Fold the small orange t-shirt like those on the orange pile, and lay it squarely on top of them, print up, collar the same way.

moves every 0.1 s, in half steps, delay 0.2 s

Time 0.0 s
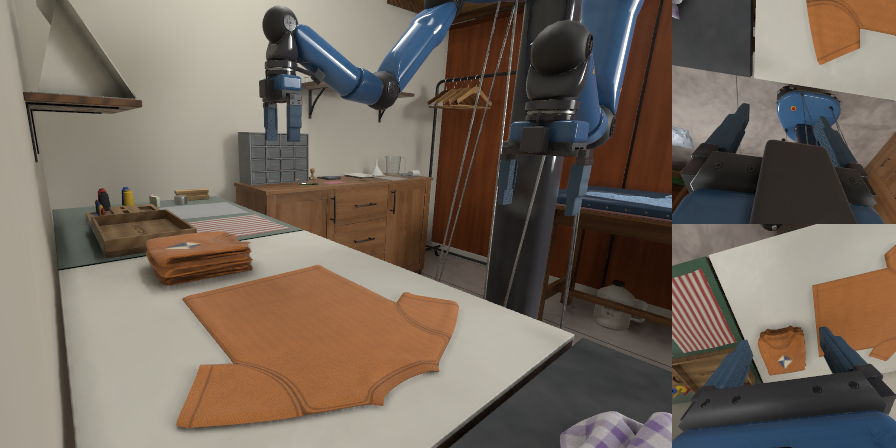C514 R467500456500600500559500419094e526467504 L578524389500600500441500581094e629490446

hold
B501500500
B504501500
R500500500 L500500500 B509503500
B513505500
B517506500
B520506500
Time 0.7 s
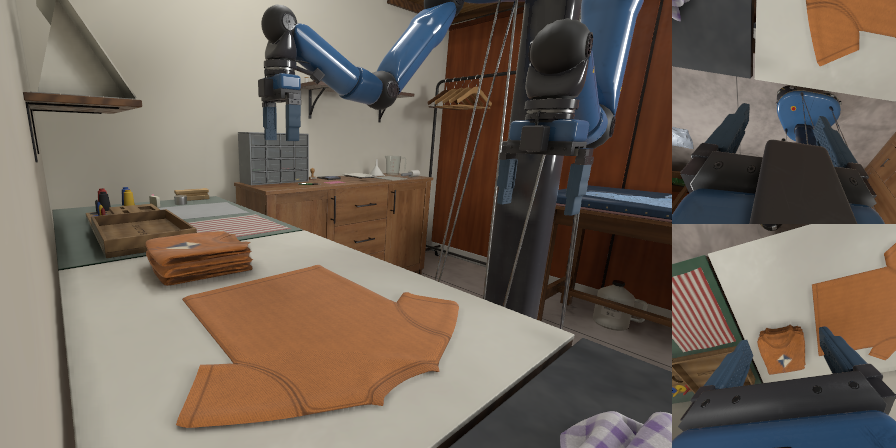C514 R466500455500600500559500419094e525467502 L577523388500600500441500581094e628490444

B523507500
B526509500
B529510500
B531510500
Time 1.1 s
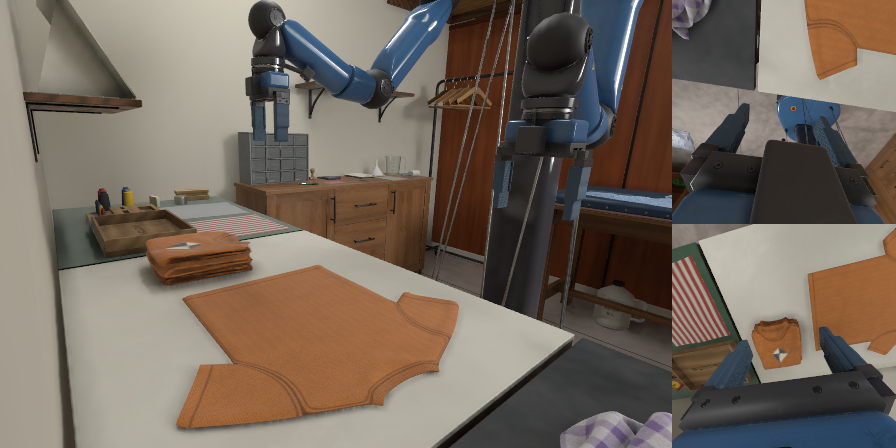C514 R461501447500600500559500419094e520467495 L571524380500600500441500581094e623490437

B533510500
B534511500
B535511500
B534511500
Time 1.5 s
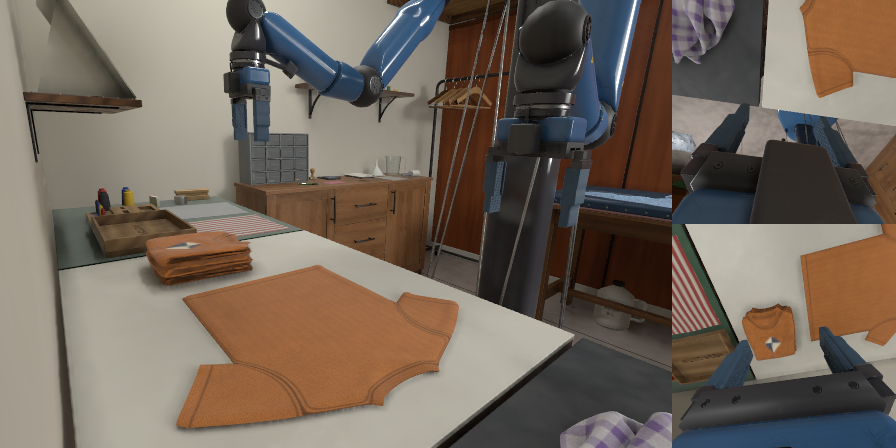C514 R452500436500600500559500419094e511467483 L563524369500600500441500581094e614490425

B533511500
B533511500
B532510500
B529510500
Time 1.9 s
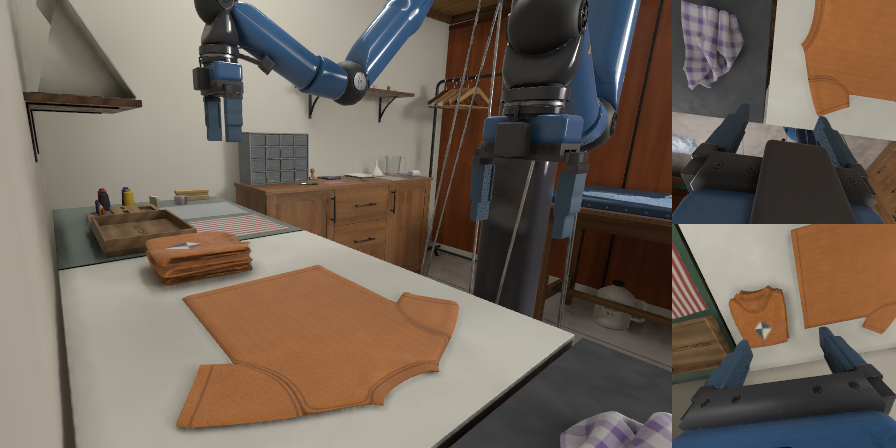C514 R443501423500600500559500419094e502467470 L554524356500600500441500581094e605490412

B526509499
B523508499
B521506500
B517505500
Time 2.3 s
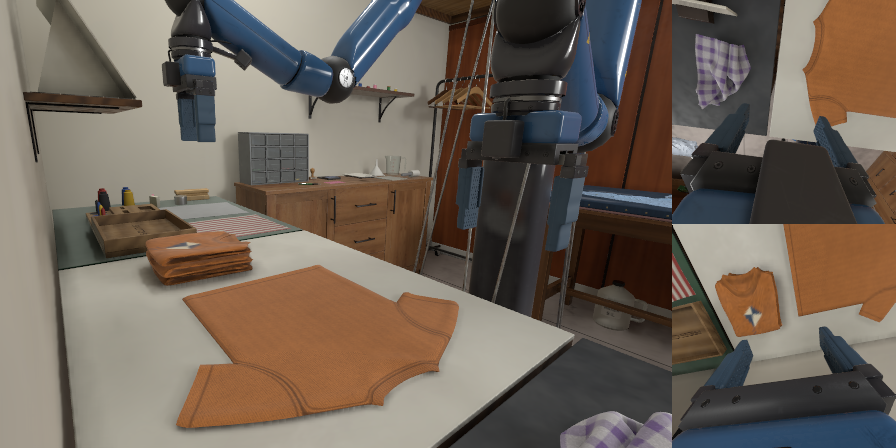C514 R435501411500600500559500419094e494467459 L546524344500600500441500581094e597490401

B513504500
B509503500
hold
hold
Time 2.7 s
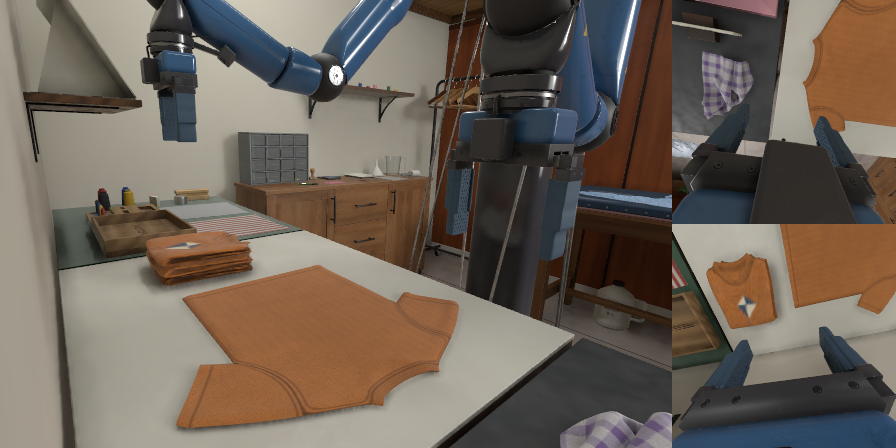C514 R430501405500600500559500419094e489467453 L541524338500600500441500581094e592490395

hold
hold
hold
hold
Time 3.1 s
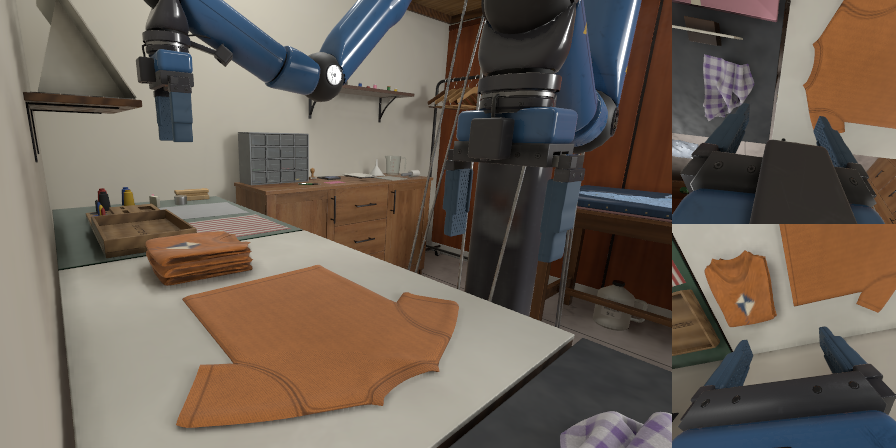C514 R429500404500600500559500419094e489467452 L540524337500600500441500581094e591490394

hold
R507508503500496500494 L502502511500504500494
R514514508500490500488 L506502525500510500488
R521518511500486500500 L506502534500514500500
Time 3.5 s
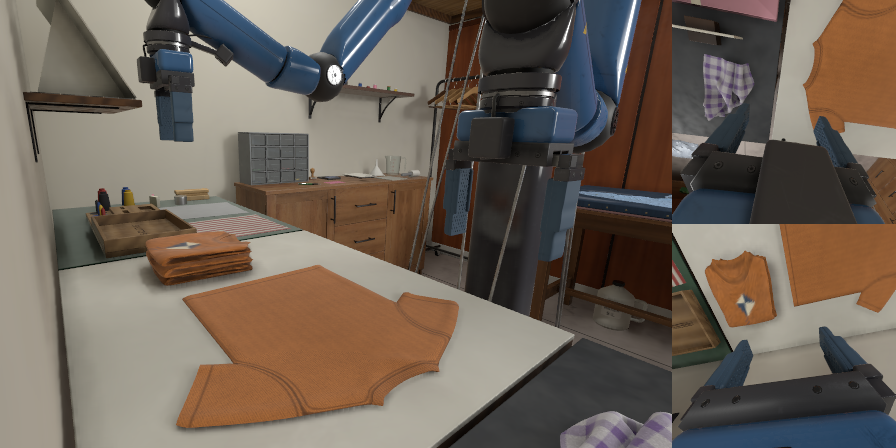C514 R429501404500600500559500420094e489468452 L540524338500600500441500581094e592490394

R522522513500484500482 L506502536500516500482
R526528512500480500500 L506506541500518500500
R529530513500478500494 L505508544500520500494
R534532517500478500500 L507510547500522500500
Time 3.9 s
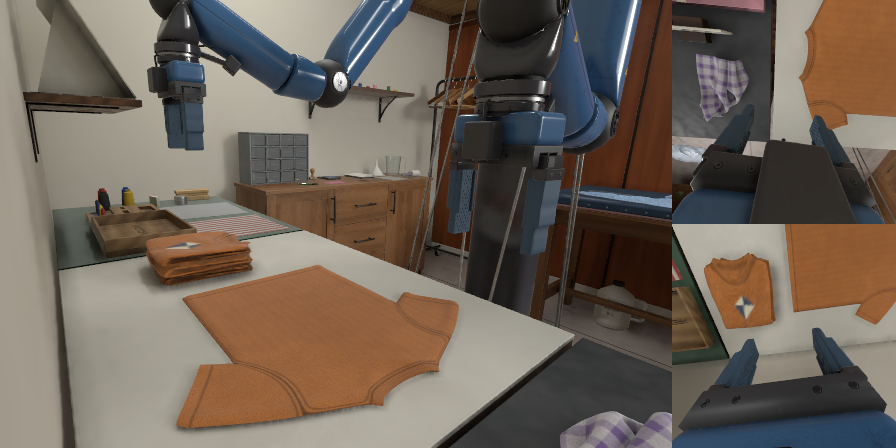C514 R433505406500600500567500425076e492471454 L541524344500600500449500586076e595490398

R540534520500476500494 L508510551500524500494
R544534523500472500500 L507512554500526500500
R548536525500470500494 L507512554501528502494
R550538526500470500500 L509514553501530502500
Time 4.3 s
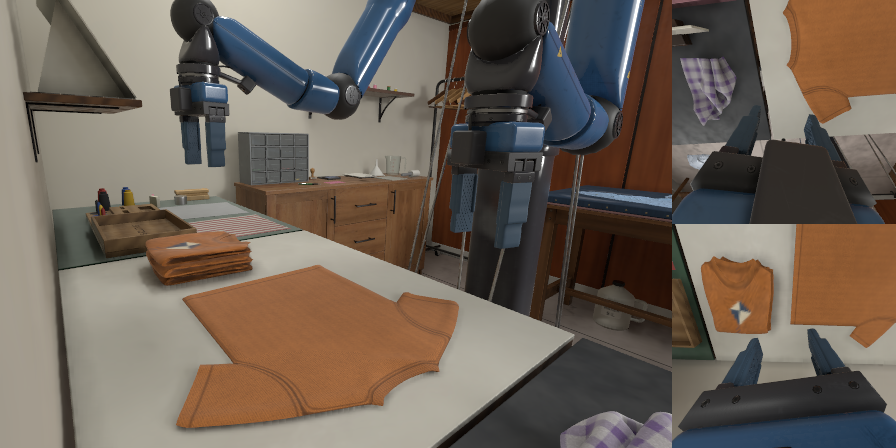C514 R441512410500600500579500438064e499477459 L543527354500600500464501593064e601491404

R554540528500470500494 L509516553500532500494
R555540530500468500500 L509518553502532499500
R558540530500466500494 L508520551502532499494
R560538529502464499500 L507522550500534500500
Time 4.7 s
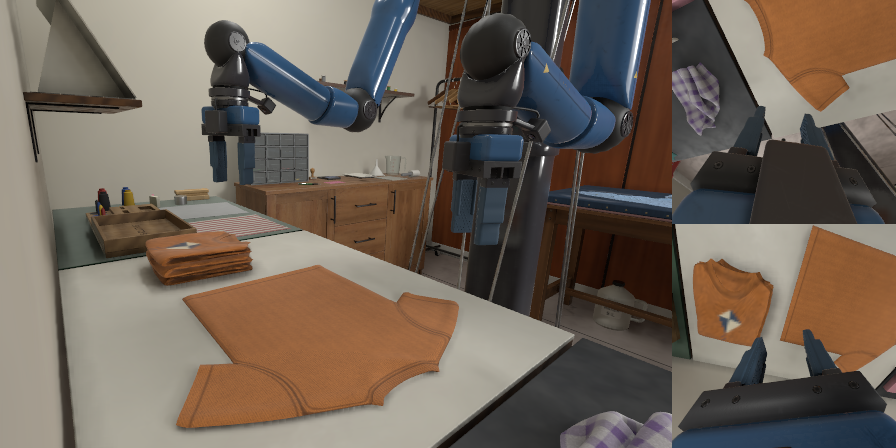C514 R452520416500600500591500458052e510483466 L544530366500600499486501599052e609490409

R559538532502464499494 L507522547501534502494
R558540530500466500500 L508524544501534502500
R557538529499466498494 L506526541500534500494
R554536528499466498500 L504526537500534500500
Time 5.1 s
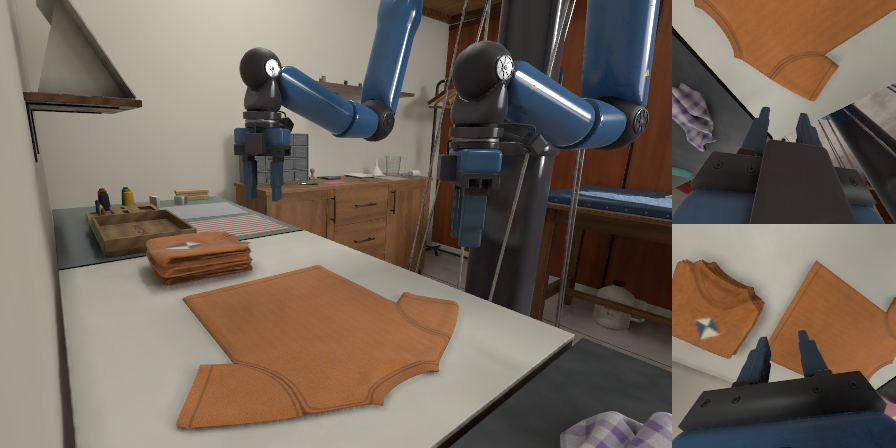C514 R465529422500600500599500484040e521488476 L546535377500600500512500599040e617488411

R549538527500466500494 L505526535502532499494
R545538524500466500500 L504526530502532499500
R541534522500468500500 L504528526501532502500
R537532519500470500500 L503526521501530502500
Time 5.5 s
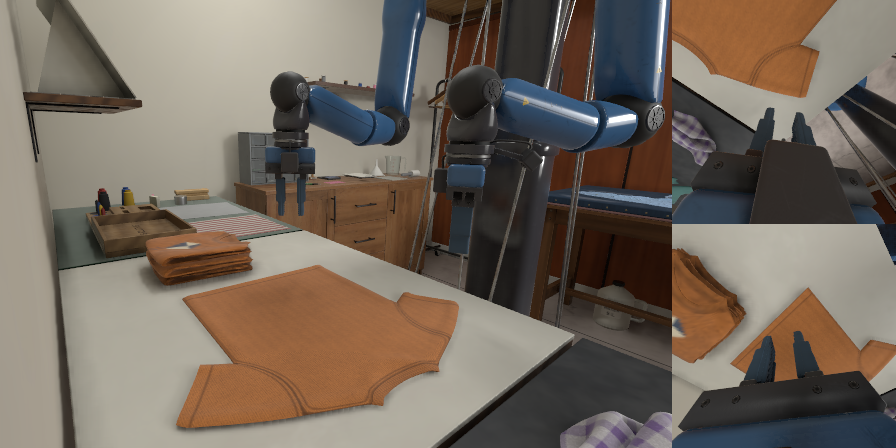C514 R477538428500600500599500511028e532490485 L547540386501600500537500593028e623487410

R534532517500470500500 L504526519500528500500
R527530514500472500500 L502526515500526500500
R522530513500474500500 L503524512500526500500
R517528509500476500500 L501522509500524500500
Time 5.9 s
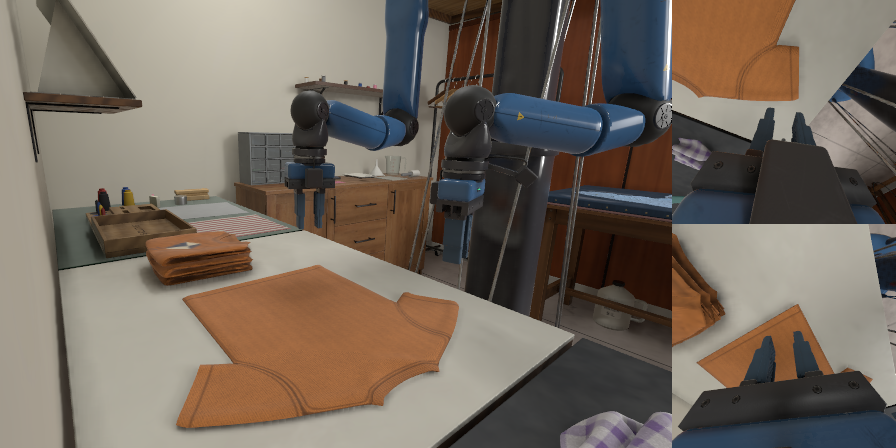C514 R485545433500600500594500534028e538490492 L548547391500600500558500582028e626487409

R513524506500478500500 L501522509500520500500
R510520505500482500500 L501520506501518502500
R508520505500484500500 L502518503501516502500
R504518502500486500500 L502514503500514500500
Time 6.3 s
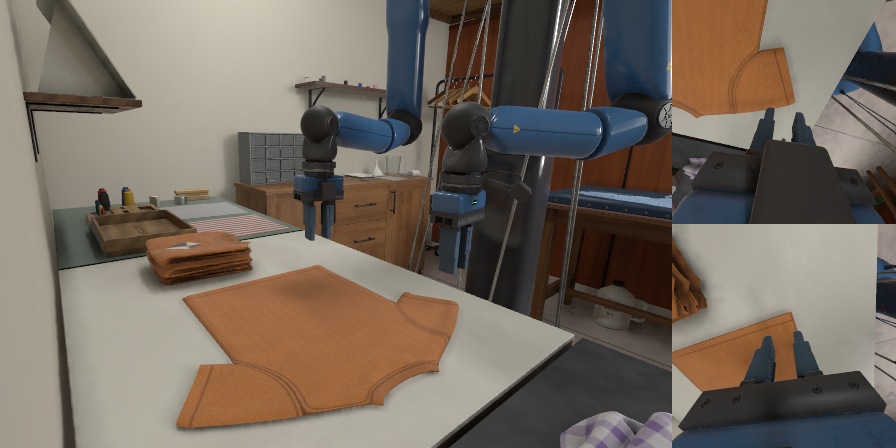C514 R489551435500600500586500551028e541490495 L548552393500600500571500570028e626486408

R503514501500488500500 L499510503500512500500
L500506500
L500502500
hold
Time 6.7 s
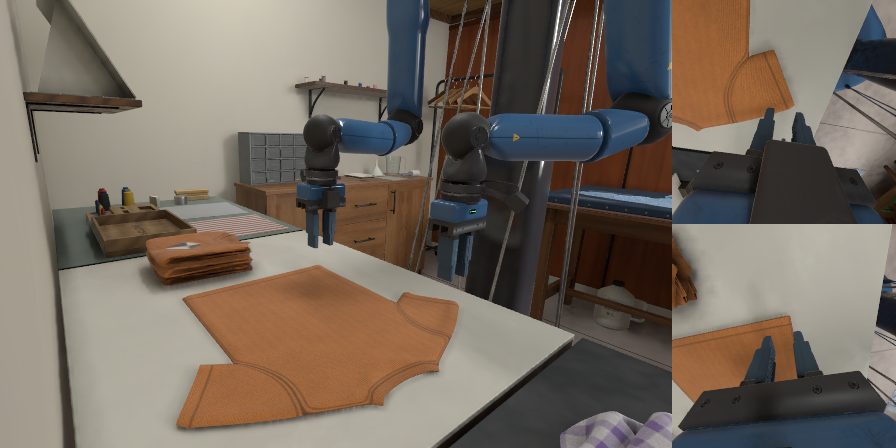C514 R490555435500600500580500560028e541490496 L549555394500600500579500562028e627486408

hold
R498508501 L500508500
R498516501 L497516499
R497522499 L496520500
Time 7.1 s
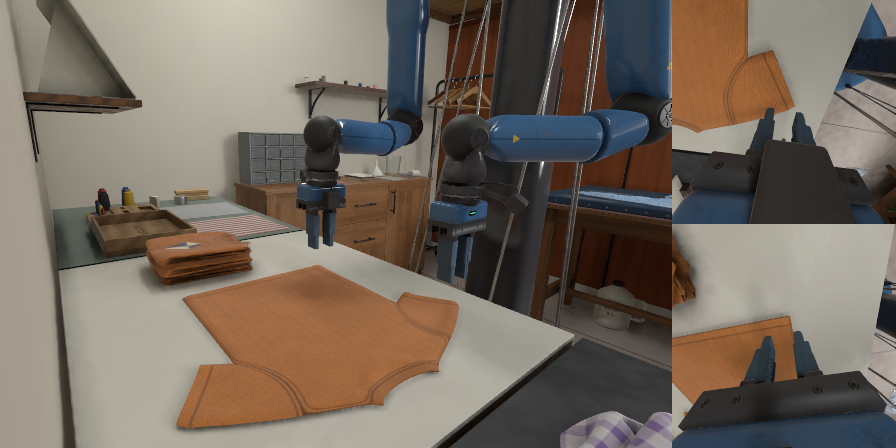C514 R490556435500600500579500561028e542490496 L549556394500600500579500561028e627486408

R496526500 L496524500
R496528500 L495526499
R497528499500498500500 L496526498
R497526499 L497526499
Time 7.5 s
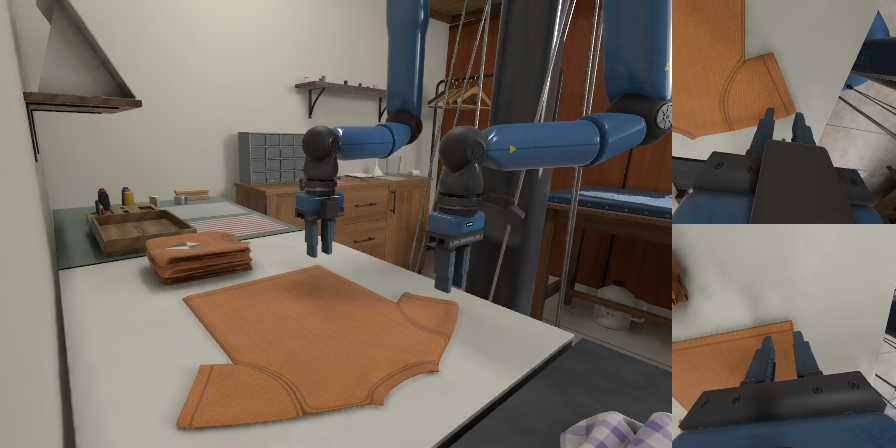C514 R489561436500600500579500561028e541490495 L548561394500600500579500561028e625487407

R497522499 L498524501
R499518498 L500518500
R500514500 L500514500
R500510500 L500510500
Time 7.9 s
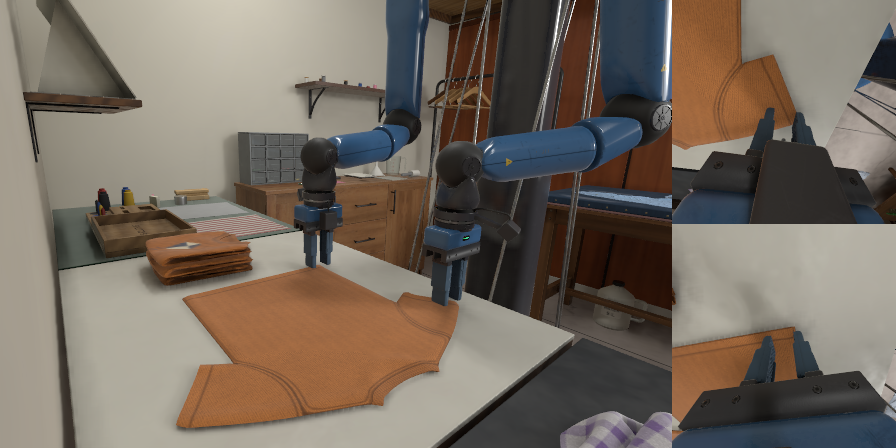C514 R489567435500600500579500561028e540490494 L547567394500600500579500561028e623487407

R500508500 L500508500
R500506500 L500506500
L500504500
hold
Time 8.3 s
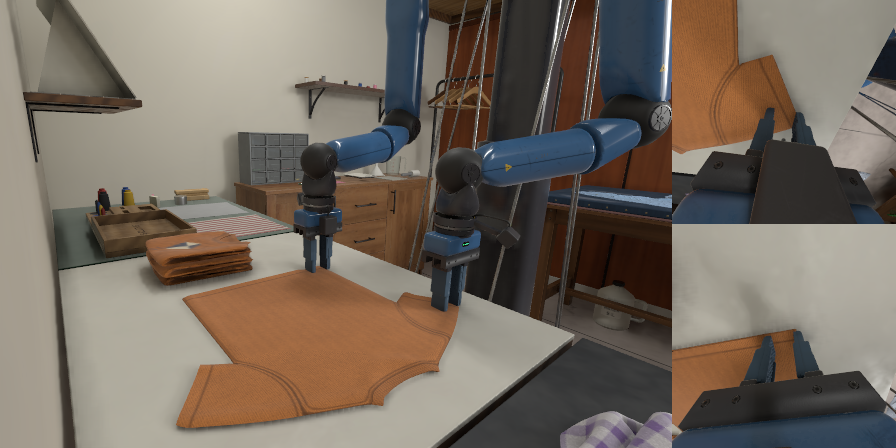C514 R489569435500600500579500561028e539490494 L547569393500600500579500561028e623487407

hold
R500504500499500498494 L500504500499500498494
hold
hold
hold
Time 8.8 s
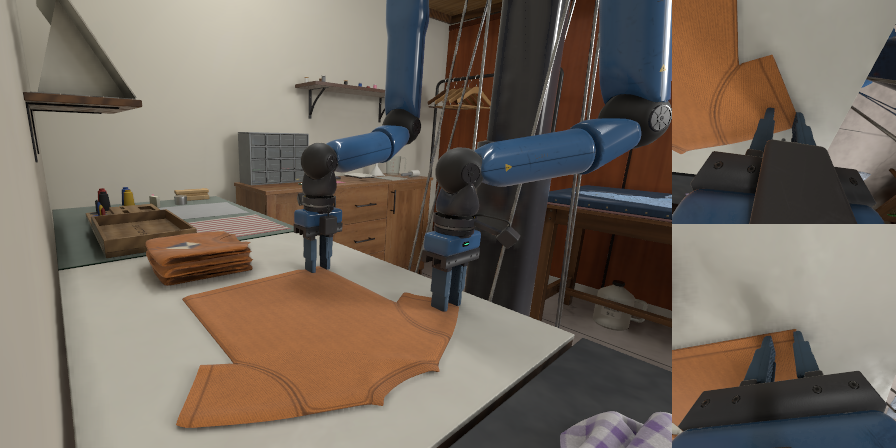C514 R489569435500600500579500561028e540490494 L547569394500600500579500561028e623488407

R501504502502500499500
hold
R500504500502500499495 L499504498500500500495
R497504499 L496504498
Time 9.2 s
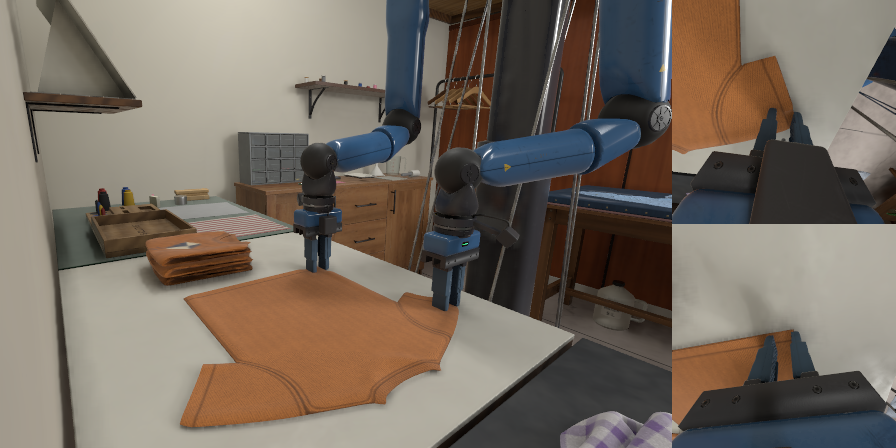C514 R489569435500600500579501561022e540490494 L547569394500600500579500561022e623488407

R497504499500500500494 L495504496500500500494
R496504498 L495504496
R496504498501500497497 L495504496500500500497
R495504496 L495504496
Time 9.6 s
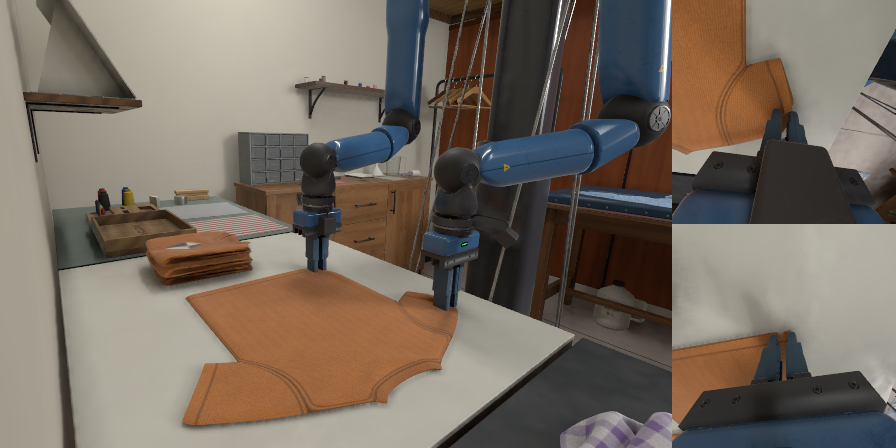C514 R488569435499600500579501561012e539490493 L546569393500600500579500561012e622488407

R495504496500500500495 L497504495502500499495
R495504496 L497504495
R495504496 L495504496
R495504496 L495504496
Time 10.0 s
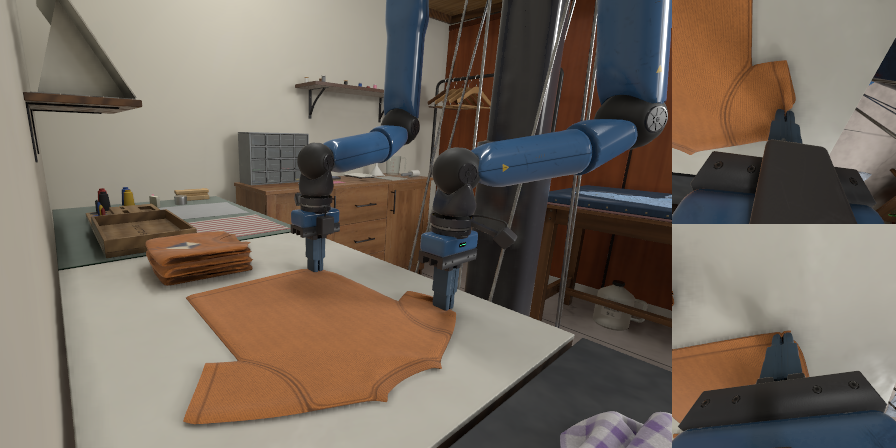C514 R487569434500600500579500561002e538490492 L545569392500600500579500561002e621488407

R496506498
hold
hold
hold
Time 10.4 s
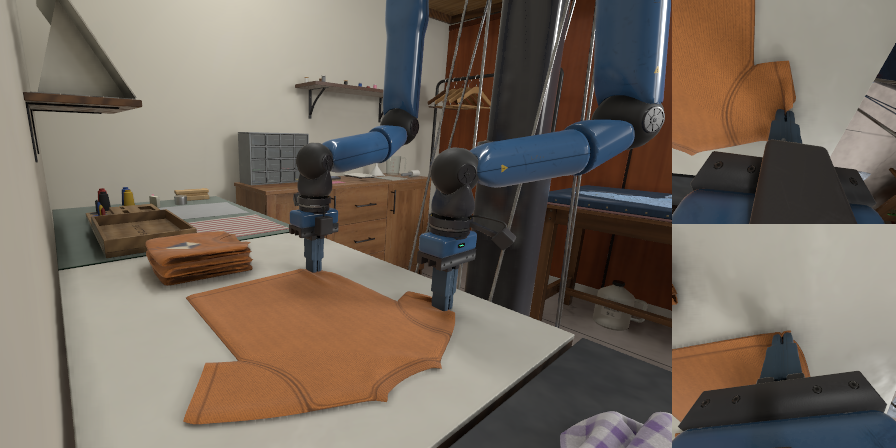C514 R486569433500600500579500561002e538490492 L545569392500600501579499561002e620488407

R498502501502500499500 L496498498
R497498499 L494492494499500498500
R496496498501500497500 L491486493
R498492497501500497500 L491480493502500499500
R499490498502500496500 L491476493502500499500
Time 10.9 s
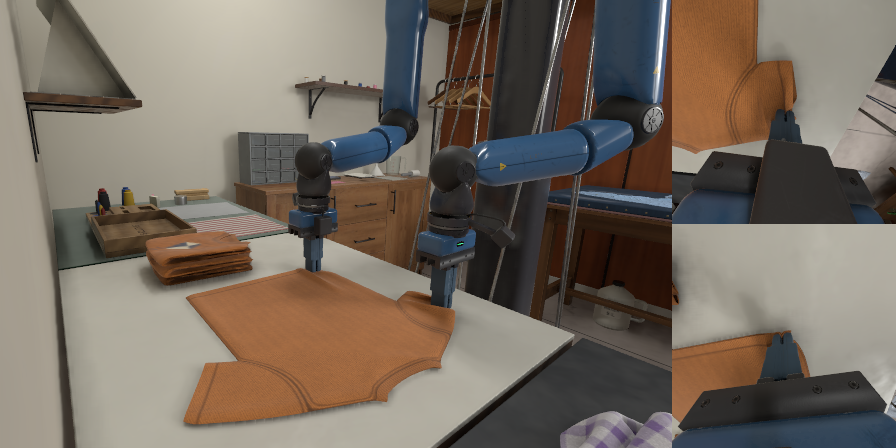C514 R486568433500600500579499561002e537491491 L544567391501600500579499561002e619488407

R497490499 L491474493501500497500
R496490498503500498500 L490474492502500496500
R496490498503500498500 L487474489
R495490496502500496500 L483472487501500497500
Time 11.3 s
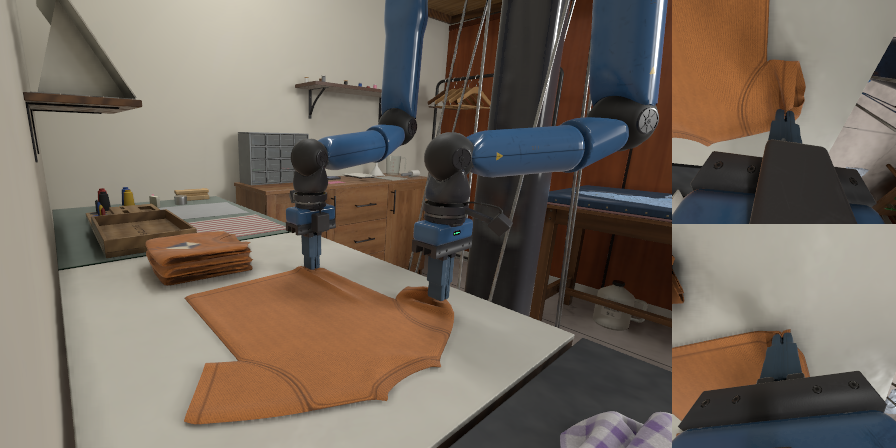C514 R486566433503600502579497561002e536491490 L542562390502600501579498561002e618489407

R495490496502500496500 L483470487502500496500
R493488497502500496500 L482468485502500496500
R493488497504500495500 L479468485502500496500
R492490495504500495500 L478470483502500496500
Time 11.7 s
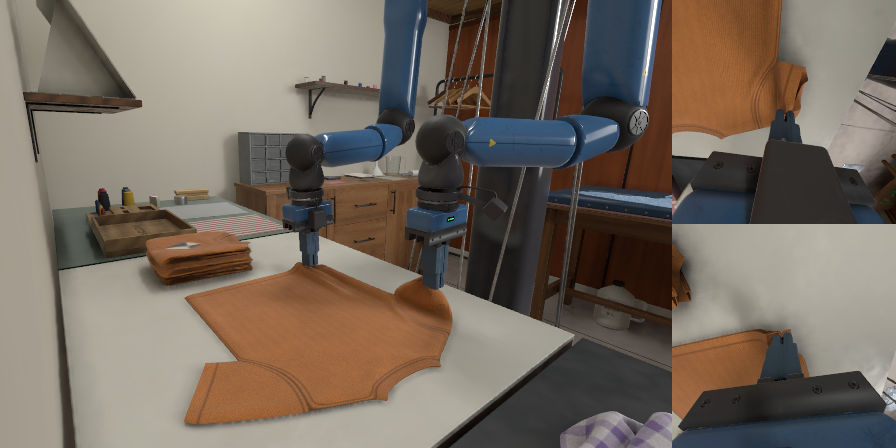C514 R485564432505600504579494561002e535490488 L538556387504600503579495561002e613489407

R492490495504500495500 L476472479502500496500
R492490495504500495500 L473474479502500496500
R494492494 L474476480502500496500
R495494496501500497500 L484486489
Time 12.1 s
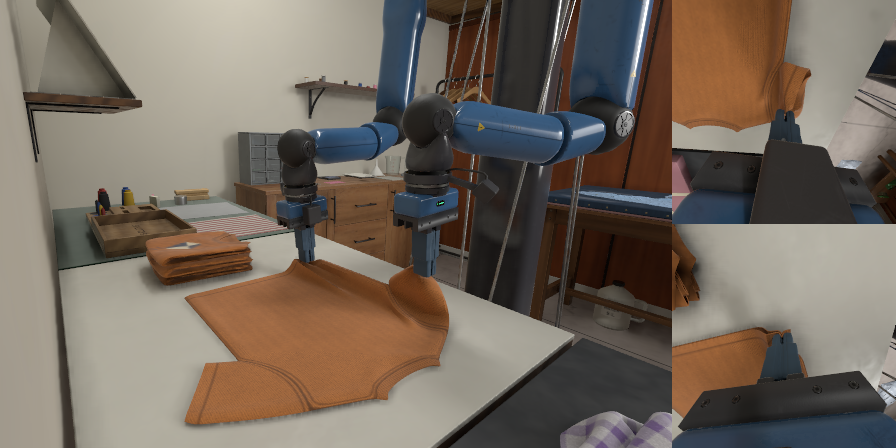C514 R483562431509599507578489561002e532490485 L533549383507600505579492561002e606490405

L495496496
hold
hold
hold
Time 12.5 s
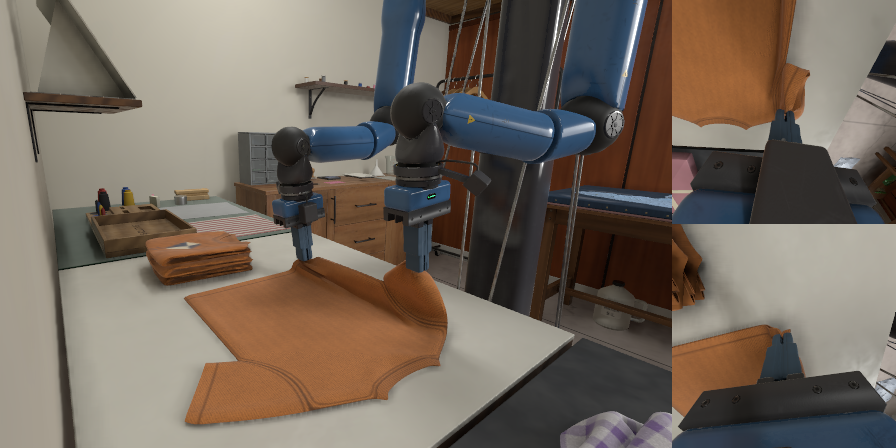C514 R482561430511599507578487561002e530490483 L530547380508600506579490561002e601491403

hold
hold
hold
R496498498503500498500 L487492489502500499500
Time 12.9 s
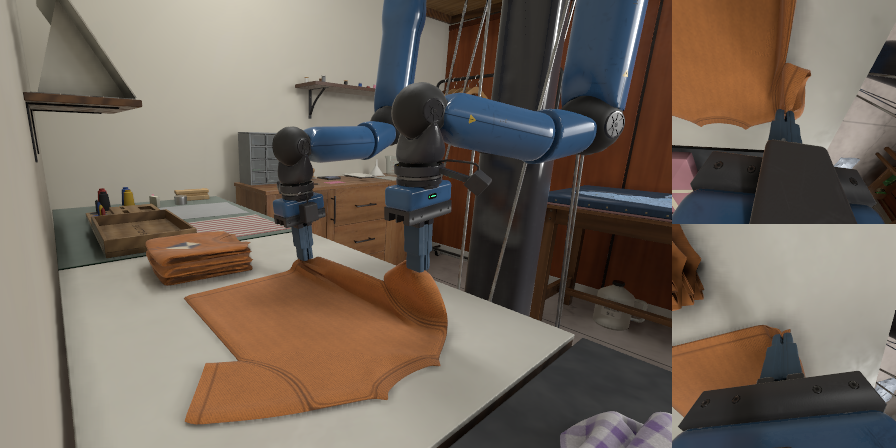C514 R482561430510599507578487561002e530490484 L530547381508600506579490561002e601491403

R492494495505500497500 L474484480502500496500
R490494492504500495500 L467486476502500496500
R490494492504500495500 L466492474502500496500
R490496495504500495500 L467496476502500496500
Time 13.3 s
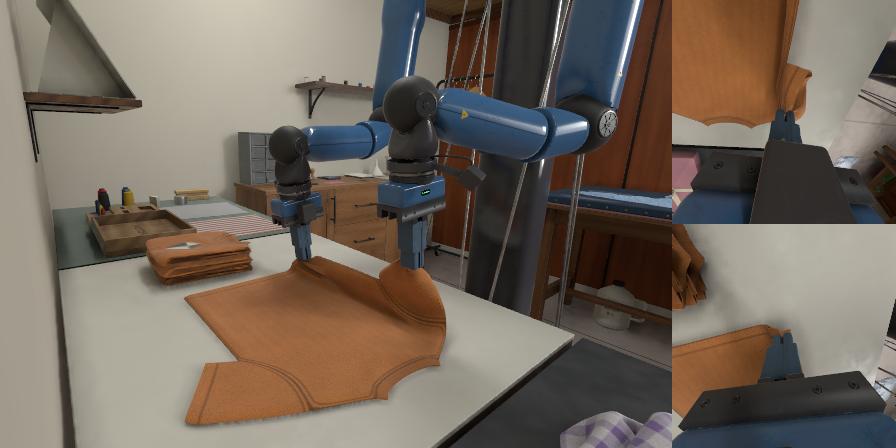C514 R481560430512599509578485561002e529490482 L527545378509599507579488561002e597490402

R489496493504500495500 L469498476502500496500
R491498493504500495500 L471504475502500496500
R491500493504500495500 L471508475502500496500
R491502493504500495500 L470512478503500498500
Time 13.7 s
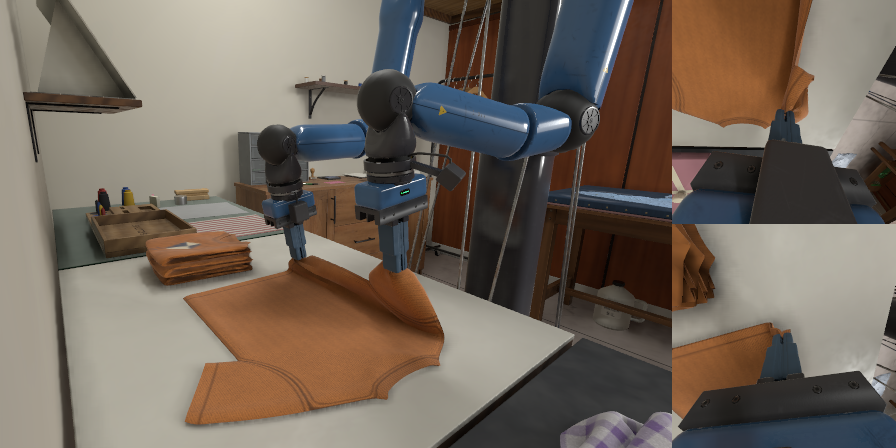C514 R479559428516598513577480560002e525489478 L519544372512599509578485561002e587490398

R491502493502500496500 L470516478503500498500
R492504495502500496500 L473520479502500496500
R492504495504500495500 L476522479502500496500
R494504494504500495500 L477524481
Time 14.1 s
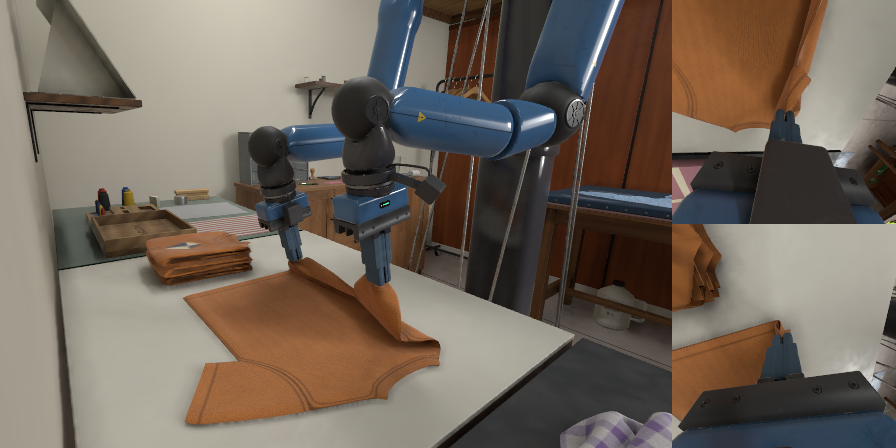C514 R477560427519597515577476560002e521488474 L513547367515598512578481560002e579487394

R495504496502500496500 L478524483502500499500
R495506496502500496500 L482524485501500497500
R495506496502500496500 L483526487501500497500
R495506496502500496500 L484526489502500499500
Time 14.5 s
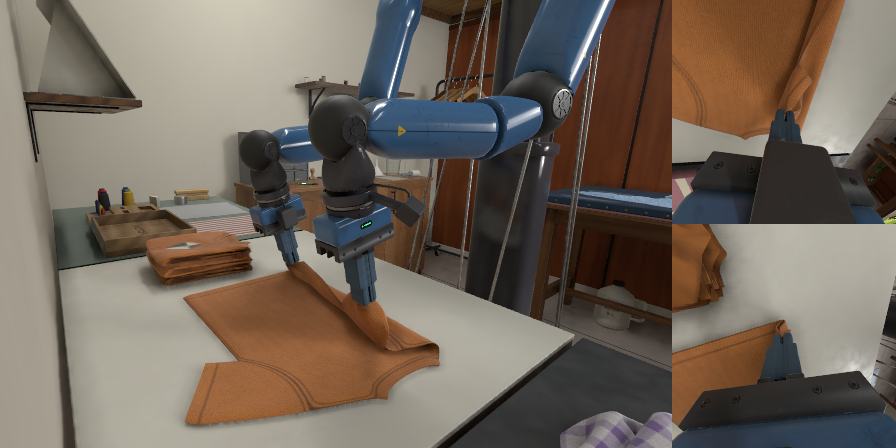C514 R476561426522596517576472559002e518487471 L508553363517598513577478560002e571485389

R496508498502500496500 L486524488503500498500
R496506498 L488522491
R496506498502500499500 L489522493501500497500
R497506499503500498500 L491520493
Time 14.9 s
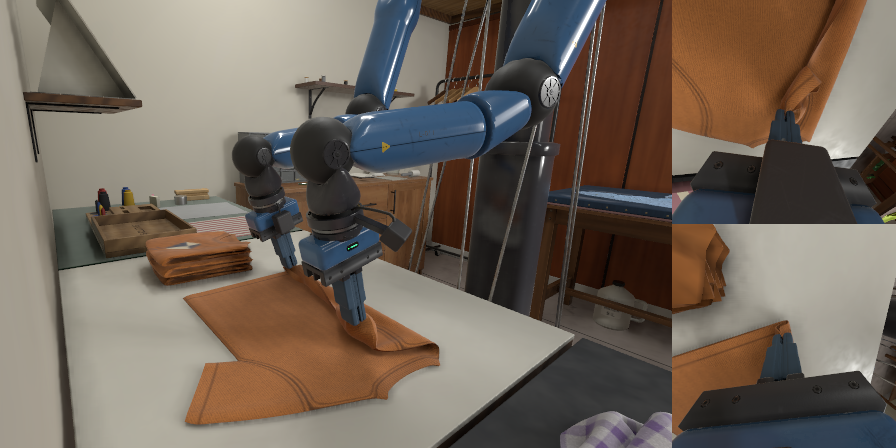C514 R475563425525595519575468558002e515485468 L505559361519597515577476559002e564481386

R498506501502500496500 L493516492
R499506498 L494514494502500499500
R499506498 L495512496
R500502500502500499500
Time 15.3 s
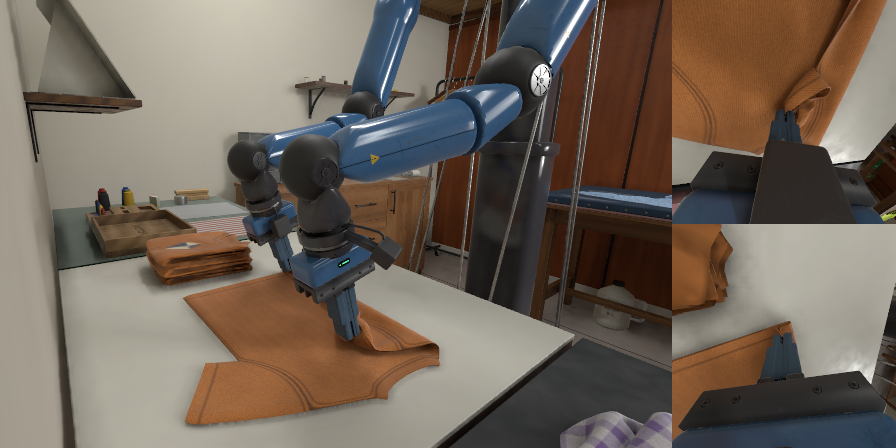C514 R474564425527594520574466558002e512484466 L503563359520597515576474559002e559478383

hold
hold
hold
R500500500
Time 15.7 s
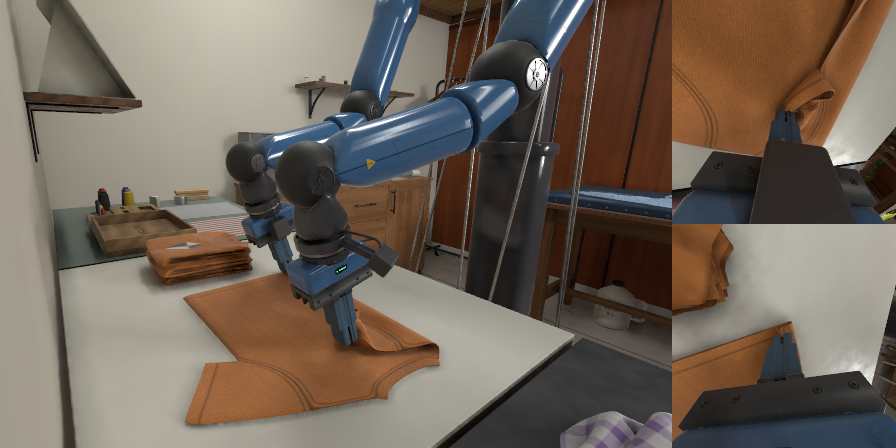C514 R474565424527594521574465558002e511484465 L502564359521597516576474559002e556476382

hold
R500500500500500500510 L500500500500500500510
R499500498500500500507 L497500499500500500507
R496500498500500500512 L496500498500500500512
R496498498 L496498498
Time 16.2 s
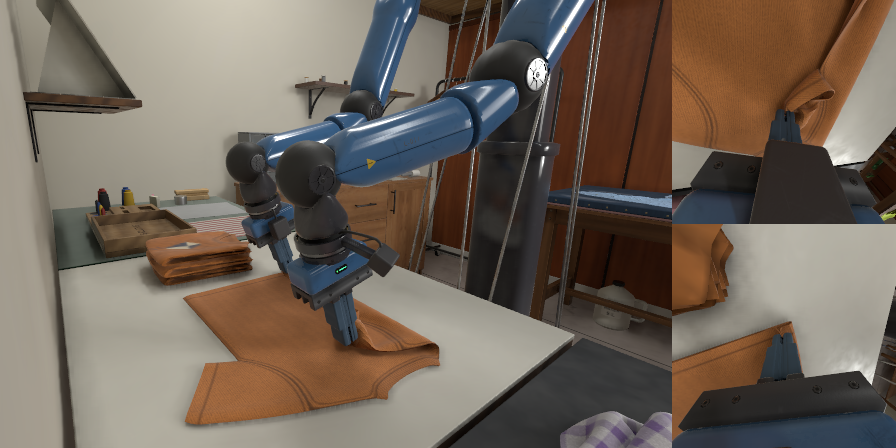C514 R474565424527594521574465558002e511484465 L502565359521597516576474559002e556477382

R495496496500500500508 L496498498500500500512
R494496494 L495498496
R492498495 L494498494
R492498495 L492496495
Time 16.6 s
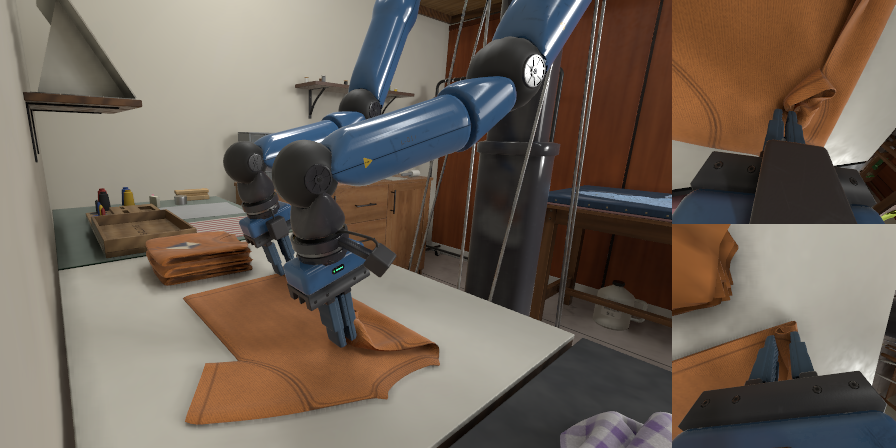C514 R473564423527594521574465558020e510483464 L501564358521597516576474559008e555476381

R494498494500500500508 L492496495500500500510
R494496494498500501500 L494496494
R492496495496500505500 L494496494498502504500
R489496493495500508500 L490496492496504505500
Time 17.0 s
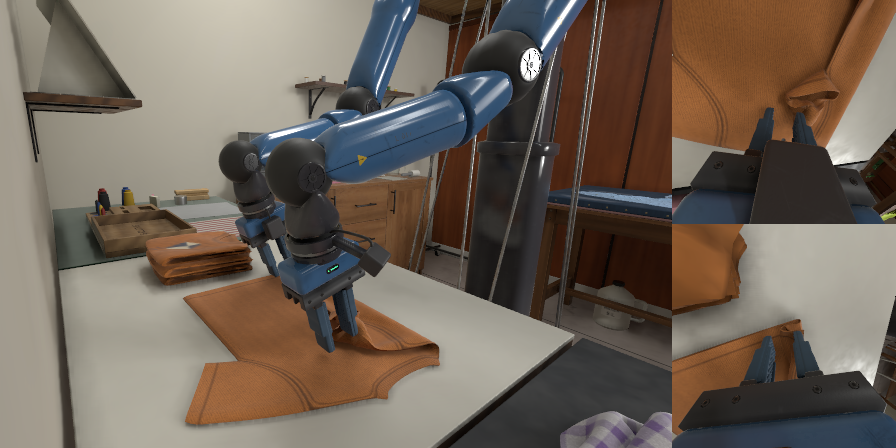C514 R471564422527594521574466558028e509482463 L500564357521597516576474559030e553474380

R488494491495500508500 L490494492496504505500
R485492486494500506500 L487492489497504507500
R481492484493500509500 L484490489495506508500
R477490481492500510500 L483488487495506508500
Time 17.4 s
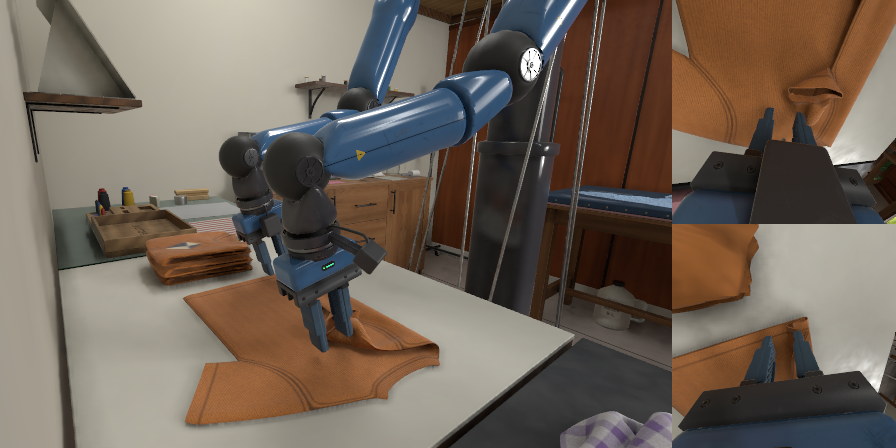C514 R469563420523596518576471559028e509482464 L497563355518598513579478558030e553474380

R476488479492500510500 L482488485495506508500
R471484475493500511500 L481486484495508508500
R468484475493500511500 L479482485493508509500
R466484474490500511500 L479482485493506509500
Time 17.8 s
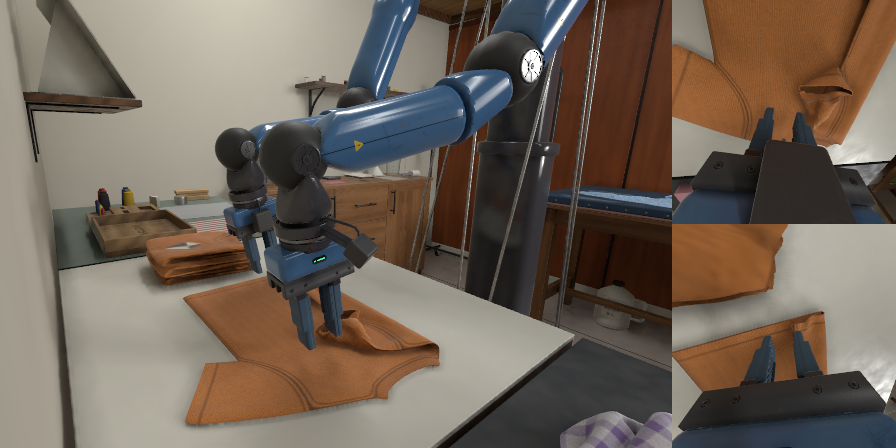C514 R463561416516598512577480560028e509482463 L493560352512599509583485554030e553474380

R466484474490500511500 L481484484493506509500
R467484473492500510500 L481482484495506508500
R467482473493500509500 L482482485495506508500
R468484475493500509500 L483482487495504508500
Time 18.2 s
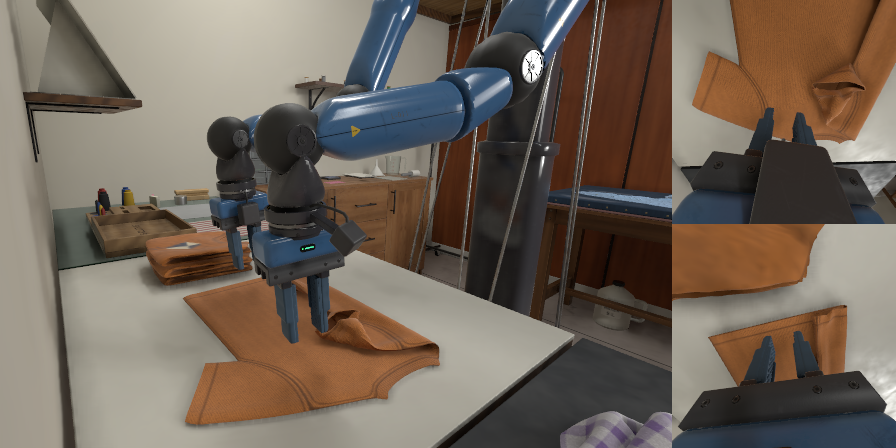C514 R456557410508600505579491561028e507481462 L489556348506600504586493551030e554474380

R472486477495500508500 L487486489497504507500
R477488481497500507500 L488486491498504504500
R484490484496500505500 L490488492498502504500
L495494496
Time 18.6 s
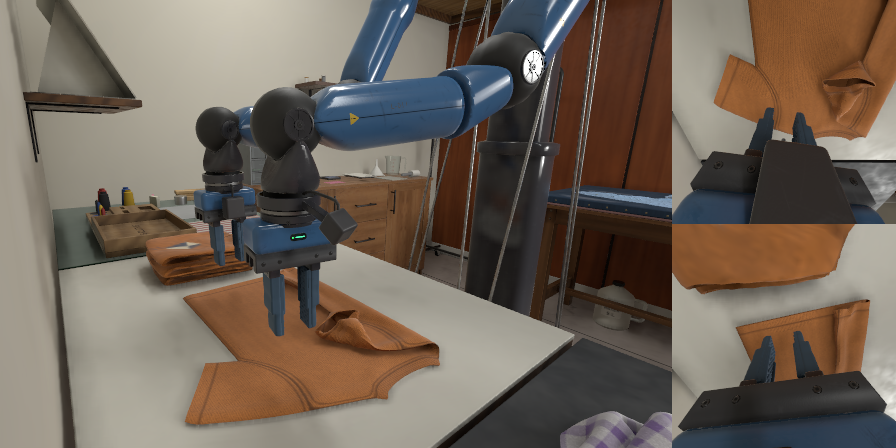C514 R449554405502600501579498561028e504479459 L485553346501600501588498547030e554475380

R497498499
hold
R500498500
hold
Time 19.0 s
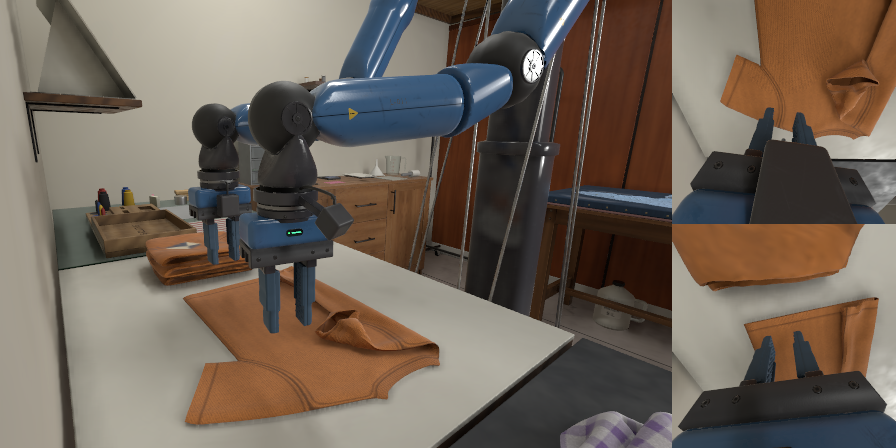C514 R447553403501600500579500561028e503478458 L484552345500600500588500547030e554474380

hold
L509498511500500500494
L521498523500498500488
L531498533500494500500
L535498539500492500482
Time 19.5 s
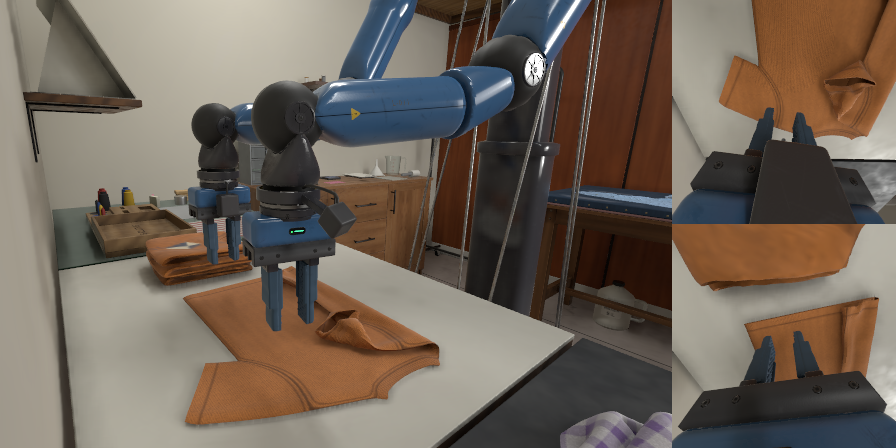C514 R447553403501600500579500561028e503478458 L486552346500600500588500547030e555475380

L538500545500492500500
L540502546500492500496
R500500500 L541502548500490500500
L543504549502490499495
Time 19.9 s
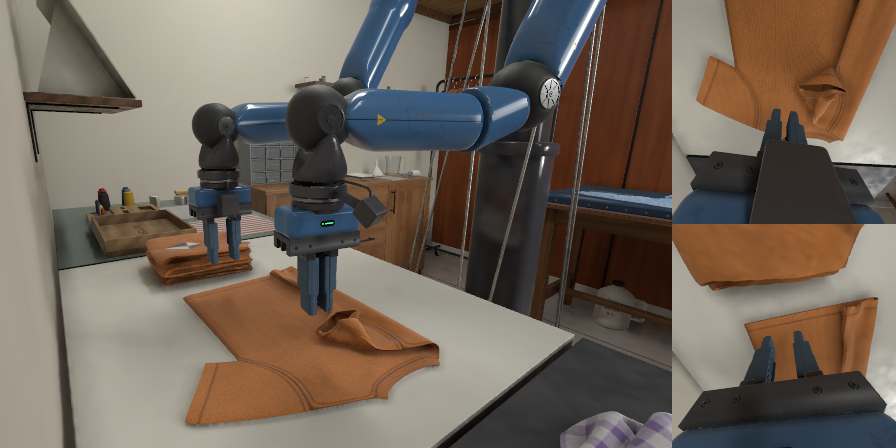C514 R447553403501600500579500561028e503478458 L493551355500600500585500552006e565482387

L543506549502488499500
L541508548500488500500
L537510546500488500500
L534514540502488499500
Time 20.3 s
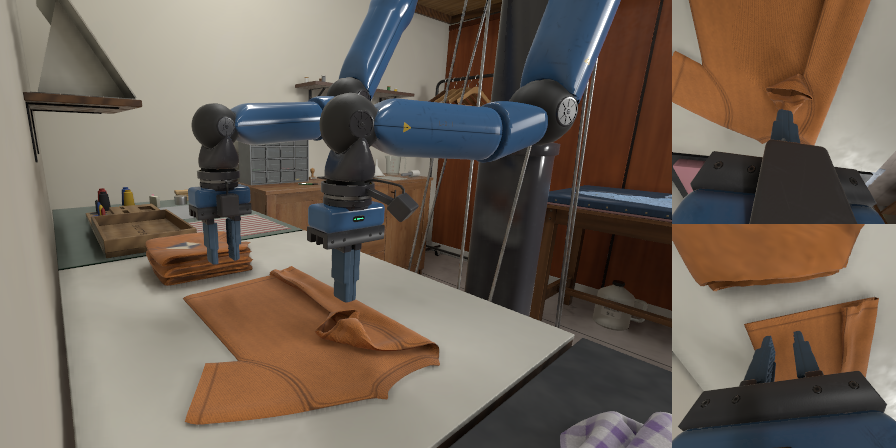C514 R447553403501600500579500561028e503478458 L503552366500600500580500559000e576487394

L528516535502488499500
L523518530500488500500
L519522524500488500500
L516524518500490500500
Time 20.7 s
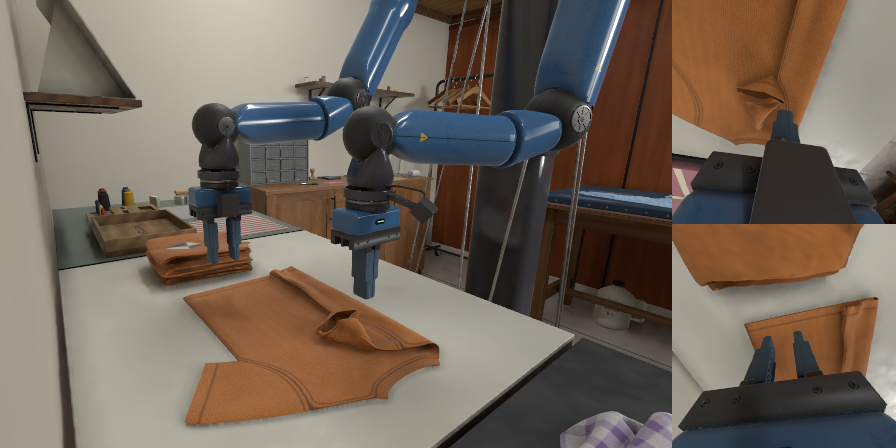C514 R447553403501600500579500561028e503478458 L510556374500600500575500567000e585489398

L510524513500490500500
L508524509500490500500
L505522504500492500500
L503520501500494500500
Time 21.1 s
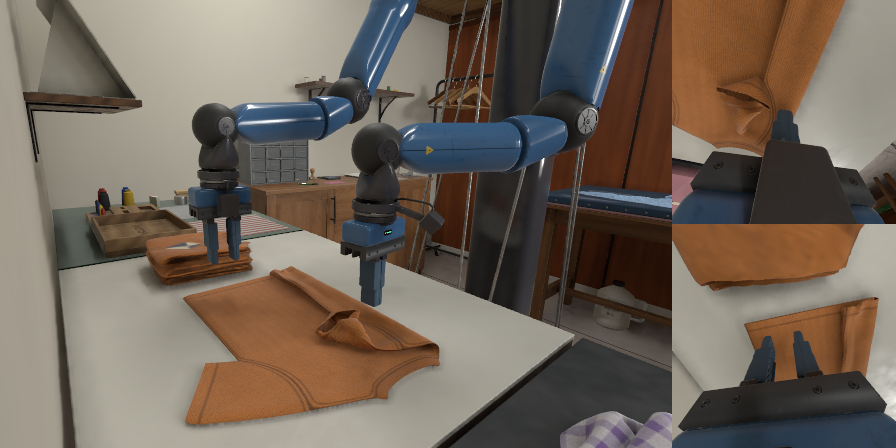C514 R447553403500600500579500561028e503478458 L513561378500600500569500573000e588490400

L500518500500494500500
L499514498
L493508492500498500500
L487502487
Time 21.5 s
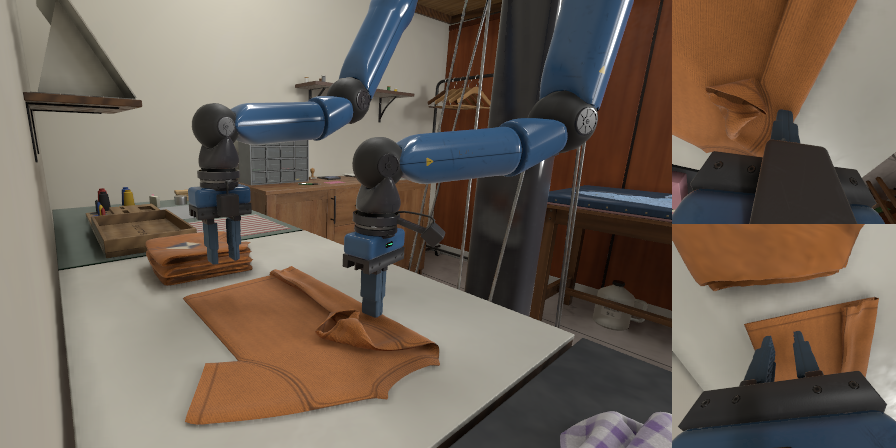C514 R447553403501600500579500561028e503478458 L513565378500600500565500576000e588490400

L486498485
L488498484
L488498484
L485498483
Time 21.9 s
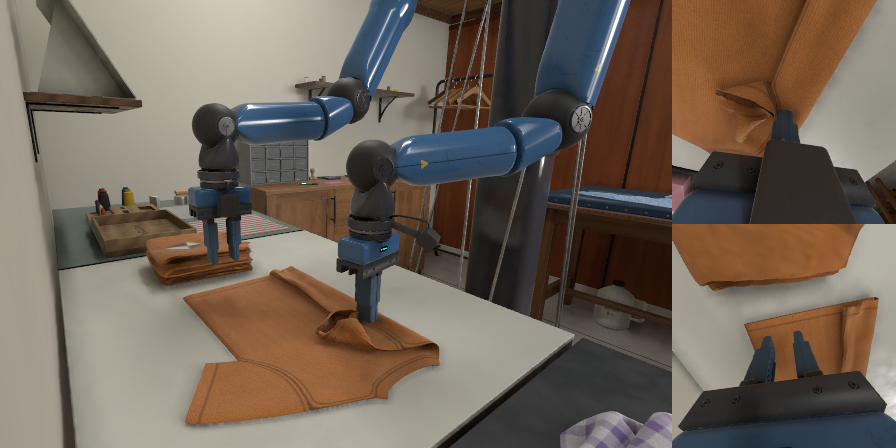C514 R447553403501600500579500561028e503478458 L511566375500600500565500576000e585489398

L485500483
L488500484
L488498484
L486498485
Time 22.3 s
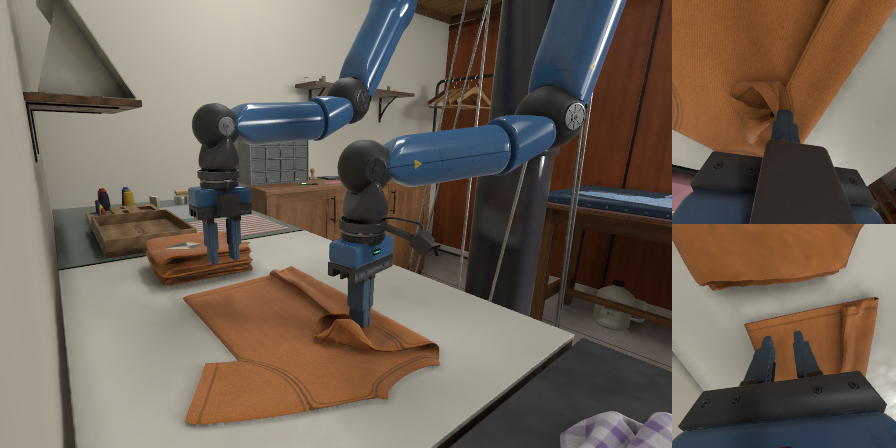C514 R447553403500600500579500561028e503478458 L508566372501600500565500576000e581488397

L486498485
L485498483
L488500484
L488498484
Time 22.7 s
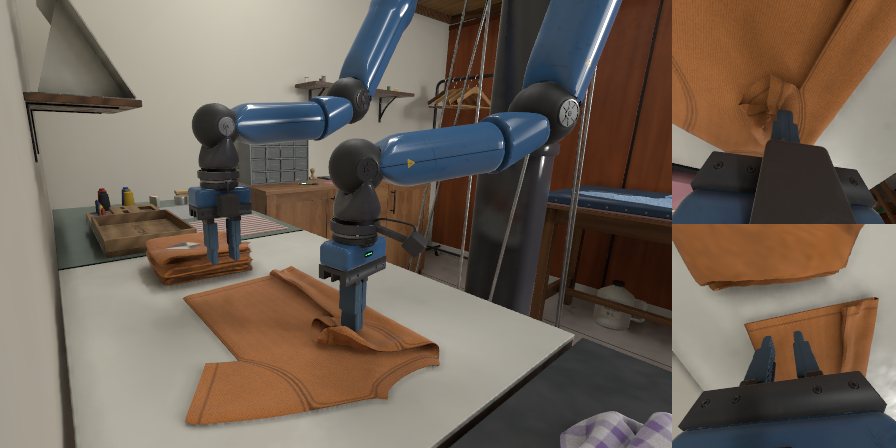C514 R447553403500600500579500561028e503478458 L504566368500600500565500576000e577487395

L488498484
L487500487
L492500491
hold
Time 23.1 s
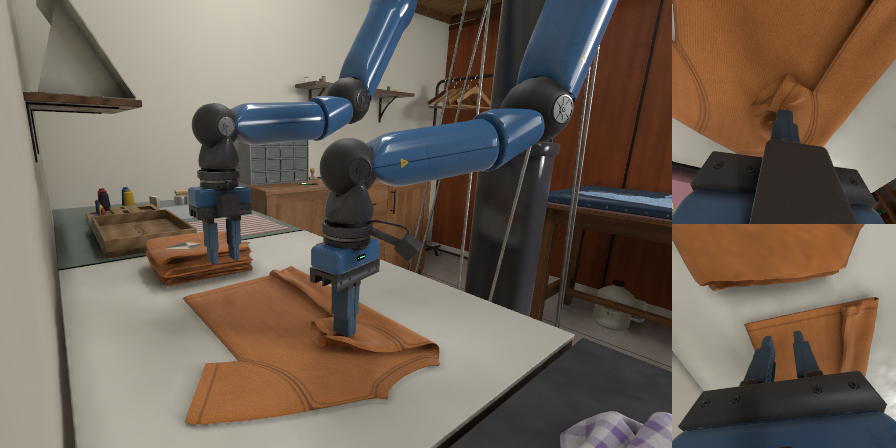C514 R447553403500600500579500561028e503478458 L502566364500600500565500576000e574486393

hold
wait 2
L494500494
L488500488
L486500485
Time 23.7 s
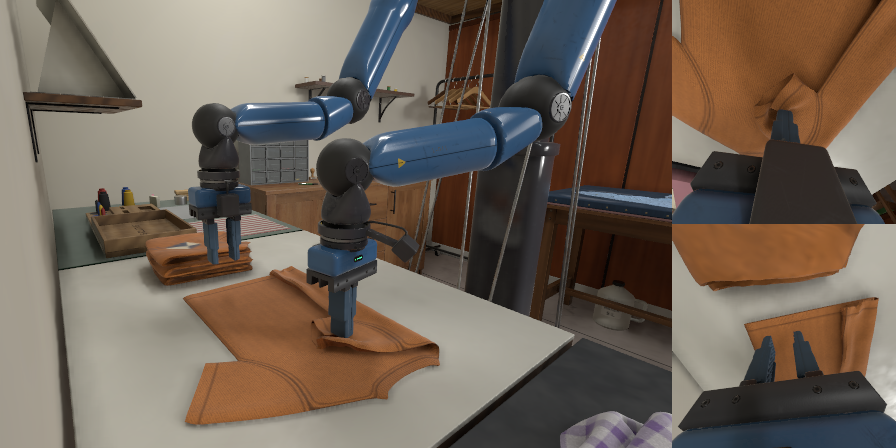C514 R447553403500600500579500561028e503478458 L501566364500600500565500576000e572485392

L486500485
L486500485
L486498485
L486500485
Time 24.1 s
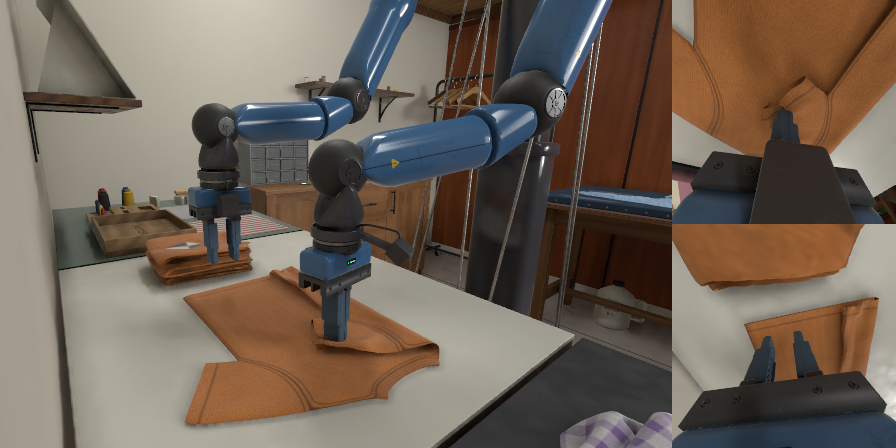C514 R447553403501600500579500561028e503478458 L498566361500600500565500576000e569484390

L485500486
L486500485
L486498485
L486500485
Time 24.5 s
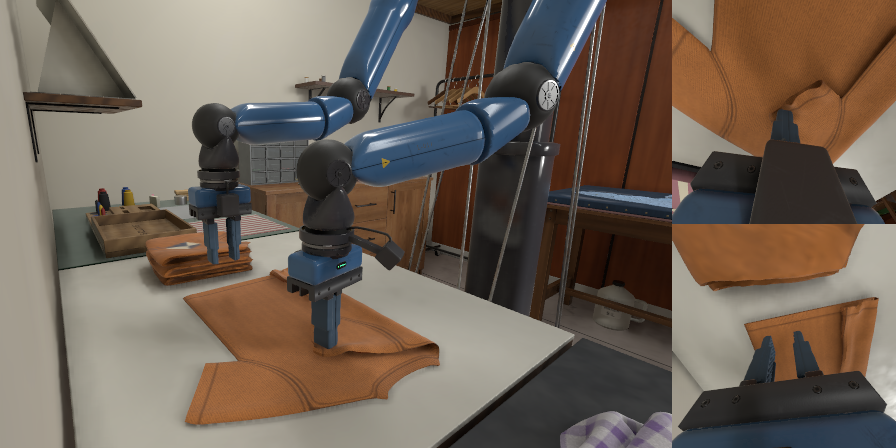C514 R447553403500600500579500561028e503478458 L495566357500600500565500576000e564482388

L486500485500500500510
L489498490500504500508
L490496492500508500512
L490496492500512500500
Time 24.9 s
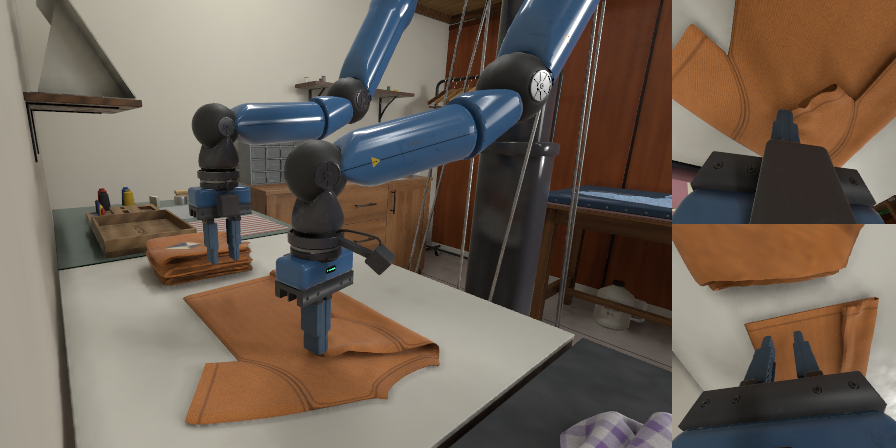C514 R447553403500600500579500561028e503478458 L492566354501600500565500576000e560479385

L488492488500514500509
L487490487500516500500
L485486486500518500506
L485480486501520502500
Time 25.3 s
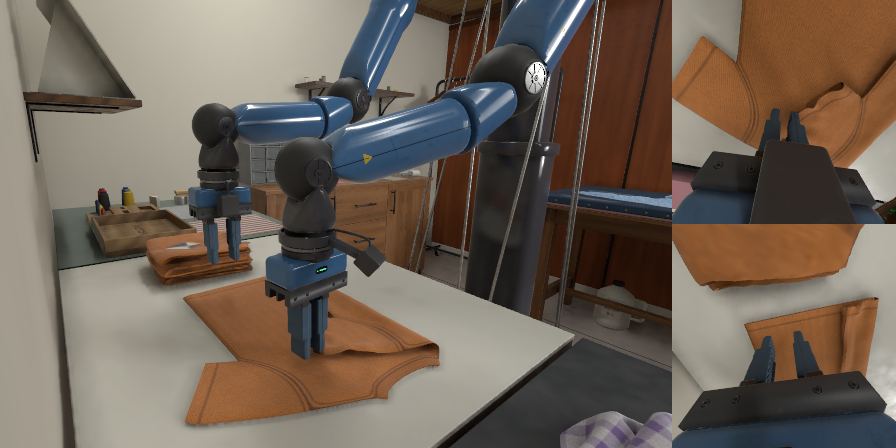C514 R447553403501600500579500561028e503478458 L489565352501600500571499571019e557477383

L485478486500522500506
L485474486498520501500
L484472489500520500500
L488472491500518500500
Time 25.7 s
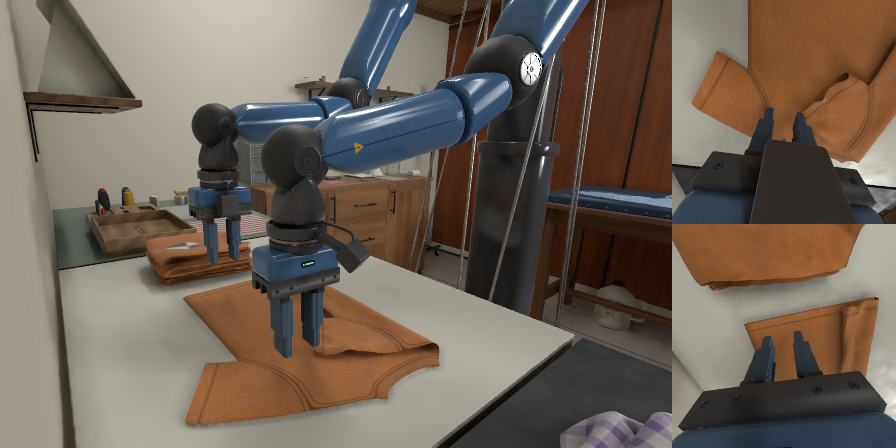C514 R447553403501600500579500561028e503478458 L485561348500600500582500557031e553474381

L488472491500516500500
L491478493500512500500
L492482495500508500500
L498490497500504500500
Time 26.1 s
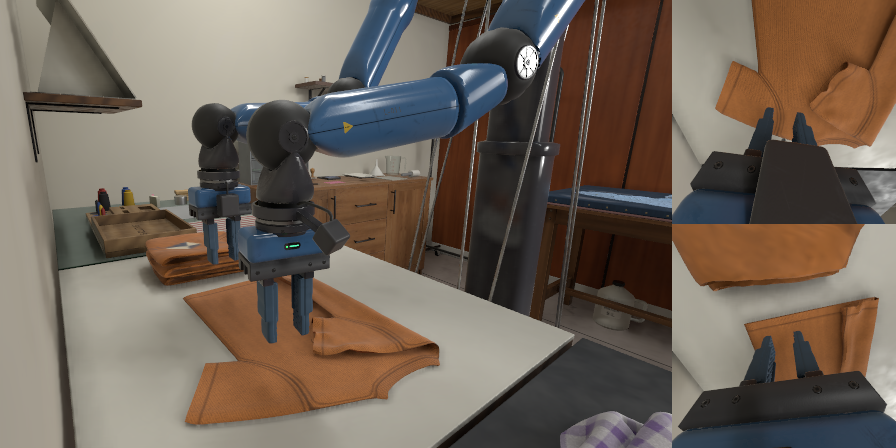C514 R447553403501600500579500561028e503478458 L483556346500600500588500547031e552473380

L499496498500502500500
hold
hold
hold
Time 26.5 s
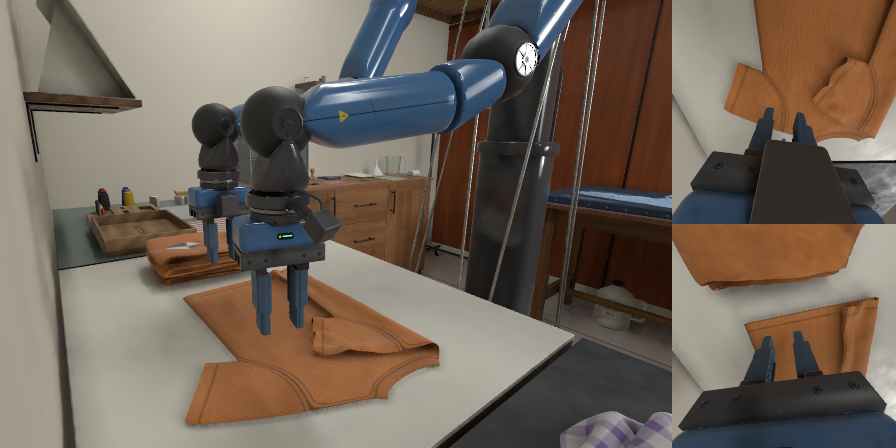C514 R447553403501600500579500561028e503478458 L482553346500600500590500543031e551473379

R500498500 L501498502
Re504512502 Le504514502
Re505522504 Le507522503
Re505526504 Le507526503
Re504526502 Le505528501
Re504530502 L500498500e505532501
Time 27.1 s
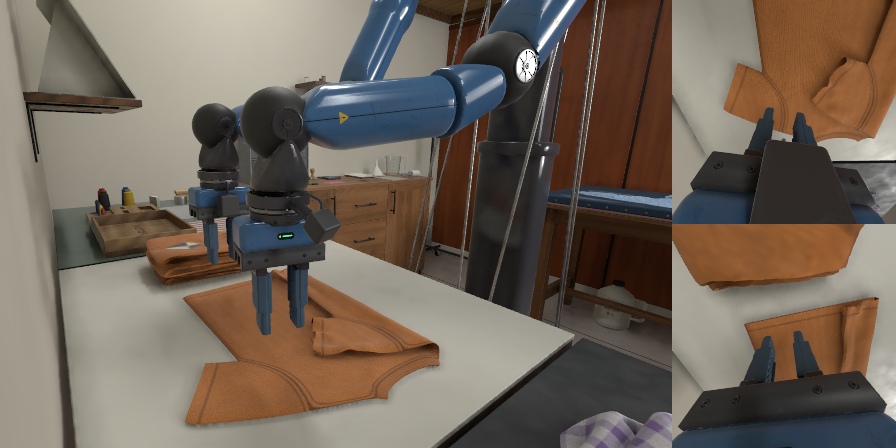C514 R447553403500600500579500561028e504480458 L482553346500600500590500544031e552475380

Re504534502 Le505536501
Re504538502 Le504538502
Re501540502 Le504540502
Re501540502 Le503542501
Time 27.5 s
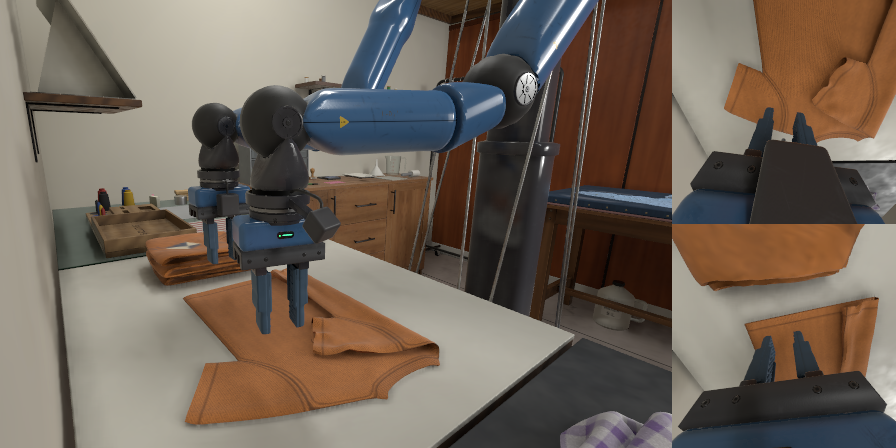C514 R447553403500600500579500561028e504487459 L482553346500600500590500544031e553482380

R500498500e500540500 Le500542500
Re499540498 Le500540500
Re499538498 Le499540498
Re499538498 Le497538499
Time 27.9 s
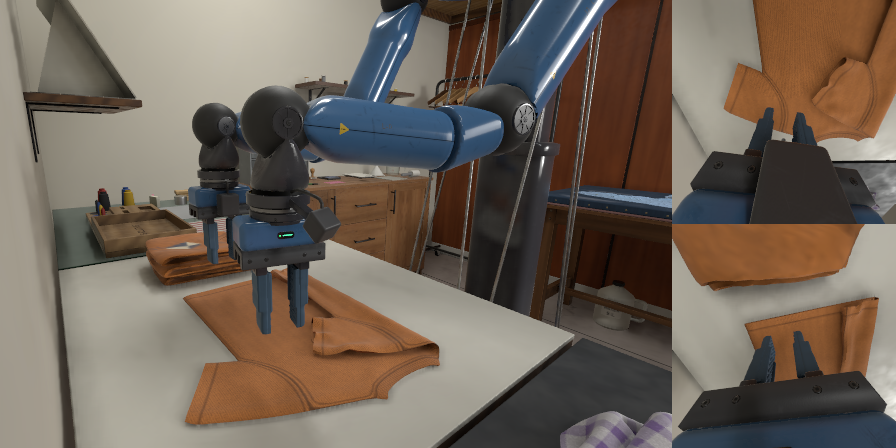C514 R447553403500600500579500561028e505496459 L482553346500600500590500544031e554492381

Re498538497 Le496538498
Re495538496 Le496538498
Re495538496 Le496538498
Re495538496 Le493536497
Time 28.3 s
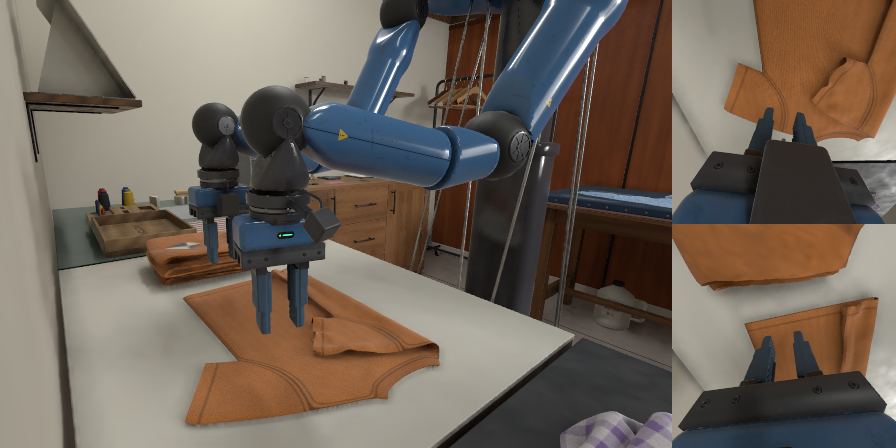C514 R447553403500600500579500561028e504504459 L482553346500600500590500544031e554500381

R500500500e494536494 Le493534497
Re495530496 L500500500e493530497
Re495524496 Le496522498
Re498518497 L500500500e496518498
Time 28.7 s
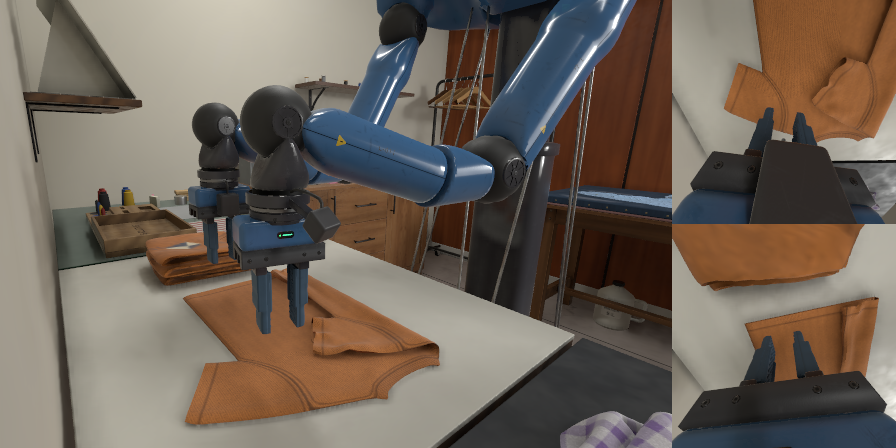C514 R447553403500600500579500561028e503513458 L482553346500600500590500544031e553509380

Re498516497 Le496514498
R501502502
L500502500
hold
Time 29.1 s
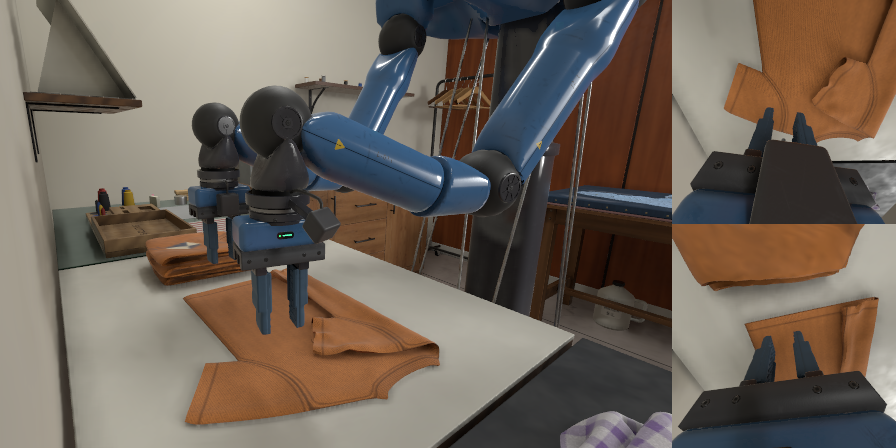C514 R447553403500600500579500561028e502517457 L482553346500600500590500544031e552513380

hold
R499500498 L500500500500500500497
R495502496 L492500491500504500500
R490504492 L483502480500506500500
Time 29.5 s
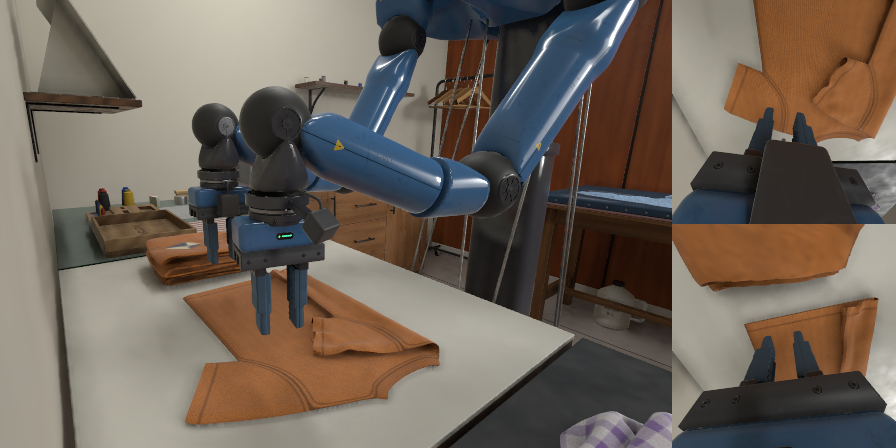C514 R447553403501600500579500561028e502517457 L482553346500600500590500544031e552513380

R486506488 L474504472500508500500
R482508485500498500500 L469506467500512500500
R481510484 L467508464500514500500
R481512484 L467510464498514501500
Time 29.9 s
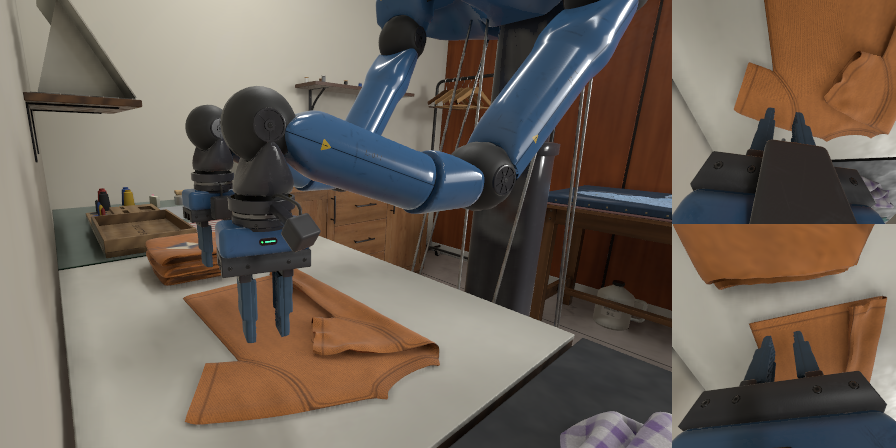C514 R445554401501600500579499562028e500516455 L477554341501600500592499539028e548510377

R482516485 L469514467499516503500
R483518487499498503500 L473518470501518502500
R487520489 L477520474500516500500
R489520490 L480520479498514501500
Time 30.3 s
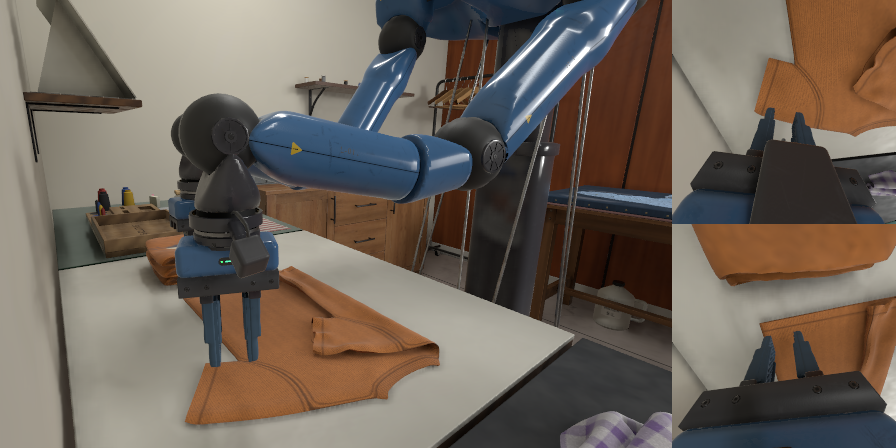C514 R441557398500600500578500562028e497513452 L470557333500600500596500527028e541502372

R491518493 L486520485498514501500
R495518496 L491520489498512501500
R496516498 L494518494501510502500
R499512498 L496514498501508502500
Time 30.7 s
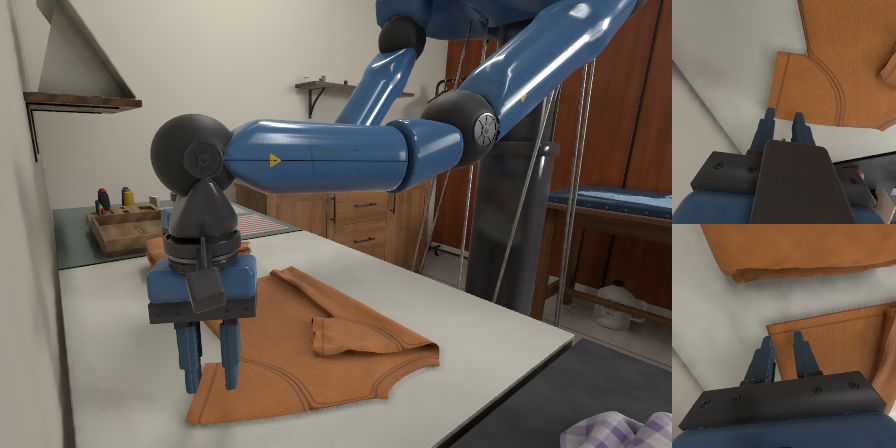C514 R438562396500600500578500563028e496511451 L466562329501600500599499516028e536494368

R500506500500498500500
L500502500
hold
hold
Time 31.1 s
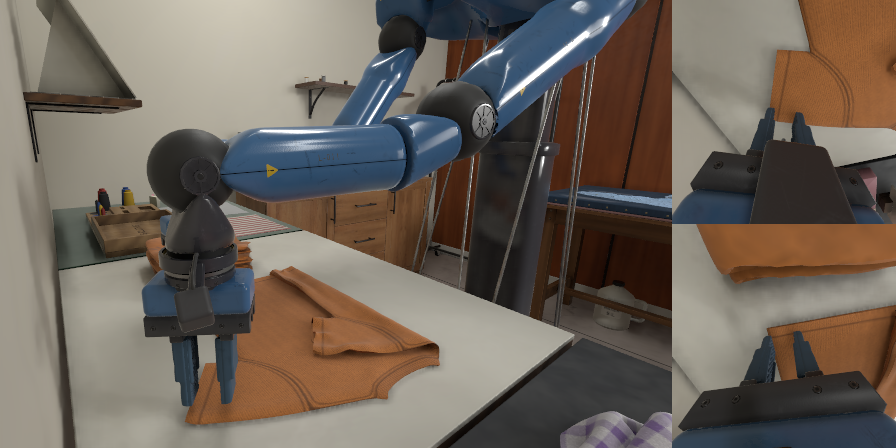C514 R438564396500600500577500563028e496511451 L466564328500600500599500512028e535492367

R500504500 L501502497
R500510500 L501508497e499502498
R500514500 L501512497
R500514500 L501514497
R500514500 L500512496
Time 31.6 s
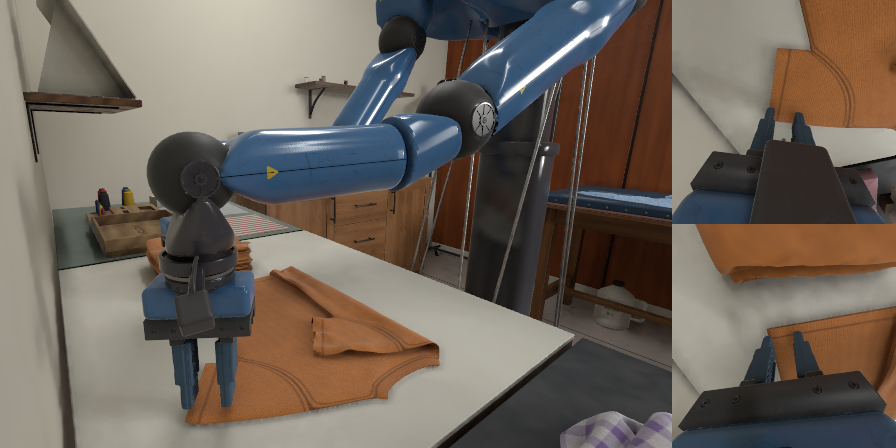C514 R438565395500600500577500563028e496512451 L466565328500600500599500512028e535492366

R500512500 L501512497
R500508500 L502510499
R500506500 L502506499
hold
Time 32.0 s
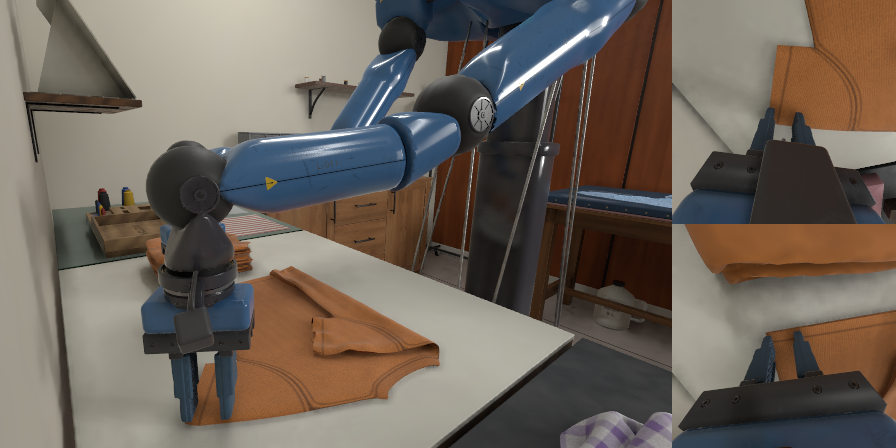C514 R438568395500600500577500563028e496512451 L466568327500600500599500512028e534490365

R500504500500500500493 L502506499499500498495
R501504502 L503506501
R504504502500500500490 L505504501500500500490
R505504504 L507504500
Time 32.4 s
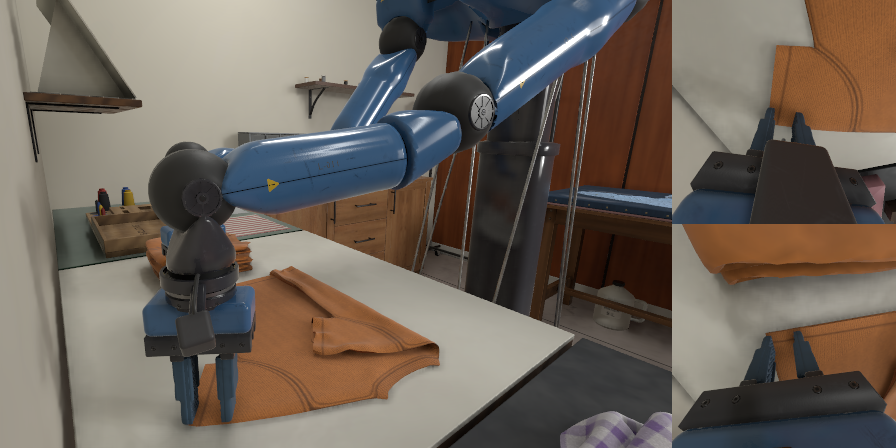C514 R438569395500600500577500563028e495512451 L466569327500600500599500512027e533489365

R508504505 L508506502500500500495
R506504506500500500492 L508506502
R505504504500500500491 L508504502501500497496
R504504502 L508506502
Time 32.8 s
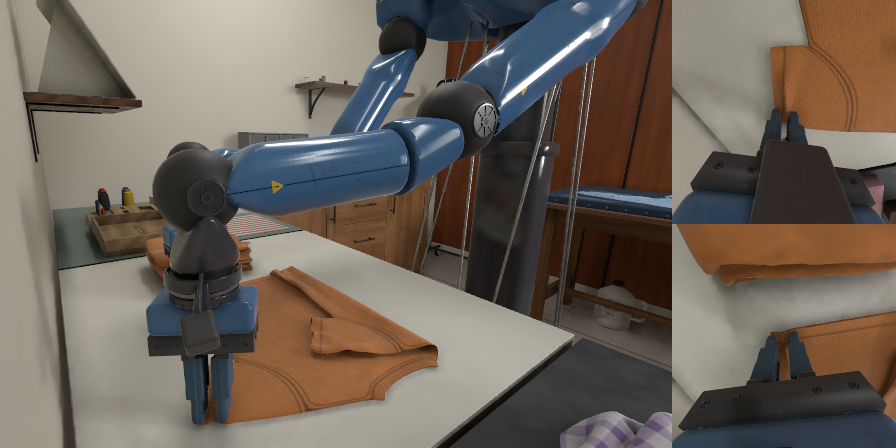C514 R439569396499600500577500563018e496513451 L467568327499600500599501512013e535493366

R505506504500500500495 L507506500500500500495
R506504506 L508504502
R506504506 L508506502
hold
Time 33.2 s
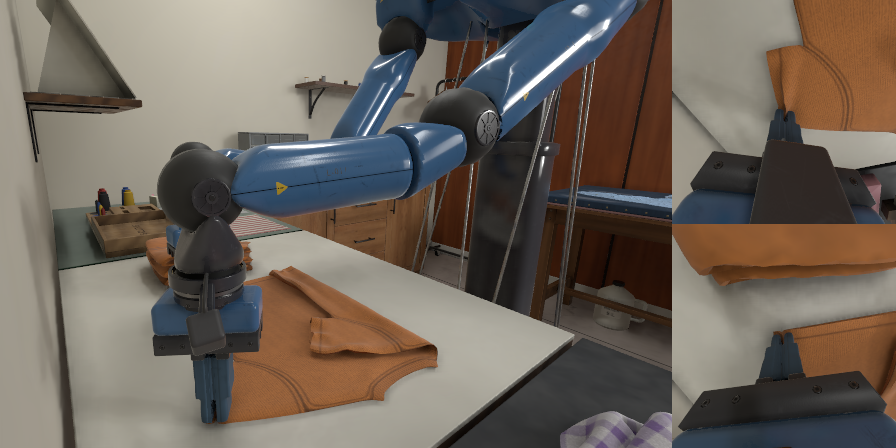C514 R439569397499600500577501563004e497514452 L468568327499600500599501512003e536494367

hold
hold
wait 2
R501502502 L505500501499498498500
R501500502498500501500 L507494503498496501500
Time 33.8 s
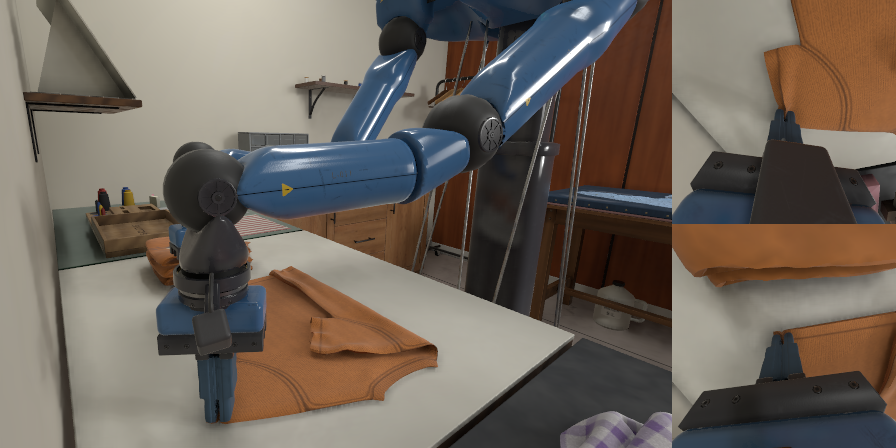C514 R440569397499600500577501563004e498514453 L469568328499600500599501512003e537496367

R503496501 L508486505499494503500
R504492502498500504500 L509482507499492503500
R504492502498500504500 L509478507497492502500
R504492502498500504500 L510478508497492502500
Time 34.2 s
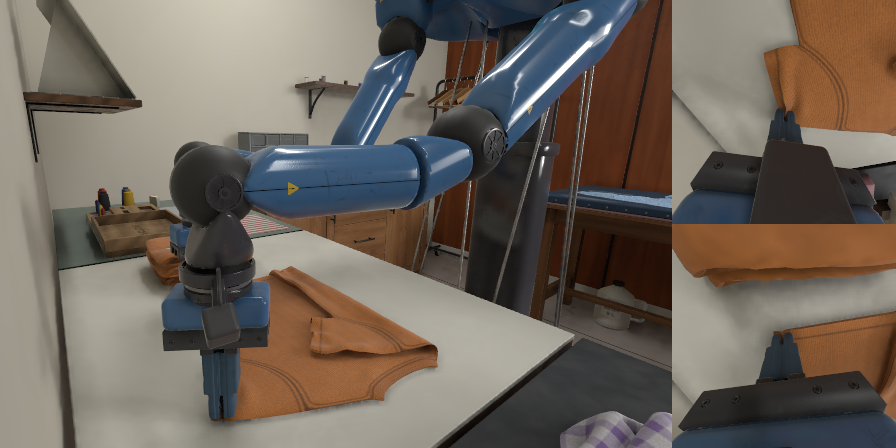C514 R440568397499600499577502563004e498515453 L470567328498600499599502515003e540499368

R502490503496500505500 L511476510496490505500
R502490503496500505500 L511474510496490505500
R504490502496500505500 L513472511498490504500
R505490504496500505500 L514472512497488507500
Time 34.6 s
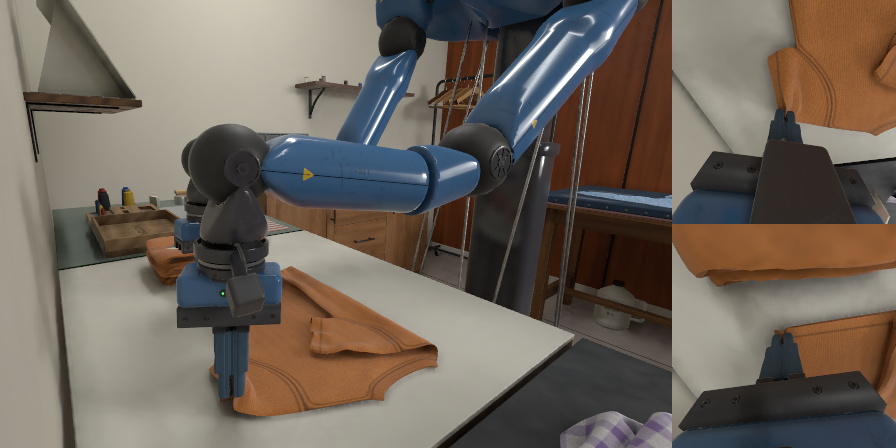C514 R441566398495600497577506563004e501517455 L472562330496600496598505521003e544505371

R505490504494500506500 L517472513497488507500
R505490504494500506500 L518470515497486507500
R506490506494500506500 L519470516497486507500
R506488506495500508500 L520472518497486507500
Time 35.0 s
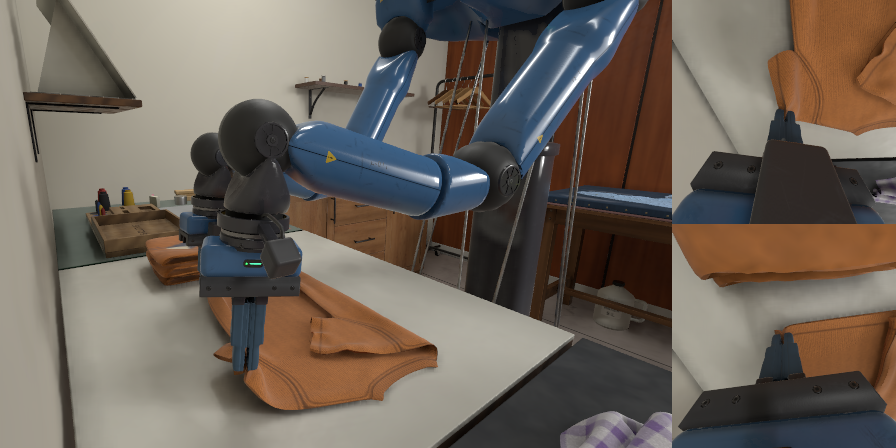C514 R442564399492599493577511563004e503519458 L475556332491599493595510529003e549510375

R506490506495500508500 L523472519497486507500
R507490503494500506500 L523472519498484508500
R508492505494500506500 L524474521496484509500
R509492507493500509500 L527478521496484509500
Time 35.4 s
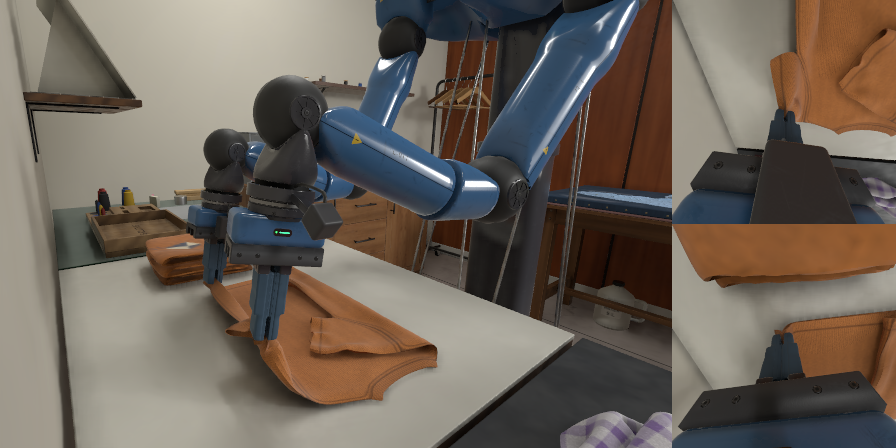C514 R443562400486598489576517563004e507521461 L480549336487599489591516539003e554515379

R509492507493500509500 L528482523496484509500
R509492507493500509500 L529484525498484508500
R509494507495500508500 L529486525499484510500
R509494507492500507500 L528490523497484511500
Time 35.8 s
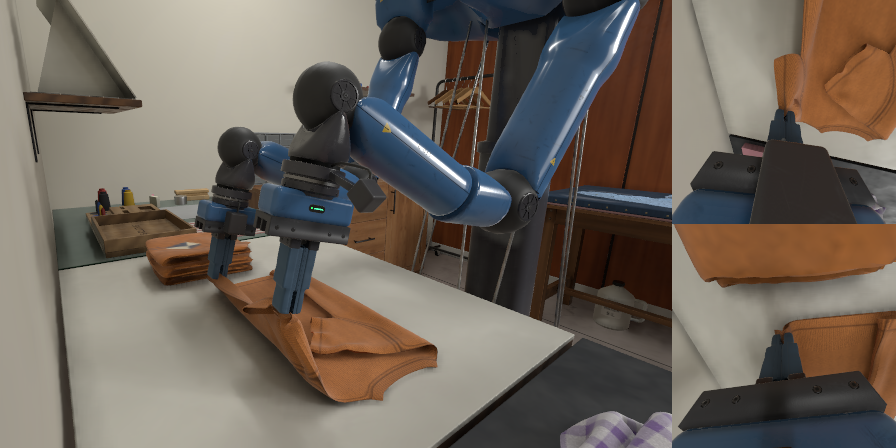C514 R445560401481597485575524561004e511524464 L485544341481597485584524549003e561520383

R509496507492500507500 L528496523497484511500
R507498508493500509500 L529500525499484510500
R509498507493500509500 L529502525499484510500
R509500507495500508500 L529506525499484510500
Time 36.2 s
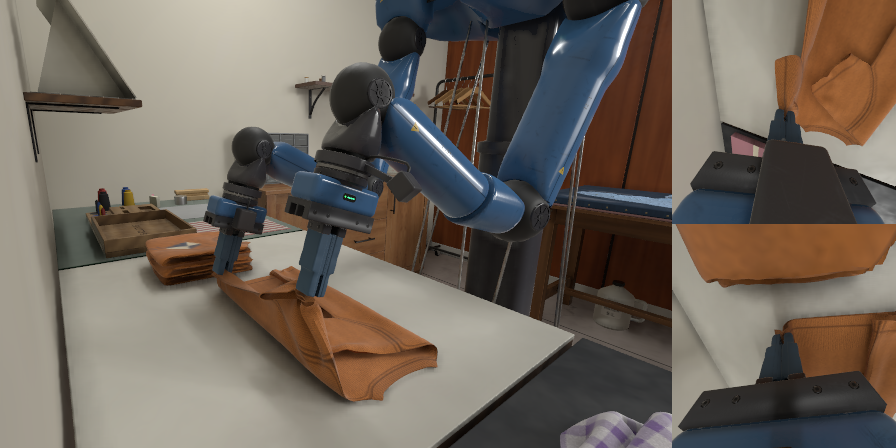C514 R446559403476595480574531560004e515526468 L492542346475595480575532558003e569525388

R506502506495500508500 L528510523497484511500
R506502506493500509500 L527514521498486513500
R508502505492500507500 L526518520500486512500
R508502505494500506500 L524520521500486512500
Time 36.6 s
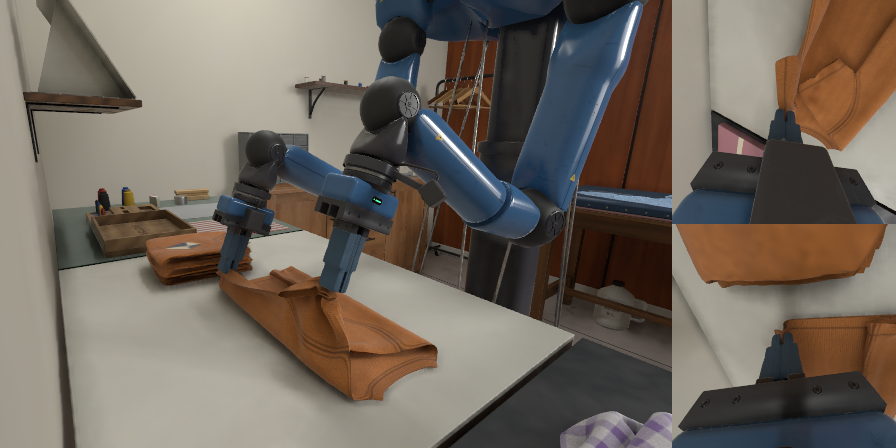C514 R448559404470592476571538559004e519528472 L498543351470592476564538566003e579529394

R506504506495500508500 L521520520499486510500
R506504506495500508500 L520522518499486510500
R505504504494500506500 L519524516502488511500
R505506504494500506500 L518524515502488511500
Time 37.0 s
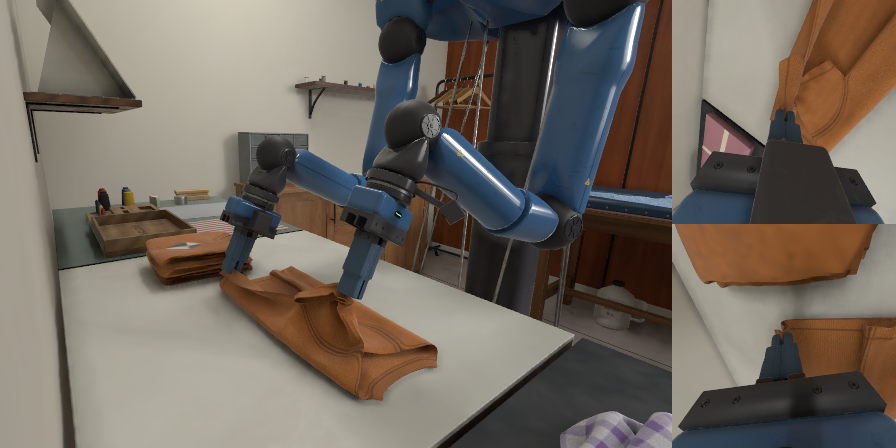C514 R450560405465590472569544557004e523530477 L503548356465589472553544572003e590531399

R505506504494500506500 L517524513499488510500
R505506504494500506500 L517524513499490510500
R504506502496500505500 L514524512501492509500
R504506502496500505500 L511522510501492509500
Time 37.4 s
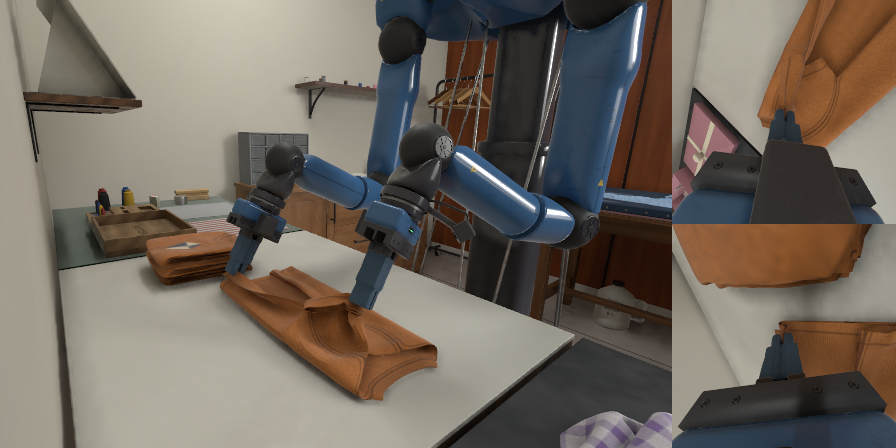C514 R451561406461587469567550555004e527530480 L507553359461587468543547577003e600531403

R502508503496500505500 L510522508500492507500
R502506503496500505500 L510520508501492506500
R501506502498500504500 L509518507501492506500
R503506501498500504500 L508516505500494507500
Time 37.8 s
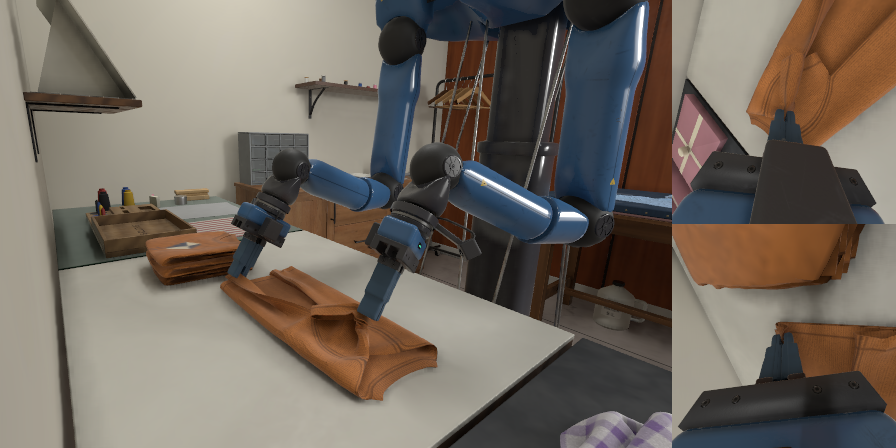C514 R451563407458584466565554553004e530531483 L510558361458584466535550580003e607531405

R503504501498500504500 L508514505500494504500
R501504502498500504500 L505512504500496504500
L502506503
hold
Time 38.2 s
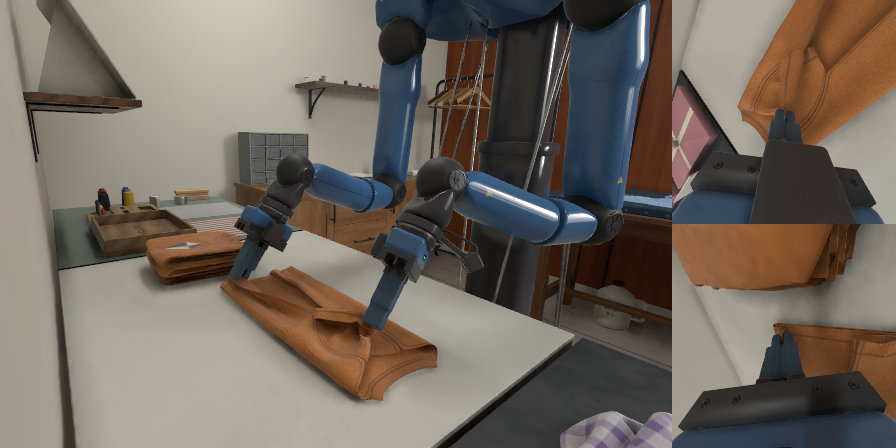C514 R452564407456582464564557552004e531531485 L512562363456582464528550582003e612531407

hold
hold
L500500500500498500500
R503500501500500500510 L500498500500498500510
R504498502500500500506 L501498502500500500507
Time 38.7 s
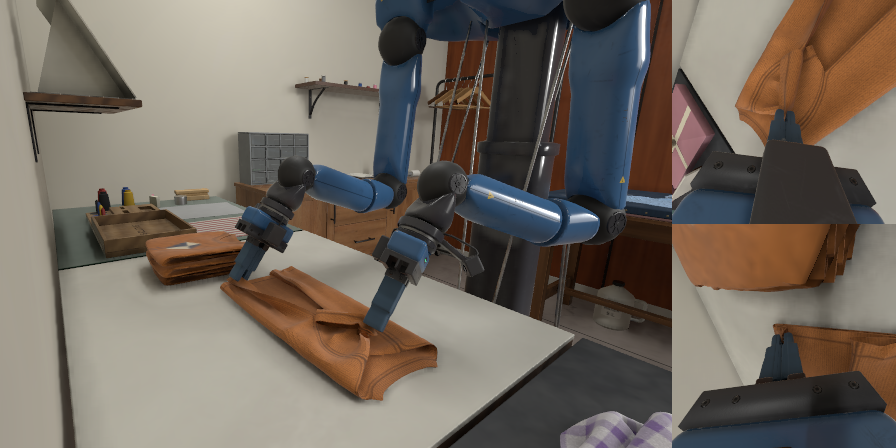C514 R452564407455582464563558552004e532531485 L512563363455582464527551582003e613530407

R504498502500500500511 L504496502500500500512
R505496504 L505496504
R506496506500500500510 L506496506500500500513
R506498506 L508498505
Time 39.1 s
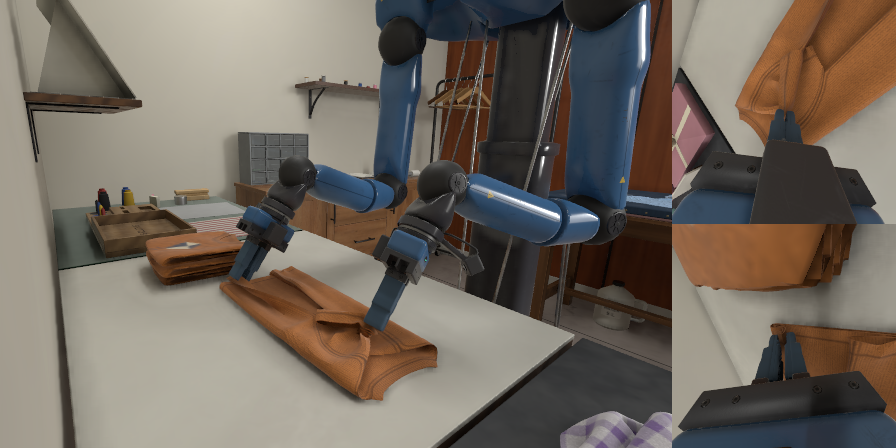C514 R452564407455582464563557552010e532531486 L512562363456582464527551582007e613530407

R508498505 L508498505
R508496505 L508496505
R508496505 L509496507
R509496507502500499500 L509496507503498498500
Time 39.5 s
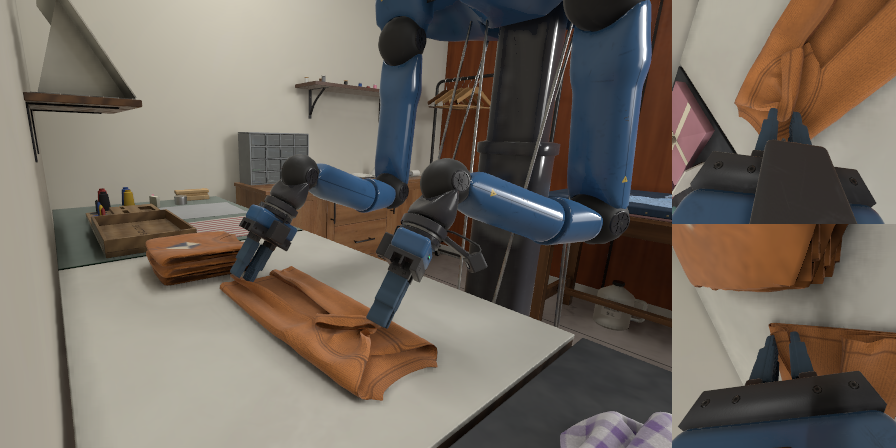C514 R454564409455582464563557552020e533531487 L514562364455582464527551582020e615530407

R510496508504500495500 L510494508505498497500
R511494510505500492500 L511492510504498495500
R512490512505500492500 L514492512506498494500
R514488512506500494500 L515490514508498493500
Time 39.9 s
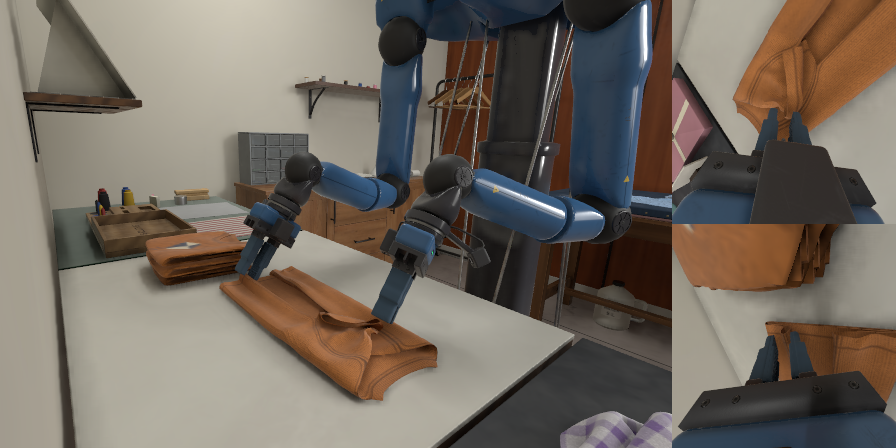C514 R456563410457583465564556553020e534531488 L515561366457583465527549583020e616530407

R514486512508500493500 L515488514509498492500
R513484511508500490500 L511484514509496492500
R511484507508500490500 L510484513509496492500
R508484505507500491500 L509484511509496492500
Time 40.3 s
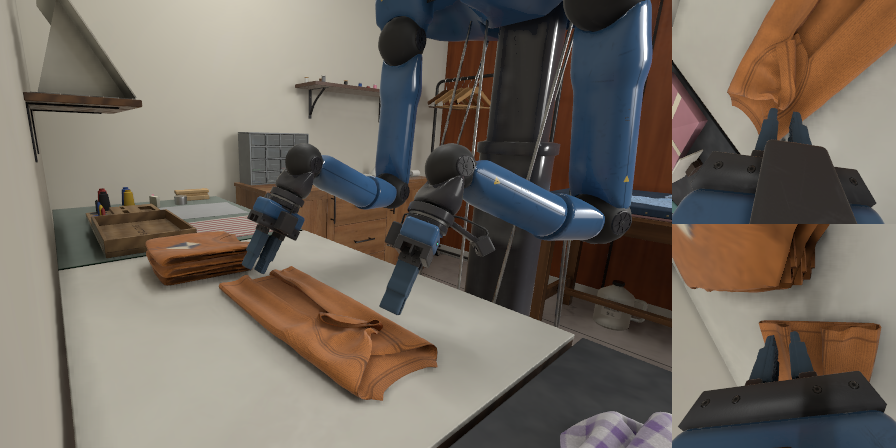C514 R459560413461587469567550555020e534531487 L519558369462587469528543586020e615530407

R505482504507500491500 L506482510508496493500
R504482502505500492500 L505484509506498494500
R503484501504500495500 L503486505506498494500
R502488499504500495500 L502488503504498495500
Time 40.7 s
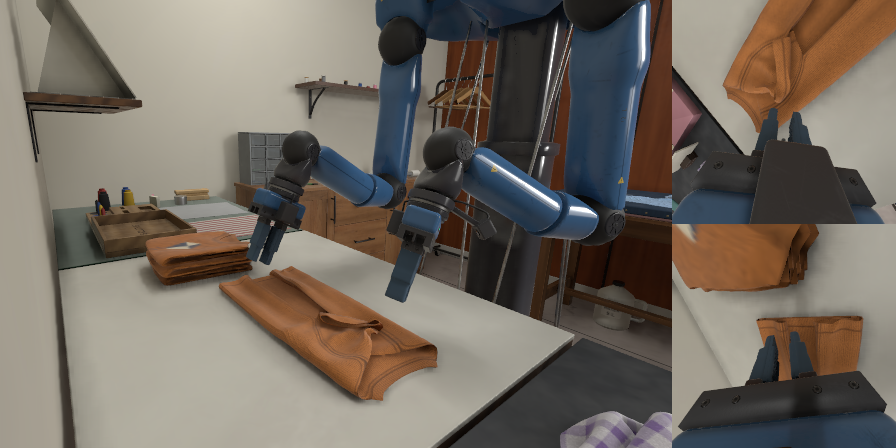C514 R461557414467591474570542558020e531531484 L521555371467591474527536589020e612531406

R500492500 L499492503
L499498503502500499500
R500498500502500499500
hold
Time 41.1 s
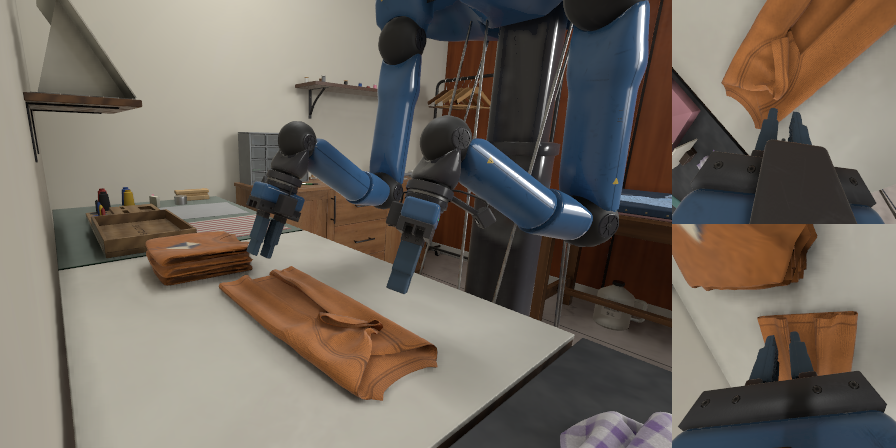C514 R461554414470592476571538559020e529531482 L521552372470592476527532591020e609531405

hold
R498498501500498500508 L488498488501498497494
R496496500500494500516 L475498478501498497489
R493494500499490498500 L466498471501496497500
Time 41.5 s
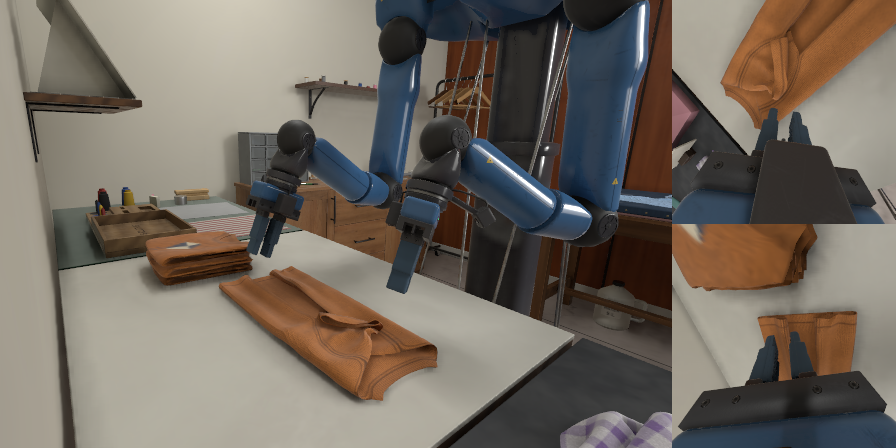C514 R461554414471593477572537559020e528531481 L521552373471593476527532591020e609531405

R493494500499488498500 L463500466501496495486
R491492501499486498500 L459500464500496493500
R490490499499484498500 L458502462500494493500
R488490500499484498500 L459506464500494493500
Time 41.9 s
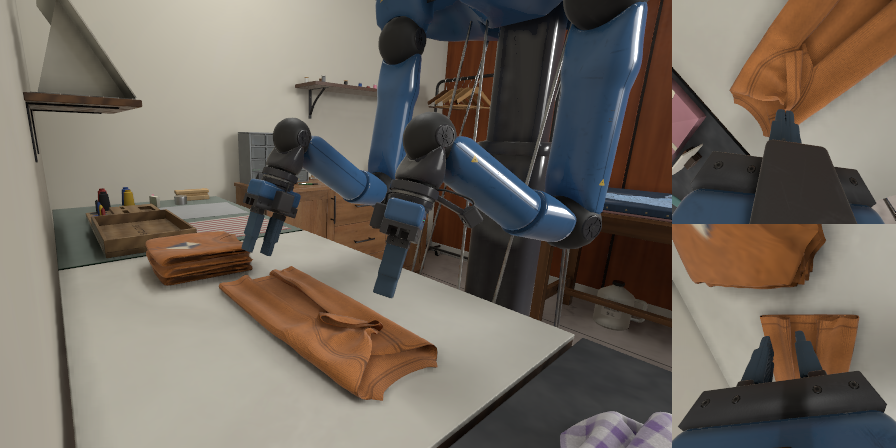C514 R460553414473593474568537563036e527531481 L514552366474594477526530592000e598531402

R488490500499482498500 L460508465500494493500
R487490501499480498500 L464510471500492493500
R485490502499480498500 L468514475500492493500
R485488502501480497500 L475518482502492492500
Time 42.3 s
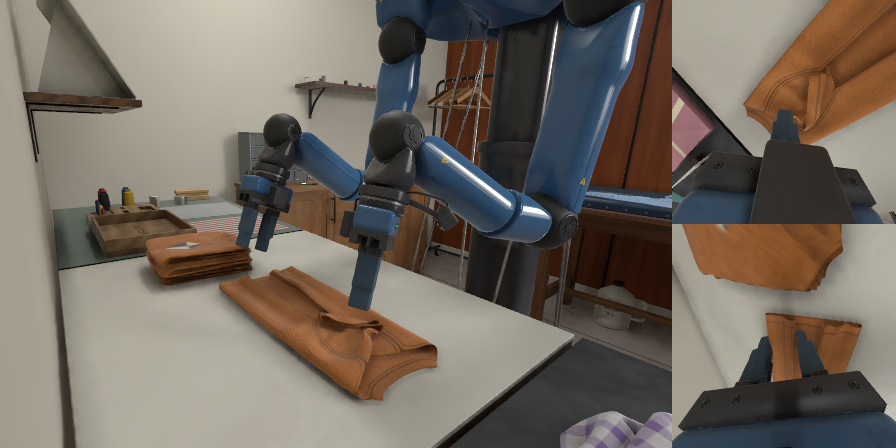C514 R457551414478593470560537571036e524530479 L505554358481595476524528593000e585530398

R485490502501478497500 L481518488502494492500
R480490502499476498500 L485520495500494493500
R481490504499476498500 L490522499500494493500
R481490504499478498500 L494520501500494496500
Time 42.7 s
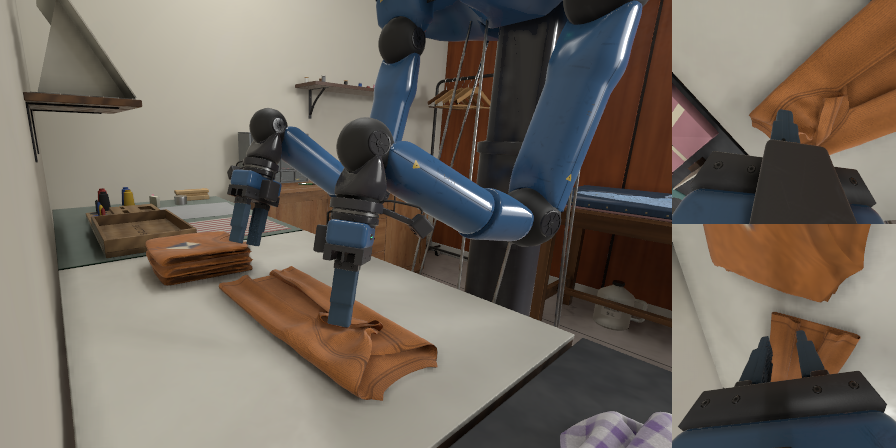C514 R454548414485593467548536580036e520529477 L499557354488596476520526595000e577528394

R483492506499478498500 L496518505500496496500
R481494507499478498500 L499516505500496496500
R481494507501478497500 L500512507501498497500
R481494504501478497500 L501508513
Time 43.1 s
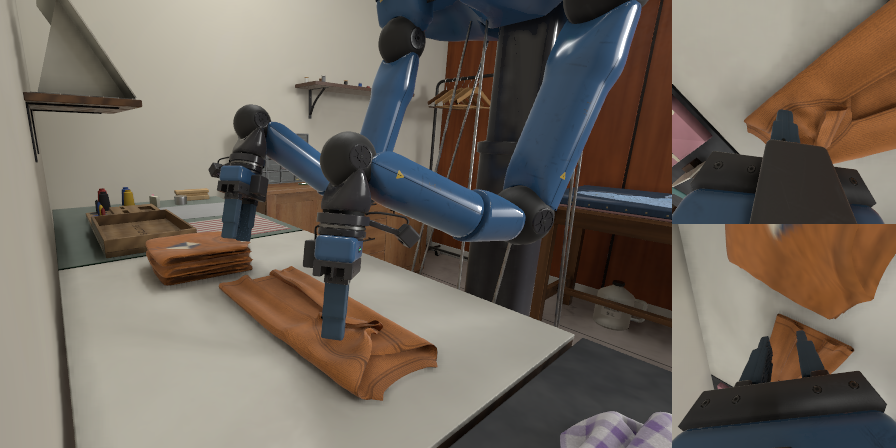C514 R450546415492593464533536587036e514528475 L498562354494597476517525595000e574527394

R481496507499478498500 L503502521
R482496509499480498500 L504500523
R484496508499482498500 L504500523
R484498505499484498500 L506500525
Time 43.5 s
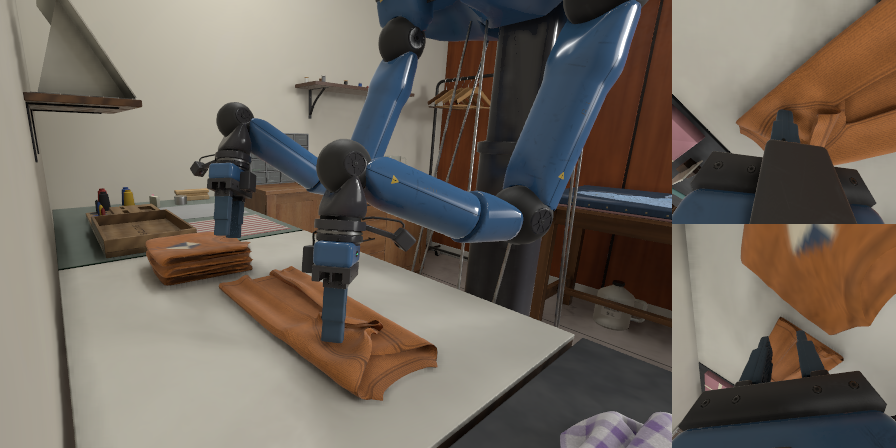C514 R445546417500593463519536591036e508525474 L498564357495597476517524596000e574527395

R484498505499484498500 L506500525
R487498506500486500500 L504500523
R490498506500488500500 L504500523
R491498505500490500500 L504500523
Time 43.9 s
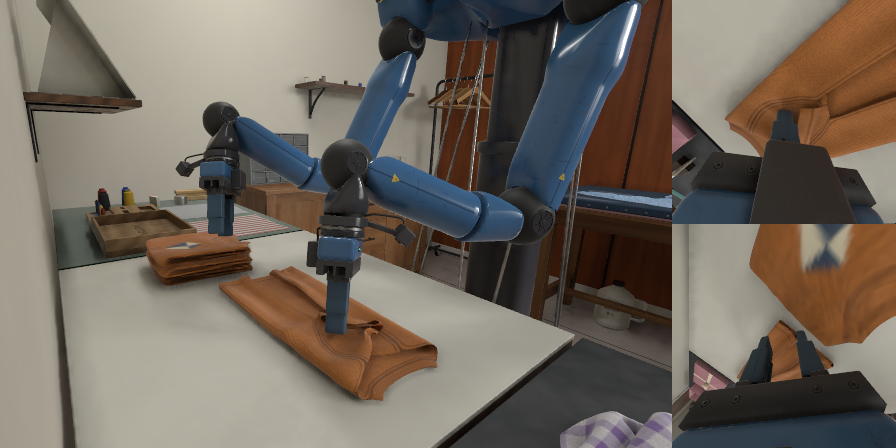C514 R442545418506593463507537593036e503523473 L499564363495597476517524596000e576528397

R490498503500492500500 L504500523
L504500523
L504500523
L504500523
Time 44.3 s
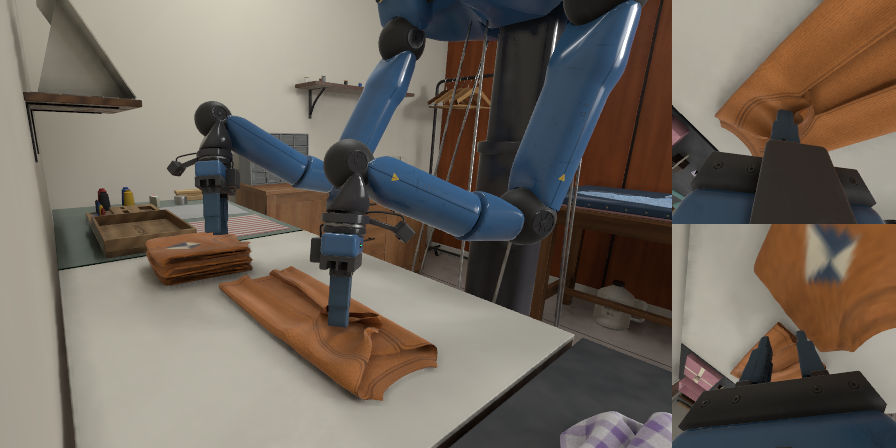C514 R439545419509593464499536593036e500522472 L500564368495597476517524596000e578529398

L504500523
L504500523
L503502524
L504502523
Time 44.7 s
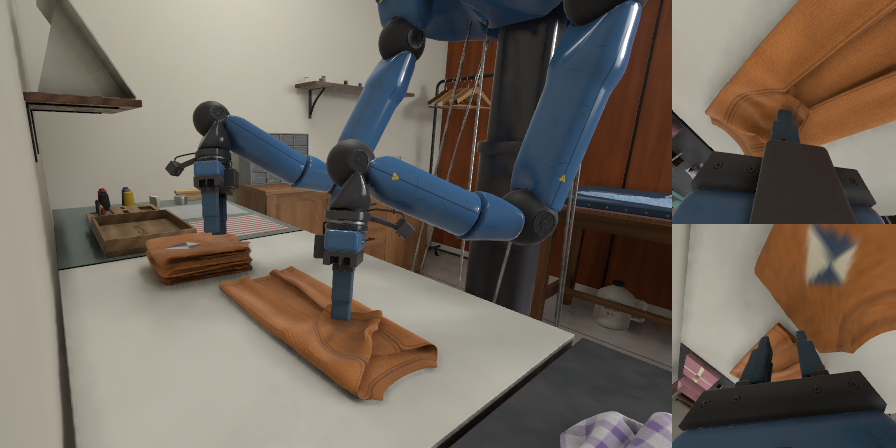C514 R439545419510593464499536593036e500522472 L501564373495597476517524596000e579529400

L504500523
L504500523
L504500523
L503500524
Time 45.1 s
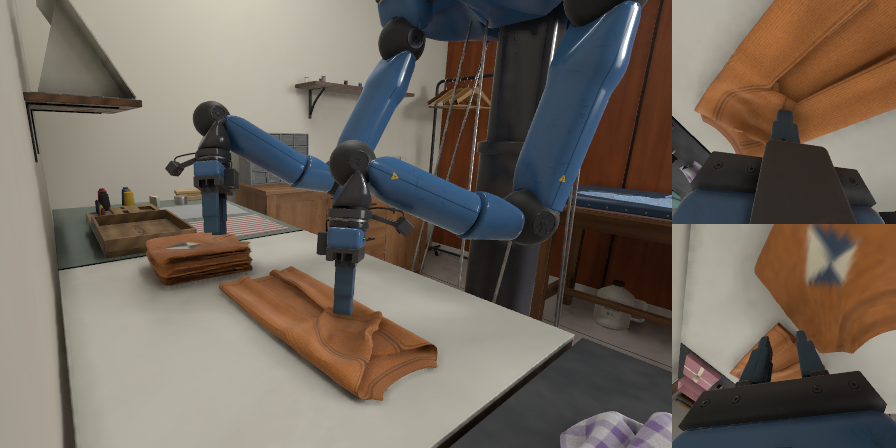C514 R439545419509593464499536593036e500522472 L502565378495597476517524596000e581529401

L503500521
L503500512
hold
L500500500
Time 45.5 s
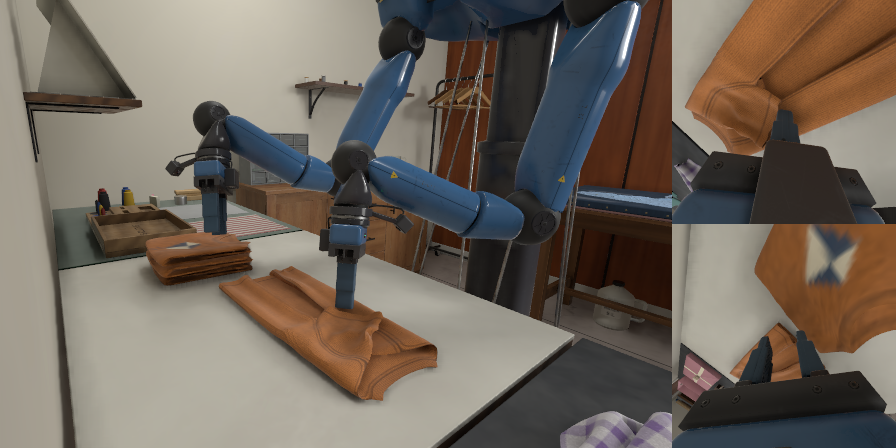C514 R439545419509593464499536593036e500522472 L502565383495597476517524596000e582530402

hold
L501500502500498500510
L501496506502494499508
L500494512503492501512
L499490517503488501500
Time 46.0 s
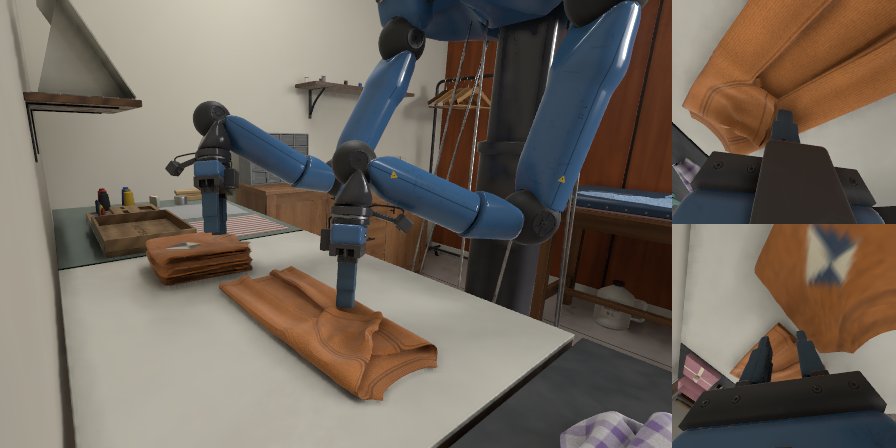C514 R439545419509593464499536593036e500522472 L503565384496597476515524596000e582530402

L496488521504486500516
L490488527505484501500
L487488533505480501512
L483488541505478501500
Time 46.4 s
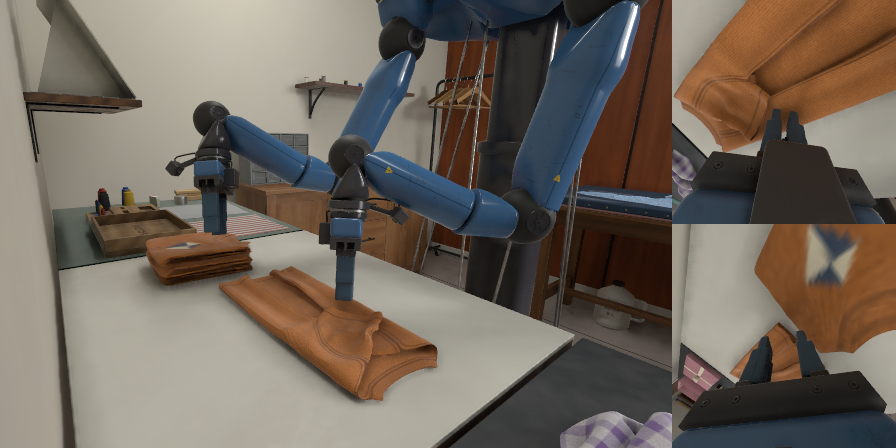C514 R439545419509593464499536593036e500522472 L502563388498598479506521597018e580529402

L474486546508476502506
L467488550508476502500
L463490555508474502506
L461492556508474502500
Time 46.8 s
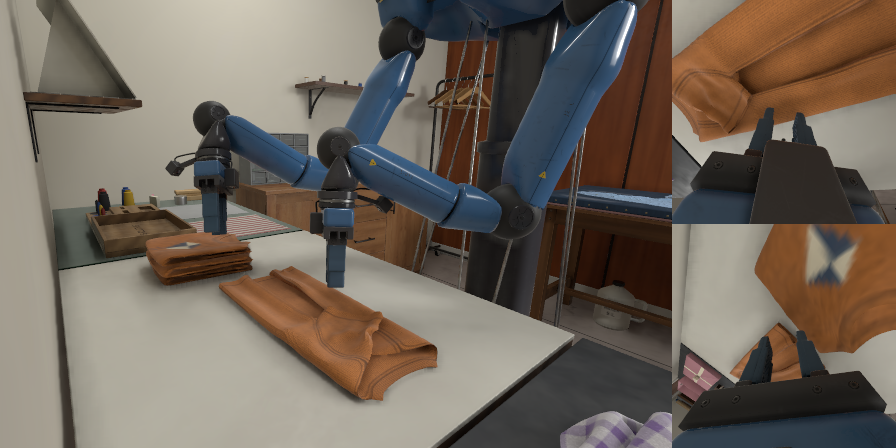C514 R439545419509593464499536593036e500522472 L497560397499599483489516598030e574528404

L459494555508474502500
L459496555508474502500
L459498553508474502500
L462502546508474502500
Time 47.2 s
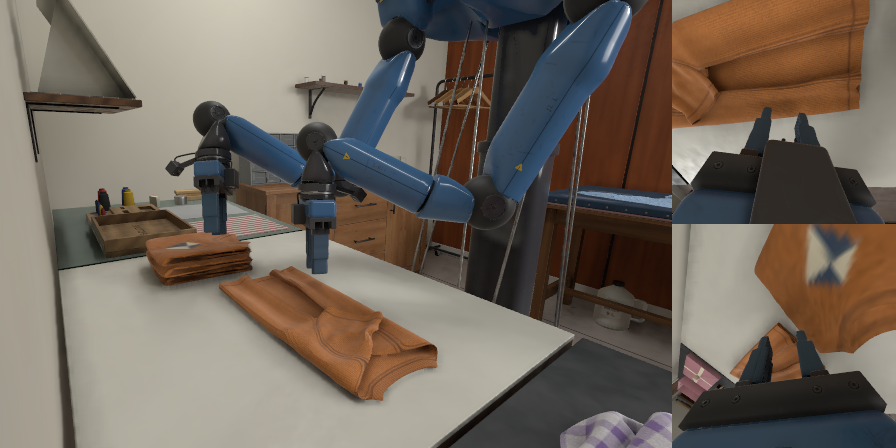C514 R439545419509593464499536593036e500522472 L488559409501599489469511594036e565524407

L466504541508476502500
L471506534507478503500
L477508528507480503500
L482508520507482503500
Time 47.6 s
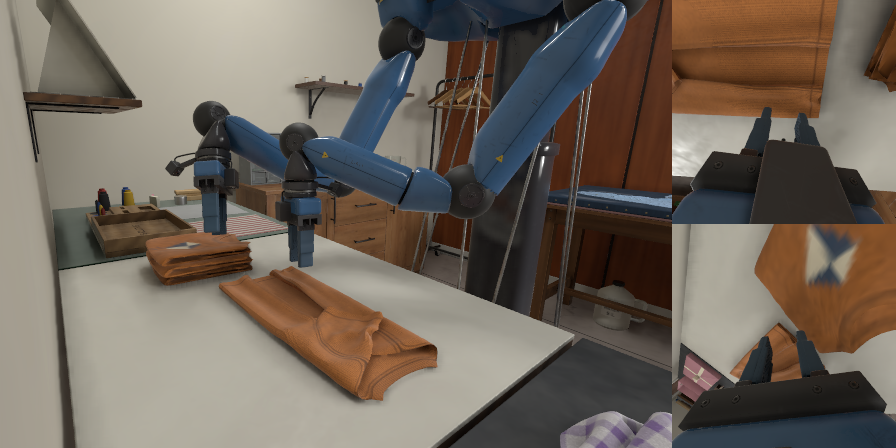C514 R439545419509593464499536593036e500522472 L480559419502600495451505587036e557520410

L486508515505484501500
L491508512504488502500
L495506508504490502500
L499504503
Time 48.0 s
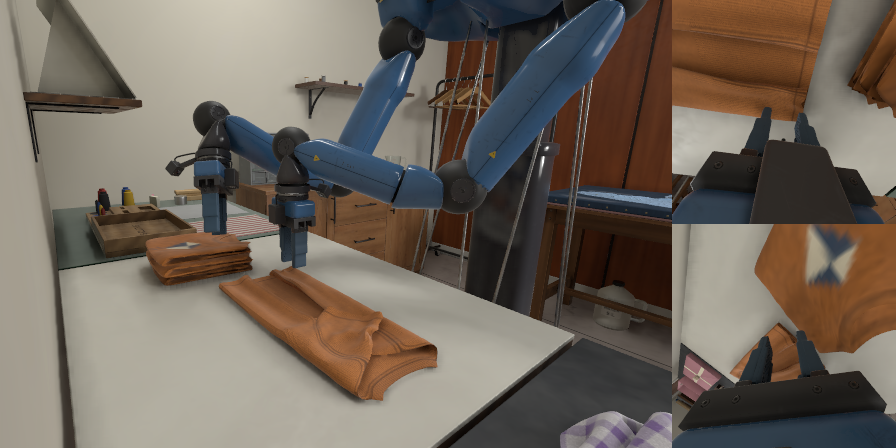C514 R439545419509593464499536593036e500522472 L476561423501600499440501580036e553518411

hold
hold
L500500500
hold
L500504500
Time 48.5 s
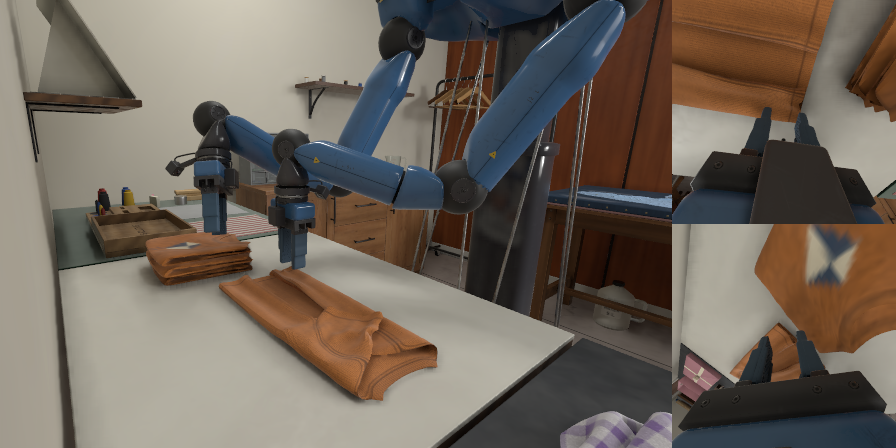C514 R439545419509593464499536593036e500522472 L476562424500600500438500578036e554518411

L500508500
L502514499
L500516500
L500516500
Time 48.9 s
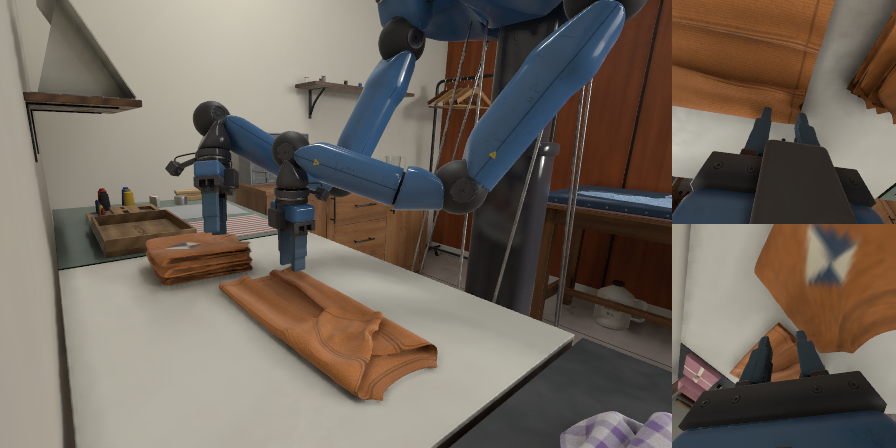C514 R439545419509593464499536593036e500522472 L476564424500600500438500578036e554518411

L500514500
L500512500
L500510500
L502508499
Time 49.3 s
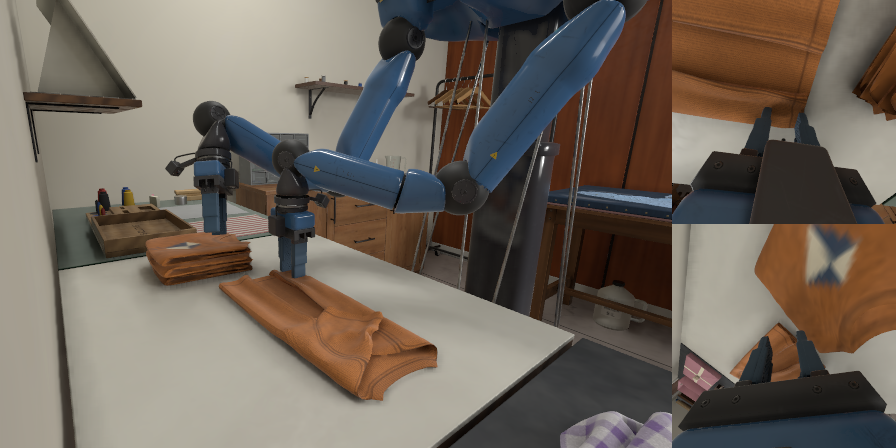C514 R439545419509593464499536593036e500522472 L476567424500600500438500578036e554519411

L502508499
hold
L502506499499500498494
L502506496
L504506495500500500490
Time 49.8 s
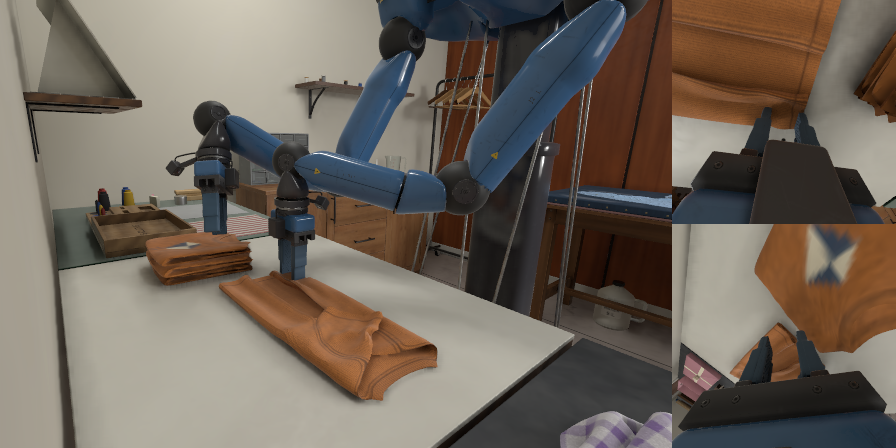C514 R439545419509593464499536593036e500522472 L476568424500600500438499578036e554519411

R500500500 L506506494
L506506494500500500490
L506506494499500498494
L506506494499500498490
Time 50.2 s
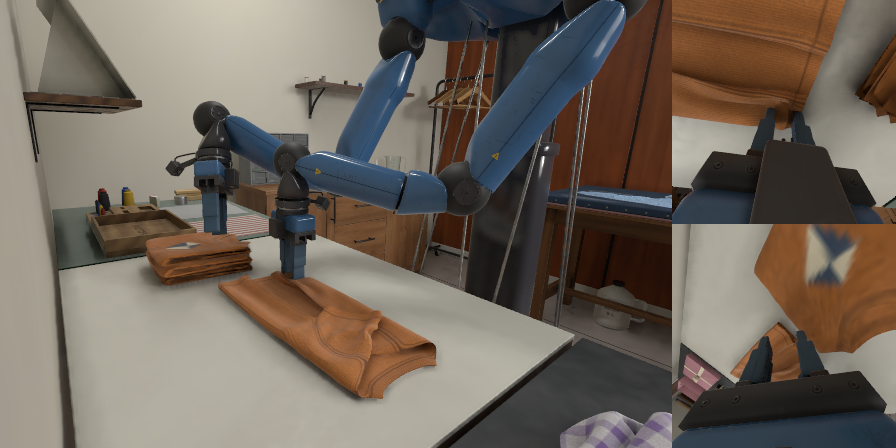C514 R439545419509593464499536593036e500522472 L476568423499600500438499578026e555519410

L506506494
L506506494499500498497
L506506494
L508506493500500500496
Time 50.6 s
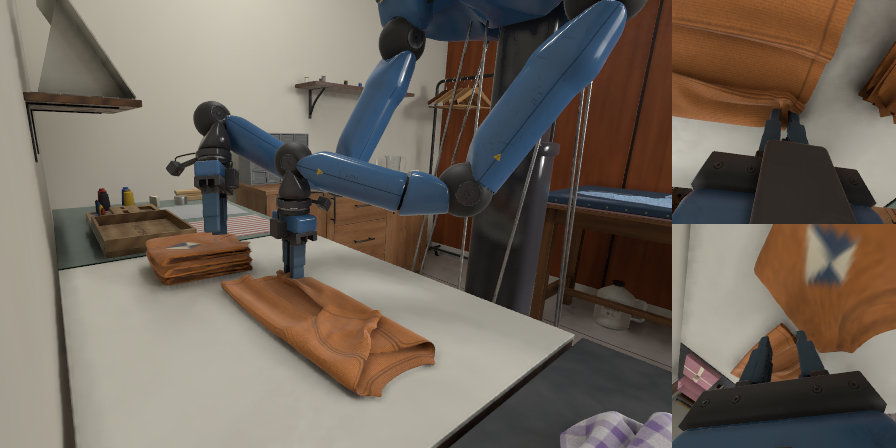C514 R439545419509593464499536593036e500522472 L477568423499600500438499578014e556520410

L508506493
L506506494
L504506495501500497500
L503506498
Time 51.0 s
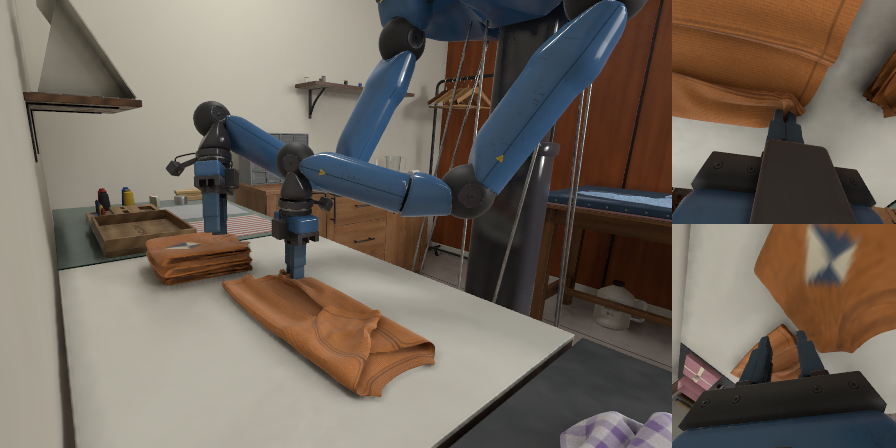C514 R439545419509593464499536593036e500522472 L478568422499600500438499578005e557520410

hold
hold
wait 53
L502504499504500502500
L503502498509500507500
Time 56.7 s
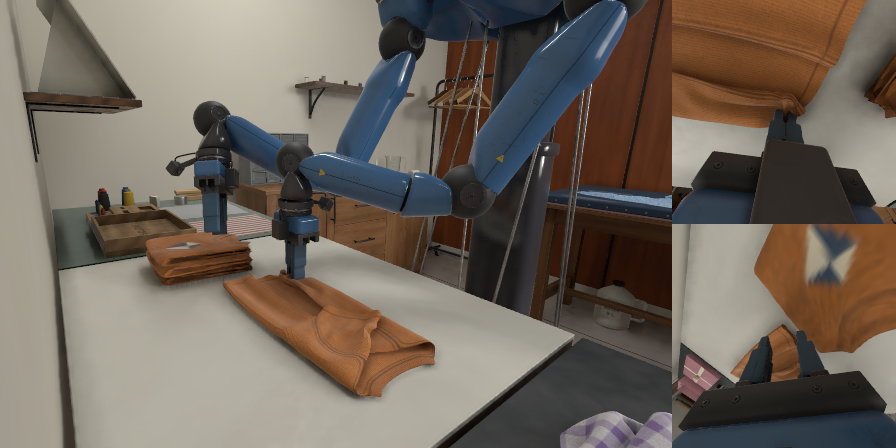C514 R439545419509593464499536593036e500522472 L478568421500600500438499578005e557520409

L503500498513500511500
L502500499517500513495
R504502495503496501500 L502496499519500516500
R509504492504494502500 L502494499522500517500
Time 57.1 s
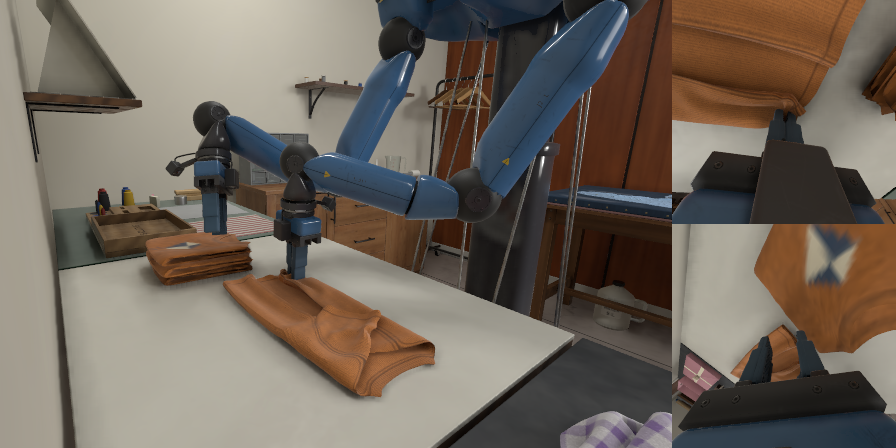C514 R439545419510593464499536593036e500522472 L478568421495600506438492578005e560522408

R513504487507490503500 L502494499524500521500
R514506485507488503500 L502494499524500521500
R517508482508488505500 L502494499524500521500
R519510481509486507500 L501492497523500519500
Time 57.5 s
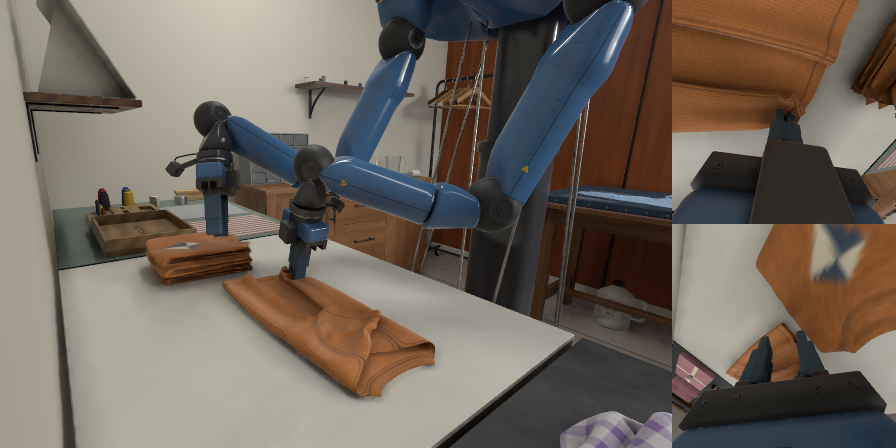C514 R441546417510594467494534594036e500522471 L478567421482596522440471575004e568526404

R519512481510484505500 L501496497522500517500
R519514481510482505500 L500498500521500515500
R517518482511482507500 L500500500514500512500
R517520482511480507500 L500500500511498510500
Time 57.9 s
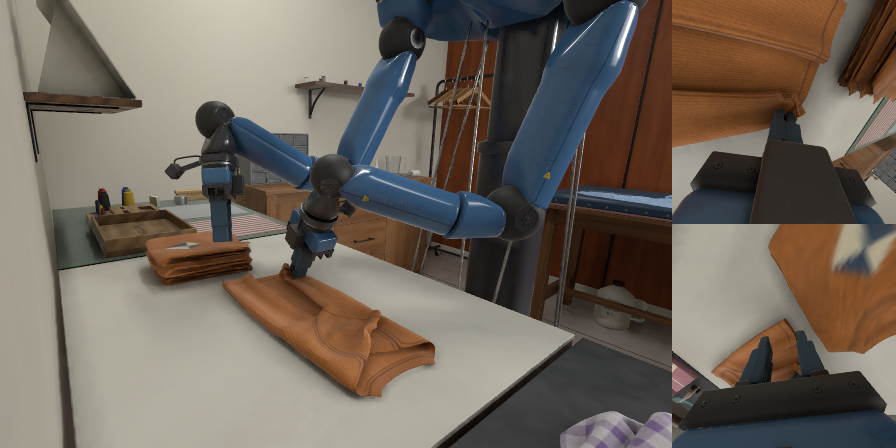C514 R445548413509596474483527595036e502522468 L479566420469587538446451568004e576528402

R517520482511480507500
R515522486511482507500
R513524487511482507500
R512524488511482507500
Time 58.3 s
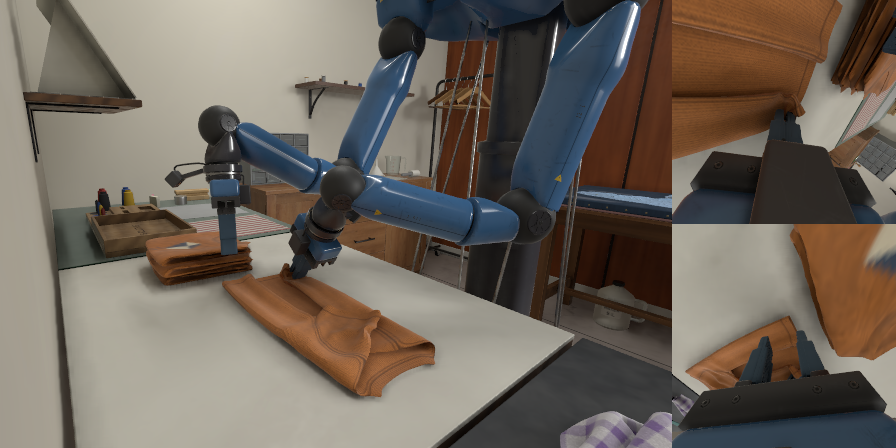C514 R448552409507598484468517593036e504522465 L479566420463581545449441563004e579529401

R508522490509482507500
R508522493509484507500
R507522496509486507500
R505520497508488505500
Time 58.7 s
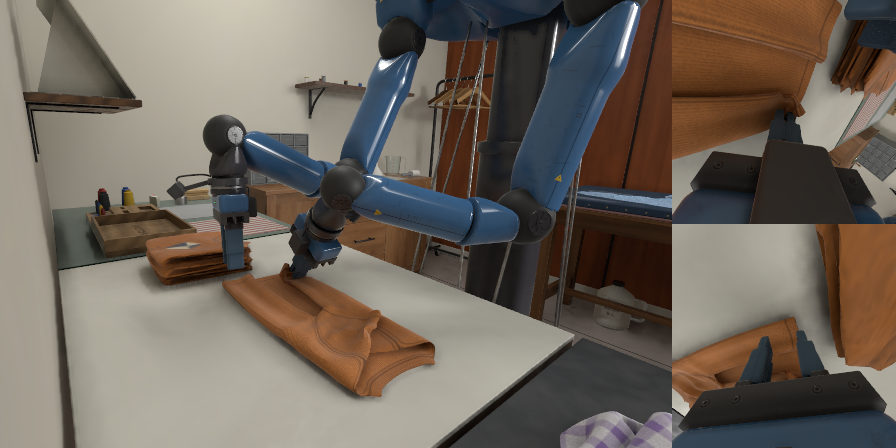C514 R451558407504600493455508589036e506522462 L479566420463581545449442563004e579529401

R502516496507492503500
R502510496504494502500
R502506499501496502500
hold
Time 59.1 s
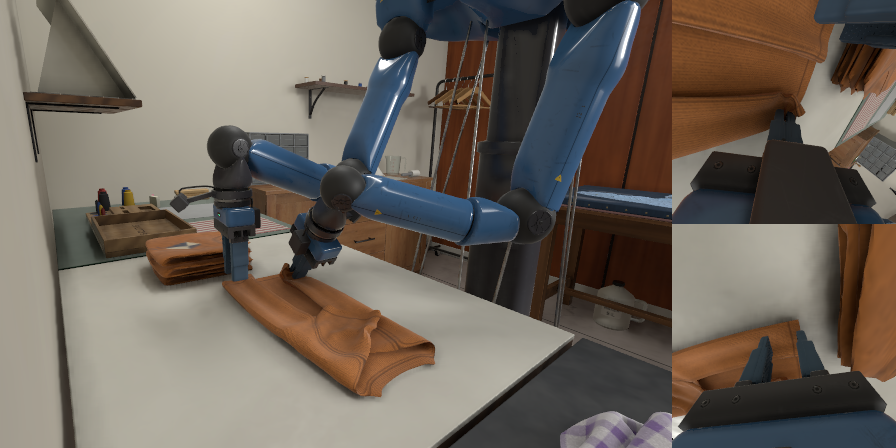C514 R452562406500600499447501585036e507522461 L479566420463581545449442563004e579529401

hold
hold
R500504500
R500508500
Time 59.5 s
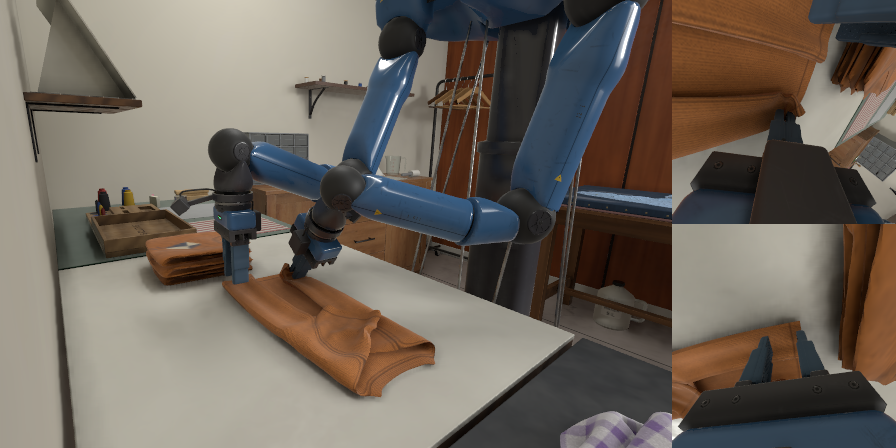C514 R452563406500600500445500584036e507522461 L479566420463581545449442563004e579529401

R500512500
R500514500
R498514501
R498514501
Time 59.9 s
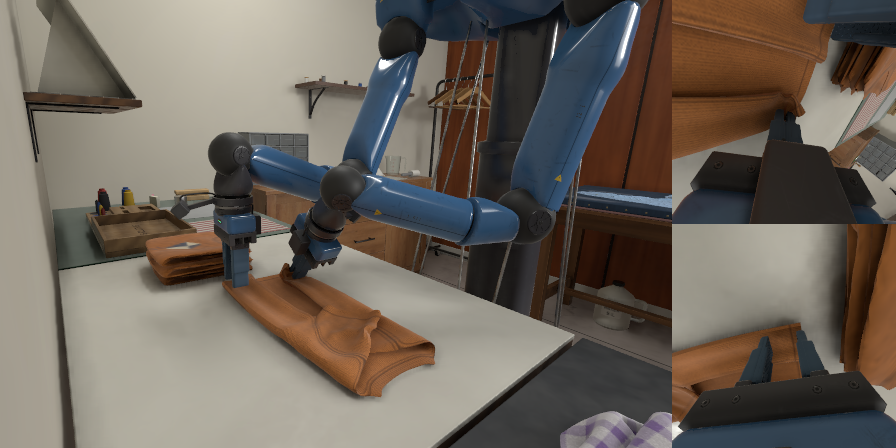C514 R452565406500600500445500584036e508522461 L479566420463581545449442563004e579529401

R500512500
R500510500
R500508500
R500508500
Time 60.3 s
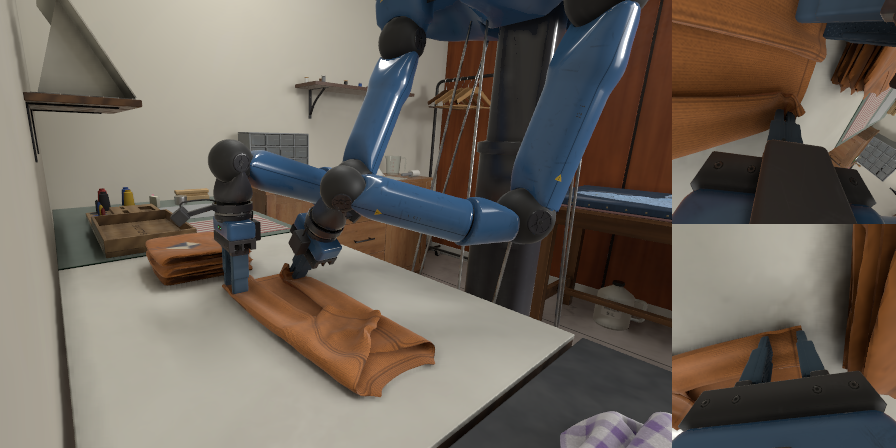C514 R452568406500600500445500584036e508522462 L479566420463581545449442563004e579529401

L500500500
R500506500502500499494
R502506499
R502506496500500500490
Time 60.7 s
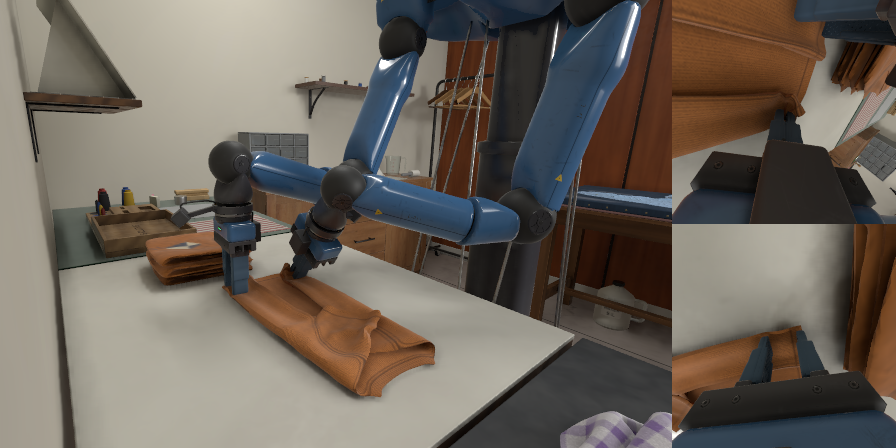C514 R452568406499600500445500584036e508522462 L479565420463581545449442563004e579529401

R504506495
R504506495500500500490
R504506495500500500494
R504506495499500498490
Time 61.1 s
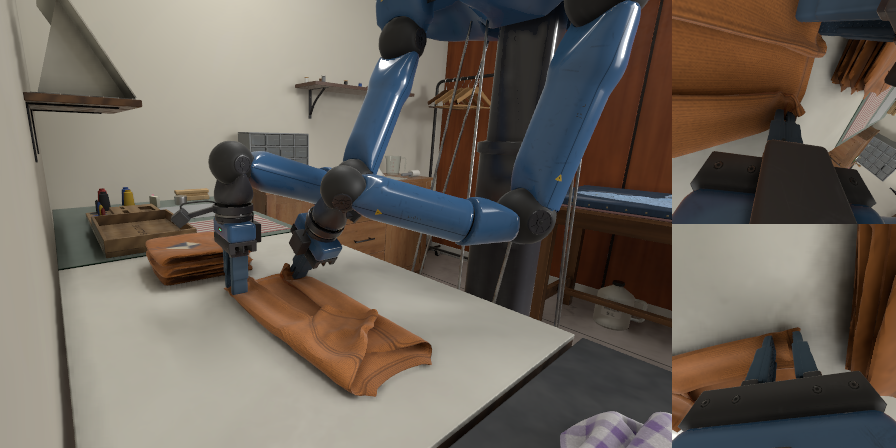C514 R452568405499600500445500584023e508522461 L479566420463581545449442563004e579529401

R504506495
R504506495500500500497
R504506495
R505506497502500499495
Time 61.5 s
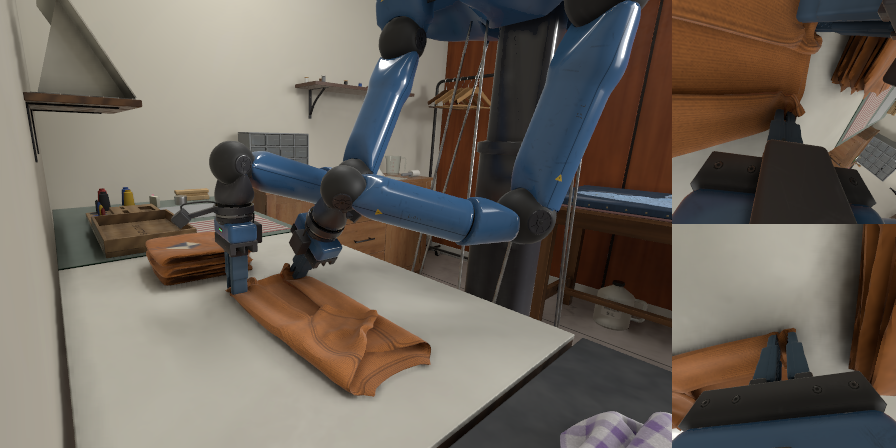C514 R453568404499600500445500584012e508522461 L479565420463581545449442563004e579529401

R504506495
R504508495
hold
R503506498
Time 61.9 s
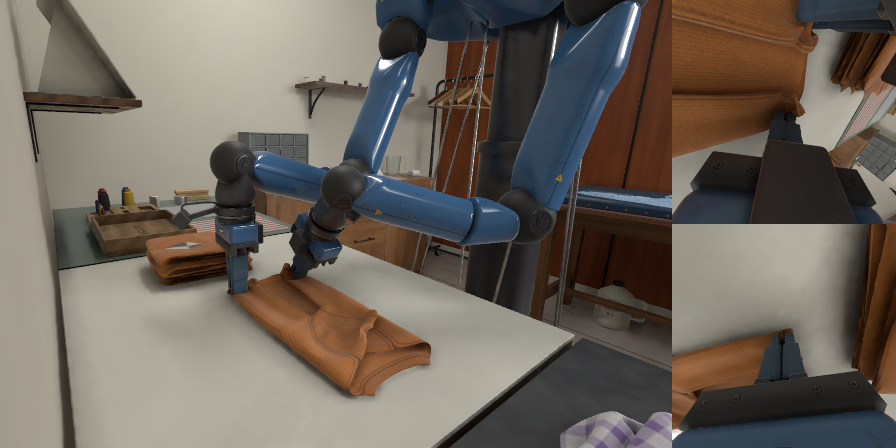C514 R453568403499600500445499584007e508522460 L479565420463581545449442563004e579529401

hold
hold
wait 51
R503496498496500500500 L502492496
R505486497495498503500 L504484495
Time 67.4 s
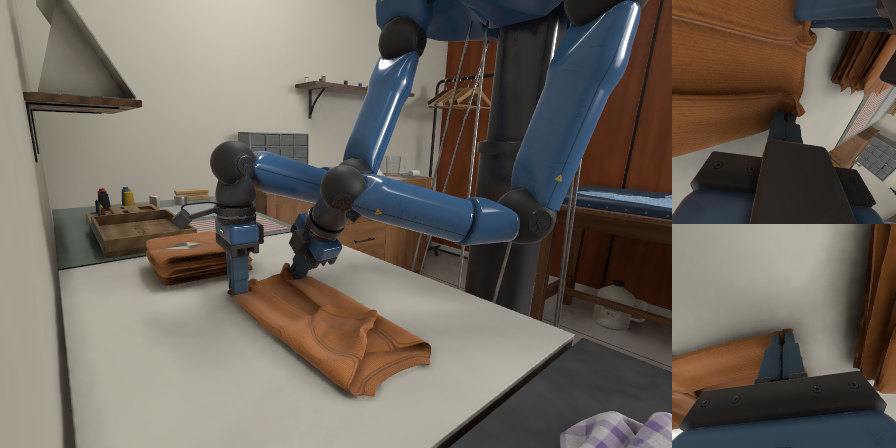C514 R454568402499600500445499584007e508522460 L479565420463581545449442563004e579529401

R506480494495498503500 L506480494497500499500
R507476491495500503500 L507478491494500501500
R508474490493500504500 L507474491493498504500
R508472490493500504500 L507472491493498504500
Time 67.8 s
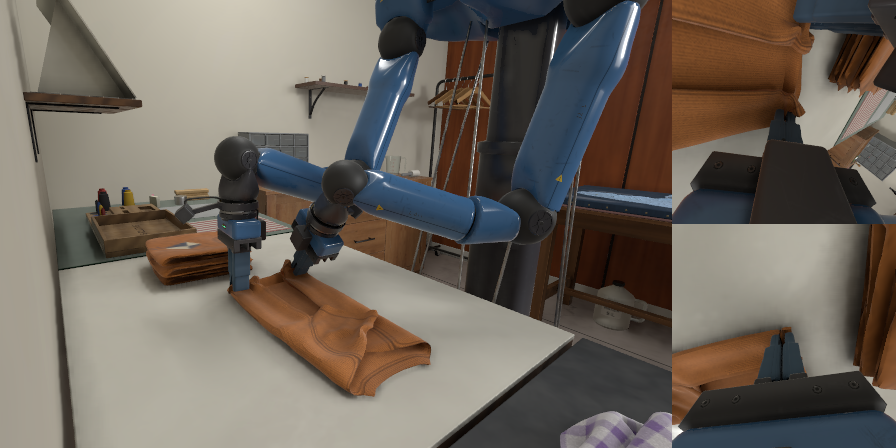C514 R454565402498600497444501583006e509522461 L480563419463582544449442564004e580529401

R510468489493500504500 L508470490493498504500
R512466488493498504500 L511468487493498504500
R512466486492498502500 L512466486493498504500
R511464484492498502500 L512464486492498502500
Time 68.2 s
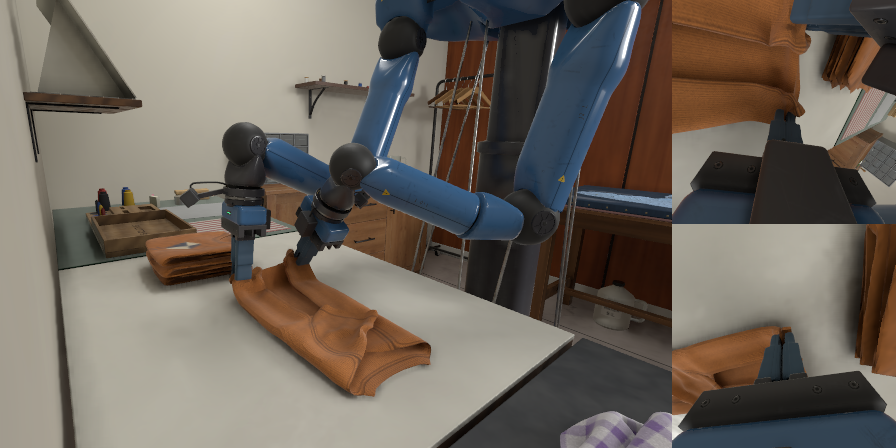C514 R456559399494600492444503583006e511523461 L481557417460583539450444566004e581530401

R513462483493498504500 L514464485492496502500
R516462481493500504500 L515462482491496505500
R518460480493500504500 L515462479491498505500
R519460477493498504500 L517460478490498503500
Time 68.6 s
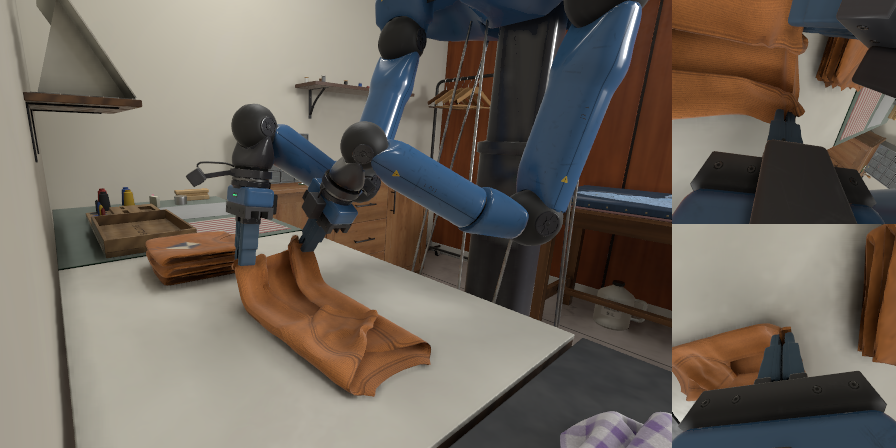C514 R459551396492599486443507582006e512523461 L484549414457584533450447568003e583530401

R518460475493498504500 L519460477490498503500
R520462474494498506500 L521462476492498502500
R521462473494498506500 L521462473493498504500
R525464471493498504500 L523464472493498504500
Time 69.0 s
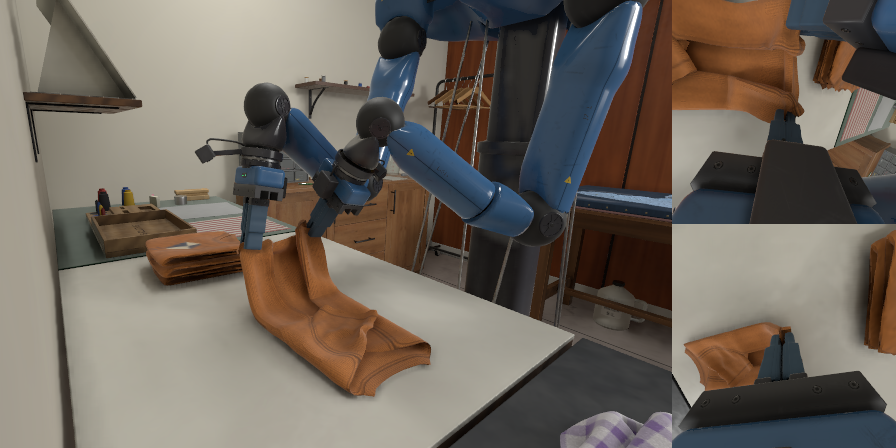C514 R463542391489598481442509581006e512522458 L488540409453584527450450571003e584530401

R525466468496498505500 L525468471492498502500
R525468468496498505500 L525470468492498502500
R527470467496500505500 L526472466493498504500
R528474465498500504500 L526476466495498503500
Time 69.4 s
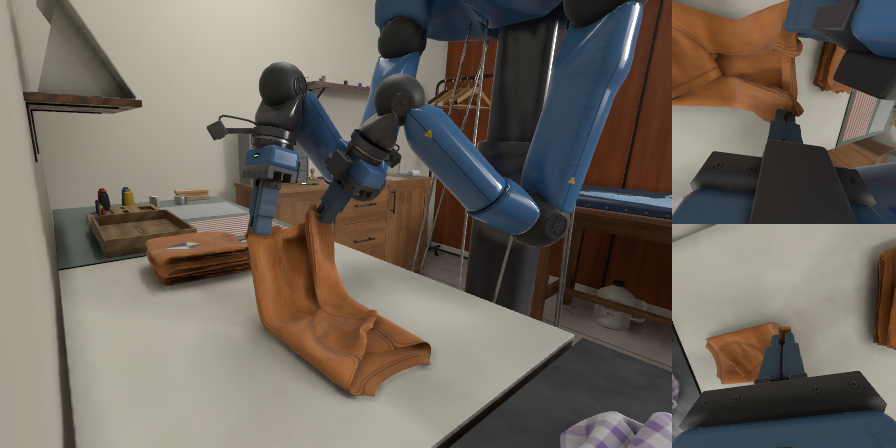C514 R468534385485596477440510580006e513521454 L493532403451584521450453573003e585530401

R529478464498498504500 L528478465494498501500
R529484464 L528482465
R529488464499498503500 L528488465497498502500
R529492466500498504500 L527494467
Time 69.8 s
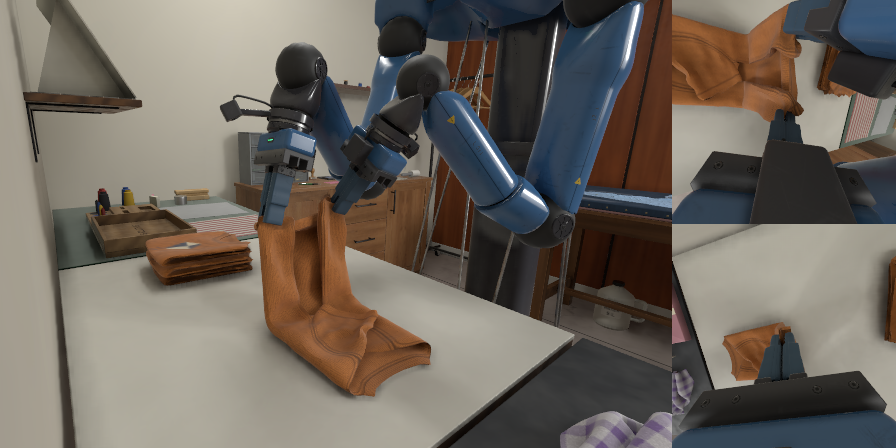C514 R474529377482595475440509579006e515519449 L499527395448584516450455574003e587530400

R518494480 L518496480498500501500
hold
R500500500
hold
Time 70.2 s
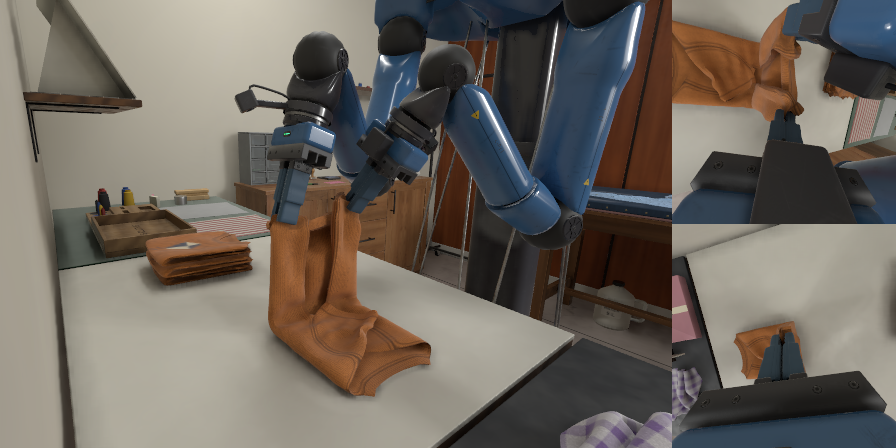C514 R480527370480595475439508579006e517517445 L504525388447584515450455574003e589531399

hold
hold
hold
hold
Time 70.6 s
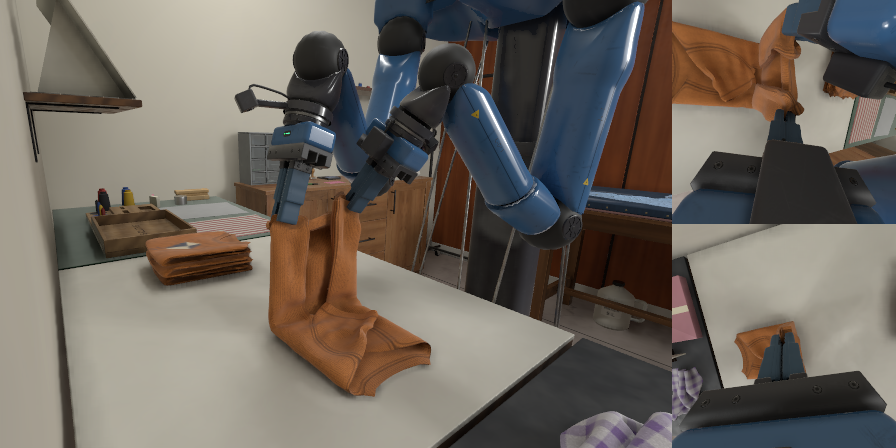C514 R480527370480595475439508579006e517517445 L504525388447584514450456574003e589531399

L500500500
R507500491 L507500491
R519502477501500502500 L519502477
R528504465502498503500 L529504466501500502500
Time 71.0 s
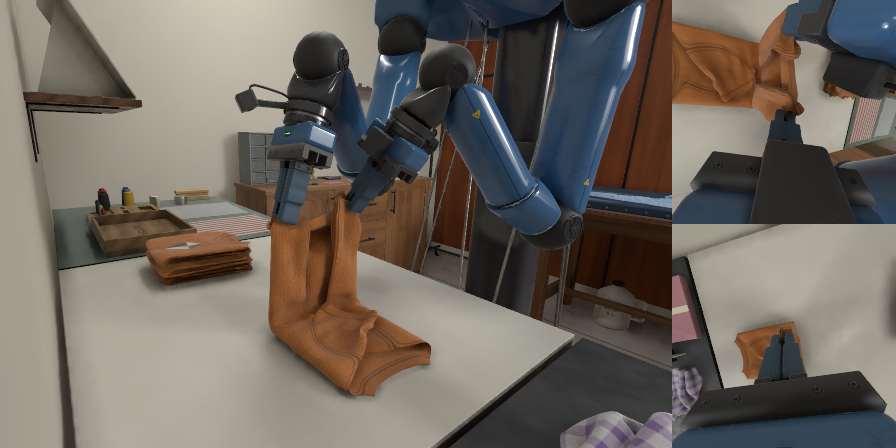C514 R480527370480595475439508579006e517517445 L504525388447584515450456574003e589531399

R531508463504498502500 L531510463
R531512463 L529514464501500502500
R529516464503498501500 L528518465
R527520467505498501500 L527522467503502501500
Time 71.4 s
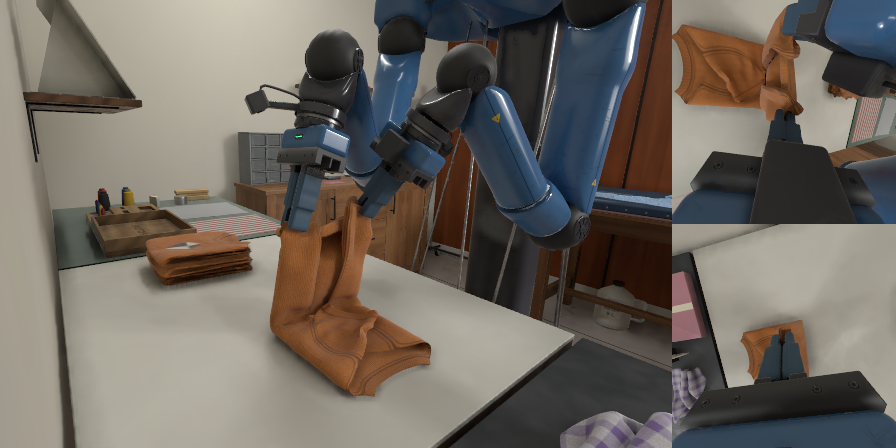C514 R485528364479595476438506578006e519515441 L509526382447583515450455574003e593531400

R525524468504500500500 L525526468504502500500
R525528468503500498500 L525528468504500500500
R524530469503500498500 L524530469504500500500
R525532471504500500500 L523534472506502499500
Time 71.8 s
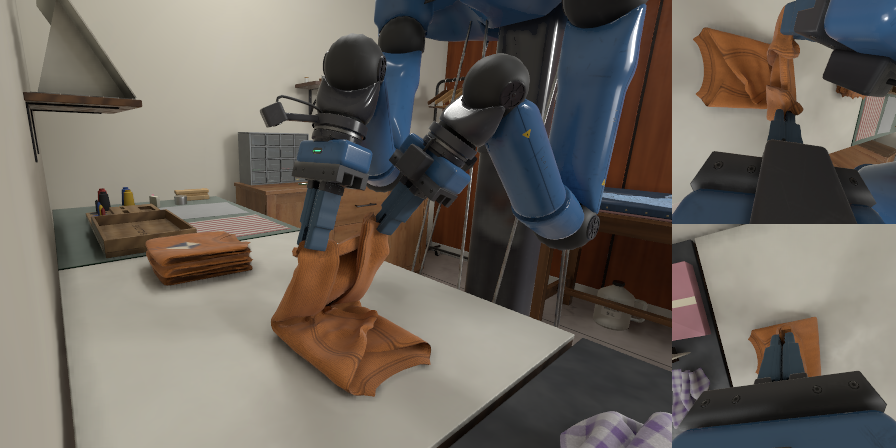C514 R491533356479596479438503578006e522513437 L515531374446582518452453574003e598531401

R521534473503500498500 L521536473506502499500
R521534476503500498500 L521536476506502499500
R519536477505500497500 L519536477506502499500
R517536478504500495500 L517536478506502499500
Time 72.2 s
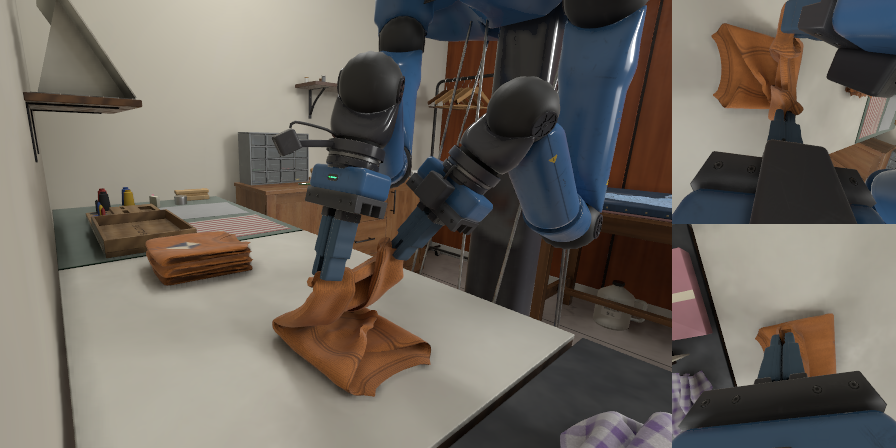C514 R496540349480596483438501578006e524510433 L520538368447582522452449572003e600531403

R516534481504500495500 L515536479506502499500
R516536484 L515536482505502497500
R513534483502500496500 L514536485505502497500
R512532486504500495500 L512534486506502499500
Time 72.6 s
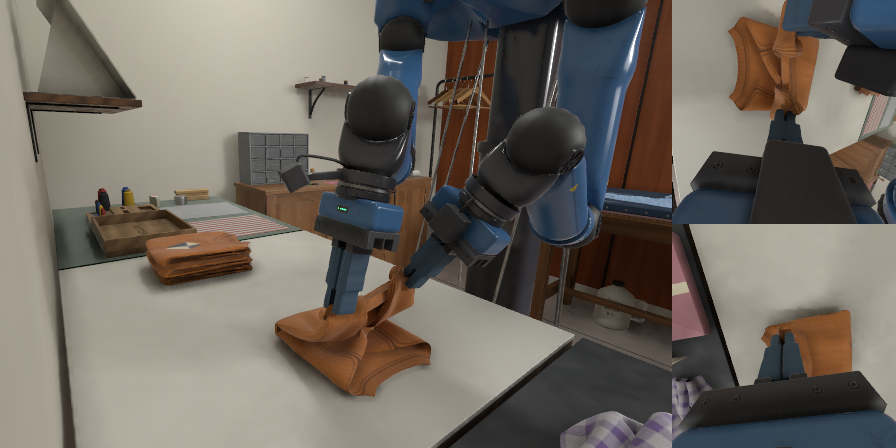C514 R500548344483598487438500578006e525507429 L524546363448581527453446570003e601531404

R511530487504500495500 L511530487506502499500
R511530487502500496500 L509528488506502499500
R510528489502500496500 L509528488505502497500
R508524490502498496500 L508526490505502497500
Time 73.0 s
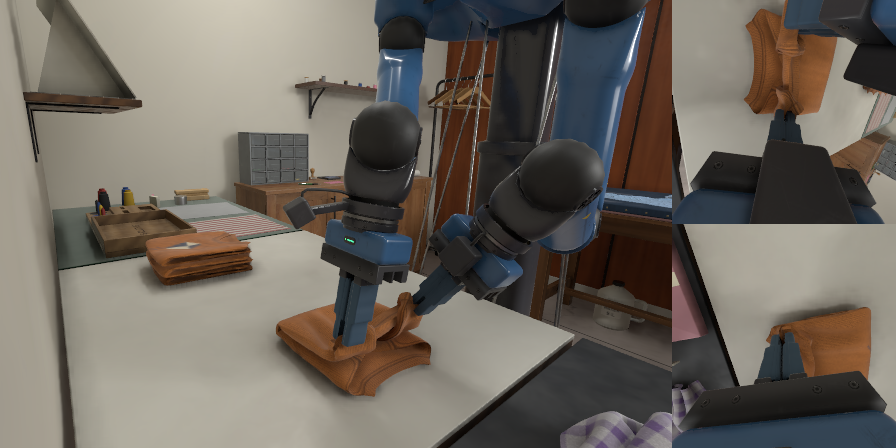C514 R503556341486598490438499579006e525504426 L527554359450580532453444568003e600531403

R507522491504498495500 L508524493505502497500
R505520492504500495500 L506522494505502497500
R505518492502500496500 L506518494505502497500
R504512495501500497500 L504512495
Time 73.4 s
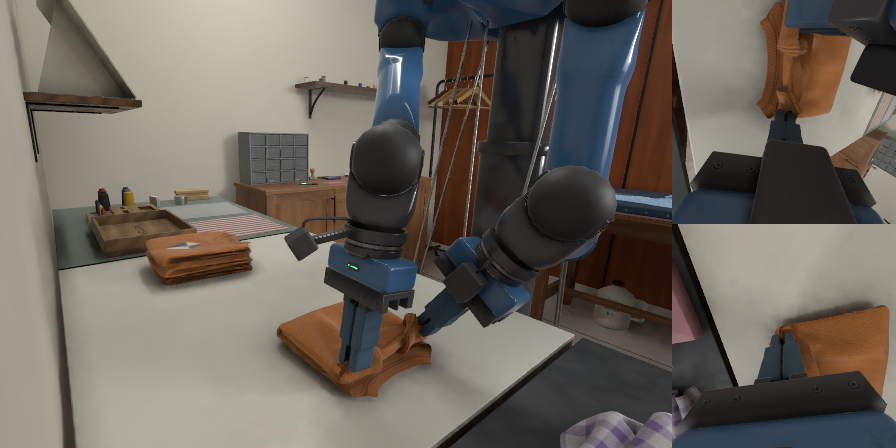C514 R504562339489599492438499578006e525500422 L528560357452580536453442566003e599531401

R502506499
hold
hold
hold
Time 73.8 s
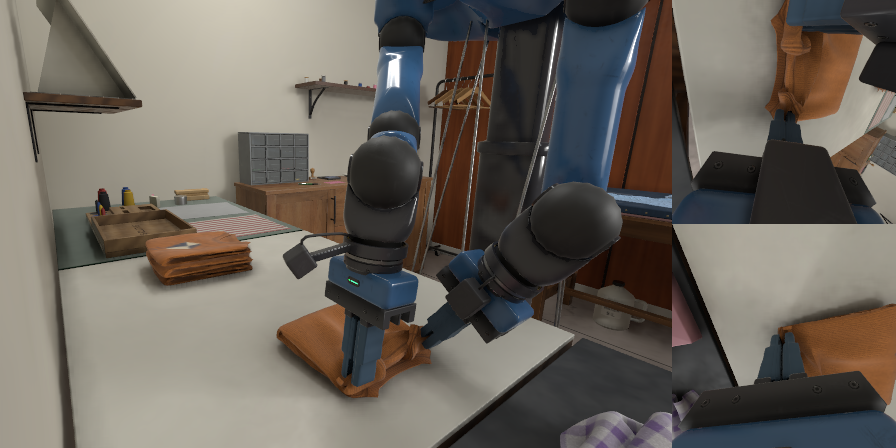C514 R505564338491599493438500578007e524497420 L529563356453580538452441565004e598531400

R502500499502500499506 L501500497501500502510
R504500495502500499512 L502500496500500500512
R505500492499500498500 L504500495498500497500
R506500494496500498513 L504500495495500496517
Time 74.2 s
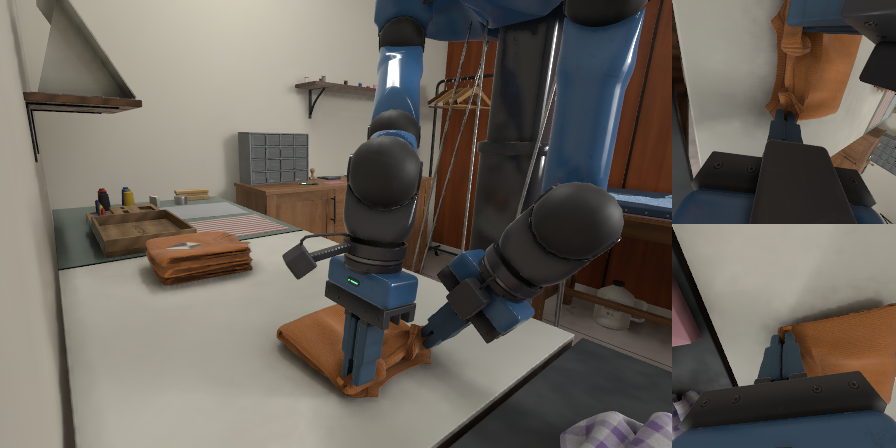C514 R505564337491599494438499578007e524497419 L529563356453580538453441565004e598531400

R504500495496500498500 L504500495491500493500
R505500492496500498500 L506500494490500492500
R509500488496500498500 L508502490488498491500
R511502487496500498500 L510506485487498489500
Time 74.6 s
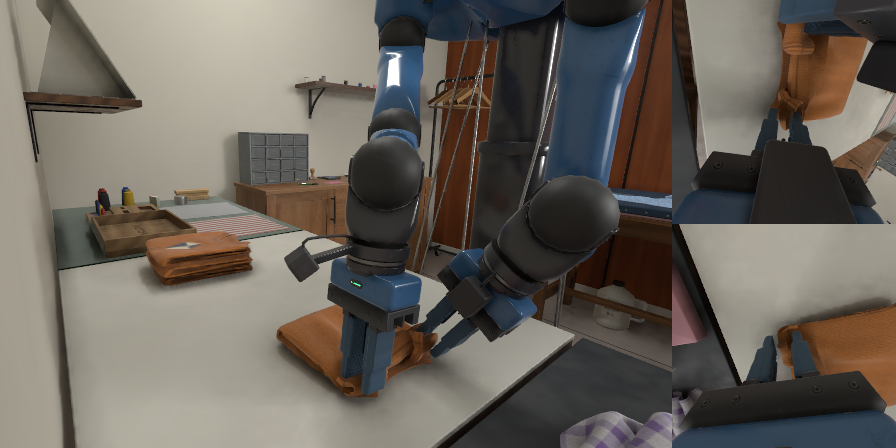C514 R506565336493599492438502578024e524496419 L530563355457583534450446568021e598531400

R513502483493500497500 L513506483486500488500
R515502482492498495500 L515506482484500489500
R515500482491498493500 L515506482485498490500
R515500482491500493500 L515504482487498489500
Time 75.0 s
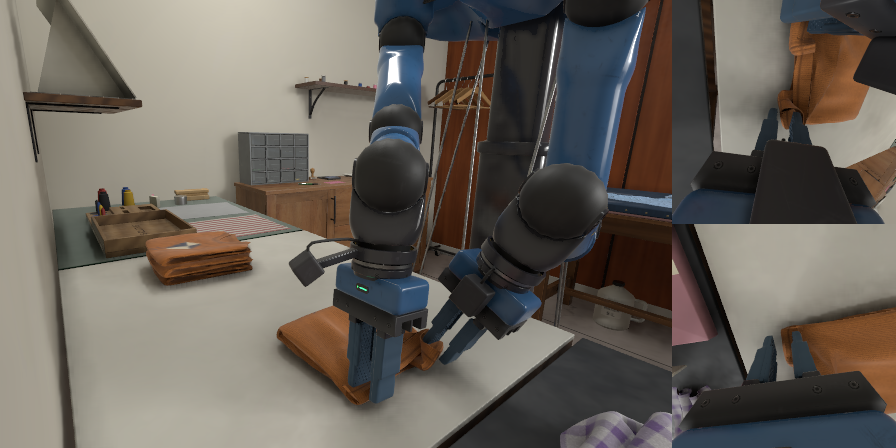C514 R509565333495599488438506578024e524495418 L533564351463590525446458573021e598531400

R514502480491500493500 L514502480487498489500
R515502479490500492500 L514500480488498491500
R514500480490500492500 L514500480491500493500
R513498483492498495507 L513498483492500495506
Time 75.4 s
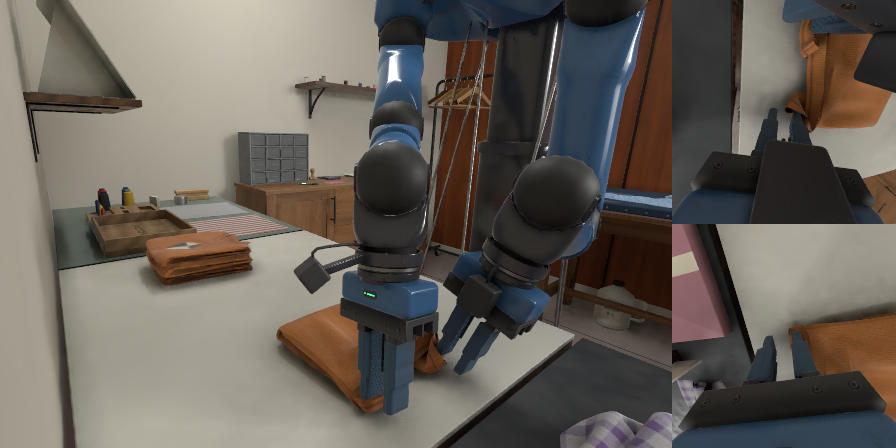C514 R512565328500598482438514577024e524493417 L536565347470594515442470576021e599531401

R508492490493498497500 L508492490495500496500
R505486497496500498514 L503486498496500498512
R499482503 L500482500
R498480504499500498500 L499480503498500497506
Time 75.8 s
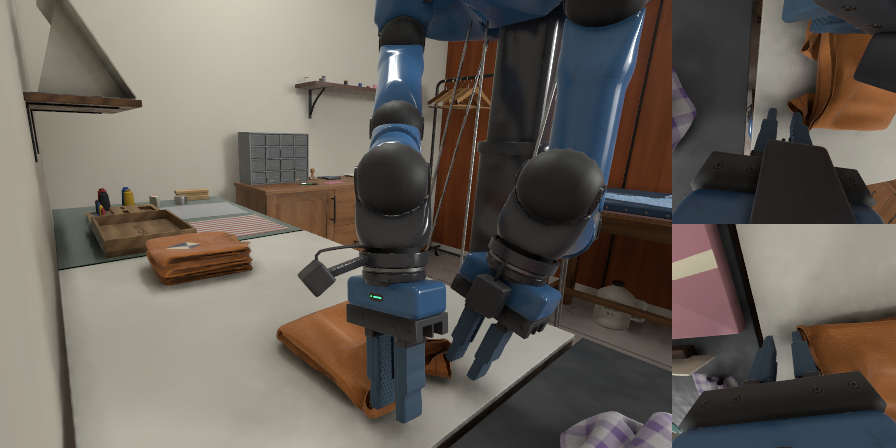C514 R514564325504597477438521576024e525493417 L538564344473596510441475577029e598531400

R494478506498500497500 L496478505496500498500
R491476508 L492478510496500498500
R488478514498500497500 L488480514496500498500
R485478521498500497500 L483480518496500498500
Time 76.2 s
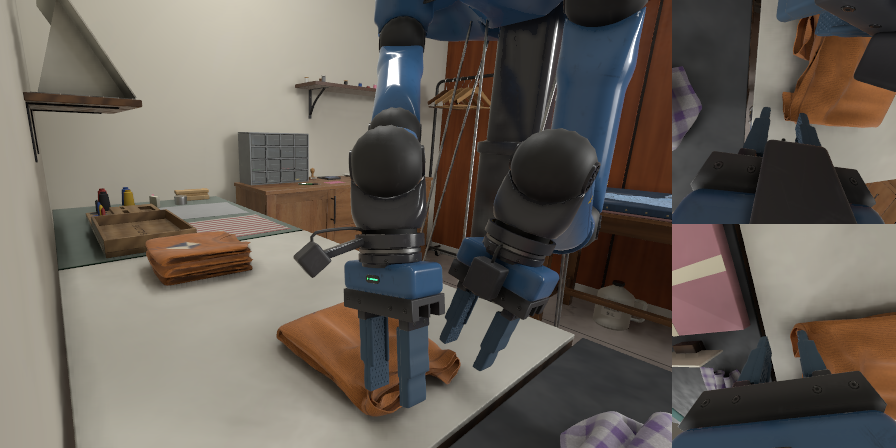C514 R513560326505597475439523576038e524496419 L538560345475596508441478577039e598531400

R478480530498500497500 L479482524495500496500
R476482531498498497500 L479484527
R484490519 L485490518499500498500
R496496505500500500500
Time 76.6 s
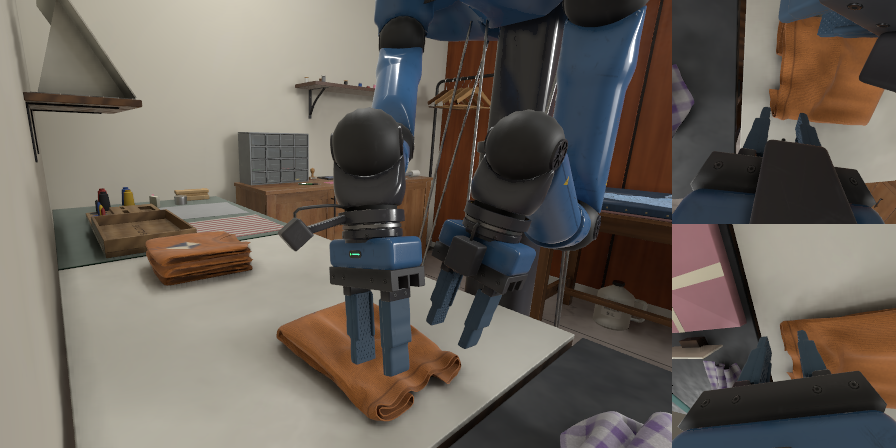C514 R509555331508596474439525575038e522502424 L534555349477597504440483578039e597531400

hold
R502500499
R500500500
L500500500
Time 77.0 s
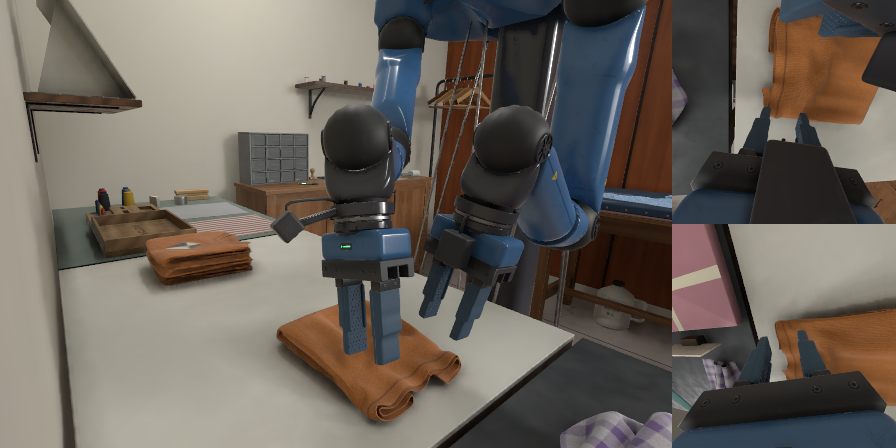C514 R508554333508596473439526575038e521504426 L532555351478597504440483578039e597531400

R498502501e500490500 Le505490504
Re499480503 L500502500e508478509
Re501472502 Le511472510
Re501470502 L501502502e511468510
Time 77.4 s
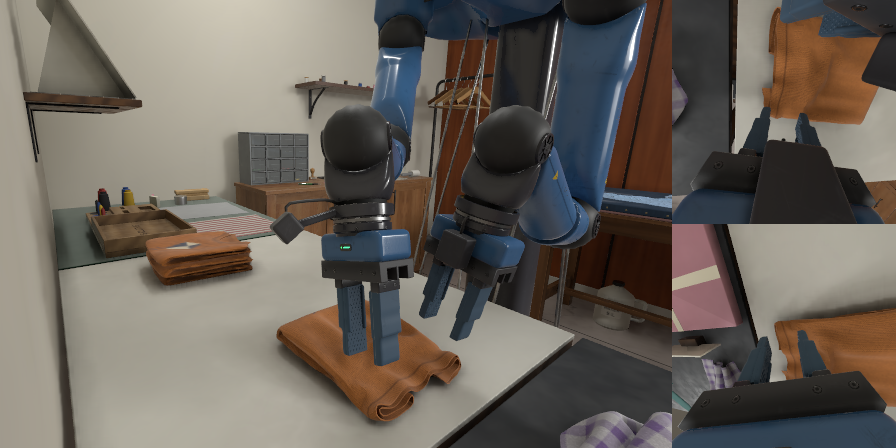C514 R508555333508596473439526575038e521503426 L532555351478597504440483578039e597531400

Re500464500 Le511464510
Re500462500 Le511462510
Re499460498 Le511462510
Re499460498 Le510462508
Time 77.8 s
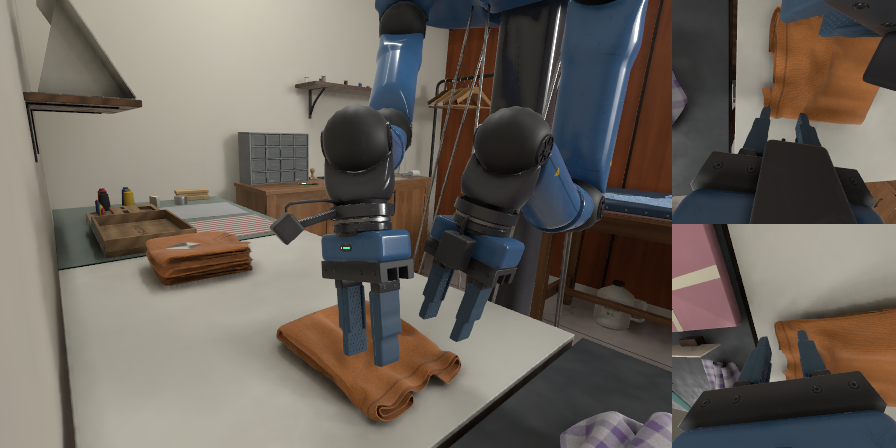C514 R508555333508596474439526575038e521496426 L532555351478597504440483578039e599524402

R500498500e498462497 Le507464508
Re500466496 L500498500e506470506
R500498500e500472496 L500496500e505476504
Re499482498 Le504484502
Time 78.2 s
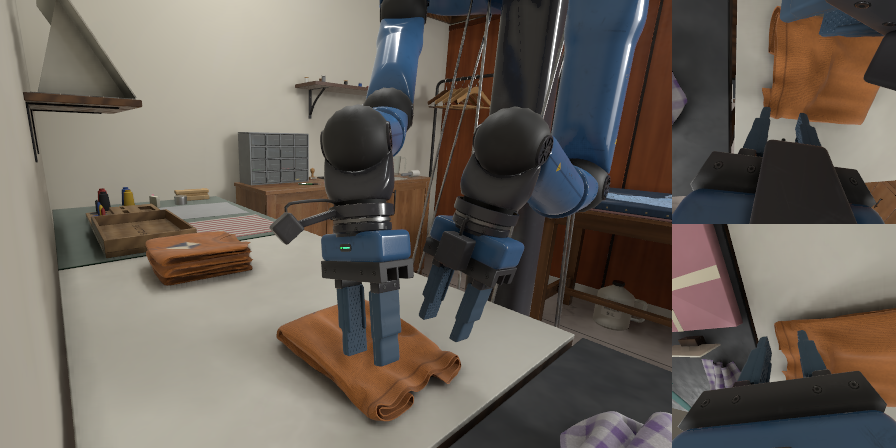C514 R508555333508596474439526575038e521487425 L532555351478597504440483578039e600515403

hold
hold
R499498503500500500496 L499498503500500500496
R495498510499500498500 L493498511499498498500
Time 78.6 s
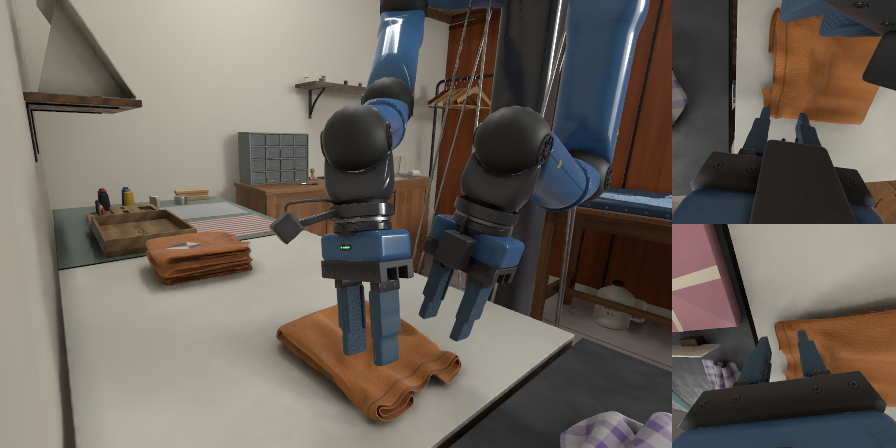C514 R508555333508596473439526575038e521482425 L532555351478597504440483578039e601512404

R486498520 L484500519498498497500
R477496528498500497500 L477500528497500495500
R471498534498498497500 L472500535499500494500
R469498537498498497500 L468500540499500494500
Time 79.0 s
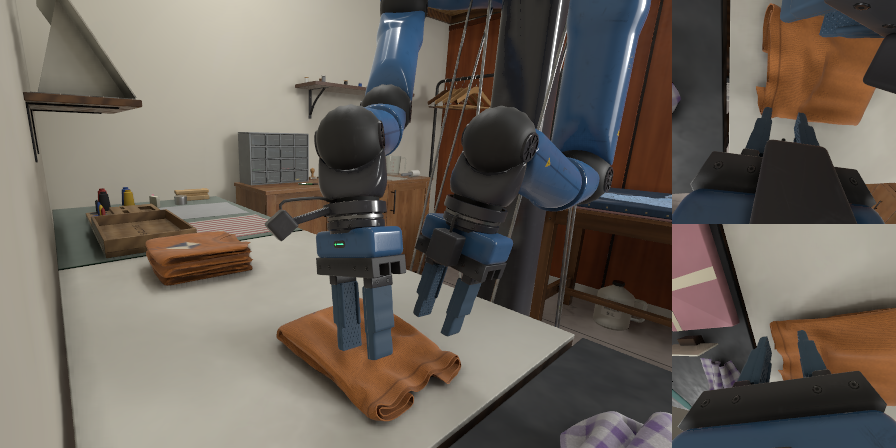C514 R506554336509596473439527575034e521485427 L530555353480598503439485578035e601512404

R466498541499498494500 L465502542499500494500
R467498543499498494500 L465504542498498492500
R466500541497498495500 L465504542499498491500
R466500541497498495500 L465504542499498491500
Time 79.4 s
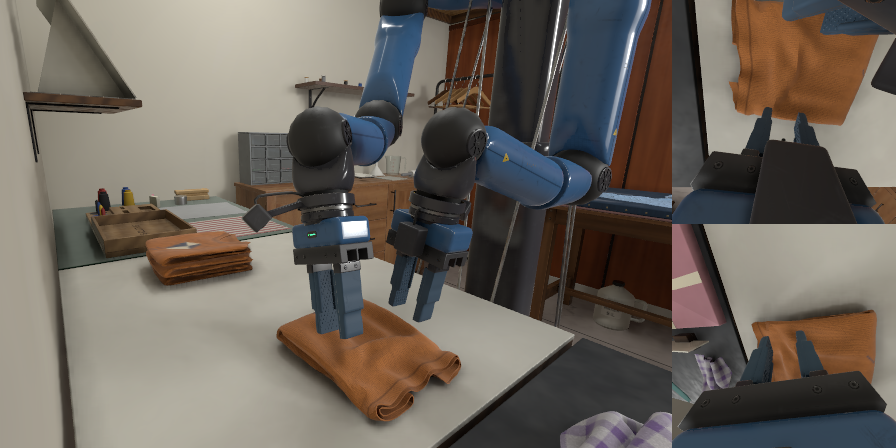C514 R498554345514595471439531573034e517493437 L522556364486599501438490577035e599512402

R468500540499498494500 L465504540498498492500
R471500534498498492500 L469504537497500490500
R476502531498498492500 L473504533499500491500
R479502527497498495500 L476506526499498491500
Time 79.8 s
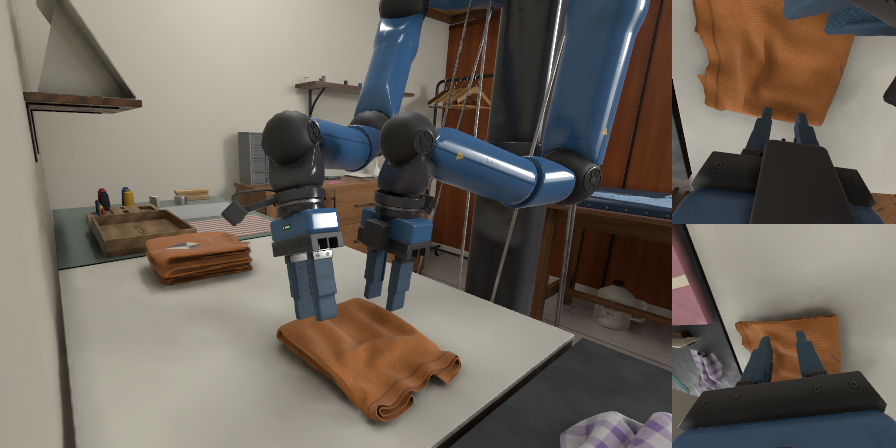C514 R492554353518594470439535572034e515496443 L515557371492600499436496577035e594512401

R483502522498498497500 L478506522498498492500
R487502517498498497500 L484504519499500494500
R489500513498500497500 L488504514499500494500
R492500510498500497500 L488504512500498496500
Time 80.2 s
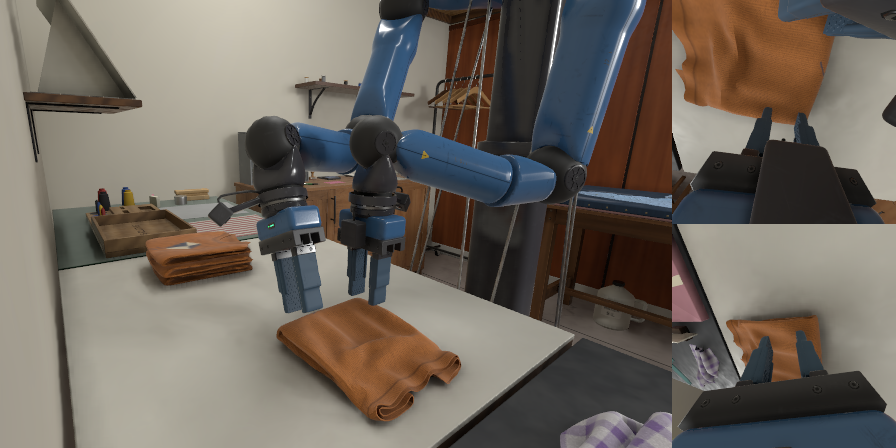C514 R487554359522592468440539570034e513498447 L510558377499600497435501576035e588511400

R492500507 L491504508501500497500
hold
L498498501500500500500
L500498500
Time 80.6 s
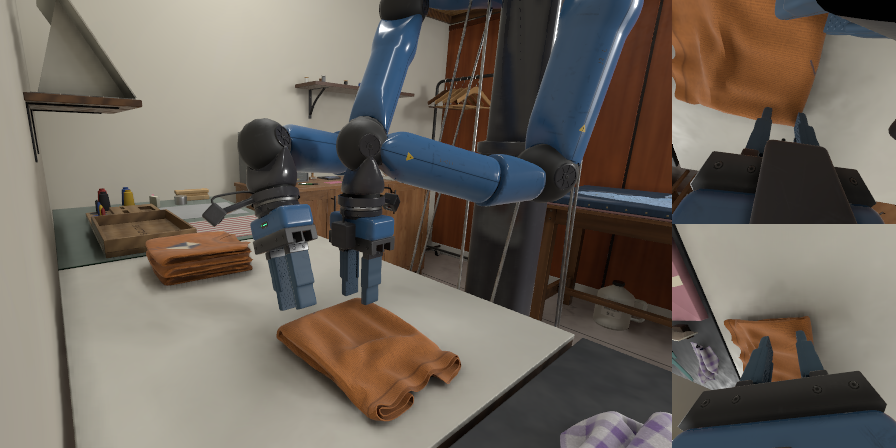C514 R486554361524591467440541569034e512498449 L508559379502600497435504576035e584510399

hold
hold
L501502502
R500500500 L500506500
L500510500
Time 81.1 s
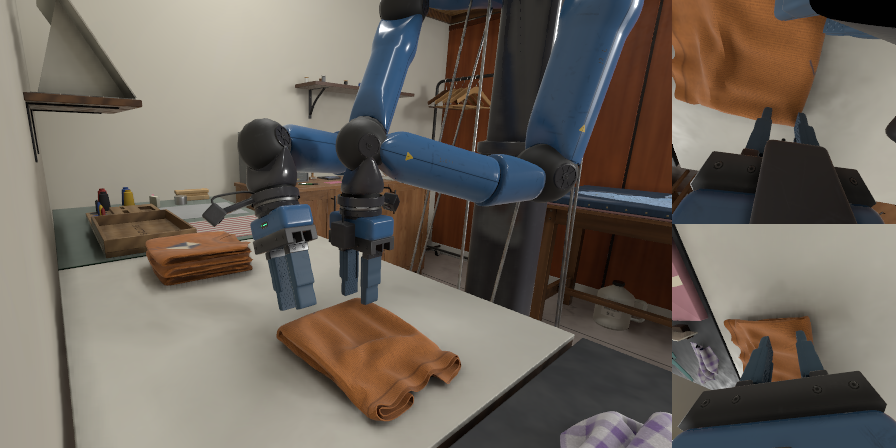C514 R486554361524591467440541569034e512498449 L508559379502600497435504576035e584510399

L500512500
L501514502
L500514500
L500514500
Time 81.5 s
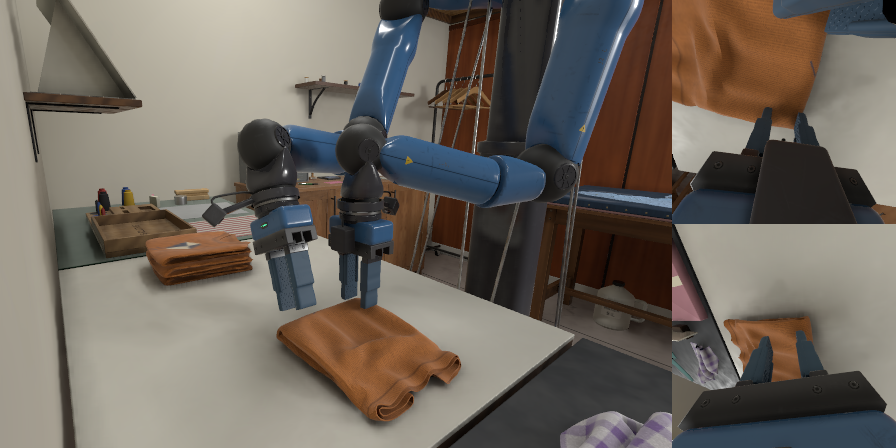C514 R486555361524591467440541569034e512498449 L508561379502600497435504576035e584510399

L500514500
L502514499
L500512500
L501510502
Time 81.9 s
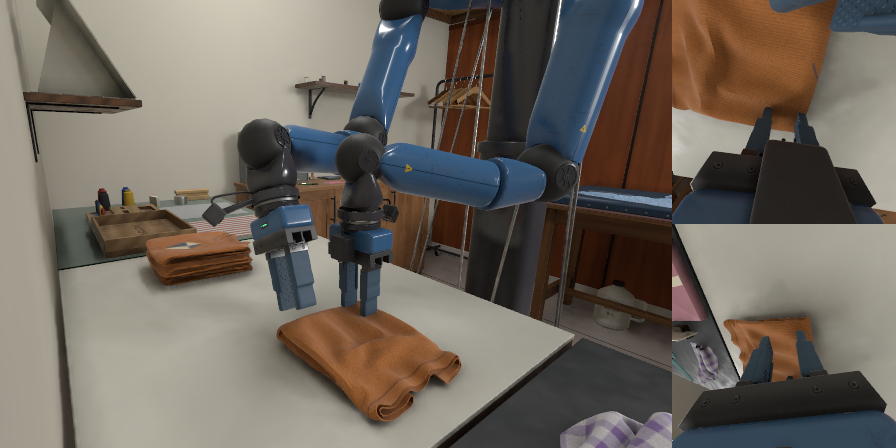C514 R486555361524591467440541569034e512498449 L508564379502600497435504576035e584510399

L501508502
hold
hold
hold
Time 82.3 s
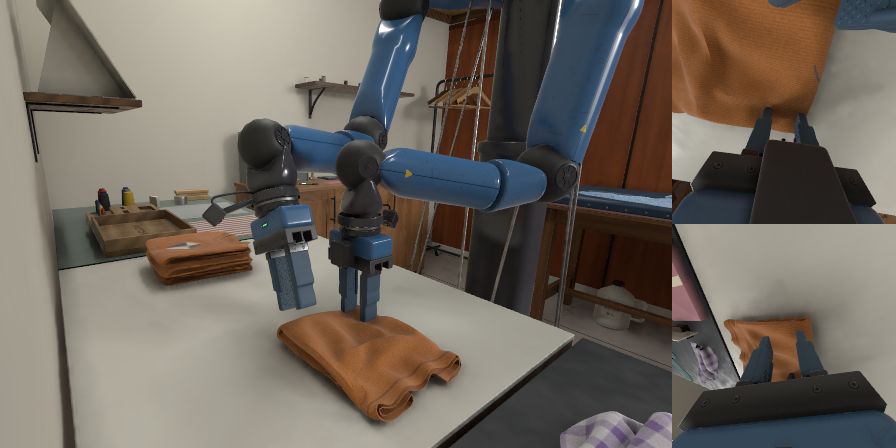C514 R486555361524591467440541569034e512498449 L508566379502600497435503576034e585510399

L502504496500500500495
L504504495500500500490
L505504497
L505504497499500498490
L506502494499500498493
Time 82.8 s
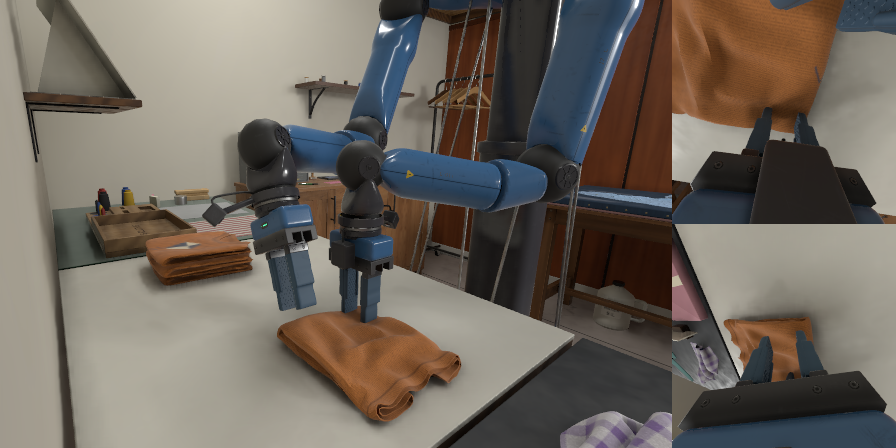C514 R486555361524591467440541569034e512498449 L508566379502600497435503576034e585511399

R500500500 L506502494500500500490
L506504494
L506504494500500500494
L506504494
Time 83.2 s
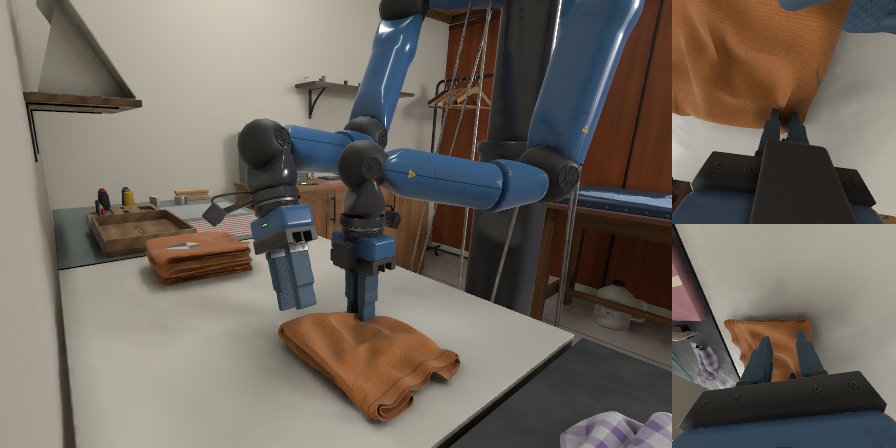C514 R486555361524591467440541569034e512498449 L509566378502600497435504576015e585511399

hold
L503504498
L503504498499500498497
L503504498499500498504
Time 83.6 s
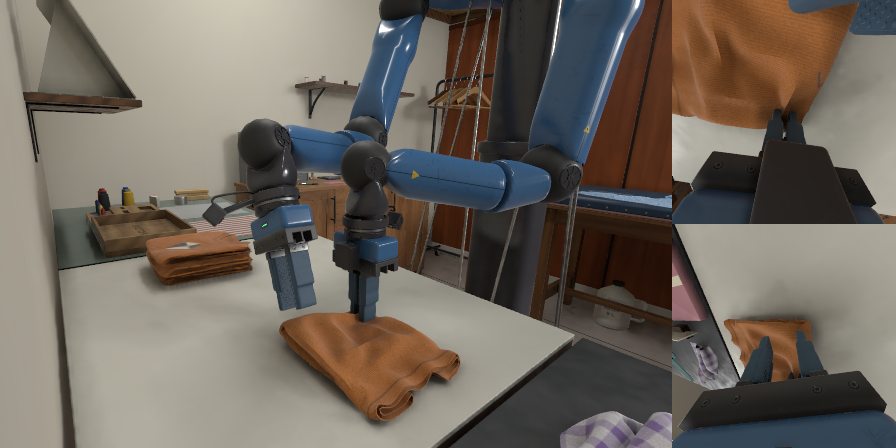C514 R486555361524591467440541569034e512498449 L509566377501600497435503576009e586511399

hold
L503504498502500499490
hold
hold
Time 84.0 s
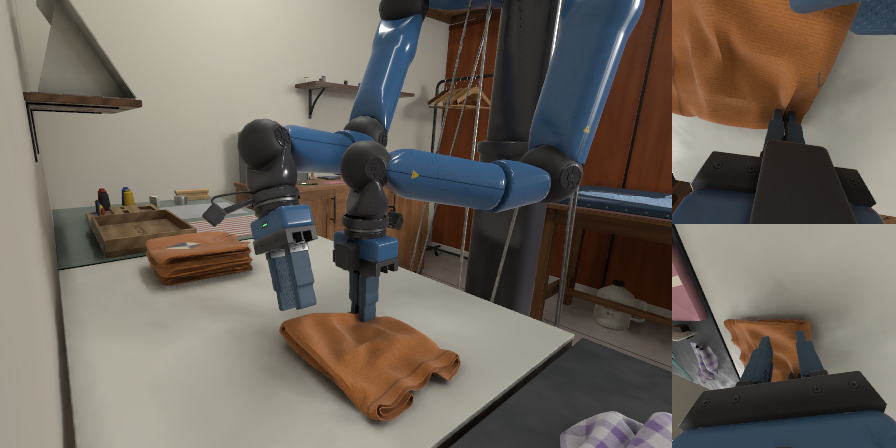C514 R486555361524591467440541569034e512498449 L510566377502600496435504576007e586511399

hold
hold
hold
hold
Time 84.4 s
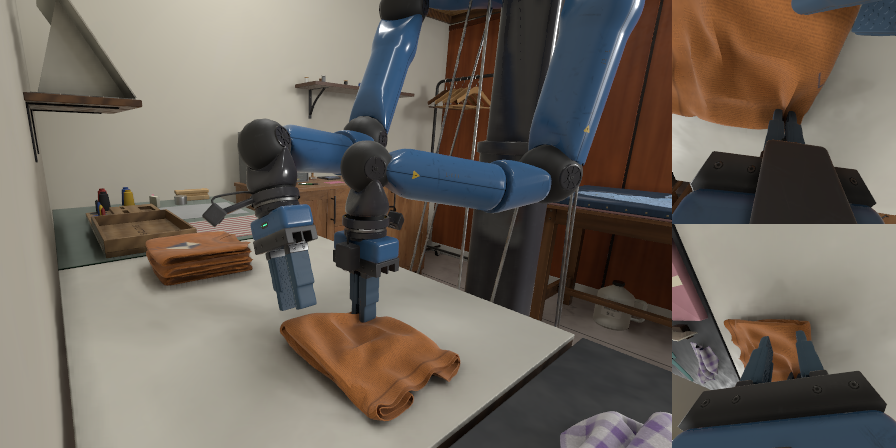C514 R486555361524591467440541569034e512498449 L510566377502600497435503576007e586511399

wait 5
R500502500503500501500 L502502499502498503500
R500504500507500503500 L502500499502500508500
R502504499509500507500 L502500499503500510500
R502506499511500507500 L502498499506500513500
R503508501512500509500 L502496499508500516500
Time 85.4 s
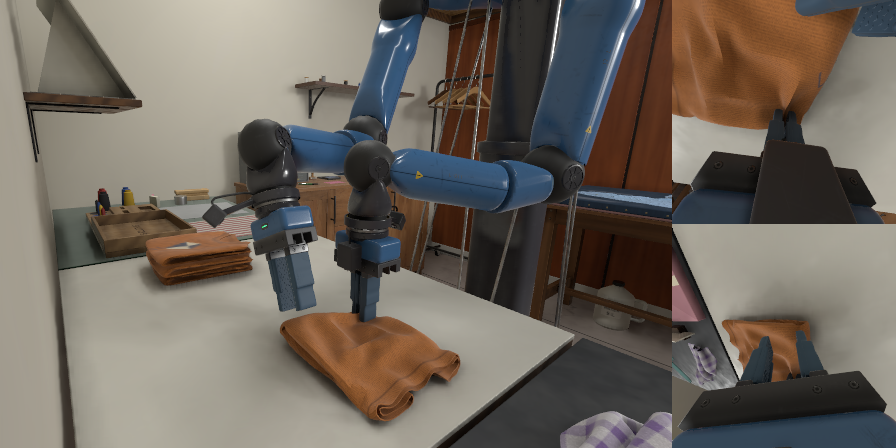C514 R486555361523592469440539570034e512498448 L510566377499600498435501576006e587511399

R503508501513500511500 L502494499508500516500
R503508501516502511500 L500494500509500518500
R502508499516502511500 L500494500509500518500
R503510501516500511500 L500498500509500515500
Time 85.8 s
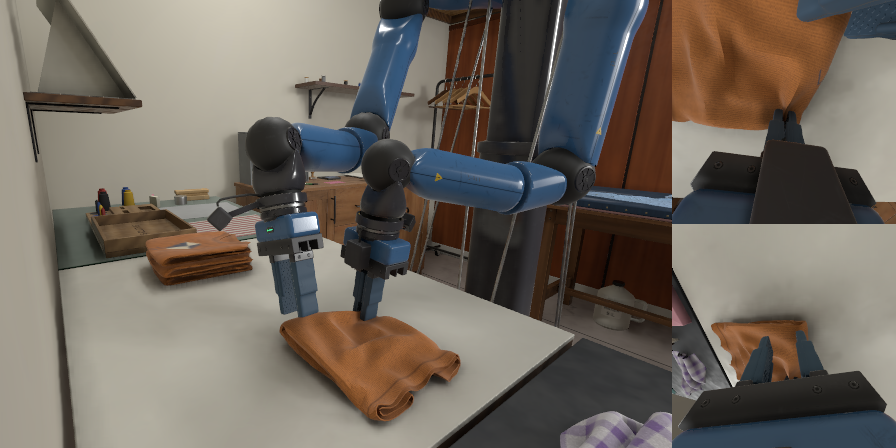C514 R486557361517596478438528573034e513496445 L510565377488599503436490576006e593512400

R501508502514500512500 L500500500508500514500
R503506501513500511500 L500500500506500513500
R503506501511502507500 L501498502503500510500
R500504500509502507500
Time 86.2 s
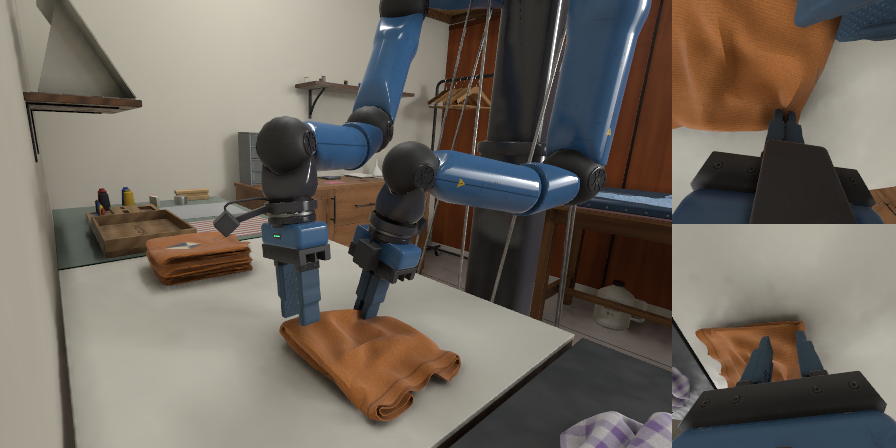C514 R487559361508599489437513576034e514494440 L510565377477597510438478575006e597512402

R500504500508500505500 L500500500
R500506500
R500510500501500502500
R501516502
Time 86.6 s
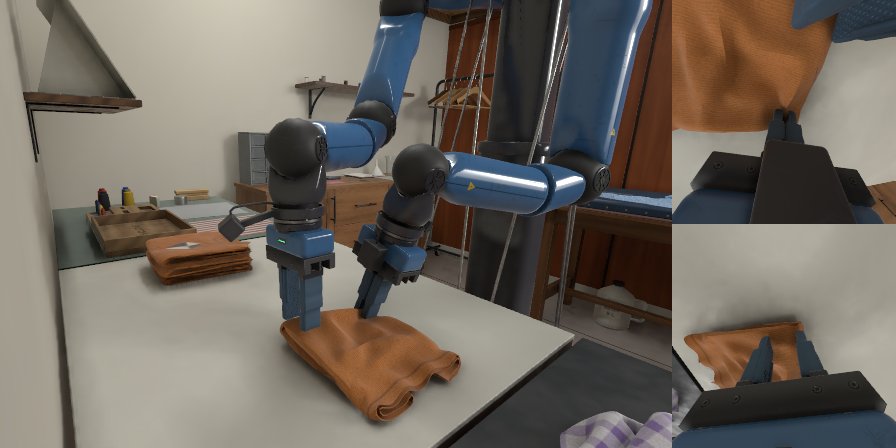C514 R487560361503600497437504577034e515491436 L510564377473596511439474575006e599512403

R501516502
R500518500
R500518500
R500514500
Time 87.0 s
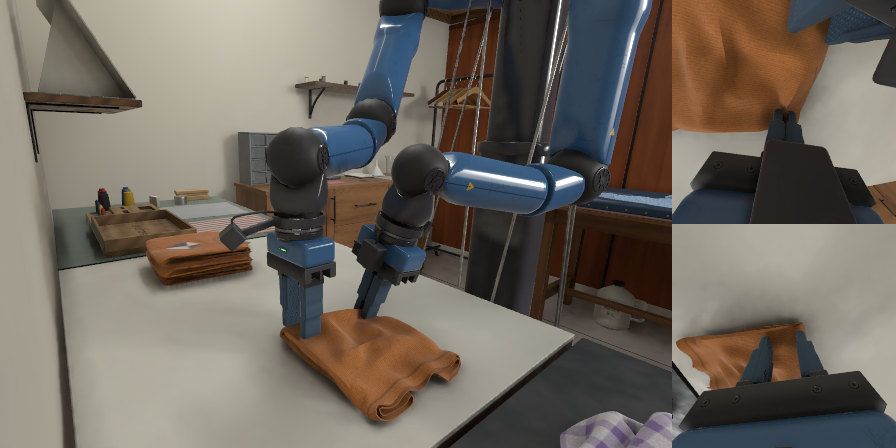C514 R487563361502600497437504577034e515491436 L510564377473596511439474575006e599512403

R500512500
hold
hold
hold
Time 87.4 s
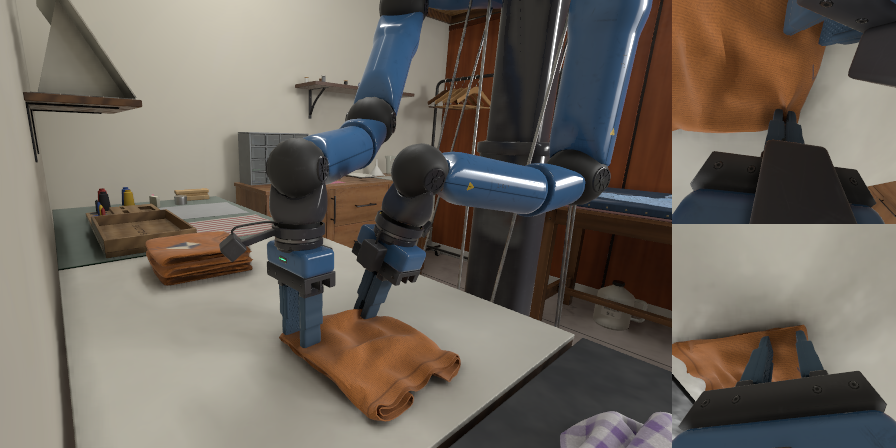C514 R487566361502600497437504577034e514490435 L510564377473596511439474575006e599512403

hold
R502504499500500500493
R503504498500500500490
R504502495
R504502495500500500490
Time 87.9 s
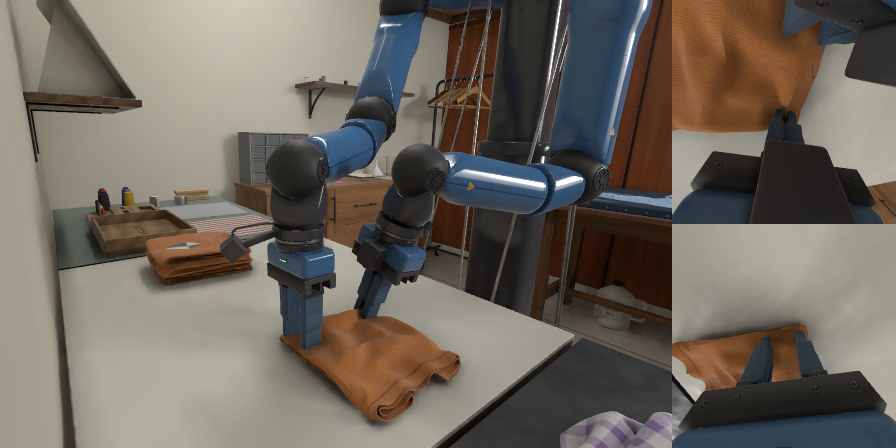C514 R487566361502600497437504577034e514490435 L510564377473596511439474575006e599512403

R504502495
R505502497500500500493
R505502497
R505504497500500500497
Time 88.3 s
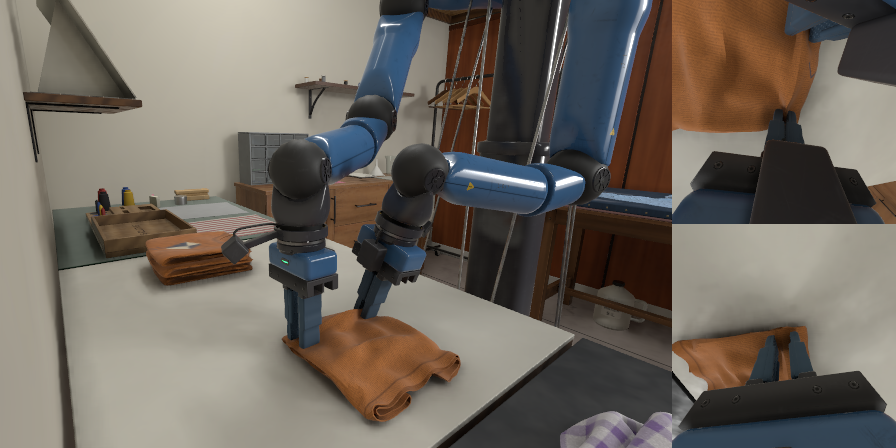C514 R488566359502600497437504577013e514489434 L510564377473596511439474575006e599512403

R504504495
R504502495500500500497
hold
R502504499500500500504
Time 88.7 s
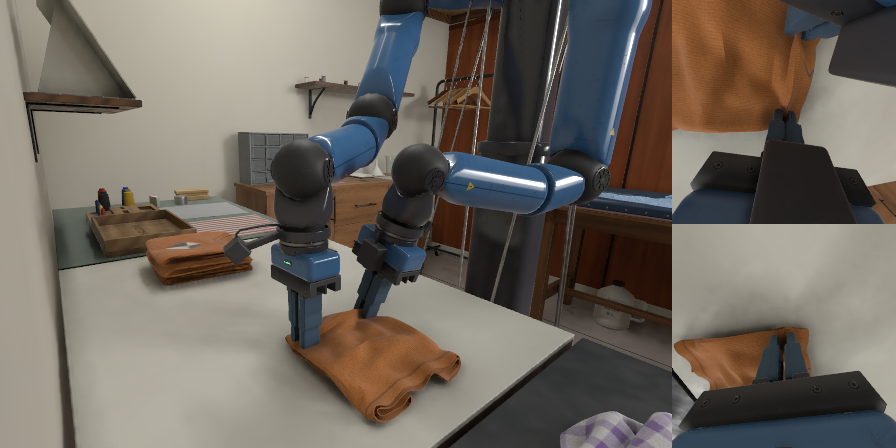C514 R489566359502600497437504577005e515489433 L510564377473596511439474575006e599512403

hold
hold
R500500500
hold
hold
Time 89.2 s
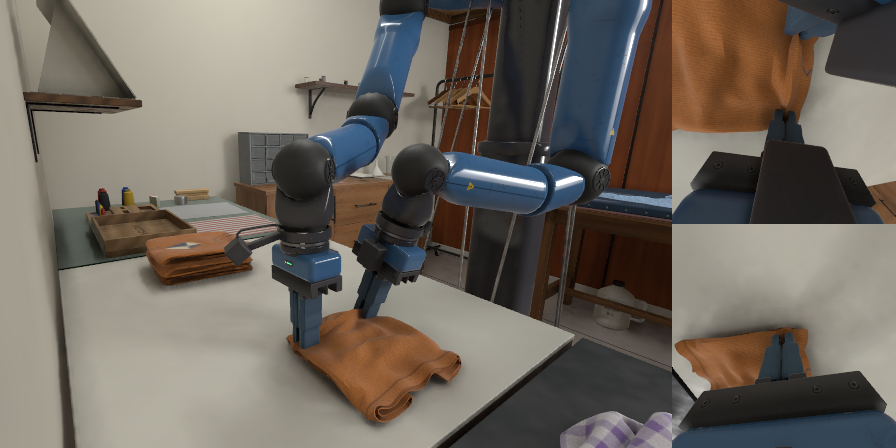C514 R489566358502600497436504577005e515488433 L510564377473596511439474575006e599512403

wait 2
R500496500499500498500
R500492500498500497511
R498490501496500498500
R498490504496500498521
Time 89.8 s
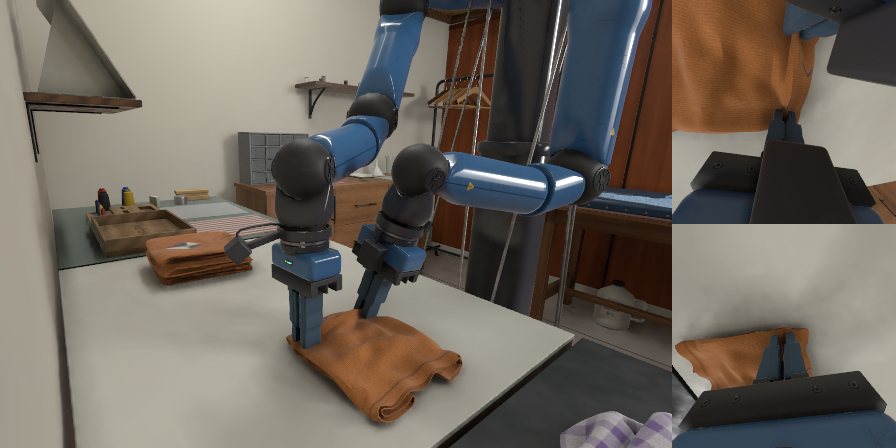C514 R489566358502600497436504577009e515488433 L510564377473596511439474575006e599512403

R497490507496500498500
R495494508496500498521
R493498509496500498500
R491500508496502498500
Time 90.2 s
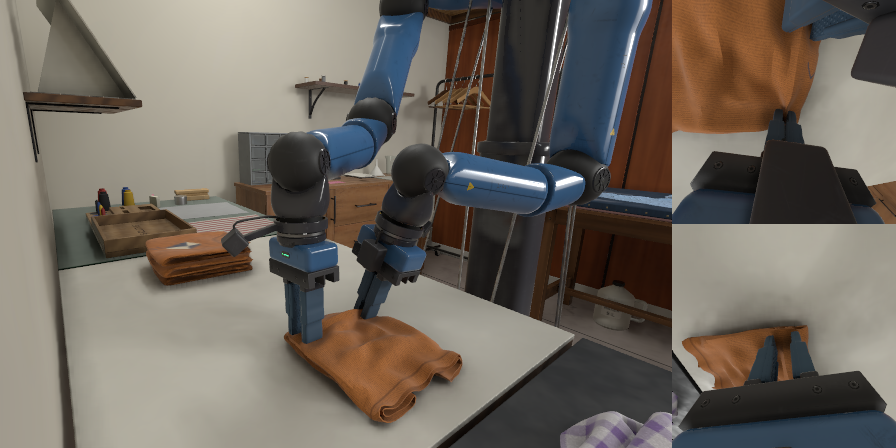C514 R488564359504600494437507577029e515491436 L510564377473596511439474575006e599512403

R492504507496502498500
R496508505498500497500
R498510501
R499512498
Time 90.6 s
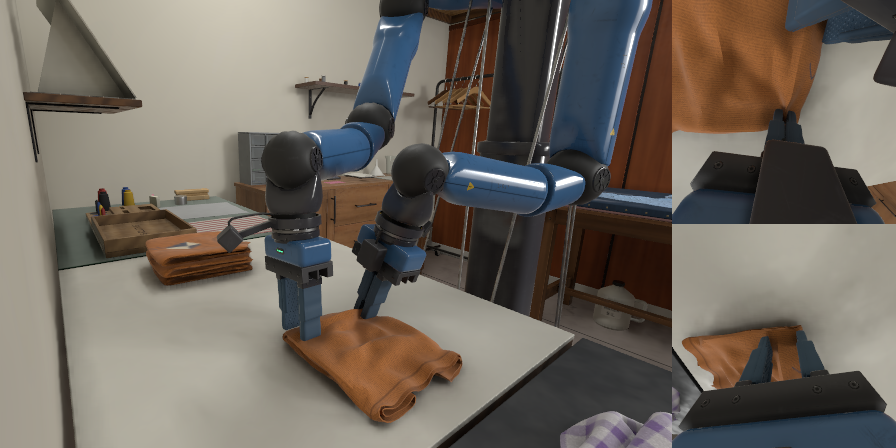C514 R487564361506599491437511577036e514493439 L510564377473596511439474575006e599512403

R502512499
R500510500
R500506500
R500506500
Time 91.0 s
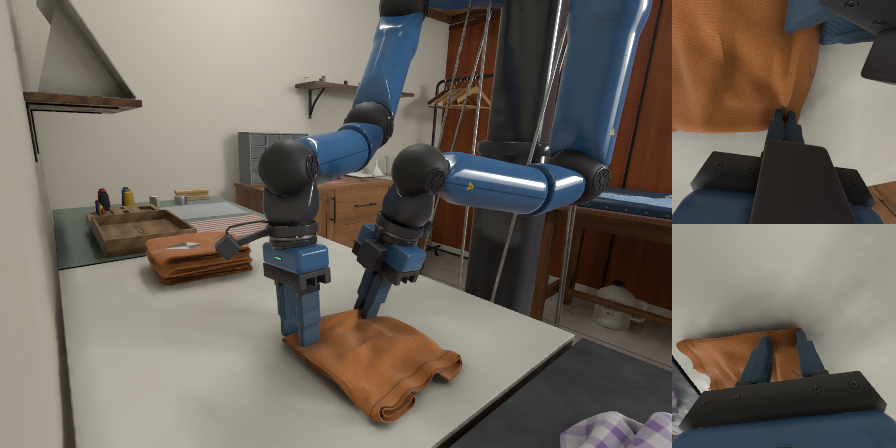C514 R487566361507599491437512577036e514492438 L510564377473596511439474575006e599512403

hold
hold
R502506499497500499494
R503506498497500499490
R503506498499500498500
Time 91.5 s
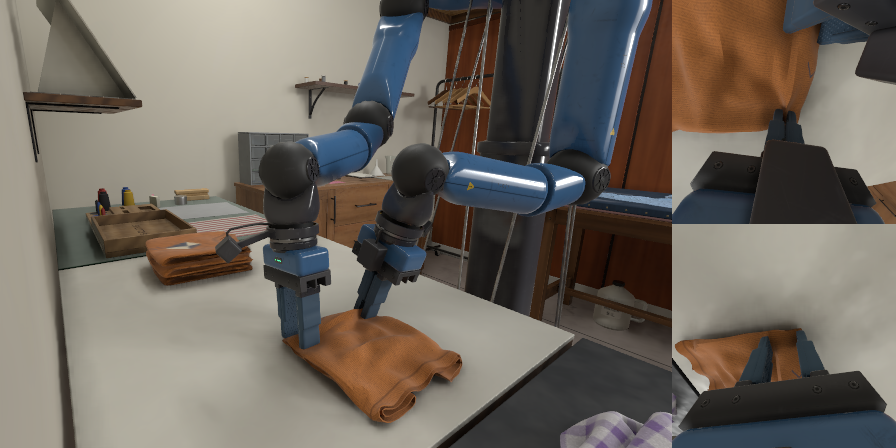C514 R486567361507599491437512577036e513492438 L510564377473596511439474575006e599512403

R505506497499500498490
R505506497499500498493
R505506497496500498490
R505506497
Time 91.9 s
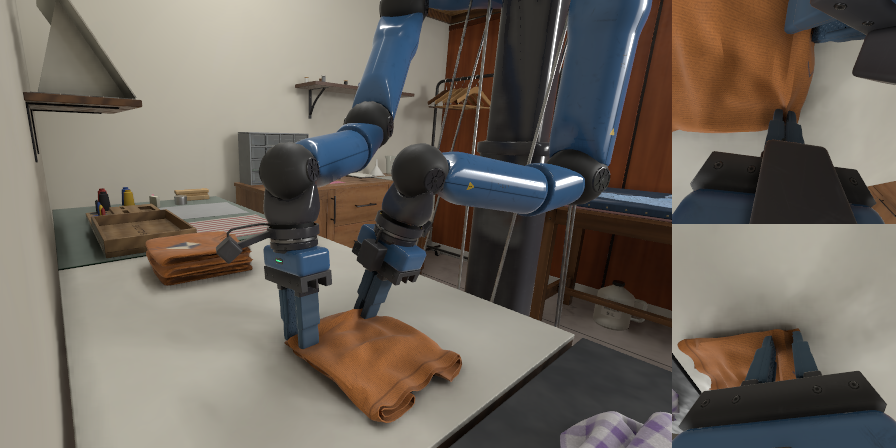C514 R487567360508599489437514577026e514492438 L510564377473596511439474575006e599512403

R503506498499500498490
R505506497499500498500
R505506497499500498494
R503506498499500498500
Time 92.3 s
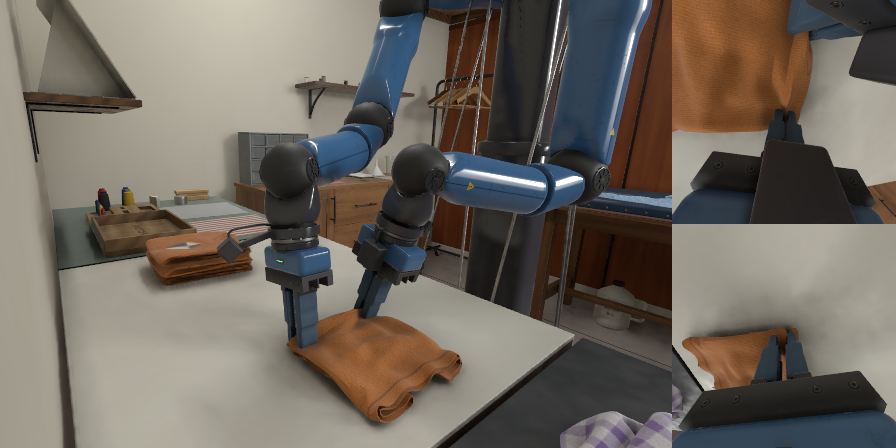C514 R488567359509599487437516576012e514492438 L510564377473596511439474575006e599512403

R504508500499500498500
hold
hold
hold
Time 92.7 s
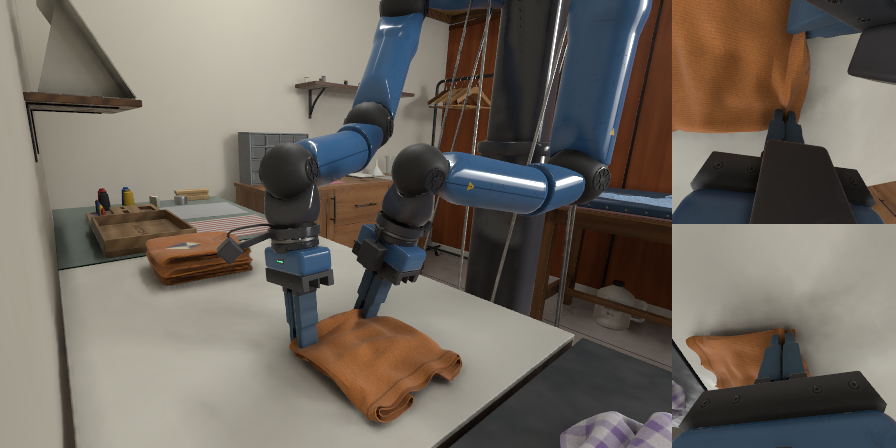C514 R488567358510598486438517576007e514492438 L510564377473596511439474575006e599512403

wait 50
R502498499500500500500 L501494497
R503490498498500501500 L502490496501500502500
R505484497 L502486496
R505480497498502501500 L503484498499498503500
R504476495497502502500 L503480498
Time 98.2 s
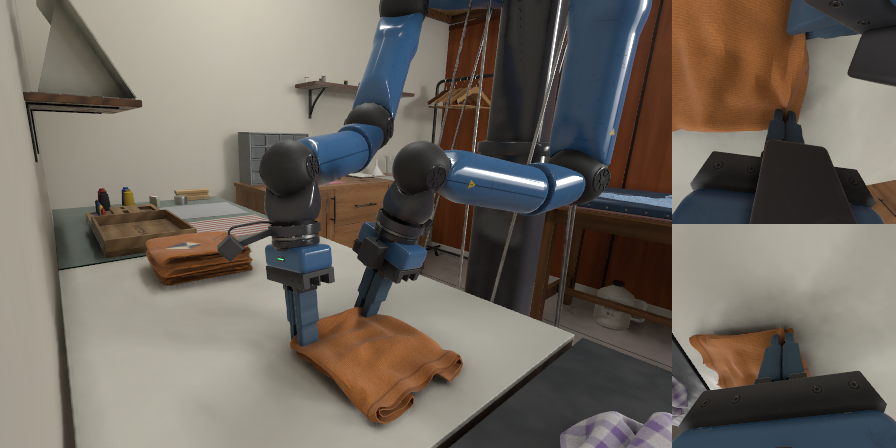C514 R488566358510598485438518576006e514493439 L510563376472595511439474575006e599512403

R505474497497500502500 L503478498498500504500
R505470497497500502500 L504474495
R504468495497500502500 L504474495499500503500
R503466493497500502500 L504472495498498504500
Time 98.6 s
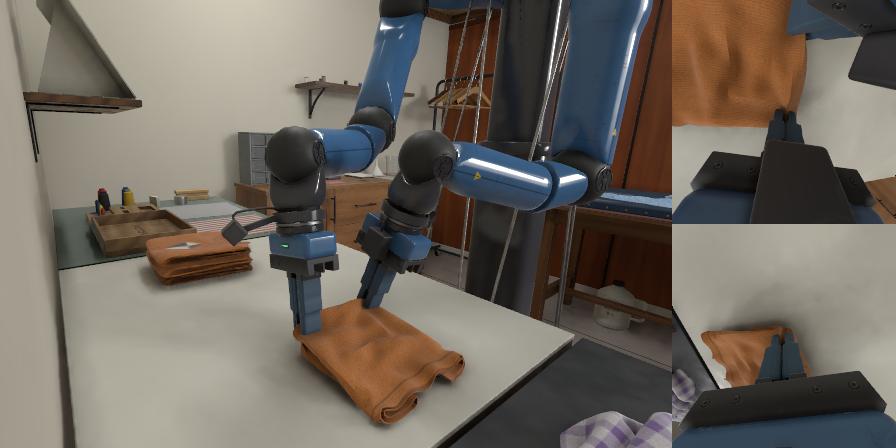C514 R490561357509598483438518576006e515494440 L511559376470595510439473575006e601512403

R504466495497500502500 L504470495
R503464498497500502500 L504466495498500504500
R503464498495500503500 L502464496498500504500
R502462496495500503500 L503464498498500504500
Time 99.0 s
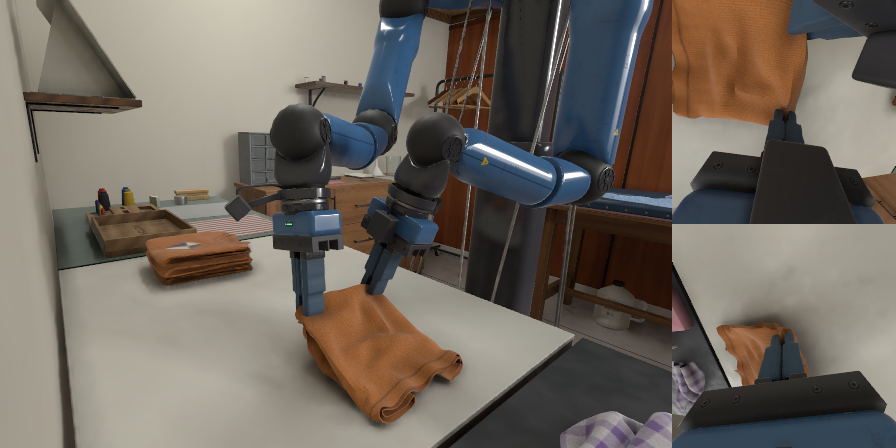C514 R490553356507598481438520576006e517496442 L512553375469595508439473575006e602512404

R503462498495500503500 L502462499498500504500
R503460498495500503500 L503462501498500504500
R502460499497500502500 L500460500496498505500
R500460500497502502500 L501460502
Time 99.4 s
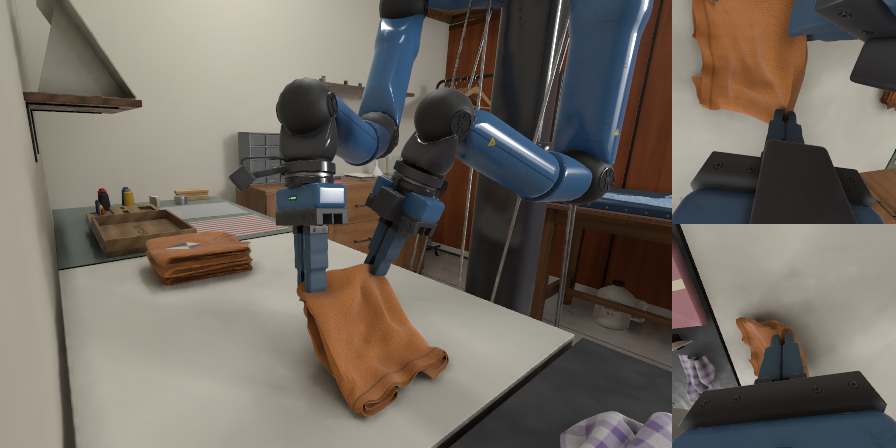C514 R491545356505597477437521575006e518497443 L513545374466594506440473575006e602512404

R499460503494502501500 L499460503498500504500
R499462505494500501500 L498460504498500504500
R498462504495500503500 L498460504498500504500
R498462504495500503500 L497462507498500504500
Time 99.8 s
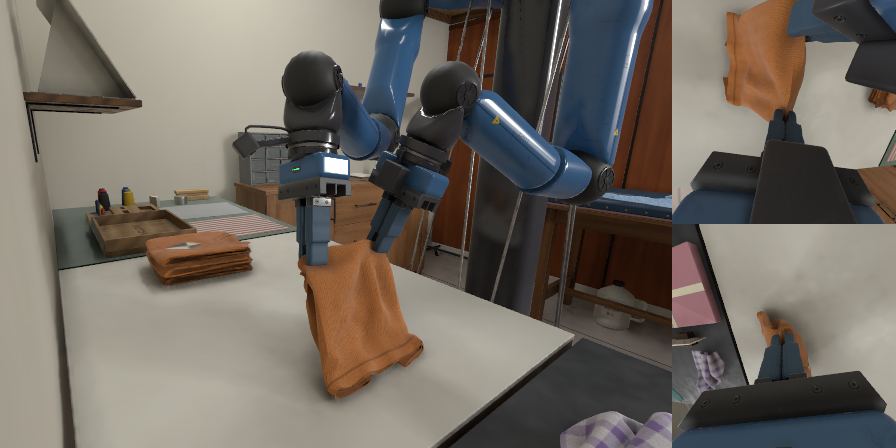C514 R491536356503596473438523575006e518497444 L513536374463593503440473575006e601512404

R497464507495500503500 L497464507498500504500
R497466507497500502500 L495464508498500504500
R497466507497500502500 L495466508498498504500
R494468506497500502500 L496468505498498504500
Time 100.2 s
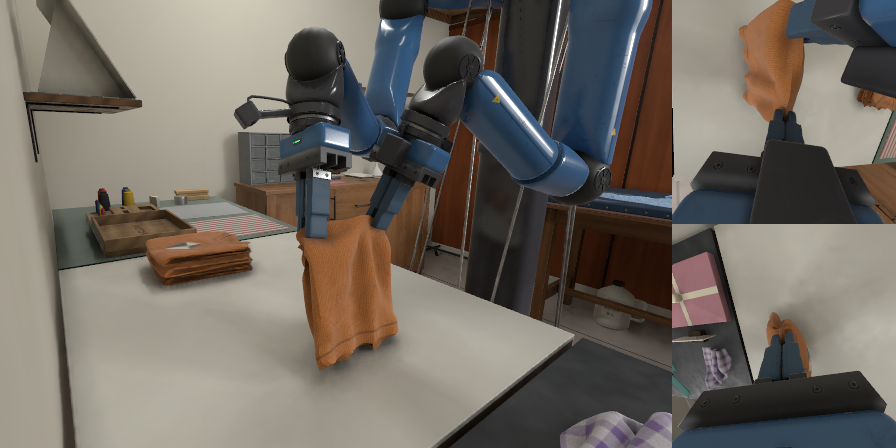C514 R490528357500595469437524574006e518498445 L512528375460592501441473576006e600512403

R494470506497500502500 L497470507498500504500
R497472507497500502500 L495472508
R497474507497500502500 L497476507498500501500
R496478505497500502500 L497478507497500502500
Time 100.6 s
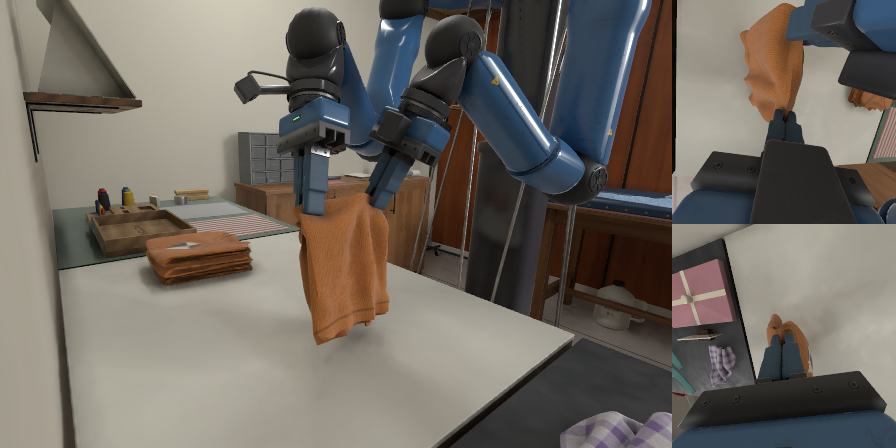C514 R490521358499594467437525573006e518498445 L511520377458591499441473576006e597512402

R496482505 L496480505
R498484504498502501500 L498482504499500503500
R498486504 L498486504
R499492503498500501500 L499492503
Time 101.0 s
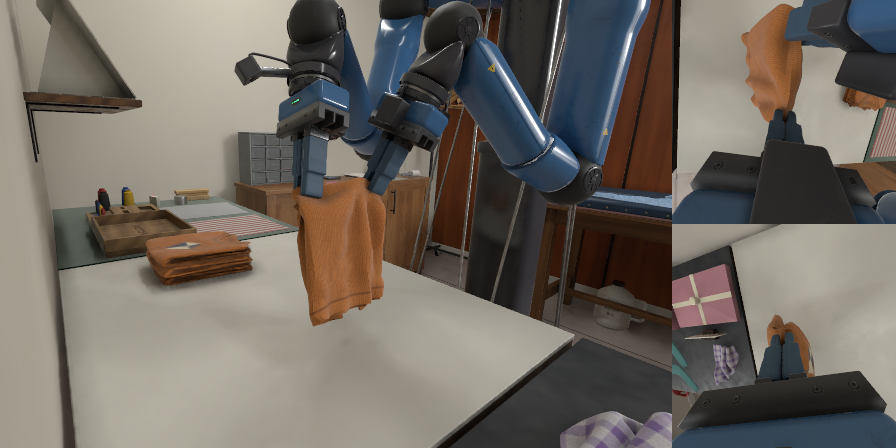C514 R489516360498594465436526573006e518498446 L510516378457590497441474576006e595512401

hold
hold
hold
hold
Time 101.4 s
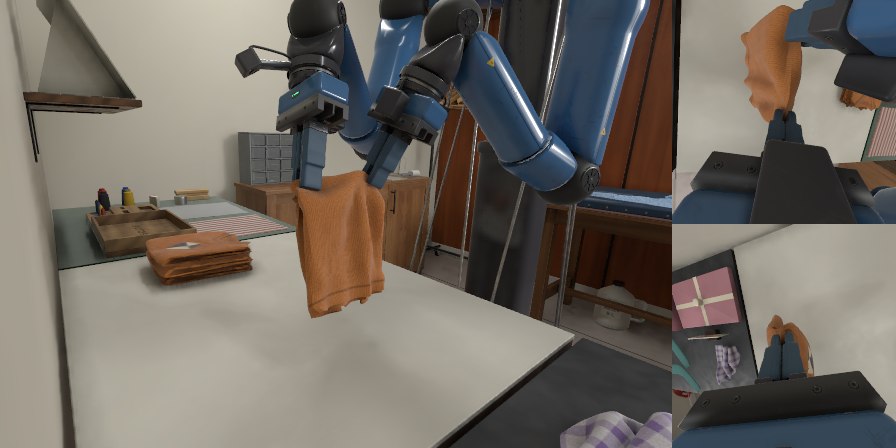C514 R488514360497593464437526573006e518498446 L510514378456590497441474576006e594512401

hold
hold
hold
hold
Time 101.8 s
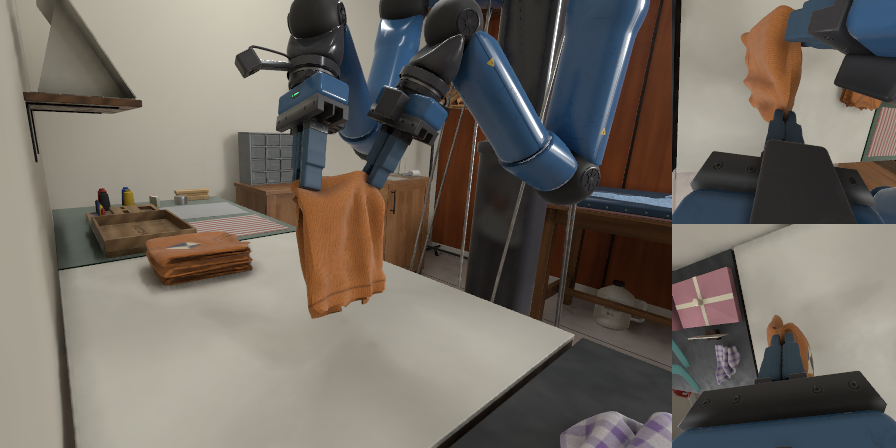C514 R489514360497593464437526573006e518498446 L510514378456590497441474576006e594512401

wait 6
R498498504500504500500 L501498502498504501500
R495498510501510497500 L500498504496508500500
R493500516501512497500 L501500506493512500500
R492500519499514498500 L501500506493514500500
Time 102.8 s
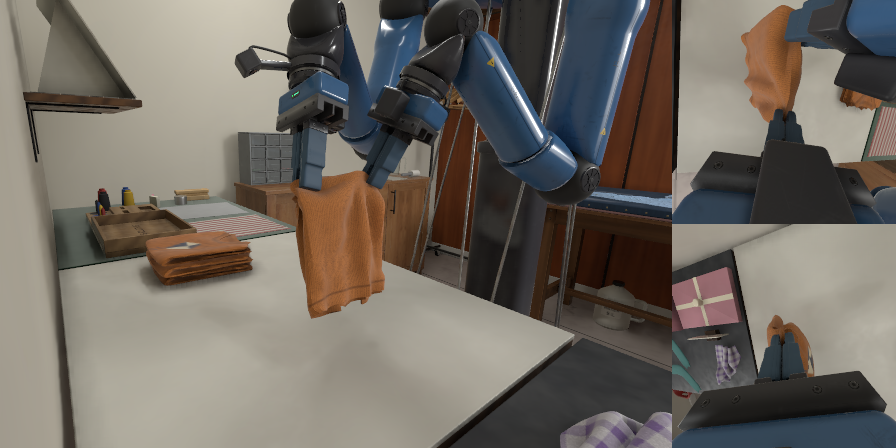C514 R488514360497593464438526574006e518498446 L510514378456590497442474577006e594512401

R492500521498518497500 L501498506490516499500
R491500524500520496500 L502498508490518499500
R489500525500522496500 L502500508490520499500
R489500528500524496500 L500500507487522498500
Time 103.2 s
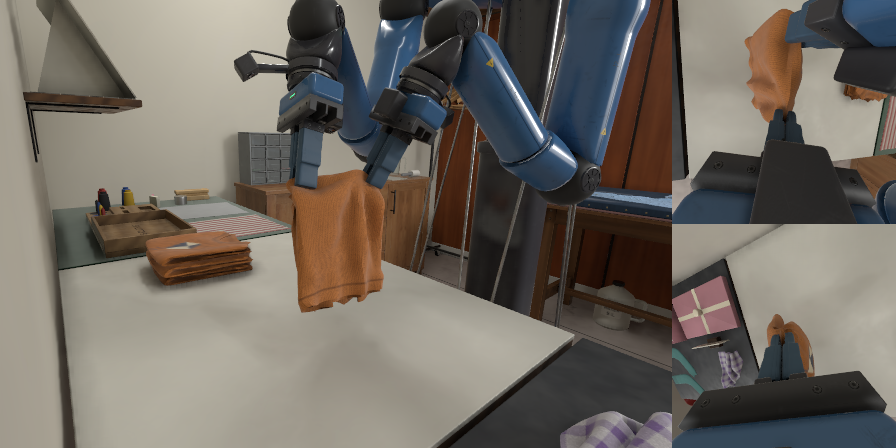C514 R487514364495593464447528580006e518500449 L510514380456590496450479584006e595512401

R489500532500524496500 L500498507487524498500
R490500534499526494490 L501498509487524498500
R490500534499528494500 L499498510486526499500
R489498537497530495500 L498500508485528498500
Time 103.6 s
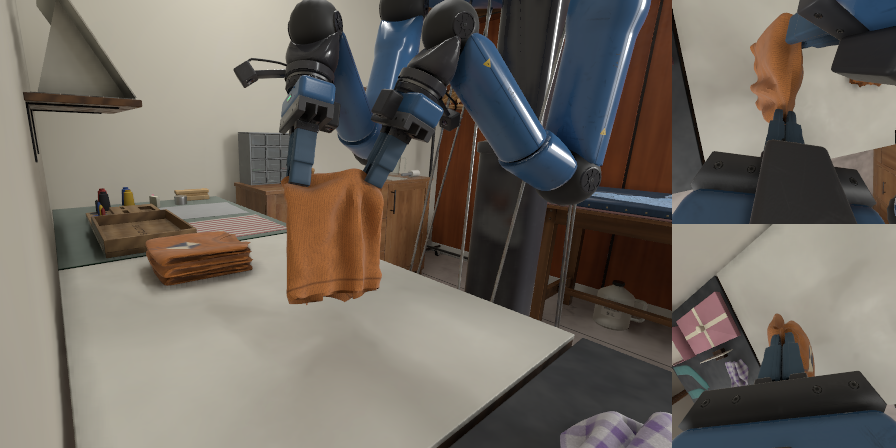C514 R484514371492593465463530588006e518502452 L510514381457590495465488593006e595512402

R489500539497530495500 L498500508485528498500
R491500540499532494500 L496498509485530498500
R493500542498532492500 L493498509483530499500
R491500540496532493500 L493500509482530497500
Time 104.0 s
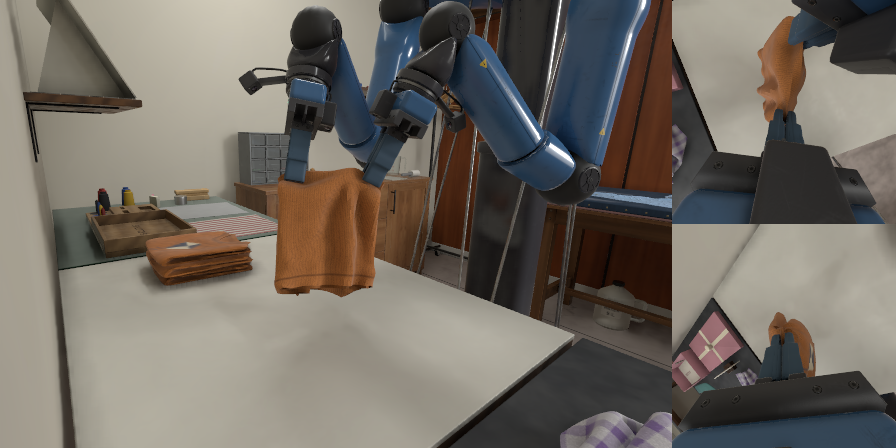C514 R482514379488593465484534593005e520504458 L510514383457590494484499599006e595512402

R494500541497532495500 L493500509484530496500
R495500543497534495500 L492498510485530498500
R494500541496532493500 L492500510485530498500
R496500540496532493500 L491500508484530496500
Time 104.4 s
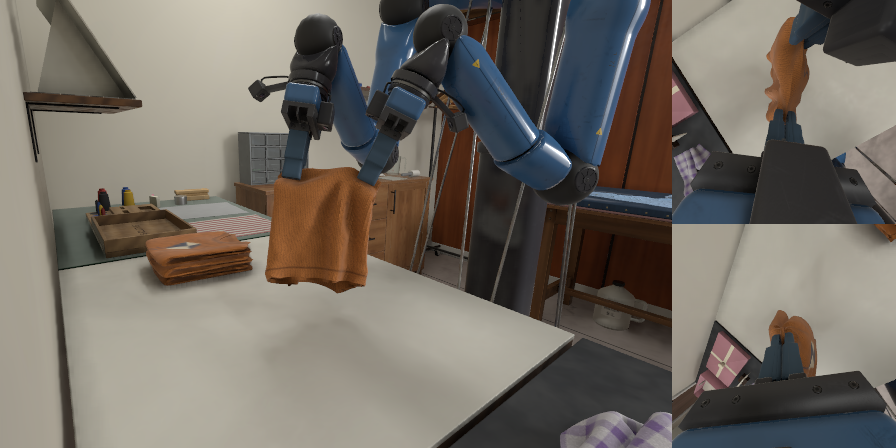C514 R481514388484593466509536593005e522507464 L509514385458590492507512599006e594512402

R499500538494530494500 L489498509484528496500
R499500538494530494500 L489498509485528498500
R498500536494530494500 L489500509486526497500
R501500532495528496500 L487500510486526497500
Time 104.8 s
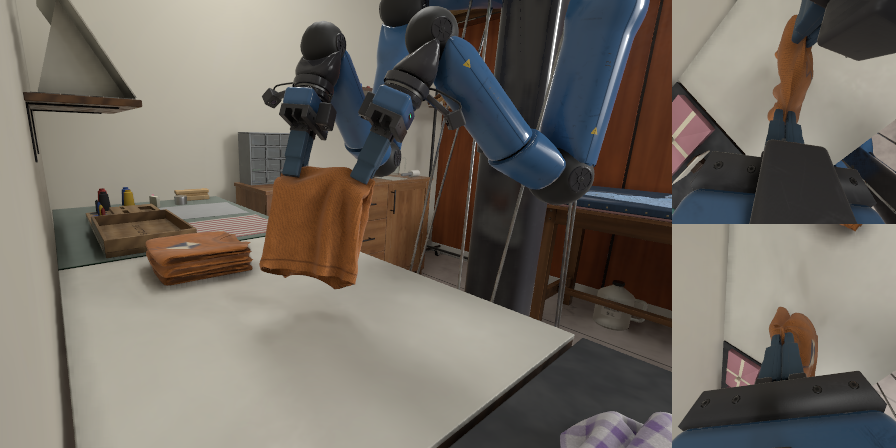C514 R480514397481592466533539586005e524509470 L506514387458590491529523593006e592511402

R502500531495524496500 L489500509486524497500
R501498529495524496500 L488498507489522497500
R502500527497522495500 L488498507489522497500
R502500522497520495500 L491500508489520497500
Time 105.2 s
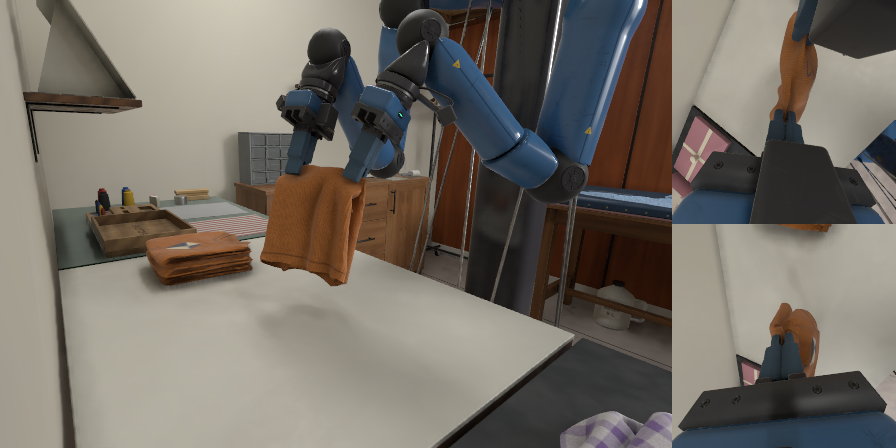C514 R480514404477591467551541576005e527510476 L504514389458590489547531583006e590511402

R501500521495518496500 L492500507492516498500
R501498518496516498500 L491500505492514498500
R502500515496514498500 L491500505493514500500
R503500512497510499500 L494498506495510499500
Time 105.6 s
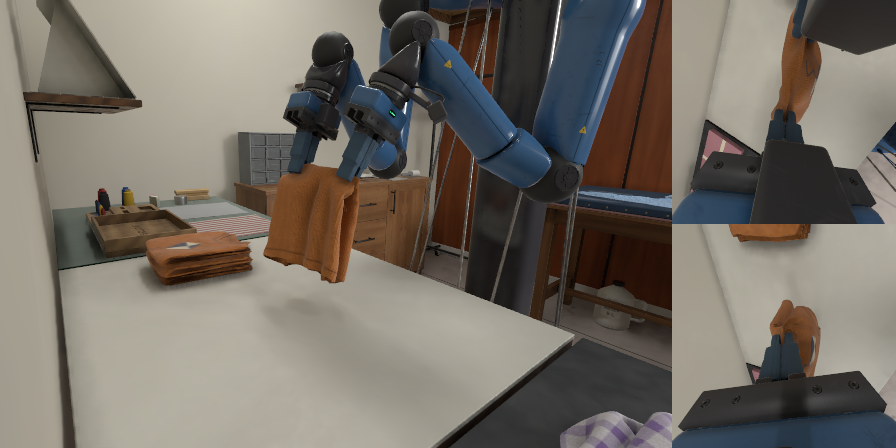C514 R480514409475591467563541566005e529511480 L501514390458590489559536572006e588511402

R502498508499506498500 L498498504497506499500
hold
hold
hold
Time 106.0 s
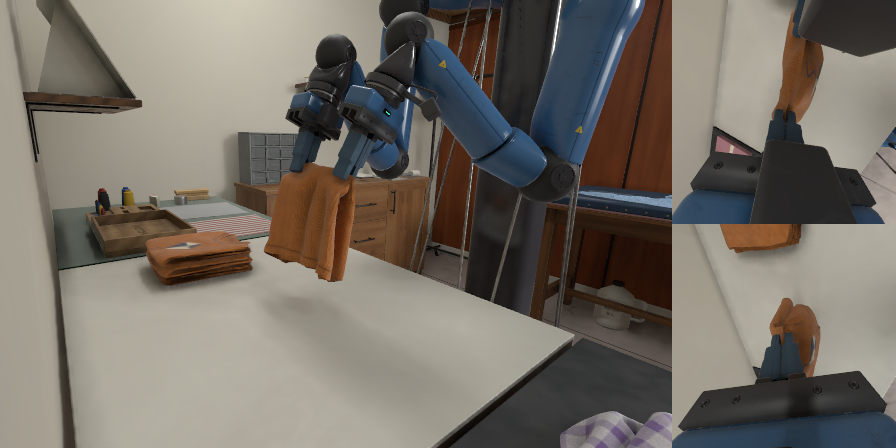C514 R481514412473591468569541560005e531511482 L500514392458590488564538566006e587511402

hold
R500500500
hold
hold
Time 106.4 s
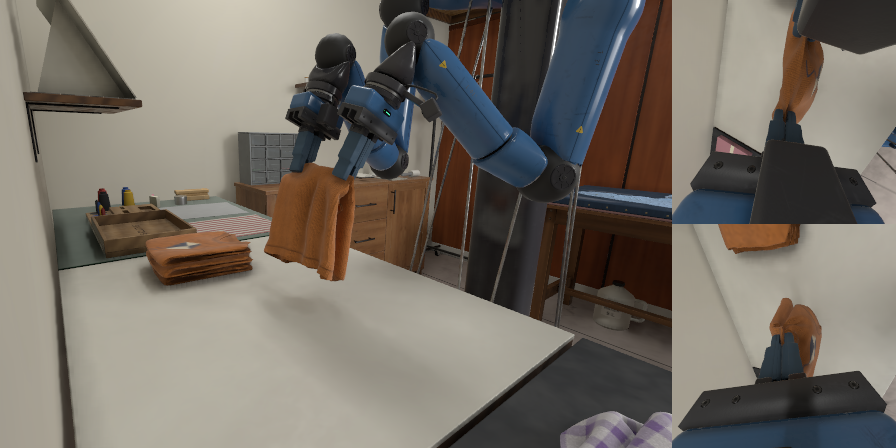C514 R481514412474591468569541560005e531511482 L500514391458590488564538566006e587511402

hold
hold
hold
hold
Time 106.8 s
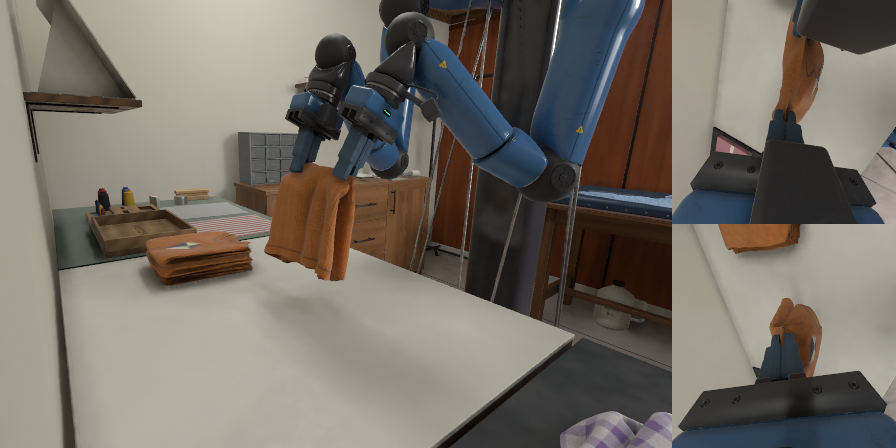C514 R481514412474591468569541560005e531511482 L500514392458590488564538566006e587511402

hold
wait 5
B500497499
B500490496
B499479492
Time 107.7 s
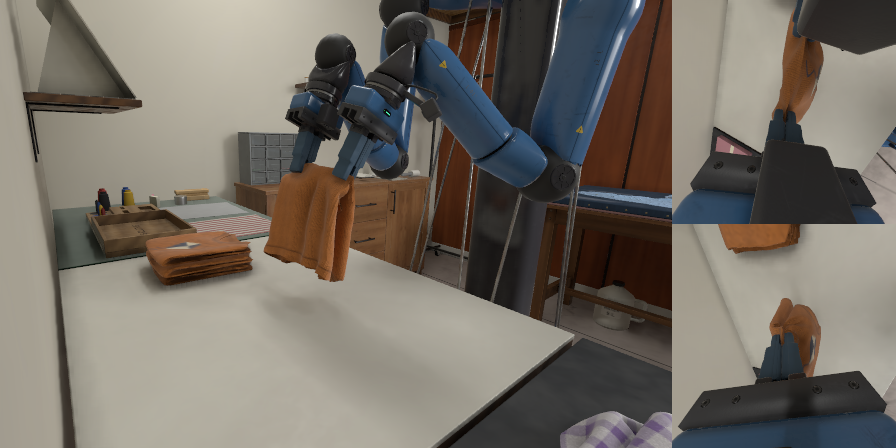C514 R481514412474591468569541560005e531511482 L500514392458590488564538566006e587511402

B499469488
B498460485
B498454482
B497450480
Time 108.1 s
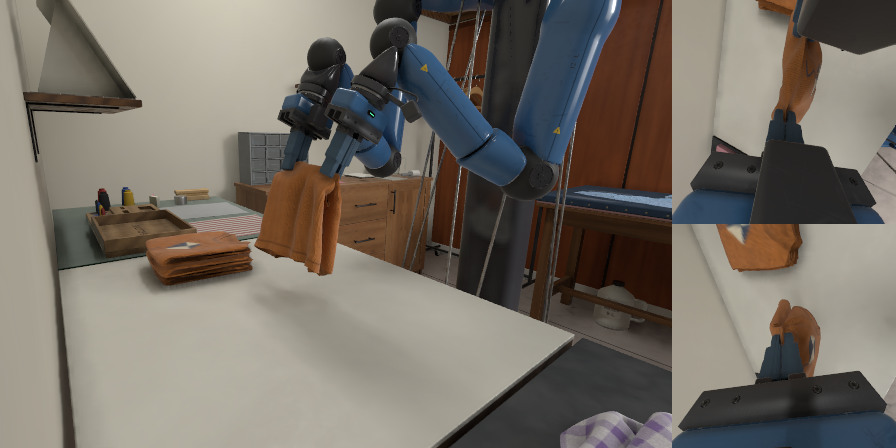C514 R474514423473591469570541558005e527511490 L493514402458590490566538565006e581511409

B498448479
B498449480
B498454482
B498459484
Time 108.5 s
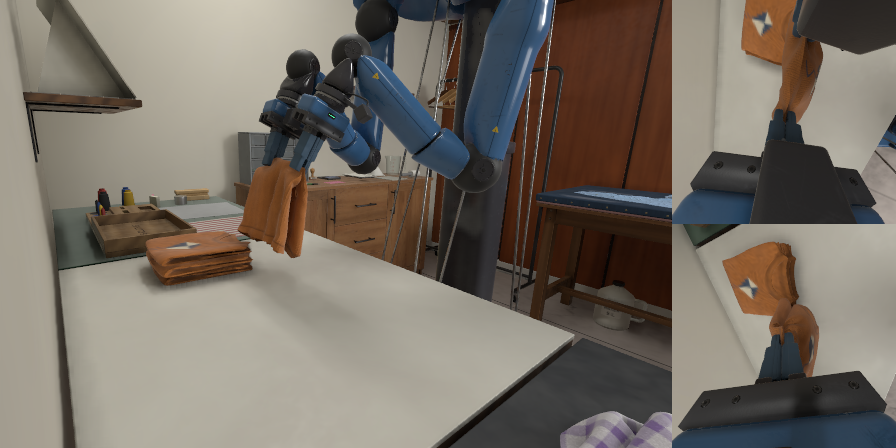C514 R459514450471591470574541553005e517511512 L477514427457590492570538560006e566511428

B498467486
B499476490
B499486495
hold
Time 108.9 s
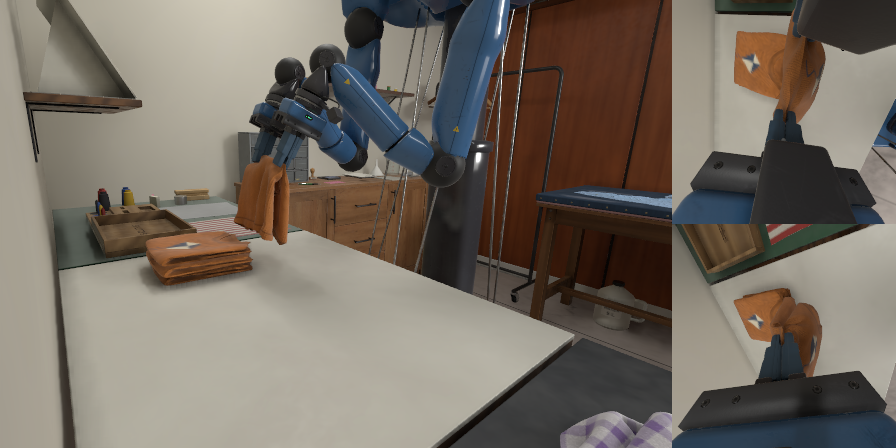C514 R450514470470591471576541550005e510511530 L466514447457590494573538557006e555511444

hold
hold
hold
hold
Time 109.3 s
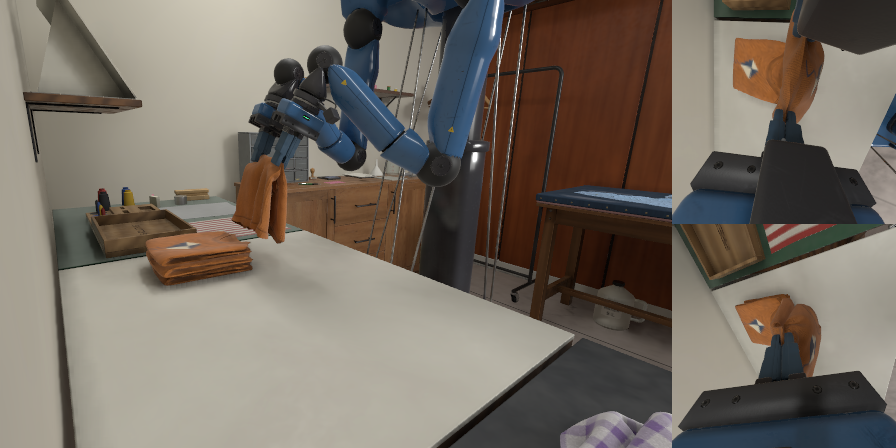C514 R449514472469591472577541550005e508511534 L465514449457590494573538557006e553511447

hold
hold
hold
hold
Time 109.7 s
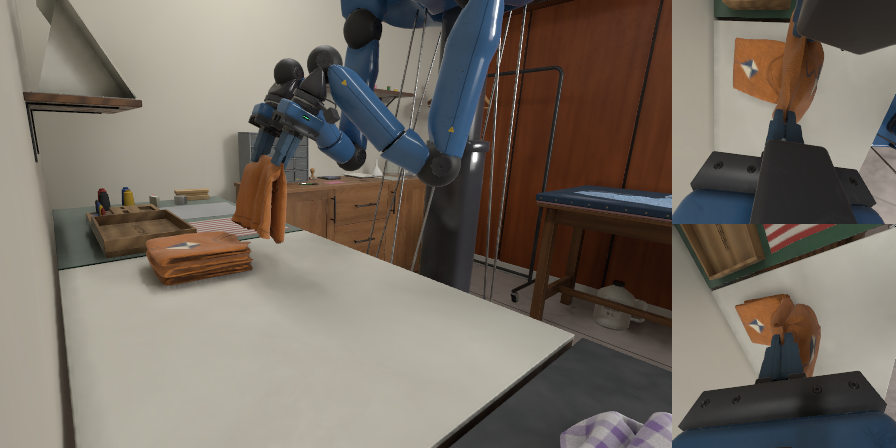C514 R449514472470591472577541549005e508511534 L465514449457590494573538557006e553511447

hold
hold
hold
hold
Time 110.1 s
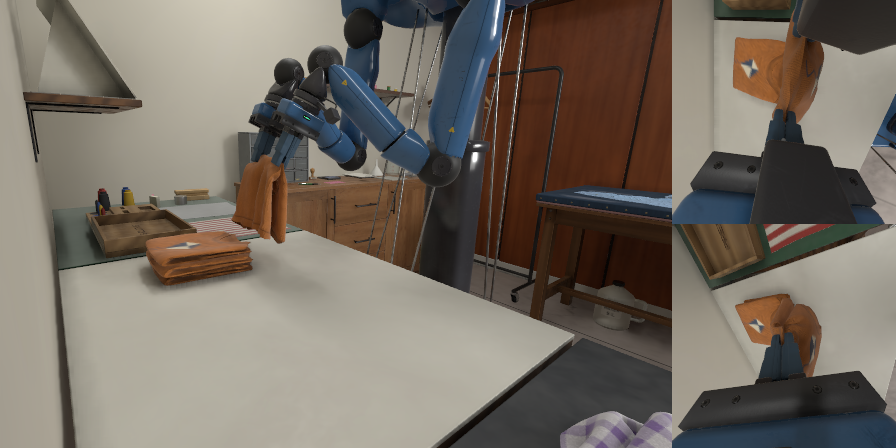C514 R449514472469591472577541550005e508511534 L465514448457590494573538557006e553511447

hold
hold
hold
hold
hold
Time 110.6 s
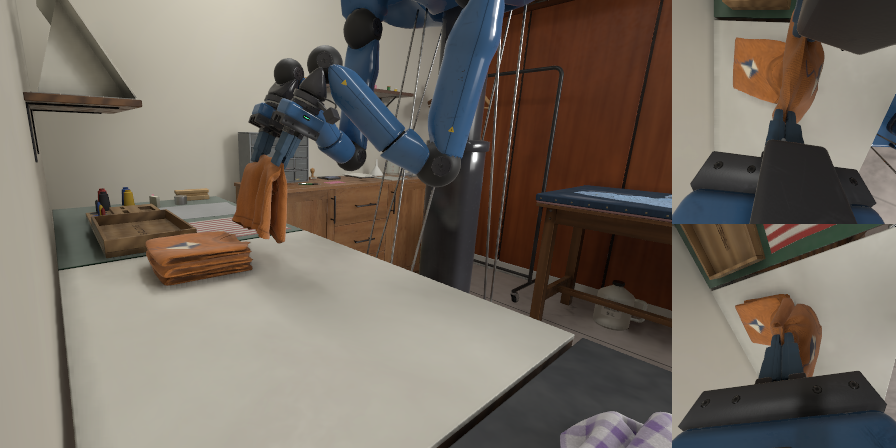C514 R449514472469591472577541550005e508511534 L465514449457590494573538557006e553511447

hold
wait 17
R500502500 L500502500
R500514500e500514500 L500514500e500514500
R500526500e500528500 L500526500e500528500
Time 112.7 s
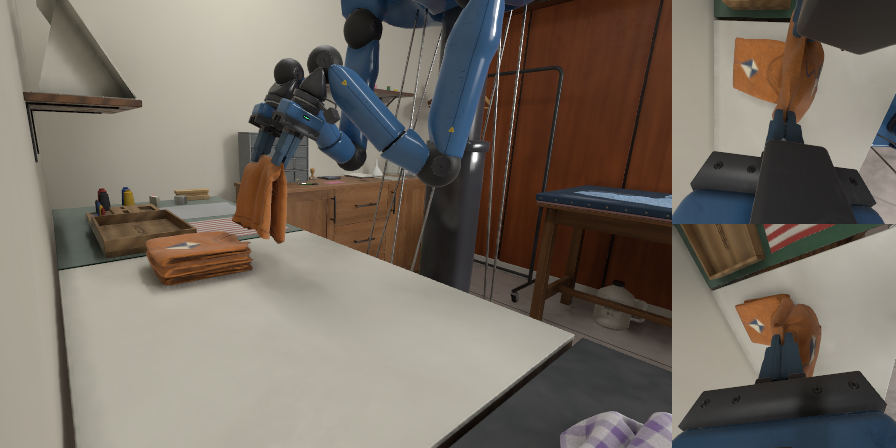C514 R449514472469591472577541550005e508511534 L465514449457590494573538557006e553511447

R500530500e499534498 L500530500e498534501
R500520500e499524498 L500520500e497524500
hold
hold
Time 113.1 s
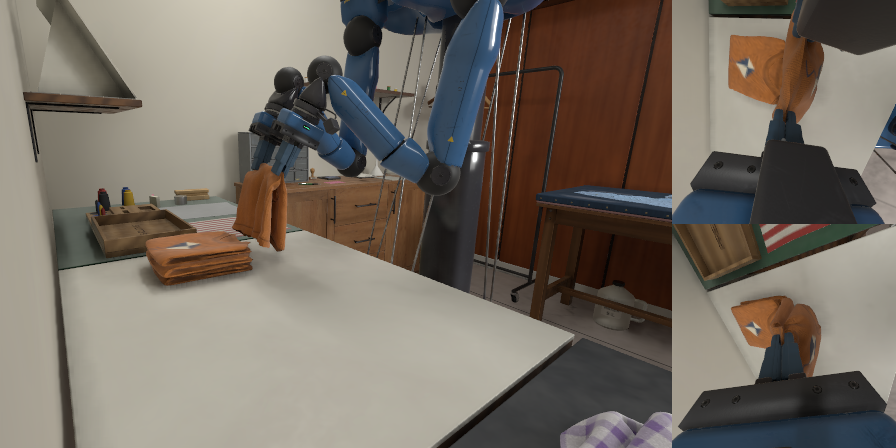C514 R449520472469591472577541550005e509516534 L465519449457590494573538557006e553516447

hold
hold
hold
R496500498 L497500497498500501500
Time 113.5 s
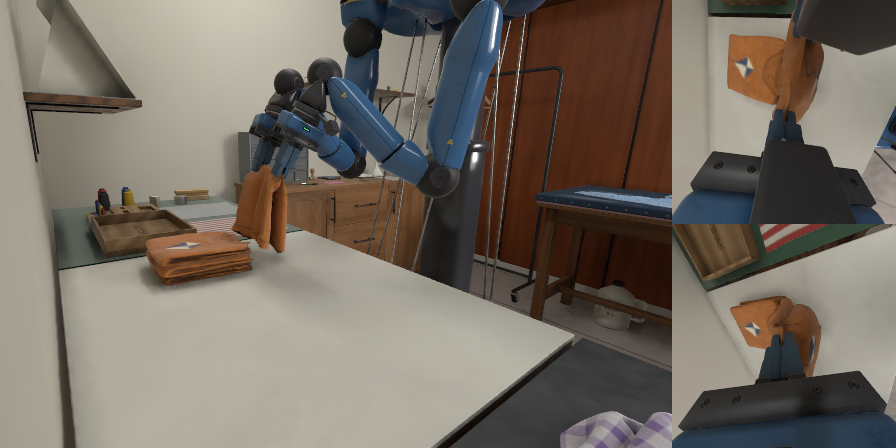C514 R449520472469591472577541550005e508517534 L465520449457590494573538557006e553517447

R493498495502500499500 L493500495494500502500
R491496495 L492500494
R489496493 L489498493
R489498493 L488498492
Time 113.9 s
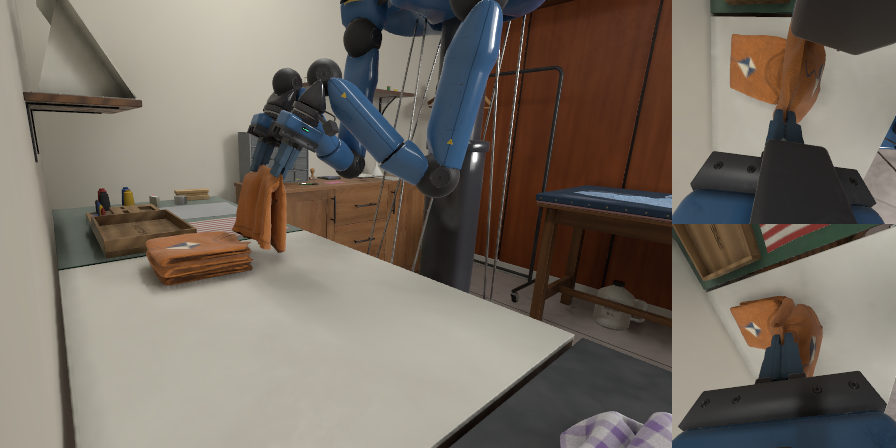C514 R448520471470591472577540550005e508517533 L464520448456589492572540556006e553517447

R488498492 L488498492499500498500
R487498490502500499500 L488498492
R487498490 L487498490
R484498490 L486498489499500498500
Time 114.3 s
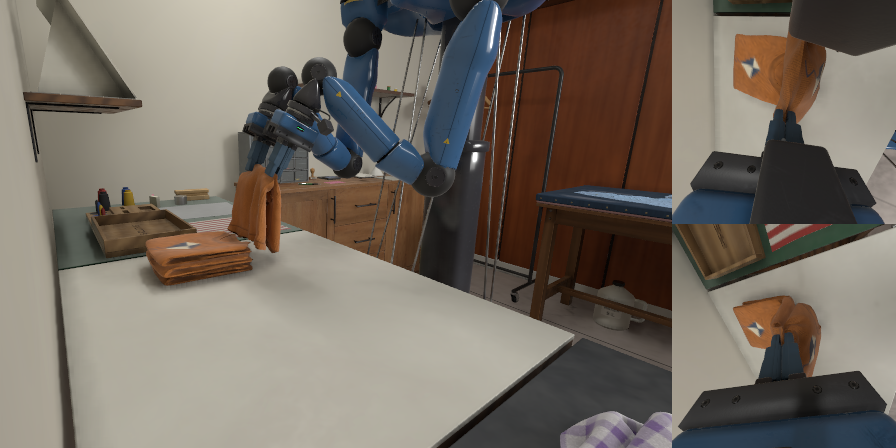C514 R445519469470591473577540550005e505517531 L462519446457590492573540556006e550516447

R483496488 L484496487
R483498488 L483498488499500498500
R483498488 L483498488
R481498487500500497500 L481498487499500498500
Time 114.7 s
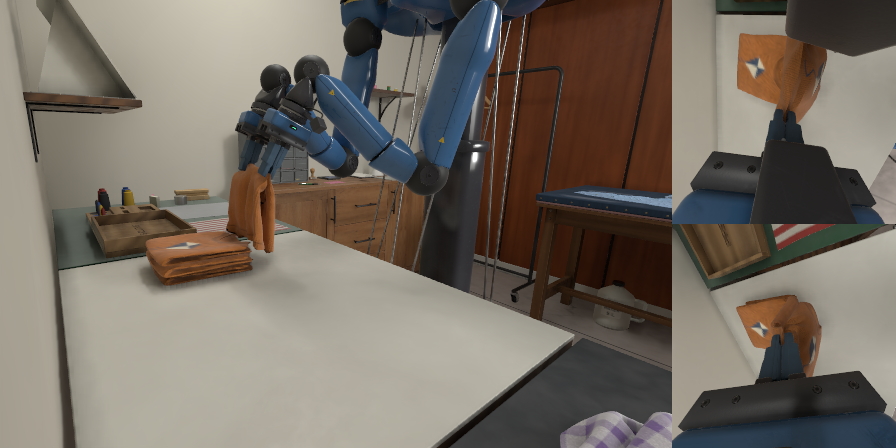C514 R442519467471592473577539551005e502516527 L458519444458590491573540556006e546516447

R481498487 L480498485
R480498485 L479498484499500498500
R479500486 L479500484497500497500
R477500485 L477500485
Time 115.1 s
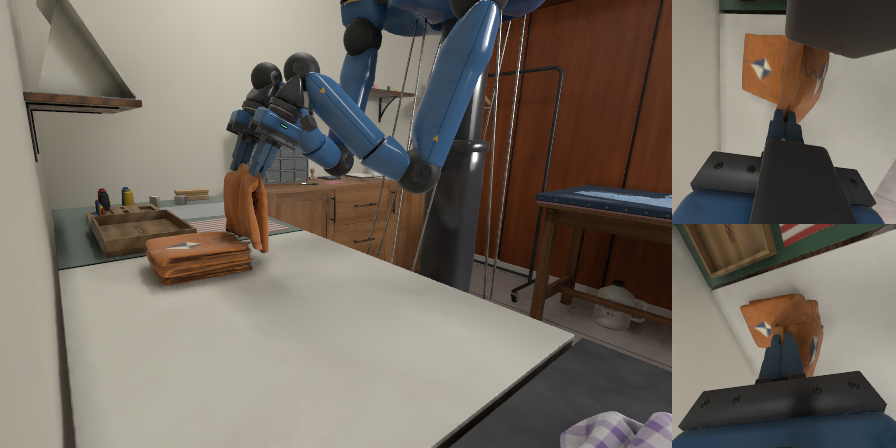C514 R438519464472592474577538551005e498515524 L454519441459591491573539556006e542515446

R476498483502502499500 L477500485499500498500
R476498483 L476498483500500497500
R476500483500500497500 L476498483499502496500
R476500483502500496500 L476500483501502494500
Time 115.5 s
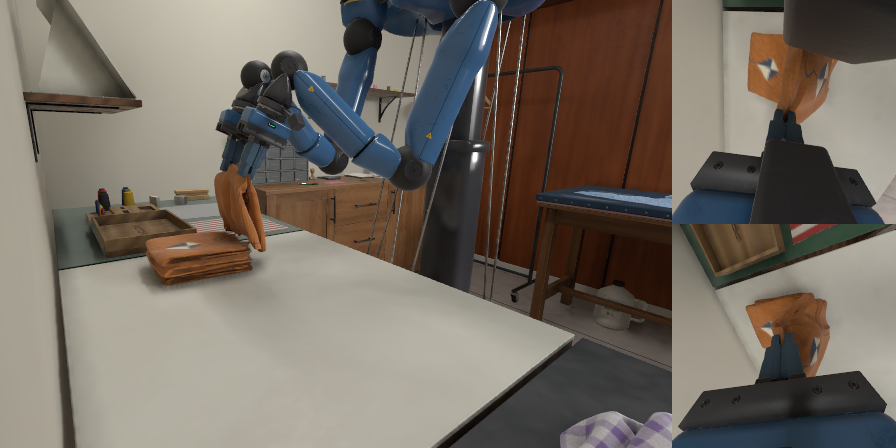C514 R432519460472593474578537551005e494513521 L449519437460591490574538556006e537513445

R476498483503500495500 L478500482501500494500
R475500482503500495500 L475500482502500493500
R475502482503500495500 L475502482502500493500
R475506482503500495500 L476506481502500493500
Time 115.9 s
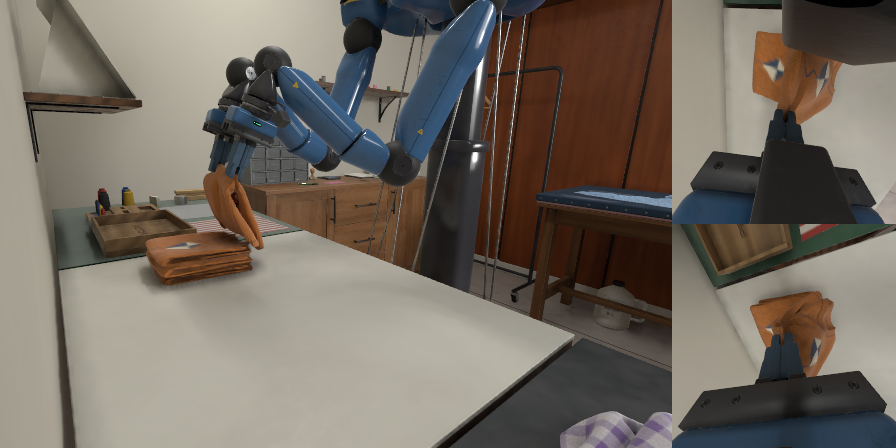C514 R427519457476594476579534552005e489510516 L443519433464593491575535556006e530511444

R475508482503500495500 L476508483502500493500
R475510482503500495500 L476510483502502493500
R476512483505500493500 L475512482502502493500
R476514483505500493500 L475514482502500493500
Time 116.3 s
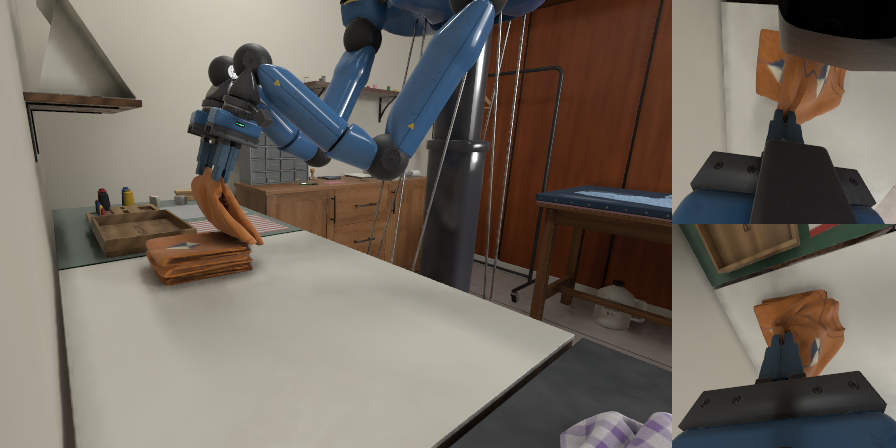C514 R421521452480596479580529553005e484507512 L438520429470595492577529557006e524507442

R476514483503500495500 L476516483502500493500
R479516484503500495500 L478516482502500493500
R479516484503500495500 L479516484501500492500
R479514484503500495500 L480516485501500492500
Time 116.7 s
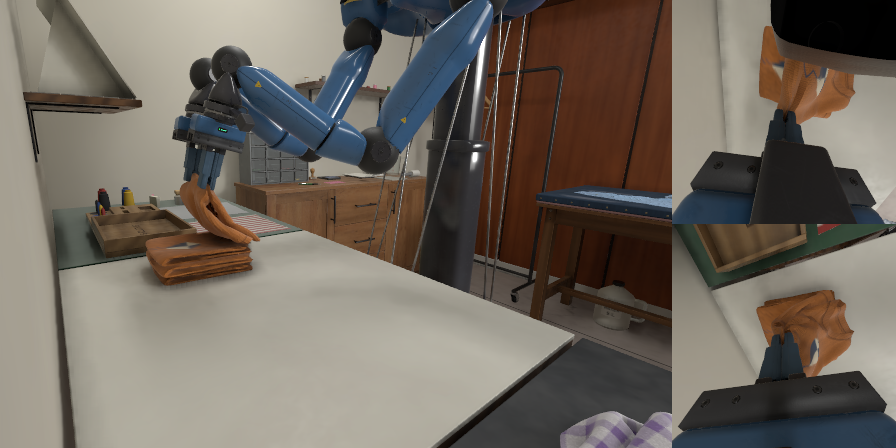C514 R416524449484597482581523554005e478503508 L432524425475597494579524557006e518504439

R480516485505500493500 L480516485502500493500
R480518485505500493500 L480518485502500493500
R481518487503502495500 L480518485502502493500
R483520488503502495500 L483520485503502495500
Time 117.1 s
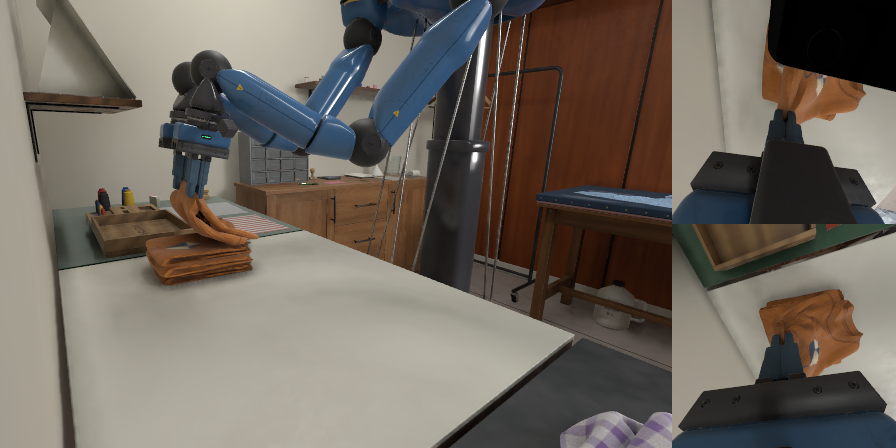C514 R411528445489598486582517555005e474499504 L427528422481598496580518558005e513500437

R484518490503500495500 L486518489503500495500
R492510494 L492510494
R497502497
R501500502
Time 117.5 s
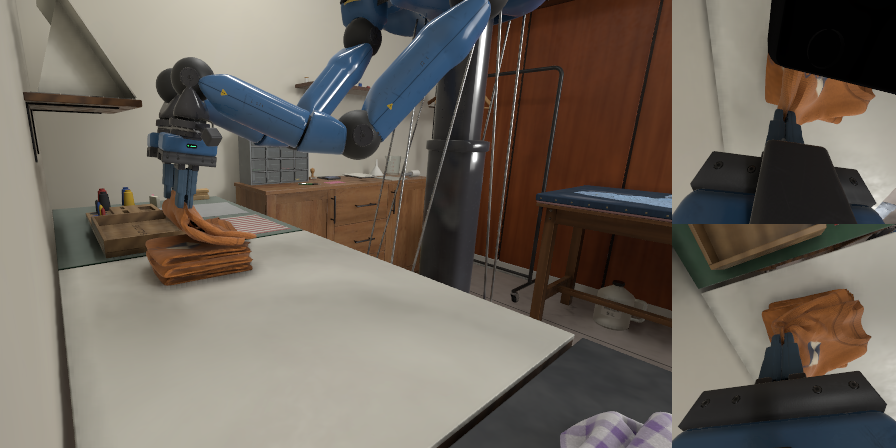C514 R407532442493599488583512555005e470495501 L424532419486599498581513557005e508496435

L501498502
hold
R500500500502500499500
hold
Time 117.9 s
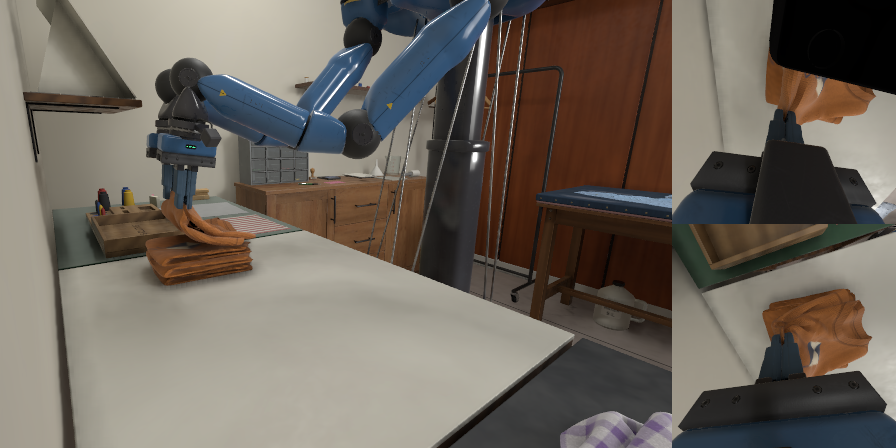C514 R407532442493599488583513555005e469495501 L424532419486599498581513557005e508496435

hold
hold
hold
hold
hold
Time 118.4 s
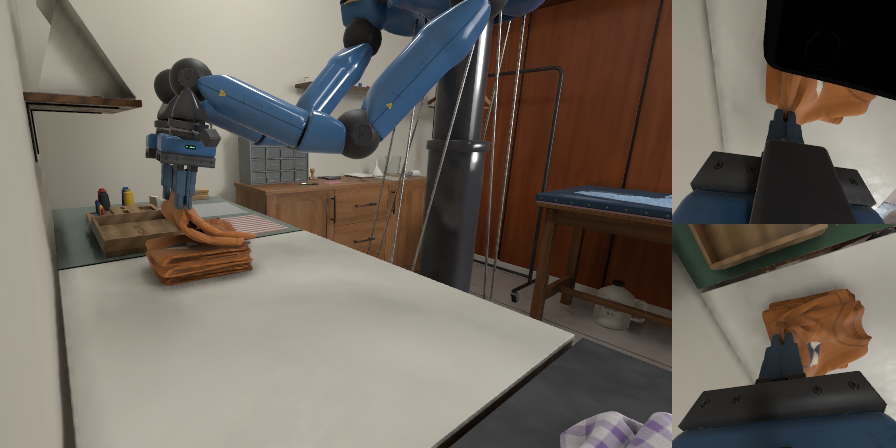C514 R407533442493599488583512555005e469494500 L424532419486599498581513557005e508496435

hold
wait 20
R495508497502500499500 L493510495503500497500
R488518492505500496500 L488520492503500495500
R486522489503500495500 L487522487503500495500
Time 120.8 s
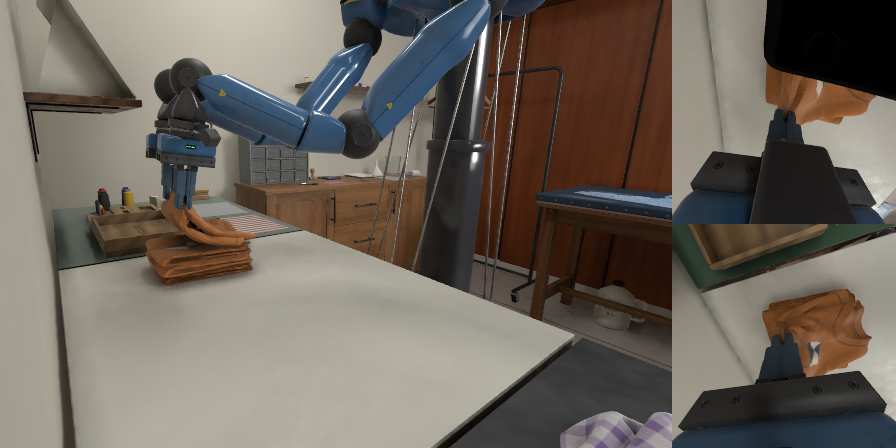C514 R407533442493599489583512555005e469494500 L424533419486599498581513557005e508496435

R488522489503500495500 L487522487503500495500
R491520492503500495500 L488520489503500495500
R492520494503500495500 L491520492505500496500
R492520494 L492520494503500497500
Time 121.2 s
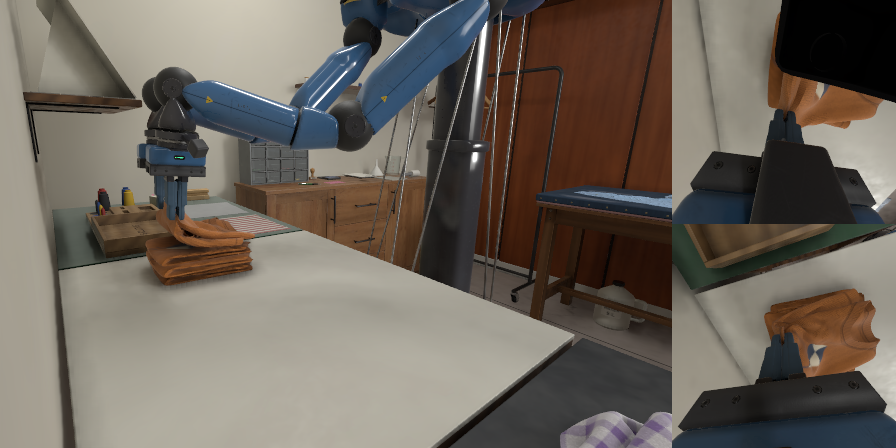C514 R404538440497600492583507556005e466490498 L420538416491600501581507558005e504492433

R493520495502500499500 L492520494502500499500
R493518495503500497500 L492518494502500499500
R496518495 L495518494502500499500
R496516495502500499500 L495518494500500497500
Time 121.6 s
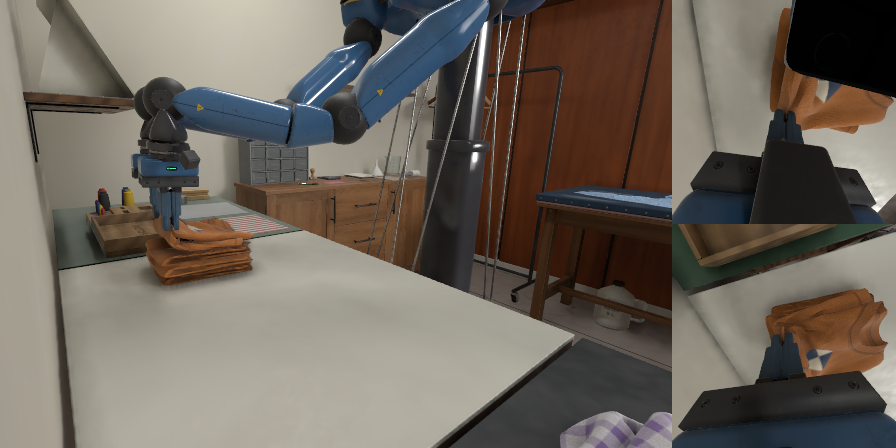C514 R403543439500600494583504556005e463486495 L418542415493600503582504558005e501489431

R497518497 L495516494
R497514497500500497500 L496514495502500499500
R497514497 L497514497
R499514498502500499500 L496512495502500499500
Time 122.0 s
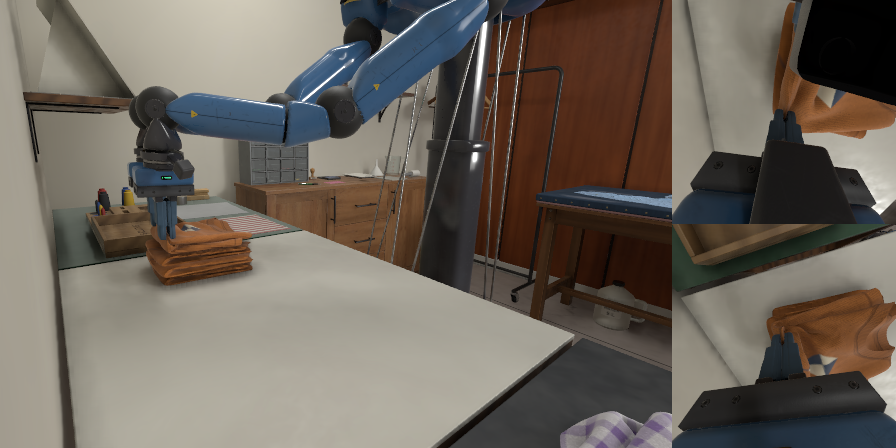C514 R402547438501600495583502556005e461483494 L417546414494600504582502558005e499486430

R499514498502500499500 L497512497
R499510498502500499500 L497512497
R500510500 L499512498
R501508502502500499500 L499506498502500499500
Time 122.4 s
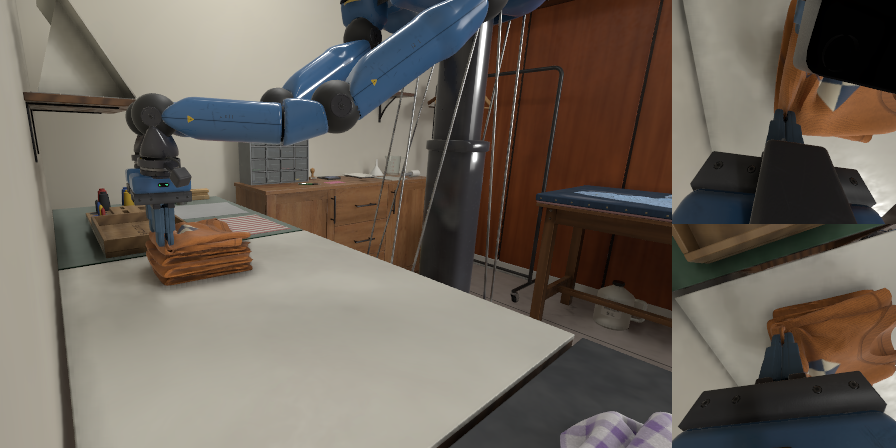C514 R401549437502600495583501556005e460480492 L417549413495600505582501558005e497484429

hold
hold
hold
L500500500499500498510
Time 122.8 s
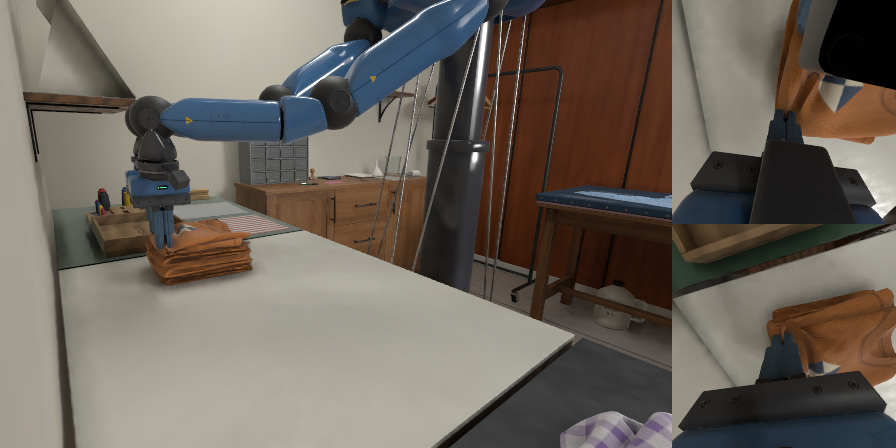C514 R401550437503600496583500556005e459478491 L416550412495600506582500558005e496482428

L500498500
L497498500498500501500
L495498497498500504515
L493498495498500504500
L492498494497500503500
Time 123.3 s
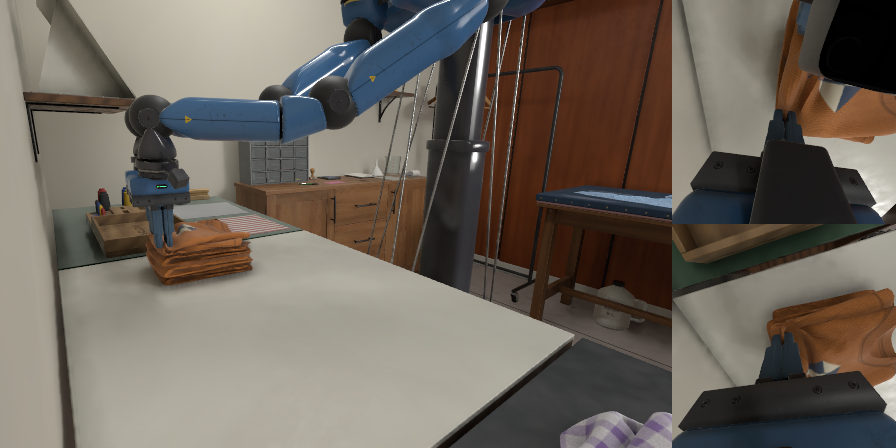C514 R401550437503600496583500556005e459478491 L416550412495600505582501558013e496482428

L489498493497500505500
L487498493495500507500
L486500489494500508500
L483500488494500508500
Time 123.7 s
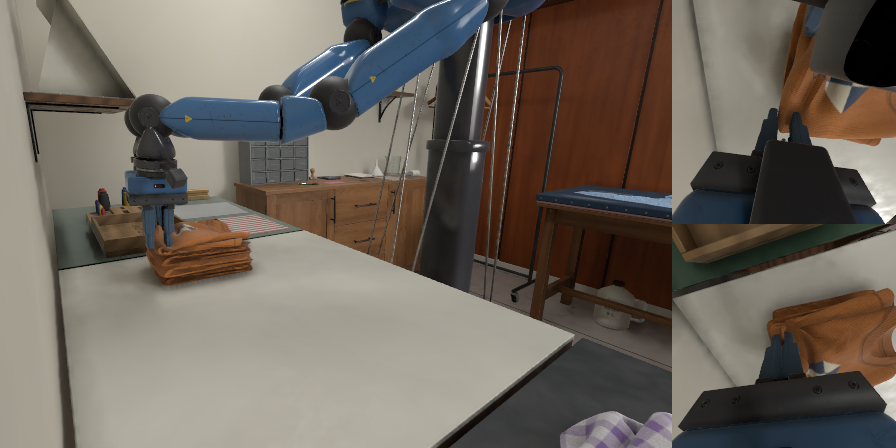C514 R401550437503600496583500556005e459478491 L414549411492600503581505558020e496482428

L484500487495500507500
L483498488494500508500
L486498489494498508500
L488494492495498507510
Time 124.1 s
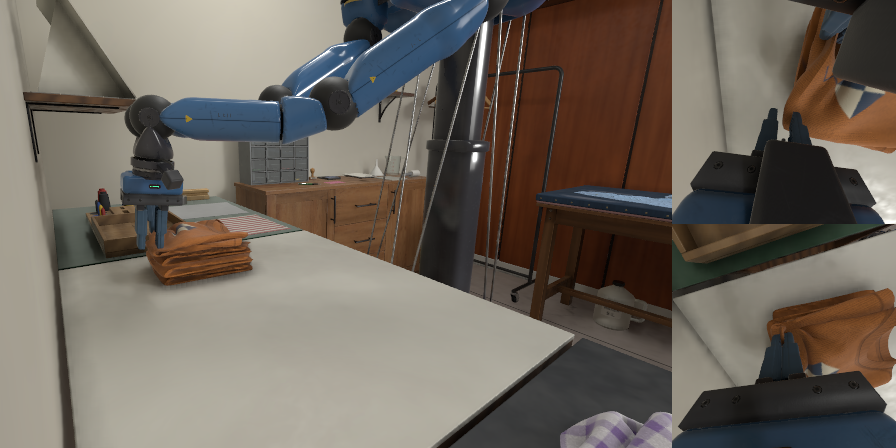C514 R401550437503600496583500556005e459478491 L411549409487599499581511557020e496482428

R500502500499500498500 L491490495498500504500
R500502500496500495500 L496488498
R501502502492502494500 L500486500501500502500
R501502502492502494500 L503484503504500502500
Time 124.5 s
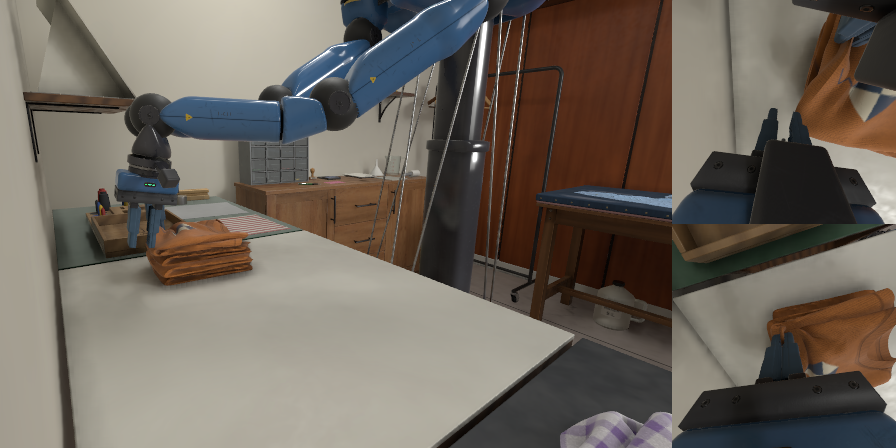C514 R401550437504600495583500556005e458478492 L408548407482598496580517557020e496482429

R501502502491500492500 L505480509
R500500500488500492500 L507478512503500500500
R500500500488500492500 L511482517503500500500
R503500500488500492500 L515482521504502502500
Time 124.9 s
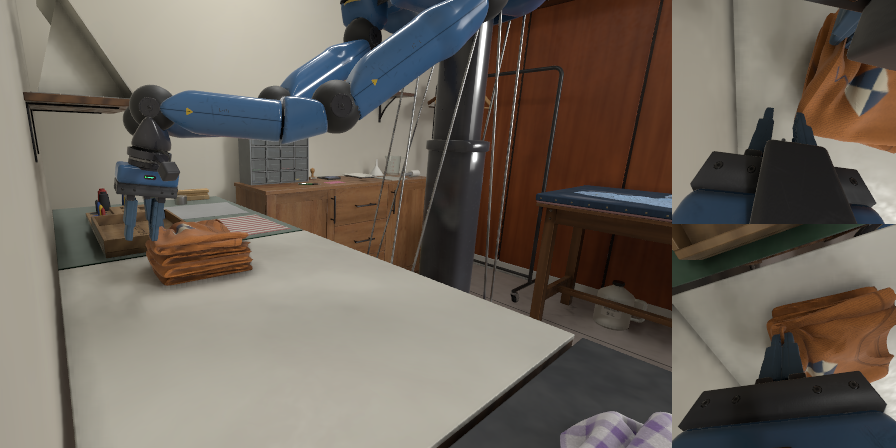C514 R401550437508599489583499556005e457479493 L409544407481598497580517558030e497484429

R503500500488500492500 L520482528504502502500
R501500502490500490500 L524484532506500501500
R501500502490500490500 L527486537506500501500
R502498499491500492500 L528488537
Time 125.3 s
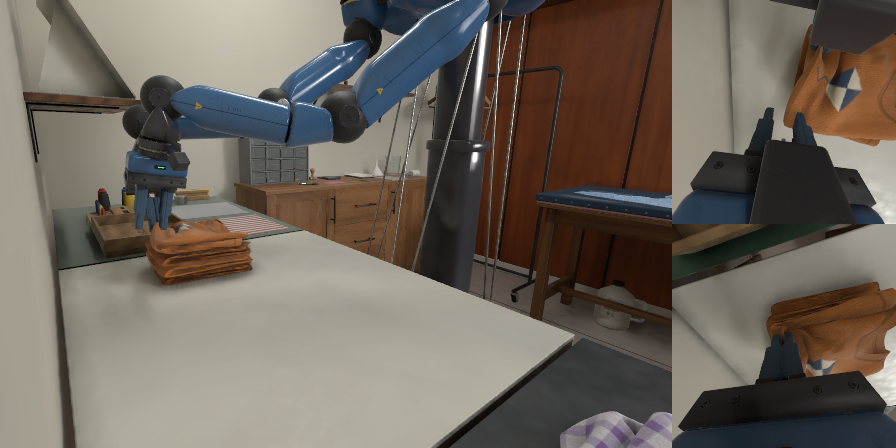C514 R401550437514597480583499556005e455479497 L413540413480598501580516558030e503491431

L517494525503500500500
L505498509
hold
hold
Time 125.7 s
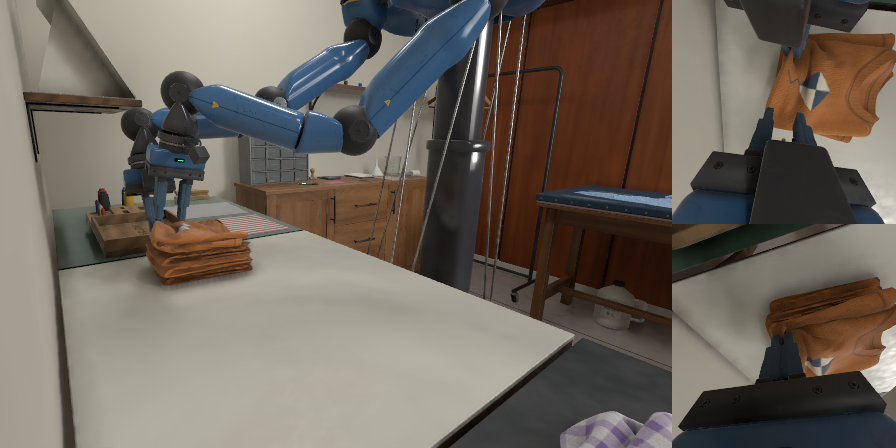C514 R401549437519595475583498556005e454479497 L417537419479598503580515558030e506494434

hold
L500498513502500499494
L503498529502500499488
L506498539500500497500
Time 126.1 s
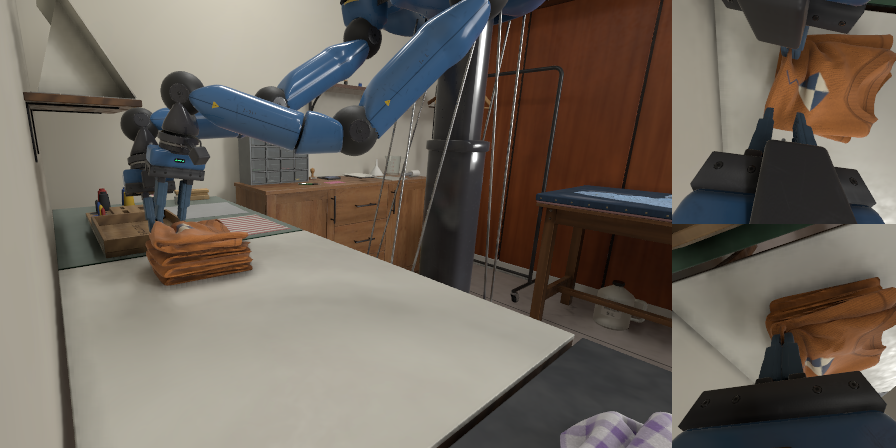C514 R401549437519595475583498556005e454479497 L417538419480598503580515558030e506494433

L507500543502500496491
L506500549
L507502553503502497496
L507504556503502495500
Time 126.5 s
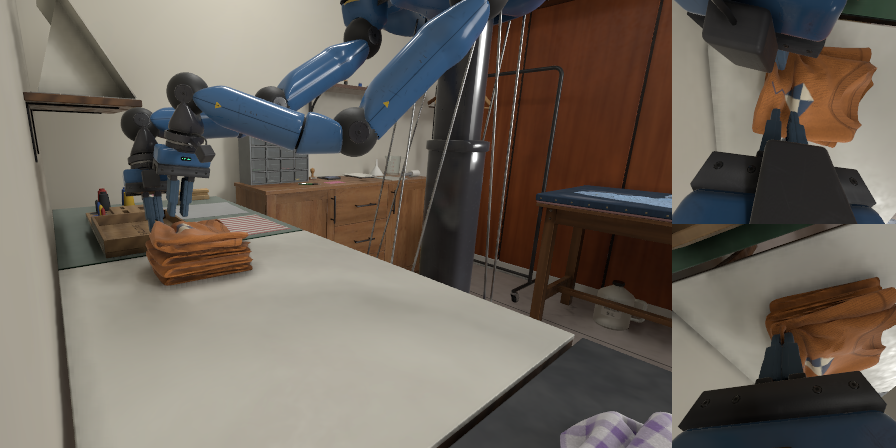C514 R401549437519595475583499556005e454479497 L418537427482598504580512558013e506495437

L507506556503500495493
L508506551503500495500
L507510546503500495500
L506512539502500496500
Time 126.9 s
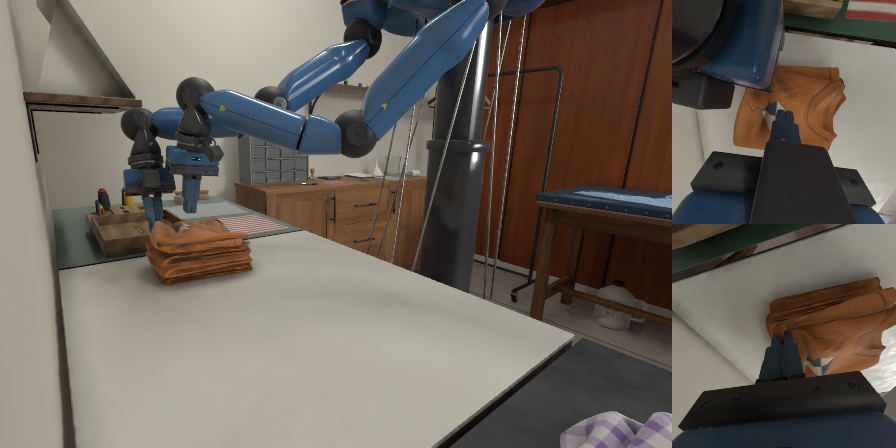C514 R401549437519595475583499556005e454479497 L420538439485599506581509558000e507496441

L505512535502500496500
L504514527505502496500
L505516522505502496500
L504514517503500497500
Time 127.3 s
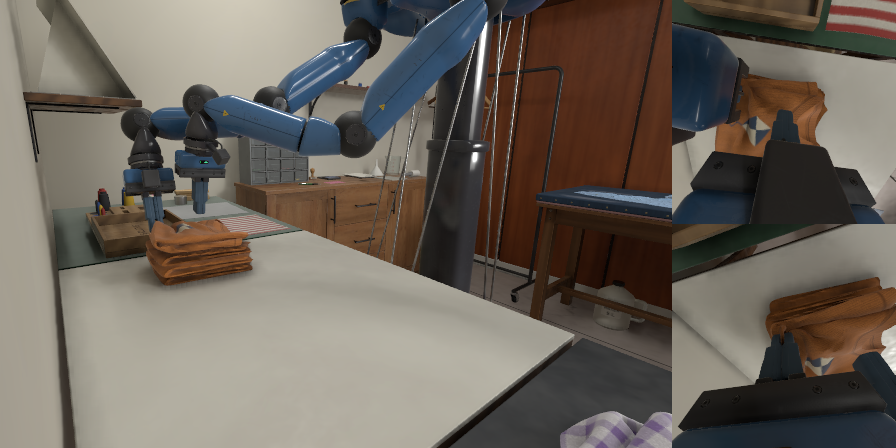C514 R401549437519595475583499556005e454479497 L421541448488599508581505558000e507496445

L503512513502500496500
L504512507
L501510504502500499500
L500510503
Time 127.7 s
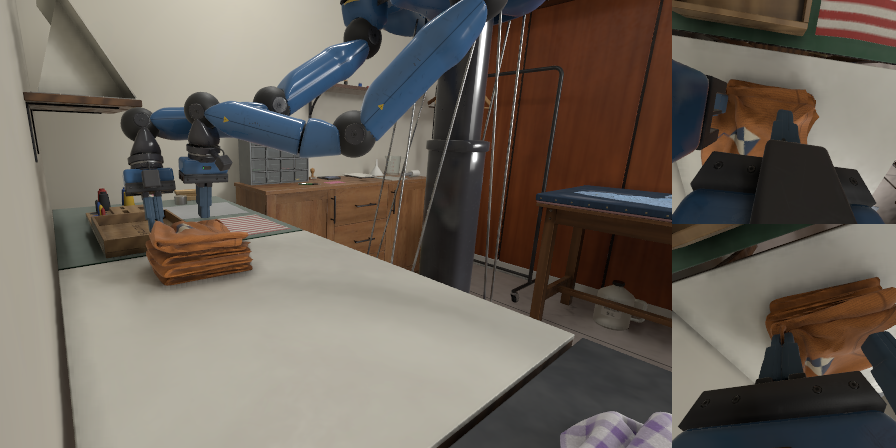C514 R401549437519595475583499556005e454479497 L422544452491599511582501558000e506496446

L500508500
L500510500
L500514500
L500514500
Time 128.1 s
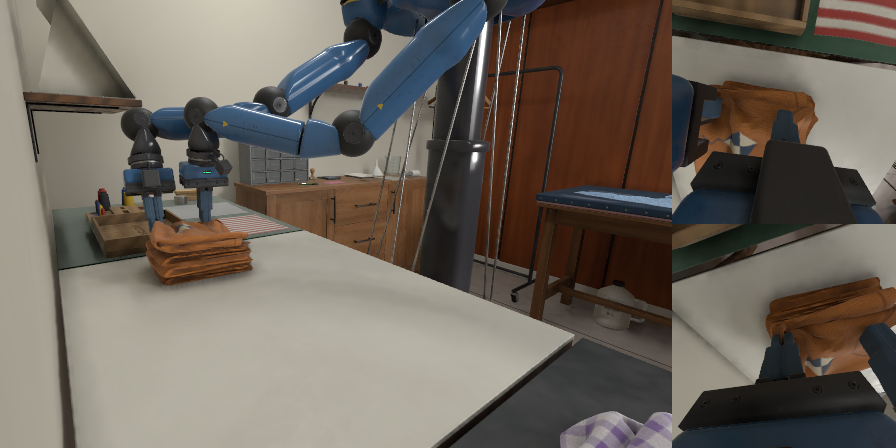C514 R401549437519595475583499556005e454479497 L422546453492599511582500558000e506496446

L502514499
L502512499
L500510500
hold
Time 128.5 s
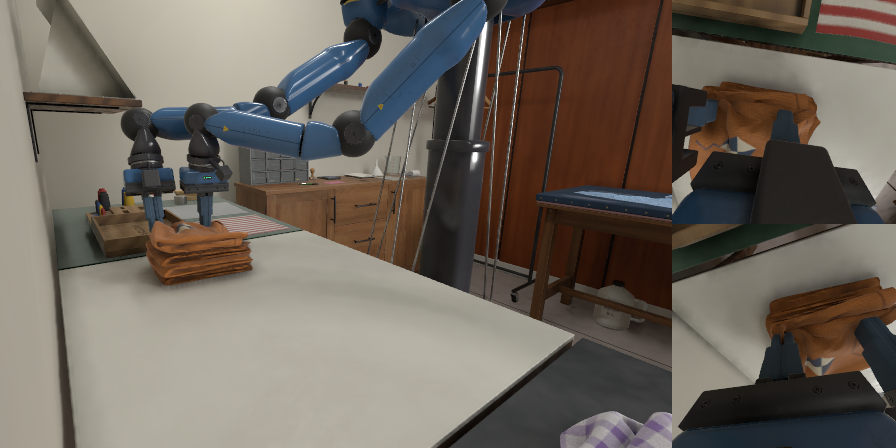C514 R401549437519595475583499556005e454479497 L422550453492599511582500558000e506496446

hold
hold
L503504500
L504506499
L504504499
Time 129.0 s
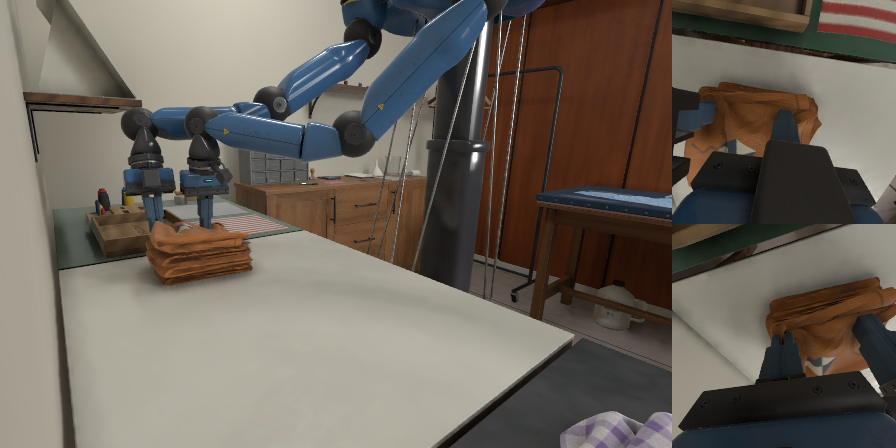C514 R401549437519595475583499556005e454479497 L422551453492599511582500558000e506496446

L504506499
L504506499
hold
L503506497
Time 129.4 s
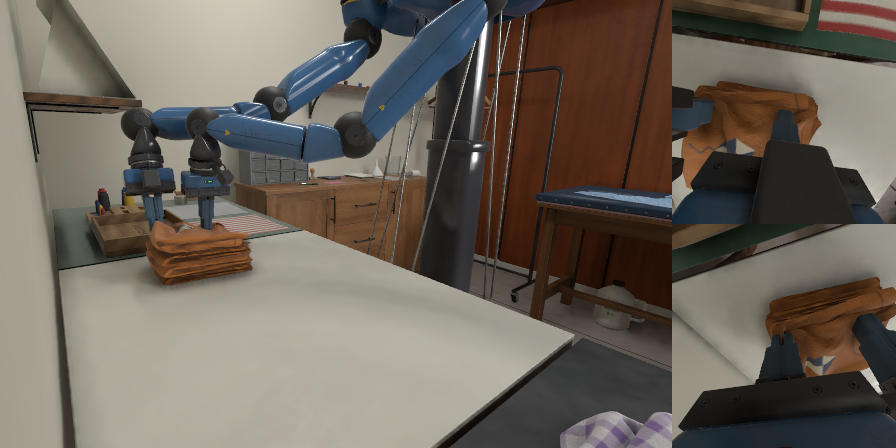C514 R401549437519595475583499556005e454479497 L422551453491599511582501558000e507496446

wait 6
L507504499
L510502500
L510502500
R500500500 L510502500
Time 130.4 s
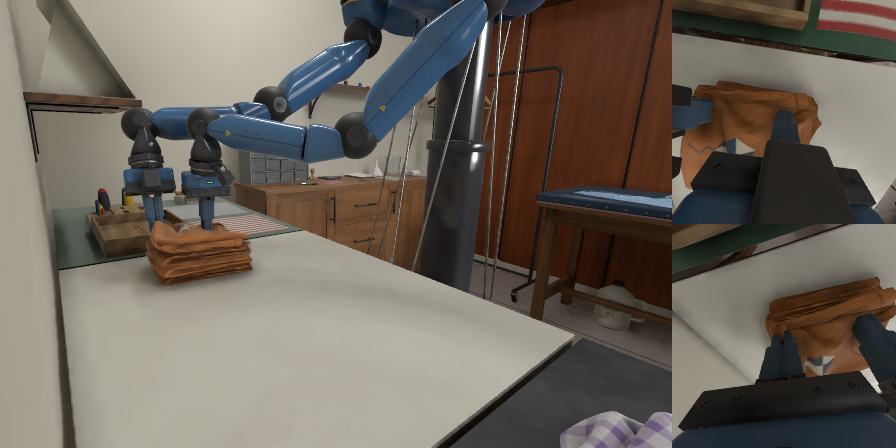C514 R401549437519595475583499556005e454479497 L423552452491599511582501558000e508497446

L510502500
L510502500
L510502500
L510502500
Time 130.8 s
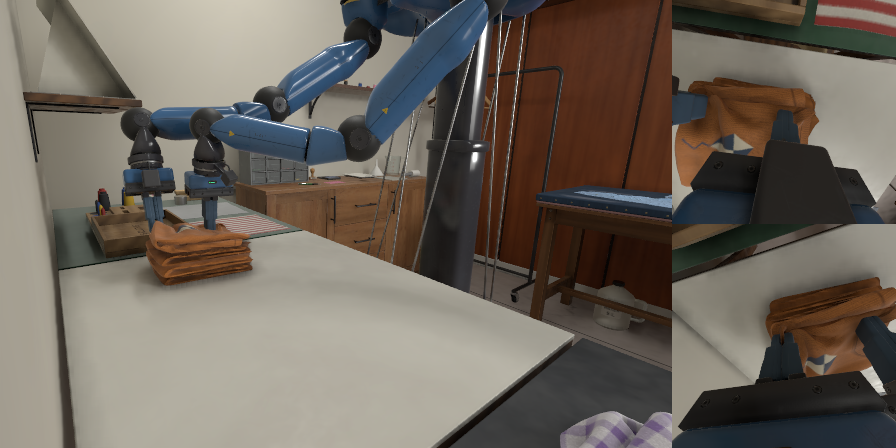C514 R401549437519595475583498556005e454478497 L425551452491599511582501558000e509498446

hold
hold
hold
L504502499
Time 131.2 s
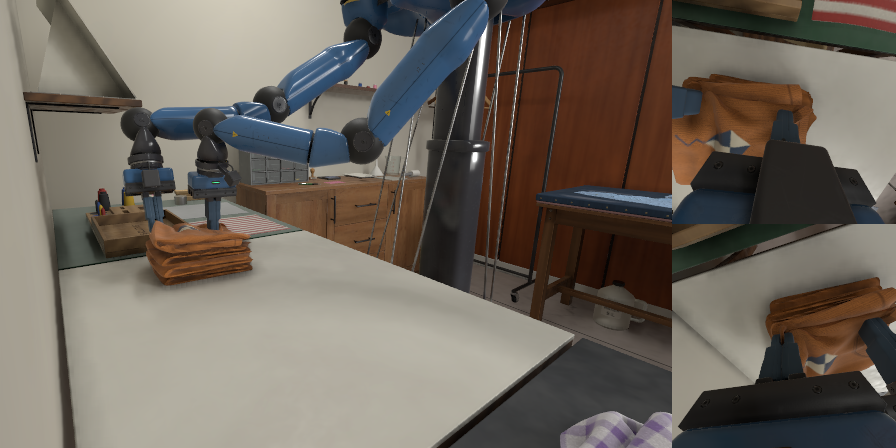C514 R401549437519595475583499556005e454478497 L426552452491599511582500558000e511499446

L509502498
L510502500
L510500500
L509500498
L509502498
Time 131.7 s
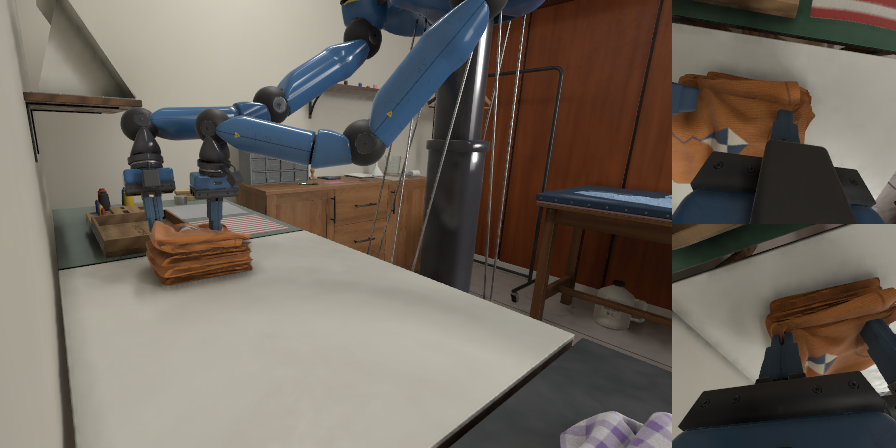C514 R401549437519595475583498556005e454478497 L428552452491599511582500558000e512500446

L507500499
L507498499
L506494498
L503486497498500501500
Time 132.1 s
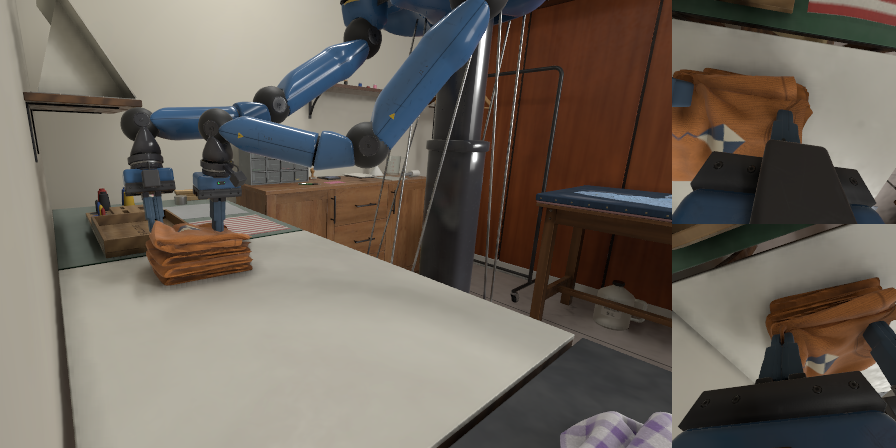C514 R401549437519595475583498556005e454478497 L429552452492599511582500558000e514501446

L500480497498500504500
L500476497498500504500
L501472492498500504500
L503472487498500504500
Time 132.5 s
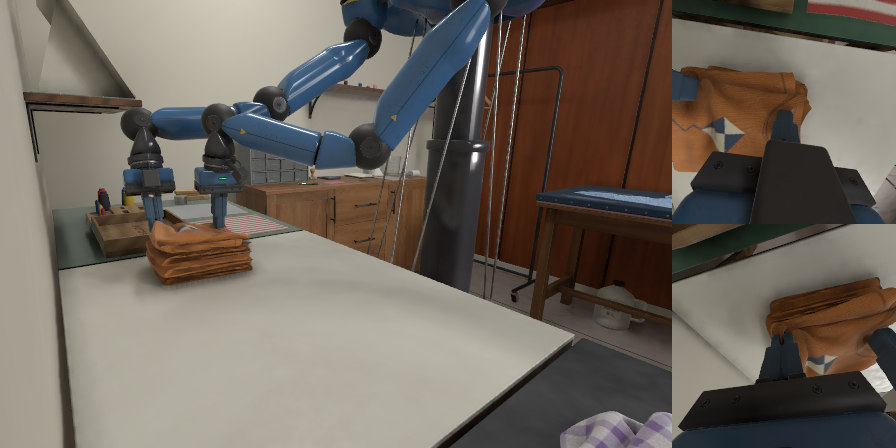C514 R401549437519595475583498556005e454478497 L430549451490599510582502558000e515502446

L507474484499500506500
L511476478498498507500
L513480474497498505500
L512482470497500505500
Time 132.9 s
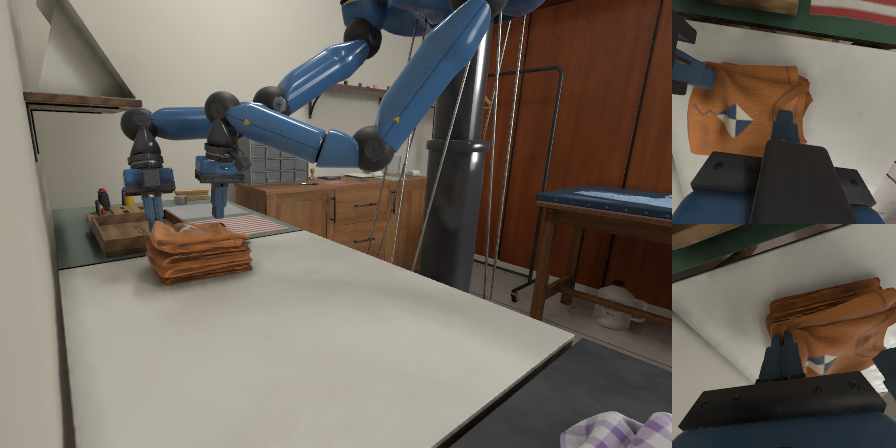C514 R401549437519595475583498556005e454478497 L431543448486599509581506558000e516503445

L513484466498500504500
L516490466498500504500
L516492466498500504500
L515496467498500504500
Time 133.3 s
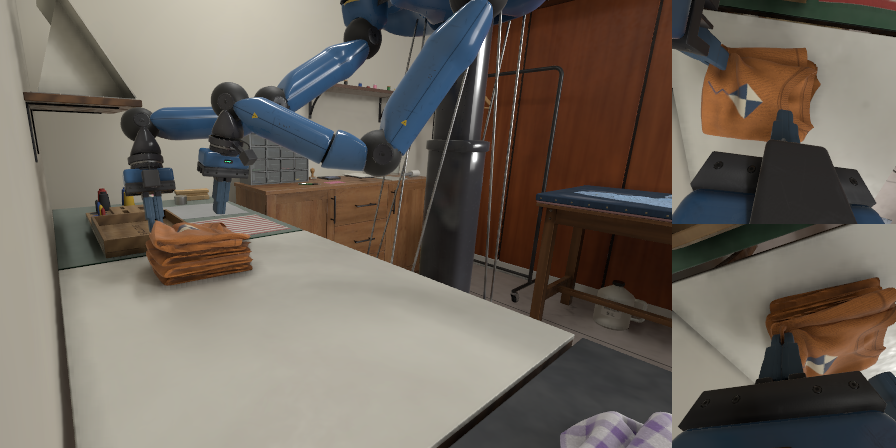C514 R401549437519595475583499556005e454478497 L434539441482598507581511558000e520505443

L511498473498500504500
L509498480
L506498488
hold
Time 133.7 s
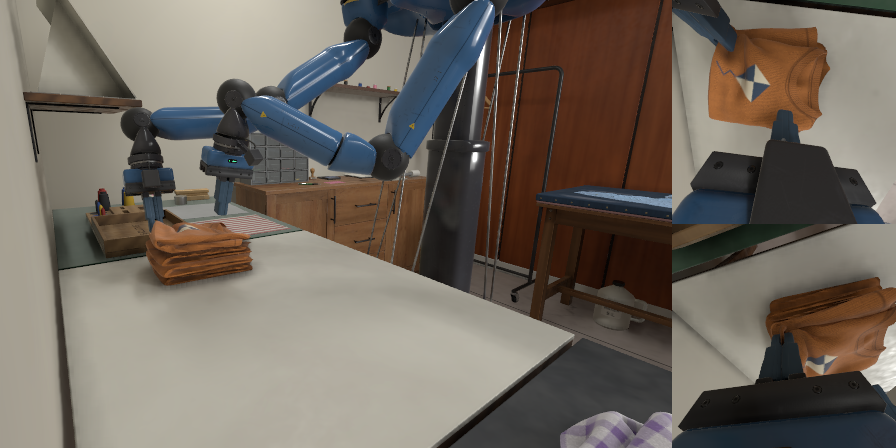C514 R401549437519595475583499556005e454478497 L437538435479598506580514558000e524507441

hold
hold
R500500500504500505510
R499500498510498510500
R499502498514498511500
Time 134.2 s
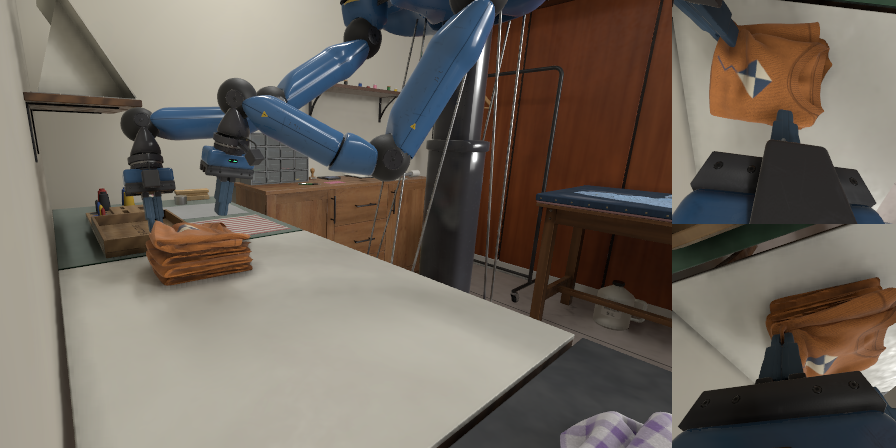C514 R401549437519595475583498556005e454478497 L437538434479598506580514558000e524508440

R496500495514500514511
R493500495514500517500
R493500495513502516500
R492500494510502515500
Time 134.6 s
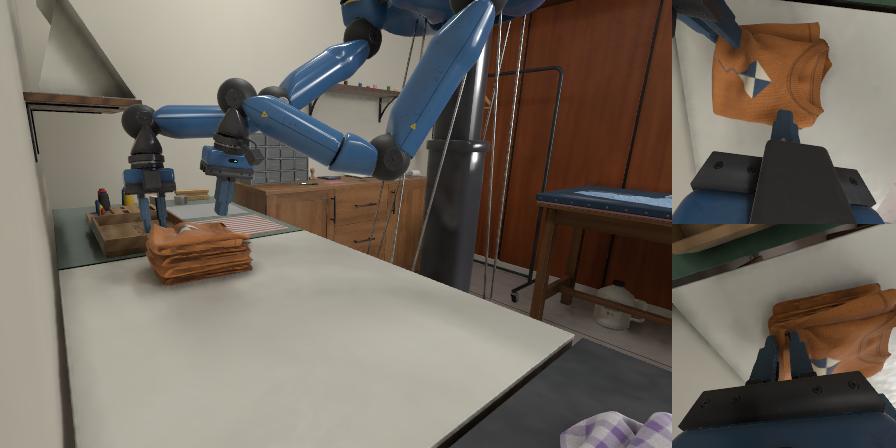C514 R401550436510598484582501557020e456479495 L437538434479598506580514558000e524508440

R488498492507500515500
R486500489503500513500
R484500487499500511500
R483500488496500511500
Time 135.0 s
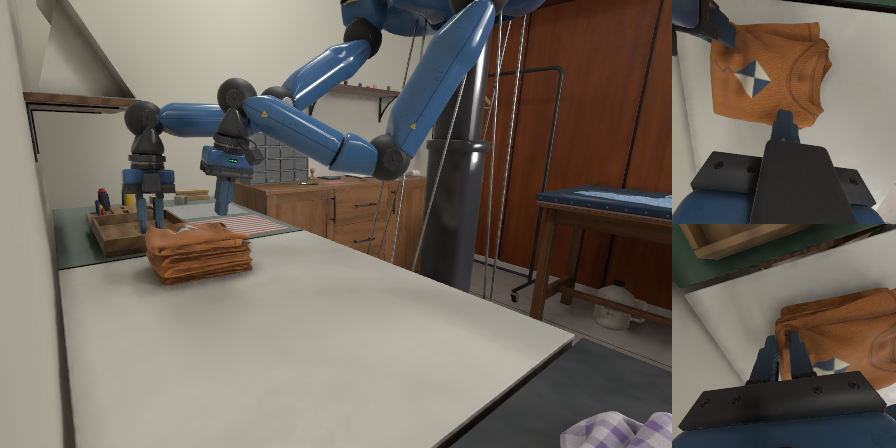C514 R398549435499600491582506556020e459479492 L437538434479598506580514558000e524508440

R483498488493500511500
R486498489492500509500
R486500489492500509500
R486498489494502508500
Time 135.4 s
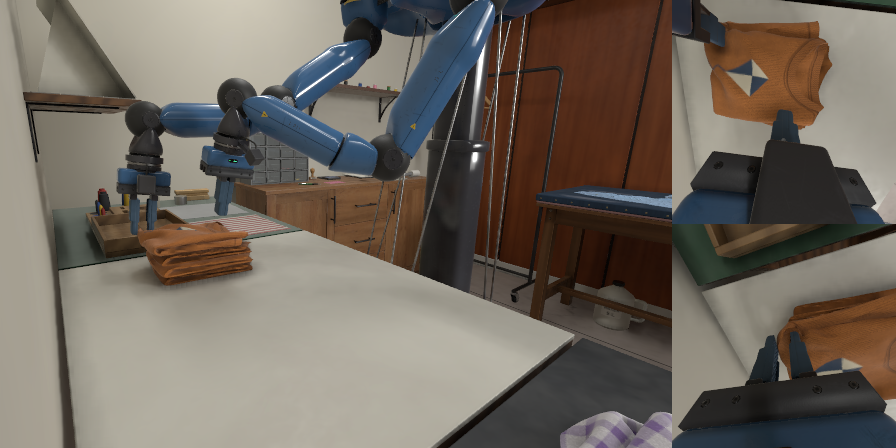C514 R395550432491599489582514556020e459479491 L437538434479598506580514558000e524508440

R487494490495502507500
R493488495495500504500
R499482498494498499500
R501474502495498497500
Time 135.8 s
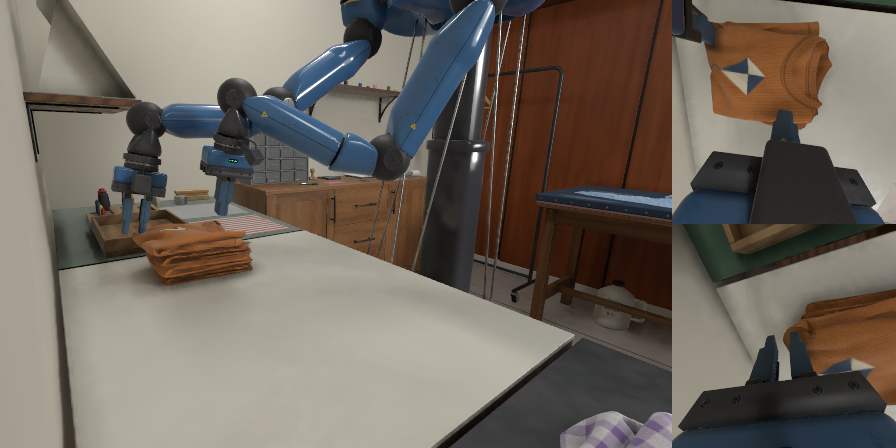C514 R392549430485598484581521554020e460480492 L437538434479598506580514558000e524508440

R504470505493500495500
R506470511491500495500
R510470515489498493500
R511472520489498493500
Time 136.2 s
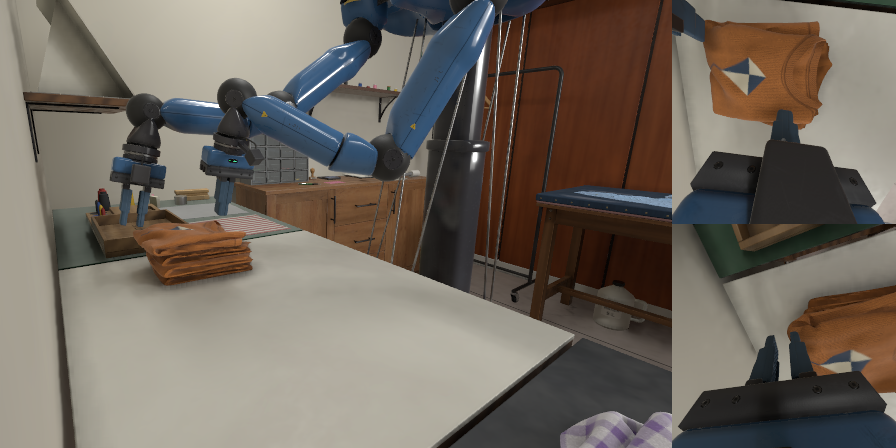C514 R392544430487597480581522554020e460482494 L437538434479598506580514558000e524508440

R513476525489498493500
R514482527491498495500
R514488527493500495500
R513492525493500495500
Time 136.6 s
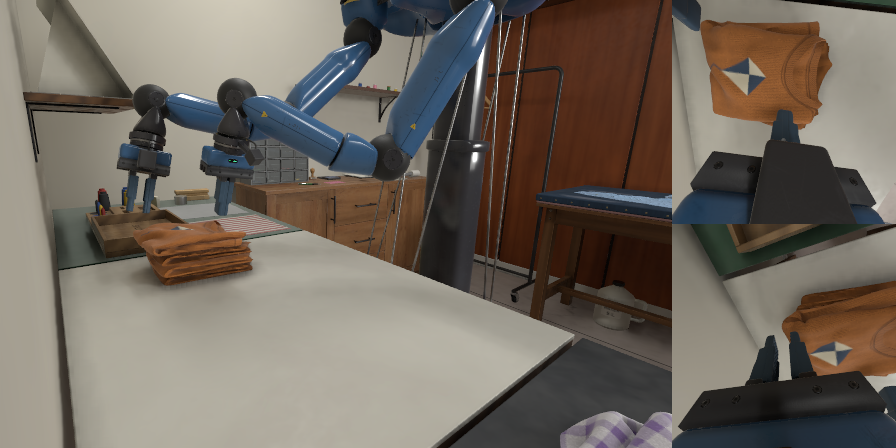C514 R394538434491596472581523553020e462488500 L437538434479598506580514558000e524508440

R511494520495498497500
R506496511
hold
hold
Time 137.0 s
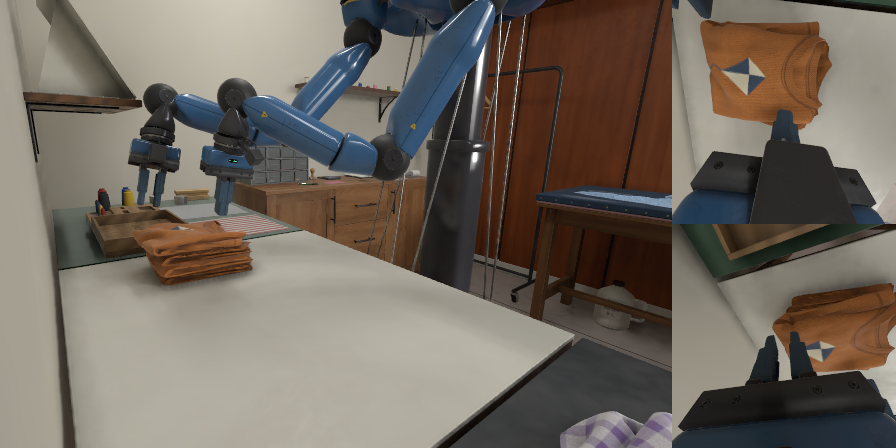C514 R397536440494594467582523553020e464493505 L437538434479598506580514558000e524508440

R510500502502500499494 L503498497500500500510
R519500505504500499489 L508498494498500501516
R528502509507500499500 L511496491
R532502510509500498480 L512496490501500502517
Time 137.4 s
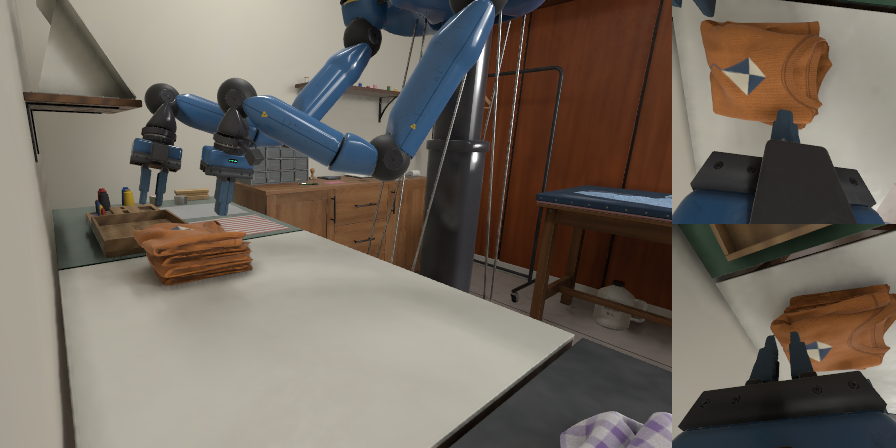C514 R398535440495594467582523553020e465494505 L437538433479598506580514558000e524508440

R536504512509500498500 L511494488
R537504511512500498500 L513496487500498500508
R540508511513500497500 L516496485498498501500
R537508511513500497500 L519494482500500503508
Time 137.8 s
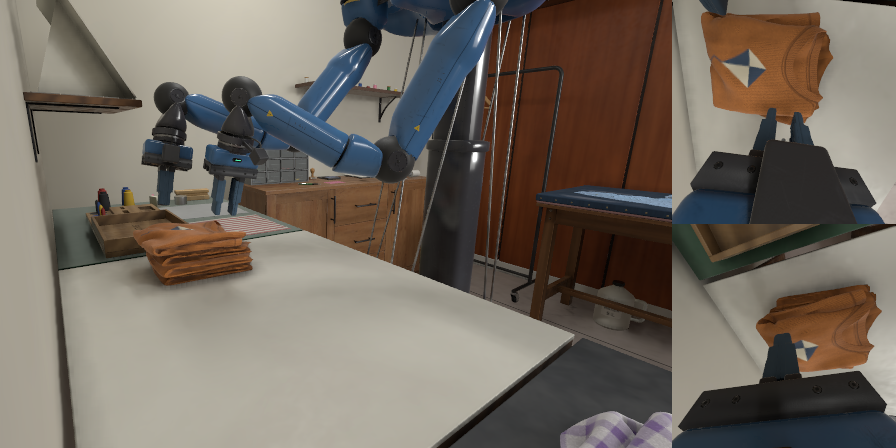C514 R404536442496596473582519554000e469497506 L440537431478597506580515558024e526509440

R537510511513500497500 L520494481
R534510511514500499500 L519494479498500501508
R530512509514500499500 L522496477
R526514510513500497500 L524496475501500502508
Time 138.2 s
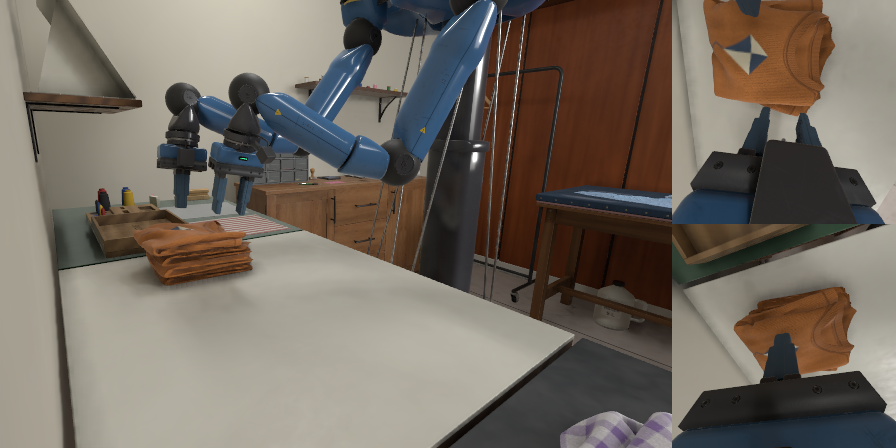C514 R413538445497598482582512555000e473500505 L444536427476597506580516558040e530510439

R522514508512500498500 L524496475
R519514505512500498500 L524498473498498501507
R514514504509500498500 L526498471
R510510502509500498500 L527498470500500503508
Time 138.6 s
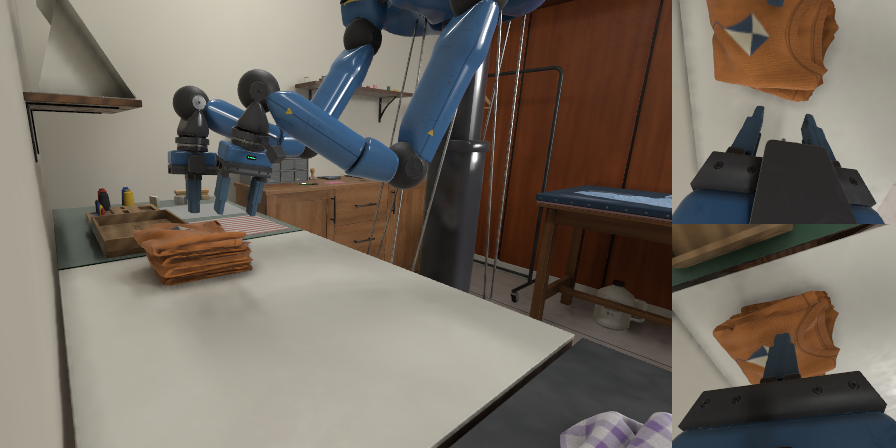C514 R419541447499600492582506556000e476501505 L449535422475597506579517559056e533511437

R507510502507500499500 L528498472
R506508501506500501500 L527498473500500503508
R504508502 L526498471
R501508502 L526500471500498500508
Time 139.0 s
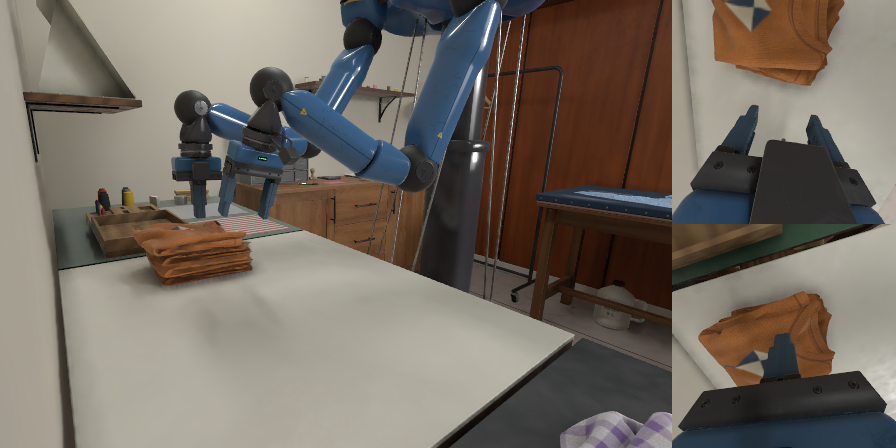C514 R421544447500600499583501556000e477500503 L454535415474596505579518559071e538513436

R500512500 L524500473
R500514500 L523500474498500501508
R500514500 L522500477
R500516500 L521502478
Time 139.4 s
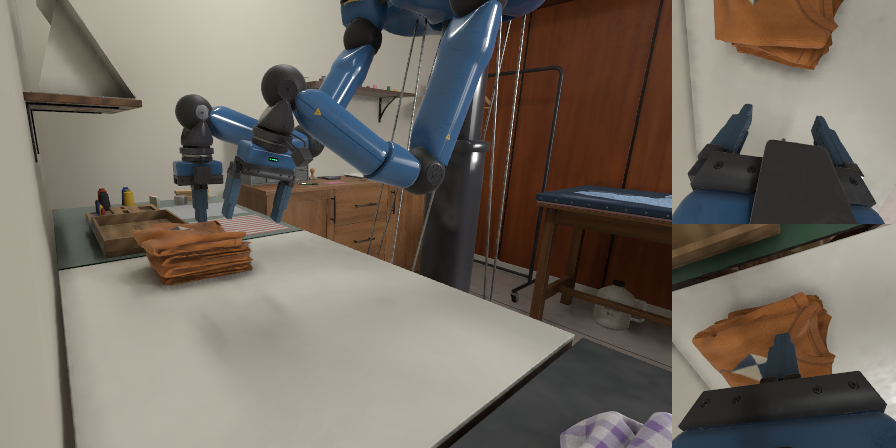C514 R422546447500600500583500556000e477501503 L460535409473596505578519560087e541514435

R500516500 L519502479501498502500
R500514500 L516500482
R500510500 L513500484498500501500
R500508500 L511500488
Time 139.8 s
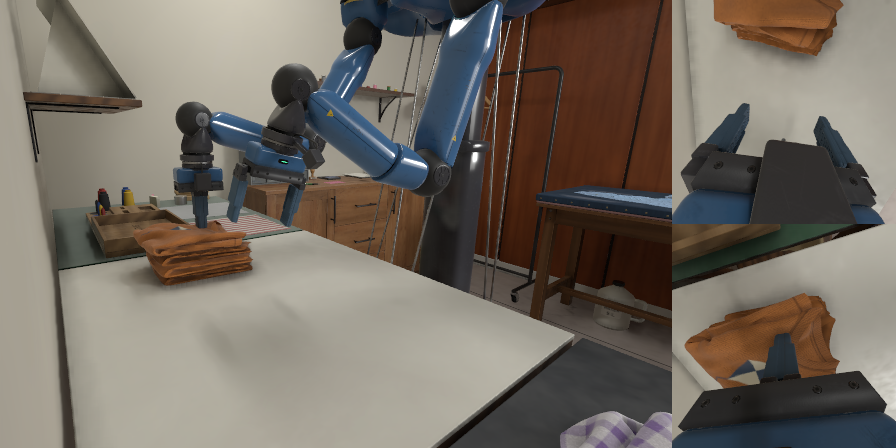C514 R422550447500600500583500556000e478501503 L464535404472596505578520560094e544515435

L508500494
R501502502
L500500500
hold
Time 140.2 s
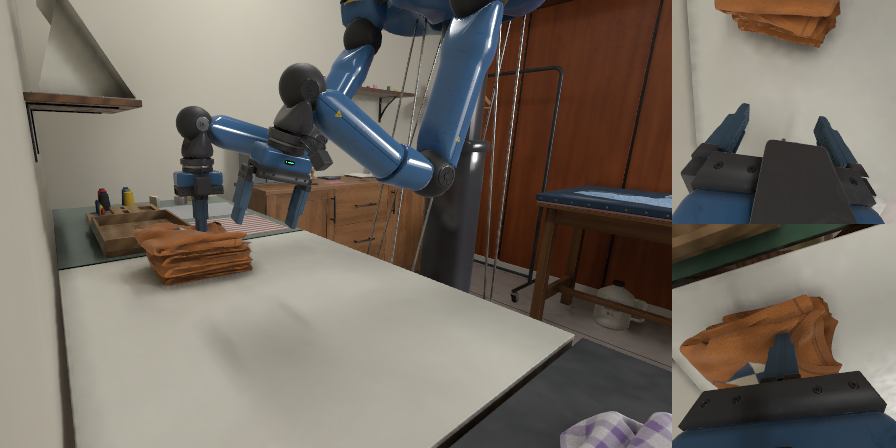C514 R421551447499600500583500556000e478501504 L467535401471596504578521560094e546515434

hold
R500502500
hold
R504502499
R507502499
R509502498
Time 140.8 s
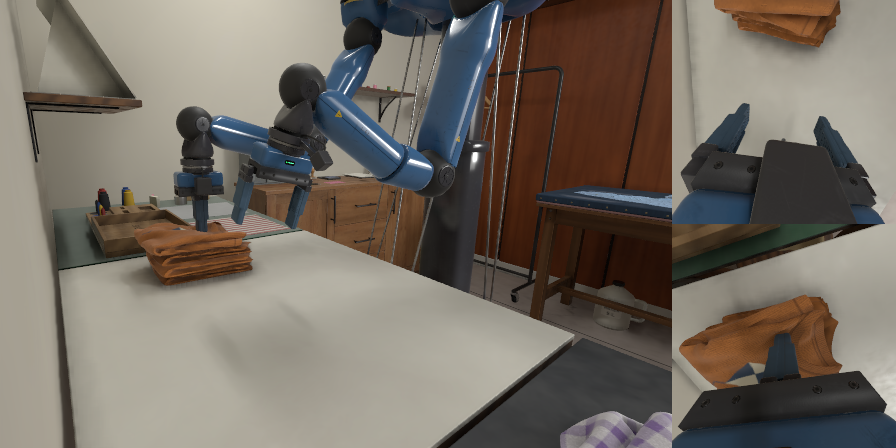C514 R422551447499600500583501556000e478501504 L467535401471596504578521560094e546515434

R509502498
R509502498
R510502497
R510502497
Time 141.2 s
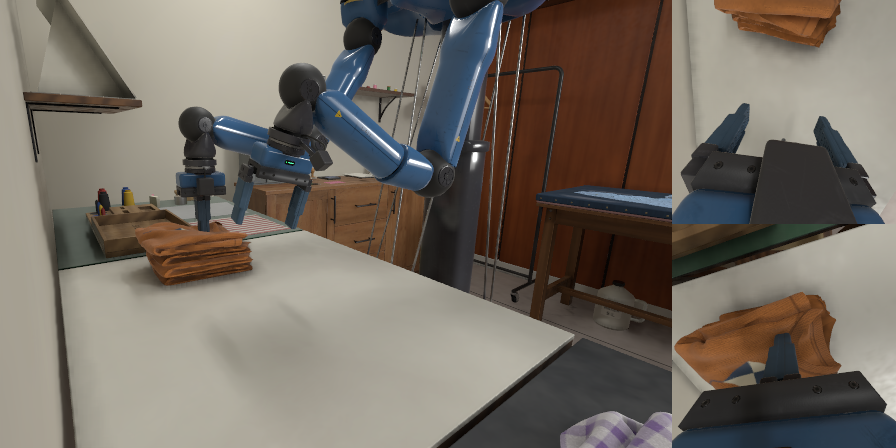C514 R423552447499600500583501556000e479502504 L467535401471596504578521560094e546515434

R509502498
R507502499
hold
hold
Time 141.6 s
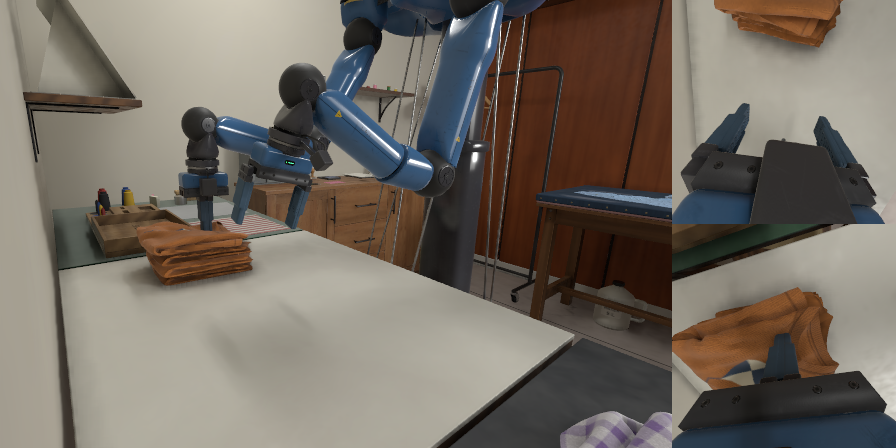C514 R425552446499600500583501556000e480502504 L467535401471596504578521560094e546515434

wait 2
R500504500
R504504499
R509502498
R512504498
R510502500
R510502500
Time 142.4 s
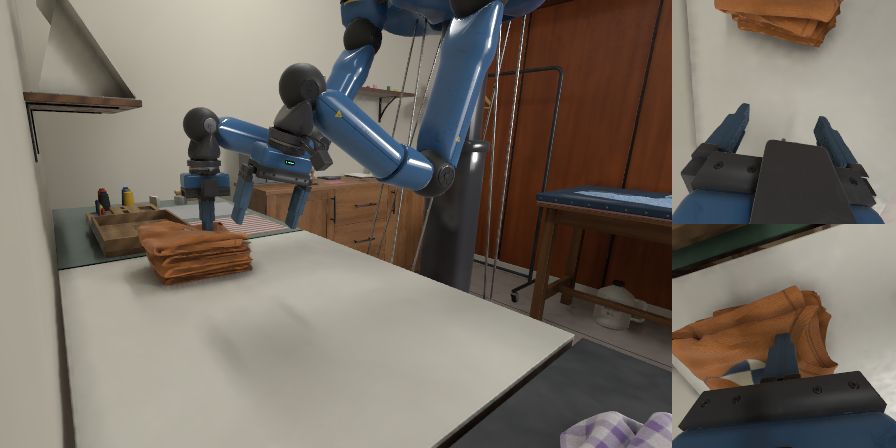C514 R426552446499600500583501556000e480503504 L467535401471596504578521560094e546515434

R512502498
R512502498
R512502498
hold
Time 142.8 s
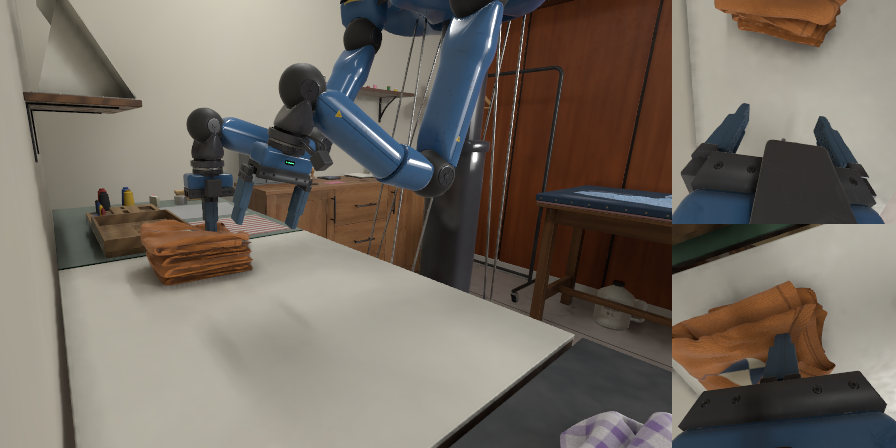C514 R428552446499600500583501556000e482503505 L467535401471596504578521560094e546515434

hold
hold
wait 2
R500496500
R500490500
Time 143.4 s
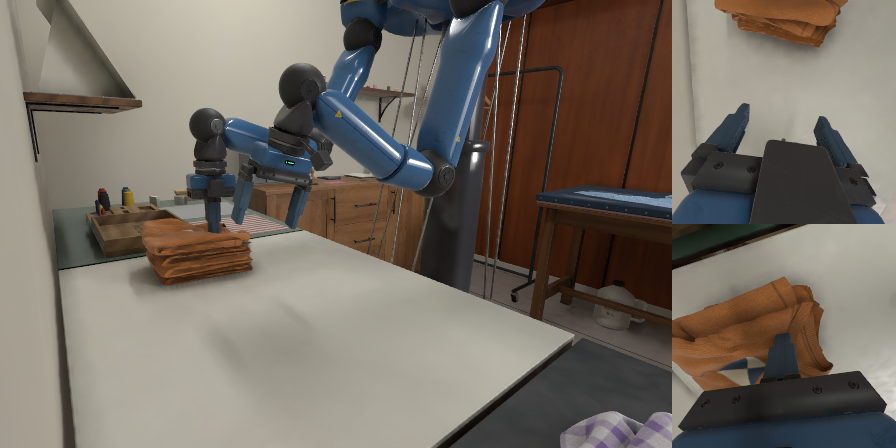C514 R429552446499600500583501556000e482504505 L467535401471596504578521560094e546515434

R500482500
R500478500
R500478500
R500478500
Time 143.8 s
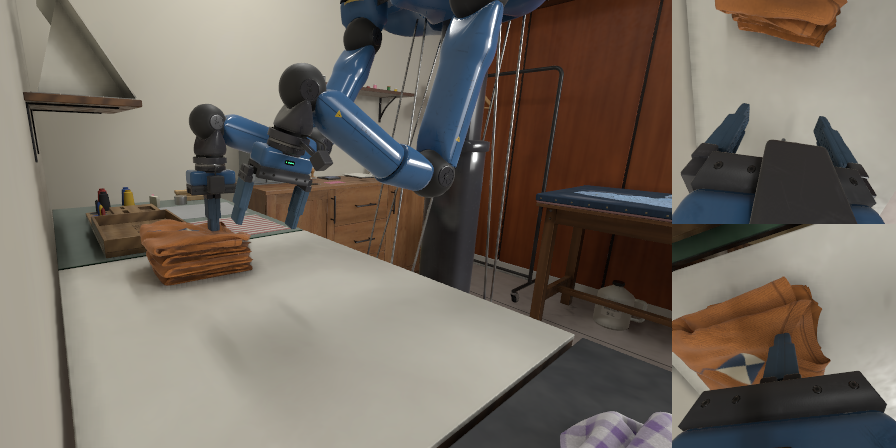C514 R429550446499600500583501556000e482503505 L467535401471596504578521560094e546515434

R500482500
R500486500502500499510
R500488500499500498500
R500490500497500500519
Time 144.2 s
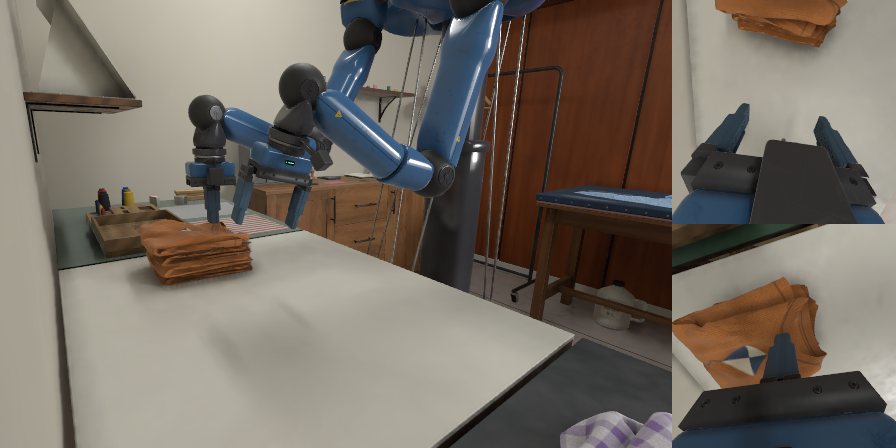C514 R429545446500600500583500556000e482503504 L467535401471596504578521560094e546515434

R500490503496500501500
R498488504496500501525
R497486505494500502500
R496486508494500502509
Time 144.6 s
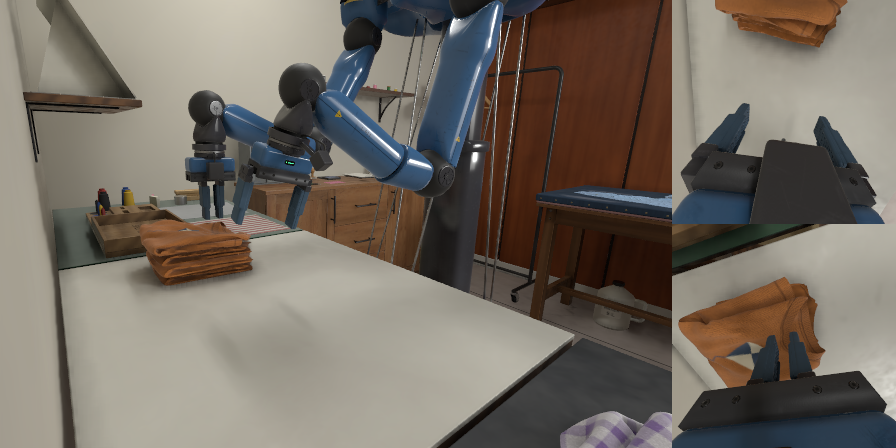C514 R429543446500600498583502556025e482503504 L467535401471596504578521560094e546515434

R496486511493500501500
R493484513491500502510
R491484518491500502500
R489484522491500502509
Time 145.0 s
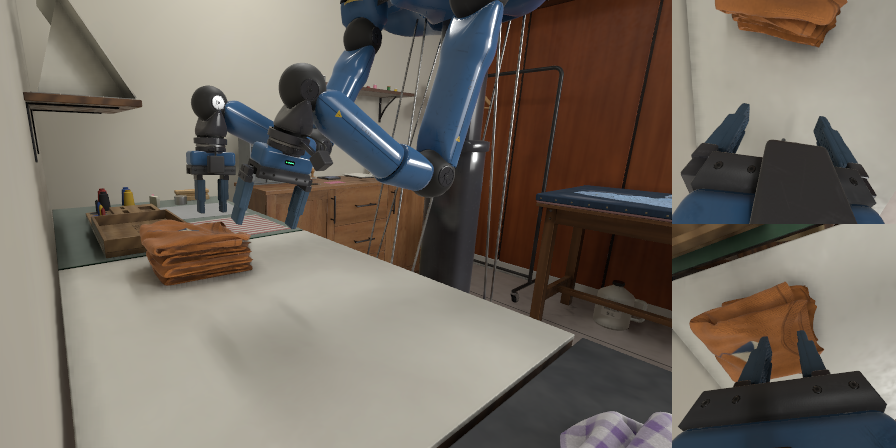C514 R428540448498600492583506556044e482504507 L467535401471596504578521560094e546515434

R487484526491500502500
R488486530491500502509
R485488535491500502500
R483488537491500502510
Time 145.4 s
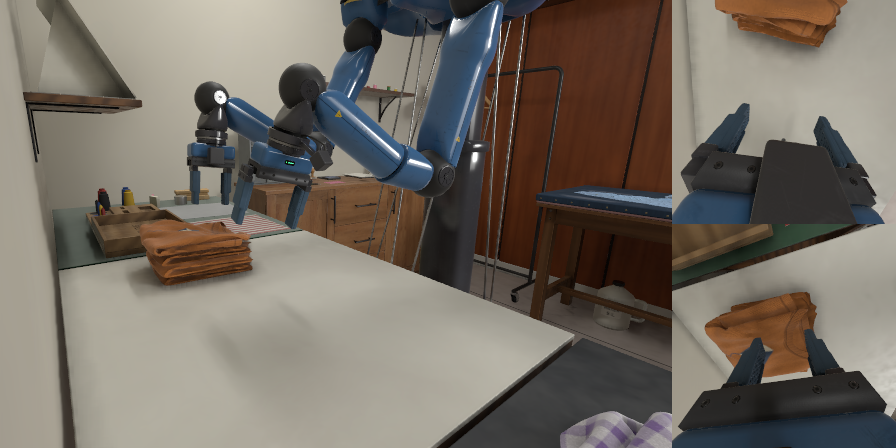C514 R425536453497599486582511556063e483506511 L467535401471596504578521560094e546515434

R482490541491500502500
R481492544491500502509
R481492544491500502500
R483494545493500501510
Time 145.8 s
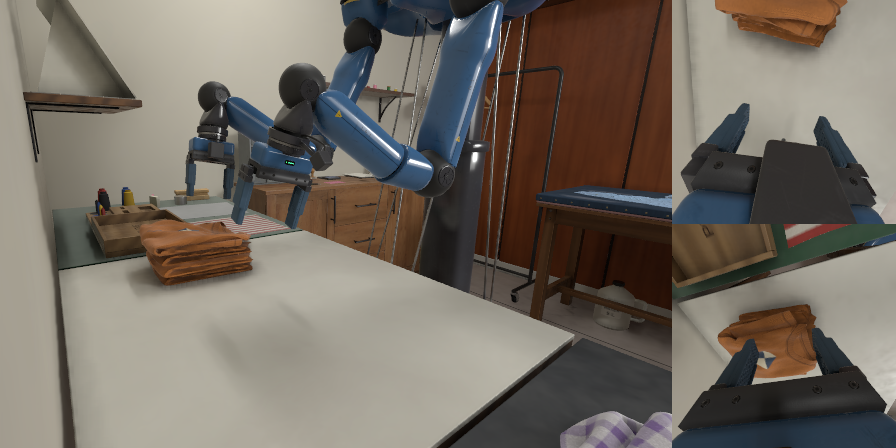C514 R422534462495598479582516555082e483509517 L467535401471596504578521560094e546515434

R481496544494500502500
R482496541494500502500
R483498540496500501500
R485498535496500501500
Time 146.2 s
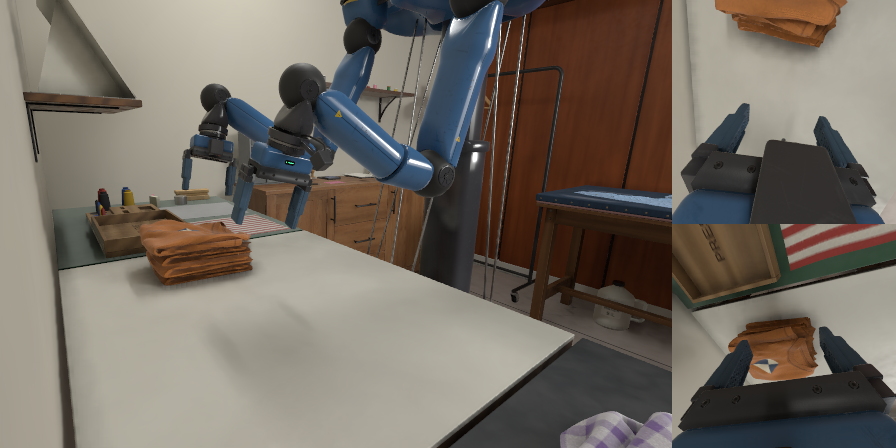C514 R418533471494596473582520554094e484510522 L467535401471596504578521560094e546515434

R487498531496500501500
R489498524496500501500
R496500514
hold
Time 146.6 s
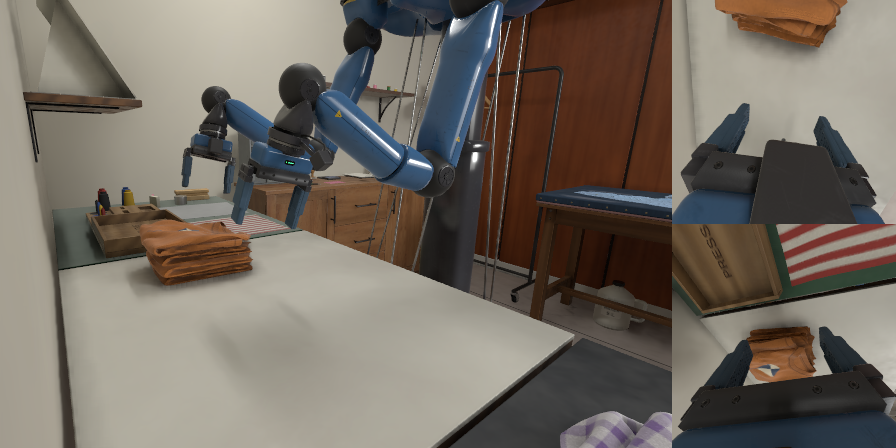C514 R414532479493595470582523553094e484511526 L467535401471596504578521560094e546515434

R500500500
hold
hold
hold
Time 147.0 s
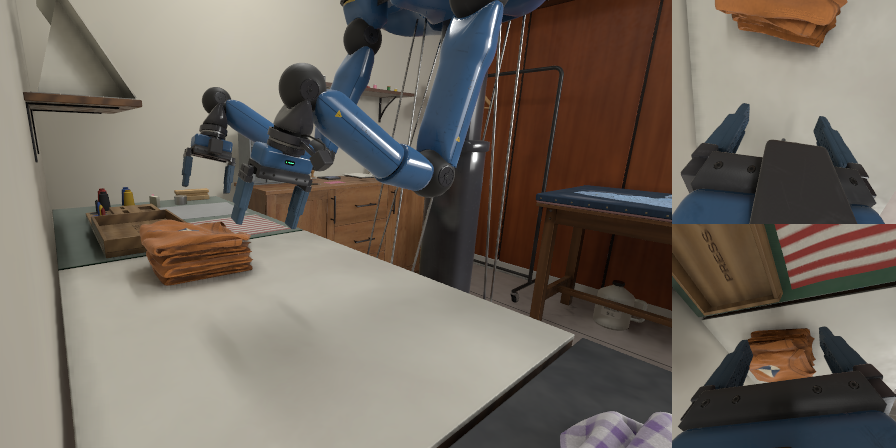C514 R414533480493595469582523553094e484511527 L467535401471596504578521560094e546515434

hold
hold
hold
hold
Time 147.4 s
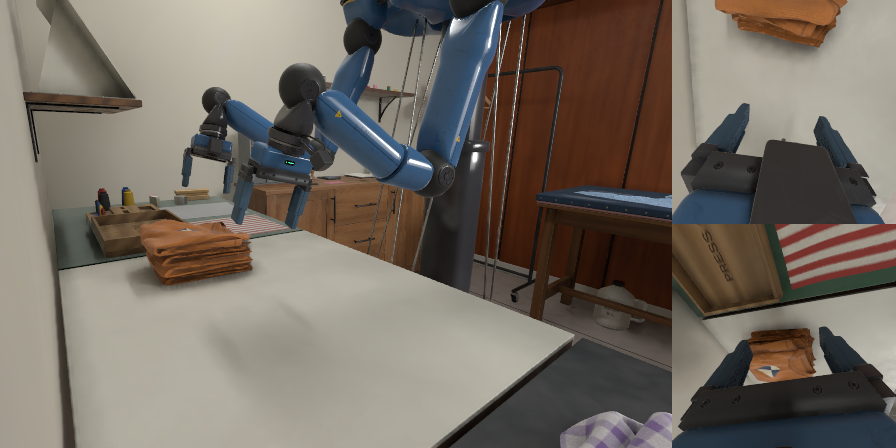C514 R414533480493595469582523553094e484511527 L467535401471596504578521560094e546515434

done
